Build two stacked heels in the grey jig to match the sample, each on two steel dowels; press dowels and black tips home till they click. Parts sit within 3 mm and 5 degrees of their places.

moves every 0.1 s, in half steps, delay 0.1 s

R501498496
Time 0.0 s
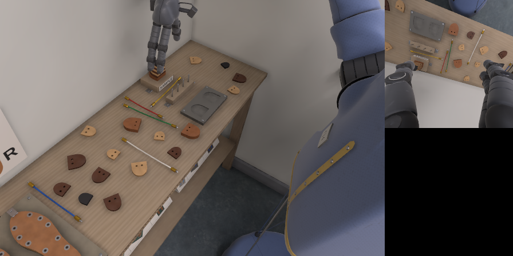C549 R491640451500600500471499404152t500408677i515590678m485590678e584533508

B500503497
B501510490
B502519480
B502529469
B503538460
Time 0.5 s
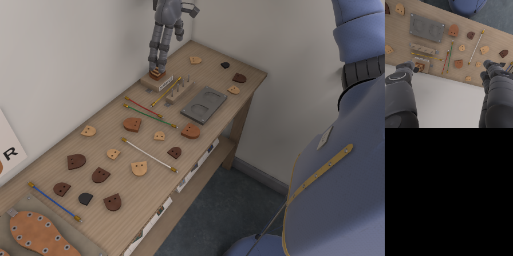C549 R494640452500600499465499406152t500408677i515590678m485590678e590533503

B504546451
B506553443
B507558438
R500498500 B507563433
B507566430
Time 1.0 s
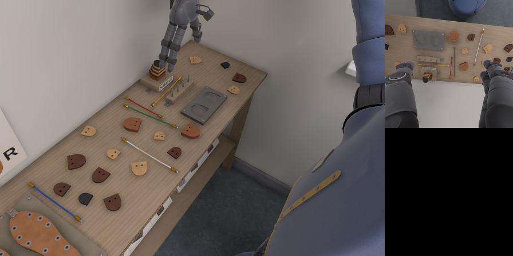C549 R505640452500600499448499415152t500408677i515590678m485590678e607533487

B508567429
B508567430
B507565431
B506562434
B506558439
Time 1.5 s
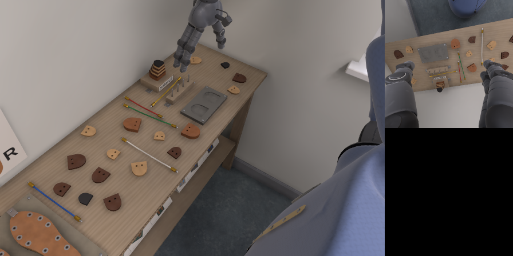C549 R520640450499600500427499432152t500408677i515590678m485590678e628533457

B506551446
B505544453
B503536462
B502527471
B501517482
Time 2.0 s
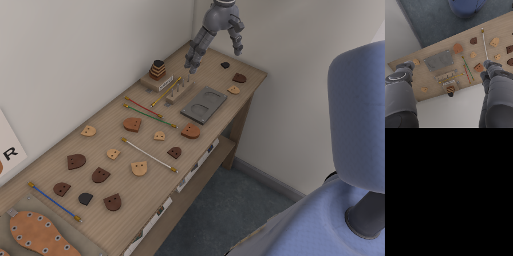C549 R529640446499600500416499446152t500408677i515590678m485590678e638533431

hold
hold
R500498498
hold
hold
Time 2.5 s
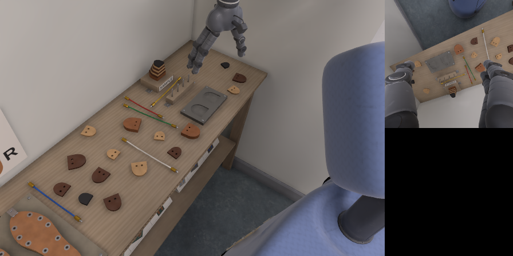C549 R531640446499600500415499448152t500408677i515590678m485590678e639533427

hold
hold
hold
R499500498500498500500t500503500i500497500m500497500
R493502496500494500500t500512500i500489500m500489500
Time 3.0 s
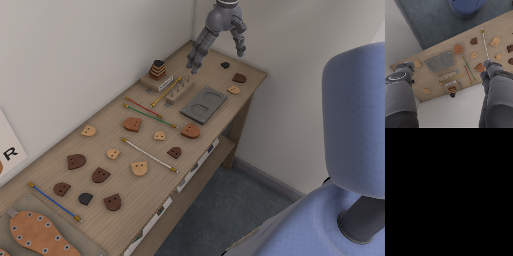C549 R531640446499600500415499447152t500409677i515590678m485590678e639533427

R482508496500484500500i500488500m500488500
R472516495500472500500t500510499i500489499m500489499
R458528496500458500500t500508499i500490499m500490499
R448538496502446500500t500507500i500489500m500489500e445504514
R440544494502436500500t500506500i500488500m500488500e435504513
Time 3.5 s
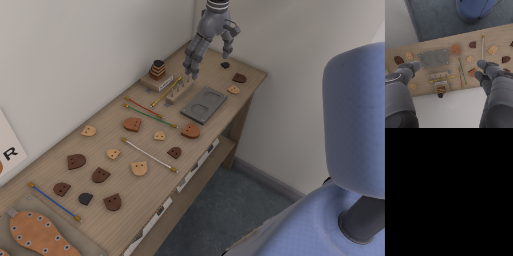C549 R523645446500600499432499427126t500424676i515573678m485573678e632534429

R436546493500432500500t500506500i500488500m500488500e431506514
R433548494500432502500t500507500i500488500m500488500e430516518
R433546494501432502500t500508500i500488500m500488500e439540533
R435548495501430502500t500508500i500488500m500488500
R435550495500430502500t500509500i500495500m500495500
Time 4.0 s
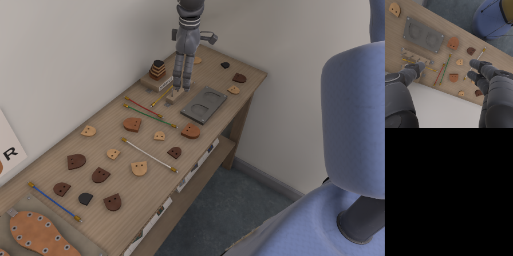C549 R505659445500600500490500400098t500434677i515555678m485555678e612537434

R432546492500430502500t500509500i500496500m500496500
R432546492501432502500t500510500i500498500m500498500e423514502
R433546494501432502500t500498500i500499500m500499500e424512498
R435548495501432502500t500503500i500494500m500494500e430534510
R435548495501432502500t500503500i500499500m500499500e434550517
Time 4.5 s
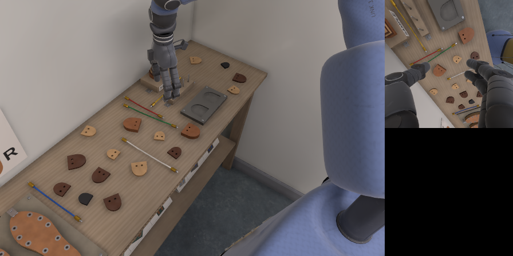C549 R487673444501600499554499416083t500443677i515549678m485549678e591541436

R435550497500430502500
R435548495500432502500t500505500
R436548493501434502500t500504500i500497500m500497500e428534499
R444548495502442500500t500502500i500501500m500501500e440550510
R455546498502452500500i500501500m500501500
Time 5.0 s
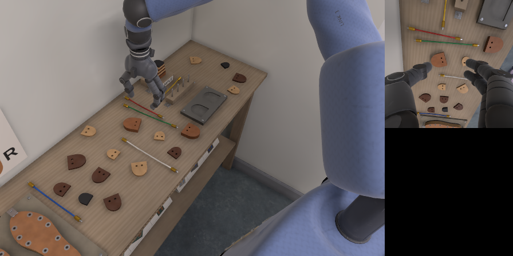C549 R469687444501600499594499465074t500450677i515547678m485547678e571551437

R470548497501466502500
R481548495501480502500
R492544498501492502500
R497540497e493544519
R499532496500500500500e499548522
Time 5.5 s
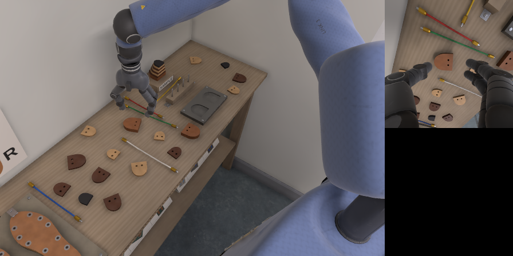C549 R463701444500600500599500488076t500450677i515548678m485548678e561560439

R501524496e501542521
R500510498e501524513
R500504498
hold
hold
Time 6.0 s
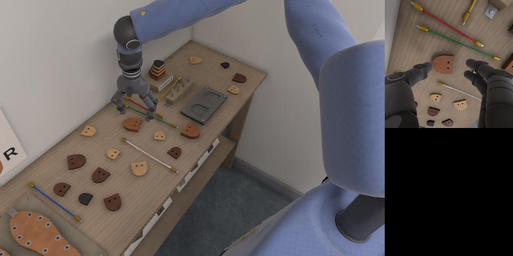C549 R463706444500600500599500488076t500450677i515548678m485548678e561568442

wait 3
R499494496
hold
R499496496
hold
hold
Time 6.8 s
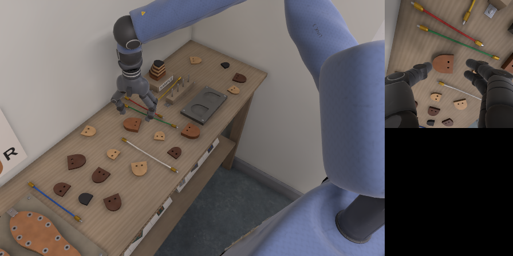C549 R463705444500600500599500488076t500450677i515548678m485548678e561567442

R489508493500498500500
R480520489501498502500
R479532487501498502500
R480538489
R487536493500498502500
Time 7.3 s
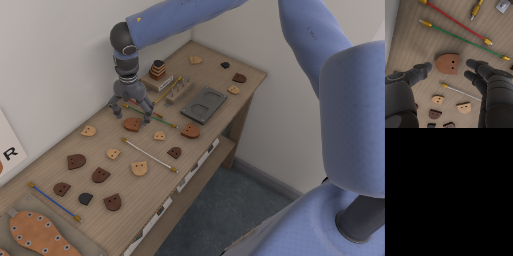C549 R459711442499600500599501489076t500450677i515548678m485548678e558571442

R495524495
R501510496
R501502496502500500500
hold
hold
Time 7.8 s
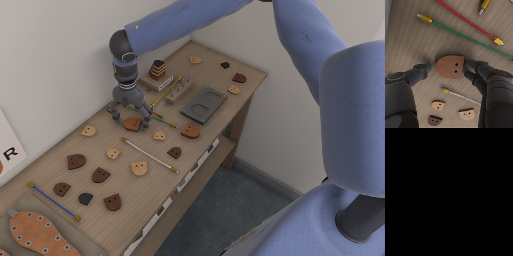C549 R458716441499600500599501490076t500450677i515548678m485548678e556575443

Rt500504500i500496500m500496500
Rt500512500i500488500m500488500
Rt500512500i500488500m500488500
Rt500512500i500488500m500488500
Rt500501500i500499500m500499500
Rt500507498i500496499m500496499
Rt500514497i500491498m500491498
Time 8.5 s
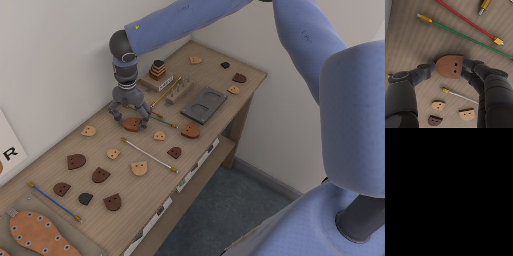C549 R458716441498600500599502490059t500459677i515540678m485540678e556575443

Rt500518495i500488497m500488497
Rt500517496
R500494498t500517496i500487497m500487497
R500490498
R500484498
R502476499
R512462503500502500500
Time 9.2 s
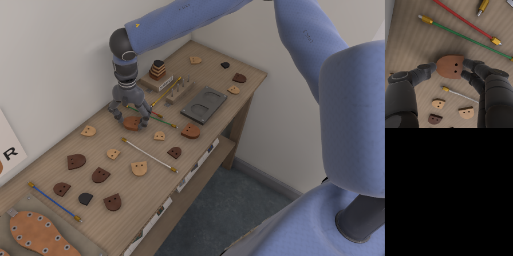C549 R458714442498600500599502490057t500460676i515540678m485540678e556574443

R527450508500506500500
R553458519500512500500e551476510
R577478529498516500500e570486519
R600492538498520500500
R617496544500524498500
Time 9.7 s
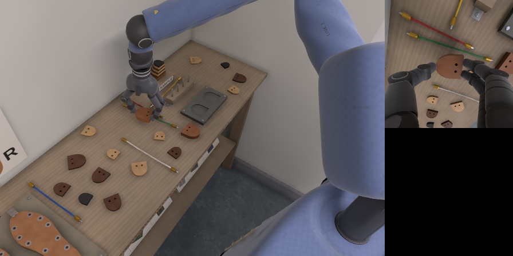C549 R473706447498600500598502480057t500460676i515540678m485540678e569567445

R626498549500526498500e615502527
R624496548498524500500e616502522
R623496546500524500500e615508517
R615496542500524498500
R594496535499520498500e597534515
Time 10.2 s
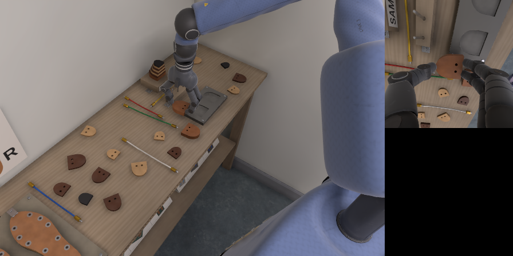C549 R507706460498600500590502457057t500460676i515540678m485540678e603567451

R575498530500516498500e588556519
R549504518500510498500e558554516
R525508508500506498500e528538511
R508512500e506526508
R501516496
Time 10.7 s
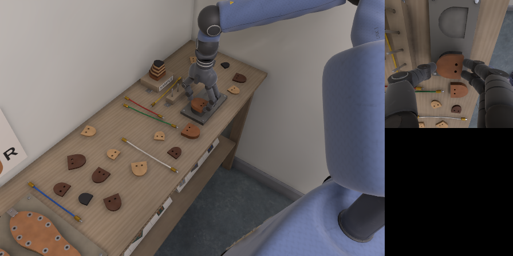C549 R522707466498600500585502447057t500460676i515540678m485540678e623577454

hold
R500500498
hold
hold
R499498498
R499502498
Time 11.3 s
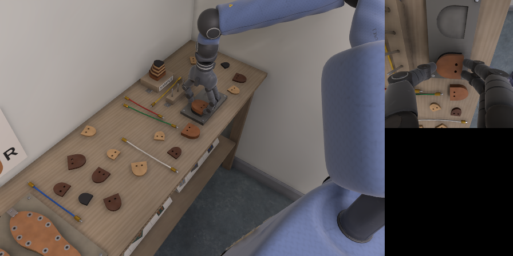C549 R523709466499600500585501447057t500460676i515540678m485540678e623579455

R499506498
R500508498502500500500
R500508498
R500506498
R499502498
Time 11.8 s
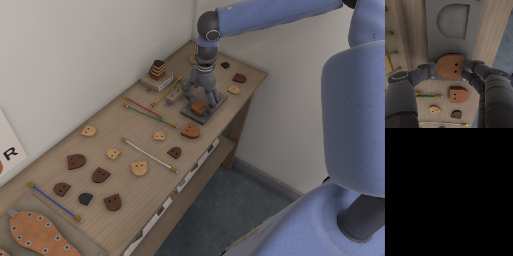C549 R523711466498600501585502447057t500460676i515540678m485540678e623581455

R499502498
R499502498
hold
R499498498
hold
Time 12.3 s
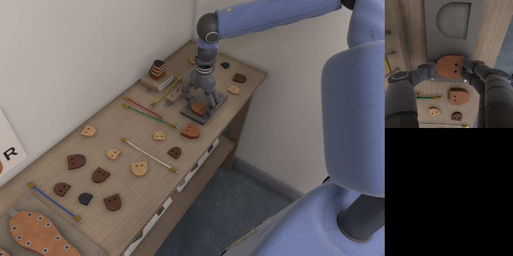C549 R522713467498600501585502447057t500460676i515540678m485540678e623581455

hold
Rt500514497i500489498m500489498
Rt500506499i500495499m500495499
Rt500499500i500501500m500501500
Rt500498500i500502500m500502500
Rt500497500i500503500m500503500
Rt500497500i500504500m500504500
Rt500490500i500510500m500511500
Rt500489500i500510500m500511500
Ri500508500m500510500
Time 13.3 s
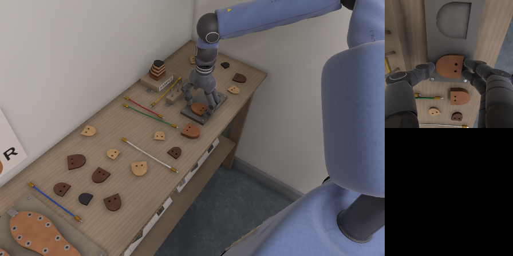C549 R522713467498600501585502447068t500454677i515545678m485545678e623582455

hold
Rm500502500
R500492498
R501482496
R498468491m500499500
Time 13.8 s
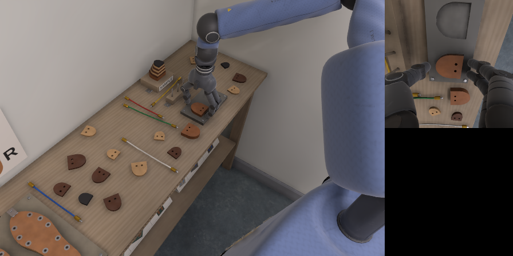C549 R522713467498600501585502447085t500446677i515553678m485554678e623581455

R498456483500502500500
R494464464500506500500
R489478442500508500500e493488496
R484490422498510500500e478494499
R482494411499510498500e475498502
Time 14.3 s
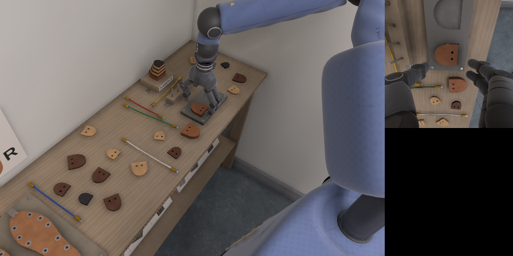C549 R521705459498600501583502444085t500445677i515553678m485553678e624577454

R484498414499510498500e475498502
R485498424498510500500
R490502448
R495508470500504500500
R497514485
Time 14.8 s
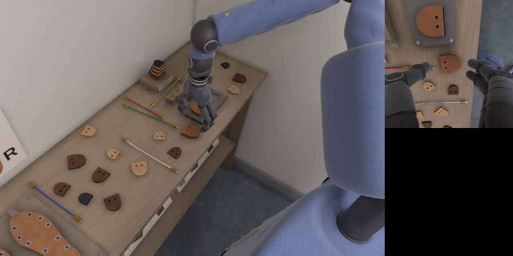C549 R517705438499600501578501437085t500445677i515553678m485553678e616576454

R498516493
R499510498
hold
hold
R501512496
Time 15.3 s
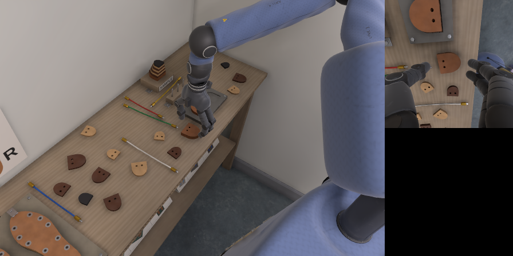C549 R517708437499600501577501436085t500445677i515553678m485553678e615578455

R501528496498500500500
R499534498
R499530498500500498500
R501518494
R501502496500500500500
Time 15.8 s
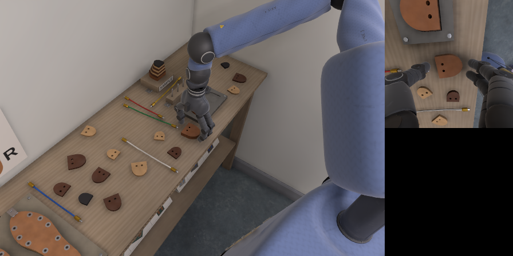C549 R517715437500600500577500436085t500445677i515553678m485553678e613583456

hold
hold
Rt500504500i500496500m500495500
Rt500512500i500488500m500488500
Rt500512500i500488500m500488500
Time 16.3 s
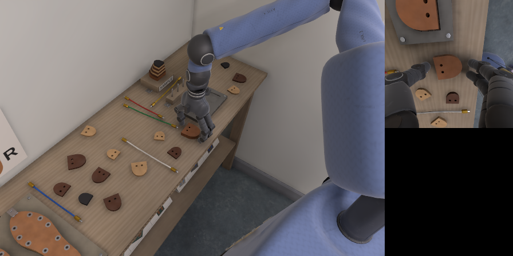C549 R517716437500600499577500436084t500446677i515552678m485553678e613583456

Rt500512500i500488500m500488500
Rt500512500i500488500m500488500
Rt500512500i500488500m500488500
Rt500503499i500498500m500499500
Rt500509497i500494498m500496498
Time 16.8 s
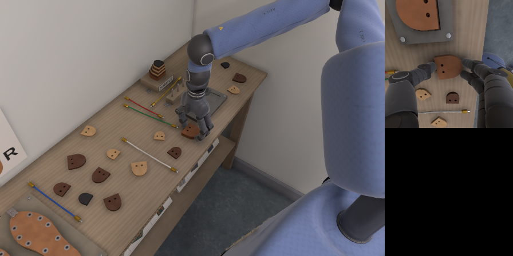C549 R517716437500600499577500436056t500460678i515538679m485538679e613583456

Rt500515495i500490497m500491497
Rt500516496i500488497m500490498
Rt500516496i500486497m500488498
R499494498
R499490498
R499484498m500488498
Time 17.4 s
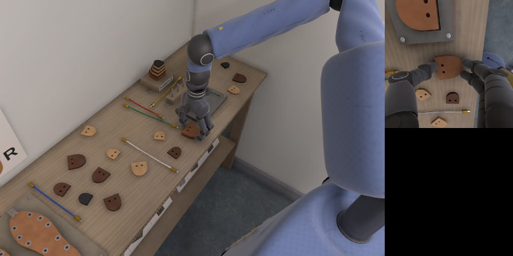C549 R517716437500600499577500436055t500461676i515539678m485538678e613583456

R500478498500502500500e505484495
R501466502500508500500e512480495
R504456507500518500500
R508466518500536500500
R510482529500554500500
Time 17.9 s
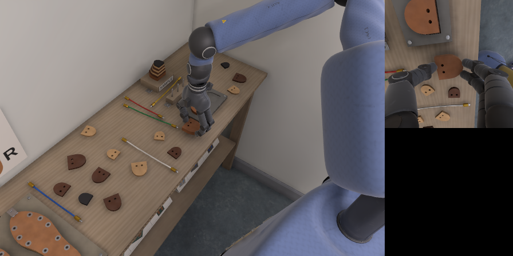C549 R517709438500600499572500431055t500461676i515539678m485538678e616579455

R514492538500570498500e522516503
R516496547500584498500e528514503
R517496549500590498500e532518504
R519496552502592499500e530524505
R519498552502594499500e528524505
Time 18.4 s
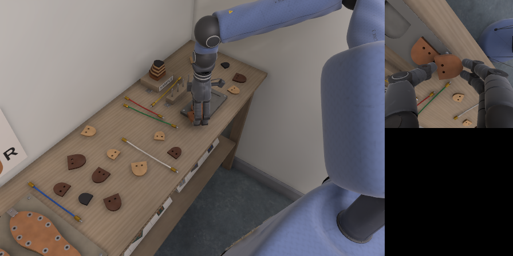C549 R521707450500600499511499401055t500461676i515539678m485538678e623582455

R517498551502594500500e526520502
R519496552502594499500
R519496550502594499500
R517498549502594500500e515498497
R519498552500592500500e509488496
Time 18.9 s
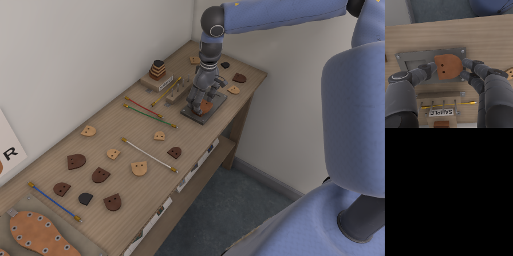C549 R527707465500600499429500430054t500461676i515539678m485538678e630587456

R519494552500594498500e515504499
R519496552502594499500e514522503
R517498549502590499500e516524504
R516496545502582500500e512520503
R514496536502568500500e504508501
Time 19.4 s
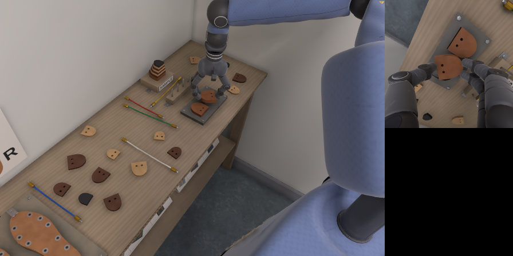C549 R532707480500600499401500511054t500461676i515539678m485538678e634588456

R510496527502552499500e499488498
R505502515502532500500e494490499
R502508507500518500500e496502501
R502512500
R500514498
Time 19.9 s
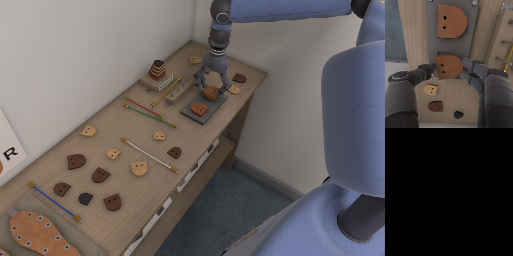C549 R535708487500600499415500553054t500461676i515539678m485538678e634588456

R499508498
hold
hold
hold
R501498496502506500500
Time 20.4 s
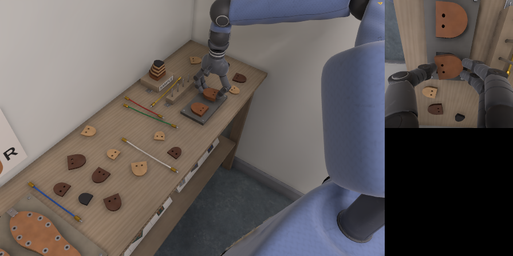C549 R535710487500600499415500552054t500461676i515539678m485538678e633589456

R503502495504518501500
R504504493504524501500
R504502493503524503500
R501500496501520502500
R501500496
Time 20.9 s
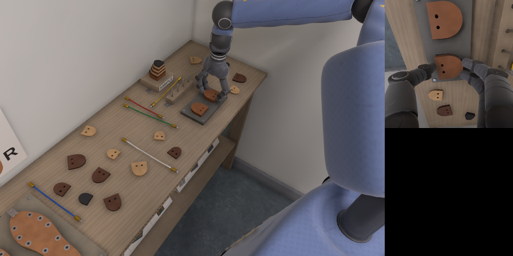C549 R536712486498600502425497567054t500461676i515539678m485538678e636591456

R499502496
R499504498
hold
hold
hold
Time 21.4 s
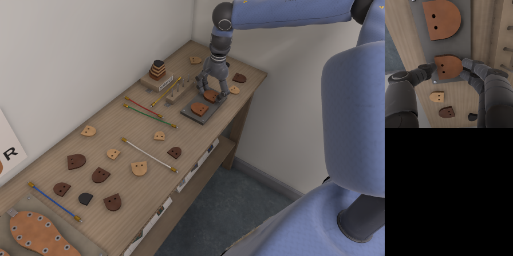C549 R536713486498600502427498568054t500461676i515539678m485538678e636592456

R501498496t500508499i500493499m500494499
Rt500500501i500499500m500499500
Rt500498500i500502500m500502500
Rt500498500i500503500m500503500
Rt500497499i500504500m500504500
Rt500493500i500506500m500506500
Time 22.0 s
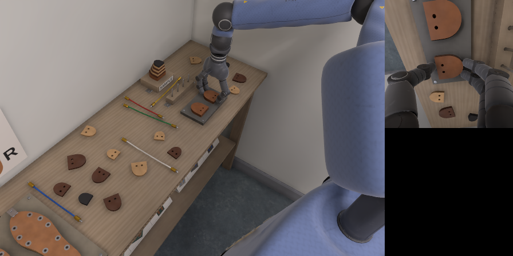C549 R536713486498600502427498568060t500459676i515542678m485541678e636592456

Rt500493500i500504500
R499496498t500496500
Rt500498500i500501500
hold
R500494498
R500488498
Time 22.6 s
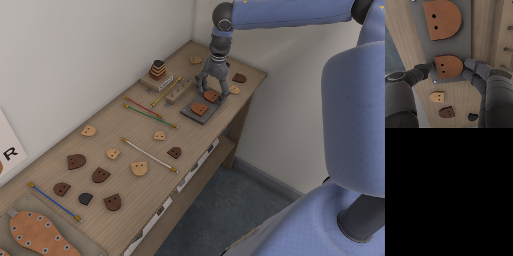C549 R536713486498600502427498568071t500452676i515546678m485545678e637592456

R499480498
R499472498e499488498
R499472498e503486497
R499478496e500492498
R499486496
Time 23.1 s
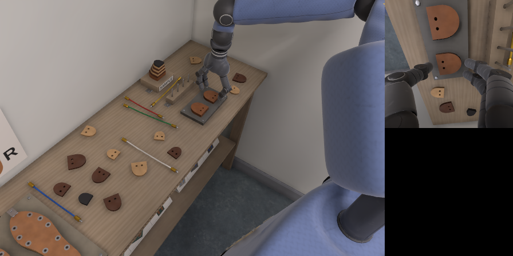C549 R536708486498600502427497568071t500452676i515546678m485546678e637589455

hold
hold
hold
R499488498502498500500t500508500i500492500m500492500
R495476497502492500500t500512500i500488500m500488500
R487456495500476498500t500512500i500488500m500488500
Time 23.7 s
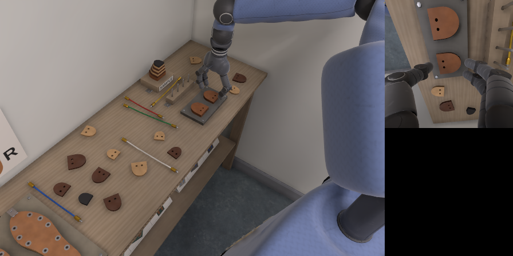C549 R536706486498600502426497568069t500453676i515545678m485545678e637588455

R477442492500460498500t500512500i500488500m500488500
R465448492500440498500t500512500i500488500m500488500e466464496
R455462491500422498500t500512500i500488500m500488500e453464497
R447478489499410498500t500511500i500488500m500489500e443472499
R445490489499404498500t500505499i500496499m500496499e440478500
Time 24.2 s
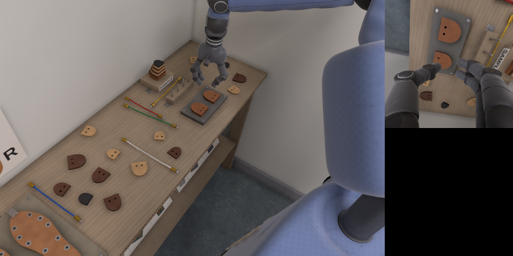C549 R528695485498600502404498528030t500473676i515526678m485526678e630579454

R445498489500400498500t500502500i500497500m500497500e438480500
R445498489500400498500t500504499i500496499m500497499e439480498
R445496489500400498500t500510497i500491498m500492498e437482495
R443496488500402500500t500501500i500499500m500499500e438478491
R443496488500400500500t500505499i500496499m500496499e439476490
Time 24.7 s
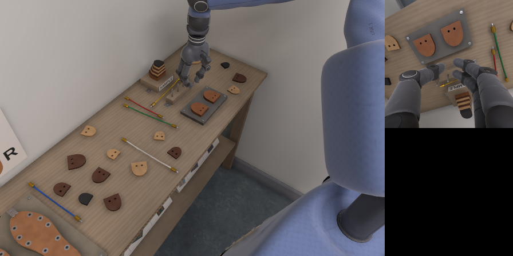C549 R511694483500600501427500431009t500484675i515515677m485516677e610570452

R444496487500402500500t500496502i500503501m500502501e437480489
R447498489500404500500e439480488
R449496490500408500500m500502501e443486488
R457496490500424500500e460516503
R467498492502440500500e482544516
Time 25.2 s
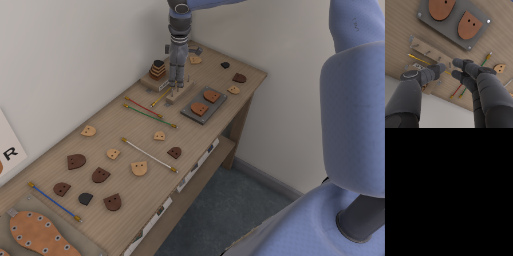C549 R497694480500600500509500400014t500481676i515517678m485517678e594566450

R481502495502462500500e492538515
R491508496500480500500e490520506
R495512497500492500500
R497516495
R499510498
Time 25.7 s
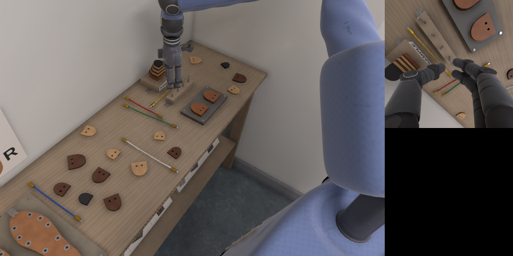C549 R493696480500600500534500406014t500481676i515518678m485518678e593571451

hold
hold
hold
R499496496
hold
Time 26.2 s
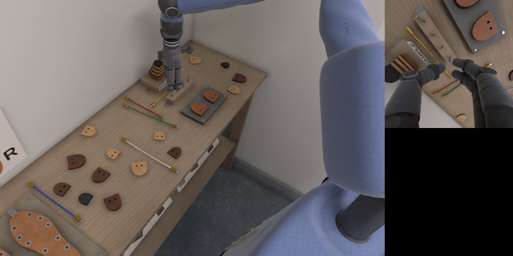C549 R493698480500600500534501406014t500481676i515518678m485518678e593572452

hold
R499496496
hold
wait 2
R500506498
R500516498500498502500
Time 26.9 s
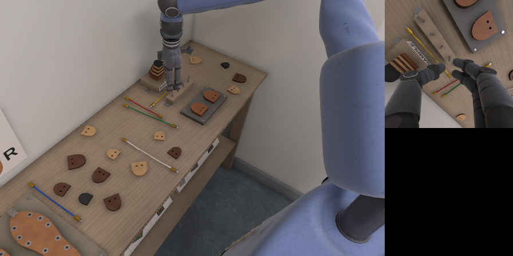C549 R493698480500600500534501406014t500481676i515518678m485518678e592572452

R500526498
R500530498
R500528498
R499518496
R499506496
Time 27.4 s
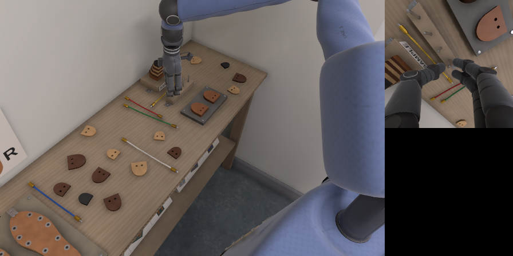C549 R493706480499600500535500406014t500481676i515518678m485518678e592577453

hold
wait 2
R500498498
R500498500
hold
hold
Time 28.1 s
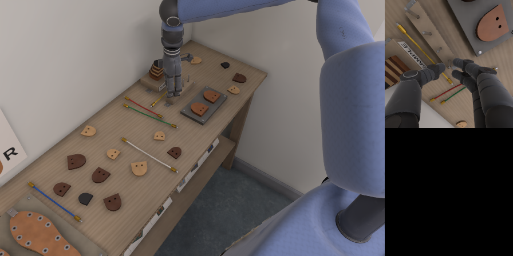C549 R493706480499600500535501406014t500481676i515518678m485518678e593577454

hold
Rt500504500i500496500m500496500
hold
Rt500505500i500496500m500496500
Rt500504500i500496500m500496500
Rt500504500i500496500m500496500
Rt500504500i500496500m500496500
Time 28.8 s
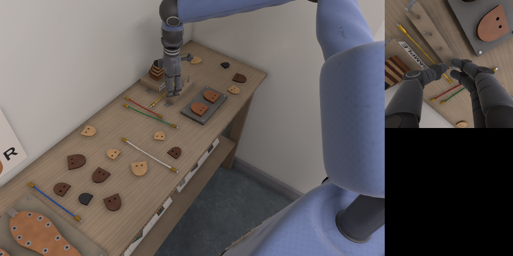C549 R493706480499600500535501406005t500486676i515513678m485513678e592577454

Rt500504500i500496500m500496500
Rt500504500i500496500m500496500
Rt500503498i500497499m500498499
Rt500507496i500494497m500496498
Rt500510494i500491495m500494496
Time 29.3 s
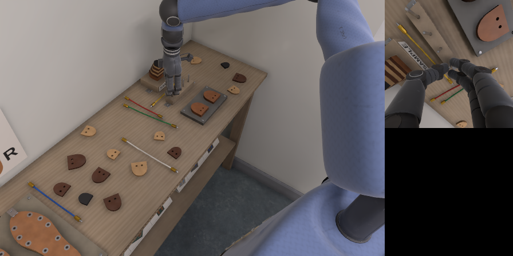C549 R493706480499600500535501406000t500490677i515510679m485508678e592577454

hold
Rt500509496i500490496m500495498
R499492496
R499486498
R500482498
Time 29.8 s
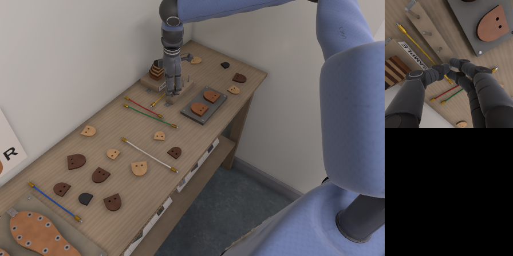C549 R493706480499600500535500406000t500492675i515510677m485505675e592577454

R500484498
hold
R499494498
hold
hold
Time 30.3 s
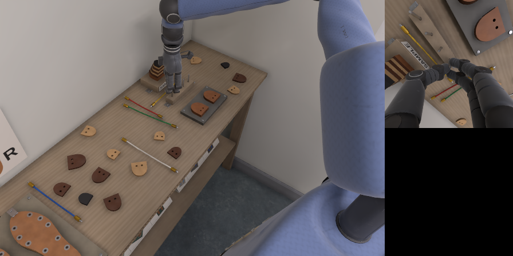C549 R493704480499600500535501406000t500492675i515510678m485504676e593576453

R499490498
R501480496
R507466498e503482495
R516458500
R538468503499500498500
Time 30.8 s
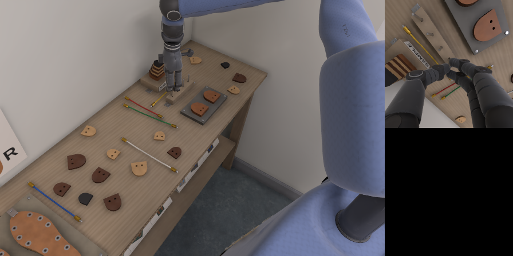C549 R493700480499600500535501406000t500492675i515510678m485504676e594573452

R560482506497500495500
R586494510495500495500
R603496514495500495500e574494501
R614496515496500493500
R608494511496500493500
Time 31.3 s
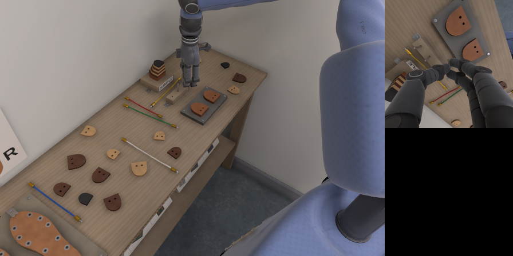C549 R513696483502600497535497406000t500492675i515510678m485504676e609570452

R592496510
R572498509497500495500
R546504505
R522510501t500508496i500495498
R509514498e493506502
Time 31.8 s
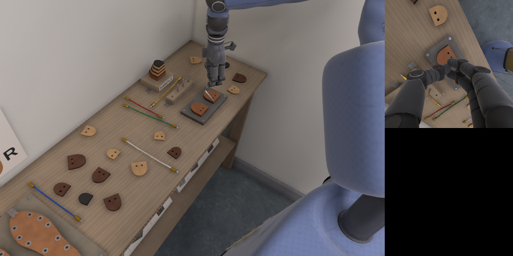C549 R535696486505600495535493406000t500494674i515505676m485505676e626570451

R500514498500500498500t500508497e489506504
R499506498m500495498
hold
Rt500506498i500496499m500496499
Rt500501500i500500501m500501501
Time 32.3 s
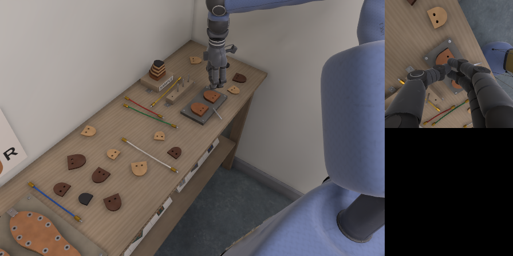C549 R537699486506600495534493406000t500494675i515506676m485505676e625571451

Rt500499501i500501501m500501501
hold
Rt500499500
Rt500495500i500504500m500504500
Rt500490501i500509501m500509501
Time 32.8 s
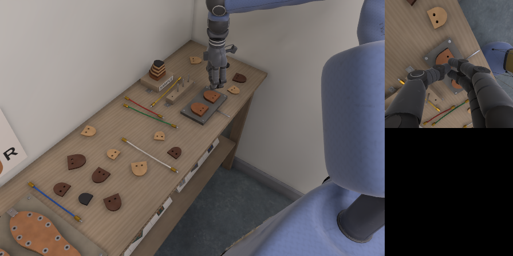C549 R537699486506600495534493406000t500493676i515507678m485507677e625571451

Rt500489501i500511501m500511501
hold
Rt500496500i500504500
hold
hold
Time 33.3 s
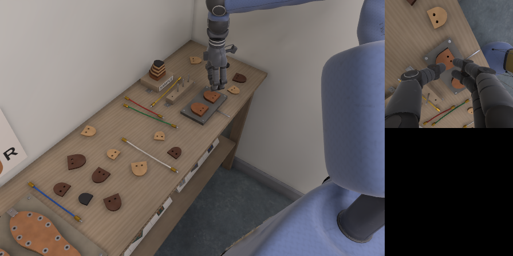C549 R537699486506600495535493406014t500481677i515518678m485518678e625571451

R500492498
R499480498
R499470498
R499468496
R499474498
R499484498
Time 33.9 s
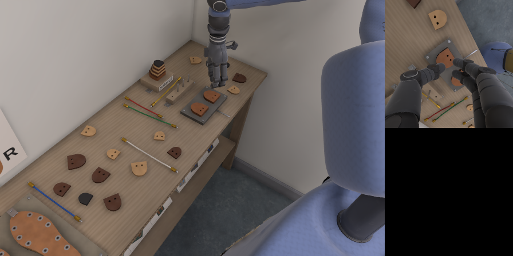C549 R537694486506600495534493406015t500481677i515518678m485518678e626568450

hold
hold
R500490498
R501482496
R499476496
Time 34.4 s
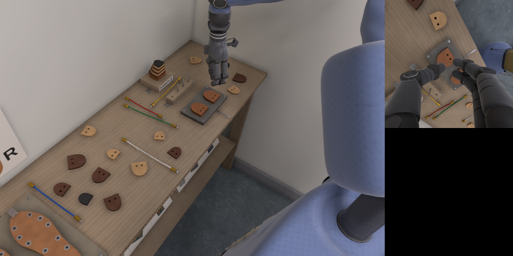C549 R537692486506600495534493406015t500481677i515518678m485518678e626567450

R499474498
R499480498
hold
hold
hold
Rt500496501i500504501m500504501
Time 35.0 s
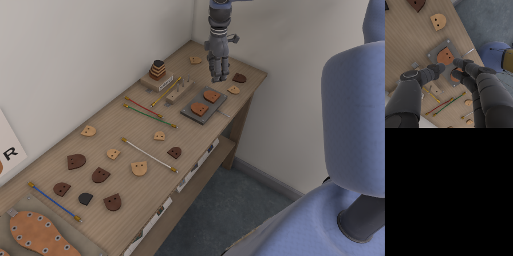C549 R537688486506600495535493406015t500481677i515518678m485518678e627565449

Rt500481506i500521506m500521506
Rt500458507i500546506m500546506
Rt500438501i500551503m500551503
Rt500448495i500546496m500548496
Rt500467493i500534493m500533493
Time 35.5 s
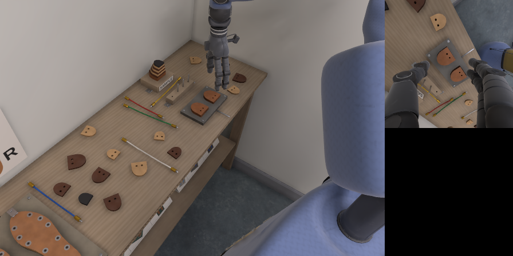C549 R537688486506600495535493406111t500430684i515564685m485564685e627565449

Rt500486495m500520494
hold
hold
Rt500507499i500493499m500492499
Rt500512500i500489500m500488500
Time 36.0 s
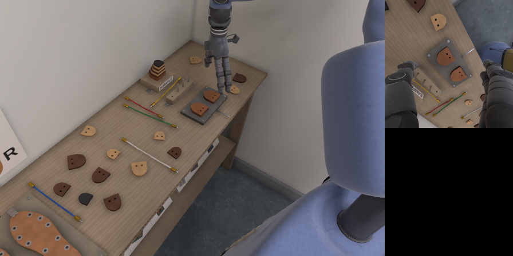C549 R537688486506600495535493406152t500409677i515590679m485590678e627565449

R501498496500502500500i500490499m500489499
R501500494500504500500t500509499i500490499m500489499
R504504493500506500500t500507500i500490500m500488500
R504506491502508500500t500506500i500489500m500487501
R505506489502510500500t500506500i500488500m500487501
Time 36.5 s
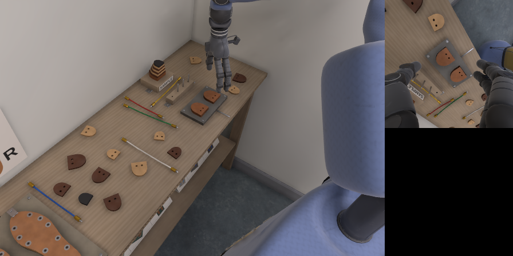C549 R537689485506600494531493405124t500425677i515572678m485570678e628566449

R505504489502512500500t500507500i500489500m500488500
R505506489502512500500t500507500i500489500m500489500
R505506489502510500500t500508500i500488500m500489500e506506501
R505506489500510500500t500509500i500488500m500488498
R505506489500510500500t500509500i500488498m500488494
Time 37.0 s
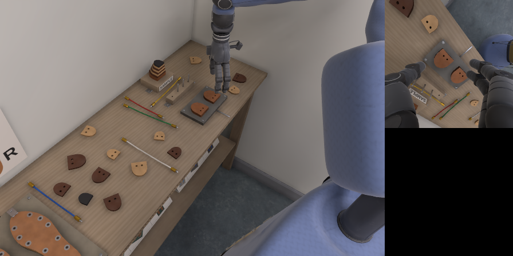C549 R539692483505600495521494402096t500435677i515555678m485552678e631568449

R507508489502510500500t500510500i500488492m500488488
R507508489502510500500t500509499i500488486m500487484
R507506489502512500500t500509500i500488485m500489488
R505506489502512500500t500511493i500489489m500490493
R505506487502510500500t500512489i500490495m500491498
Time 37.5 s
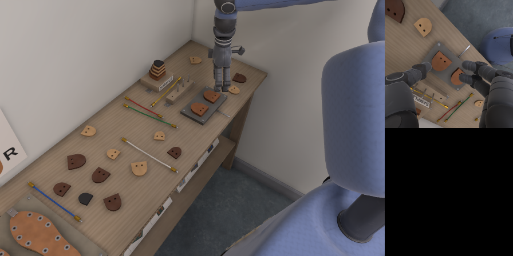C549 R540694481504600496510496401062t500449677i515535663m485532661e634570450

R505506487500510500500t500512485i500491498m500487499
R505506489500510500500t500512488i500487500m500488500
R504506491502510500500t500510492i500488500m500489500
R505506489502510500500t500508497i500489500m500495500
R505506489502510500500t500506499i500494500m500496500
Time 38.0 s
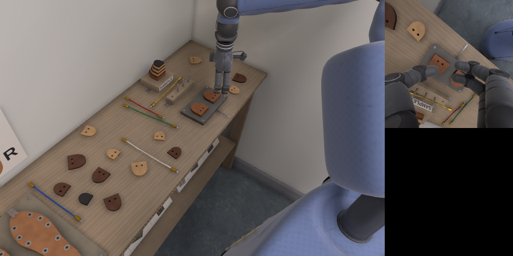C549 R542697478504600497501497400027t500468659i515518661m485516660e636572450

R505506489502510500500t500505500
R507506489500512500500t500509500i500499500
R507508489500512500500t500503499i500499499m500499499
R505508489502510500500t500506498i500496498m500496498
R505506489502510500500t500506500i500500499m500501500
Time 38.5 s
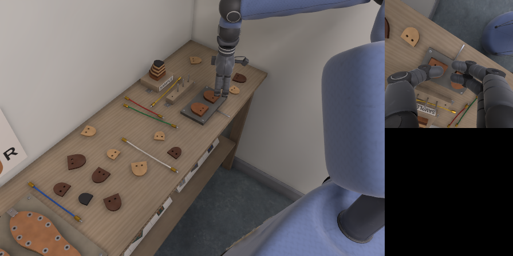C549 R543700476503600497489498401013t500477658i515513660m485513659e640575450

R505506489500510500500m500501501
R505508489500510500500t500505501i500502501m500502501
R505508489502512500500t500502499i500498500m500498499e510506500
R507506489501512502500t500502500i500500501m500501500
R505504489501510502500t500501500
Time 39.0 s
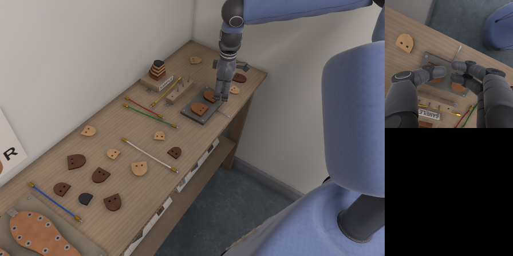C549 R545702473502600498480498402007t500484658i515513660m485513660e641576450

R507506489502510500500m500501501
R507508489500510500500i500501500
R505506489500510500500
R505506489502510500500
R505506489502510500500
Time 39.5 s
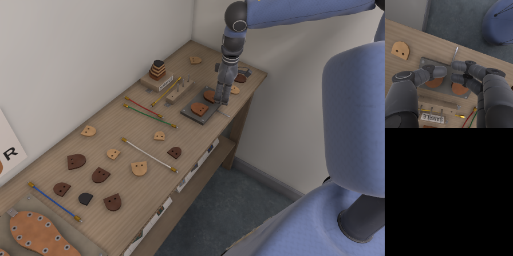C549 R546705471501600498470499404007t500485658i515514660m485514660e644578450

R505506489500512500500
R505506489500512500500
R505506489502510500500
R507506489502510500500
R507506489501510502500
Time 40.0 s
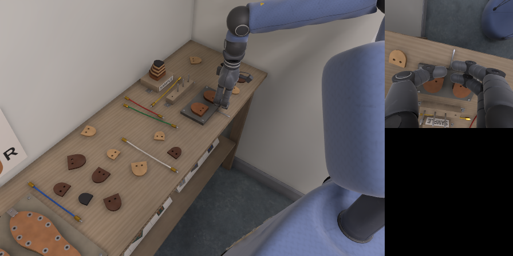C549 R548707469501600499461500408007t500485658i515514660m485514660e646580450

R505508489500510502500
R505508489500510500500
R504506491502512500500
R504506491502510500500
R505506489500508500500
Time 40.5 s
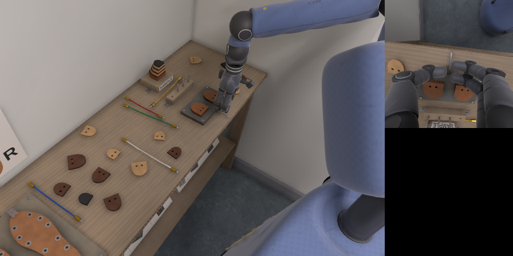C549 R550710467500600500451500413007t500485658i515514660m485514660e649583450

R504506491500508500500
R501506494502506500500e504506501
R501506496502504500500e504504501
R501506496e504506501
R501506496e500508502
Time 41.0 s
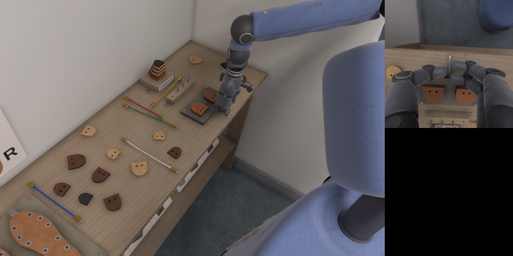C549 R550713465500600501446500416007t500485658i515514660m485514660e650584451

R499504496
hold
hold
R500498498
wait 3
R499510496
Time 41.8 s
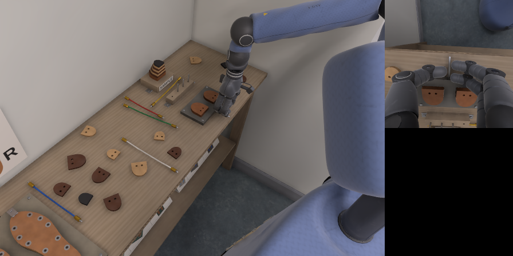C549 R551714465500600501447500415007t500485658i515514660m485514660e650585451

R499522496
R499526496500498502500
R499524496
R501514496
R500502498500500500500
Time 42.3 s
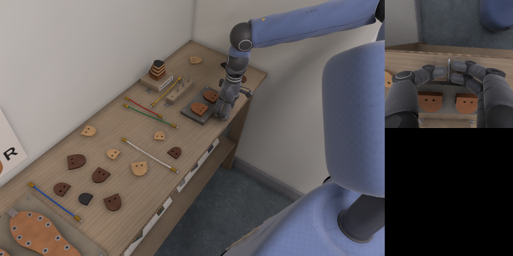C549 R550720465499600500447500415007t500485658i515514660m485514660e649588452

hold
hold
hold
R499502498
R499506498
R499506498e505520503
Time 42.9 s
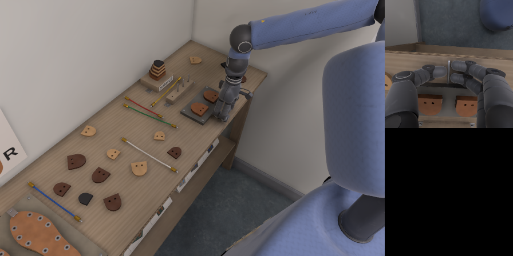C549 R550721465499600500447499415007t500485658i515514660m485514660e649589452

R500502498
R500496498
hold
hold
R499498496
hold
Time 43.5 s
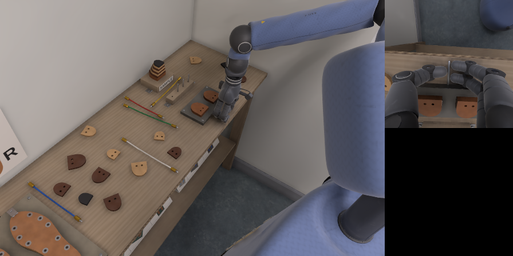C549 R550722465499600500447499415007t500485658i515514660m485514660e650591452

hold
Rt500501500i500499500m500498500
Rt500505500i500495500m500495500
Rm500495500
Rt500504500i500495500m500495500
Rt500499500i500499500m500499500
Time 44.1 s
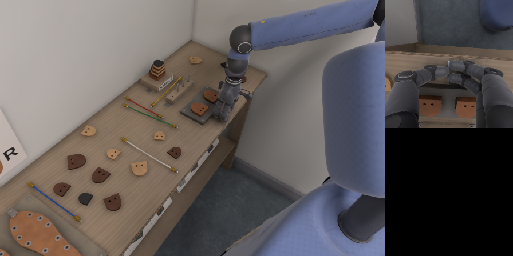C549 R550722465499600500447499415000t500489659i515510660m485510660e650591452

R500500498t500501499i500499499m500499499
Rt500502498m500498498
Ri500499499
R499498498t500503499i500498499
hold
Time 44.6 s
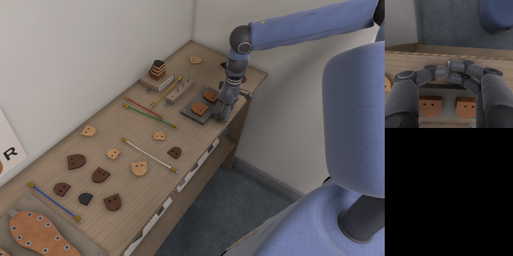C549 R550722465499600500447499415000t500488658i515510660m485509660e650591452

hold
R500496498
R500494498
R499490498
R499488498t500503498m500497499
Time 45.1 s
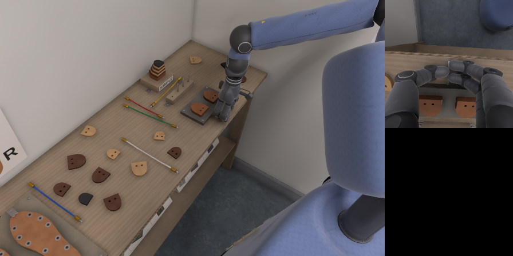C549 R551722465499600500447499415000t500489658i515510660m485509660e650591452

R499486496i500497499
R499484496
Rt500504497i500496498m500496498
hold
hold
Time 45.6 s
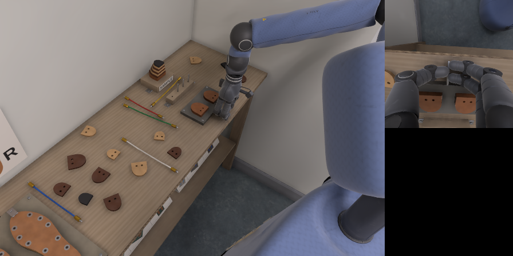C549 R550719465499600500447499415000t500489658i515509660m485509660e650590452

R499490498
R498480500500502500500
R494456501503510503500
R488436499507520506500e519478488
R482426500510534511500e524476485
R474428504513548515500e526482486
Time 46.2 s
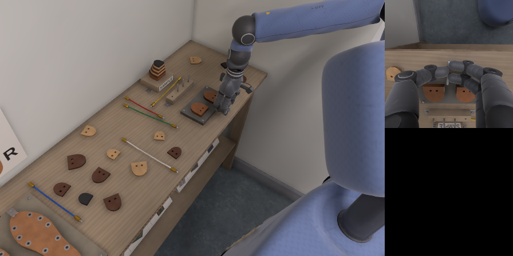C549 R549711465497600502441500419000t500489658i515509660m485509660e653586450

R468450505514558520500
R463472508513564524500
R461490507511566529500
R461496507511566533500e521526499
R464498506508564537500e519526498
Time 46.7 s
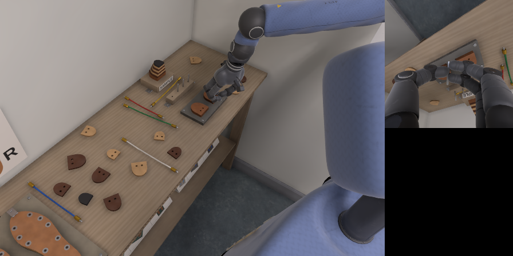C549 R540700468483597520408492462000t500489658i515509660m485509660e658586448

R462498505507564539500
R462500505504562542500
R462500505502560544500
R464500506499560547500e516538502
R462500505499558549500e514542503
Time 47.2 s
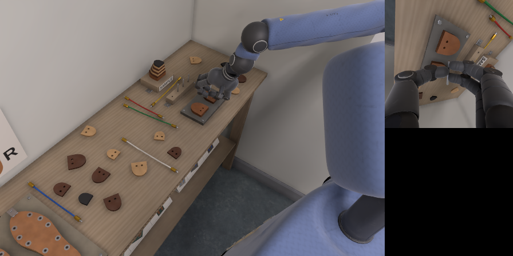C549 R529699471468586539411458519000t500488658i515509660m485509660e660593449

R462500505498554553500e514548503
R461502507495552554500e514552503
R463500508493548556500e520560501
R462502505490546559500e520564503
R462502505490544561500e523570497
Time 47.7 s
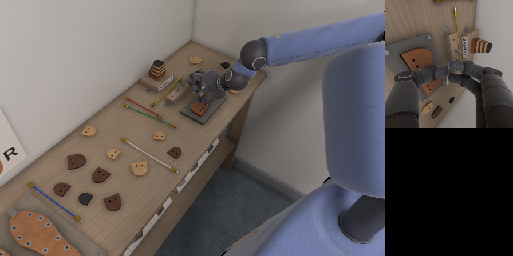C549 R518700474454569556461428558000t500488658i515509660m485509660e661604451

R460500505489542563500e523578499
R464502506488536561500t500506497e526576494
R466502506488530559500e529578492
R468500505489526555500e520576493
R470500503487522553500e514570493
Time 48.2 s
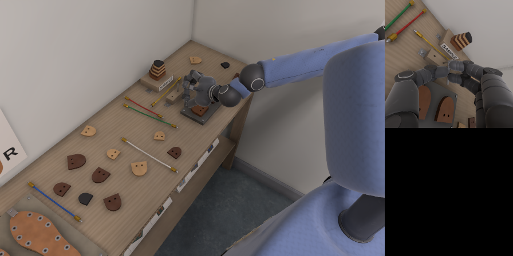C549 R508700477445549568526433569000t500489658i515509660m485509660e663621451

R470498503488518551500e499566498
R472500506490516551500e485568501
R472502506490514551500e472570504
R471500508489514553500e462574503
R471502508487512553500e458574502
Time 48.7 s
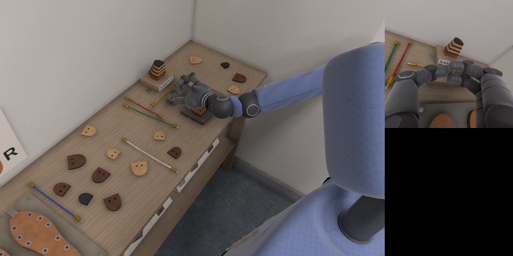C549 R500700479439531573564465568000t500489658i515509660m485509660e659637451

R474502506488510549500e459570500
R481500504493508537500e467558498
R487500501498504524500e478538499
R494498499501502513500
R497500497501502504500
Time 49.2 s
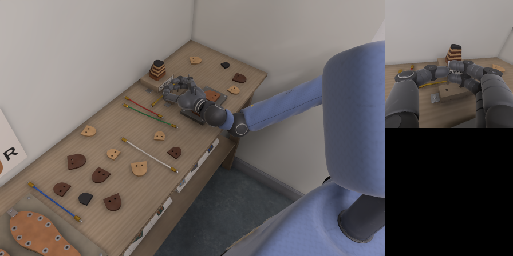C549 R494700482437515576577499564000t500489658i515509660m485509660e651651452

R499504498
R499510498502500500500
R499514498
R499514498
R501508496
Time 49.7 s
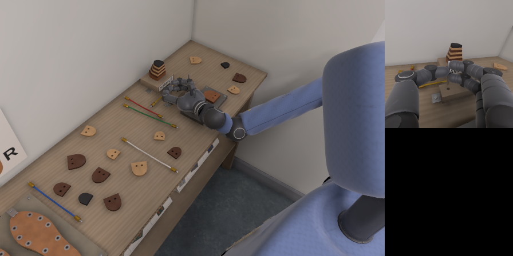C549 R494703482437513577577500563000t500489658i515509660m485509660e649655452

R501500496
hold
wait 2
R500498498
R502500499
R502502499
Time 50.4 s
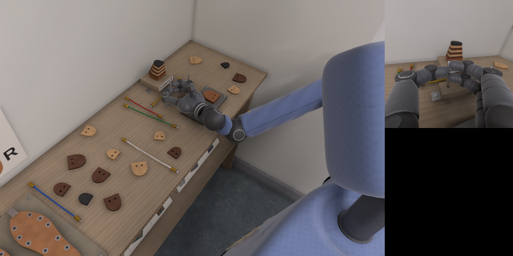C549 R494704482437513577577500563000t500489658i515509660m485509660e649656452

R500504498
R499506498
R499508496
R501510496
R501510496e498502500
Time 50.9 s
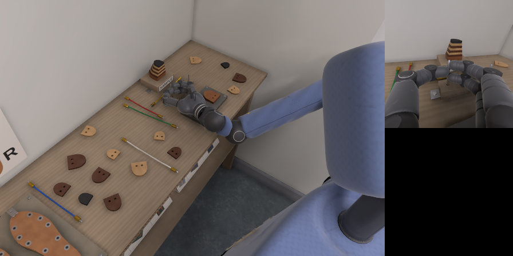C549 R494706482437513577577500563000t500489658i515509660m485509660e649657451

R501506496e496500501
hold
hold
R499498498
hold
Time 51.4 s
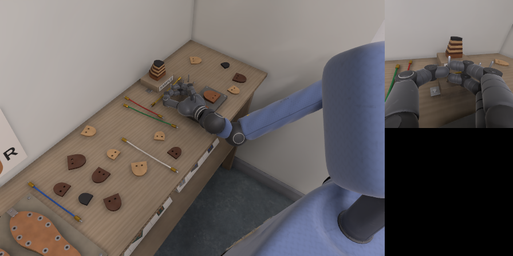C549 R494708482437513577577500563000t500489659i515509660m485509660e648657451

R501498496
hold
R501496496
R501496496
hold
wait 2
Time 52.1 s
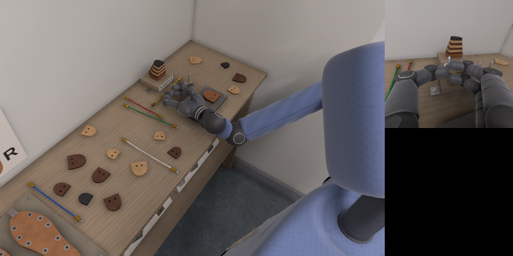C549 R495708481437513577577500563000t500489659i515509660m485509660e648657451

R499500498
R501502496
R501500496
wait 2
Rt500503498i500498499m500498499
Rt500501500i500499500m500499500
Rt500499500i500501500m500501500
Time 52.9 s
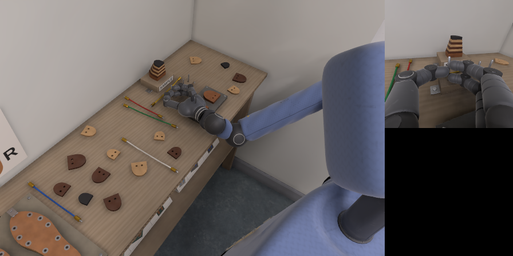C549 R495709481437513577577500563000t500489659i515509660m485509660e648658451

Rt500497500i500503500m500503500
Rt500495500i500505500m500505500
Rm500505500
Ri500503500
hold
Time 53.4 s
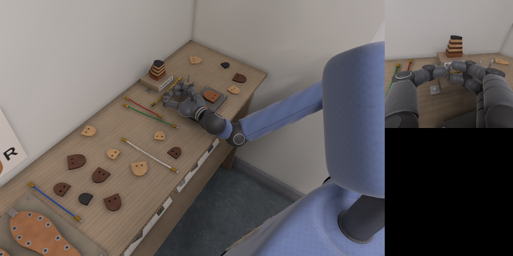C549 R495709481437513577577500563007t500484659i515514660m485514660e648658451

hold
hold
R504496493
R507492487
R513484480
R516480477
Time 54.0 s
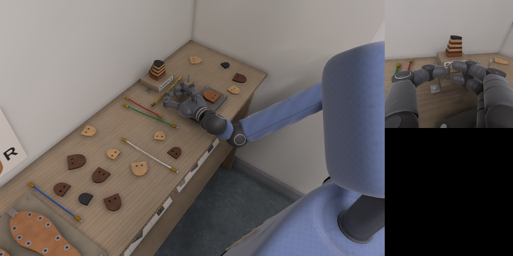C549 R496708480437513577577500563009t500484659i515515660m485515660e650658450

R510478484502500499500e515488499
R502476492504498493500e507476504
R499458496509496480500e515452508
R501440496514494468500e529430507
R503440497515492462500e536420504
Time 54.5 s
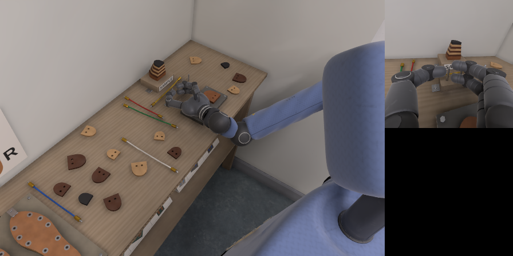C549 R498702477437515576576492564009t500484659i515515660m485515660e652653451

R503452495514490460500
R501458494514490460500
R501462496514490460500
R503472497515486456500e525430498
R505482497515484454500e516432500
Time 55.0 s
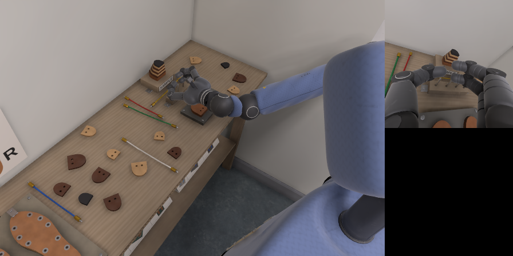C549 R498690477439527575562457566009t500484659i515515660m485515660e659634452

R505488495515482454500e504440501
R503490497515480452500e490442506
R503492497517476445500e473434508
R503496497521472437500e458426513
R502496499523466431500
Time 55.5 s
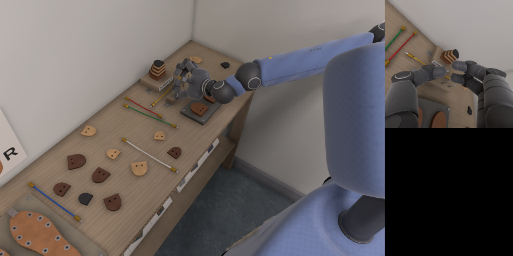C549 R500687476441541570522426563009t500484659i515515660m485515660e658617453

R502496499522456423500e449416508
R503492497524448417500
R503492497524444417500e448420502
R503496497523438421500e451426499
R501496496520434425500
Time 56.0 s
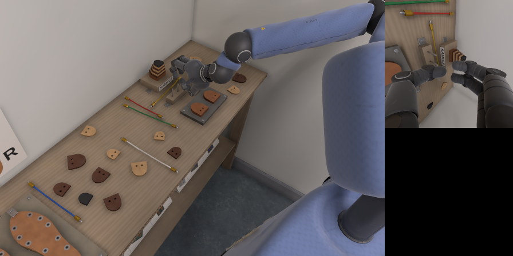C549 R501687476451564558444425535009t500484659i515515660m485515660e646597455

R501494494515430428500
R501494496511428435500e460452495
R500494498510424439500
R501496496508422442500e458456494
R501496496504422448500
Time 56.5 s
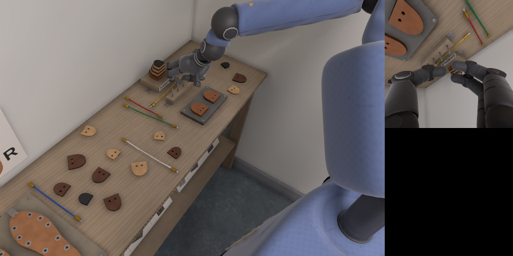C549 R503687476465584541408476470009t500484659i515515660m485515660e635581453

R501494496501418451500e454462493
R501496496499420454500
R500494498497418460500
R501498496492416463500e446472493
R501496496489416467500
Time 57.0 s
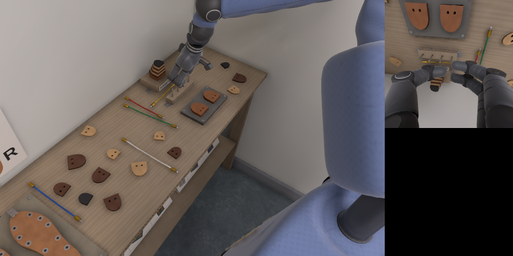C549 R504687475481596521453510412009t500484659i515515660m485515660e624571452

R500494498489416471500
R500496498489426477500e444478493
R500496498490442483500
R500496498492462490500
R501498496495480495500
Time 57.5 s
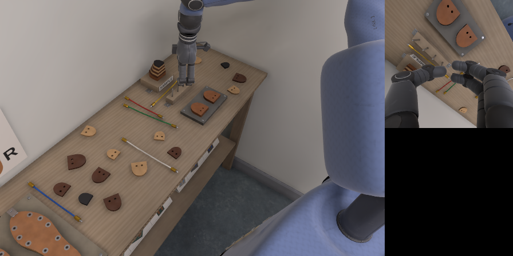C549 R505686475496600503525504403009t500484659i515515660m485515660e609563449

R501502496499490498500
R501506496
hold
R499500498
hold
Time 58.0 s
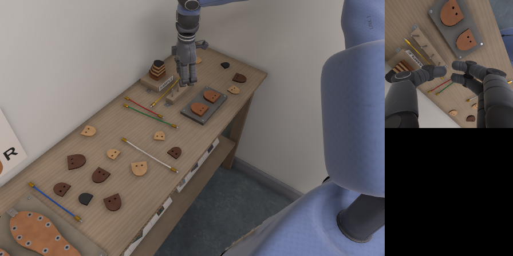C549 R505688474498600501535501406009t500484659i515515660m485515660e607563449

hold
hold
Rt500494506i500506506m500506506
Rt500474518i500526517m500526517
Rt500446521i500554521m500554521
Rt500438512i500564512m500563512
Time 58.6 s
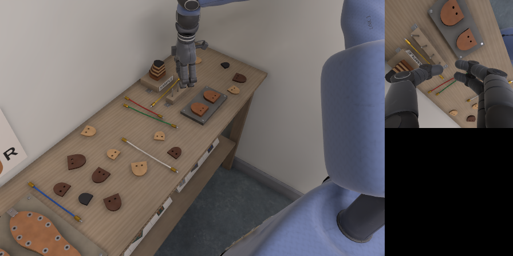C549 R505688474498600501534501406038t500469671i515529672m485530672e607563449

Rt500454502i500546502
Rt500476497m500522497
Rt500488497i500512497m500512497
hold
Rt500499499i500500499m500501499
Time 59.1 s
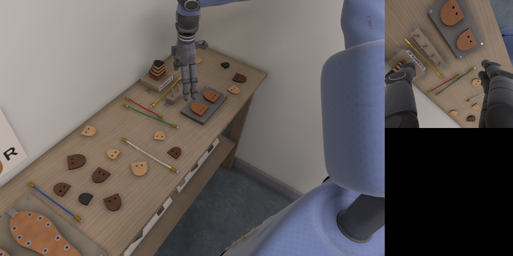C549 R505688474498600501534501406152t500411678i515588679m485587679e607563449

Rt500510499i500489499m500489499
Ri500489500
Rt500511499i500489499m500490499
Rt500508500i500489500m500489500
Rt500507500i500489500m500488500
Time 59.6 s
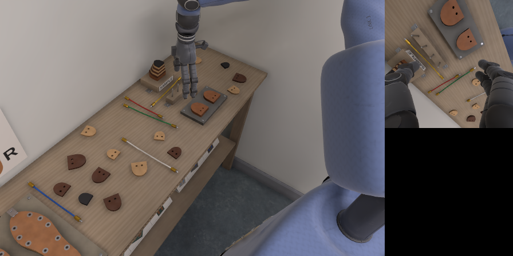C549 R505688474498600501534501406132t500422677i515576678m485576678e607563449

Rt500506500i500488500m500488500
Rt500506500i500488500m500488500
Rt500507500i500488500m500488500
Rt500508500i500488500m500488500
Rt500509500i500488500m500488500
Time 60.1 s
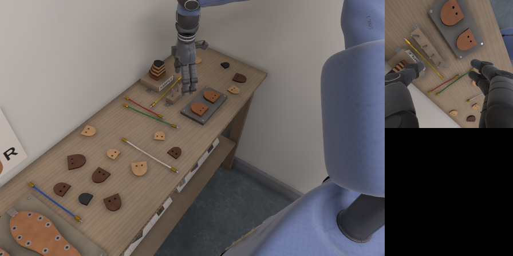C549 R505688474498600501534501406103t500432677i515558678m485558678e607563449

Rt500509500i500488500m500488500
Rt500509500i500488500m500488500
Rt500509500i500488500m500488500
Rt500509500i500488500m500488500
Rt500509500i500488500m500488500
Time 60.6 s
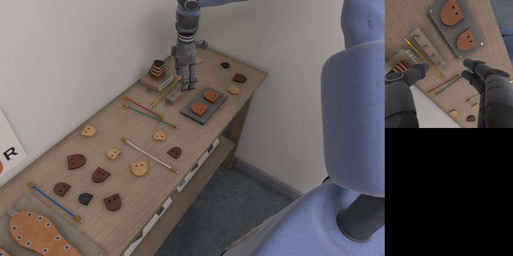C549 R505688474498600501534501406072t500445677i515540678m485540678e607563449

Rt500511500i500488500m500488500
Rt500512500i500488500m500488500
Rt500512500i500488500m500488500
Rt500513500i500495500m500495500
Rt500513500i500494500m500495500
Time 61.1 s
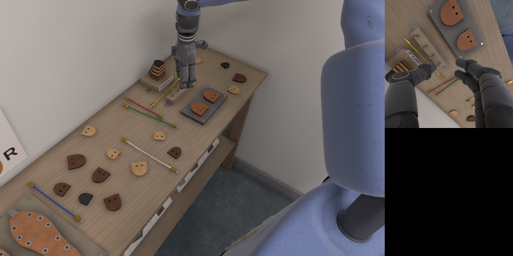C549 R505688474498600501534501406038t500462677i515523678m485523678e607563449

Rt500513500m500496500
Rt500509500i500499500m500499500
Rt500505498i500495499m500494499
Rt500503500i500499500m500499500
Rt500504499i500497499m500497499
Rt500508498i500495498m500496498
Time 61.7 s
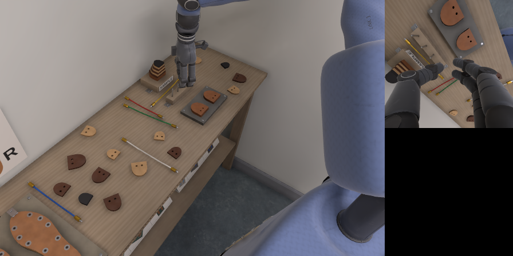C549 R505688474498600501534501406018t500477676i515517678m485517678e607563449

Rt500501500i500501500m500501500
Rt500500501
hold
R499498498
R496500499
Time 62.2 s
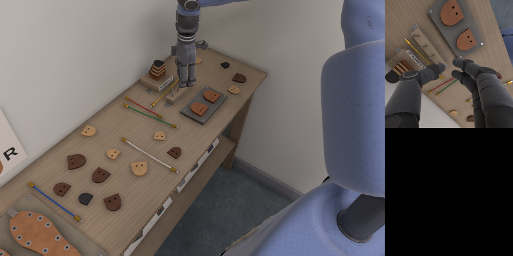C549 R505688474498600501534501406015t500480677i515518678m485517678e607563449

R494500499
R494500499
R494500501
R494500501
R494502499
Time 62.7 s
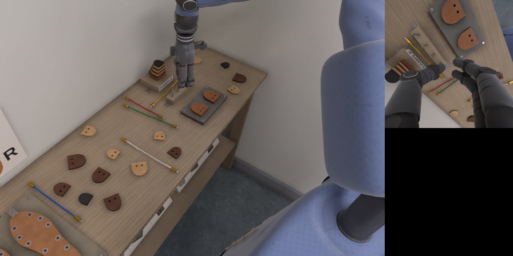C549 R503689475498600501534501406015t500480677i515518678m485518678e605564450

R496502499
R496500501
R494500501
R494502499
R494502499
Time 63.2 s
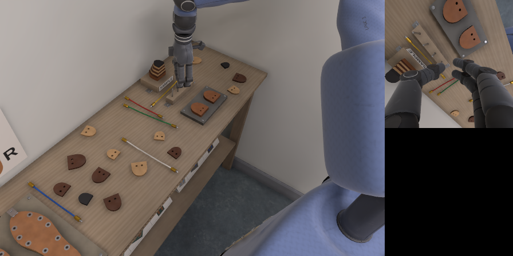C549 R502690476498600501534501406015t500480677i515518678m485518678e604565450

R494500499
R494500499500500498500
R494502499
R494502501
R494500501
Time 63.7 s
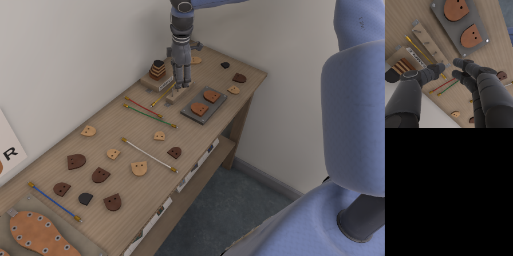C549 R501691476499600501534501406015t500480677i515518678m485518678e601565450

R494500499
R494500499
R494500501
R494500501
R494502499
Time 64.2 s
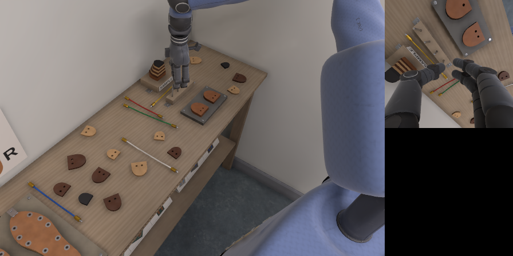C549 R499692477499600501534501406015t500480677i515518678m485518678e600566450

R494502499e490502500
R494500499
R494500499
R494500501
R494500501
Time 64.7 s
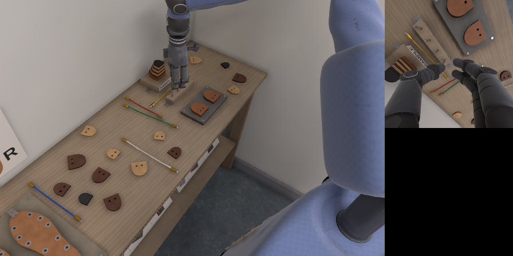C549 R498693477499600501534501406015t500480677i515518678m485518678e598566450

R494500499
R494502499
R494502499
R494502499
R494500501
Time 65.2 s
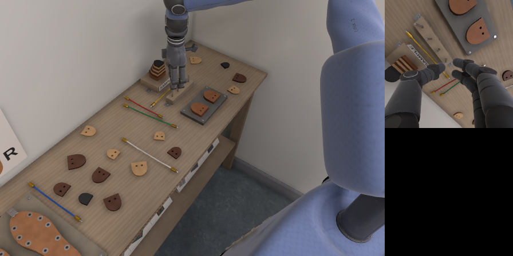C549 R496694478499600501534501406015t500480677i515518678m485518678e596567450

R494500501
R494500499
R494502499
R494500501
R494500501
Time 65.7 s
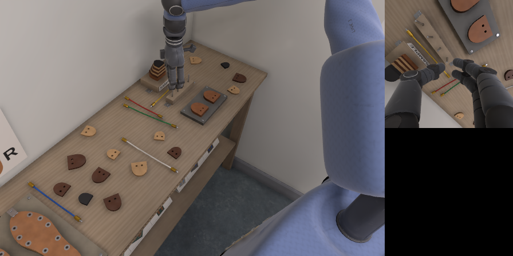C549 R495695479499600501534501406015t500480677i515518678m485518678e595568451

R494500501
R494502499
R496500499
R496500499
R497500497
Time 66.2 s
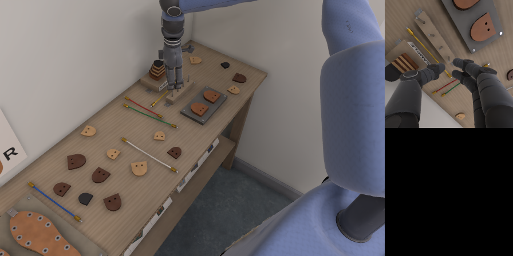C549 R493696480499600501534501406015t500480677i515518678m485518678e593569451

R499502498
R499502498
hold
hold
R501498496
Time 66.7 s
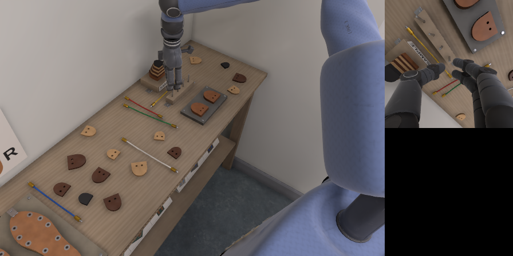C549 R493697480499600501534501406015t500480677i515518678m485518678e592569451

hold
R499498498
R499498498
hold
hold
R500506498
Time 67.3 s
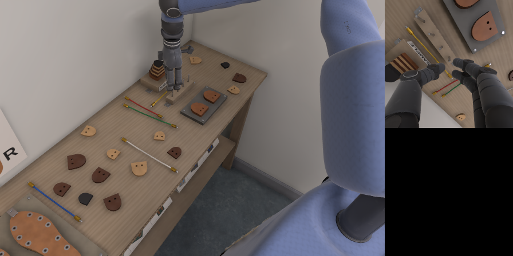C549 R493698480499600501534501406015t500480677i515518678m485518678e592570451

R501516496
R501526496499500498500e493538513
R499530498e496552518
R499528498
R500520498
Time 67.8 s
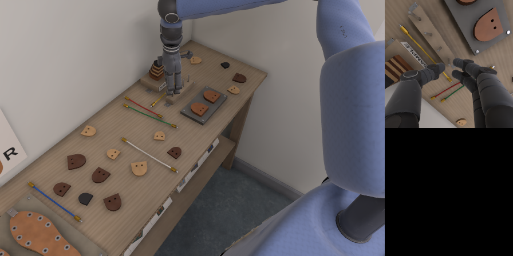C549 R493704480500600500534500406015t500480677i515518678m485518678e592576453

R501508496
hold
hold
hold
Rt500506499i500496500m500496500
hold
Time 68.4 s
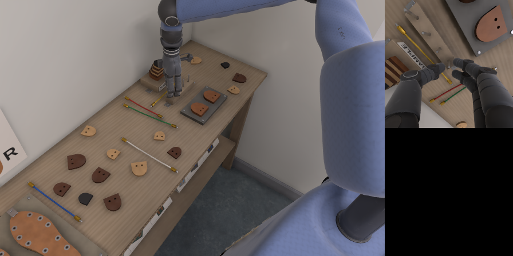C549 R493706480500600500534500406015t500480677i515518678m485518678e592578454

Rt500505500i500496500m500496500
Rt500504500i500495500m500496500
Rt500504500m500496500
Rt500504500i500495500m500496500
Rt500504500i500495500m500496500
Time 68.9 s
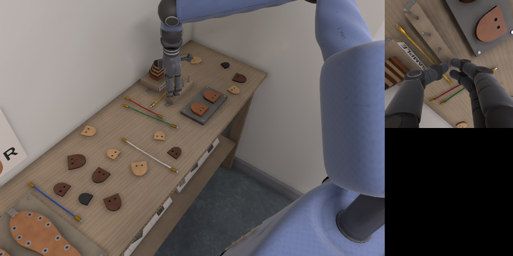C549 R493706480500600500534500406001t500488676i515512678m485512678e592578454

Rt500499500i500499500m500496500
Rt500503498i500497498m500498499
Rt500508496i500494497m500496498
Rt500512494i500491496m500493496
Rt500511495m500494497
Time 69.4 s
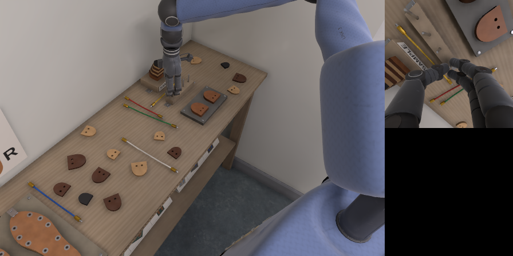C549 R493706480500600500534500406000t500491675i515510678m485507677e592578454

R499494498t500509496i500490496
R499492498
R499488498
R501484496
R501484496
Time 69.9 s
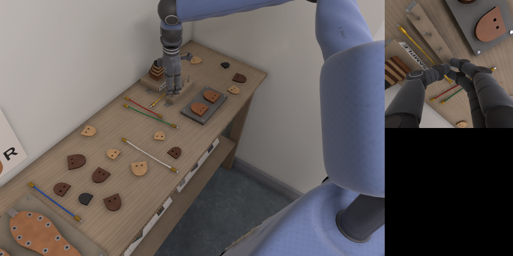C549 R493705480500600500534500406000t500492675i515510678m485505676e592578454

hold
R499494498
hold
hold
R499490498
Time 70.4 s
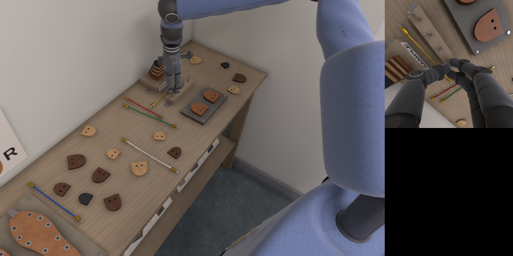C549 R493703480500600500534500406000t500492675i515510678m485505676e592577454

R500480498
R507464498
R516456500
R536466504499500498500
R560484508
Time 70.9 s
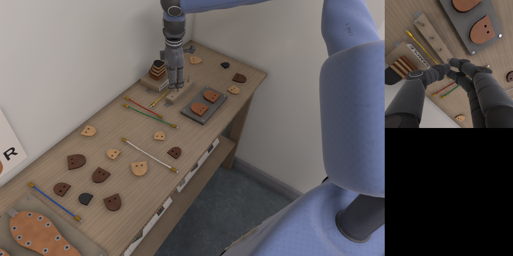C549 R496696480500600500534500406000t500492675i515510678m485505676e595573453

R586494512497500495500e561494502
R605496515495498495500e572494501
R612498514495498495500e576496500
R609498516496500493500e574502499
R592498512e558506499
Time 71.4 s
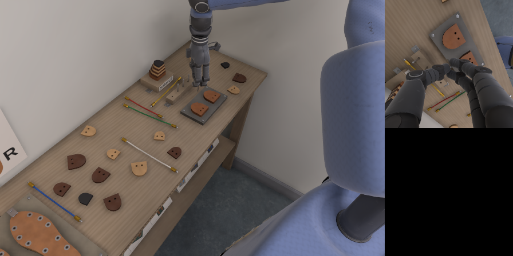C549 R522696484504600497535496406000t500492675i515510678m485505676e614571452

R569498510497500495500
R544502504
R522508501
R509514498
R500514498500500498500
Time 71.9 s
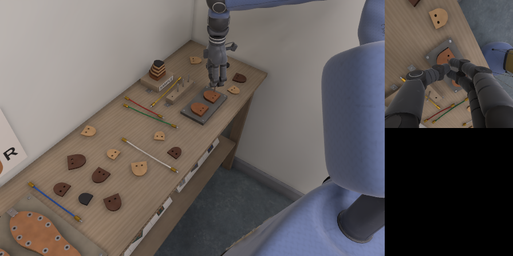C549 R536697486506600495535493407000t500492675i515510678m485505676e626572452

R499508498
Rt500508497i500489495
R501496496
hold
R500498498
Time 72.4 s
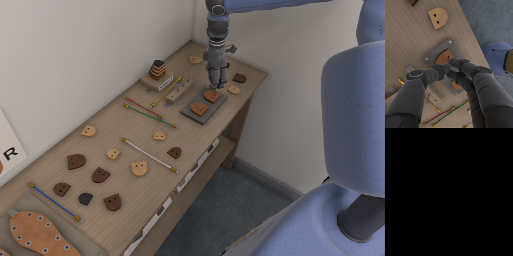C549 R537699486507600495535493407000t500492675i515510678m485505676e626573452

R504502499498500500500
R508506500496500499500
R506506499
R502504499
R499504496
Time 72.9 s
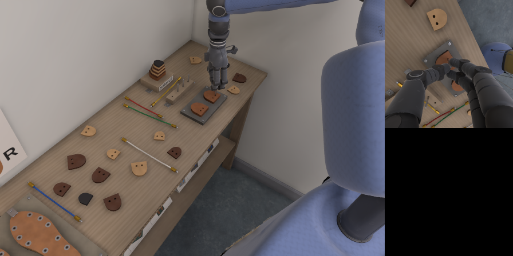C549 R538701487507600493535491407000t500492675i515510678m485505676e626574452

R499506496
hold
hold
hold
R500502498
R499504498
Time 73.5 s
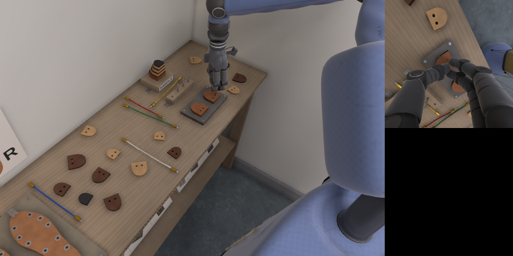C549 R538702486507600493535491407000t500492675i515510678m485505676e626575453

hold
hold
hold
Rt500504499i500494498m500498500
R500498498t500499500i500499500m500499500
R500496498t500498500i500501500m500501500
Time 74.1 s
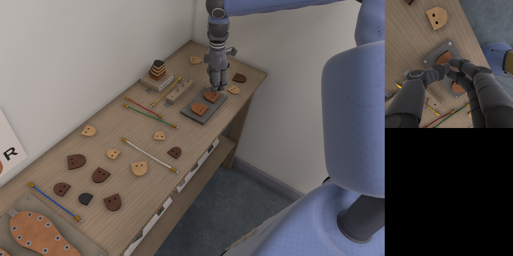C549 R538703487507599493535491407000t500492675i515510677m485505676e626575453

Rt500497500i500503500m500503500
R501496496t500497500i500504500m500505500
R499492496t500492501i500507500m500508501
R499478496502500500500t500492500i500506500m500508501
R499466496503500503500t500494500i500504500m500507501
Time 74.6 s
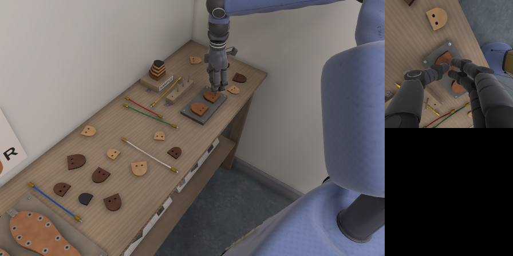C549 R538702487507600493535491407002t500487676i515514678m485510676e626575453

R502460490506502508500t500497500i500501500m500505501e533484489
R504464482510502511500
R505476472508500508500m500502501
R504490466505500505500
R502496476
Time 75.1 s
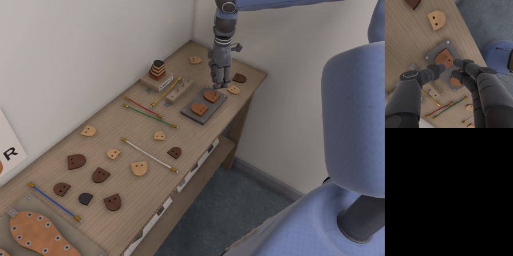C549 R539694483501600499535499406014t500481676i515518678m485517678e635571450

hold
R499498498500500500500
hold
R503498497
R508498500
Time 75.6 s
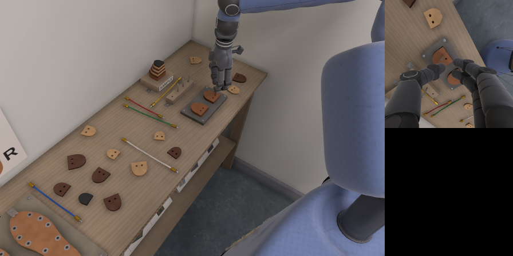C549 R539694481500600500534500406014t500481676i515518678m485518678e638571449

R512500503501500502500
R512502503
R510504500
R504504499
R500504498
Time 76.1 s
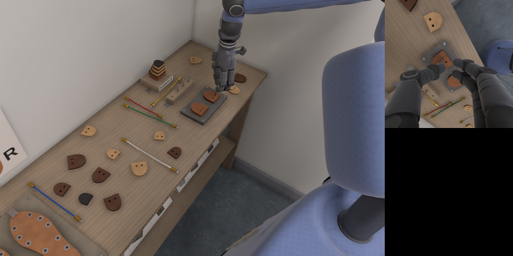C549 R542695482499600501534501406014t500481676i515518678m485518678e641572449

R498504500t500499501
R500506500
R500512500
R500516498t500497501
R500516498t500496502
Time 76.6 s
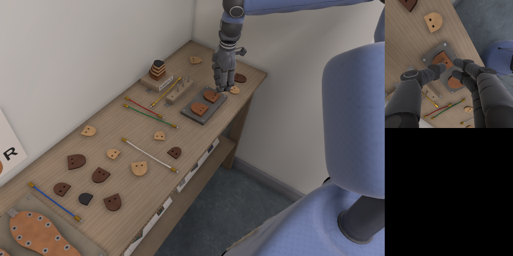C549 R542697482499600501534502406012t500483675i515518678m485518678e641573449

R498512500
R499504496t500494503
R501500494
R501500494t500493503
hold
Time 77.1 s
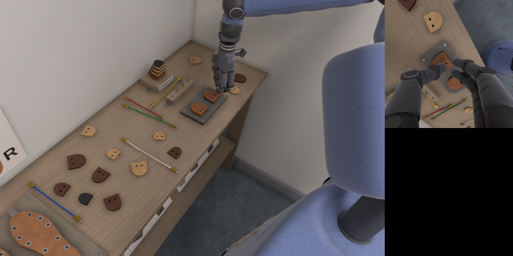C549 R542698482499600502534502406013t500482676i515518678m485518678e641574450

hold
hold
hold
R501502494497500497500
R502502490
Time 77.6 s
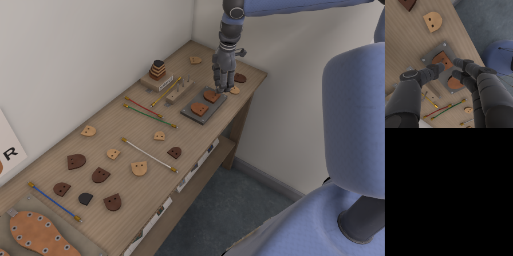C549 R542697482499600501534502406017t500479677i515518678m485518678e641574450

R502500492t500499501
R501498496
R499494498
R499490498t500501500e492494500
R494484499
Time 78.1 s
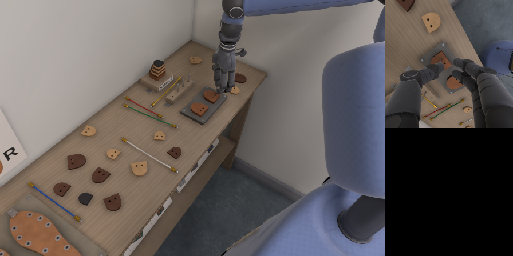C549 R542697481500600500534500406017t500478678i515518678m485518678e641573450

R486482499t500502499
R467488500t500502499
R445494505
R417498511
R394498514e394502514
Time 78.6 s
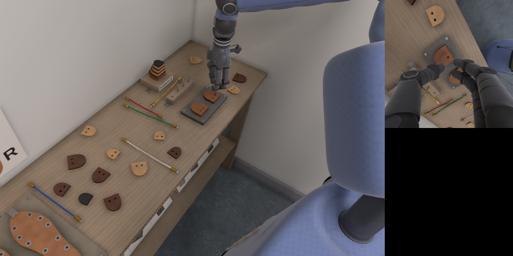C549 R535694482500600500534500406015t500480677i515518678m485518678e633571450

R382498513e383502509
R382496513e384508505
R401498511e403512503
R422498510
R450502504
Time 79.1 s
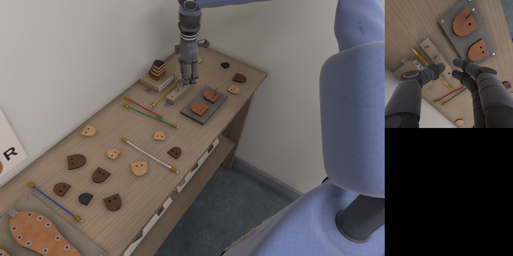C549 R506695487501600499534499406015t500480677i515518678m485518678e604571453

R473510500
R490512500
R498514500
R500508498500500500500
hold
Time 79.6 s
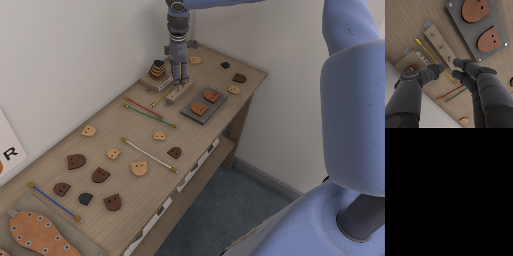C549 R498698488500600500535500406015t500480677i515518678m485518678e596574453

hold
hold
R499504496
R499514496502500500500
R500524498
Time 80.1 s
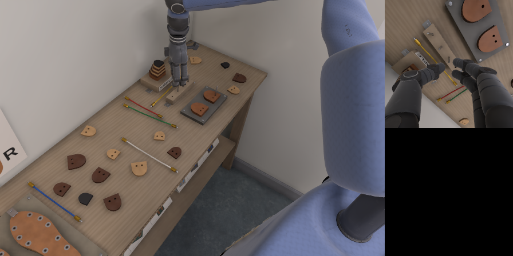C549 R498700488500600500535500406015t500480677i515518678m485518678e596575453

R500526498
R499522498502500500500
R499516496
R499508496
hold
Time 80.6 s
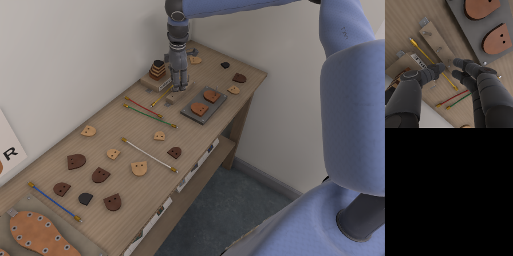C549 R498706488500600501534501406015t500480677i515518678m485518678e596579455

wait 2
Rt500506499i500496500m500495500
hold
Rt500506500i500496500m500495500
Rt500504500i500495500m500495500
Rt500504500m500495500
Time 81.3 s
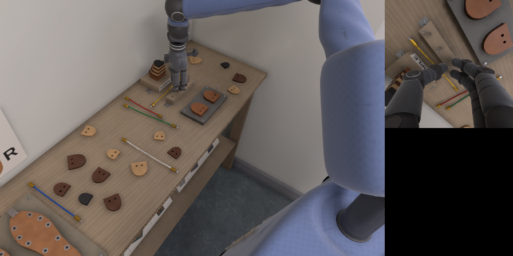C549 R498706488500600501535501406005t500486677i515514678m485513678e596579455

Rt500505500i500495500m500495500
R501496496i500495500m500496500
R501492496t500501499i500499499m500498499
R500488498t500505497i500495498m500496498
R499482498t500510495i500492496m500493496
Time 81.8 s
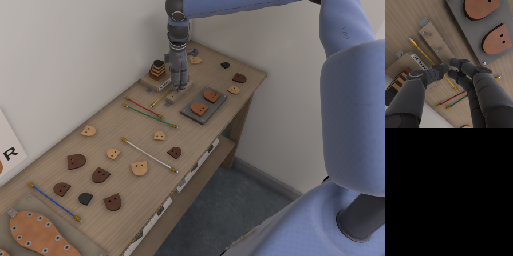C549 R498705488500600501535501406000t500490677i515511678m485507678e596579455

R499484498t500511495i500491496m500493497
Ri500490496m500493497
hold
hold
R501486496
R501476496
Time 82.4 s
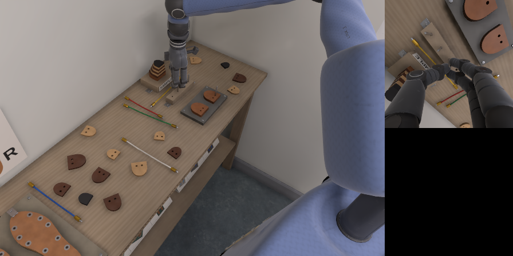C549 R498704488500600501535501406000t500492675i515510678m485504676e596578454

R509462496e508482494
R522458495e516476494
R547468491497500497500
R575486487495500495500
R596496484496500493500
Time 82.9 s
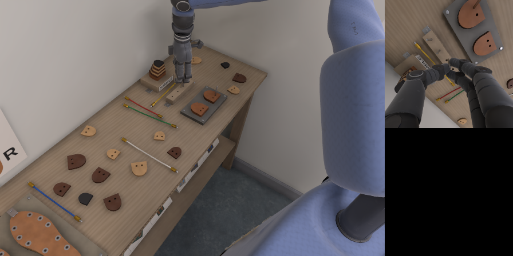C549 R504696487500600500535500406000t500492675i515510678m485504676e602572453

R607496482496500493500
R601496481496500493500e571496496
R584498483496498493500e555496495
R554502488495498495500e532502497
R532508493
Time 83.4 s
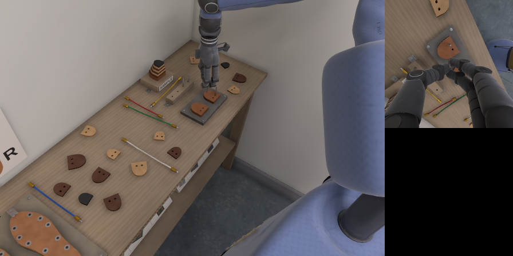C549 R530695483506600496535495407000t500492675i515510678m485504676e622570452

R514514495
R503516497
R499510498
R499500498500500498500
hold
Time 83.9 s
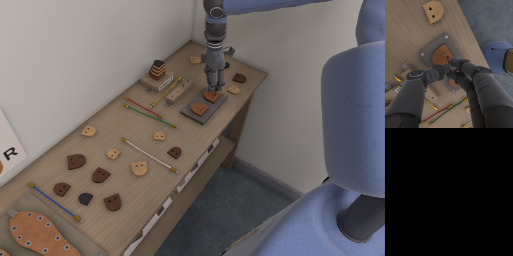C549 R535699482507600495535493407000t500492675i515510678m485504676e625572452

hold
R504502499501500502500
R506506499501500504500
R506506499
R500504498
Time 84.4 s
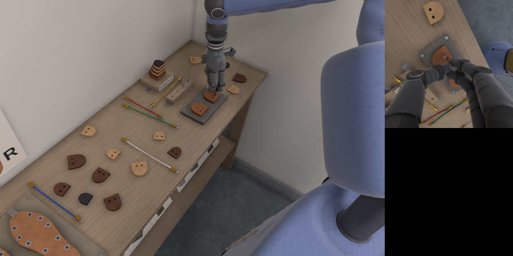C549 R535700482506600495535493407000t500492675i515510678m485504676e626573452

R499504498i500489495
R499506496
hold
hold
hold
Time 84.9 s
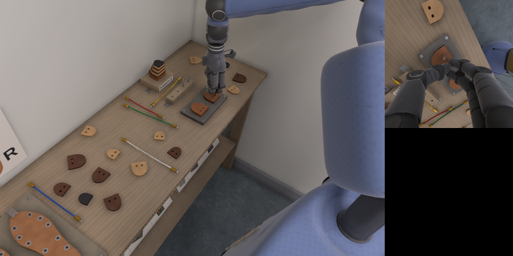C549 R536702482506600495535494407000t500492675i515510677m485504676e627574452

R499498498
hold
R499500498
R500504498
hold
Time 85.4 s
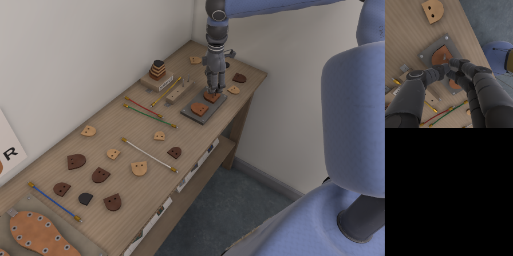C549 R535702482506600495535494407000t500492675i515510677m485504676e627574452

hold
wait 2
Rt500504498i500495498m500497499
R499498496t500499500i500499500m500499500
Rt500498500i500501500m500502500
R500496498t500498500i500503500m500503500
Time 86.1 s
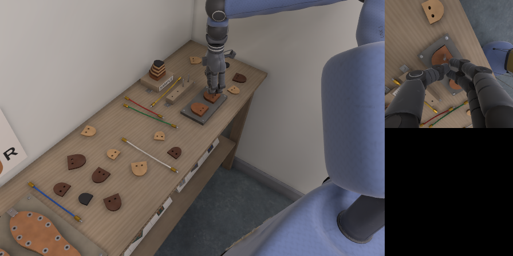C549 R536703482506600495535494407000t500491675i515510678m485504676e626574453

R500496498t500497500i500504500m500504500
R499492496t500492501i500508500m500510501
R499480496501500502500t500492501i500507500m500510501
R501466496503502503500i500504500m500509501
R502462490507502506500t500497500m500505501
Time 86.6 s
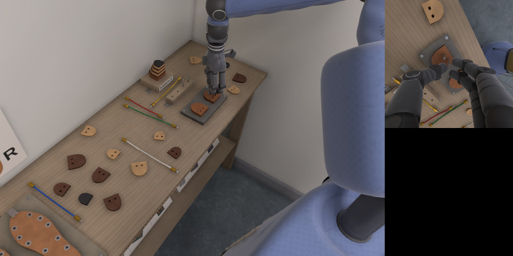C549 R536701482505600496535494407008t500484676i515517678m485513677e628574452

R502464482506500508500
R506478475504500507500t500499500e532496493
R505490468503500505500e526496494
R503496478m500501500
hold
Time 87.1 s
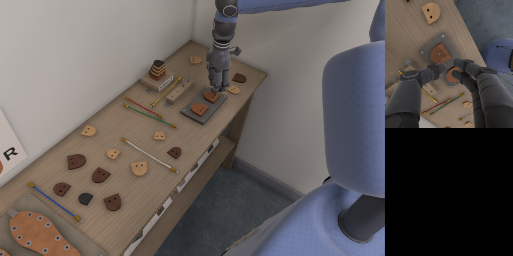C549 R537694478499600500534501406014t500481676i515518678m485517678e636570450

R499498498500500500500
hold
hold
R508498500
R516500504
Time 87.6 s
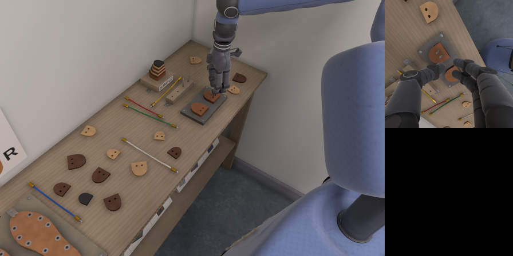C549 R537694477499600501535501406015t500481676i515518678m485518678e637571449

R517502506
R513504505
R506504501
R500504498
R497504497
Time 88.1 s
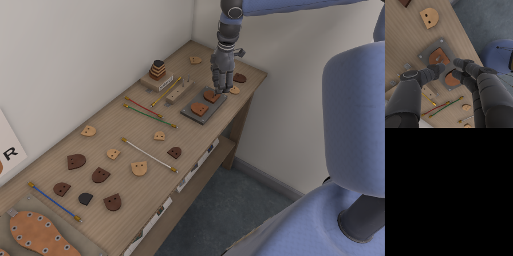C549 R540696479499600501535501406015t500481676i515518678m485518678e640572449

R497504497t500499501
R497504495
R495506495t500498501
R497510495
R499516496
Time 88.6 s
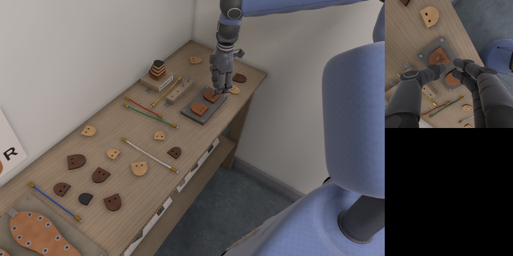C549 R539696478499600501535501406013t500482676i515518678m485518678e639572450

R500516498t500496502
R500514500
R501504496t500494503
R502500492
R501500494t500494503
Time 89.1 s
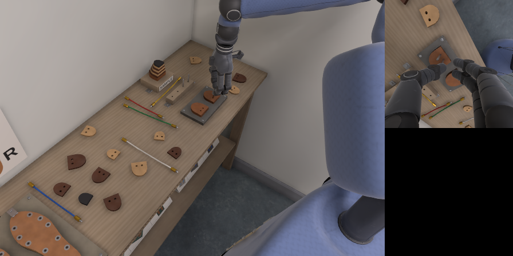C549 R539698479499600501535502406013t500483675i515518678m485518678e639573450

hold
hold
hold
hold
R502502492
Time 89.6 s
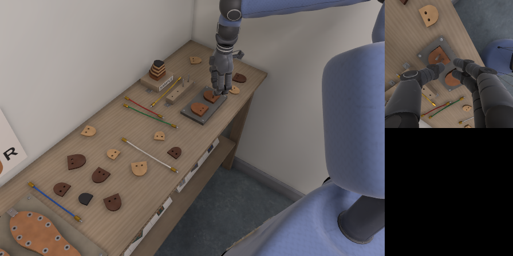C549 R539697478499600501535501406016t500479677i515518678m485518678e639573450

R505502489497500497500
R502500492
R501498496t500499500
R500494498
R499490498t500501500
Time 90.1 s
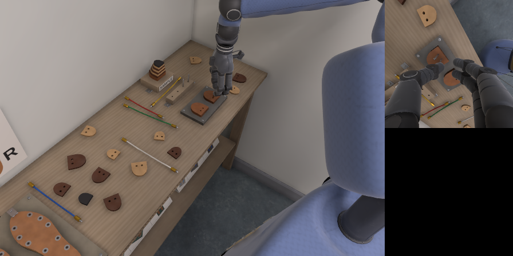C549 R540697477500600500535500406018t500478678i515518678m485518678e639573450

R496486499t500502499
R489484502
R473488510t500502499e470492503
R452494521
R428498534
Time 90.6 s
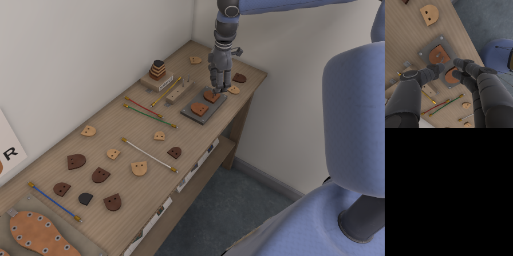C549 R537695479500600499535499406016t500480677i515518678m485518678e636571450

R412500543
R402498549
R403496547e396508506
R417496540e409508503
R435496530e430512502
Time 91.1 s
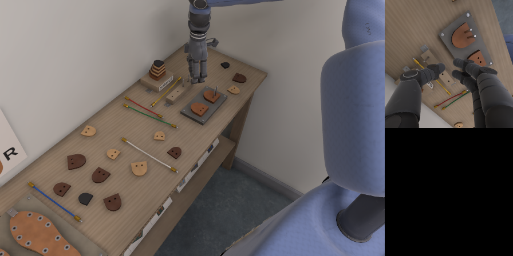C549 R511695492501600499535498406016t500480677i515518678m485518678e605572453

R461502517e456514502
R479510509
R491512502
R497514497
hold
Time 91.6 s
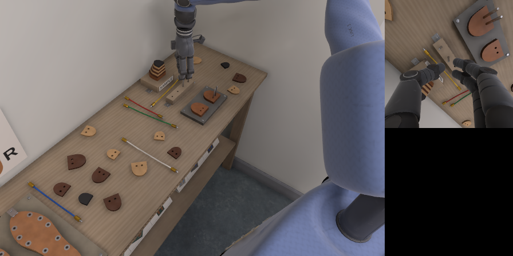C549 R503697497500600499535499406016t500480677i515518678m485518678e598574453

R500500498
hold
hold
R501504496
R501514496
R499522498501500502500
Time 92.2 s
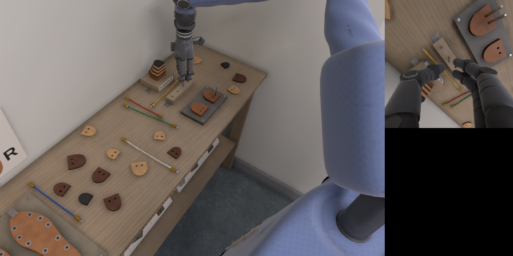C549 R503699497500600500535500406016t500480677i515518678m485518678e599575454

R499526498
R500522498
R499516498
hold
R499500496
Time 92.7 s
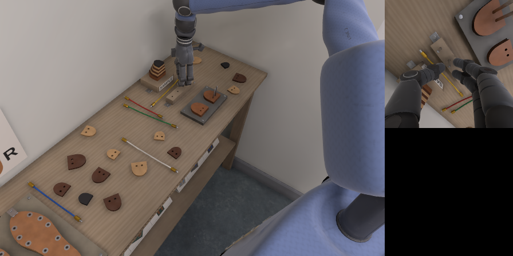C549 R503706497499600500535500406016t500480677i515518678m485518678e599579455

hold
hold
Rt500504500i500497500m500496500
Rt500505500i500496500
Rt500505500m500495500
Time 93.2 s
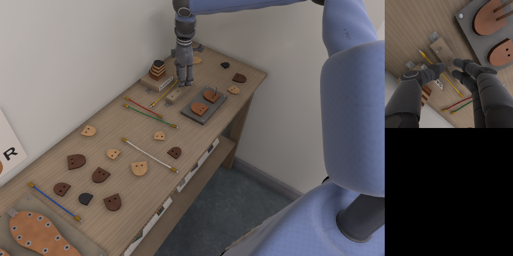C549 R503706497499600500535500406010t500483677i515516678m485516678e599580455

Rt500505500i500496500m500495500
Rt500505500i500496500m500495500
Rt500505500i500496500m500495500
Rt500505500i500496500m500495500
Ri500496500
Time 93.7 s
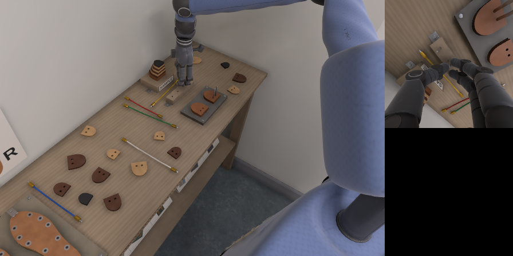C549 R503706497499600500535500406000t500489677i515512678m485510678e599580455

Rt500502498i500499499m500499499
Rt500506497i500495498m500497498
Rt500511494i500492496m500494496
Rt500511495i500491496m500493497
Ri500490496
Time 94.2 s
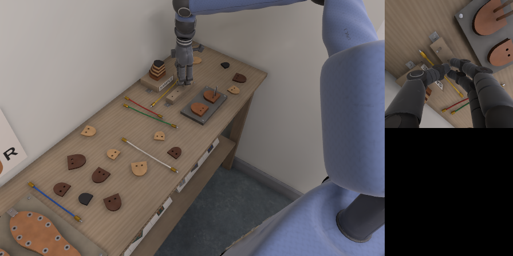C549 R503706497499600500535500406000t500493675i515511678m485506676e599580455

R500494498
R500490498
R499484498
R499482496
R499486496
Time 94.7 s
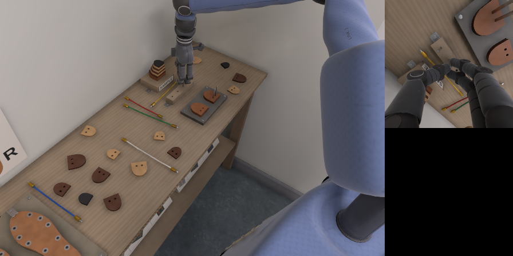C549 R503704497499600500535500406000t500493675i515511677m485505676e599579455

hold
hold
hold
R500488498
R501476496
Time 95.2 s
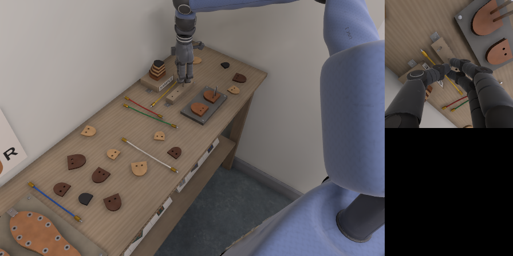C549 R503703497499600500535500406000t500493675i515511677m485505676e599578455

R505464489
R511458478500500498500e508474492
R527468457499500496500
R542484434495500495500
R557494417493500494500
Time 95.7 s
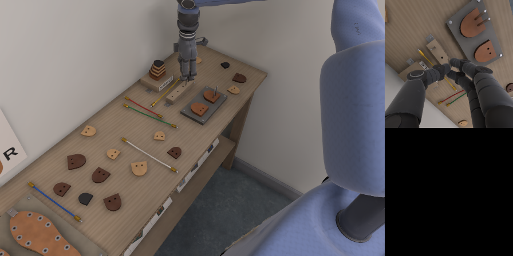C549 R508695490501600500535499406000t500493675i515511677m485505676e603572453

R561498408494500492500e550492498
R558498411496500493500e542492496
R549498425496500493500e535498498
R530502450495500495500e520504501
R515508471
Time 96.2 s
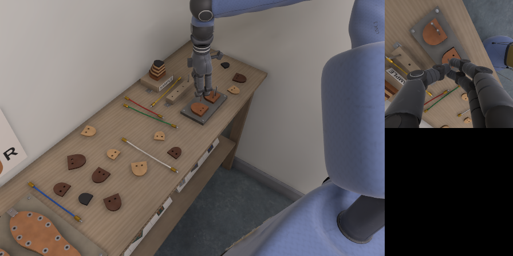C549 R523696468506600496534494406000t500493675i515511677m485505676e617570452

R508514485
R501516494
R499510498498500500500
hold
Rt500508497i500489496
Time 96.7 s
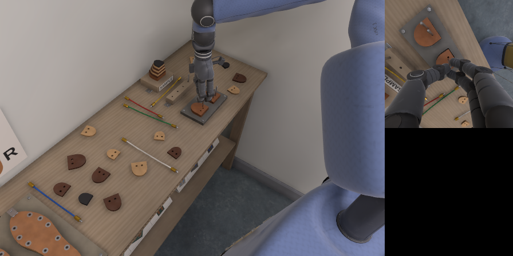C549 R524699466507600494534492406000t500493675i515511677m485505676e618572452

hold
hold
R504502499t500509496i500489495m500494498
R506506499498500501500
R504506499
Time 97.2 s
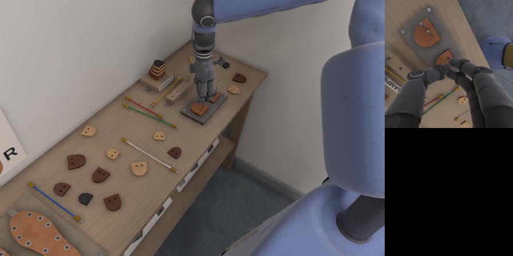C549 R525700466506600494534492406000t500493676i515510678m485504676e619572453

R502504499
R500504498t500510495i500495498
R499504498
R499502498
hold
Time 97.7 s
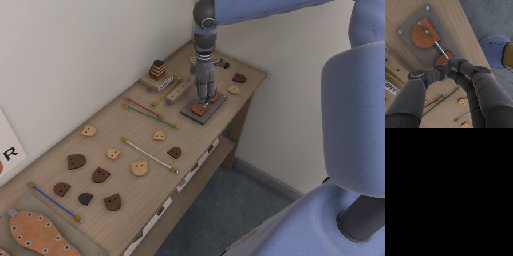C549 R525702466506600493534491407000t500494675i515506676m485505677e619574453

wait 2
Rt500504498i500499500m500498499
Rt500494500i500507501m500507500
Rt500487501i500512502m500513501
hold
Rt500491501
hold
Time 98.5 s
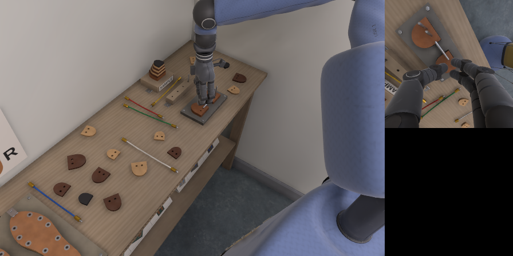C549 R525702466506600493534491406008t500484676i515515678m485515677e619574453

hold
R500494498
R501478496
R499462496
R499454498
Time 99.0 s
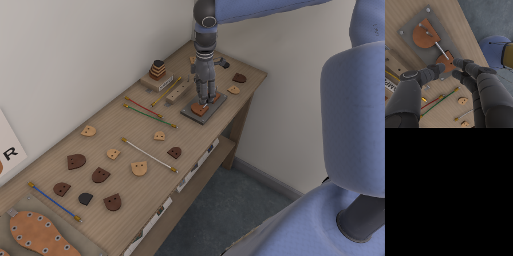C549 R525699466506600493534491406015t500480676i515518678m485518678e620573453

R499458498e506480493
R499472498e503486495
R499490498500500500500e500498500
R500498498
hold
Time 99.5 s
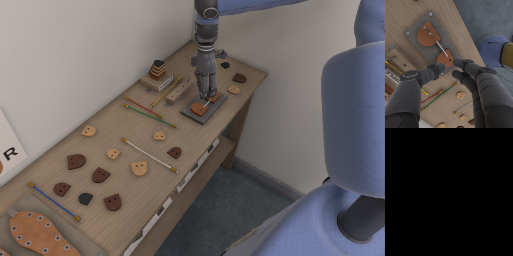C549 R525693466505600493535492407015t500480676i515518678m485518678e621569451

hold
hold
R499490498
R499482498
R499476498
R499474496
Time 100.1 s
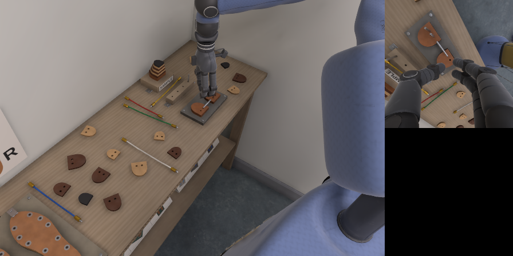C549 R525691466505600493534492407015t500480676i515518678m485518678e622568451

R499482498
R500492498
hold
hold
hold
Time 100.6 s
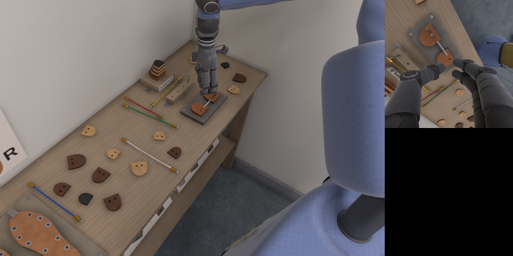C549 R525688466505600493534492407015t500480676i515518678m485518678e622566450

R499496496t500496502i500504502m500504502
Rt500479507i500521506m500521506
Rt500456507i500543506m500541506
Rt500439500i500554502m500558500
Rt500450495i500546497m500550497
Ri500533493m500535493
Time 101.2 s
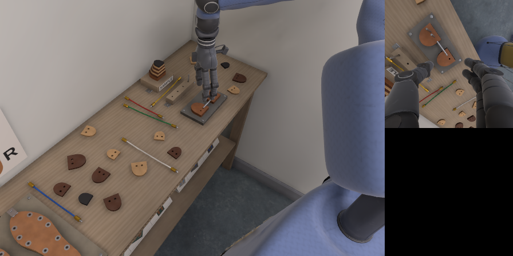C549 R525688466505600493534492407092t500440684i515555685m485555685e622566450

Rt500486495i500519494m500517495
Rt500492497
Rt500495498
Rt500507500i500492500m500492500
Rt500513500i500488500m500488500
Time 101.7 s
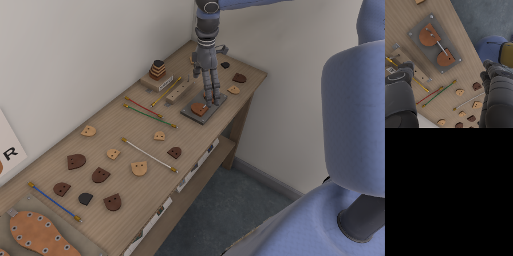C549 R525688466505600493534492407152t500407676i515589678m485590678e622566450

R499498498502504500500t500512500i500489500m500489500
R500498498502510500500t500510499i500490499m500490499
R500498498500516498500t500507500i500489500m500489500
R500498498502522499500t500507500i500489500m500489500
R500500500502526499500t500506500i500488500m500488500
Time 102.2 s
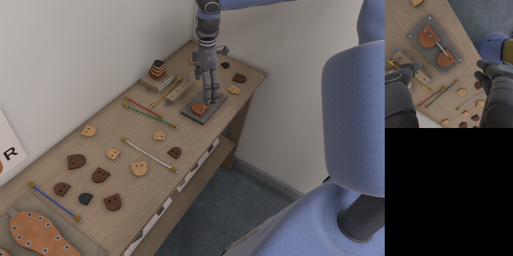C549 R525688466505600493528492404126t500424677i515572678m485572678e622567450

R502502500502528499500t500507500i500489500m500489500
R502504499502528499500t500507500i500488500m500489500e503510503
R500506498504528499500t500508500i500488500m500488500
R500504498504530499500t500509500i500488500m500488500
R500504498502530499500t500509500i500488494m500488496
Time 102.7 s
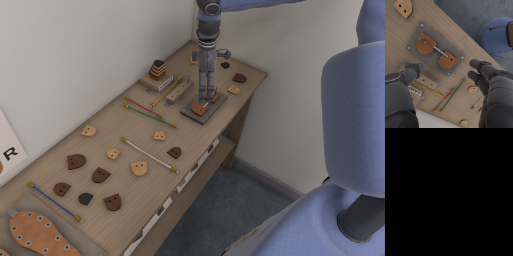C549 R526690467505600494502494400098t500434677i515555678m485556678e624569451

R502506499502530500500t500509500i500488489m500488490
R502506500502530500500t500509500i500487483m500488484
R502504500502530499500t500509500i500489487m500489486
R500504498502530499500t500511493i500490492m500490491e499510504
R500506498502530499500t500512489i500490498m500490497
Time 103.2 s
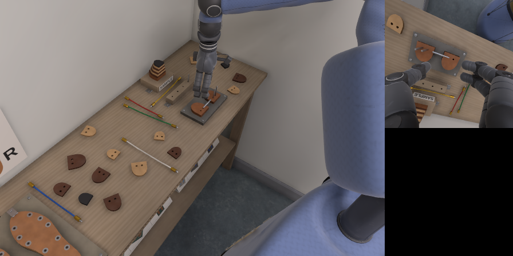C549 R526692467504600495473496404064t500448677i515534662m485535663e625573452

R502506499502528500500t500512485i500488500m500490499
R502506499502528500500t500512487i500488500m500488500
R502504499502530499500t500510492i500489500m500488500
R500504498502530499500t500508497i500495500m500495500
R500504498504530499500t500506500i500496500m500494500e503510503
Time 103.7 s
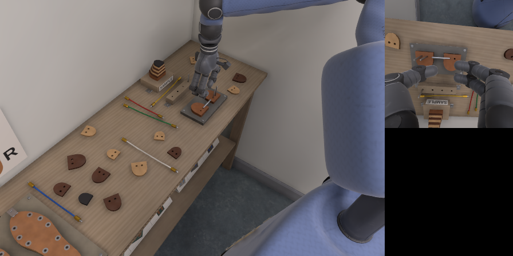C549 R527694468503600496447498416029t500467659i515518660m485520660e627575453

R502506499504530501500t500505500
R502504499502530500500t500510500
R502506500502530500500t500503499i500498499m500499499
R500506500502528499500t500506498i500495498m500495498
R500506498502530499500t500505500i500499500m500500499e503508503
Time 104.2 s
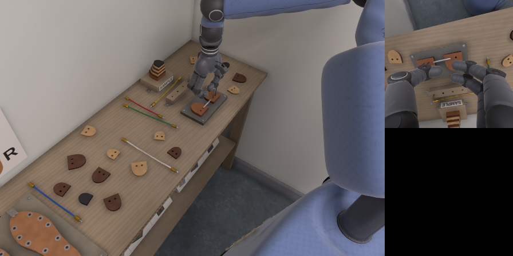C549 R527696468502600497425500434014t500478659i515514660m485514660e628578454

R500504498502530500500i500501500m500501500
R502504499502530500500t500505501i500502501m500502501
R502504499502530500500t500502498i500499499m500498499
R502506500502528500500t500502500i500501500m500500501e502504500
R502506499502528500500e495486497
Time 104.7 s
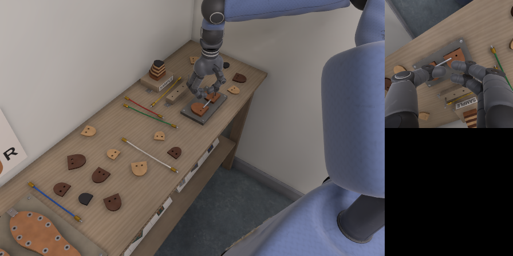C549 R528698469502600498409501459007t500484658i515513660m485514660e629581454

R500504498502530500500i500501501e495486497
R500502498502530500500m500501500
R502504499502530500500
R502506500502530500500
R500506500502530500500
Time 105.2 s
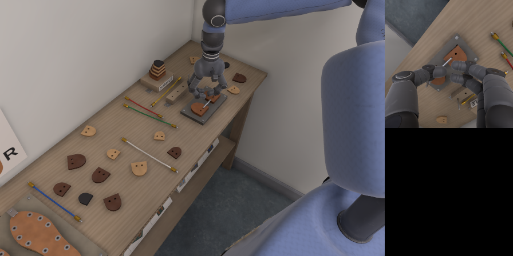C549 R528701469501600499401501486007t500485659i515514660m485514660e629579454

R500504500502528500500
R502504499502530500500e501512502
R502504499500530500500
R500504498500530500500
R502506499502528500500
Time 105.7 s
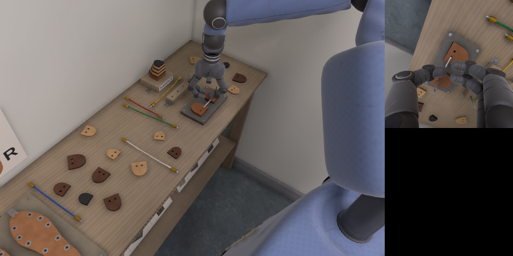C549 R529703470501600499401501515007t500485659i515514660m485514660e630582455

R502506500502528500500
R502504500502530500500e503512503
R502504499502528500500
R500506498502524500500
R500506498502520500500
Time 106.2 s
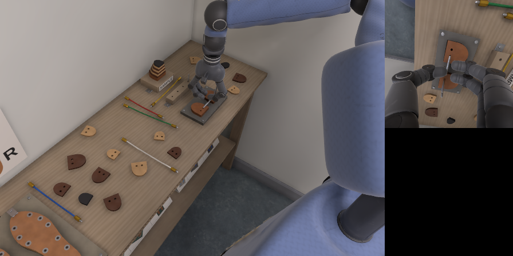C549 R529705470500600500409500541007t500485659i515514660m485514660e632585455

R500504498500514500500
R500504498500506500500
R499504498
R499502498
R499502498
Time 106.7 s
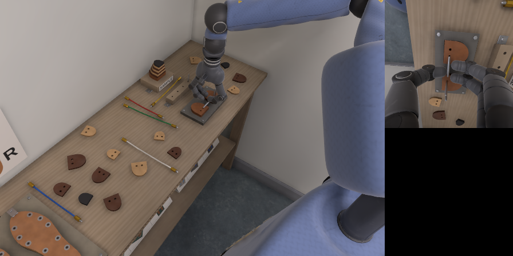C549 R530707470500600500414500551007t500485659i515514660m485514660e632587456

hold
hold
hold
hold
R501510496500502502500
R501522496e503514503
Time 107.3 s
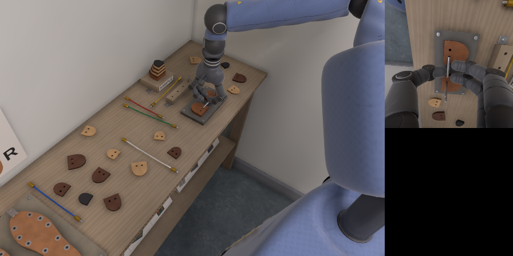C549 R529708471500600500414500551007t500485659i515514660m485514660e632587456

R501526496500502502500
R499522496
R501512496
hold
hold
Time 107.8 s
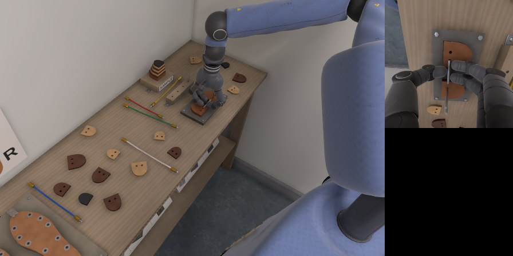C549 R530714470499600500415499552007t500485659i515514660m485514660e632591456

R500498498
R500502498
R499508498
R499508498
hold
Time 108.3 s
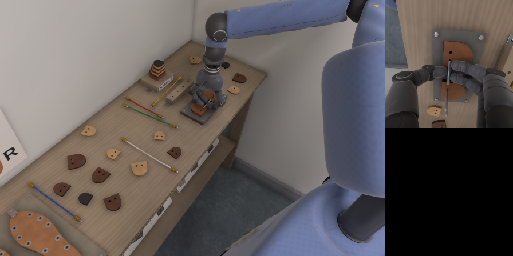C549 R530715470499600500415499552007t500485659i515514660m485514660e632591457

R500496498
hold
hold
R499498496
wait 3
Rt500505500i500495500m500495500
hold
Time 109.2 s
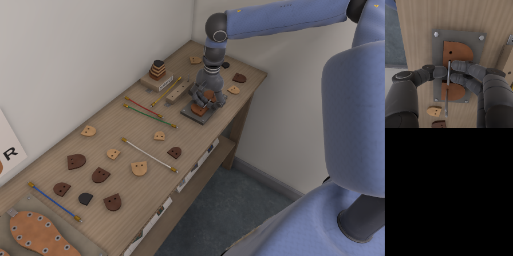C549 R530715470499600500415499552007t500485659i515514660m485514660e632591457

Ri500495500m500495500
R499500498t500504500i500496500m500499500
Rt500501499i500499499m500499499
R500500498t500502498i500498498m500498498
R500500498
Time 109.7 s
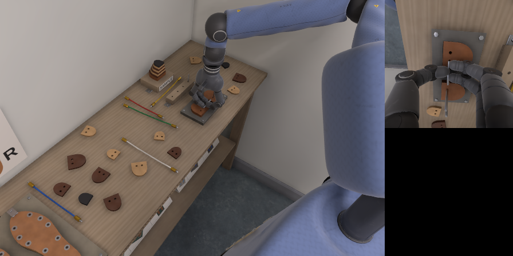C549 R530715470499600500415499552000t500489659i515510661m485511661e632591457

Rt500503499i500497499m500497499
hold
hold
hold
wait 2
R499496498
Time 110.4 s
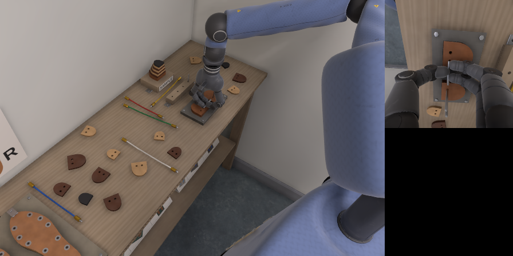C549 R530715470499600500415499552000t500489659i515510660m485510660e632592457

R499494498
R500492498
R500488498i500497498m500497498
R499486496t500504497i500496498m500496498
R499484496
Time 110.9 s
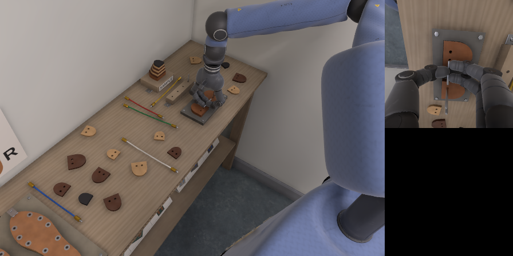C549 R530714470499600500415499552000t500489659i515510660m485510660e632591457

hold
Rt500505497i500495498m500495498
hold
hold
R500492498
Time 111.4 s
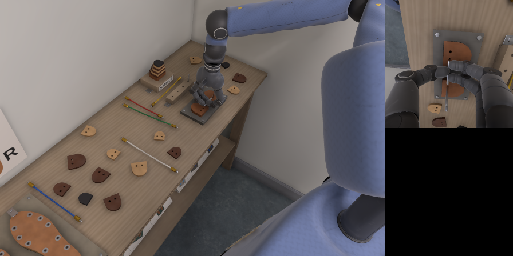C549 R530713470499600500415499552000t500489659i515509660m485509660e633590456

R500486498
R499472498
R499458498
R497448497501500502500
R494446499505500503500e516476492
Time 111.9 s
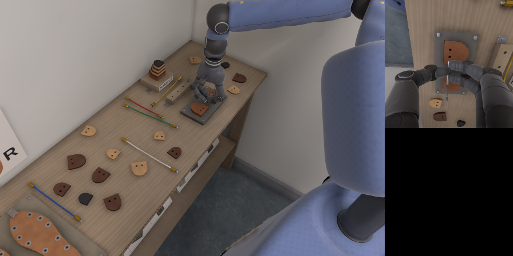C549 R530706470498600500415499552000t500489659i515509661m485509660e634588456

R490456500511500507500e518480492
R484468500516502512500e526496494
R477482503523502518500e538506495
R470494503527500523500e540514495
R468498505531498526500e544522496
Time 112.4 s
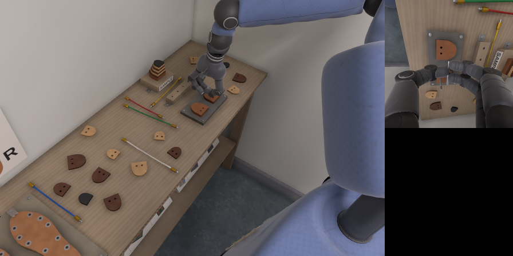C549 R525698472487598515416481551000t500489659i515509661m485509660e640584453

R466500504531500526500e539530499
R464498504532500528500e537534499
R466500504532500528500e533538500
R466500504532500528500e533546502
R466500504532502530500e533552502
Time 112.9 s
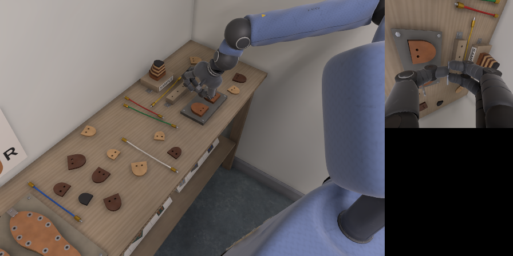C549 R516698475465584542425448541000t500489659i515509661m485509660e647590453

R466502504529508536500e533562502
R466502504523516542500e534574502
R466502504510528554500e542584498
R468502505497536565500e546596497
R475500502489534563500e545590490
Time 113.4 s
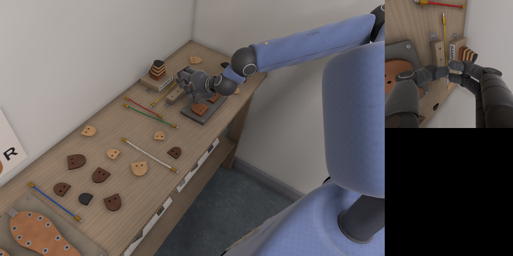C549 R506698478448558563458418540000t500489659i515509661m485509660e653605454

R481502502486530558500e539582491
R481500502485526556500e533578491
R483500502485524554500e518570492
R485500501485520554500e509568496
R483498502483518555500e501568496
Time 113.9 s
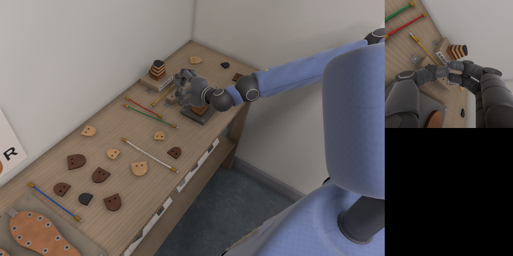C549 R500698479442538571516419556000t500489659i515509661m485509660e658625453

R483500504480518557500e488570499
R483502504480518559500e475576502
R483500504475518570500e469584499
R481500504466520582500e468590495
R485502505463518578500e473582492
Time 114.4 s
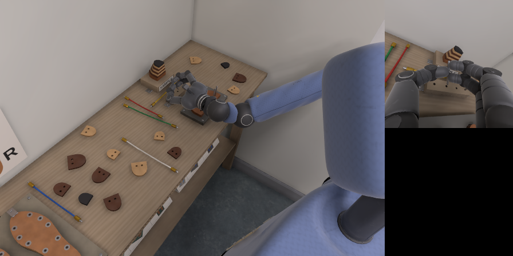C549 R496698481438521575564458564000t500489659i515509661m485509660e654642453

R490506500469512560500e483560492
R496508499481506539500
R499514498491504519500
R499516498496502507500
R497516497
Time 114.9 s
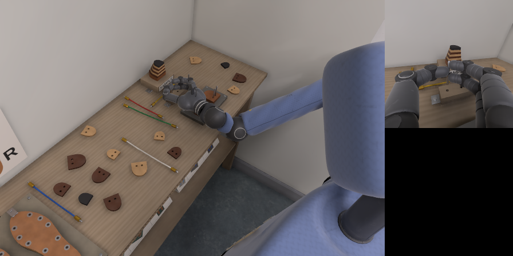C549 R494701482437512577578501563000t500489659i515509661m485509660e650656451

R499514496
R499508496502500500500
hold
hold
R502500499
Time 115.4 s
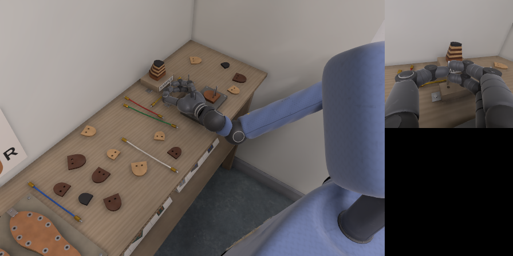C549 R494704482437511577578501563000t500489659i515509661m485509660e649658451

R505504497
R505506497
R501504496
hold
R499498498
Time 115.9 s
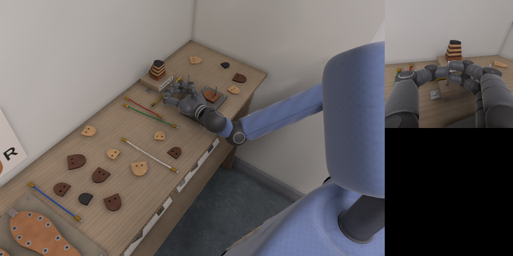C549 R495705481437511577578501563000t500489659i515509661m485509660e650659450

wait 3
R501498496
R501500496
R501504496e500494502
R499506496e498498501
R499508496
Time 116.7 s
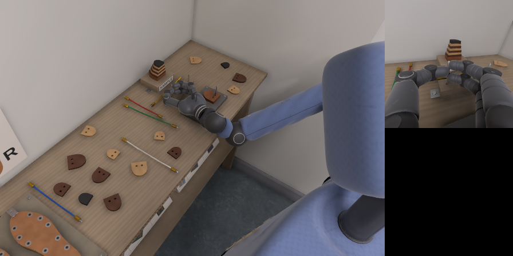C549 R495706481437511577578501563000t500489659i515509661m485509660e649659450

R501508496
R501502496
hold
hold
Rt500504498i500497498m500498499
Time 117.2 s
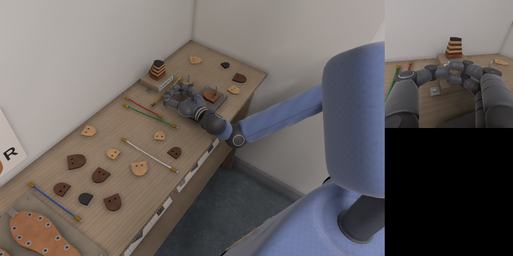C549 R495708481437511577578501563000t500489659i515509661m485509661e649660450

Rt500501500i500499500m500499500
Rt500499500i500501500m500501500
Rt500497500i500503500m500503500
Rt500496500i500504500m500504500
Rt500496500i500506500m500506500
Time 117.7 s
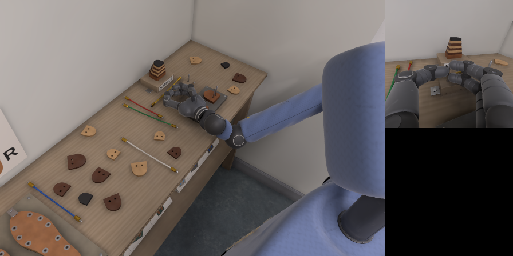C549 R495708481437511577578501563001t500487659i515511661m485511661e649660450

Ri500504500m500504500
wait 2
Rm500500499
R501496496
R504496493
R508492485
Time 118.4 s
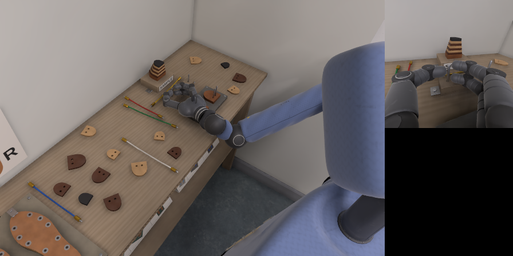C549 R495708481437511577578501563009t500484659i515515661m485515660e649660450

R513484479
R515478479
R510478486501500496500e512484501
R502474492504498491500e509474504
R499454498509496478500e521448507
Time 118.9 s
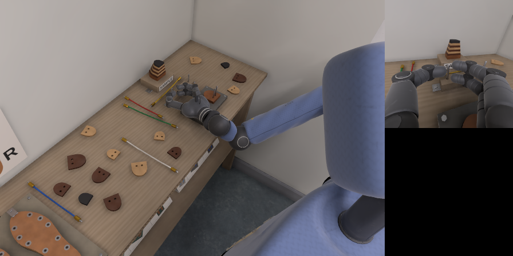C549 R498705477437512577578500563009t500484659i515515661m485515660e652659449

R500440498515494464500e529426509
R503442495516492461500e534422506
R503454495516490459500e536422503
R503460497514490458500e534422502
R501466494514488458500e531424499
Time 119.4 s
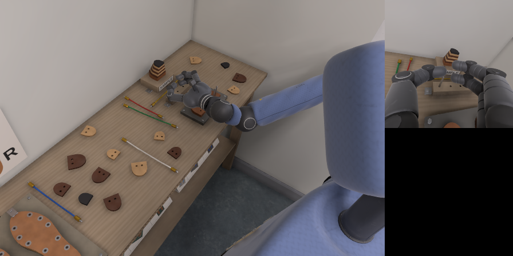C549 R499692477438521576569469565009t500484659i515515661m485515660e657643451

R503478497515486456500
R503488497515484456500
R503490495515484456500e502448500
R503490495515482452500e489440510
R503492497517478445500e472434512
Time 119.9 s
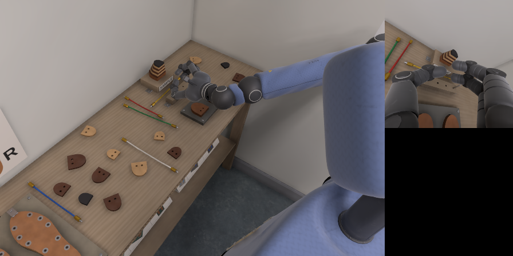C549 R499687477440534573542436565009t500484659i515515661m485515660e661627452

R502496499518474441500e464436514
R502496499519468437500e457428515
R504496499522460425500
R503494497524450417500e442414509
R501494496524444417500
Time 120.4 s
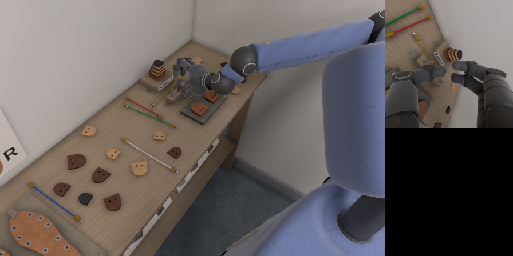C549 R501687476445553565481417552009t500484659i515515661m485515660e652609454

R501494496521440421500e452426501
R503494497518436424500
R501492496518430426500e458436496
R501496496514426431500e456446496
R499496496509426436500
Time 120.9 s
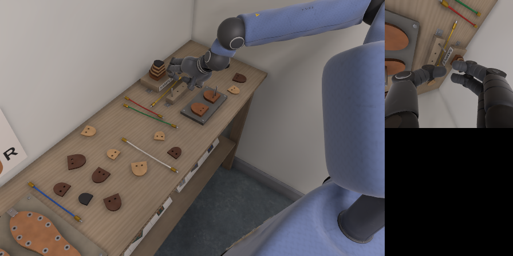C549 R502687476460578548410458494009t500484659i515515661m485515660e638586454

R501494496506424442500e460454495
R501496496505420446500
R501494496501420451500
R501496496499420454500e450470496
R500496498496420458500
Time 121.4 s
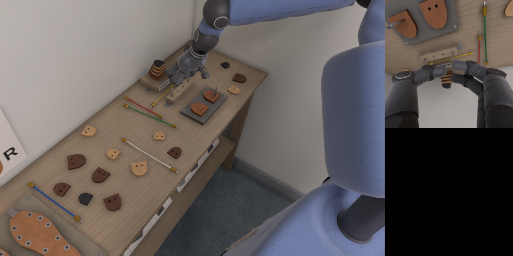C549 R503687475474592530426501433009t500484659i515515661m485515660e630578453

R500496498494420464500e448470494
R501496496491418467500
R501494496489418471500
R500496498488426474500e444482495
R500496498488438481500
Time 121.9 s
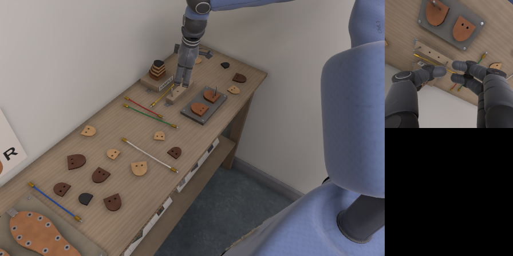C549 R504687475491599510497510401009t500484659i515515661m485515660e616569452

R501496496491456487500
R501498496495474495500e476494496
R500500498499488498500
R499504498
R499506496
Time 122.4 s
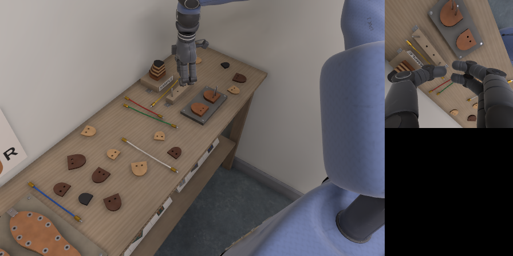C549 R505687474499600501534502406009t500484659i515515661m485515660e608565450

R499502498500500500500
hold
hold
hold
Rt500497502i500503502m500503503
Rt500484512i500518513m500518514
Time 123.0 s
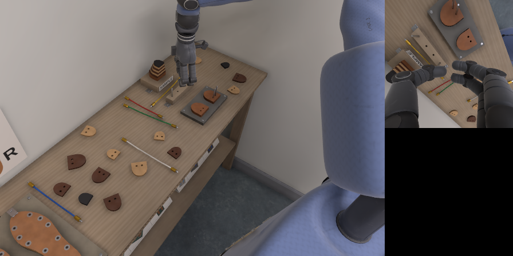C549 R505688474499600501534501406009t500484659i515515661m485515660e608566450

Rt500454521i500546520m500546521
Rt500439517i500562516m500562516
Rt500445506i500556505m500556505
Rt500465497m500533497
Rt500483496i500515496m500515496
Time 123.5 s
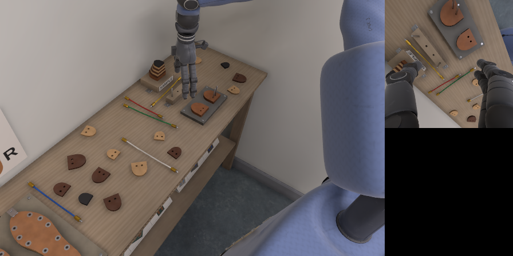C549 R505688474499600501534501406140t500419680i515582681m485581681e608566450

Ri500505498
Rt500497499
Rt500508500i500493500m500492500
Rt500512500i500488500m500488500
Ri500489500m500488500
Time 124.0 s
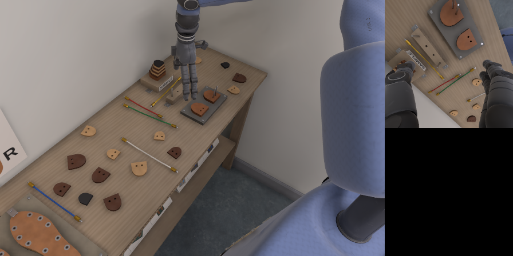C549 R505688475499600501534501406150t500413678i515586679m485585679e608566450

Rt500509499i500490499m500489499
Rt500507500i500489500m500489500
Rt500507500i500489500m500489500
Rt500506500i500488500m500488500
Rt500507500i500489500m500488500
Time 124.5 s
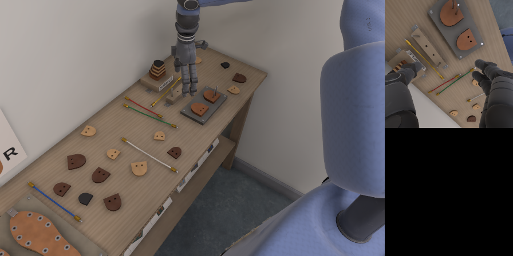C549 R505688475499600501534501406118t500427677i515568678m485567678e608566450

Rt500507500i500489500m500488500
Rt500508499i500488500m500488500
Rt500509500i500488500m500488500
Rt500509500i500488500m500488500
Rt500509500i500488500m500488500
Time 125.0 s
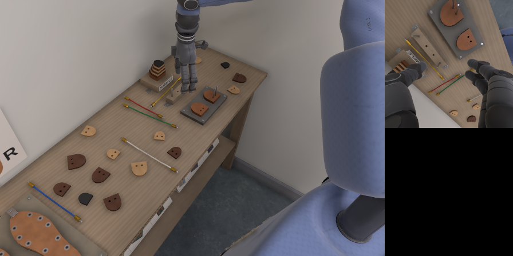C549 R505688474499600501534501406086t500440677i515549678m485547678e608566450

Rt500509500i500488500m500488500
Rt500509500i500488500m500488500
Rt500511500i500488500m500488500
Rt500512500i500487500m500488500
Rt500512500i500487500m500488500
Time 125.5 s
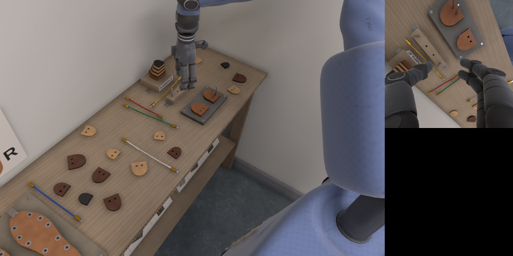C549 R505688474499600501534501406057t500453677i515533678m485531678e608566450

Rt500512500i500487500m500489500
Rt500513500i500494500m500495500
Rt500513500i500495500m500495500
Rt500513500
Rt500502499i500496499m500497499
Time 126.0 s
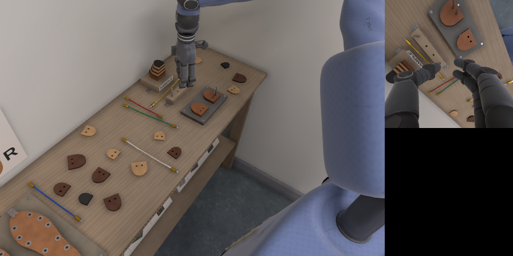C549 R505688474499600501534501406025t500472677i515520678m485520678e608566450

Rt500507497i500492498m500493498
Rt500502499i500499499m500499499
Rt500508499i500496499m500496499
Rt500511497i500495498m500494498
Rt500511496i500493497m500493497
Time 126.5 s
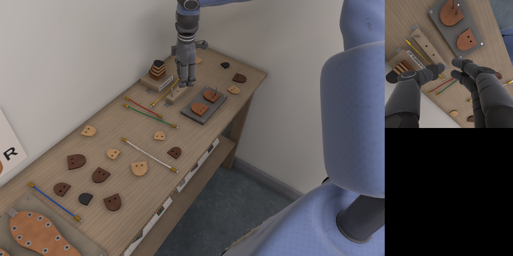C549 R505688474499600501534501406008t500483675i515513677m485514677e608566450

Rt500497501i500504501m500503501
R499498498t500494504m500507503
R497500497t500493504i500508503
R494500499
R494500499
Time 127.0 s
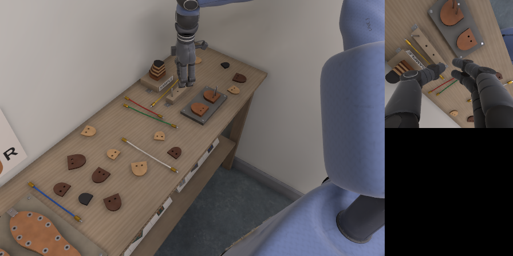C549 R504688475499600501534501406014t500481677i515517678m485517678e607566450

R494500499m500501500
R494500501
R494500501
R494502499
R494502499
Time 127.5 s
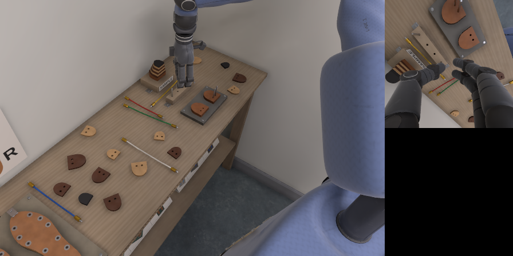C549 R503689475499600501534501406015t500481677i515518678m485518678e606567451

R494500499
R494500499
R496500499
R496502501
R494502501500500498500
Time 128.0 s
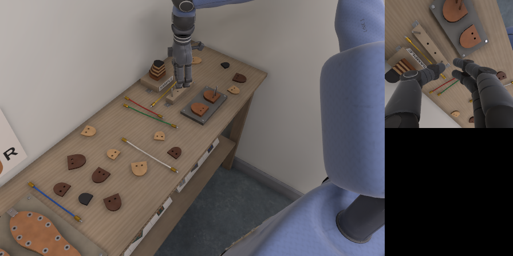C549 R502690476499600501534501406015t500481677i515518678m485518678e604567451

R494500499
R494500499
R494502499
R494502499
R494502499
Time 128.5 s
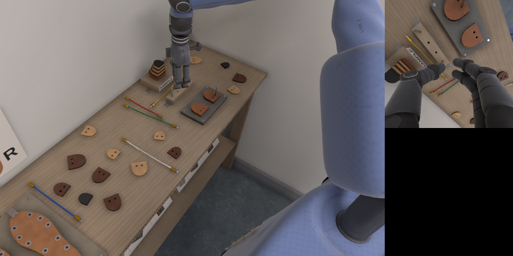C549 R500691476500600501534501406015t500481677i515518678m485518678e602568451

R494500501
R494500501
R494500499
R494502499
R494500501500498500500
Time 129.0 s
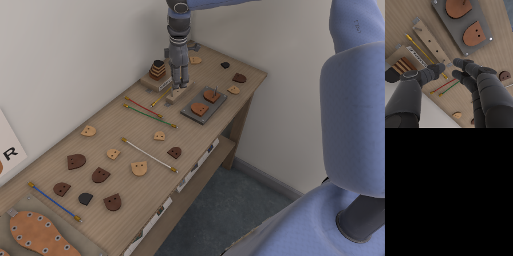C549 R499692477500600501534501406015t500481677i515518678m485518678e600569451

R494500501
R494500499
R496502499
R496500499
R494500499
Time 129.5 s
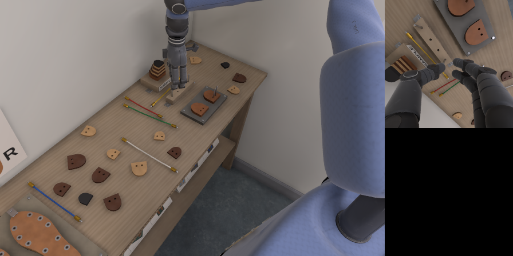C549 R497694478500600501535501406015t500481677i515518678m485518678e598570452

R494502499
R494502501
R494500501
R494500499
R494502499498500500500
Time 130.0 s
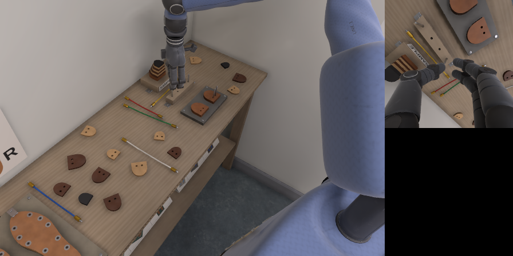C549 R496694478500600501535501406015t500481677i515518678m485518678e597570452

R494502499
R494502499
R494500499
R494500499
R494500499
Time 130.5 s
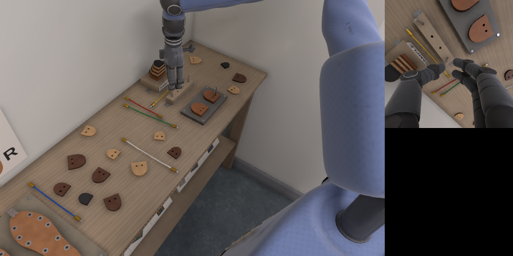C549 R494696479500600500535500406015t500481677i515518678m485518678e595571452

R494502501
hold
R496500499
R496500499
R499500498
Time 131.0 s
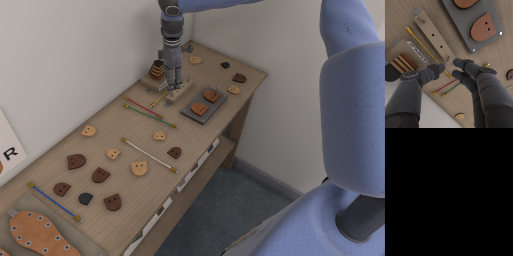C549 R493697479500600500535500406015t500481677i515518678m485518678e593572452

R499500498
R500500498
R500500498
hold
R499498496
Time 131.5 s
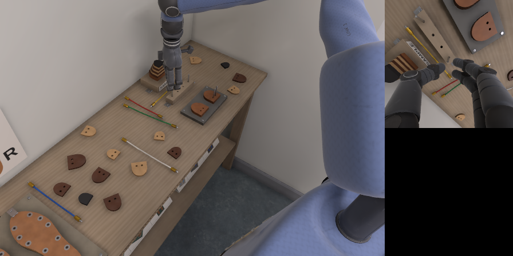C549 R493698480500600500535500406015t500481677i515518678m485518678e593573452

hold
hold
hold
R498506500
R498514501
R498526501502500500500e487512503
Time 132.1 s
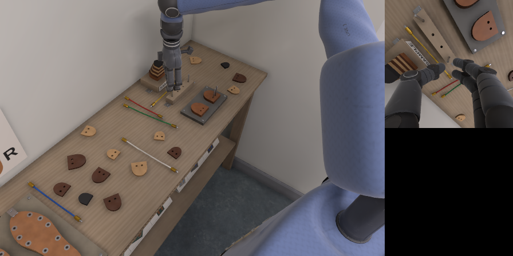C549 R493699480500600500535500406015t500481677i515518678m485518678e593573452

R498532500e486518505
R499526498
R499518498
R499506498
hold
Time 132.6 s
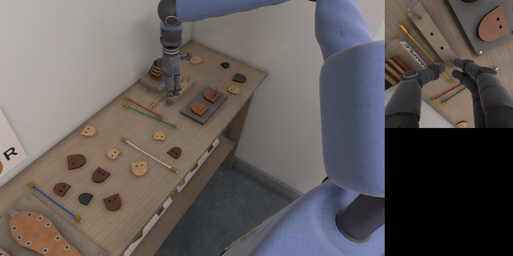C549 R492706480500600500535500406015t500481677i515518678m485518678e591577453

hold
Rt500504500i500496500m500495500
Rt500505500i500495500
Rt500505500i500495500m500495500
Rt500505500i500495500m500494500
Rt500505500i500495500m500494500
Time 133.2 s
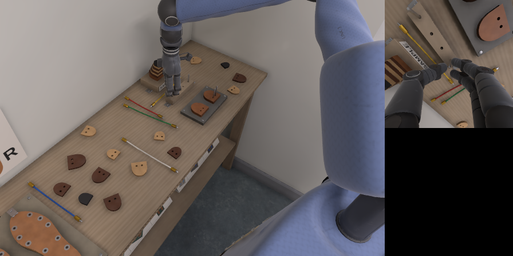C549 R492706480500600500535501406004t500486677i515513678m485512678e591577454

Rt500505500i500494500m500494500
Rt500501499i500499499m500498499
R500494498t500505498i500496498m500497498
R499492498t500509495i500493496m500494496
R499486496t500512495i500490496m500492497
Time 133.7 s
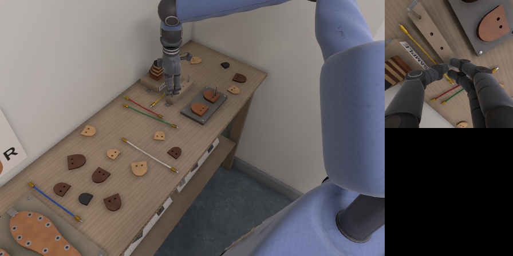C549 R492706480500600500535501406000t500490676i515510678m485507677e591577453

R499482496t500510495
R499484498t500509496i500490496m500495498
Ri500489496m500495498
hold
R500498498
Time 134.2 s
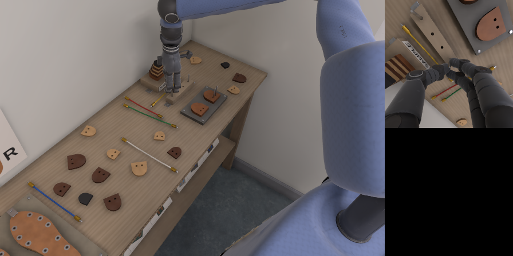C549 R492703480500600500535501406000t500492675i515510678m485504676e592576453

hold
hold
R501494496
R503490495
R503484495
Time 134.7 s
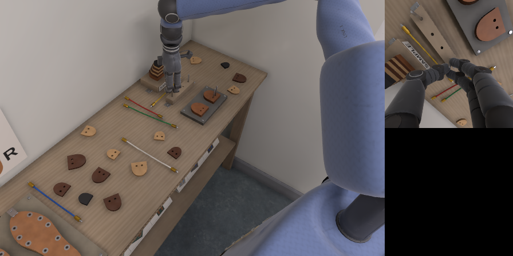C549 R493703480500600500535501406000t500492675i515510678m485504676e592576453

R505476495
R512468493
R526462486
R549472477
R569486467e566490501
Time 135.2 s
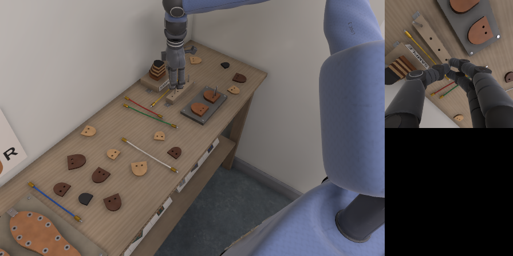C549 R497696478499600501535501406000t500492675i515510678m485504676e597572452

R586496459e580494501
R591496456e586498500
R582498460e576504500
R568498467e562504498
R544502478
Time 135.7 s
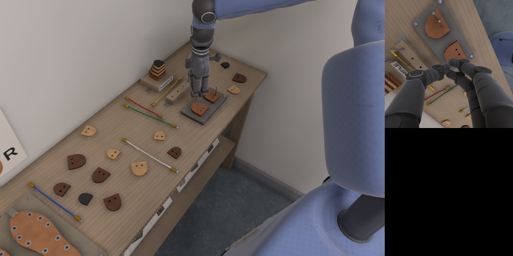C549 R520696468499600501535501406000t500492675i515510678m485504676e619569451

R522508487
R508514494499500498500
R503516497
R501510496
hold
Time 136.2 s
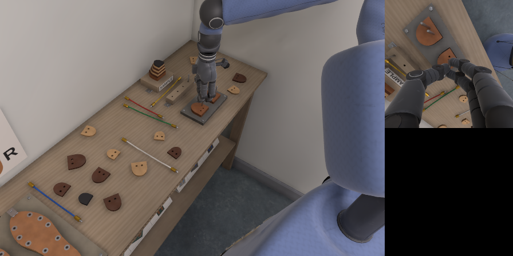C549 R524699465500600500535500406000t500492675i515510678m485504676e625571452

hold
hold
R500498500499500496500i500489495
R500502500500500492500
R498502500500500490500
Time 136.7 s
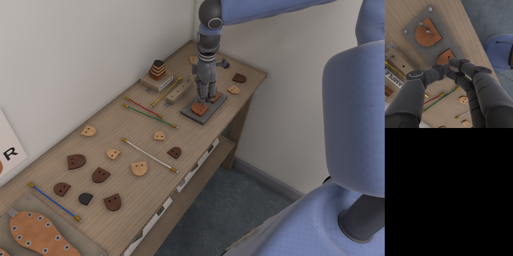C549 R525699466502600500535499406000t500492675i515510678m485504676e624571452

R499502498500500490500
R501502496499500494500
R501504496
R500506498
R500506498
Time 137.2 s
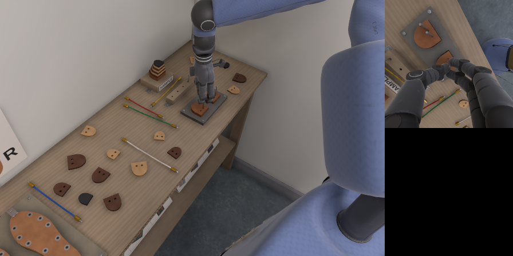C549 R525701466508600499534497406000t500492675i515510678m485504676e618571452

hold
hold
hold
R499502498
R499504498
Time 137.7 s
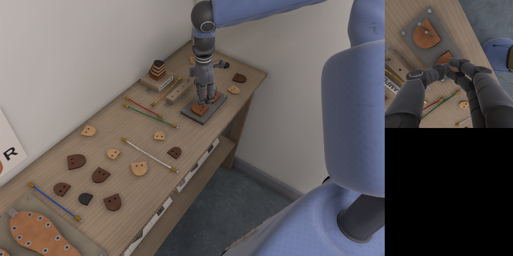C549 R525702466508600499535497406000t500492675i515509678m485504676e617571452

hold
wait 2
Rt500504499i500494498m500497499
R500498498t500500499i500499500m500499500
R500496498t500498500i500502500m500502500
R501496496t500497500i500503500m500503500
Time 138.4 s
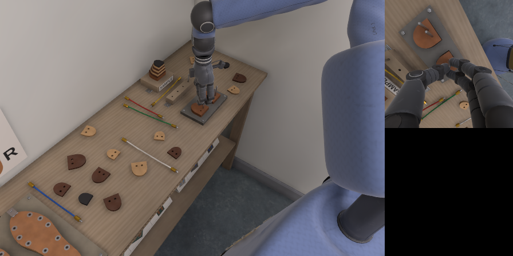C549 R525703466508600499535497406000t500491676i515510678m485504676e617572453

Rt500497500i500504500m500505500
R499492498t500492501i500507500m500510501
R499480498500500502500m500510501
R499466496501500504500i500504500m500508501e520490494
R502462490502500509500t500497500m500505501e533486491
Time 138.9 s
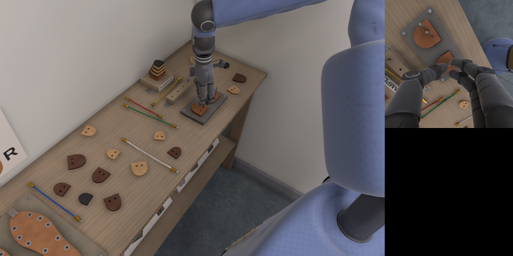C549 R525701466507600499535497406009t500483676i515517678m485513677e618571452

R504464484502500509500
R506476475500500508500t500499500
R505490470499500506500
R503498480
Rm500501500
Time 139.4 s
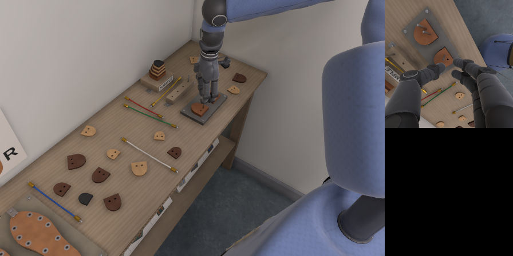C549 R526694461500600500535500406014t500481676i515518678m485517678e627568450

hold
hold
R508498500
R514500501502500500500
R514502501
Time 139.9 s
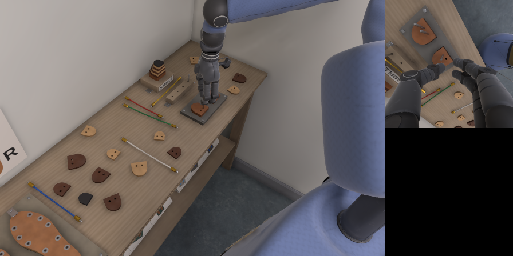C549 R527695461500600500535500406015t500481676i515518678m485518678e628569450

R512502501
R506504499
R500504498
R499504498
R499506498
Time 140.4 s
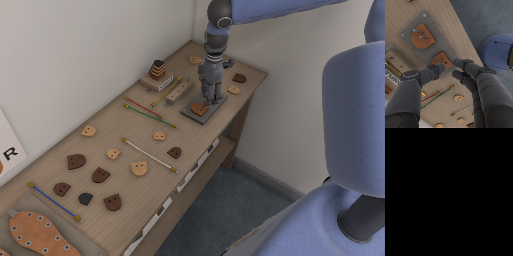C549 R529696461500600501535501406014t500481676i515518678m485518678e631570450

R499510498
R498514500t500498501
R500514500t500497502
R500514498t500495503
R501504496t500495503
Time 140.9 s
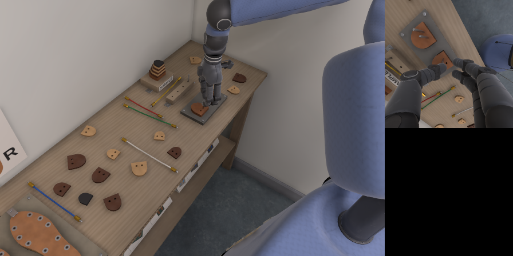C549 R529698462499600501535501406012t500483675i515518678m485518678e630571451

R501498494t500494503
R501498494
Rt500496502
Rt500497501
hold
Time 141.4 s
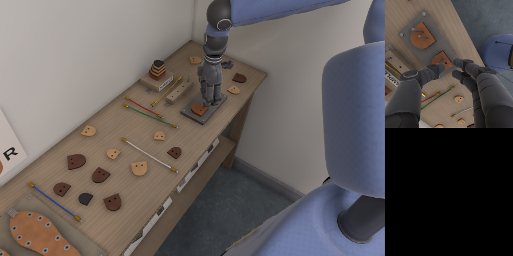C549 R529697461499600501535501406016t500480677i515518678m485518678e630571451

hold
R501502494498500500500
R502500492497500497500t500499500
Re494498501
R501498496
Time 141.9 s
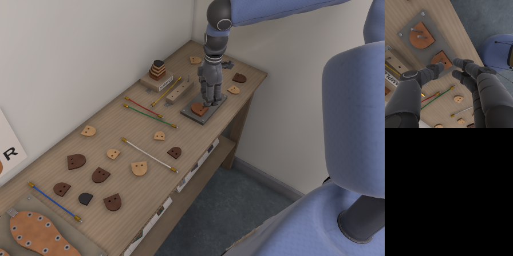C549 R529697461500600500535500406017t500478678i515518678m485518678e630571451

R501494496t500501500
R500488498500500500500t500501500
R498484501
R495482505t500501499
R488488518
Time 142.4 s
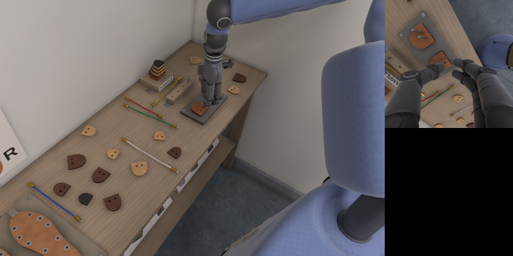C549 R529696461500600500535500406016t500479677i515518678m485518678e630569450

R481494537
R470498559e466504506
R461498577e451504507
R453498594e438508508
R449498601e430516510
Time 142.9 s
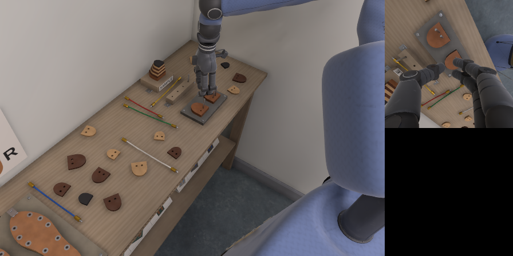C549 R523694474500600499535499406015t500480676i515518678m485518678e622569451

R450498599e428516508
R455496592
R466496572
R475498552
R485504529
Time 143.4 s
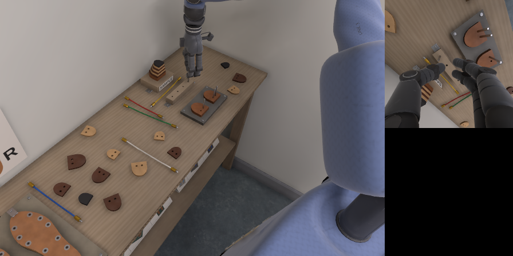C549 R511694500501600498535498406015t500480676i515518678m485518678e604572453

R491510512
R495514503
R498514500
hold
hold
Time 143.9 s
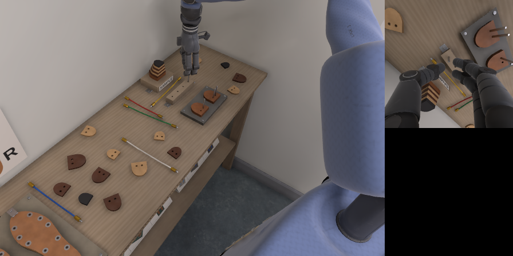C549 R509698505500600500535499406015t500480676i515518678m485518678e600575454

hold
R499498496
hold
hold
R501498496
hold
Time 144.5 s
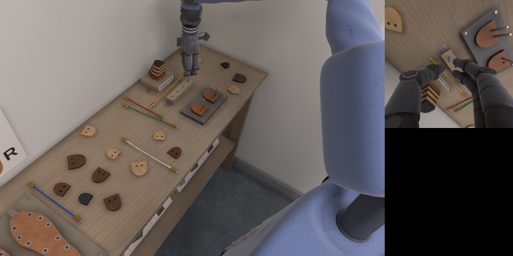C549 R509698505500600500535500406015t500480676i515518678m485518678e600575454

hold
hold
R499504498
R499512498
R499522498e498530510
R499526498e503542513
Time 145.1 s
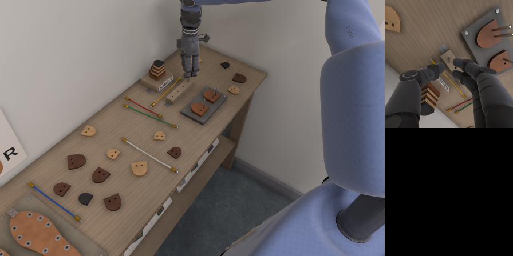C549 R509701505500600500535500406015t500480676i515518678m485518678e600576454

R500522498e504538511
R500516498
R499506498
hold
hold
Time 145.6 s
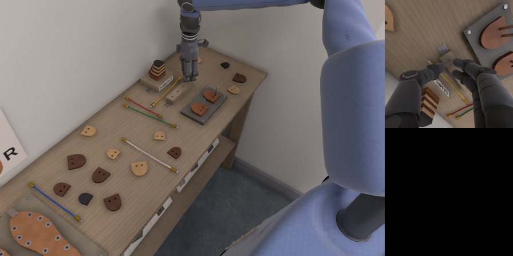C549 R508706505500600500535500406015t500480676i515518678m485518678e600583456

hold
hold
hold
R500496498
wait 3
Rt500504500i500495500m500496500
hold
Rt500504500i500495500m500496500
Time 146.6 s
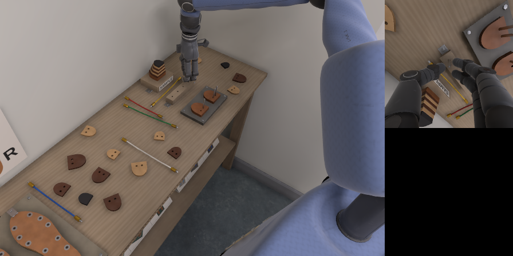C549 R509706505500600500535500406012t500482676i515516678m485517678e601583456

Rt500504500i500495500m500495500
Rt500504500i500495500
Rt500504500i500495500m500495500
Rt500504500i500495500m500495500
Rt500501500i500499499
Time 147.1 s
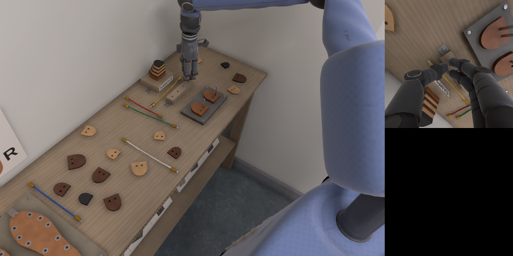C549 R509706505500600500535500406000t500488676i515510679m485510678e601583456

Rt500503498i500496498m500498499
Rt500508496i500493496m500496497
Rt500511494i500490495m500494496
Rt500510496i500490496
R499494498i500490496
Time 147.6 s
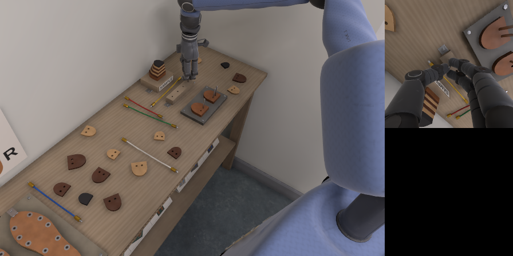C549 R509706505500600500535500406000t500491675i515508678m485505675e601583456

R499492498m500497499
R500486498i500489496
R500482498
R499482498
hold
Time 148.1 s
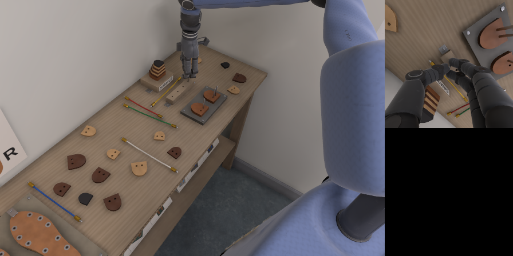C549 R509704505500600500535500406000t500491675i515509678m485504675e601582456

hold
hold
R500488498
R501478496
R502464490
R505458481
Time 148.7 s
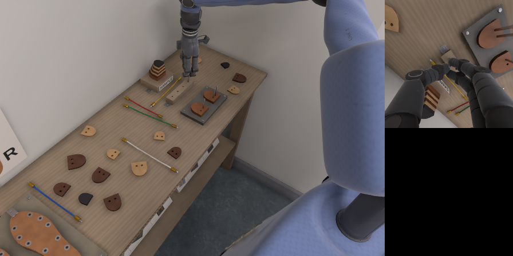C549 R509701505500600500535500406000t500491675i515509678m485504675e601580455

R512468458
R517484436499500498500e523488497
R525494411495500495500e525490498
R531498394496500493500i500488495m500496499e531496499
R536500385496500493500e535496498
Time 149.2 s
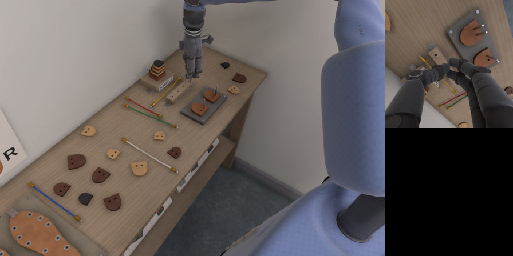C549 R513695492502600499535498406000t500491675i515509678m485504675e609575454

R533498387493500494500e532494497
R527498404493500494500
R522500425495500495500
R514506452
R506510473497500497500
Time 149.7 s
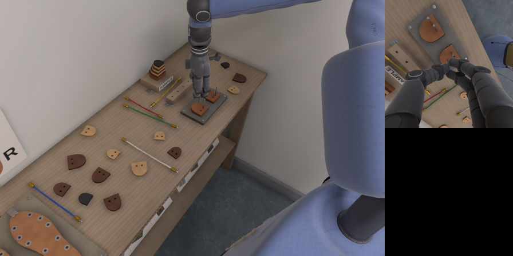C549 R521696465506600496534494406000t500491675i515508678m485504676e617573453

R501514488
R499516494
R501508496498500500500
R501500496
hold
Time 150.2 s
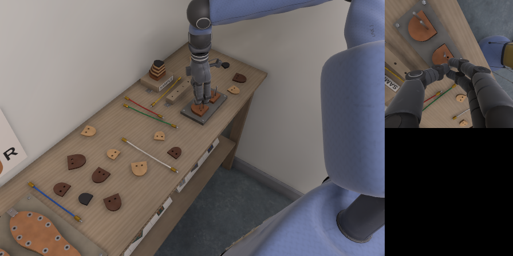C549 R522700462508600494534492406000t500491675i515508678m485504676e617575454

hold
R502500499
R506504499500500498500
R504506499
R500504498
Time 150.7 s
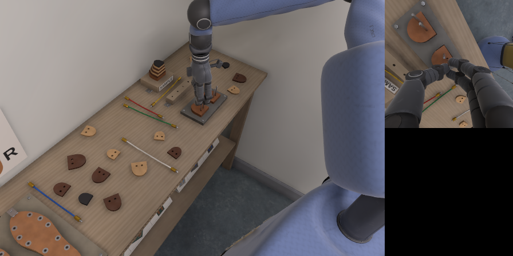C549 R523700462508599494534491406000t500491675i515508678m485504676e617576454

R500504498
R500504498
R499502496
R499500496
hold
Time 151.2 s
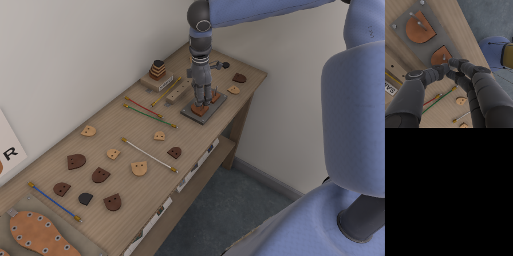C549 R523702462508599494534491406000t500491675i515508678m485504676e617577454

Rt500508497i500487494
hold
R500500498
R500502498
R499502498
hold
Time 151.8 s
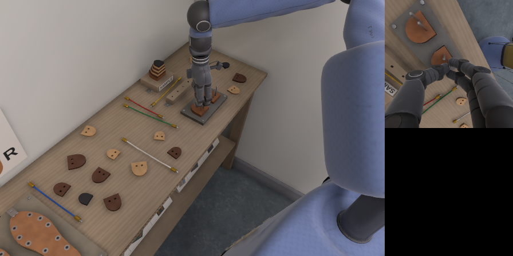C549 R523702462508599494534491406000t500491675i515508678m485504676e617577454

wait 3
Rt500507498i500490496
R501498496t500503499i500496498m500499499
Rt500499500i500501500m500501500
R500496498t500498500i500502500m500502500
Rt500496500i500503500m500503500
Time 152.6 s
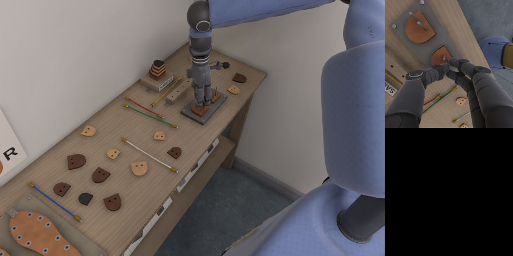C549 R523702462508599494534491406000t500490676i515509678m485504676e617577454

R499492498t500495500i500503500m500504500
R499480496501500502500t500491500i500508499m500510501
R499468494505500505500t500494501i500507500m500510502e518484494
R502464490506500508500i500505500m500508502
R504464484508500510500m500505501
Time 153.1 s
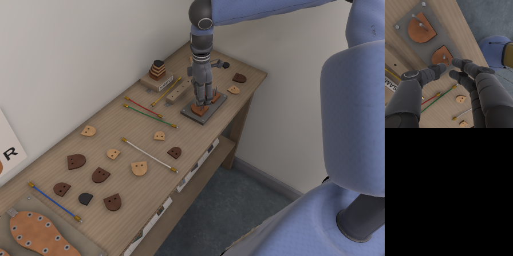C549 R523698462506600496535494406012t500481676i515517678m485514677e621573453

R504478474506500510500
R504490468504500507500
R503498478
hold
hold
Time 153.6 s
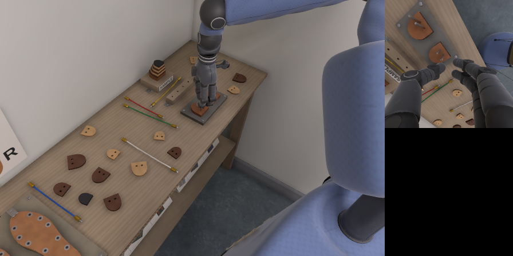C549 R524694456500600501535501406014t500481677i515518678m485518678e627573452

hold
R506498499
R512500501
R514502501
R510504502500498500500
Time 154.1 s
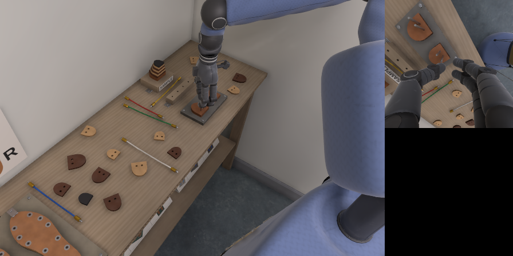C549 R525695457500600500534500406014t500481677i515518678m485518678e628573452

R506504501
R500504498500500500500
R499504498t500499500
R500506500
R500512500
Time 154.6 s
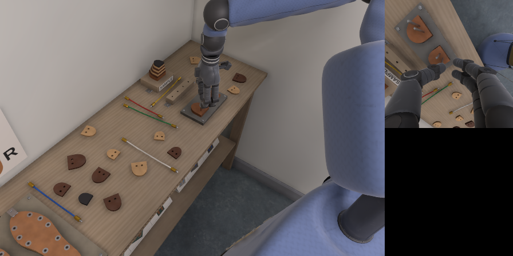C549 R526696458499600500535500406013t500482676i515518678m485518678e630575452

R500516498t500497501
R500516498
R500514498t500495502
R501504496
R501498494t500494503
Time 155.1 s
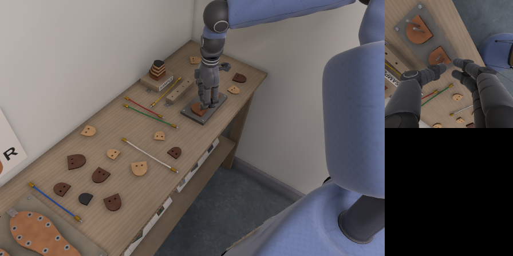C549 R526698458499600501535501406012t500483675i515518678m485518678e630576453

R501498494
Rt500495502
Rt500496502
Rt500497502
hold
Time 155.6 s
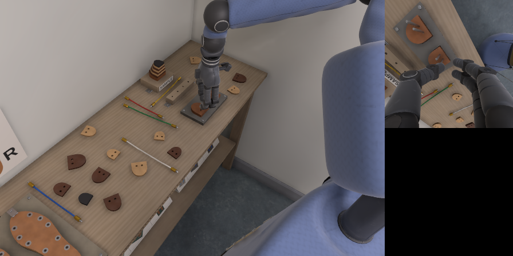C549 R527697458499600501535501406016t500479677i515518678m485518678e630576453

Rt500499501
hold
hold
R500502492t500499500e496500499
R503502488497502497500t500500499
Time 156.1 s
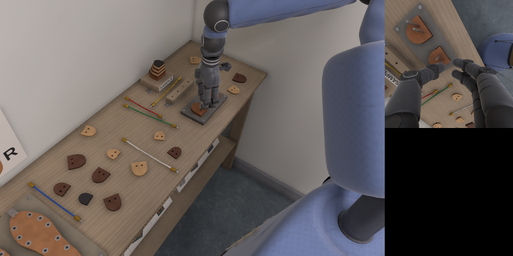C549 R527697458499600501535501406017t500479678i515518678m485518678e630576453

R502500492
R499498498t500501500
R498494500
R499488498
R496484501t500501500
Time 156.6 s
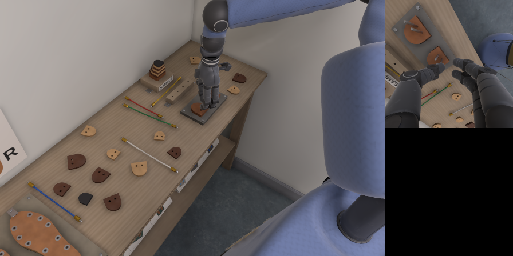C549 R527697457500600499534499406016t500480677i515518678m485518678e629575452

R490482506
R480480514
R474480523
R477486519
R485494511
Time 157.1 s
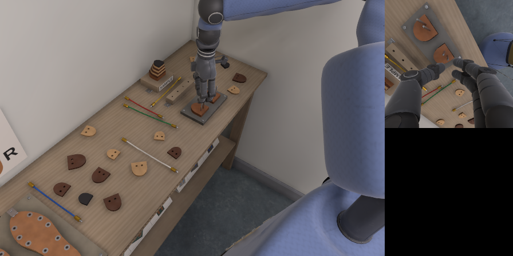C549 R522693461501600499534499406015t500480677i515518678m485518678e626573452

R493502502
R498506500
hold
hold
hold
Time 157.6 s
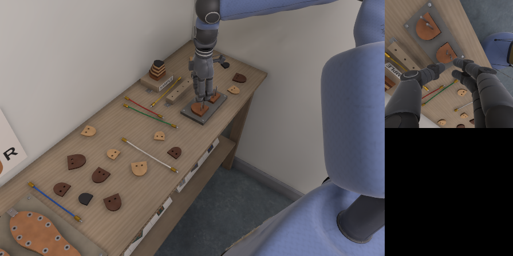C549 R521694463501600499534499406015t500480677i515518678m485518678e624573453

R504496501
R512494509e513498499
R529494525e532498497
R546494540502500500500e544504496
R554496548e552510496
R556496550501498502500e552514496
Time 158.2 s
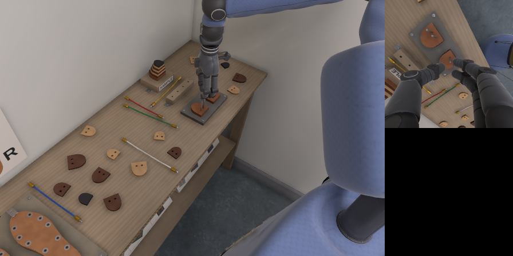C549 R527693468500600500534500406015t500480677i515518678m485518678e630573452

R540498538e538510497
R524502522502500500500
R510510509
R504516501
R500510498
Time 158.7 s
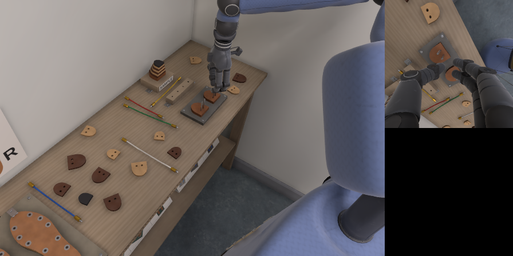C549 R537694478499600500535501406015t500480677i515518678m485518678e639575451

hold
R499496496
hold
hold
hold
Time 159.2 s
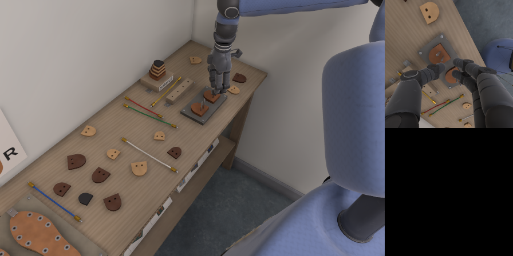C549 R537696478499600501535501406015t500480677i515518678m485518678e639576451

R505498497500500498500
R511500498
R513502499
R511504498
R504504499
R498504500
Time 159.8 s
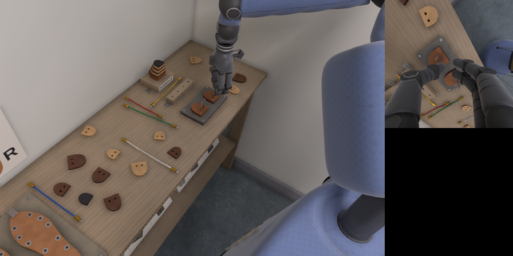C549 R540697478500600501535501406015t500480677i515518678m485518678e640576451

R496504499
R497506497t500499500
R497508497
R498510500
R501504496t500496501
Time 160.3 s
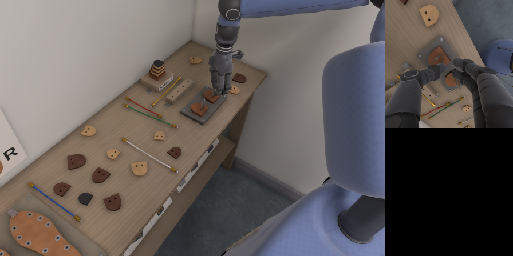C549 R539698478500600501535501406012t500483675i515518678m485518678e640577451

R502498492t500495502
R501498494
Rt500496502
hold
Rt500497502
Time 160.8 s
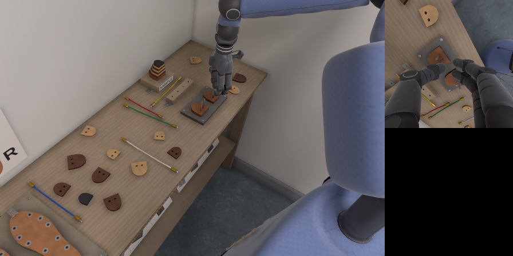C549 R539698478500600501535501406015t500481676i515518678m485518678e640577451

hold
hold
R501502496498500500500
hold
R501500496t500499501
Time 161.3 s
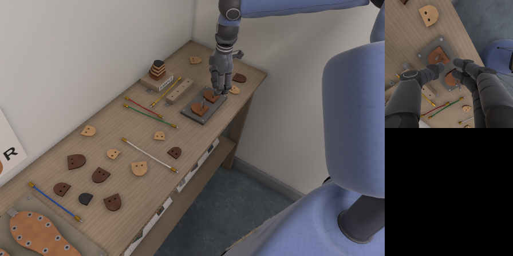C549 R539697478500600501535501406016t500479677i515518678m485518678e640577451

hold
R499494496
R499490496t500499500
R496486499t500501499
R490482506
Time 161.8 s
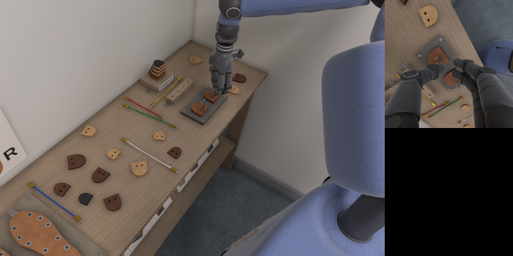C549 R539696478500600500535500406017t500479678i515518678m485518678e640577451

R480478516t500502499
R474480523e468490503
R477486519
R485494511500502500500
R495502503
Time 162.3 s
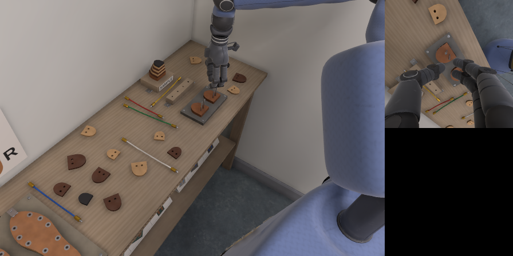C549 R534692483500600500535500406015t500480677i515518678m485518678e635574451

R500504500
R500502498
hold
hold
hold
R498496493
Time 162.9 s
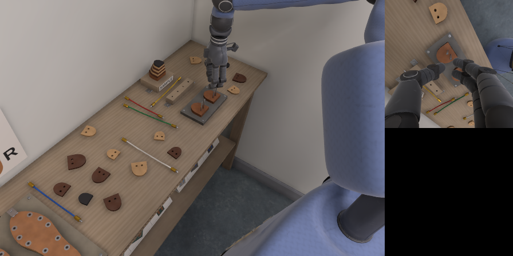C549 R534694483500600500534500406015t500480677i515518678m485518678e634575452

R497494487
R490492471
R484490453
R478492437
R476494428500498500500e485494501
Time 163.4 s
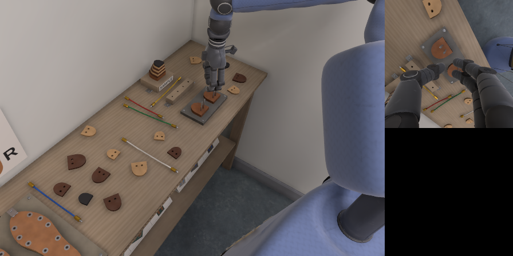C549 R531693476500600500534500406015t500480677i515518678m485518678e634574451

R477498431
R479498440
R487504460500500500500
R493508480
R498514489
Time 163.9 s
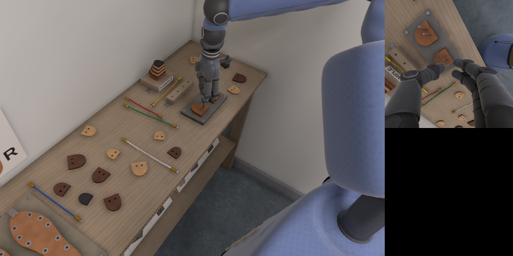C549 R526693462500600501535501406015t500481677i515518678m485518678e630573452

R499514494
hold
R500500498
hold
hold
R505498497
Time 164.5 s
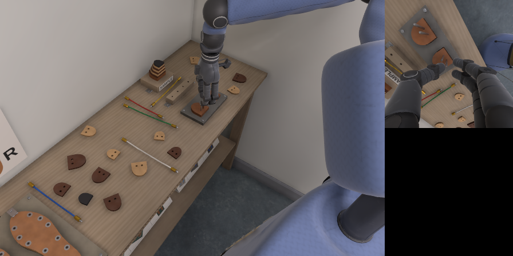C549 R526696461500600500535500406015t500481677i515518678m485518678e629575452

R511500498
R512500501
R510502500
R504504499
R500504498
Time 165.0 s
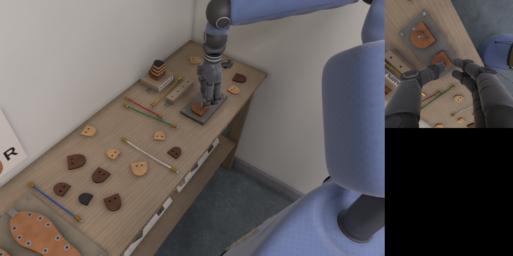C549 R529697461500600500535500406015t500481677i515518678m485518678e632575452

R499504498
R499504498
R499508498
Rt500498501
R501504496
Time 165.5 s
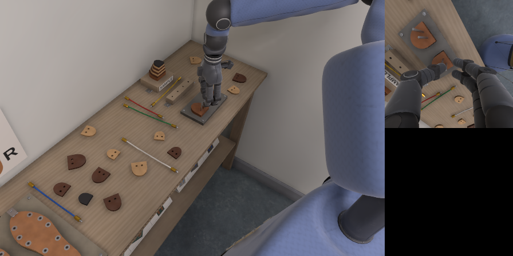C549 R529698462500600501535501406012t500483675i515518678m485518678e632576453

R501498494t500496502
R501498494t500495502
hold
Rt500496502
hold
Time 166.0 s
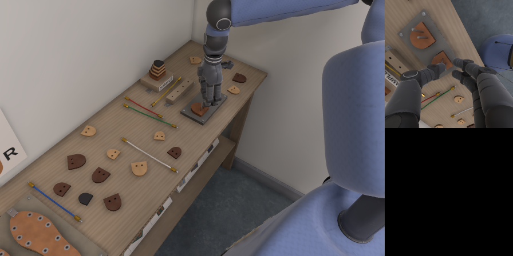C549 R529698461500600501535501406014t500481676i515518678m485518678e632576452

hold
R501500496499500498500
R501498496
R499494498
R499488498e499494498
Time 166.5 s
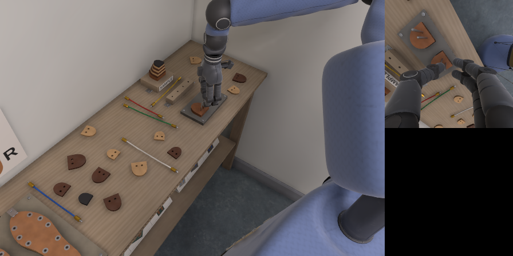C549 R529697461500600500535500406016t500479677i515518678m485518678e631576452

R494484499t500501499e497492497
R486482497t500502499e490494500
R473480500e477492501
R465478502
R470486503
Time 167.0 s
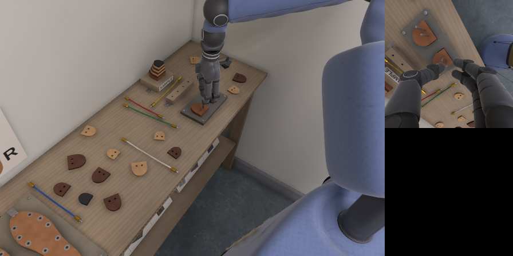C549 R526694462500600500535500406016t500480677i515518678m485518678e628573452

R479494501
R492502498
R499504498
hold
hold
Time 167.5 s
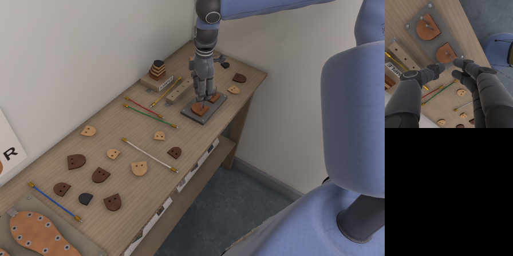C549 R522693462501600500535500406016t500480677i515518678m485518678e624572452

hold
R506500493
R514504491
R521508491
R521510489500502502500
R512508493
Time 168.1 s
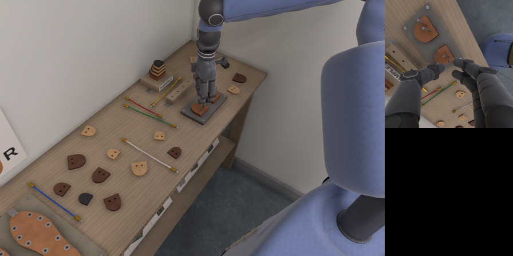C549 R524695461501600500535500406016t500480677i515518678m485518678e627573452

R503504495
hold
hold
R500496498
hold
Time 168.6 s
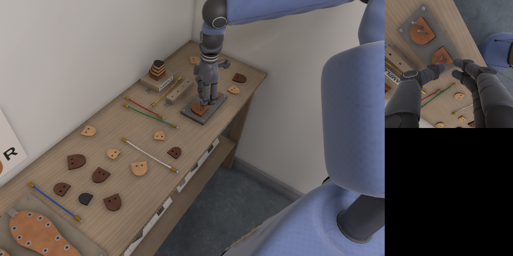C549 R526696460500600500534500406016t500480677i515518678m485518678e629575452

hold
R506498499502498500500
R514498501
R516498502
R512502501
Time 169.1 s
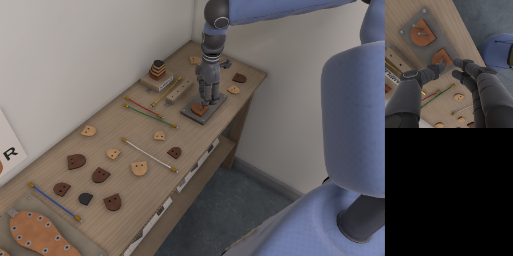C549 R528696461499600500535500406016t500480677i515518678m485518678e631575452

R504504499
R500504500
R499504498
R501504496
R500506498
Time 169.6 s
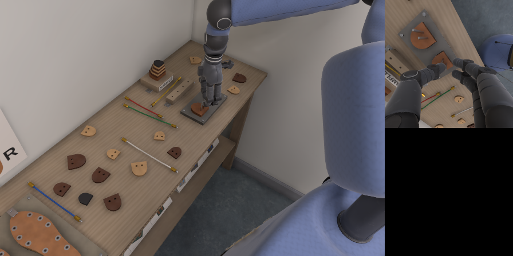C549 R529697462499600500535501406014t500481676i515518678m485518678e632576452

R500508500
R501504496
R502498492
Rt500497501
Rt500497501
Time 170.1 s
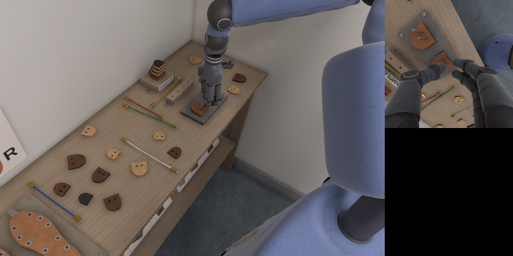C549 R529698461499600501535501406014t500482676i515518678m485518678e633576452

hold
hold
Rt500498501
R501498496500500498500
R501498496499500498500
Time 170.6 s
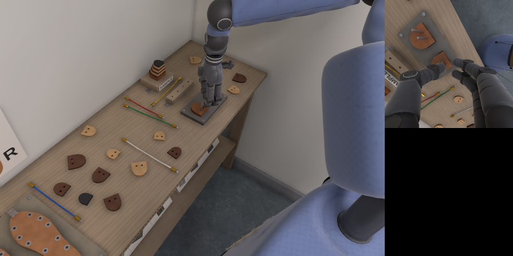C549 R529697461499600501535501406015t500480676i515518678m485518678e633576452

R499494496t500499501e496494499
R499490496
R497486497
R492482498t500501499
R480480499
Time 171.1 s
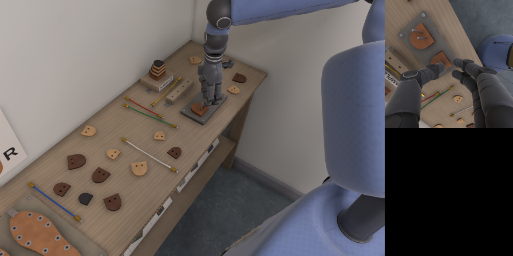C549 R529696461500600500535500406016t500479678i515518678m485518678e632574452

R467478502t500501499
R464482504t500501500
R473490502
R484498500
R494504499
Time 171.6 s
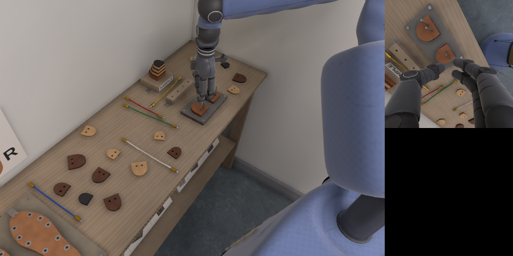C549 R522692462501600500535500406015t500480677i515518678m485518678e625572452

R499506498
hold
hold
hold
Rt500496501i500504501m500504501
Rt500481506i500521506m500521506
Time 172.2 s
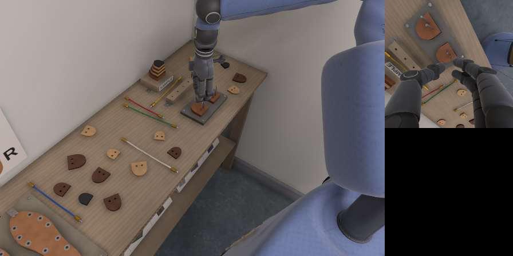C549 R521693462500600500535500406015t500481677i515518678m485518678e624573452

Rt500458507i500546506m500541506
Rt500438501i500551503m500559502
Rt500448495i500548496m500551496
Ri500534493m500535493
Rt500485494
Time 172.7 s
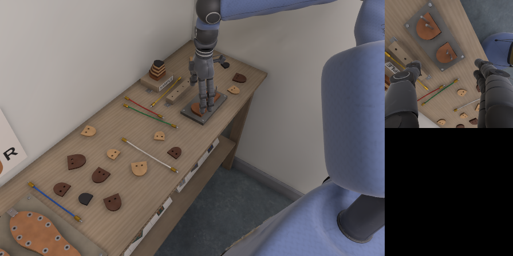C549 R521693462500600500535500406139t500417680i515576683m485580682e624573452

hold
hold
R500496498t500508500i500493500m500492500
R502496500500502500500t500513500i500488500m500488500
R507498506500504500500t500512500m500489500
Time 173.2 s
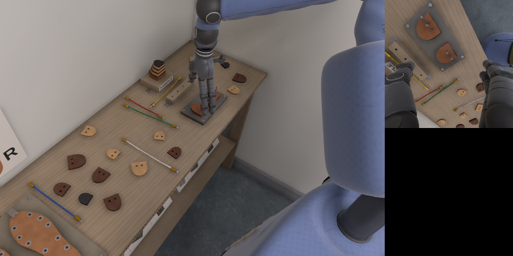C549 R521693463500600500535500406151t500412677i515586679m485585679e624573452

R511498513500506500500t500510499i500490499m500490499
R517498523500508500500t500507500i500490500m500489500
R522496528502510500500t500506500i500489500m500489500
R525496533502512500500t500506500i500489500m500488500e519504498
R526498537500514498500t500507500i500489500m500489500
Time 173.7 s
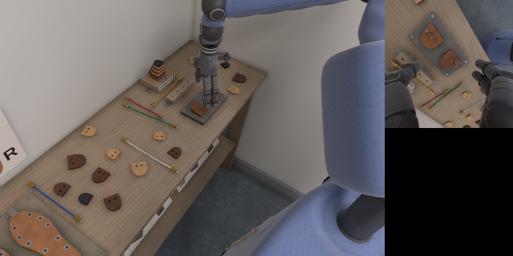C549 R526693469500600500528500404119t500427677i515568679m485567678e628574452

R528498539500514500500t500507500i500489500m500489500
R528498538500514500500t500508500i500489500m500488500
R530500538502514500500t500508500i500489500m500488500
R530504538502514499500t500509500i500489498m500488496
R530508538500514498500t500509500i500488493m500488490e514510501
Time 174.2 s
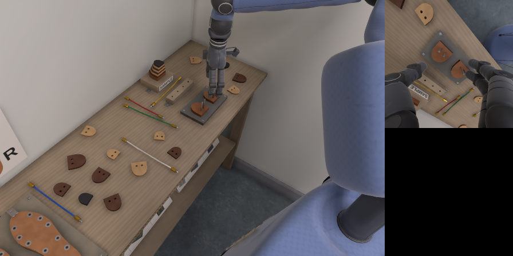C549 R534694480500600500514500401090t500438677i515552678m485550678e635576452

R528508539500514500500t500509500i500488488m500490489e514510501
R528508538502514500500t500509500i500494493m500496493
R530510538502514500500t500511494i500496493m500497494
R528510538502514500500t500512489i500498495
R528510539502514499500t500511488i500499498m500499498
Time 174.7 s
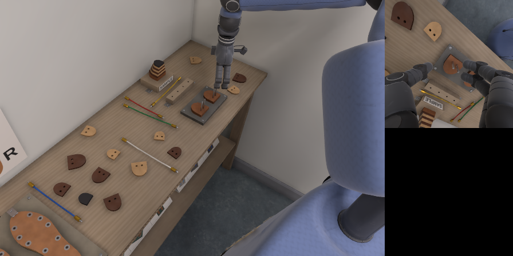C549 R543697492500600500501500400062t500454674i515538667m485537666e639579452

R528510538500514498500t500506500i500496497m500497498
R528510538500516500500t500497503i500500499m500500499
R530510538502516500500t500500497e508514502
R530510538502514500500t500502496i500499500m500499500e506510501
R528508539502514500500t500507496i500496499m500496499
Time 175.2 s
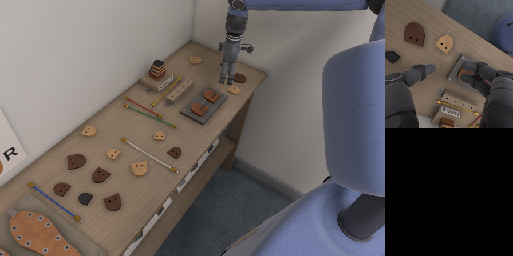C549 R552701504500600500485500401052t500461665i515536664m485536663e643583452

R528510538502514500500t500501496i500501500m500501500
R528510538502514499500i500502500
R528510538502514499500t500497498
R528510538500514500500
R528510538500514500500
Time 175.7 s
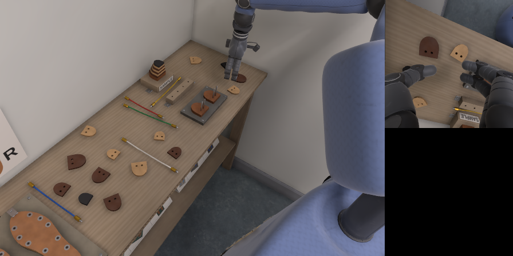C549 R559705514500600500473500404052t500462662i515536663m485536663e644586453

R528508538502514500500
R527508535502512500500
R524510530502510500500e491508504
R519510523502508499500e488510505
R511508515502506499500e490514506
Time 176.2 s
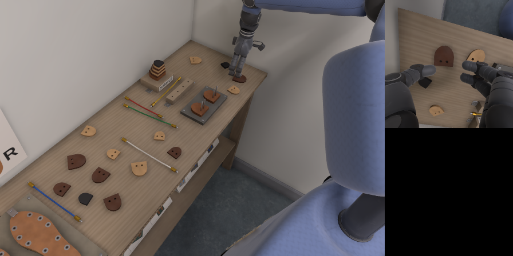C549 R566708524500600500463500407053t500461662i515537663m485537663e645589453

R506510508500504500500
R503508503
R502506499
R499504496
R499502498
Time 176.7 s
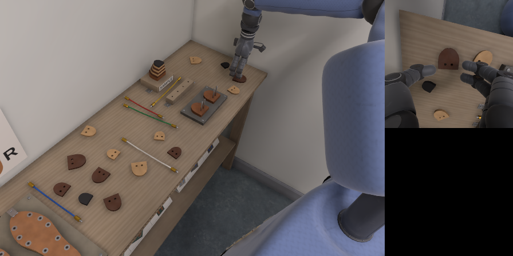C549 R568712526500600500460500408053t500461662i515537663m485537663e644591454

R499500498
hold
hold
hold
R500510498
R500526500
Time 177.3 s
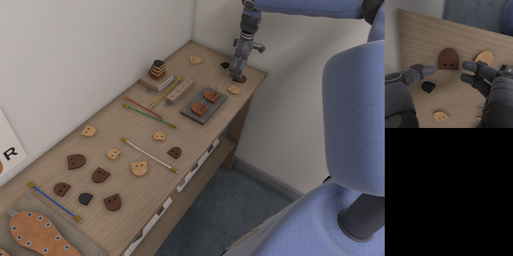C549 R568712527500600500460500408053t500461662i515537663m485537663e644592454

R500532500502500500500
R499530498
R499514496
R501502496
R500496498
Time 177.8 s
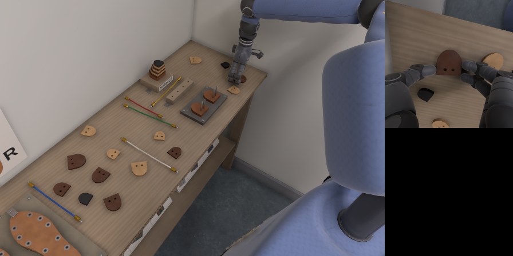C549 R568720527500600501460500408053t500461662i515537663m485537663e643595455

hold
Rt500506496i500496497m500496497
Ri500490497m500490497
Rt500505497m500494497
Rt500498501i500501500m500501500
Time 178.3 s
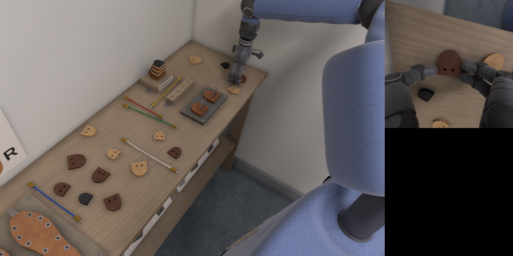C549 R568720527500600501460500408046t500465660i515534661m485534661e644595455

Rt500502500i500502500m500502500
Rt500504500i500501500m500499500
Rt500503500m500499500
Rt500502499i500498499m500498499
R499496498
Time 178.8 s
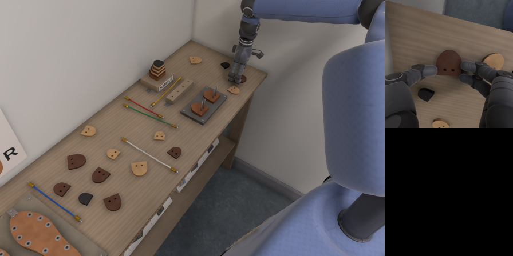C549 R568720527500600501460500408047t500464660i515533661m485534661e644595455

hold
Rt500503499i500498499
R499494496t500504497i500497498m500497498
Rt500505497
R500492498t500506497i500496498m500495498
R500488498
R499486498
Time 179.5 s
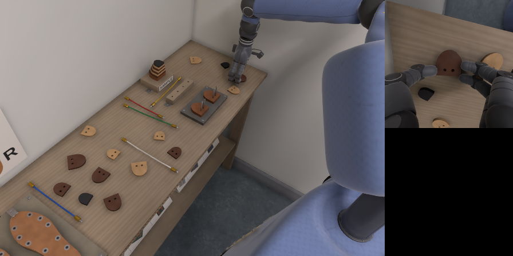C549 R568719527500600501460501408047t500464659i515534660m485534660e644595455

R499482496
R496462489500492500500
R492440482500480500500e498466493
R487422470500464500500
R480416454500446498500
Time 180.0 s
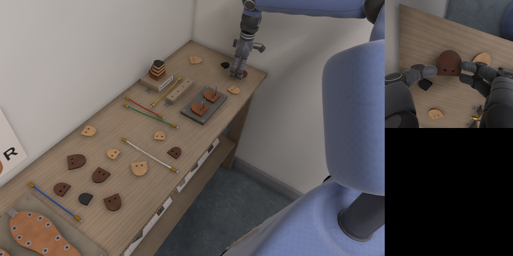C549 R567709524499600501470501404047t500464659i515534660m485534660e645590454

R473426440500428498500
R469444431498414500500e499456487
R468468429498408500500e492462490
R467486424499406498500e491474494
R465494422499404498500e489478495
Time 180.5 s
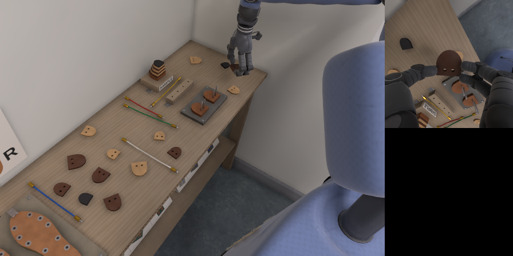C549 R559695508500600502544502410047t500464659i515534660m485534660e647577449

R465496422498404500500e493484496
R467498422498406500500e500506502
R467496422498406500500e497508503
R467498424498404500500e487492501
R465496424498404500500e480480497
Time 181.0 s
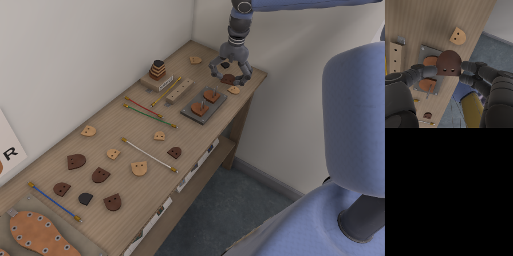C549 R550695487500600502598500480047t500464659i515534660m485534660e646573448

R465496422498404500500e485498503
R467496424498406500500e490516508
R470498429498410500500e484506506
R471498431498416500500e477492503
R473496442498430500500e479488501
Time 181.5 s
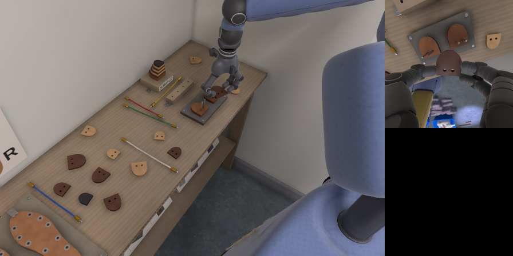C549 R541695467500600501577499564047t500464659i515534660m485534660e642571448

R480498454498446500500e484492500
R489504471498466500500
R495508485498482500500
R498514493
R499516498
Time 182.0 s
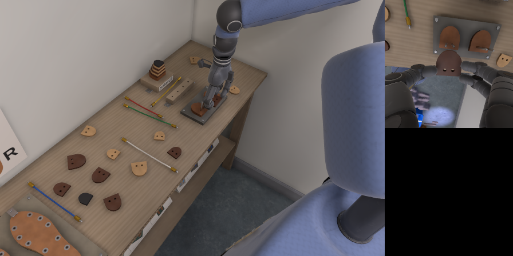C549 R537697459500600501548499588047t500464659i515534660m485534660e637568448

R499508498
hold
hold
hold
R489498504501500502500
R477500511501502502500
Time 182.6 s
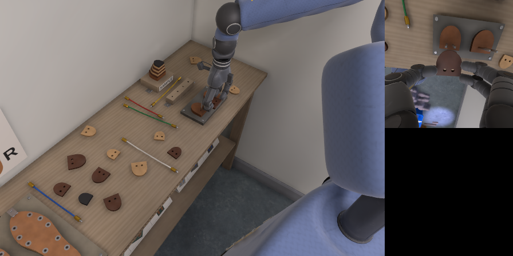C549 R536699458500600500549499587047t500464659i515534660m485534660e636569449

R465502516501504504500
R458502519
R463500518503502505500
R471498511
R486500505
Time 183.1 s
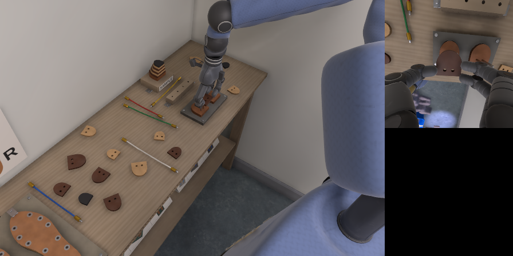C549 R528700464497600502550500586047t500464659i515534660m485534660e630571451

R496504499
R501506496e498504501
R501506496
hold
hold
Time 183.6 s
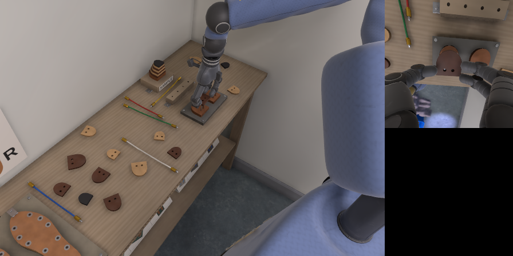C549 R526702465496600502551500586047t500464659i515534660m485534660e629572451

hold
R499504498500502500500
R499512498
R499524498500502500500
R500532498
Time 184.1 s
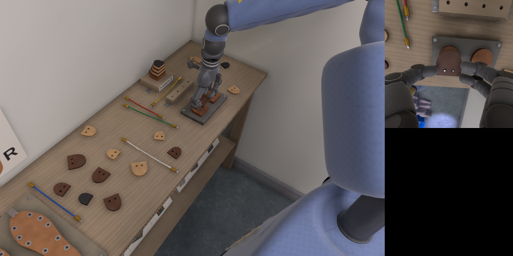C549 R526704464496600502552500586047t500464659i515534660m485534660e628573452

R500534498500504500500
R500532498e499538512
R499524498502502500500e505544514
R499516498502502500500e505540512
R501506496
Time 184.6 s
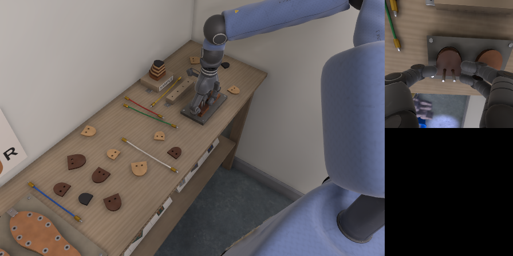C549 R526713465496600502554500584047t500464659i515534660m485534660e628581455

hold
hold
hold
Rt500503499i500498500m500497500
R500494498t500499500i500499500m500499500
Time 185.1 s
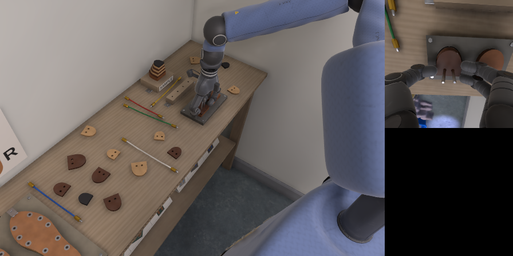C549 R526714464496600502554500584047t500464659i515534660m485534660e628583455

R500488498t500499501i500502500m500502501
R499480498t500498503i500502501m500502502
R497460497t500499502i500504503m500503503
R495442495
R485442486500496500500i500501502
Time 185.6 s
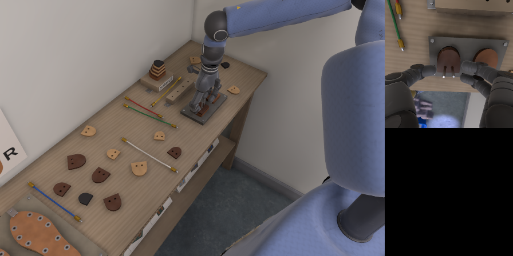C549 R526708465496600502554500584051t500462662i515536662m485536663e629581454

R466452478500492500500
R443472462499486498500t500499500e441478498
R422488448499482498500t500499500
R402496438500478498500
R392496429500474498500
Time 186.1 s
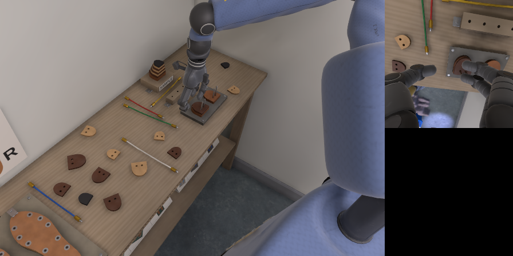C549 R511700455497600502544500590052t500462662i515537664m485537663e618574453

R389496424500472498500e381492492
R385496421500472500500e378492485
R383496421502472500500e378494479
R385498423500472500500e379498473
R383498423500472500500
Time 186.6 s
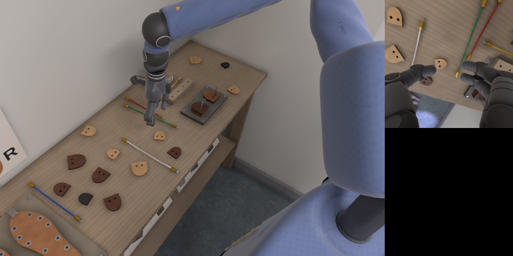C549 R480699435498600502518499598052t500462662i515537664m485537663e584571450

R386498426500472500500
R387498424500472502500
R385496423500472502500
R385496423500472500500
R387498424500472500500
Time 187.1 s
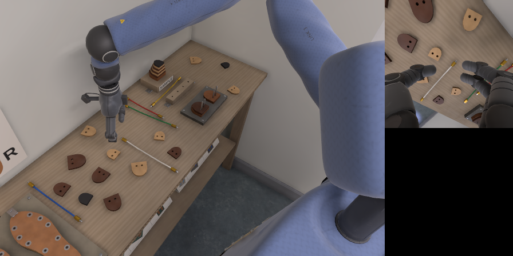C549 R447699415499600501491499600052t500462662i515537664m485537663e551571439

R389498424500474500500
R397500430500476502500
R415514443501480502500
R436530458501484502500
R461546472500490502500
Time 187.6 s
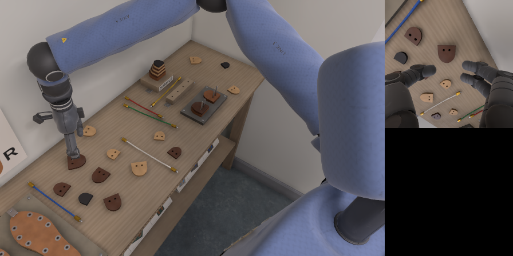C549 R420702397500600500469500595052t500462662i515537664m485537663e522574421

R480554487500496502500
R495542497
R500522498
R503506497
hold
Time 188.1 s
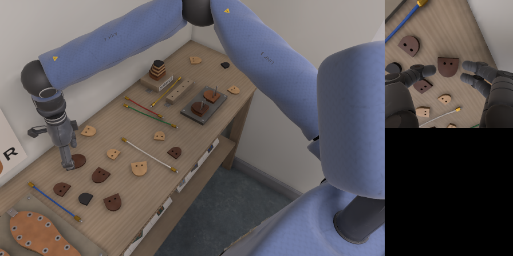C549 R416712395499600500466500594052t500462662i515537664m485537663e515581418

hold
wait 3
R500500498
hold
R502498500
hold
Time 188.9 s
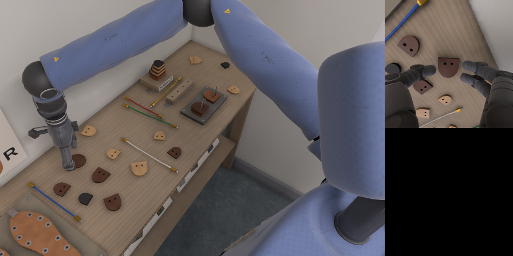C549 R416713395499600500466500594052t500462662i515537664m485537663e515582419

R500498498
R499500496
R501512496
R501526496500498500500
R499532496
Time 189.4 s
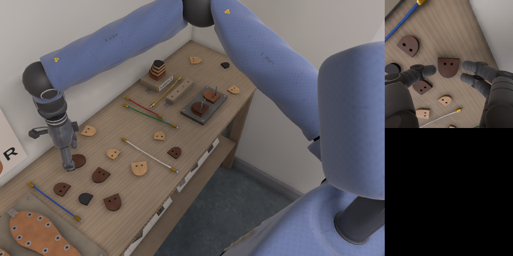C549 R416714395499600500466500594052t500462662i515537664m485537663e515583419

R499530496
R501518496
hold
hold
hold
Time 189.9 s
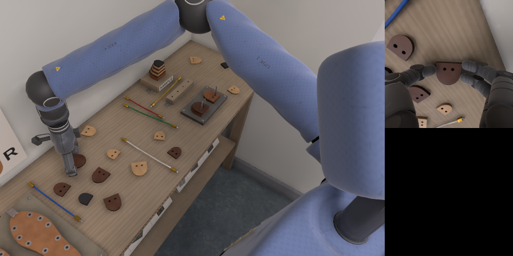C549 R416720394499600500465500594052t500462662i515537664m485537663e514587419

hold
Rt500509497i500492497m500491497
Rt500502500i500499500m500499500
Rt500502500i500499500m500498500
Rt500501500
Ri500499500m500499500
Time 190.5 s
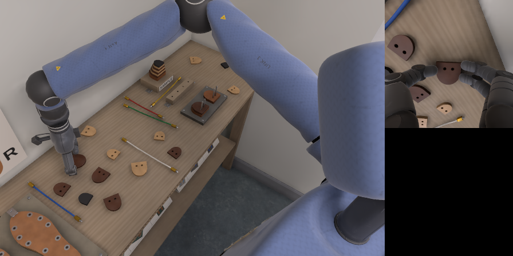C549 R416720394499600500465500594047t500465661i515534663m485534663e514587419

Rt500502499i500499499m500499499
R500498498
hold
Rt500502498i500499499
hold
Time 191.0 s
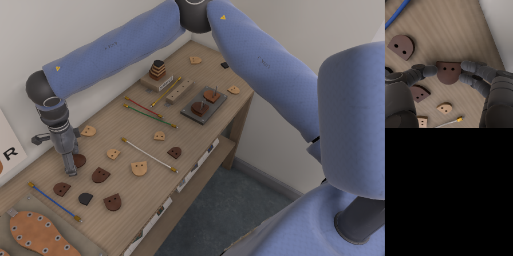C549 R416720394499600500465500594047t500465661i515534662m485534662e514586419

R500494498
R500492498m500499499
R500490498t500502499i500498499m500498499
R500488498t500503499
R506474501500504500500i500497499m500497499
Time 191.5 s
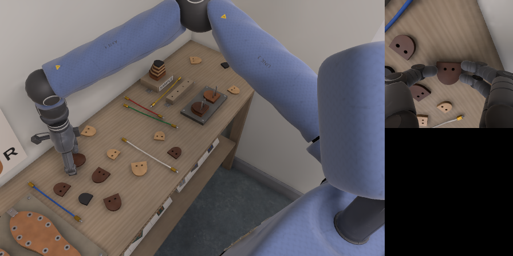C549 R416719394499600500465500594047t500465659i515534662m485534662e514586419

R513454507500512500500t500504499
R528432521500526500500
R545418535500544500500
R564422550500562500500
R579434564499578498500
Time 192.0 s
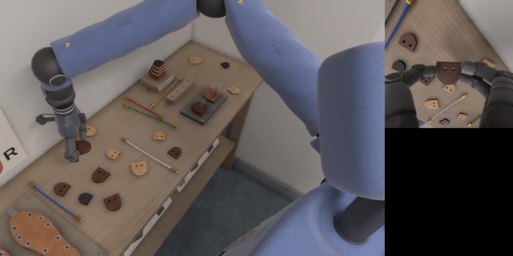C549 R423703400498600500491499600047t500465660i515534662m485534662e523578424

R588456570499588498500
R593478574499594498500e592510563
R593492574499594498500
R590498573500592498500e590516552
R590498573500592498500e589496540
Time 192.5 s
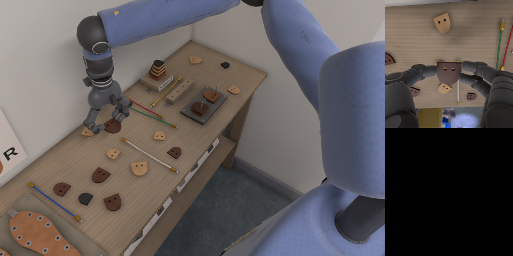C549 R448695420498600500569501573047t500465660i515534662m485534662e550578441

R592496571500592500500e588474527
R594496572500594498500e591480526
R594496572499594498500e593506531
R593498576498596500500e596512529
R593500576500596500500e592492518
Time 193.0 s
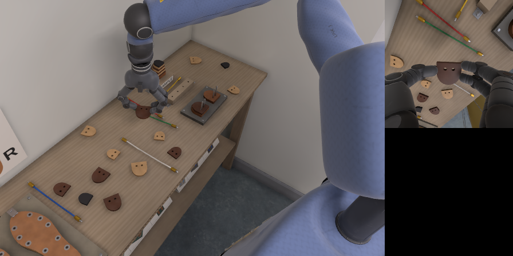C549 R474695441499600500600501491047t500465660i515534662m485534662e576575450

R592498573500594498500e588502517
R592494571500596498500e594520520
R593496574500594498500e592526518
R595498574500594498500e585498504
R592498573500594500500e581494499
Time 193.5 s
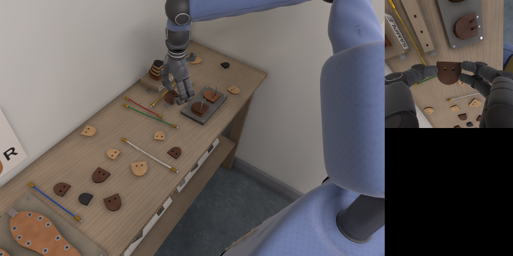C549 R501695462499600500553501415047t500465660i515534662m485534662e604577455

R590494571500594500500e582514503
R590496571499592498500e581526505
R586498570500588498500e571528503
R576498561500580498500e558514497
R561498545500562498500e539492493
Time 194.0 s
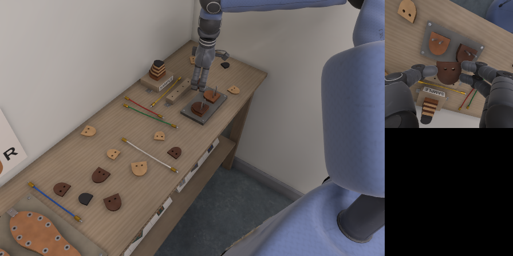C549 R526695482499600500469499405047t500465660i515534662m485534662e627580454

R540498530500542498500e522492495
R523502518502526499500e513504499
R513510507502512499500
R504514501
R500514498
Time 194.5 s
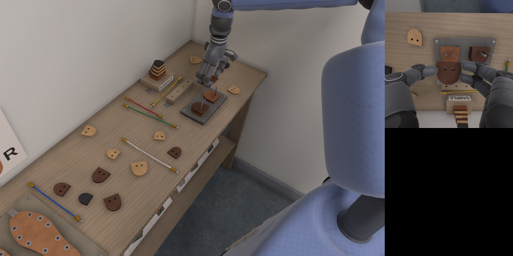C549 R534697489499600500443500418047t500465660i515534662m485534662e634579453

R499506498500500500500
hold
hold
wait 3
R497496495
hold
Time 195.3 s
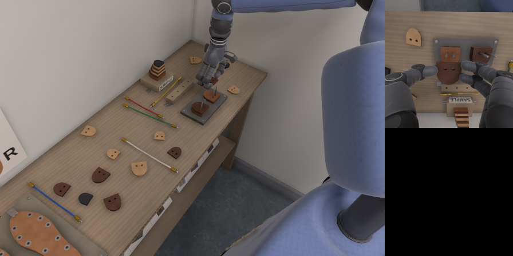C549 R534699489499600500443499418047t500465660i515534662m485534662e634581453

hold
hold
R508500492
R518504486498498501500
R523504483
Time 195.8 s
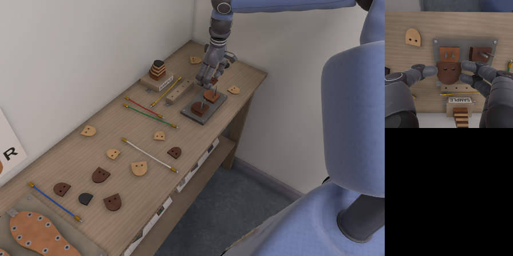C549 R535699488499600500443500418047t500465660i515534662m485534662e634581453

R520502484498498501500
R511502490498498501500m500496498
R501504494
R499506498
R500504498
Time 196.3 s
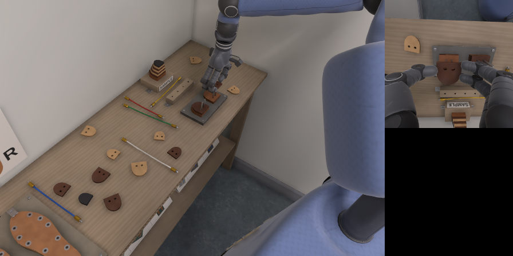C549 R538701485498600498444497417047t500465660i515534662m485534661e639583453

R501502496
hold
hold
R499496498
R499498498
R500504498
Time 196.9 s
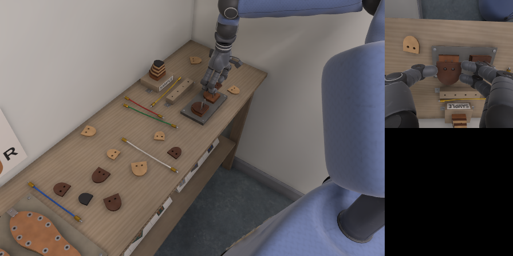C549 R539702485498600498444497417047t500465660i515534662m485534661e639583453

R500510498
R499522496500498500500e493510504
R499532496
R499534496500498500500
R499532496502496500500
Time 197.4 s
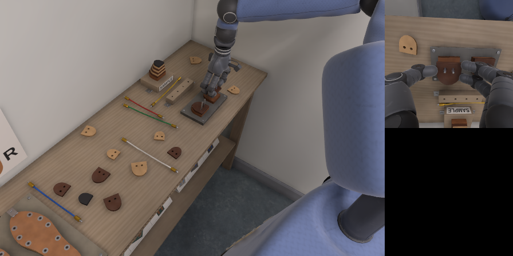C549 R539707485498600498445497417047t500465660i515534662m485534661e638585454

R501524496
R501516496
hold
R499498498
hold
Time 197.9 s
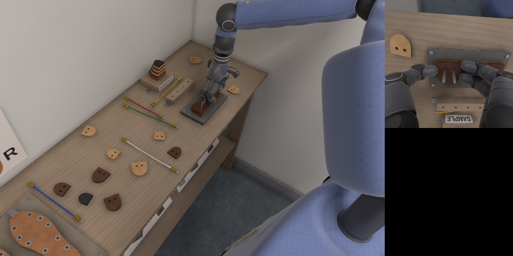C549 R539714485498600498446497416047t500465660i515534661m485534661e638588455

hold
Rt500502499i500499499m500498499
R499494498t500499500i500499500m500499500
R499488498t500499501i500502502m500502502
R499478498t500498503i500502503m500502503
R500460500500502500500
R499446504500506500500i500501501m500501501e499476494
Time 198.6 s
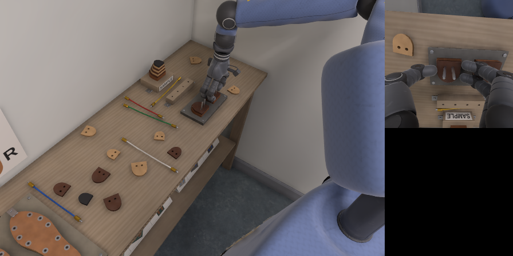C549 R538711485498600498446497416050t500463662i515536664m485536663e638588455

R494452515498518500500t500499500
R487466530499534498500i500501500m500501500
R480484549499552498500t500499500
R474494566500568498500
R471496577500582498500e445520514
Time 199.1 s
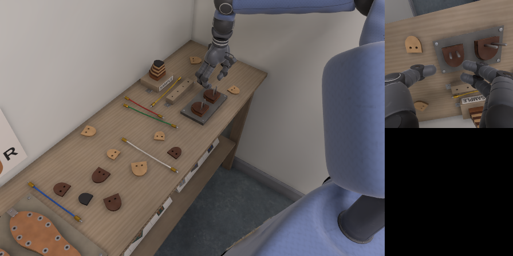C549 R534702497498600498418497443053t500462663i515537664m485537664e633586455

R470498581501590496500e437522514
R467496585501592496500e429522512
R467498585503592497500e420510508
R467496587503592497500e414514506
R467494587502592499500e410526507
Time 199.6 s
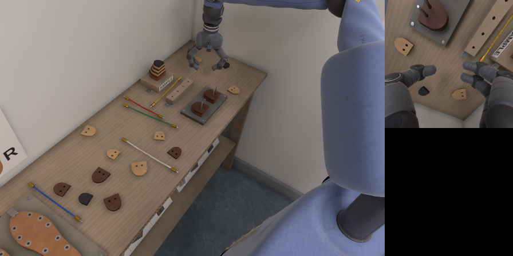C549 R527702518499600498402499518053t500462663i515537664m485537664e617588458

R469498587503594497500e403526502
R469498587505592497500e393532499
R467498585505588497500e380548496
R472500575502582499500e371550488
R475508562502568499500e369558481
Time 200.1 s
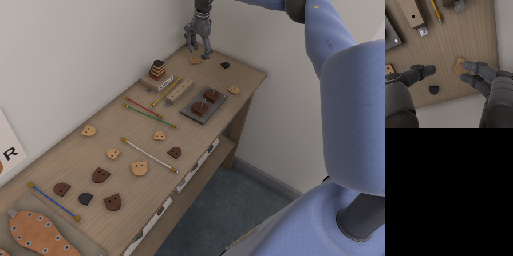C549 R519702543499600498450502587053t500462663i515537664m485537664e590596458

R481518547505550497500e384562478
R489534528505534497500e415562484
R495546513504518499500e449556488
R499540504e470548495
R500520498
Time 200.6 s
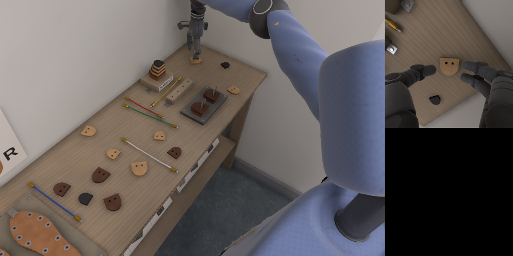C549 R516711553499600498484502599053t500462663i515537664m485537664e567608455

R501506494
hold
hold
R502512492502500500500t500501498i500498498m500499498
R504526491t500502499i500498500m500498500
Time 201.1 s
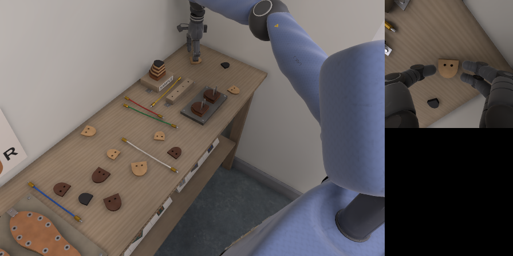C549 R515714553499600500483500599052t500462662i515537664m485537664e568610455

R506530491502502500500t500501498i500499498m500499498
R506524493t500501500i500499500m500499500
R502514492502500500500t500503499i500498499m500498499
Rt500500499i500500499m500500499
R501496494
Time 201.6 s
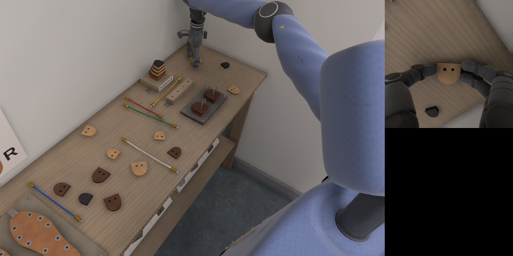C549 R516720553499600501484499599048t500464661i515535663m485535662e571612456

Ri500501499
hold
Rt500504499i500496499m500496499
Rt500507499i500493499m500493499
Rt500502500i500499500m500499500
Rt500501499i500500499m500500499
hold
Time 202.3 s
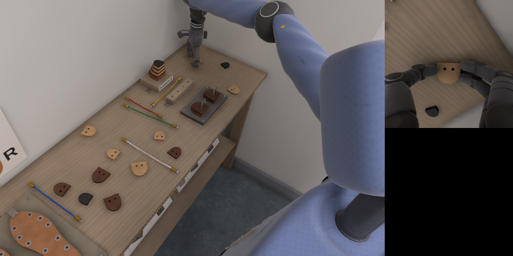C549 R516720553499600501484499599044t500466660i515533661m485532661e572612456

Rt500503498i500498498m500498498
Rt500505498i500496499m500496499
R501496494
hold
R501496494t500506498i500496499m500495499
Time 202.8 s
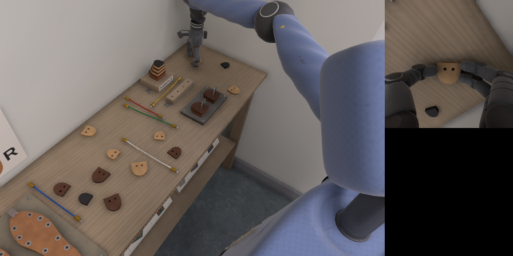C549 R516720553499600501484499599044t500466659i515533660m485533660e572612456

R501494494i500495499
R501492494
R501490494
R501488494
R502482492
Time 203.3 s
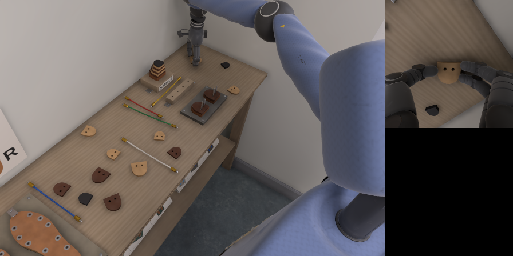C549 R516719553499600501484499599044t500466659i515533660m485533661e572612456

R503464488500496500500
R506444485500488500500
R508426473500476500500
R512418458500460500500
R520426441500442500500e570420500
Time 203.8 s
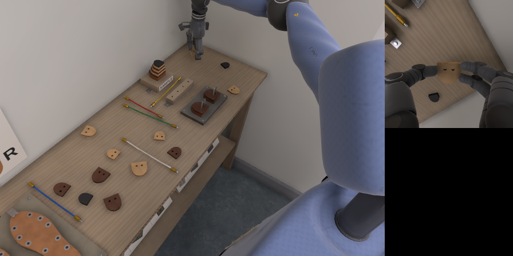C549 R517704548499600502466498594044t500466659i515533660m485533661e583597457

R523442427500428500500
R524464417499418498500
R524482415499410498500
R525494413498408500500e557458493
R525498413498410500500e563480496
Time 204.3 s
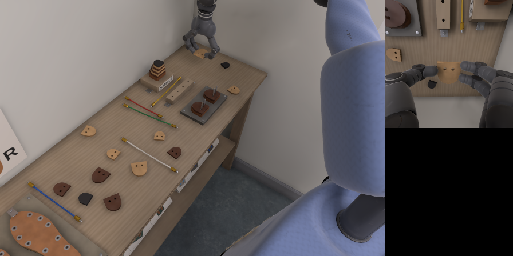C549 R523695529499600503414498551044t500466659i515533661m485533661e603581456

R525496411499408498500
R527498414499410498500e556494497
R525496413498410500500e556498497
R525500413498410500500
R521498419499414498500
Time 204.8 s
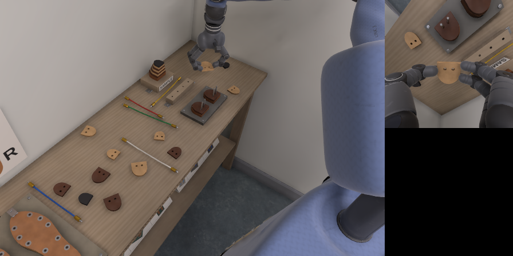C549 R530695503498600502409499459044t500466659i515533661m485533661e625574453

R520498425499420498500e540506497
R516496440499436498500e537516501
R513500454498452500500e523508499
R507504471498470500500
R502508482498486500500
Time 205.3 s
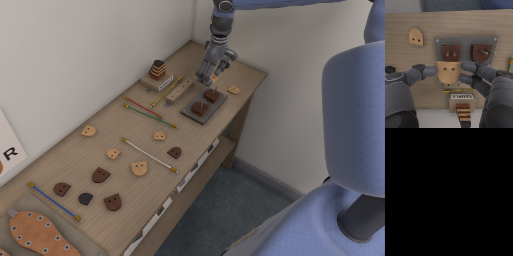C549 R534696489498600502442501418044t500466659i515533661m485533661e633573451

R500514492
R501516496
hold
R501500496500500500500
hold
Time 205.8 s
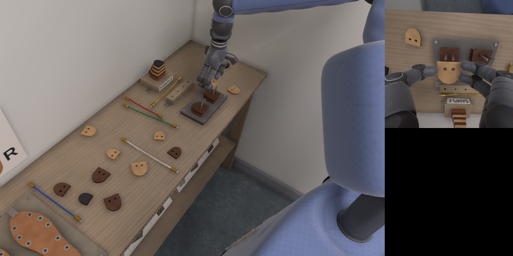C549 R535699488498600501445500416044t500466659i515533661m485533661e633575452

R499496498
R500496498
R508498494498498500500
R513500489497498497500
R515500487497498497500
R515500489496498499500
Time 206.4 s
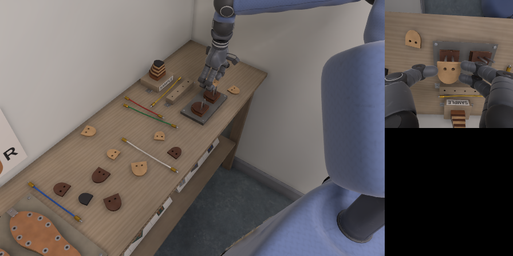C549 R536700487499600500446499416044t500466659i515533661m485533661e634575452

R510502492
R503504497
R499506498
R499506498
hold
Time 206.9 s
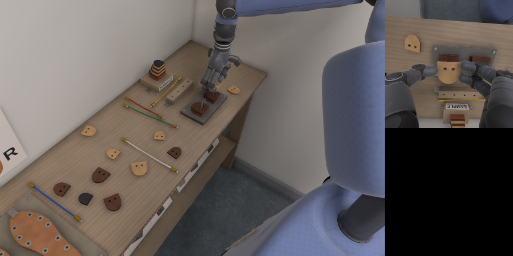C549 R538701486500600498447498415044t500466659i515533661m485533661e635576452

hold
hold
R499506496
R499518496
R501530496
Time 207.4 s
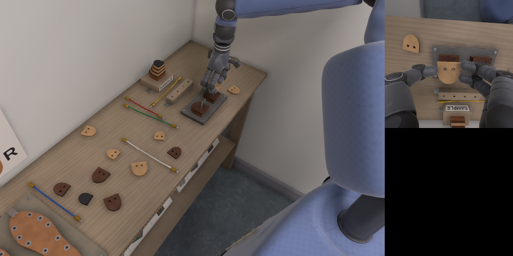C549 R538703485500600498447498415044t500466659i515533661m485533661e635577452

R501536496
R501532496502500500500e499540512
R501522496e504542511
R501508496e502526507
Re499512504
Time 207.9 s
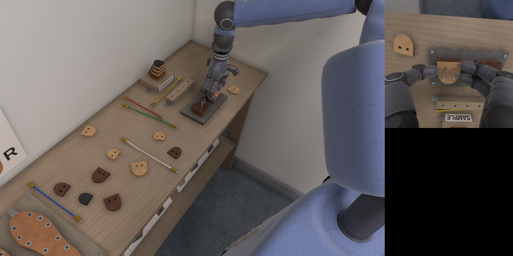C549 R539712485500600498447498415044t500466659i515532660m485533660e635584454

R499498498
hold
Rt500505498i500496499m500496499
Rt500502500i500499500m500499500
R499494498500500498500t500499500i500501500m500501500
R499488498t500498500i500502500m500502500
R499480498t500496500i500504502m500504502
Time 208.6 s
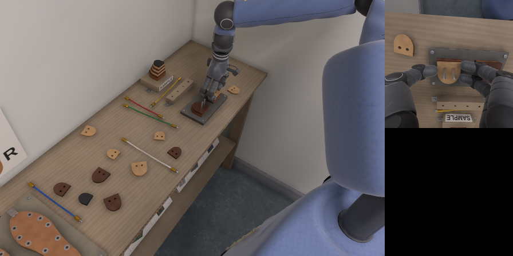C549 R539711485500600498447499415044t500466659i515533661m485533661e635585455

R499460496t500497501i500503501m500503501
R498446493
R490450483500504500500t500500501
R481464469500508500500
R465480448500512500500e477492501
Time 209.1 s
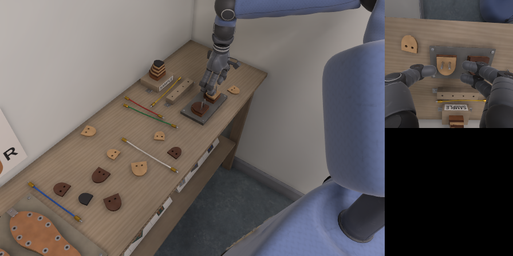C549 R537701483500600499445499416051t500462660i515536662m485536662e636581453

R449492428500516498500e462496505
R435498409500522498500e449502508
R424498396500524500500e440502508
R421498391500526500500e432504508
R420496386500526500500e424504507
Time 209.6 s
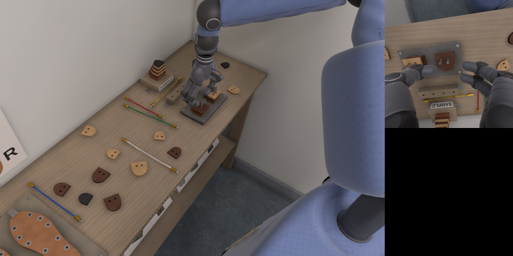C549 R520700460500600499430500428051t500463660i515536662m485536662e625579454

R422498387500526500500e419502503
R420498386500528502500e414502500
R420498388500528502500
R422498389500526500500
R422498387500526500500e399510490
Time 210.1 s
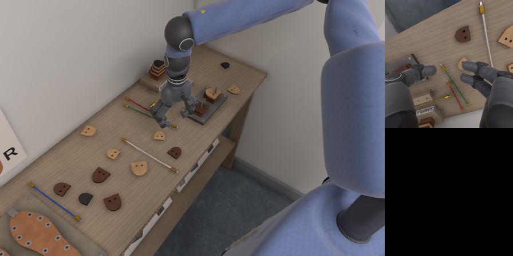C549 R496700427501600500413501451051t500463660i515536662m485536662e594578454

R420498386500526502500e395498481
R423498391500526502500e393472466
R431502401500524502500e402476464
R443514421500518502500e421508477
R457530438498514501500e435530487
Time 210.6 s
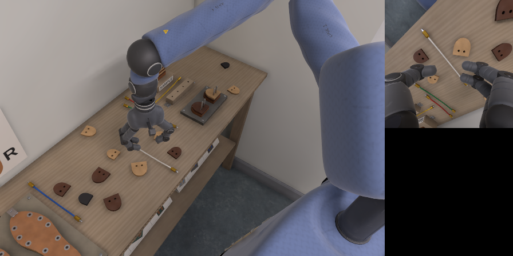C549 R478701402500600501404501471051t500463660i515536662m485536662e570574448

R474546463498508501500
R488554481500504502500
R496540491
R499522494
hold
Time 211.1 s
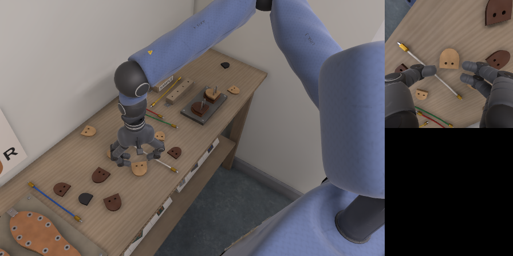C549 R472713395500600500403500477051t500463660i515536662m485536662e558583446

hold
hold
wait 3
R500500498
hold
hold
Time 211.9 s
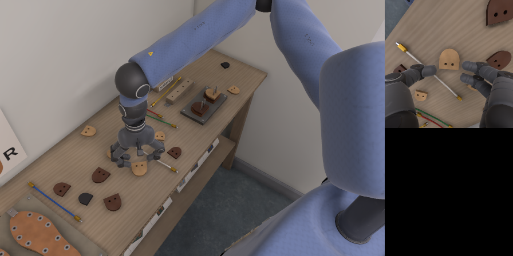C549 R473713395500600500403500476051t500463660i515536662m485536662e558584447

hold
R499512496
R499526496498500500500
R499532496
R499526498e495520503
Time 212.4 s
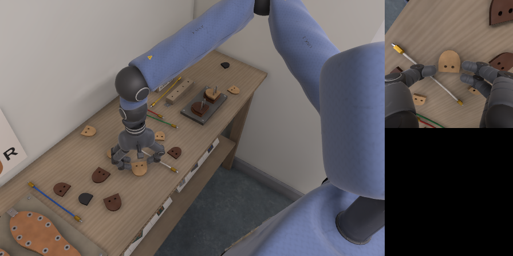C549 R473718394500600499403500476051t500463660i515536662m485536662e557586447

R499514496e496510501
R499504496e501504502
hold
hold
Rt500505498i500495498m500495498
Rt500507499i500493499m500493499
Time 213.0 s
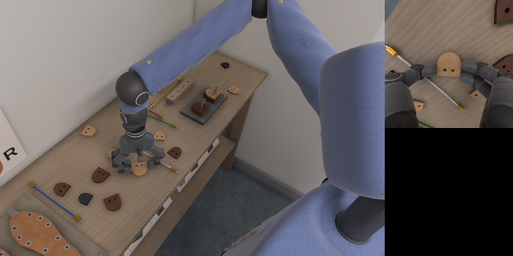C549 R473721394500600499403499476051t500463660i515536662m485536662e556589447

Rt500502499i500498500m500498500
Rt500501499m500499500
hold
R499498498t500503498i500498498m500498498
hold
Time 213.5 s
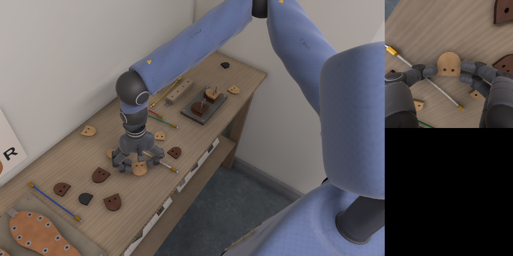C549 R472721394499600499403499476045t500466659i515533661m485533661e556588447

Rt500505499i500496499m500496499
R500496498i500496499
Rt500506499i500495499
Rt500506498m500495499
R499494498
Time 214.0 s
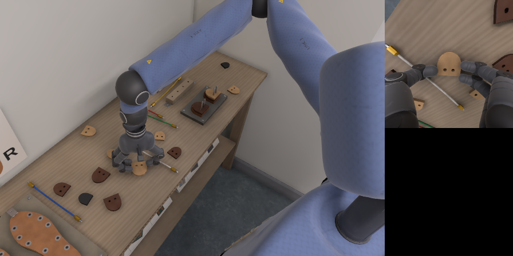C549 R473720394500600499403499476044t500466659i515533661m485533660e556588447

R499490498
R499488498
R500484498
R502464500500496500500
R505442503500488500500
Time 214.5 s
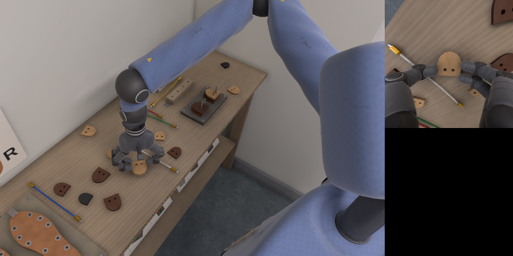C549 R473718394500600499403499476044t500466659i515533661m485533661e557587447

R514426511500474500500e535446498
R524420522500458500500e548436497
R533428533500438500500e560440500
R542444541499424498500e565450503
R547466546499416498500e565462505
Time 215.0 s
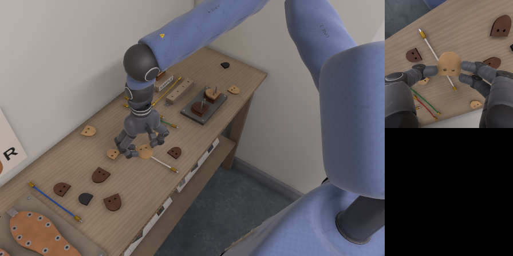C549 R478700400499600499416499446044t500466659i515533661m485533661e568572446

R547486546500414500500e560474506
R545494546500414500500e556482505
R545496544500418498500e554486507
R545496544500418500500e552486504
R544498541500420500500e552486504
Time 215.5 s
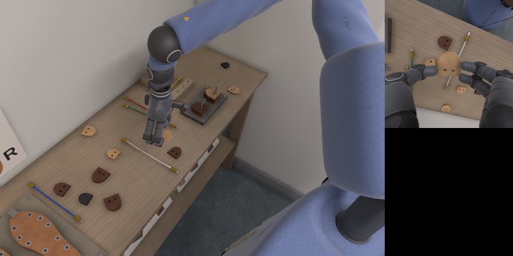C549 R491695413500600498481498402044t500466659i515533661m485533661e585564447

R545498544502418500500e551486502
R543496543502420500500e551486500
R544496541500420500500e549488499
R545498544500418500500e549490499
R543498543500418500500e548490499
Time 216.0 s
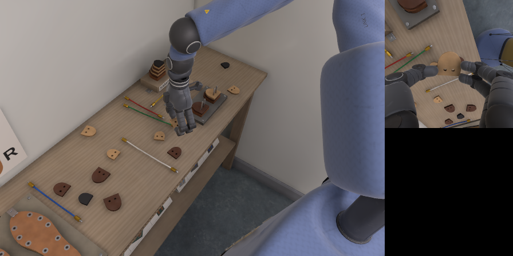C549 R504695425500600499555499417044t500466659i515533661m485533661e599559447

R545498544500418500500e548490497
R545496544502418500500e546490497
R545496544502418500500e546490497
R543496543500418500500e543490494
R544498541500418500500e541492493
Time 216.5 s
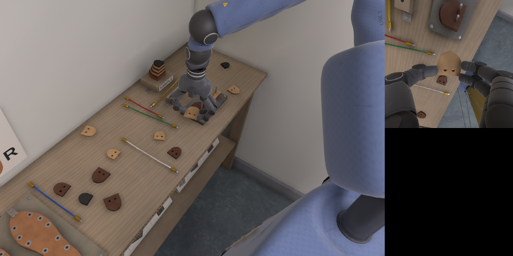C549 R516695438500600499598500481044t500466659i515533661m485533661e612556446

R545496544500418500500e541490493
R543496543500418500500e539490493
R544498541502418500500e535490492
R544498541502420500500e535492492
R538496538500428500500e539508501
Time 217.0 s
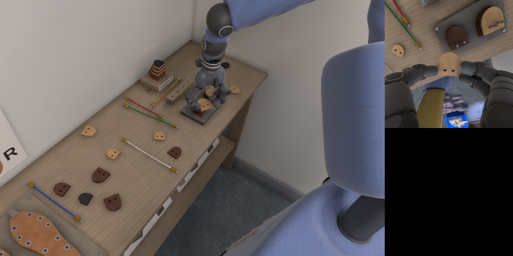C549 R529695451500600499583501555044t500466659i515533661m485533661e623552443

R530496530500444500500e546536515
R522502520500460500500e539546519
R512508509500478500500e523540516
R503512503500490498500e511534515
R500514500502496499500e505534515
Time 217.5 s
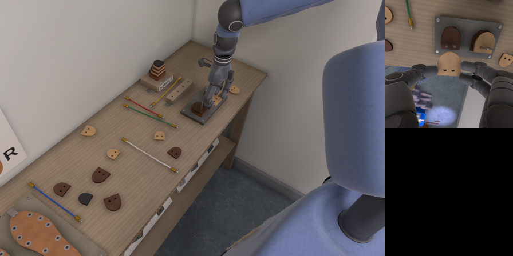C549 R537696458499600498549502587044t500466659i515533661m485533661e633559445

R500512498e505526512
hold
hold
hold
hold
R489498502e492516508
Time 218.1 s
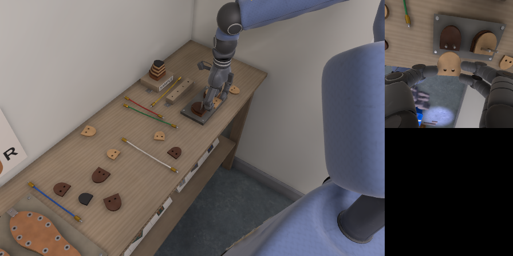C549 R537699459500600499547501588044t500466659i515533661m485533661e634563447

R477500509e487524513
R463504516502502500500e475534519
R457502518502504499500e470542522
R463500516e473538518
R473500510502502500500e483528512
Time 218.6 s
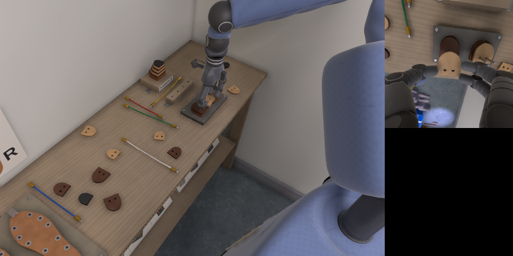C549 R530700462500600500549500587044t500466659i515533661m485533661e629569450

R485500503e492518508
R496504499
R500506498
R500506498
R499502498
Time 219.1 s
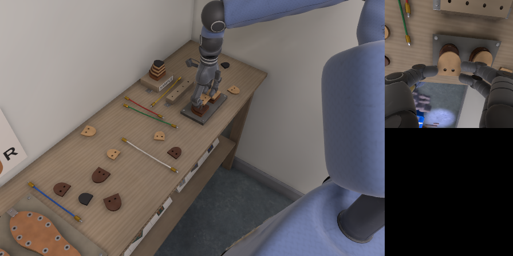C549 R526701464500600500550500587044t500466659i515533661m485533661e626573452

hold
R499498496
hold
hold
hold
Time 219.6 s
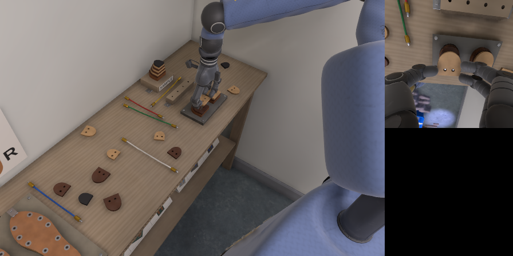C549 R526702464500600500549500587044t500466659i515533661m485533661e626574452

R500506498
R499518498500502498500
R499530498500504498500
R498534500500506500500
R499530498500506500500
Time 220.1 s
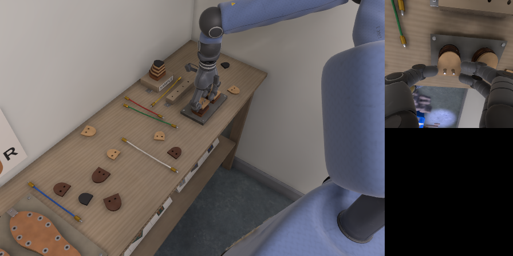C549 R526708464501600500551499586044t500466659i515533661m485533661e624576454

R499522498
R499508498502502500500
R500500498
hold
hold
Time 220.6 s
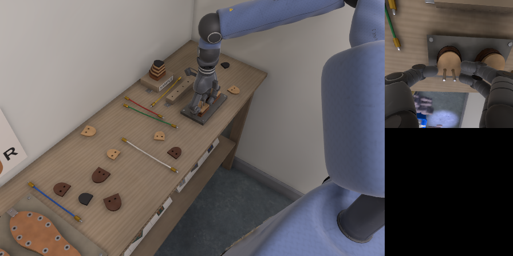C549 R526712464501600501553499584044t500466659i515533661m485533661e623579455

Rt500503499i500497499m500497499
R499494498t500500499i500499500m500499500
R499488498t500498500i500502500m500502500
R499478496t500497500i500503501m500503501
R499460496t500497500i500503500
R495448495500502500500i500501500m500501500
R485454484500506500500t500500499m500500499e492476492
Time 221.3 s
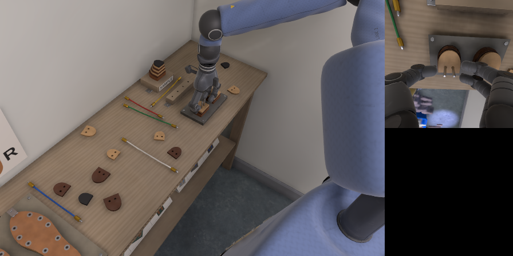C549 R526707464501600501554499584048t500464659i515535661m485535661e625577454

R472470471500514500500t500501500
R451482453500524500500
R435494435500532500500
R417498416500542500500
R407496406502548500500e403506502
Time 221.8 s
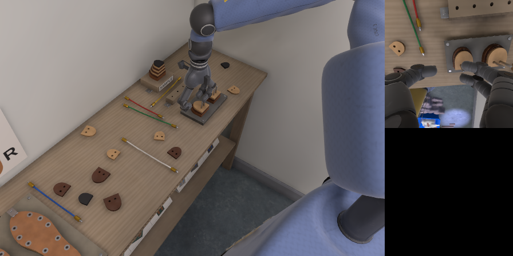C549 R516701455501600500568499574048t500464659i515535661m485535660e616574453

R402498401502550500500e396506498
R402496403500550502500e397512494
R402498401500550502500e395518491
R402498401500552502500e392520487
R402498401500552502500e392520480
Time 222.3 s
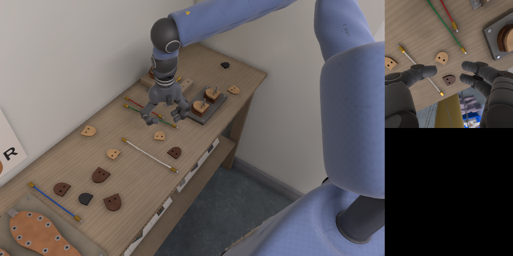C549 R489701429501600501594499535048t500464659i515535661m485535660e587575452

R400498400500550502500e391522476
R398496400501550502500e388522469
R402498403501550502500e392516462
R407498406500548502500e396488446
R414500412500544502500e404490446
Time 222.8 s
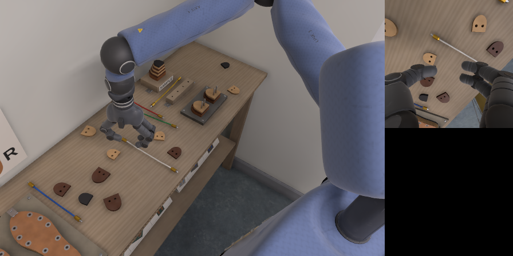C549 R461701402500600501599500486048t500464659i515535661m485535660e554579444

R429510428500536502500e423516461
R446528444499530504500
R467544467500518502500
R484552482500508502500
R494540490
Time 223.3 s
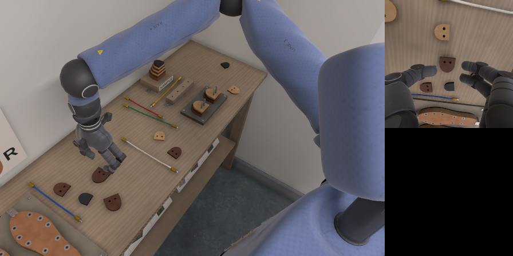C549 R444707385500600500590500456048t500464659i515535661m485535660e534583433

R499524496
hold
R500500498
hold
hold
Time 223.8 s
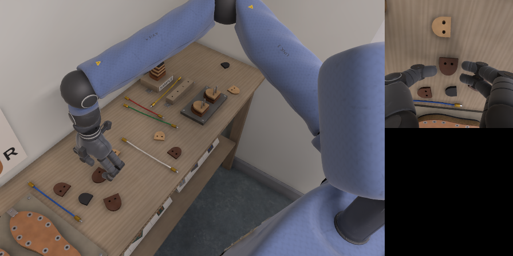C549 R443713384499600500589501455048t500464659i515535661m485535660e532588434

R499514498t500501500i500499500m500499500
R498528500500502498500t500503499i500497499m500497499
R498534500t500501500i500499500m500499500
R499530498t500502499i500498499m500498499
R500518498t500499500i500501500m500501500
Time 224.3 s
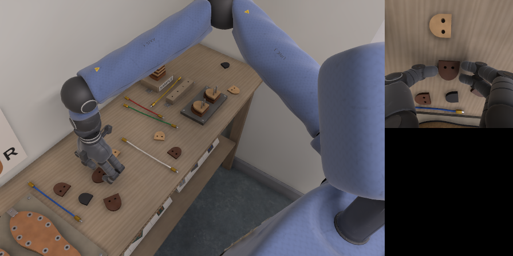C549 R442719384500600500589500454045t500466659i515533660m485533660e530591434

hold
Ri500501500
hold
Rt500503500i500496500m500496500
Rt500510500i500489500m500489500
Rt500507500
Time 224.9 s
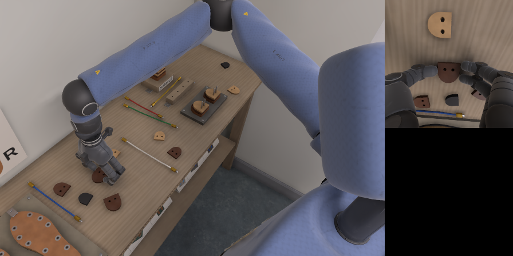C549 R442721384500600500589500454045t500465659i515533660m485533660e530593434

Rt500501500i500499500m500499500
Rt500503497i500499498m500499498
Rt500506497i500498498m500498498
Rt500507497i500497498m500497498
hold
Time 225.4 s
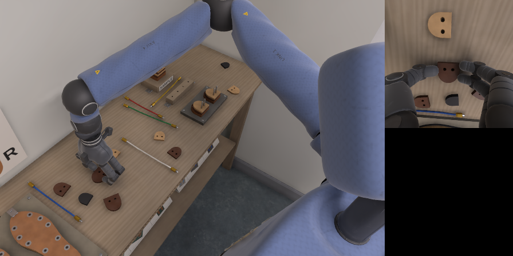C549 R442721384500600500589500454041t500467659i515531660m485530660e530593434

hold
R499498498
R499496498i500496499
hold
R500496498
R500494498
R499490498
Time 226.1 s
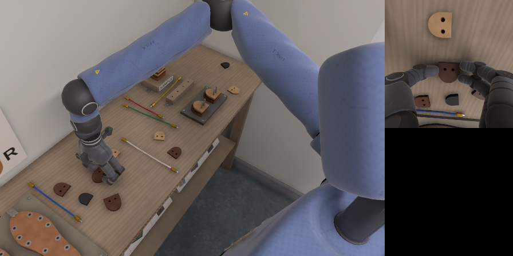C549 R442720384500600500589500454041t500468659i515531660m485531660e530593434

R499488496
R500482498
R505460503502504500500e512470501
R513438513502510500500
R532420530500518500500
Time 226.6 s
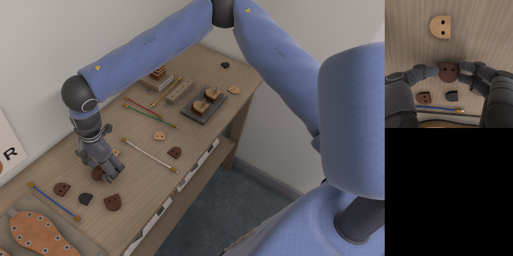C549 R443716385500600500588500453041t500468659i515531660m485531660e531589434

R550416551498530500500e573450530
R571428572500542500500e593430531
R586448588500550498500e605446535
R594470596500556498500e616484548
R597488601498560500500e617508551
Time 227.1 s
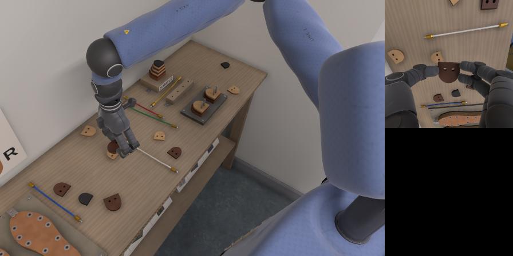C549 R459697401499600501569501428041t500468659i515531660m485531660e553573441

R597496601498558500500
R597498601500558498500
R598498599500560498500e616518532
R596496599500558498500e613516525
R597496601502558499500e613514519
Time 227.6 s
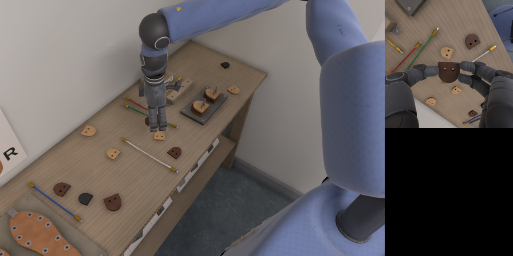C549 R486695429499600500519500402041t500468659i515531660m485531660e588576453

R597498601502558499500e608510511
R594498596500556498500e595490500
R587496591500554498500e585488496
R573494575502546499500e572504499
R558498557502534499500e555514501
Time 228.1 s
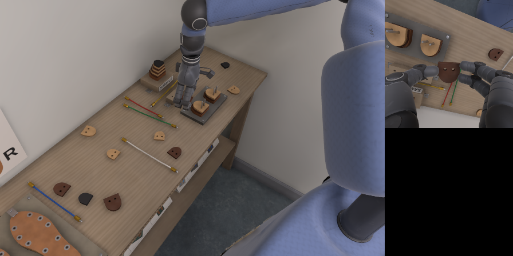C549 R512695457500600500466499406041t500468659i515531660m485531660e617576454

R536502537502522499500e533512502
R518508519502512499500e516510502
R505512505
R500514500
R499510498
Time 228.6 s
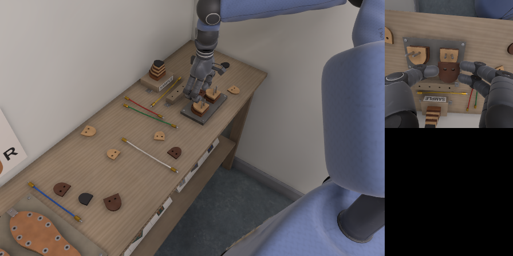C549 R522697467500600500448500414041t500468659i515531660m485531660e625579454

R501502496500500500500
hold
hold
hold
hold
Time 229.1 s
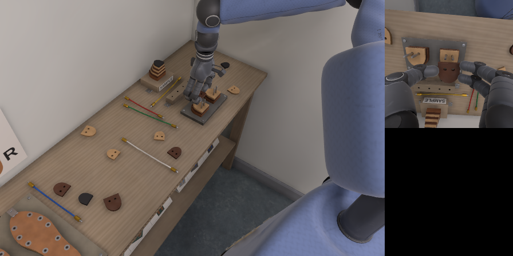C549 R522699467500600500448500414041t500468659i515531660m485531660e625580454

hold
R497496497
hold
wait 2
R508502492
R517506488500502502500
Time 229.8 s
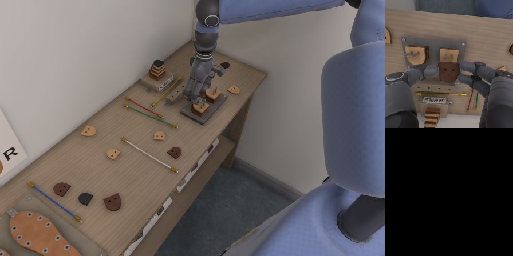C549 R522699467500600500448500414041t500468659i515531660m485531660e625580455

R521506489498502501500
R519502488498502501500
R510502492
R503504495
R499506496
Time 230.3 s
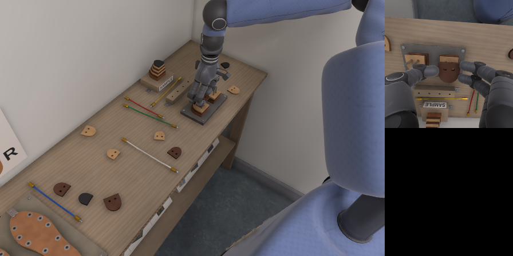C549 R526701464499600499447499415041t500468659i515531660m485531660e630582455

R499506498
hold
hold
hold
hold
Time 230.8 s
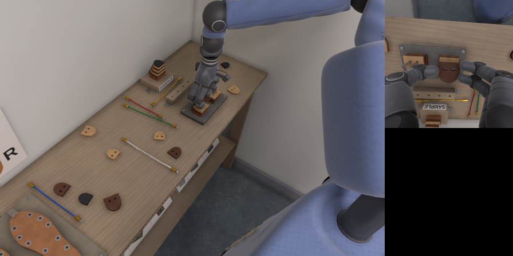C549 R526702464499600499447499415041t500468659i515531660m485531660e630583455

R499504498
R499514498
R500524498
R500528498e493514504
R500524498
R499516498502500500500
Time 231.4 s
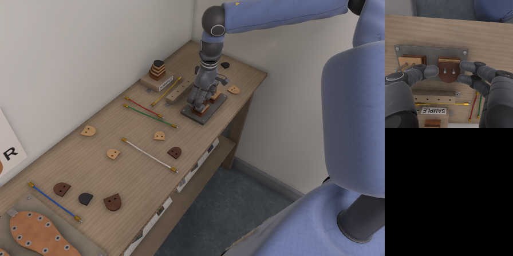C549 R526708464499600499447499415041t500468659i515531660m485531660e629585456

R499508496
hold
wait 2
R499498498t500503499i500498500m500498499
R499494498t500500501i500499500m500499500
R500488498t500498500i500502500m500502500
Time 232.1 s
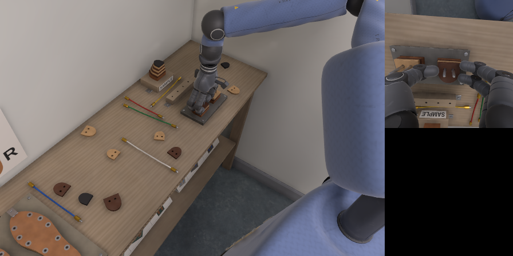C549 R526710464499600500447499415041t500468659i515531660m485531660e629586456

R499478498t500497500i500503500m500503500
R496460493500498500500
R493450486500492498500
R483462469500480498500t500499499
R466480451500466500500e467482498
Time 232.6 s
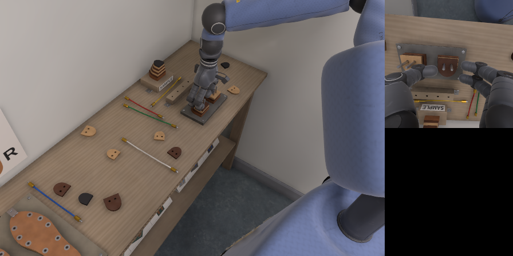C549 R525703463499600500449499414046t500465659i515534660m485534660e629582455

R450492426500448500500e447480500
R438496405500432500500e430482500
R429498391500420500500e414484498
R423498383500416500500e405482494
R424498379500414500500e398484490
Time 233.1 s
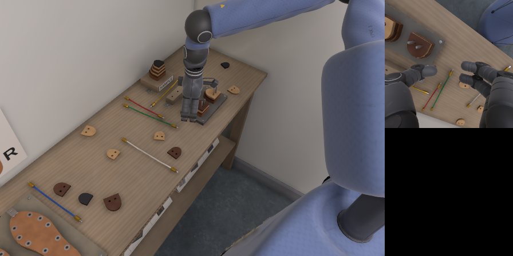C549 R511701442499600500501500400047t500464659i515534660m485534660e612576454

R422498379498414500500e391482484
R421496382498416500500e390482480
R422496381498414500500e387486473
R422498379498414501500e389486467
R424498381500414502500e387486459
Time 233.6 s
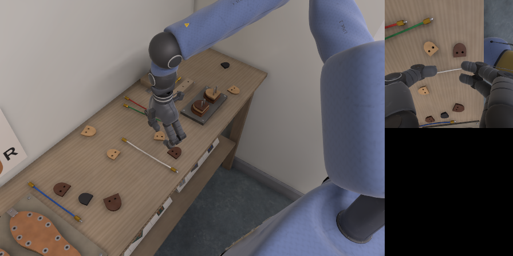C549 R489701410500600500575500433047t500464659i515534660m485534660e580570449

R423496383500414502500e384486450
R422498381498414500500e384488444
R425498385498418500500e391490441
R428500388498422501500e399492439
R440510408500436502500
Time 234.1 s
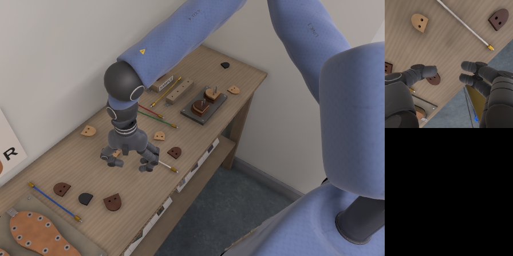C549 R466701375501600500599499517047t500464659i515534660m485534660e541564430

R454526427500448502500
R470544454498466501500
R485554476498482501500
R494544490500494502500
R499526496
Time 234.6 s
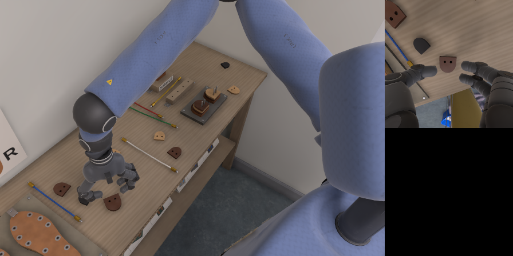C549 R456710361501600500587500550047t500464659i515534660m485534660e528569423

R500508498
hold
hold
hold
hold
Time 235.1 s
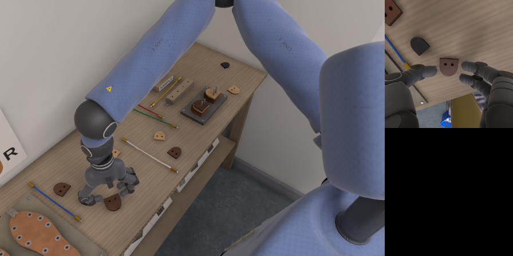C549 R456714361500600500587500550047t500464659i515534660m485534660e526572424

R500500498
R502500499
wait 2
R499498498
R499500498
R499512498
R499524496502500500500e487514495
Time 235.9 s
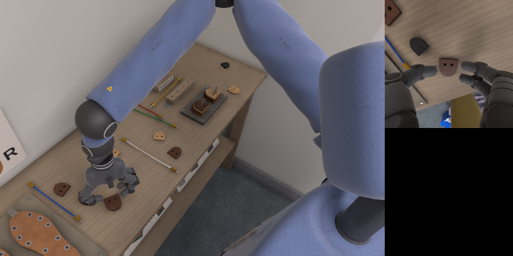C549 R456714361500600500587500550047t500464659i515534660m485534660e526572424

R499530496
R497526495
R499516496
R500504498
hold
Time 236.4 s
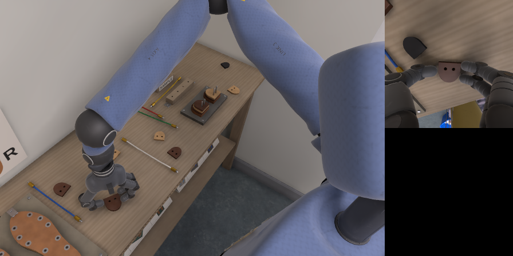C549 R456721360500600500587500550047t500464659i515534660m485534660e523576423

hold
Rt500503500i500495500m500496500
Rt500511500i500489500m500489500
hold
Rt500501500i500501500m500499500
Rt500503498i500498498m500498498
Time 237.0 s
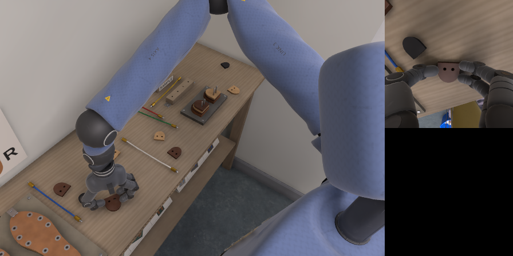C549 R456720360499600500587500550040t500467660i515530662m485530662e524576423

Rt500505496i500496497m500497497
Rt500506497i500495498m500495498
Rm500495498
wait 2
R499496498
hold
R500496498
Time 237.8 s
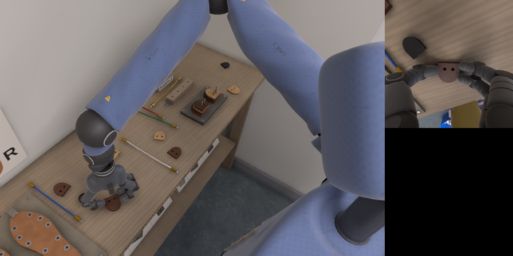C549 R456721360500600500587500550041t500467659i515530661m485530661e523576423

R500494498
R500492498
R500488498
R500484498
R503466503500502500500
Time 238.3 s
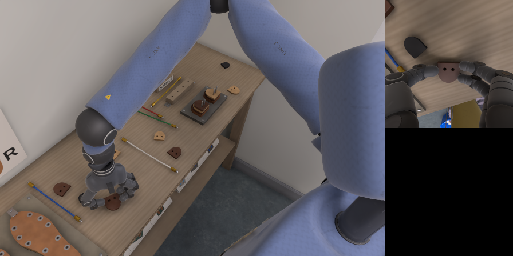C549 R456719360499600500587500550041t500467659i515530661m485530661e524574423

R507444512500508500500
R520426529500520500500
R532420549500532500500e572450527
R546426575500544500500
R556444594500556498500
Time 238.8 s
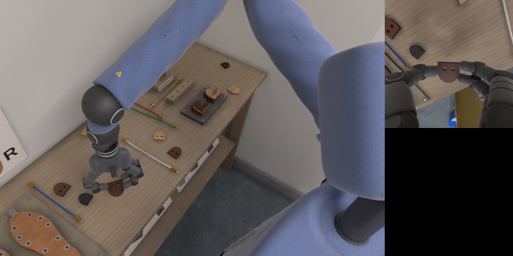C549 R460704367499600500593501537041t500467659i515530661m485530661e536565427

R563468606500564498500
R566484612500568498500e609508559
R568494613500568500500e611512553
R568498611500568500500e610516547
R570498613500568498500
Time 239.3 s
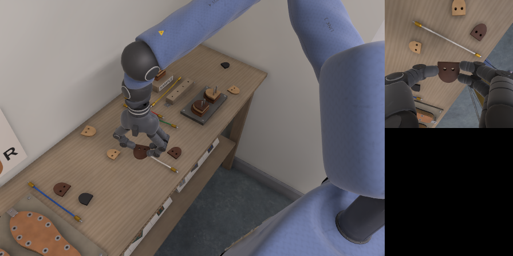C549 R478695397499600500597501478041t500467659i515530661m485530661e567563442

R570498613502568499500
R566496610502568499500e602522530
R566496610500568498500e597518523
R567498615502568499500e598520519
R568498613502568499500e591524516
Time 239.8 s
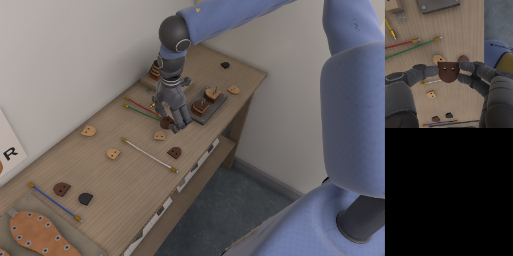C549 R498695429499600500563500422041t500467659i515530661m485530661e597568451

R570498613502570500500e588524511
R568496613502568500500e581522507
R568496613502568499500e573524505
R566496612502568499500e565526505
R563496606502564499500e555524503
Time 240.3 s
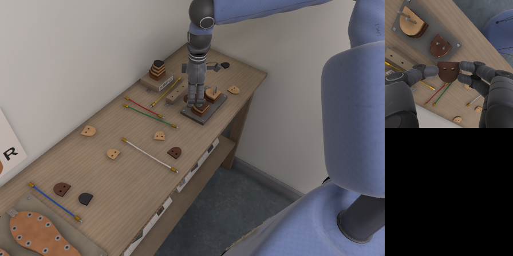C549 R517695460499600500502500400041t500467659i515530661m485530661e621574453

R559496598502558499500e547520501
R548498581502550500500e533520502
R535498560502538499500
R522502536502522499500
R508508516502510500500
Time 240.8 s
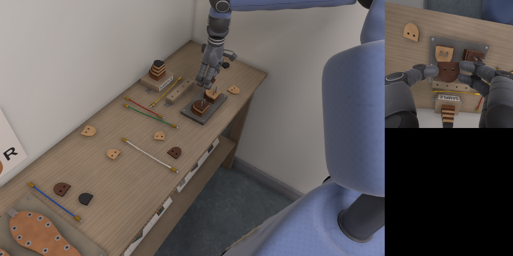C549 R533695486499600500452500412041t500467659i515530661m485530661e633579453

R503514505
R499514498502500499500
R499508498502500499500
hold
hold
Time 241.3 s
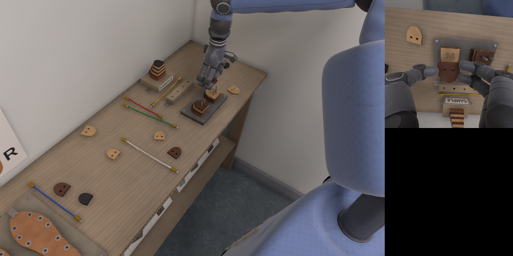C549 R534699488500600501448501414041t500467659i515530661m485530661e633581454

R499496496
hold
hold
R499496496
R497494495
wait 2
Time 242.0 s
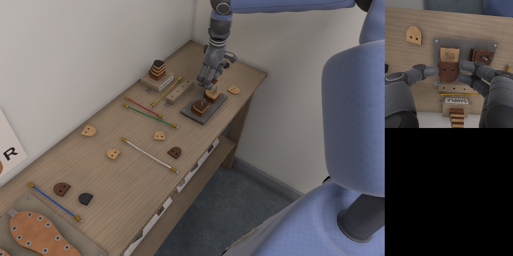C549 R534698488500600501448501414041t500467659i515530661m485530661e633581454

hold
R510504492500502500500
R520508486498502501500
R522506485498502501500
R520502486
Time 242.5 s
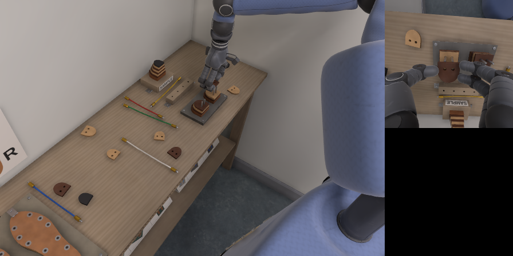C549 R536700486499600500447499415041t500467659i515530661m485530661e636582454

R511502490
R503504495
R499506498
R499506498
R500502498
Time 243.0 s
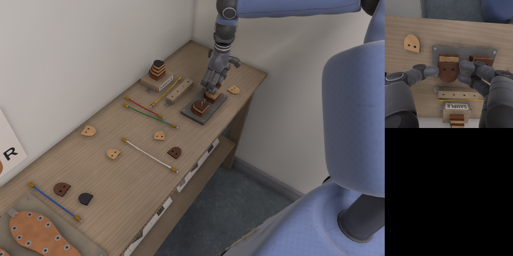C549 R538702485499600500447499415041t500467659i515530661m485530661e639584454

hold
hold
hold
R499504498
R499514498e495508503
R501524496e497510503
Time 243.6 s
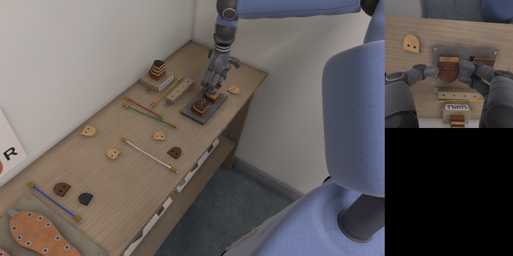C549 R538703485499600500447499415041t500467659i515530661m485530661e639584454

R499526496
R499524496
R501516496
R501506496
hold
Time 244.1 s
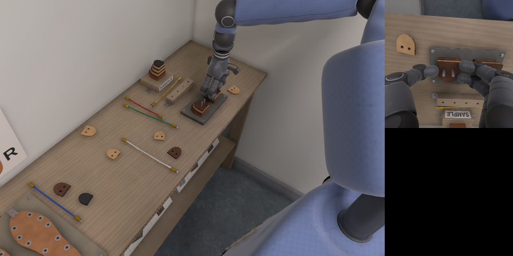C549 R539710485499600500447499415041t500467659i515530660m485530661e638587455

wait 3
Rt500503498i500498499m500498499
R499496498t500499500i500499500m500499500
R499488498t500498500i500502500m500502500
R500478498t500497500i500503500m500503500
R502464499500496500500t500498500
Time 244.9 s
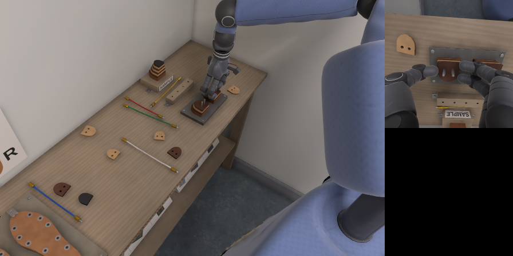C549 R539709485499600500447499415042t500466659i515531660m485531661e638587455

R506454501500490500500
R514462510500476500500
R523478516500460500500t500501500e514486493
R535490525500442500500e518486492
R544494533500428500500e523490491
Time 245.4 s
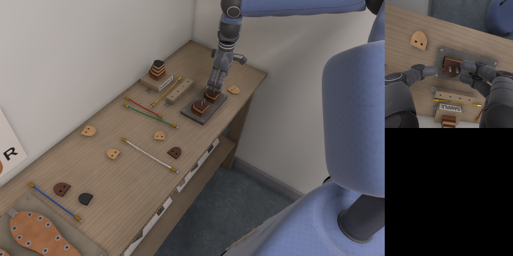C549 R543701488499600500469499405046t500465659i515533661m485533661e641582453

R547496534500422500500e525492491
R547496534502420500500e523492491
R547496534502418500500e520494493
R547500534502420500500e518492492
R538510530502434500500e518516500
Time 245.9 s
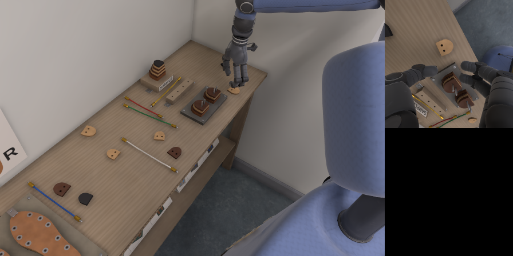C549 R556701498499600499543500410045t500466659i515533661m485533661e648579449

R530524522500450498500e515538508
R521542513500466498500
R511550507502482500500
R504542499502492500500
R501522496e502528507
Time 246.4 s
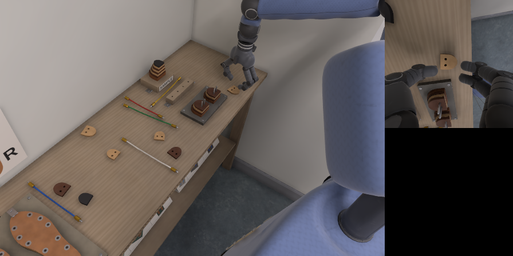C549 R563711503499600500572500431045t500466659i515533661m485533661e651585450

R499506496e501524506
R499500498
hold
hold
R499512496
R500526498
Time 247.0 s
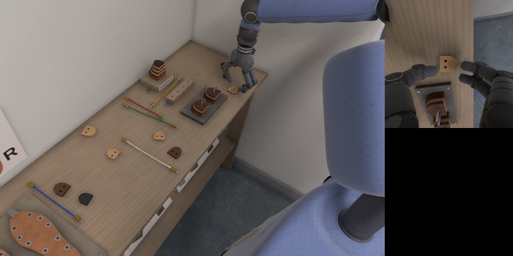C549 R563713503499600500572501431045t500466659i515533661m485533661e652588451

R500530498500498498500
R498526500502498499500
R499514498
hold
hold
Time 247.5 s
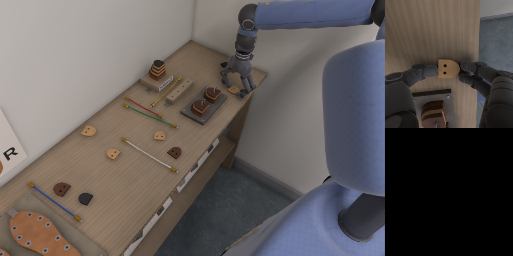C549 R563721503500600501573500432045t500466659i515533661m485533661e650592452

hold
R499498498t500502499i500495499m500495499
Rt500510499i500489499m500489499
Rt500507500m500493500
Ri500499500m500495500
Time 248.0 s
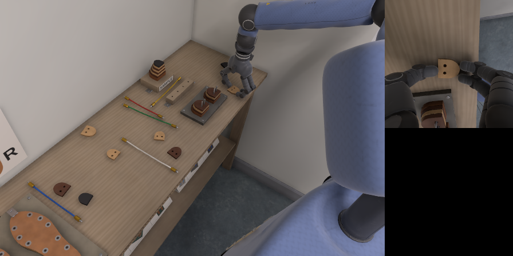C549 R563721503500600501573501432039t500468658i515529660m485529660e651592452

Rt500501498i500498498m500498498
Rt500503498i500497498m500497498
Rt500505497i500495498m500496497
Ri500496498
Rt500506498i500495498m500495498
R499494498
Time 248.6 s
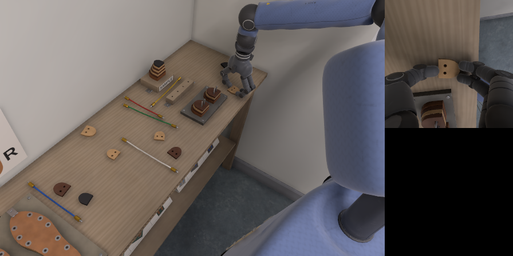C549 R563721503500600501573501432038t500469659i515529660m485529660e651592452

hold
hold
R500494498
R501492496
R501490496
R499488498
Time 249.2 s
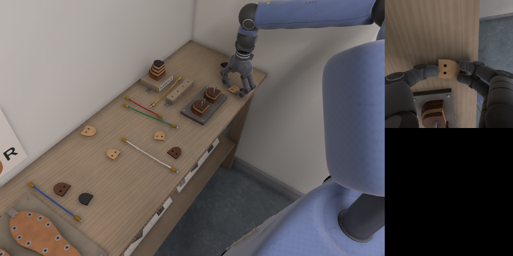C549 R563720503500600501573501432038t500469659i515529660m485528660e651591452

R499482498500502500500
R497464497500508500500
R495444495500518500500e499482496
R491426494500534500500e499474494
R486418490500550500500e499476494
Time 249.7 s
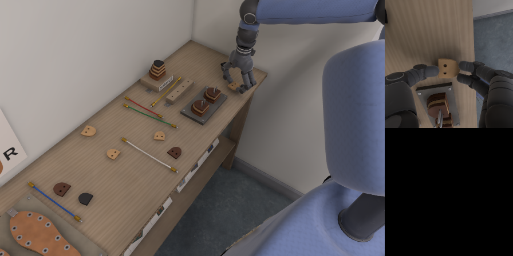C549 R562712503500600501568501427038t500469659i515529660m485528660e652588451

R482426490500568500500e492484498
R480444489500582498500e489494502
R476466490500588500500e484504506
R476484488500590500500e484512508
R477492486500592500500e481516510
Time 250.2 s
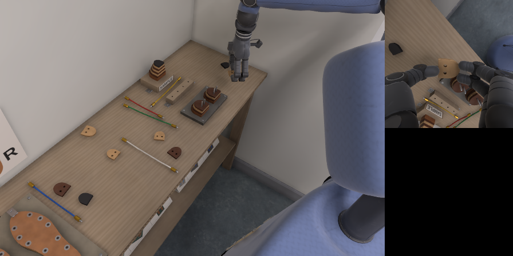C549 R557696501499600501508501400038t500469659i515529660m485528660e651584450

R477496486500592500500e481518510
R476496488500590500500e486518509
R476496488500590500500e486518509
R479498487500590500500e486518509
R477498486500590500500e486514507
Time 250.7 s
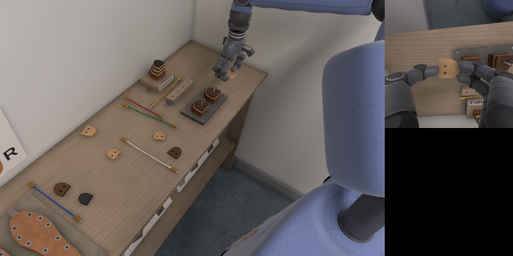C549 R551696498500600501429501430038t500469659i515529660m485528660e647587452

R477498486500590500500
R477496486502590500500e486514507
R476496488502588500500e479482501
R478496489500582502500e471448493
R482494490500568502500e473448492
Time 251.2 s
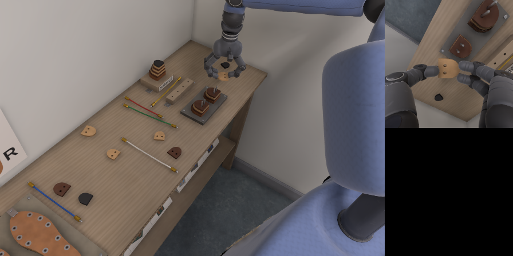C549 R545696495500600501400500508038t500469659i515529660m485528660e643588454

R486496490500552500500e484480498
R493502494500532500500e495506503
R497508495500518500500
R499512496
R499512496502502500500
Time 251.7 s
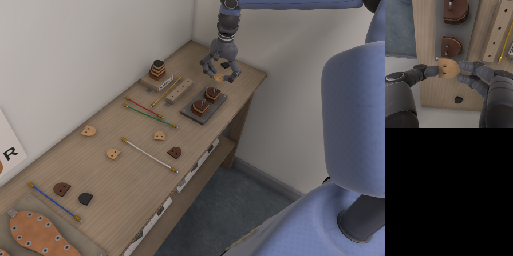C549 R542697494500600500413500550038t500469659i515529660m485528660e639581453

R499508498
hold
hold
hold
R495498488
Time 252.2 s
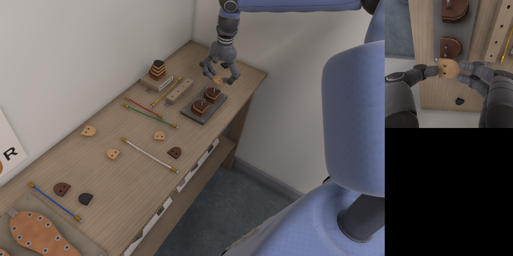C549 R541699494500600501414499550038t500469659i515529660m485528660e639583453

R491498479498502501500
R484500472
R483502467498502501500
R485502470496502501500
R489500477498502501500
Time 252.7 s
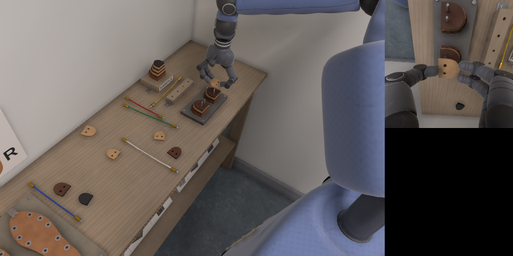C549 R538700488499600499414500552038t500469659i515529660m485528660e638584454

R493500488
R497502495
R499504498e498504501
R500506498e498504501
Re500506502
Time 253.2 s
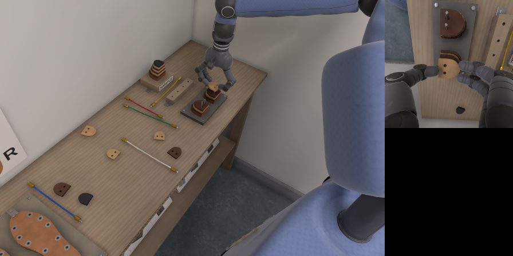C549 R537702486498600498415499552038t500469659i515529660m485528660e638585454

hold
hold
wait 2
R499504498
R499510498498502500500
R501516496
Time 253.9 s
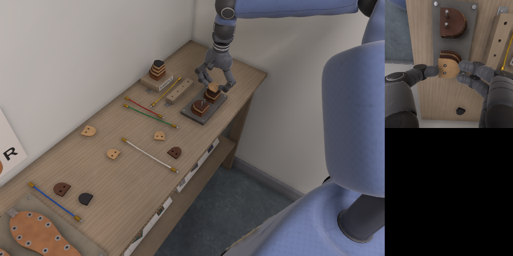C549 R537703486498600498415500552038t500469659i515529660m485528660e638585454

R501520496
R501518496
R500512498
hold
R499498498
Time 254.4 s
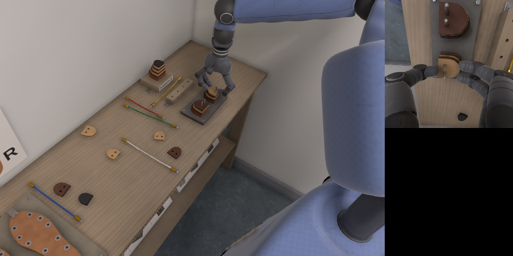C549 R537708486498600497415500553038t500469659i515529660m485528660e637588455

R499498498
hold
Rt500505498i500497499m500496499
Rt500502500i500499500m500499500
R499494498t500499500i500501500m500501500
R499486498t500497500i500502500m500502500
R499476496i500503500m500503500e499488498
R494466492500498500500m500503500e495482497
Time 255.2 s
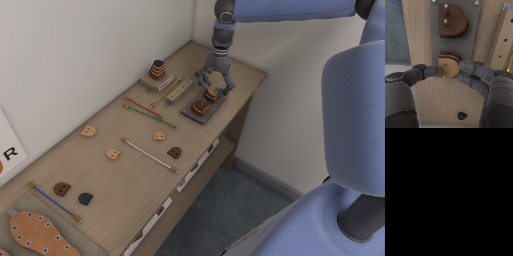C549 R537707486498600497415500553040t500467659i515530660m485530660e637588455

R480460489500492500500e484482498
R458472478500482500500e467488502
R434486466500470502500t500501500e447490506
R408496453501458502500e426490507
R388496444503450503500e406490506
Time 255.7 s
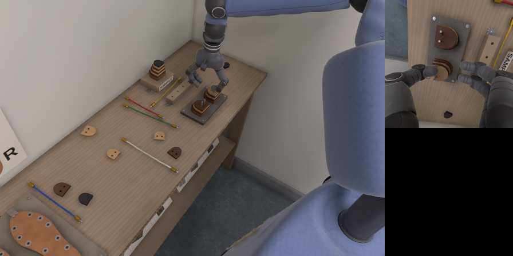C549 R526700481498600497407499537043t500466659i515532660m485532660e630583455

R379496438503446503500e394492504
R374496435503442505500e389490498
R372496434503442505500e384492493
R372496434503442505500e386492487
R372498434503442505500e381494482
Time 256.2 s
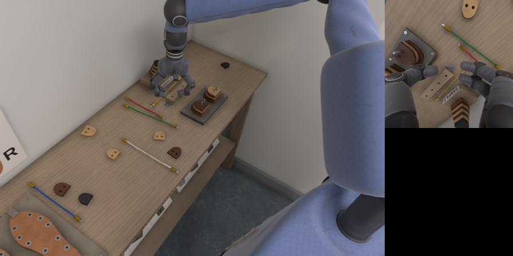C549 R491700464496600499401496484043t500467659i515532660m485532660e601578455

R372498434503442503500e378494475
R372498434503442503500e380496469
R372496434505442505500e381498463
R372496434505442505500e381496455
R374496435505442503500e381494447
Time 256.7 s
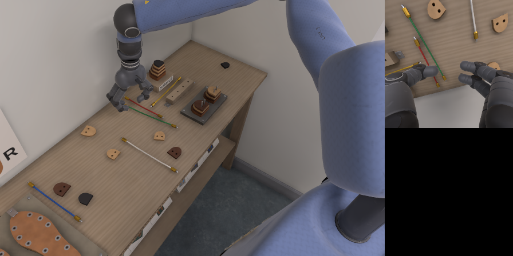C549 R455700447495600500425496434043t500467659i515532660m485532660e567575447

R377496438505444503500e386500444
R384500442505448503500e395504442
R401510450505456503500e410512448
R423522461503466503500e427522460
R453542474501478502500e452532478
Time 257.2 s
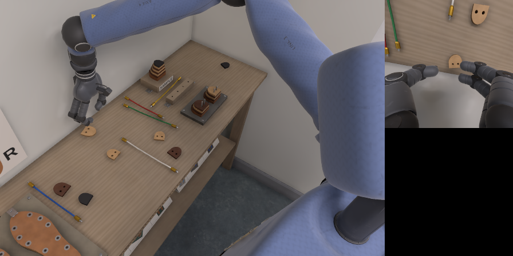C549 R424702433494600501465498406043t500467659i515532660m485532660e536574431

R477554486501488502500
R491544494
R499524498501500502500
R502508499
R502500499
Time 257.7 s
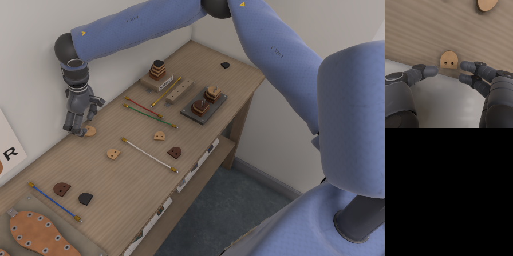C549 R419713430492600501473499404043t500467659i515532660m485532660e528581429

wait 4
R500498498
hold
R500498498
hold
R500498498
hold
R500506498
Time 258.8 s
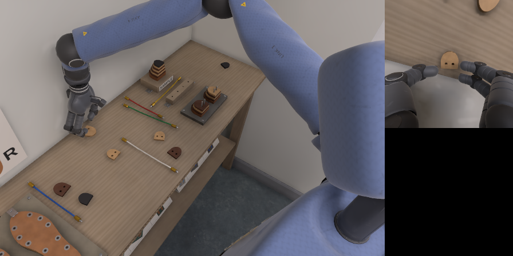C549 R419713430492600501473499404043t500467659i515532660m485532660e528581429

R501520496
R499530494502498499500
R499534494
R499524496
hold
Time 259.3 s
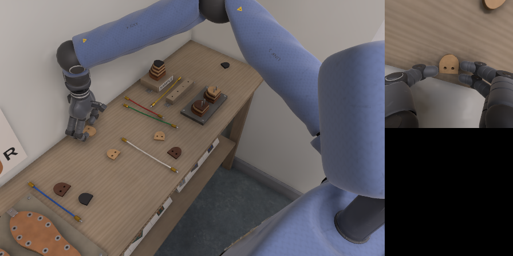C549 R420719430493600502473500404043t500467659i515532660m485532660e526585429

hold
hold
hold
Rt500506500i500491500m500491500
Ri500489500m500489500
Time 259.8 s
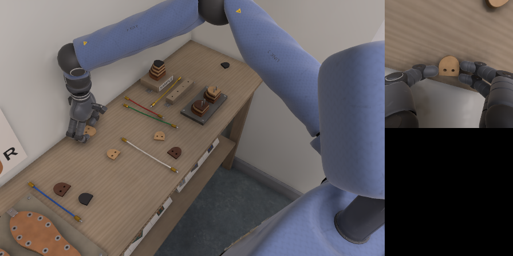C549 R420720430493600502473500404042t500467659i515532660m485532660e526586429

Ri500495500m500494500
Rt500501499i500499499m500499499
Rt500504497i500499498m500499498
Rt500506496i500497497m500497497
Rm500496498
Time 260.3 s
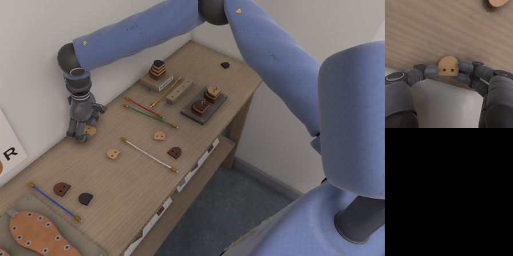C549 R420720430493600502473500404037t500468659i515528661m485528661e526586429

Rt500506497i500495498m500495498
Rt500506498
hold
R499496498
hold
R500494498
R500492498
R500488498
R500488498
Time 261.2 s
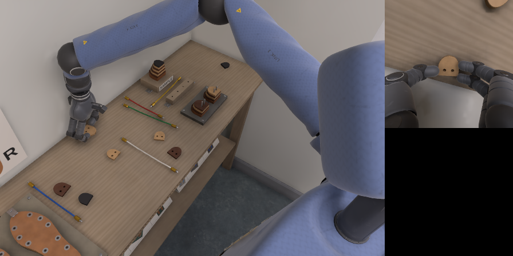C549 R420720430493600502473500404037t500468659i515528660m485528660e526585429

R502476499500496500500
R508454500500492500500e509470496
R526432504502482499500e523446497
R547420509502468499500e540432503
R570422517502450499500e560422508
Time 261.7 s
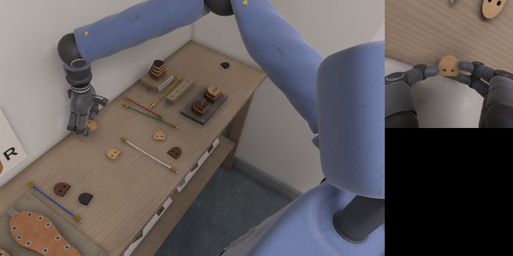C549 R422710431493600502481501402037t500468659i515528660m485528660e530577429

R595434525503432497500e576418510
R614454529503418495500e584424512
R624474532503408495500e586432512
R628490533503406495500e584440510
R628496533503408495500e581448505
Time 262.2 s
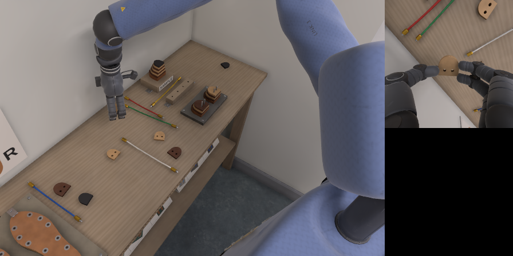C549 R449696438494600502546505411037t500468659i515528660m485528660e552555431

R628498533501408494500e578452502
R626496532501408494500e577452498
R616496530501414496500e567458495
R610498528501418496500
R605498525503422497500e570482507
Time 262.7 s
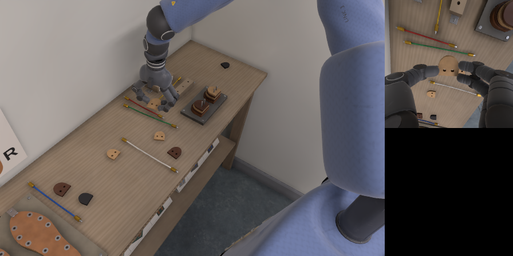C549 R484696447496600501597504478037t500468659i515528660m485528660e575540431

R603498525503426497500e585504522
R605498527501426496500e597518531
R603498527501426496500e601524532
R601498524501424496500e604528529
R595496523501428496500e601532526
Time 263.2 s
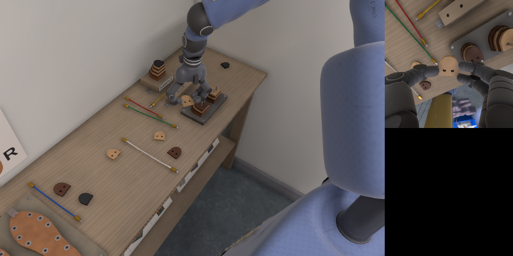C549 R513696454497600500587502548037t500468659i515528660m485528660e601539435

R582496519501440496500e592540526
R563498513499454496500e576544524
R537506509501472496500e546540521
R516510504500486498500e521532517
R504514499e508532518
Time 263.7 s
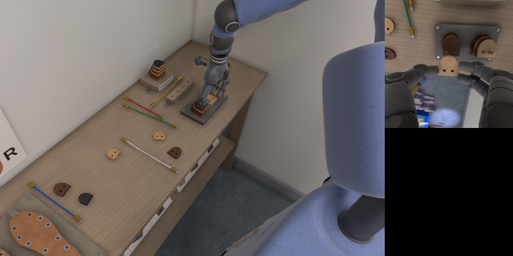C549 R533696459498600500553501585037t500468659i515528660m485528660e624548441

R500514498e506530516
Re502520511
hold
hold
hold
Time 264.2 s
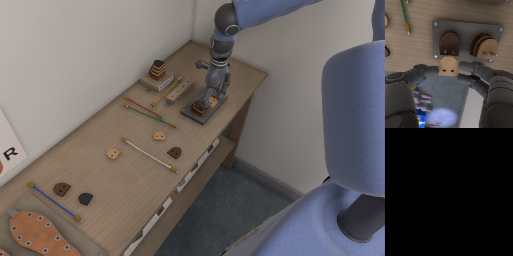C549 R534699460499600500552501586037t500468659i515528660m485528660e626553443

hold
hold
R499496498
R497496497
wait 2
R491498502e496514507
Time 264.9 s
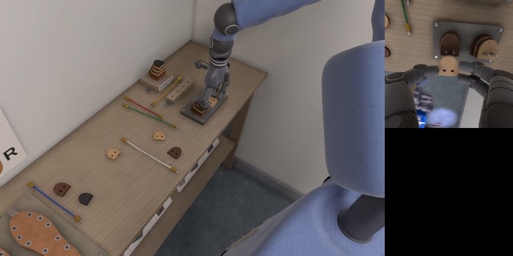C549 R534699460499600500552501586037t500468659i515528660m485528660e626553443

R484500506499500498500e490526514
R474502512495502497500e484542523
R469502517495502497500e479546526
R473500516497502497500e481538520
R479500509497502497500e488530516
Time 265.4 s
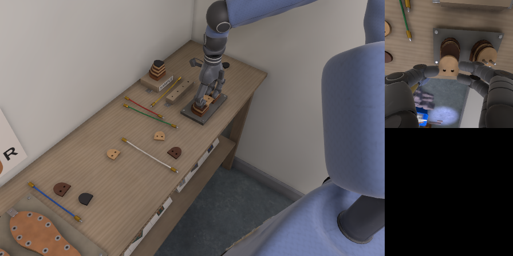C549 R529700463501600497552502585037t500468659i515528660m485528660e622560447

R489500502e497530514
R496502499e507526512
R500506498e507530512
R500506498e507528512
hold
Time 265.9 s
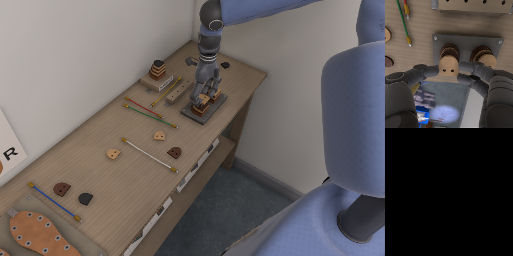C549 R526701465502600495553503585037t500468659i515528660m485528660e622567450

hold
hold
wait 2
R500498498
hold
hold
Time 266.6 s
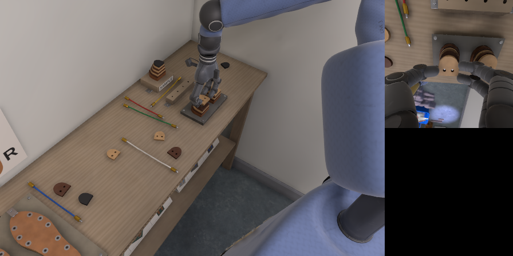C549 R526702465502600495553503585037t500468659i515528660m485528660e622568451

hold
R499502496e504520507
R499510498e505532512
R500518498e503536513
R499522498e499536512
R499518498e496526509
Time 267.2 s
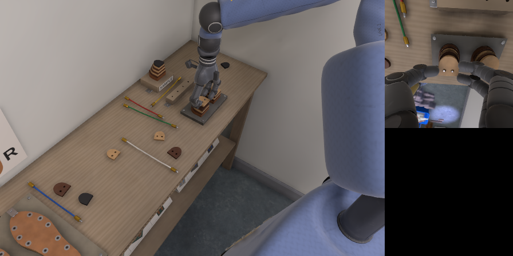C549 R526705465502600495553503585037t500468659i515528660m485528660e623573453

R499512498500502500500
hold
Rt500507497i500496499
hold
R499498498
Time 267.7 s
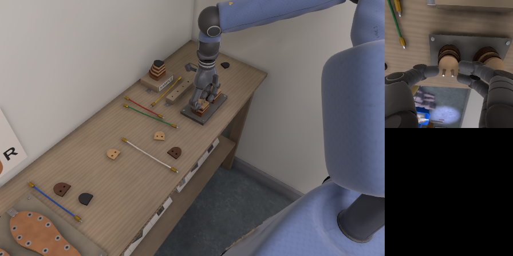C549 R526708465502600495554503584037t500468659i515528660m485528660e623576454

Rt500505498i500497500m500496499
Rt500502499i500499500m500499500
R499496498t500499500i500501500m500501500
R499488498t500498500i500502500m500502500
R499480496t500497500i500503500
R498468491500504498500t500499500m500502500
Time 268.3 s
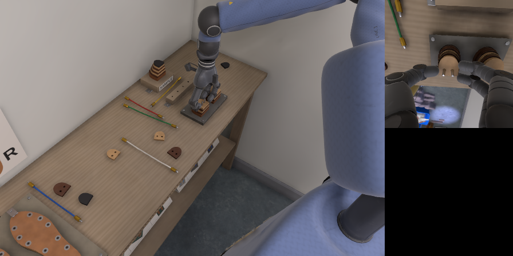C549 R526707465502600495554503584038t500468659i515529661m485529660e623576454

R495460486500510498500
R488468472502522499500
R482484455502536499500
R472494436502554499500t500501500e489526510
R465498422504566499500
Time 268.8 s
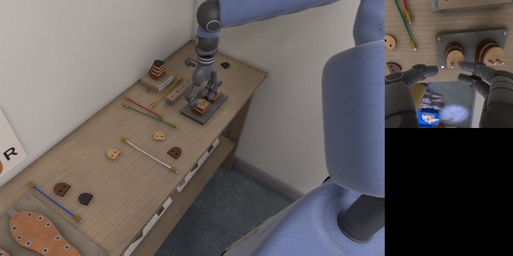C549 R523700459502600495567502574042t500467659i515531661m485531660e623573453

R464498417504572499500
R464498417504572499500
R466498420502570500500
R464498417502570500500e458510504
R466496418502570500500e452506501
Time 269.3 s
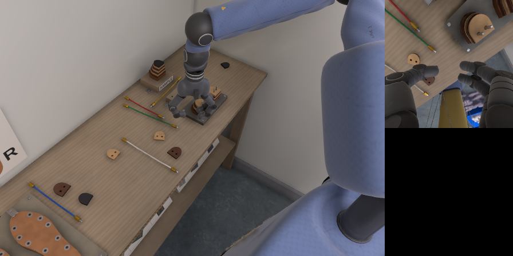C549 R514700438501600498599500517041t500468659i515531661m485531660e614578455

R464496419502570500500e449506500
R466500420502570500500
R470512427502562500500e447506500
R477526443501550502500e455510500
R485540461500532502500e465524502
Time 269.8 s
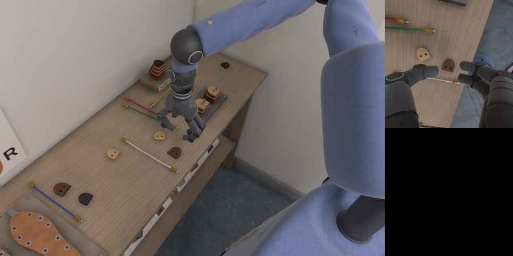C549 R504702416500600500589500454041t500468659i515531661m485531660e598578455

R491552477500518502500
R496544489
R499524496500502500500
R501510496
hold
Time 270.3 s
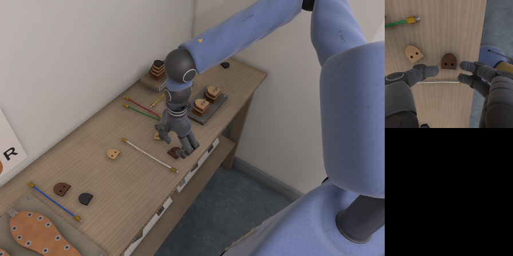C549 R502713411499600500579501439041t500468659i515531661m485531660e591585456

hold
R498510500
R498526500
R499532498
R499530498
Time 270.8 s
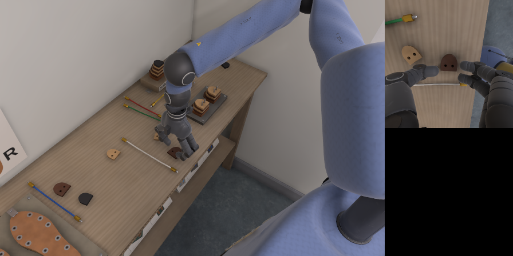C549 R502716411499600500580501439041t500468659i515531661m485531660e590588456

R499516498500500500500
hold
hold
hold
Rt500505500i500495500m500495500
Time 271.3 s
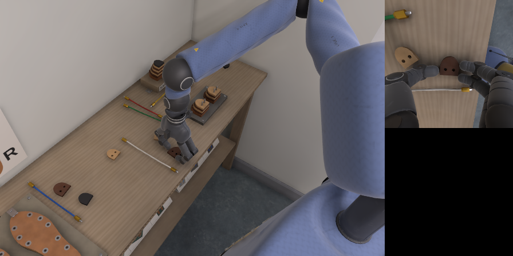C549 R502720411500600500579500439041t500468659i515531661m485531660e589591457

Rt500512500i500488500m500488500
Rt500502499i500498499m500498499
Rt500498499i500499499m500499499
Rt500501497i500498498m500498498
Rt500503498i500496499m500496499
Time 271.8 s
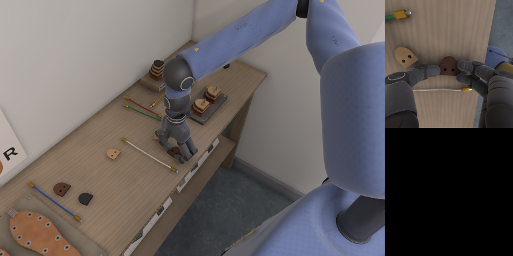C549 R502720411499600500579500439034t500470659i515527660m485527660e590591457

Rt500505498i500495498m500495498
hold
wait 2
R499496498
hold
R500496498
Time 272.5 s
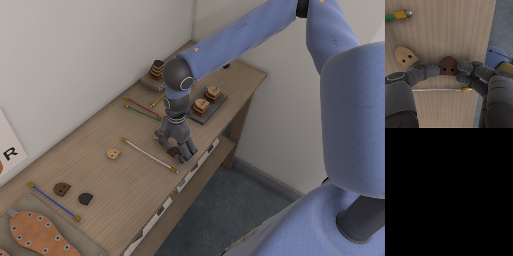C549 R501720411499600500579500439034t500470659i515526660m485527660e590591457

R500494498
R499490498
R499488496
R500484498
R501466502500496500500e515478497
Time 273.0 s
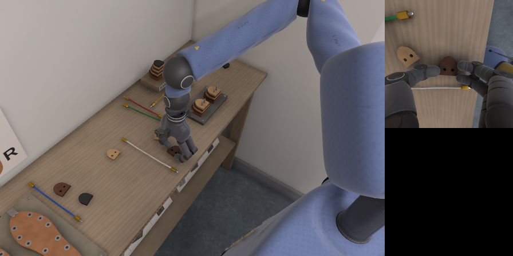C549 R502719411499600500580500439034t500470659i515526660m485527660e590590457

R506448508500490500500e524462493
R516430520500476498500e541452493
R524420537500462498500e558448491
R535428553500446500500e576454491
R544442566498434500500e582460491
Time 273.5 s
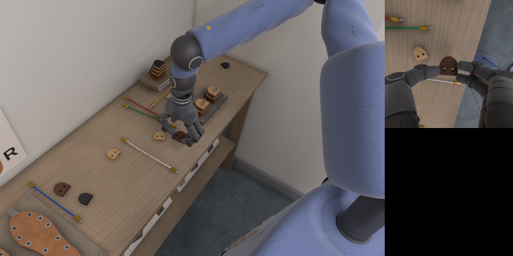C549 R506702418499600500591501459034t500470659i515526660m485527660e599579455

R547464571499430498500e573460489
R545482570500428498500e562474490
R543492568500428498500e561488494
R545494568500428500500e561496494
R547496569502430500500e557500495
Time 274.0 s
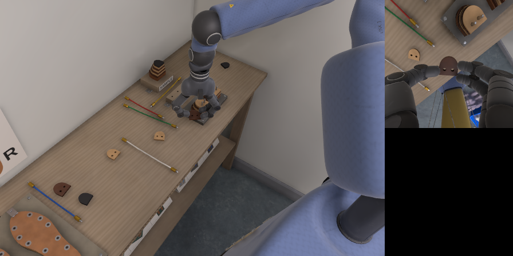C549 R519696438500600499597501525034t500470659i515526660m485527660e618570452

R547496571502428500500e553500494
R545498570500428498500e545498494
R539498559500438498500e538500495
R532498547502450500500e532500495
R520502527502468500500
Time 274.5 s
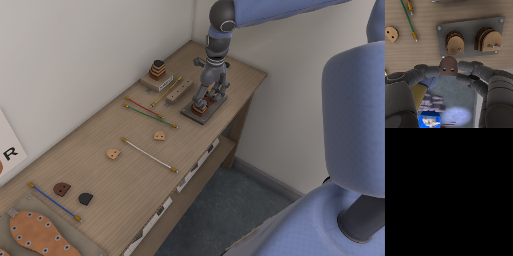C549 R531695456499600499563501578034t500470659i515526660m485527660e632569450

R511508513502482499500
R503512505
R498514500
R499510496
hold
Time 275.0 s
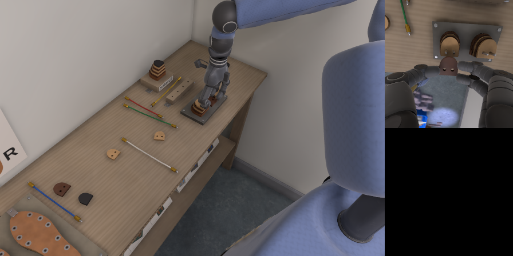C549 R533699460500600500553500585034t500470659i515526660m485527660e634570450

hold
hold
R491498502
R484500508
R476500513500498500500
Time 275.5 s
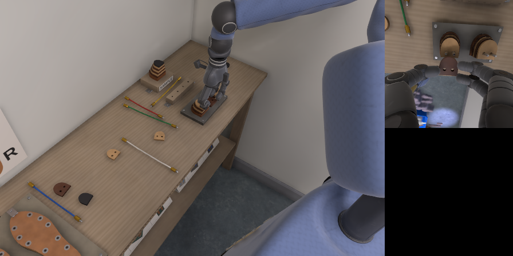C549 R533699460500600500553500585034t500470659i515526660m485527660e633570450

R472500516
R474500514
R481500510
R491500502502498500500
R496502499
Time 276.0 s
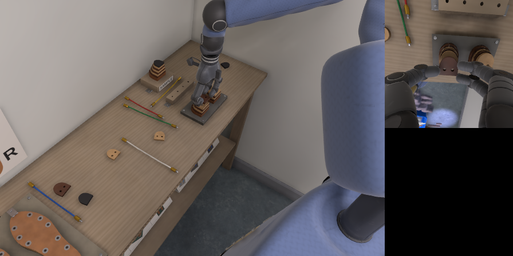C549 R527700464500600500552500585034t500470659i515526660m485527660e627571451

R499506498
R500506498
R501502496
hold
hold
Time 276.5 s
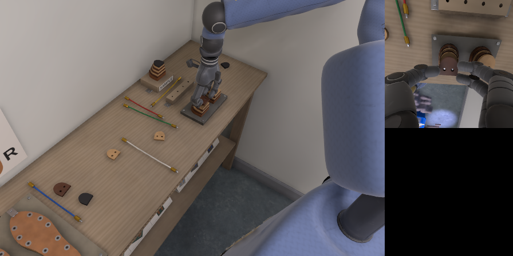C549 R526702464500600501552500586034t500470659i515526660m485527660e626572452

hold
R498504500
R498512500
R498516500498500500500
R498514500
R499508498
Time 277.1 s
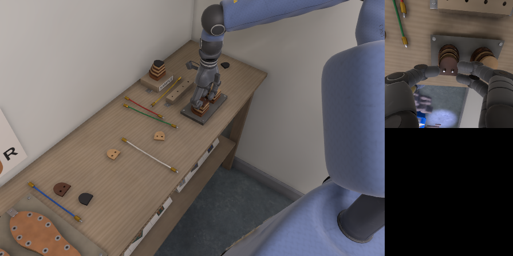C549 R526705465500600500552500586034t500470659i515526660m485527660e625573452

hold
hold
Rt500503499i500498500m500498500
R499494498t500501500i500499500m500499500
R499486498t500498500i500502500m500502500
R497478495500502500500t500497500i500503500m500503500e501490496
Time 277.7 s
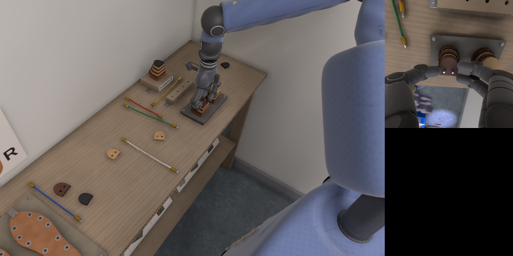C549 R526706465500600500552500586034t500470659i515526660m485527660e625574453

R489472487500504500500t500496500i500505500m500504500e495484495
R475472476500508500500t500498500
R454482460500516500500
R433494443500524500500
R415498426500530500500
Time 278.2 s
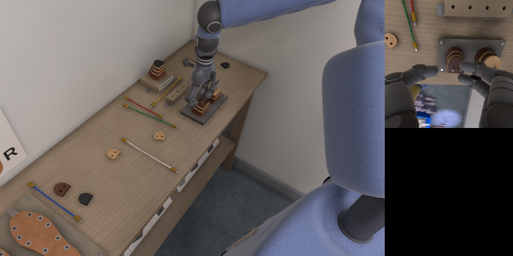C549 R520700460499600500558501582042t500467659i515531660m485531660e621571452

R402496413500534500500e401504501
R395496405500538500500t500501500e392504497
R394496403502538500500e390510494
R395498405500538500500e389516490
R393498407500538502500e389516484
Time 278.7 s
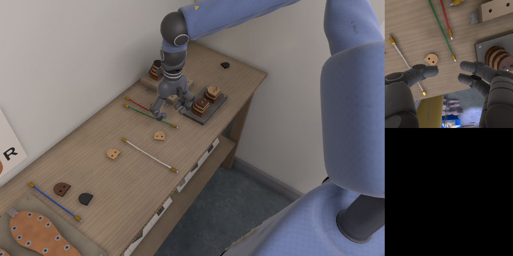C549 R494700437500600500581500559041t500467659i515531660m485531660e593571452

R395498407500538502500e390518480
R395498405500538502500e389522476
R393498405500538502500e386524469
R392498402500538502500e384524460
R393496407501538502500
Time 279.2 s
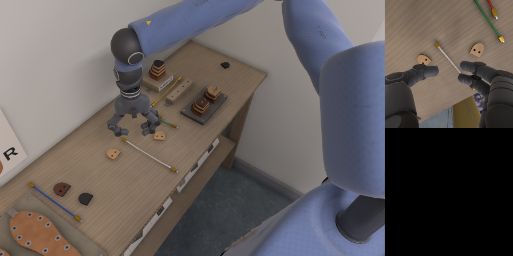C549 R464700412500600500597500525041t500468659i515531660m485531660e561575445

R395498407501536502500
R393498405500538502500
R393498405500538502500e391514431
R397498408501536502500e395488415
R403500413502534500500e405498418
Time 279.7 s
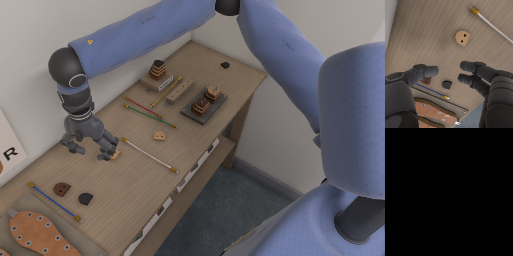C549 R434700387500600499599500489041t500468659i515531660m485531660e529580430

R421510428501528502500e423522436
R437524444500522502500e441534453
R461542464500514502500
R480554481500508502500
R494542492
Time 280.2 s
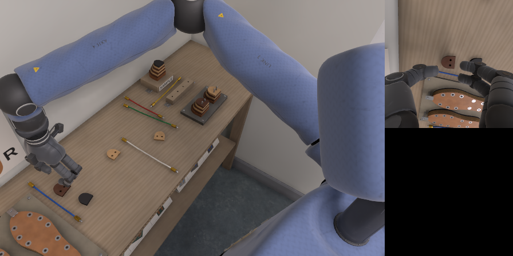C549 R414706369500600500594500465041t500468659i515531660m485531660e508585413

R500526498
R502508499
hold
hold
hold
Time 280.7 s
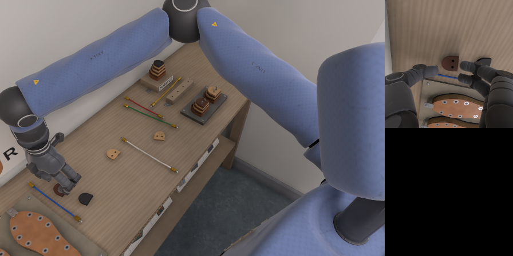C549 R413713368500600500593500464041t500468659i515531660m485531660e507590412

hold
hold
R502498500
hold
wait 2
R502514499
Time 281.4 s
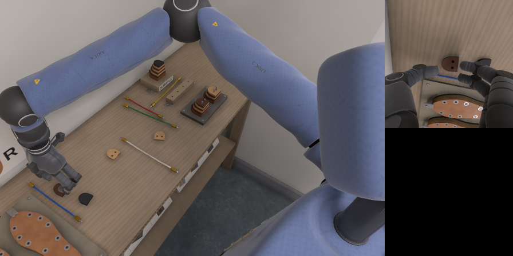C549 R413713369499600500593500464041t500468659i515531660m485531660e507590413

R503528497
R503534497
R503530497502500500500
R503518497
hold
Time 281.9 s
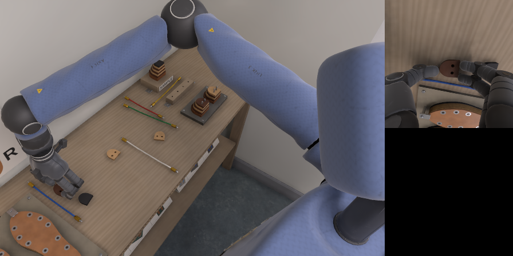C549 R414721368500600500593500464041t500468659i515531660m485531660e506594413

hold
Rt500505500i500495500m500495500
Rt500508500i500493500m500493500
Rt500502499i500498499m500498499
Rt500503498i500498499m500498499
Rt500504497i500497498m500497498
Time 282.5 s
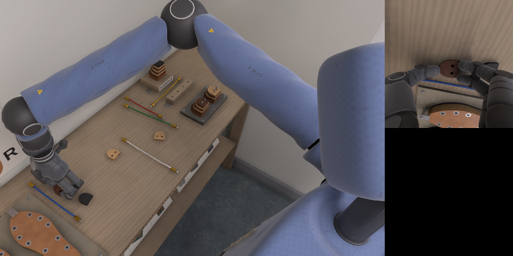C549 R414720368499600500593501464036t500470660i515529661m485528661e506595413

hold
Rt500506498i500496499m500496499
hold
R500496498
hold
R500496498
R500494498
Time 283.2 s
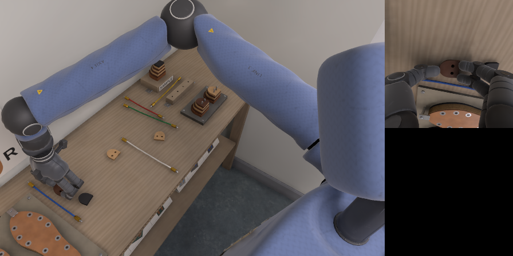C549 R414721368500600500593501464036t500470659i515529660m485529660e506595413

R500490498
R502488500
R502482500
R507460504
R516436512
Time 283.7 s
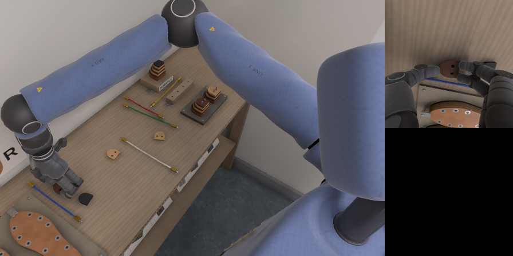C549 R414718368499600500593501464036t500470659i515529660m485529660e506593413

R534420531
R554416550500502498500
R574428569499504498500e579448556
R591450583498504500500e598460571
R601472594500506500500
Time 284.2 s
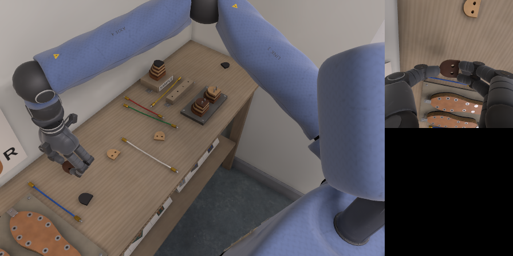C549 R425699379499600501593501463036t500470659i515529660m485529660e521579422

R602488596500506498500
R604496597499504496500
R604498597499504498500e611498561
R605498595500506498500e613494554
R604498597500506498500e614498548
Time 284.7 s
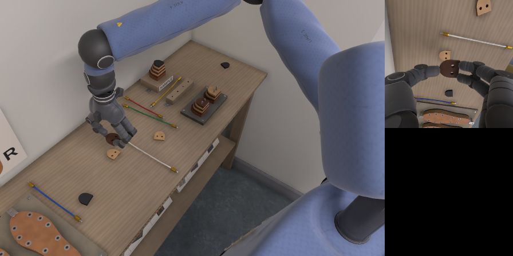C549 R453695406499600500591501458036t500470659i515529660m485529660e552575441

R603498594500506498500e613500541
R603498594500504498500e613502535
R602496596500504498500e614504529
R602498596500506498500e614504523
R601498592500506498500e609506518
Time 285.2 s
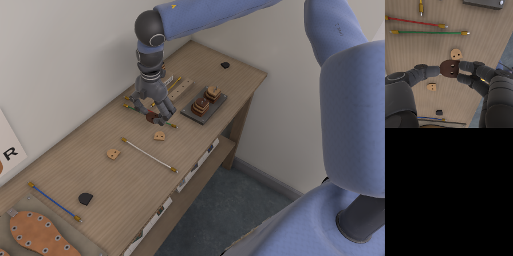C549 R485695435499600500589501453036t500470659i515529660m485529660e592575453

R603496594500506498500e610508514
R601496594e605508509
R602498596500504498500e602508504
R598498591500506498500e593510499
R593496586502506499500e585514498
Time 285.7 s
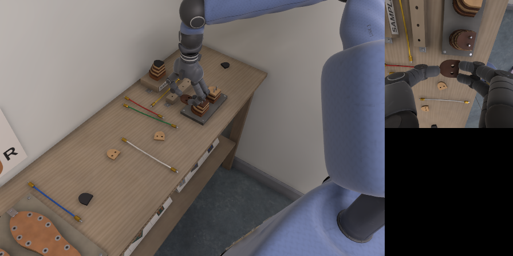C549 R511695460499600499587500450036t500470659i515529660m485529660e616576454

R577494572502504499500e567510495
R561498556e548504495
R537502535502502499500
R519506517
R507514504
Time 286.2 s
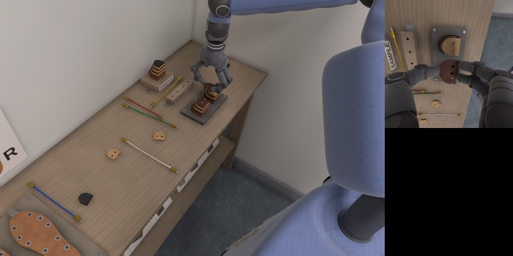C549 R531696478499600500585501447036t500470659i515529660m485529660e633578453

R500516498
R499510498
hold
hold
hold
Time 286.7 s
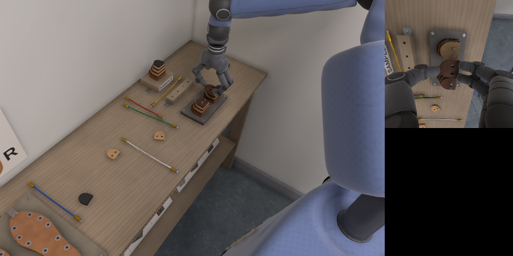C549 R532699479500600500585500447036t500470659i515529660m485529660e633580453

hold
hold
R497496495
hold
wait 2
R503498503
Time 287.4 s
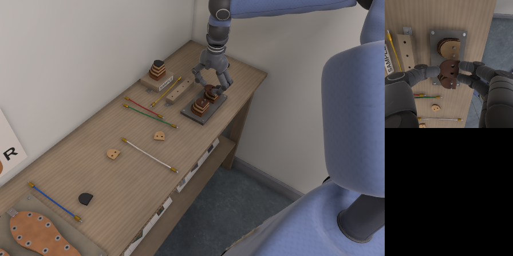C549 R532699479500600501585500447036t500470659i515529660m485529660e633579453

R509500513
R516502520
R519502525
R517502523500498500500
R513500515
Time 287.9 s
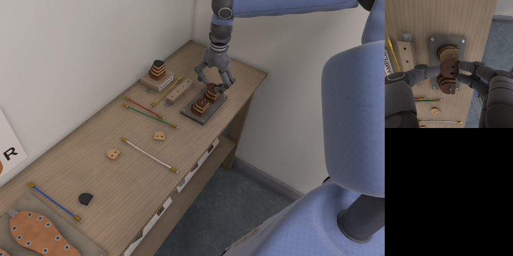C549 R535700483500600500585500447036t500470659i515529660m485529660e635581453

R506500508
R502504500
R499506496
R499506496
hold
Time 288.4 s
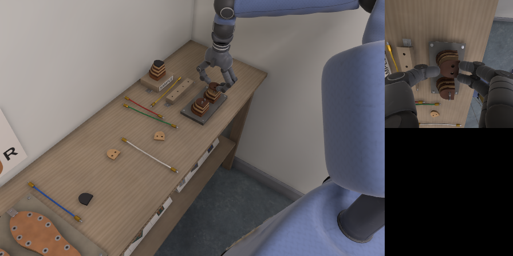C549 R537701486500600500585500447036t500470659i515529660m485529660e636582453

R500500498
hold
hold
R499504498
R500510498498500500500
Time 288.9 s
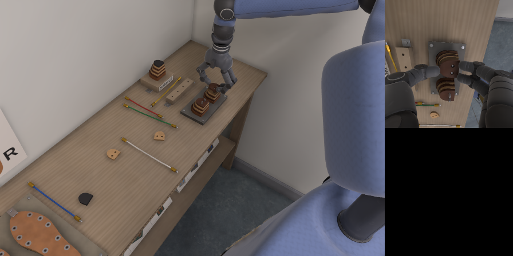C549 R537702486500600500585500447036t500470659i515529660m485529660e636582454

R500514498
R500514498498498500500
hold
hold
hold
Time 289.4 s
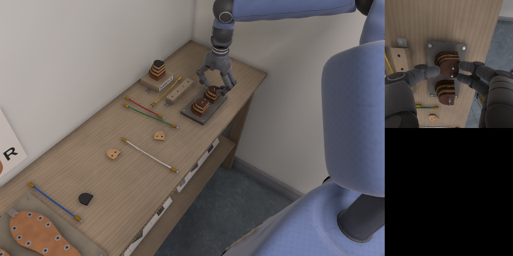C549 R537706486500600499586499448036t500470659i515529660m485529660e635584454

R499498498
Rt500504498i500497499m500497499
Rt500501500i500499500m500499500
R500494498t500499500i500501500m500501500
R499488496t500498500i500502500m500502500e496494499
R496480493
R488472483500496500500i500501500
R478472472500494500500
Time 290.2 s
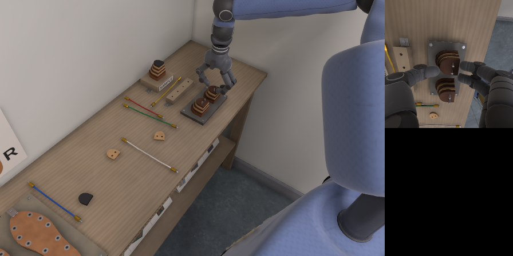C549 R537703485500600499586499448039t500469659i515531660m485530661e635582454

R460482453502490500500
R445492436502484500500
R431496420500480500500e443492505
R423496410500478500500e431490504
R418496402500476500500e425492503
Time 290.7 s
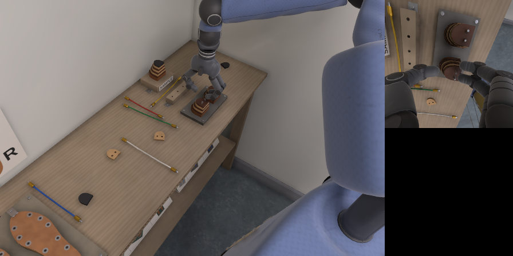C549 R522701469500600500592500461040t500468659i515531660m485531661e626579454

R416498402500476502500e421494502
R415498401500476502500e416494498
R416498402500476500500
R422498405500478500500
R428500415500480502500
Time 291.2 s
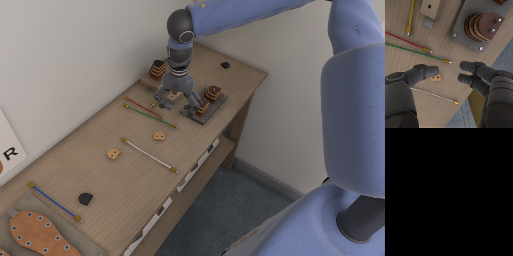C549 R499701443500600501599500483040t500468659i515531660m485531661e603576454

R442514431500482502500e433508494
R459530449500486502500
R475546467
R486552482500496500500
R494538492500498500500
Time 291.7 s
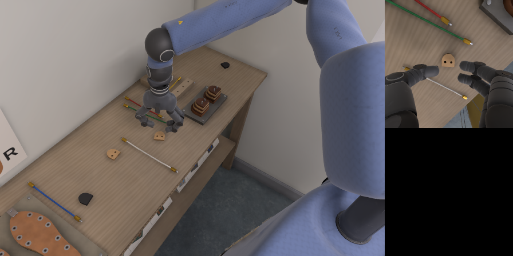C549 R487709429500600501600500495040t500468659i515531660m485531661e585579453

R499520496
R500504498
hold
hold
hold
R499512498
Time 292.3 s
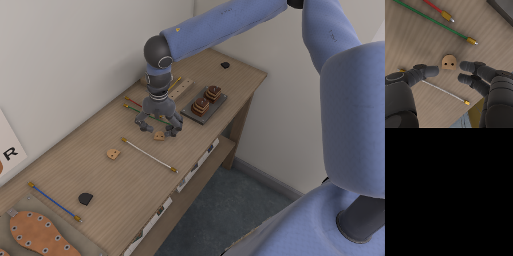C549 R486713428500600501600500496040t500468659i515531660m485531661e583583454

R501528496
R501534496
R500528498e495522505
R500516498e496508501
Re500502500
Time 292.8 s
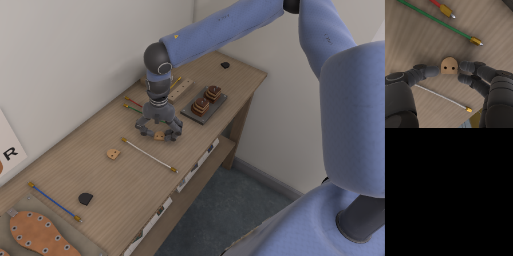C549 R486720428500600500600500495040t500468659i515531660m485531661e581587455

R499498496
hold
Rt500505500i500495500m500495500
Rt500513500i500488500m500487500
Ri500488500
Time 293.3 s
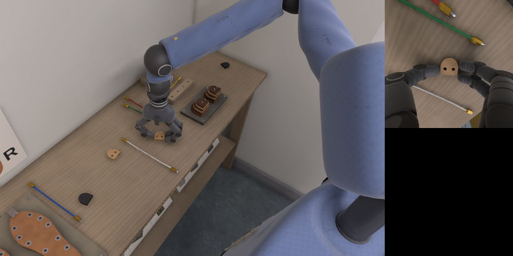C549 R486721428500600501600500495038t500469659i515530660m485530661e581587455

Rt500500499i500500499m500500499
Rt500501497i500499497m500498497
Rt500501496i500500497m500499497
Rt500505498i500497499m500496499
Rt500505498m500496499
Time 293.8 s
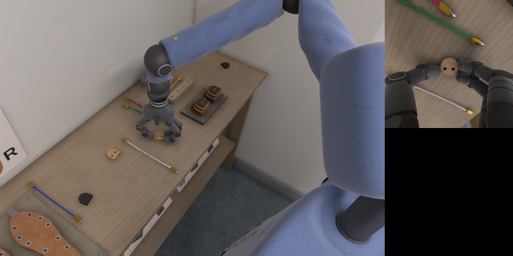C549 R486721428500600501600500495031t500473659i515526660m485526660e581587455

R500496498t500506498i500496499
Rm500495499
Rm500495498
R499496496
R499494496
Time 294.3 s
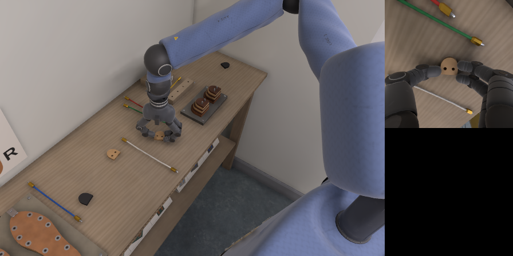C549 R486721428500600501600500495031t500473659i515526660m485526660e581587455

R499492498
R500490498
R500488498
R500484498
R503466503500496500500
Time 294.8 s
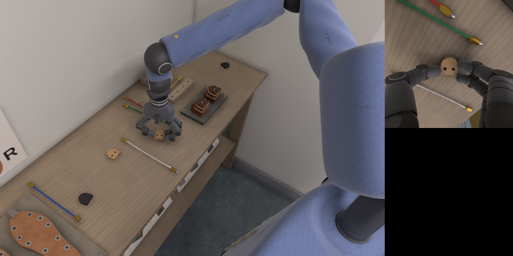C549 R486718428499600501600501496031t500473659i515526660m485526660e582585454

R513444507500490500500
R528426519500480500500
R546420530500470500500
R567426545498456500500e588448494
R585442557499442498500e600452493
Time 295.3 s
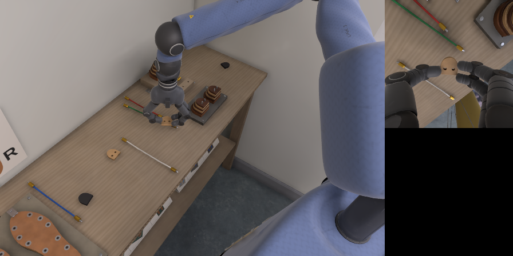C549 R495702434499600501599501514031t500473659i515526660m485526660e592576453

R597464566500434498500e606470494
R601484569500432498500e606488496
R599492567500434498500e600496495
R590496561500438498500e588498492
R573498548500450498500e568498492
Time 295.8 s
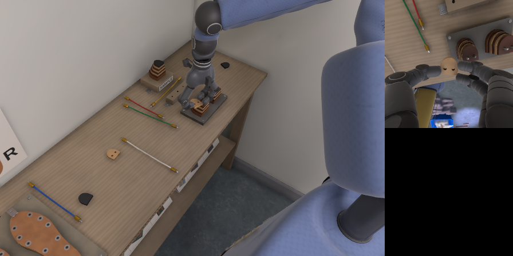C549 R521695452499600500572501569031t500473659i515526660m485526660e621568451

R555498536500462498500
R534502520500476498500
R516508510500488498500
R505514503
R500514500
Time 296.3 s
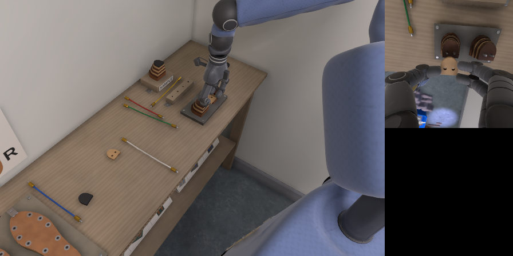C549 R533697460499600500552501586031t500473659i515526660m485526660e634568449

R499508498
R501502496502500500500
R501498496
hold
hold
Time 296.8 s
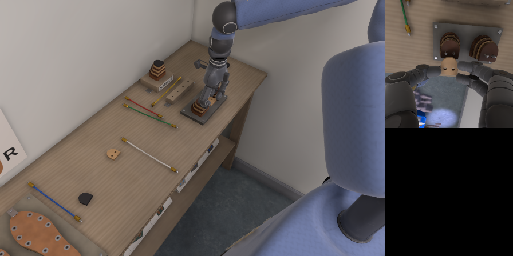C549 R533699460499600500552500586031t500473659i515526660m485526660e633570450

R494498501
R486500505
R479502509
R474502512498502501500
R477500511
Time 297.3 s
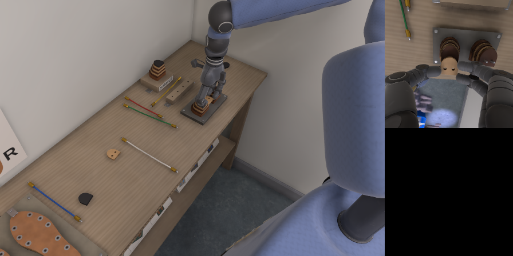C549 R529700462499600500552500586031t500473659i515526660m485526660e631570450

R484500506
R491500502501500502500
R496502499
R499506496
R499508496
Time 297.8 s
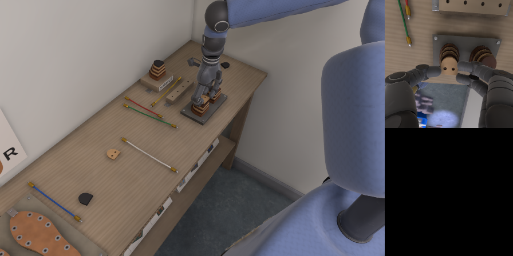C549 R527701464498600499552502585031t500473659i515526660m485526660e628572451

hold
hold
hold
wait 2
R499500498
R499504498e501518506
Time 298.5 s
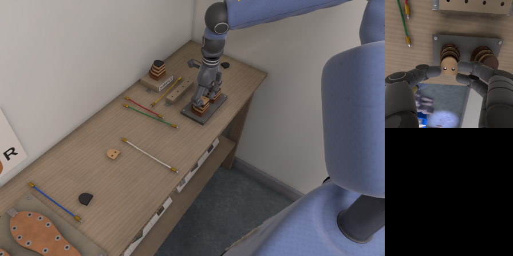C549 R527702464498600500552502585031t500473659i515526660m485526660e628572452

R499506498500502500500e504528509
R500506500e506532510
Re504524507
hold
R499498496
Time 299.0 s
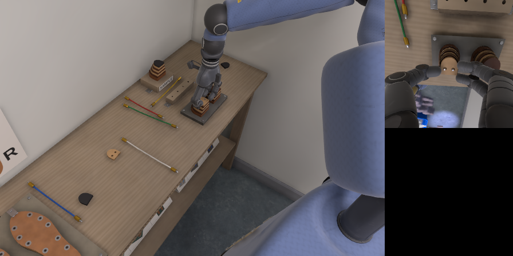C549 R526704464498600499553502585031t500473659i515526660m485526660e629577453

hold
Rt500505498i500497499m500497499
Rt500502500i500499500m500499500
R500494498t500499500i500501500m500501500
R499486498t500497500i500502500m500502500
R497480495i500503500m500503500
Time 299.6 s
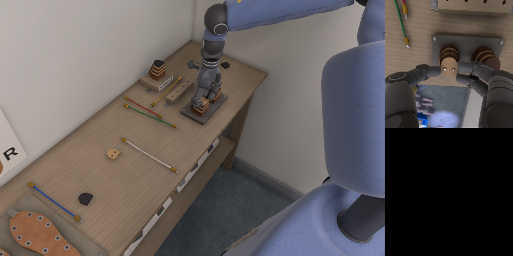C549 R527704464498600499553502585031t500473659i515526660m485526660e629577453

R488480489m500502500
R476484480
R455490465500498498500
R434496447500496498500
R415498433500496498500e413494504
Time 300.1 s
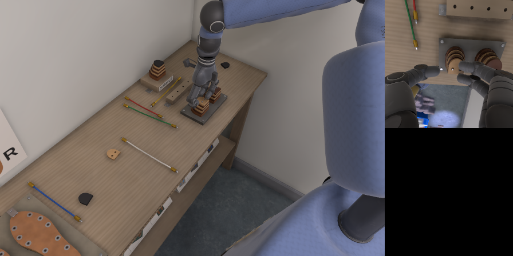C549 R521700460498600499553502585036t500470659i515529660m485529660e624575453

R402498421500496500500e399496501
R395498415500494500500e390498496
R393498413500494500500e387500492
R391496412500496500500e382500484
R389498412500496500500
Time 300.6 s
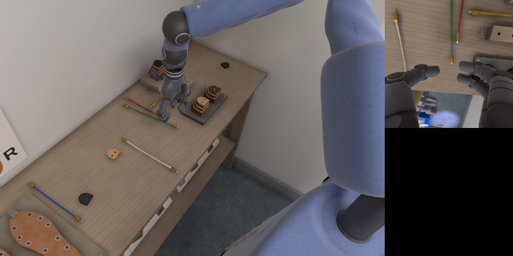C549 R494701439499600500549501587036t500470659i515529660m485529660e595573453

R393498415500494500500
R393498415501494502500
R395498415501496502500
R402500421500496500500e394508460
R419512435500496500500
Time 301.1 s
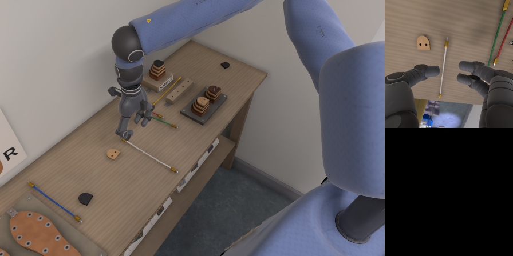C549 R464701416500600500545500589036t500470659i515529660m485529660e562574445

R438526448
R463544466500498502500
R479554483
R494542492
R499522496
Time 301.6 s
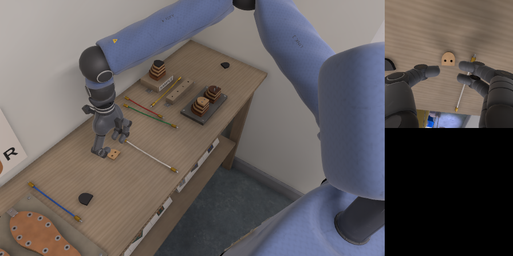C549 R449710405501600500543500590036t500470659i515529660m485529660e544581439

R501508496
hold
hold
R498498500
hold
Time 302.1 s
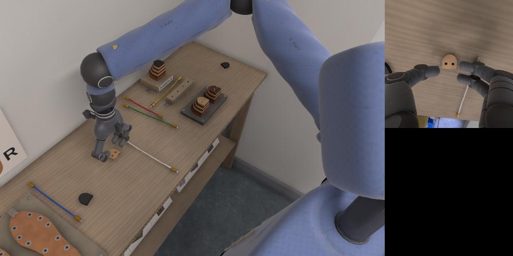C549 R449713405500600500543500590036t500470659i515529660m485529660e543583439

R500506498
R500520498
R500530498
R500532498
R499524498
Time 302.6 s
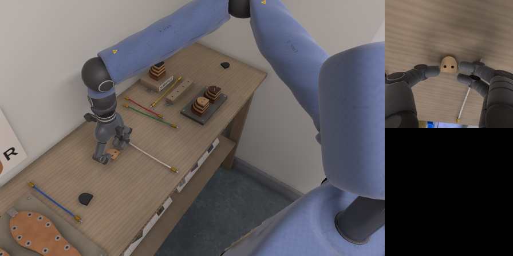C549 R449719405500600500543500590036t500470659i515529660m485529660e542586440

R499508498
hold
hold
hold
Rt500506500i500495500m500496500
Ri500489500m500489500
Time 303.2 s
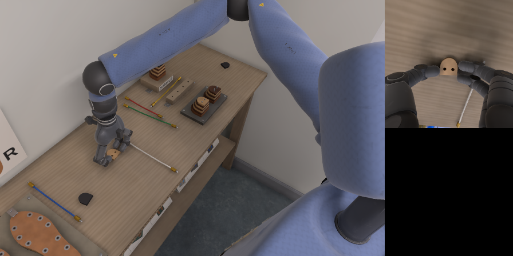C549 R449721405500600500543500590036t500470659i515529660m485529660e542588440

hold
Rt500500499i500499499m500499499
Rt500503497i500500497m500500498
Rt500505497m500500498
Rt500505498i500498499m500498499
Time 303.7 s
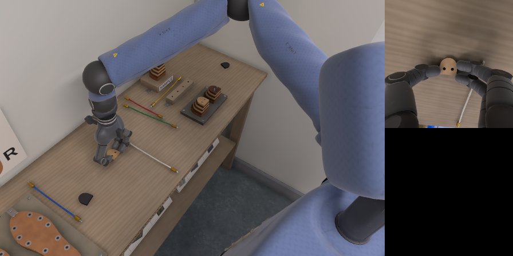C549 R449721405500600500543500590031t500472659i515525661m485525660e542588440

Ri500496499m500497499
Rt500505498m500496499
hold
R499496498
hold
R500496498
R500494498
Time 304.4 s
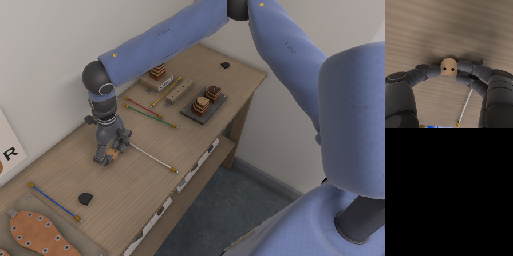C549 R449721405500600500543500590031t500472659i515525660m485526660e542588440

R499490498
R499488498
R500484498
R506464501
R513442507
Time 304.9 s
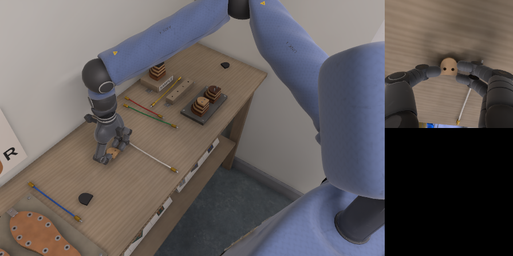C549 R449718405500600500543500590031t500472659i515525660m485526660e542586440

R532424522e545450509
R550418539500502500500e568444516
R571428556500504500500e589454525
R589446568e604466531
R599468577500504498500e611480533
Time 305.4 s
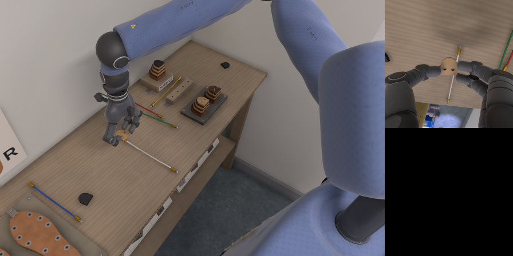C549 R460700414499600500544500590031t500472659i515525660m485526660e559573443

R604486582500506498500e613494533
R606494583e614500529
R606496583499504498500e614500523
R606498583
R604496580500504498500
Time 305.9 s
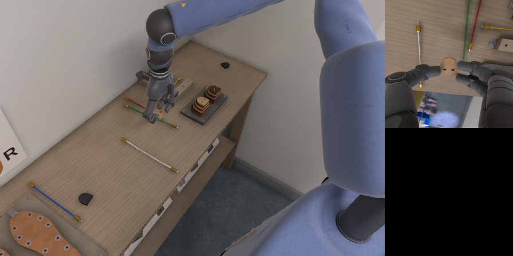C549 R489696437499600500547501588031t500472659i515525660m485526660e591570451

R604498580500504498500
R606498583500504498500e606510505
R604496582502506499500e601504497
R604496582502506499500e598508495
R601496577500504498500e590512493
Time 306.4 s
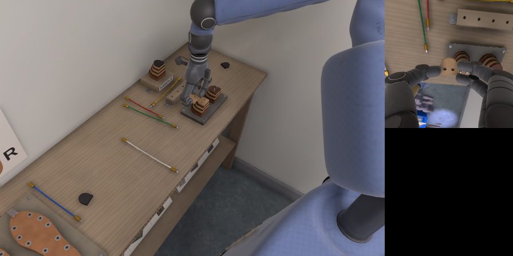C549 R519695460499600500551501586031t500472659i515525660m485526660e622571452

R594496572500504498500e580514492
R576498559e561516494
R555498544e543510494
R535502527e523508497
R518506512502502499500e512510501
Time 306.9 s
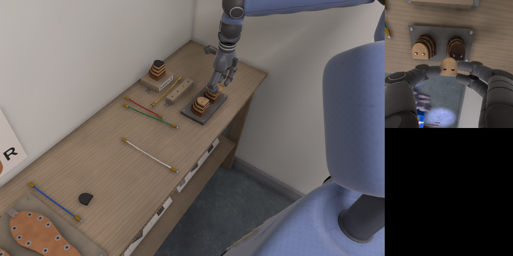C549 R542696478499600500553501585031t500472659i515525660m485526660e643574449

R507512504e501512504
R502516500e497512505
R499508498
hold
hold
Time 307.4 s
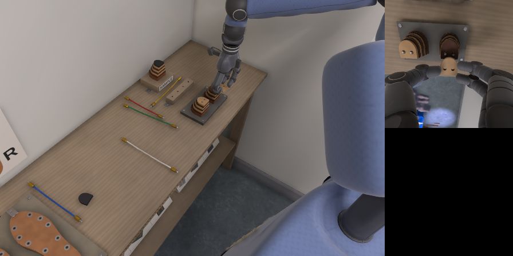C549 R545699481500600500554500584031t500472659i515525660m485526660e644576450

R494498501
R486500505
R479502509498498501500
R474502512
R479502511i500495498
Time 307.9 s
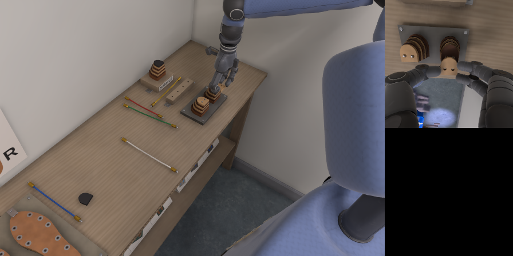C549 R543700482499600500553501585031t500472659i515525660m485526660e641576451

R484500508500498500500
R491500502
R497502497
R500506498
R500506498
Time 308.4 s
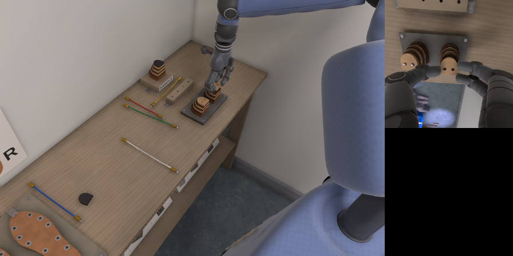C549 R539701484499600499552501585031t500472659i515525660m485526660e637577452

hold
R499498496
hold
hold
R499500498
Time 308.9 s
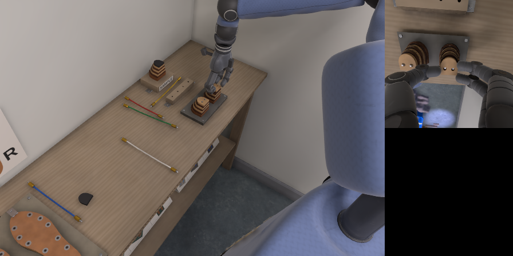C549 R539702484499600499553501585031t500472659i515525660m485526660e637578452

R498504500498500500500
R498506500
R500506500
hold
hold
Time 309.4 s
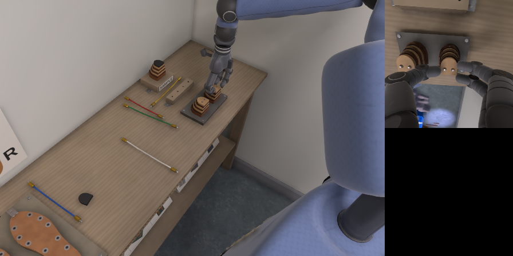C549 R539704485499600498553502585031t500472659i515525660m485526660e637579452

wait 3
Rt500504498i500496498m500497499
R499494496t500501500i500499500m500499500
R499486498498502500500t500499500i500501500m500501500
R500480500t500498500i500502500m500502500
R501480506500508498500
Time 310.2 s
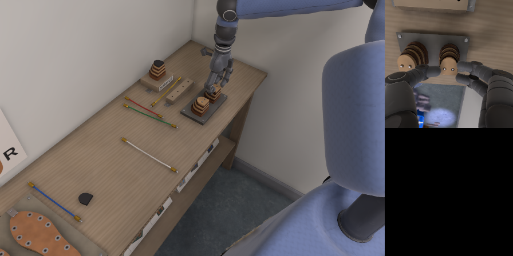C549 R539703485499600497553503585031t500472659i515525660m485526660e637579452

R504484517500520498500i500502500
R509490539500538498500
R514496561502556499500e495514505
R518498578502574499500e490520508
R521498591503588497500e485528511
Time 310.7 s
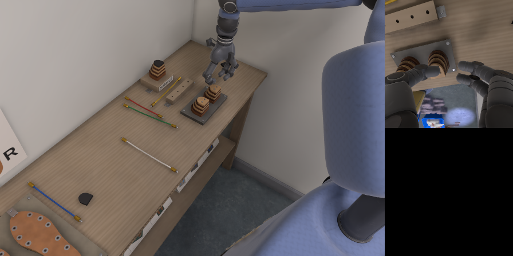C549 R542700496500600498579502561035t500470659i515527660m485527660e636579453

R521498600503594497500e476530513
R521498602503594497500
R521498602503594497500
R523498602505596497500
R524498598505594497500
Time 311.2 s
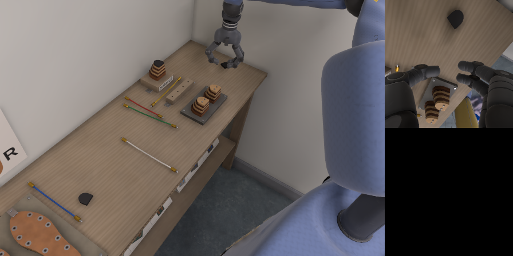C549 R548701525500600497597499476035t500470659i515528660m485528660e630587456

R519498591505586497500
R517510576505572497500
R511524558504556499500
R508542535504536499500
R505550515502518499500
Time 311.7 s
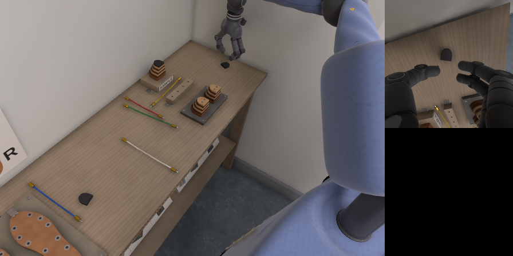C549 R554705546500600498560499420035t500470659i515528660m485528660e618597459

R501540504502506499500
R499522498
hold
R501498496
hold
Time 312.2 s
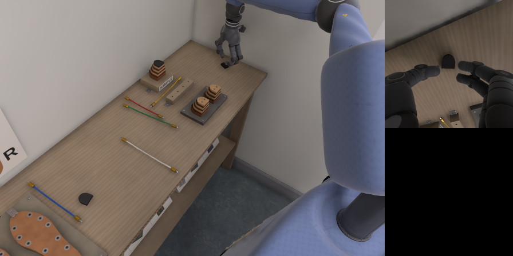C549 R554713548500600499555499417035t500470659i515528660m485528660e616602460

hold
R499512498502500500500
R499524498
R499530498502500500500e491520502
R499528498
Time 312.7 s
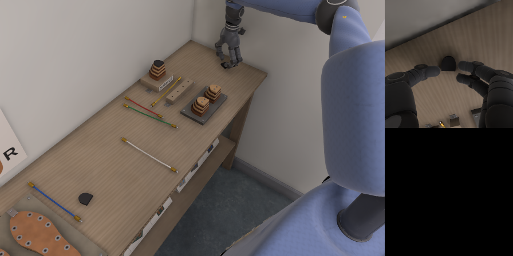C549 R554717548500600500555500417035t500470659i515528660m485528660e617604461

R499514498502500500500
hold
hold
hold
hold
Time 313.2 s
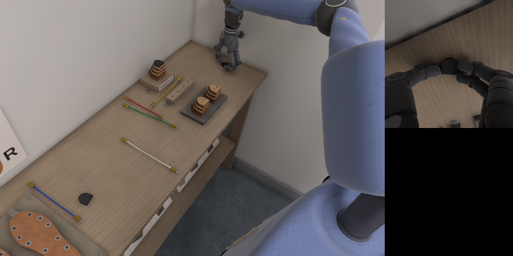C549 R554720548500600501556501417035t500470659i515528660m485528660e617606461

hold
Rt500510500i500491500m500491500
Rt500502499i500499499m500499499
Rt500504498i500498499m500498499
Rt500500499i500499499m500499499
Rt500502499i500497499m500497499
Rt500503499i500496499m500496499
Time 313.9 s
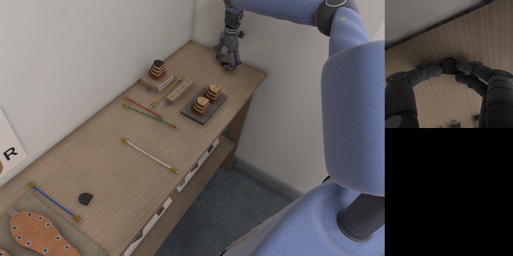C549 R554720548500600501556501417028t500474658i515525660m485525660e617606461

Rm500496499
Rt500504498i500496499m500496499
hold
Rm500495499
R499494496
hold
R500492498
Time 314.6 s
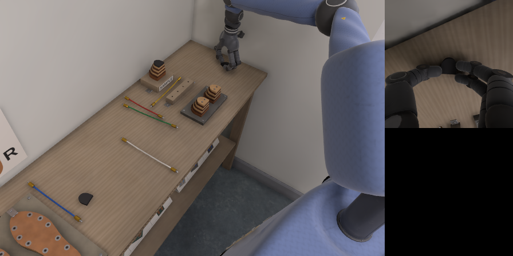C549 R554720548500600501556501417027t500474658i515523660m485524660e617605461

R500490498
R499488496
R499486496
R499474494500496500500
R497452487500492500500
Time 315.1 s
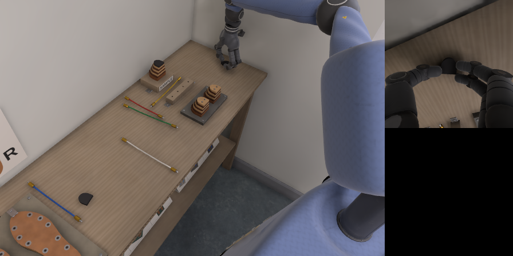C549 R554718548500600501556501417027t500474659i515523660m485524660e617604461

R493432470500484500500
R490418448500470500500
R486420423500452500500
R478432396498436500500e543444484
R473454379499424498500
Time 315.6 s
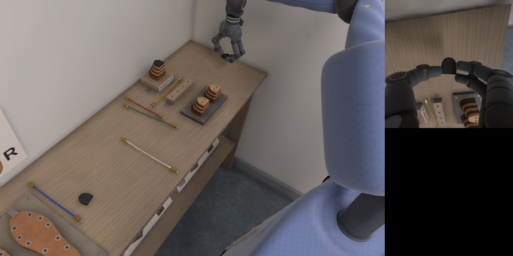C549 R551700535499600502578502437027t500474659i515523660m485524660e627593458

R469474371499418498500
R470490367496414499500
R470498365496414499500
R469498363496414499500e514480491
R467498363496414499500e504478493
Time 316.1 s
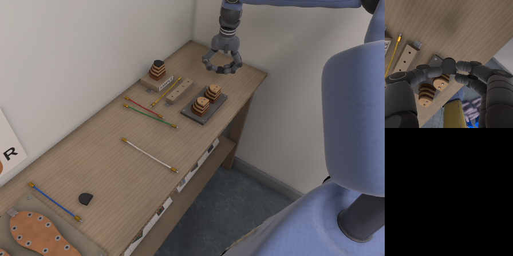C549 R542695499500600503599500512027t500474659i515523660m485524660e638582453

R468496369496416499500e497482495
R470498374496420499500e493484496
R477500392499430498500
R480500411498444500500
R484502437496460499500
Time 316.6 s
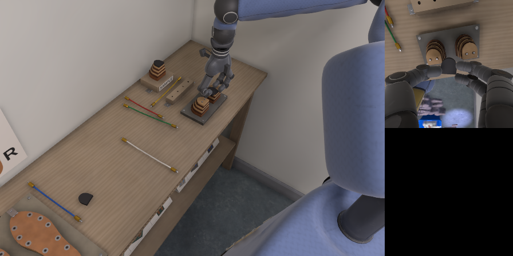C549 R535695467500600503566498575027t500474659i515523660m485524660e638575451

R492506465496478499500
R494512482498490500500
R498516491
R499514496
hold
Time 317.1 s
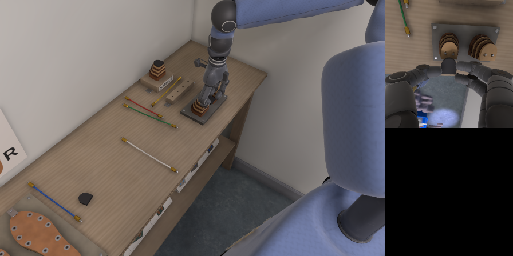C549 R533699460500600502554499584027t500474659i515523660m485524660e635576452

hold
hold
R494498501500498502500
R486500505
R479500509500498500500
R475500510500498500500
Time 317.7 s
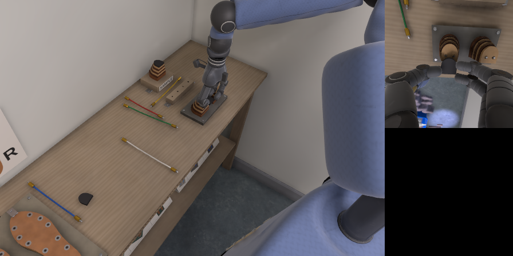C549 R531699461499600501554499584027t500474659i515523660m485524660e634577452

R479500509500498500500
R484500506
R491500502
R498502500
R500504498e502500500
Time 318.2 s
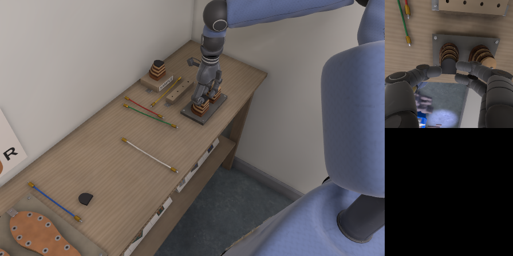C549 R527700464499600501552500585027t500474659i515523660m485524660e630577453

R499504496
hold
hold
R500498498
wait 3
R500498498
hold
hold
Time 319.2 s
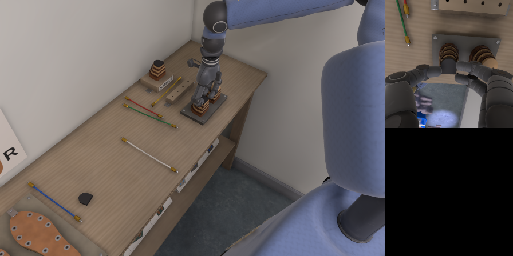C549 R527701464499600501552500585027t500474659i515523660m485524660e629577453

R500504498t500506498i500496499m500494497
R500510498t500509496i500493497m500491495
R500514498t500511495i500492497m500490495
R500518498
Ri500491497m500491497
hold
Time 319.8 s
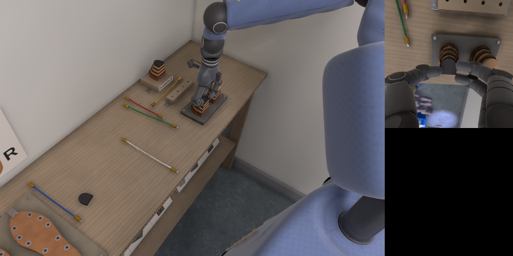C549 R527702464499600501553500585028t500473658i515523659m485524659e629578453

hold
R501506496t500506498i500495499m500495499
R501498496t500500501i500499500m500499500
R501490496t500498500i500501500m500501500
R499482496i500502500m500502500
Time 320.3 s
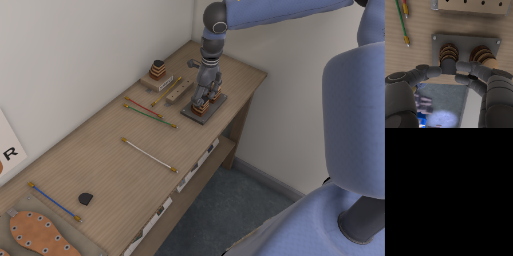C549 R527702464499600501552500585028t500473658i515523660m485524660e629578453

R494480490500504500500
R488484483500510500500i500503500m500502500
R473492467502524500500
R459496449500538500500m500501500
R442498431500552500500e445506507
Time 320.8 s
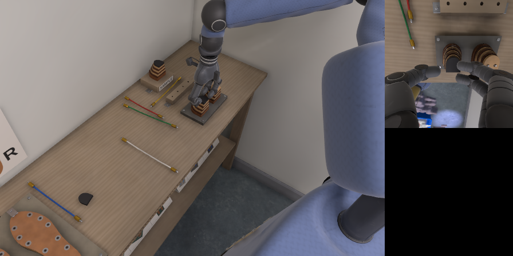C549 R524699460499600501560500580032t500472658i515526660m485526660e627577453

R431498420500562502500t500500501e431506506
R426500413500568502500
R427500411500570502500
R425500410500570500500
R425498410500570502500e410512497
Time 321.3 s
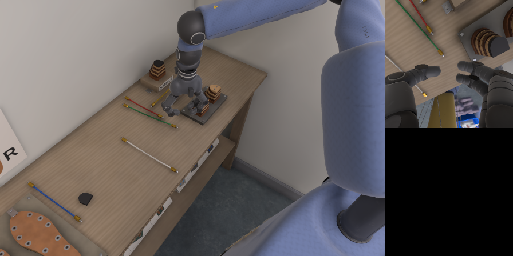C549 R506700439499600501594500533032t500471659i515527660m485526660e608578455

R425500408500570502500e409510493
R425498408500572502500
R423500408500572502500
R421500407500574502500
R418500404500576502500e396522477
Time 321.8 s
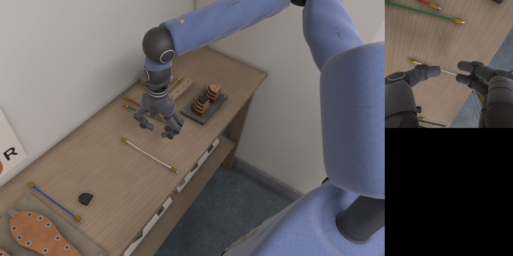C549 R485700415499600501594501467032t500472659i515527660m485526660e581581453

R420500405500574502500e398520472
R418500402500576502500e397524467
R419500400500576502500e398526463
R417500400500578502500e395528457
R417500400500578502500e398514447
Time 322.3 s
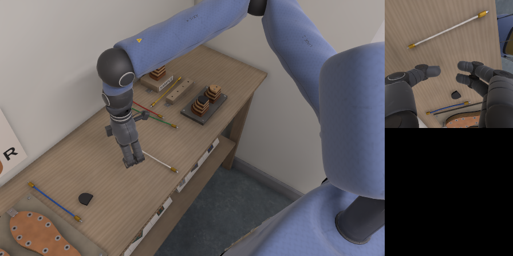C549 R462701389500600501548501413032t500472659i515527660m485526660e550587444

R419502400500576502500e401462425
R423506408500570502500e408430410
R438520424500558502500e426462429
R455536446500544502500e446516460
R472554469499528504500e464544485
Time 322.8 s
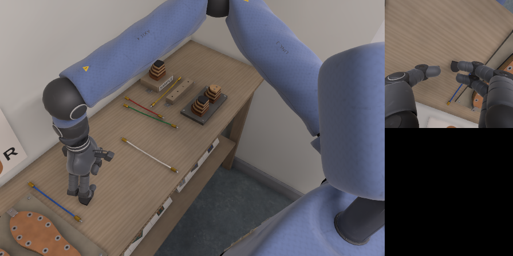C549 R441703364500600501483501401032t500472659i515527660m485526660e523579424

R487556485499514504500
R498538493
R501518496
R502504499
hold
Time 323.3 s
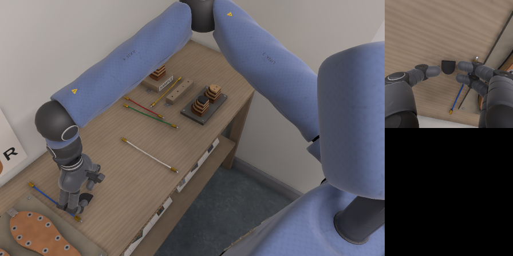C549 R436715360499600501469501405032t500472659i515527660m485526660e516588421

hold
R498510500499500498500
R498520500
R498524500
R498522500498500500500
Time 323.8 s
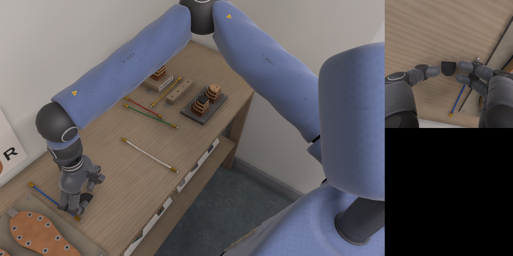C549 R436717360500600500469500405032t500472659i515527660m485526660e516590422

R498512500
hold
hold
Rt500505500i500496501m500496501
R500500498t500511500i500489501m500489501
Rt500502499i500499500m500499500
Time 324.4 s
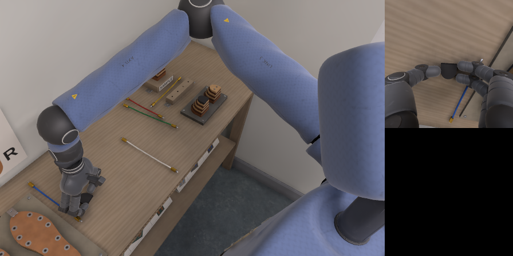C549 R436721360500600499469499405031t500472659i515526660m485526660e515592422

Rt500503498i500498498m500498498
Rt500505496i500497497m500498497
R500498498
Rm500496499
hold
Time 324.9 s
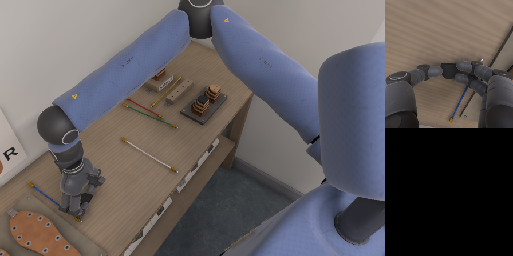C549 R436721360500600499469499405027t500475659i515525660m485524660e515592422

R500496498m500496498
hold
R500496498t500504498m500497498
R500494498t500503499i500497499
R500490498
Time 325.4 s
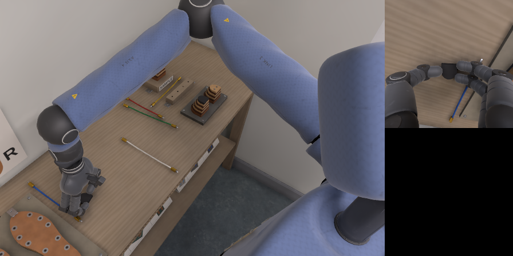C549 R436720360500600499469499405027t500475659i515525660m485524660e516592422

R500488498
R502482499m500498499
R505462505e512472503
R511438513500502500500
R527420533
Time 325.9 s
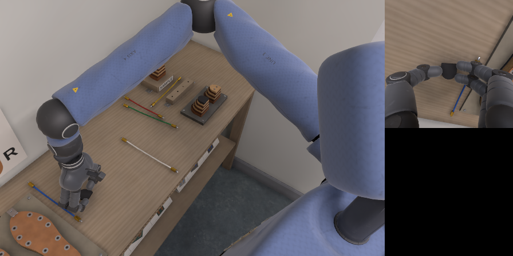C549 R437714361500600499469499405027t500475659i515524660m485524660e517588422

R544416556500504500500
R563428579500504498500t500504498i500497499m500497499e589452550
R578446597500506498500t500505498i500496499e603462558
R584472606500506498500e610480563
R585488609500506498500m500496499e613492562
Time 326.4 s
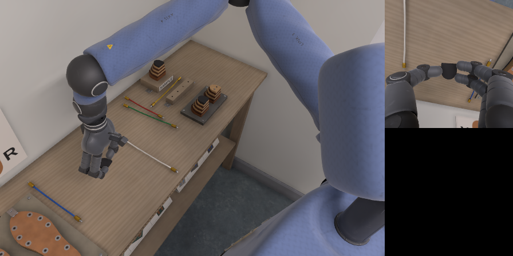C549 R453696381500600500465500406027t500475659i515525660m485524660e538575433

R585496609500506498500e612498556
R587498609500506498500e614500550
R587498609500506498500e615500544
R585498609500506498500e612504537
R585496611500506498500e612504531
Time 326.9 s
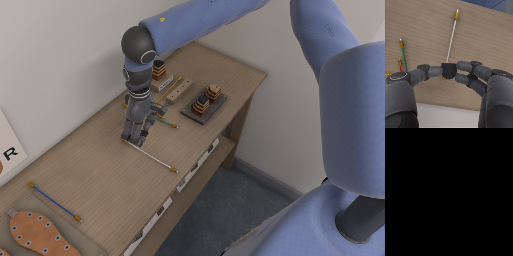C549 R477695412500600499460499408027t500475659i515524660m485524660e571573448

R585498609500506498500t500504498i500497499m500497499e611508526
R587496609500508498500e608508520
R587496611502508499500e603506514
R585496609502506499500e597506509
R586498607500506498500i500496498m500497498e591510505
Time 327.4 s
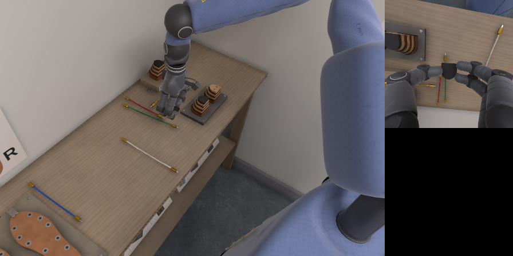C549 R501695443500600499454499411027t500475659i515525660m485524660e602575454

R585498609500506498500t500505497m500496498e588512502
R585496609502506499500e580512501
R584496606502506499500e572512499
R575496598502506499500e563508496
R563496581502504499500e546508497
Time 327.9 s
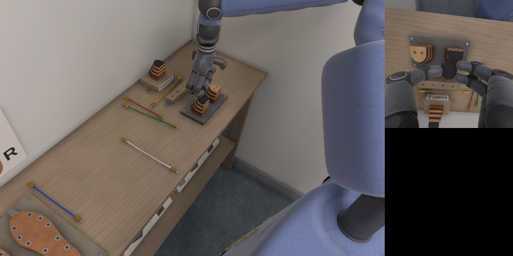C549 R525695473500600498450499414027t500475659i515524660m485524660e626577454

R551496563502504499500e532508497
R531502540
R516508520t500504498i500497499m500497499
R504512507
R500514500
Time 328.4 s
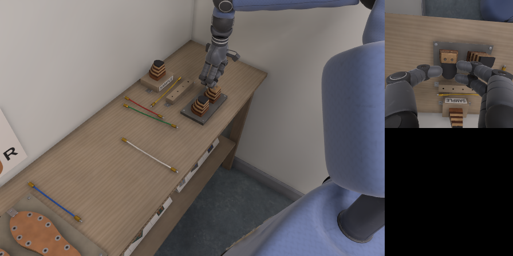C549 R536696487500600499448499415027t500475659i515524660m485524660e635579453

R499510496
hold
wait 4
R499496498
hold
hold
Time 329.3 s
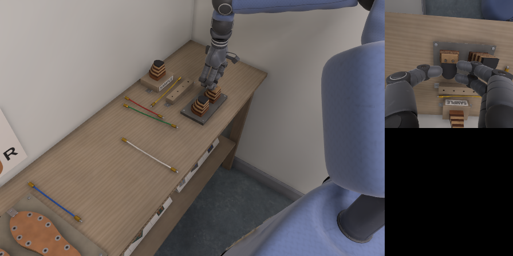C549 R536698487500600499448500415027t500475659i515525660m485524660e634580453

R506502493
R513506489499502498500
R517504488499502496500
R515502489
R508502492
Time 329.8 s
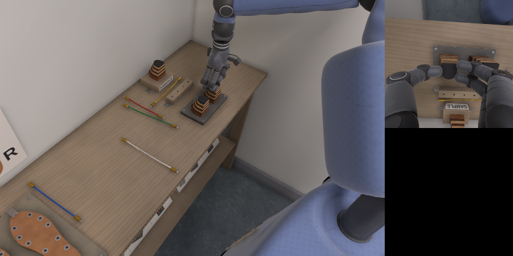C549 R539700485502600499447500415027t500475659i515525660m485524660e635581453

R503504497
R499504498
R499502498
hold
hold
R500504498t500506498i500495498m500495498
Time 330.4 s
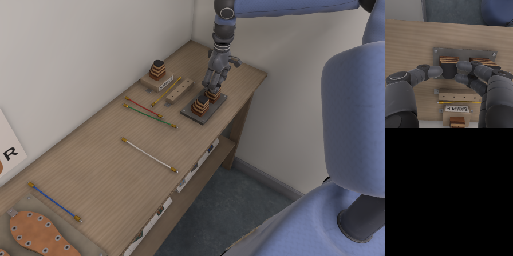C549 R539701485502600499447500415027t500475659i515525660m485524660e636581453

R499510498t500508496i500493497m500494497
R499514496m500493497
R501516496t500510496i500492497m500492497
R500516498499500498500t500511495i500491497
Rt500512495m500491497
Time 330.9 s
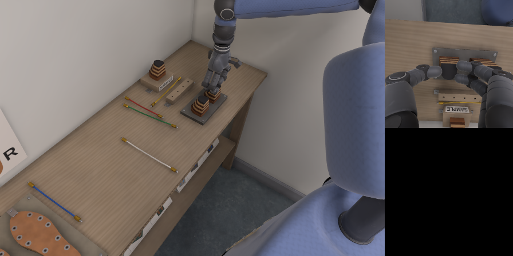C549 R539702484502600499447500415027t500474658i515525659m485524660e636582454

hold
hold
Ri500490497
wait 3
R501504496t500506498i500494499m500495498
R501498496t500501500i500499500m500499500e500498500
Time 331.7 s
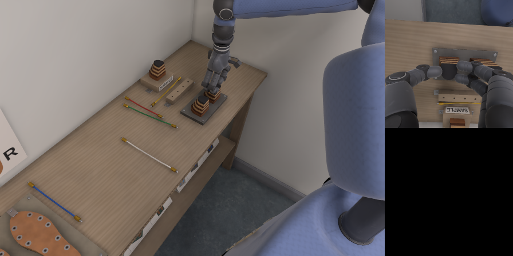C549 R539702485503600498447500415027t500474658i515525659m485524660e635582454

R501494496t500498500i500501500m500501500e498496500
R499488496t500497500i500503500m500503500e502496499
R496474493t500495500i500504500m500505500e505492497
R492456490t500493500i500507500m500508500e499484496
R485438486e496474493
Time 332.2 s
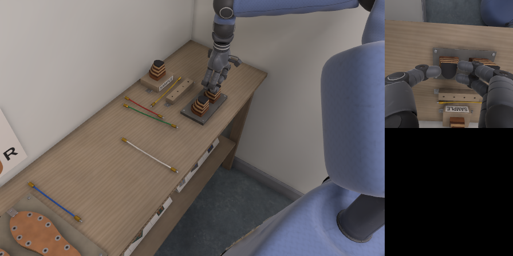C549 R539700484503600498447500415033t500472658i515527659m485526660e636580453

R479424483500500500500e487450485
R485418486e487434478
R494420492t500499501e493444480
R500434498e501466486
R500450498
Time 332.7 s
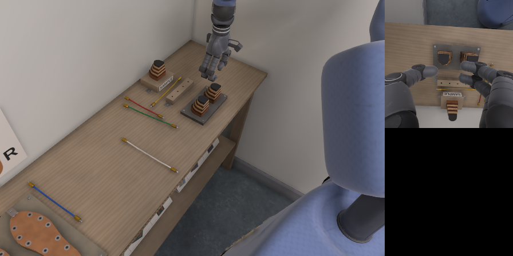C549 R536681482503600499447500415044t500466658i515533660m485533660e634566448

R499472498i500500501
hold
hold
hold
hold
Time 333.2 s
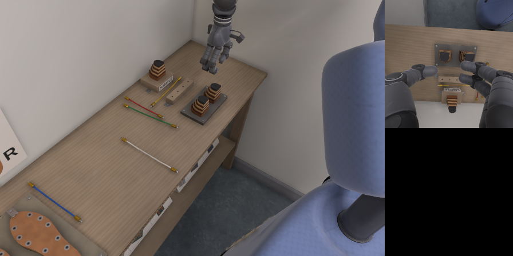C549 R536674482503600498447500415045t500466659i515533660m485533660e634563447

hold
R503496495
R510494492
R526492486
R543490475e541484483
R559492467e554474474
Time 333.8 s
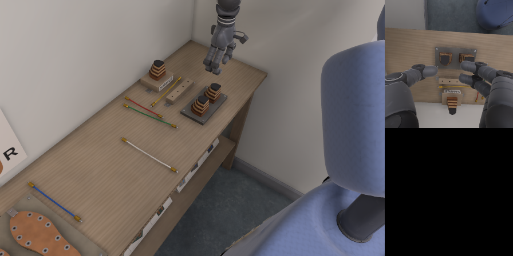C549 R540674480503600498447500415045t500466659i515533660m485533660e637563446

R569492461e567488477
R566496464e568506483
R554500470
R536506480
R517510488
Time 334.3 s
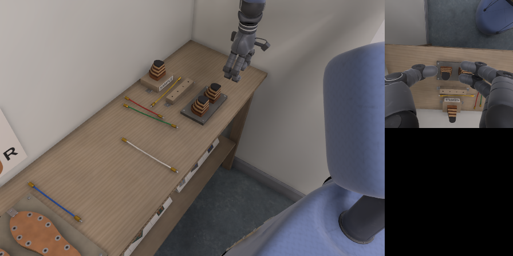C549 R557673471502600499447500415045t500466659i515533660m485533660e654560440

R506514493
R501514496
hold
R499500496
hold
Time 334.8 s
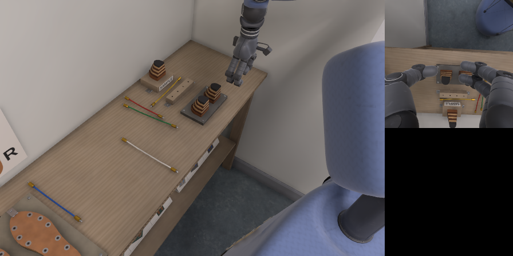C549 R558677470503600498447500415045t500466659i515533660m485533660e657563440

hold
hold
hold
hold
R500496498
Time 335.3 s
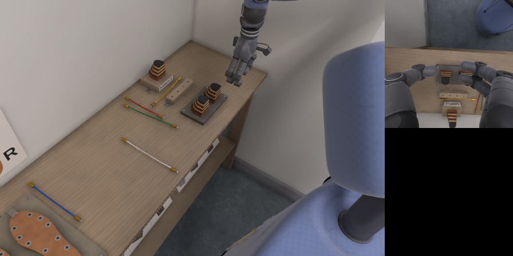C549 R558677470503600498447500415045t500466659i515533660m485533660e657563440

hold
hold
hold
hold
hold
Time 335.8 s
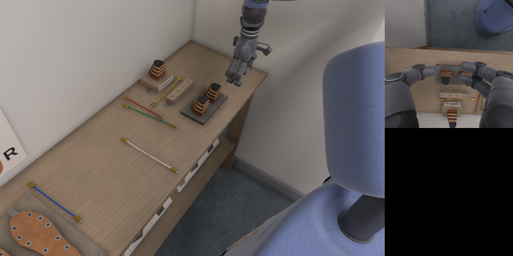C549 R558677470503600498447500415045t500466659i515533660m485533660e657563440

done
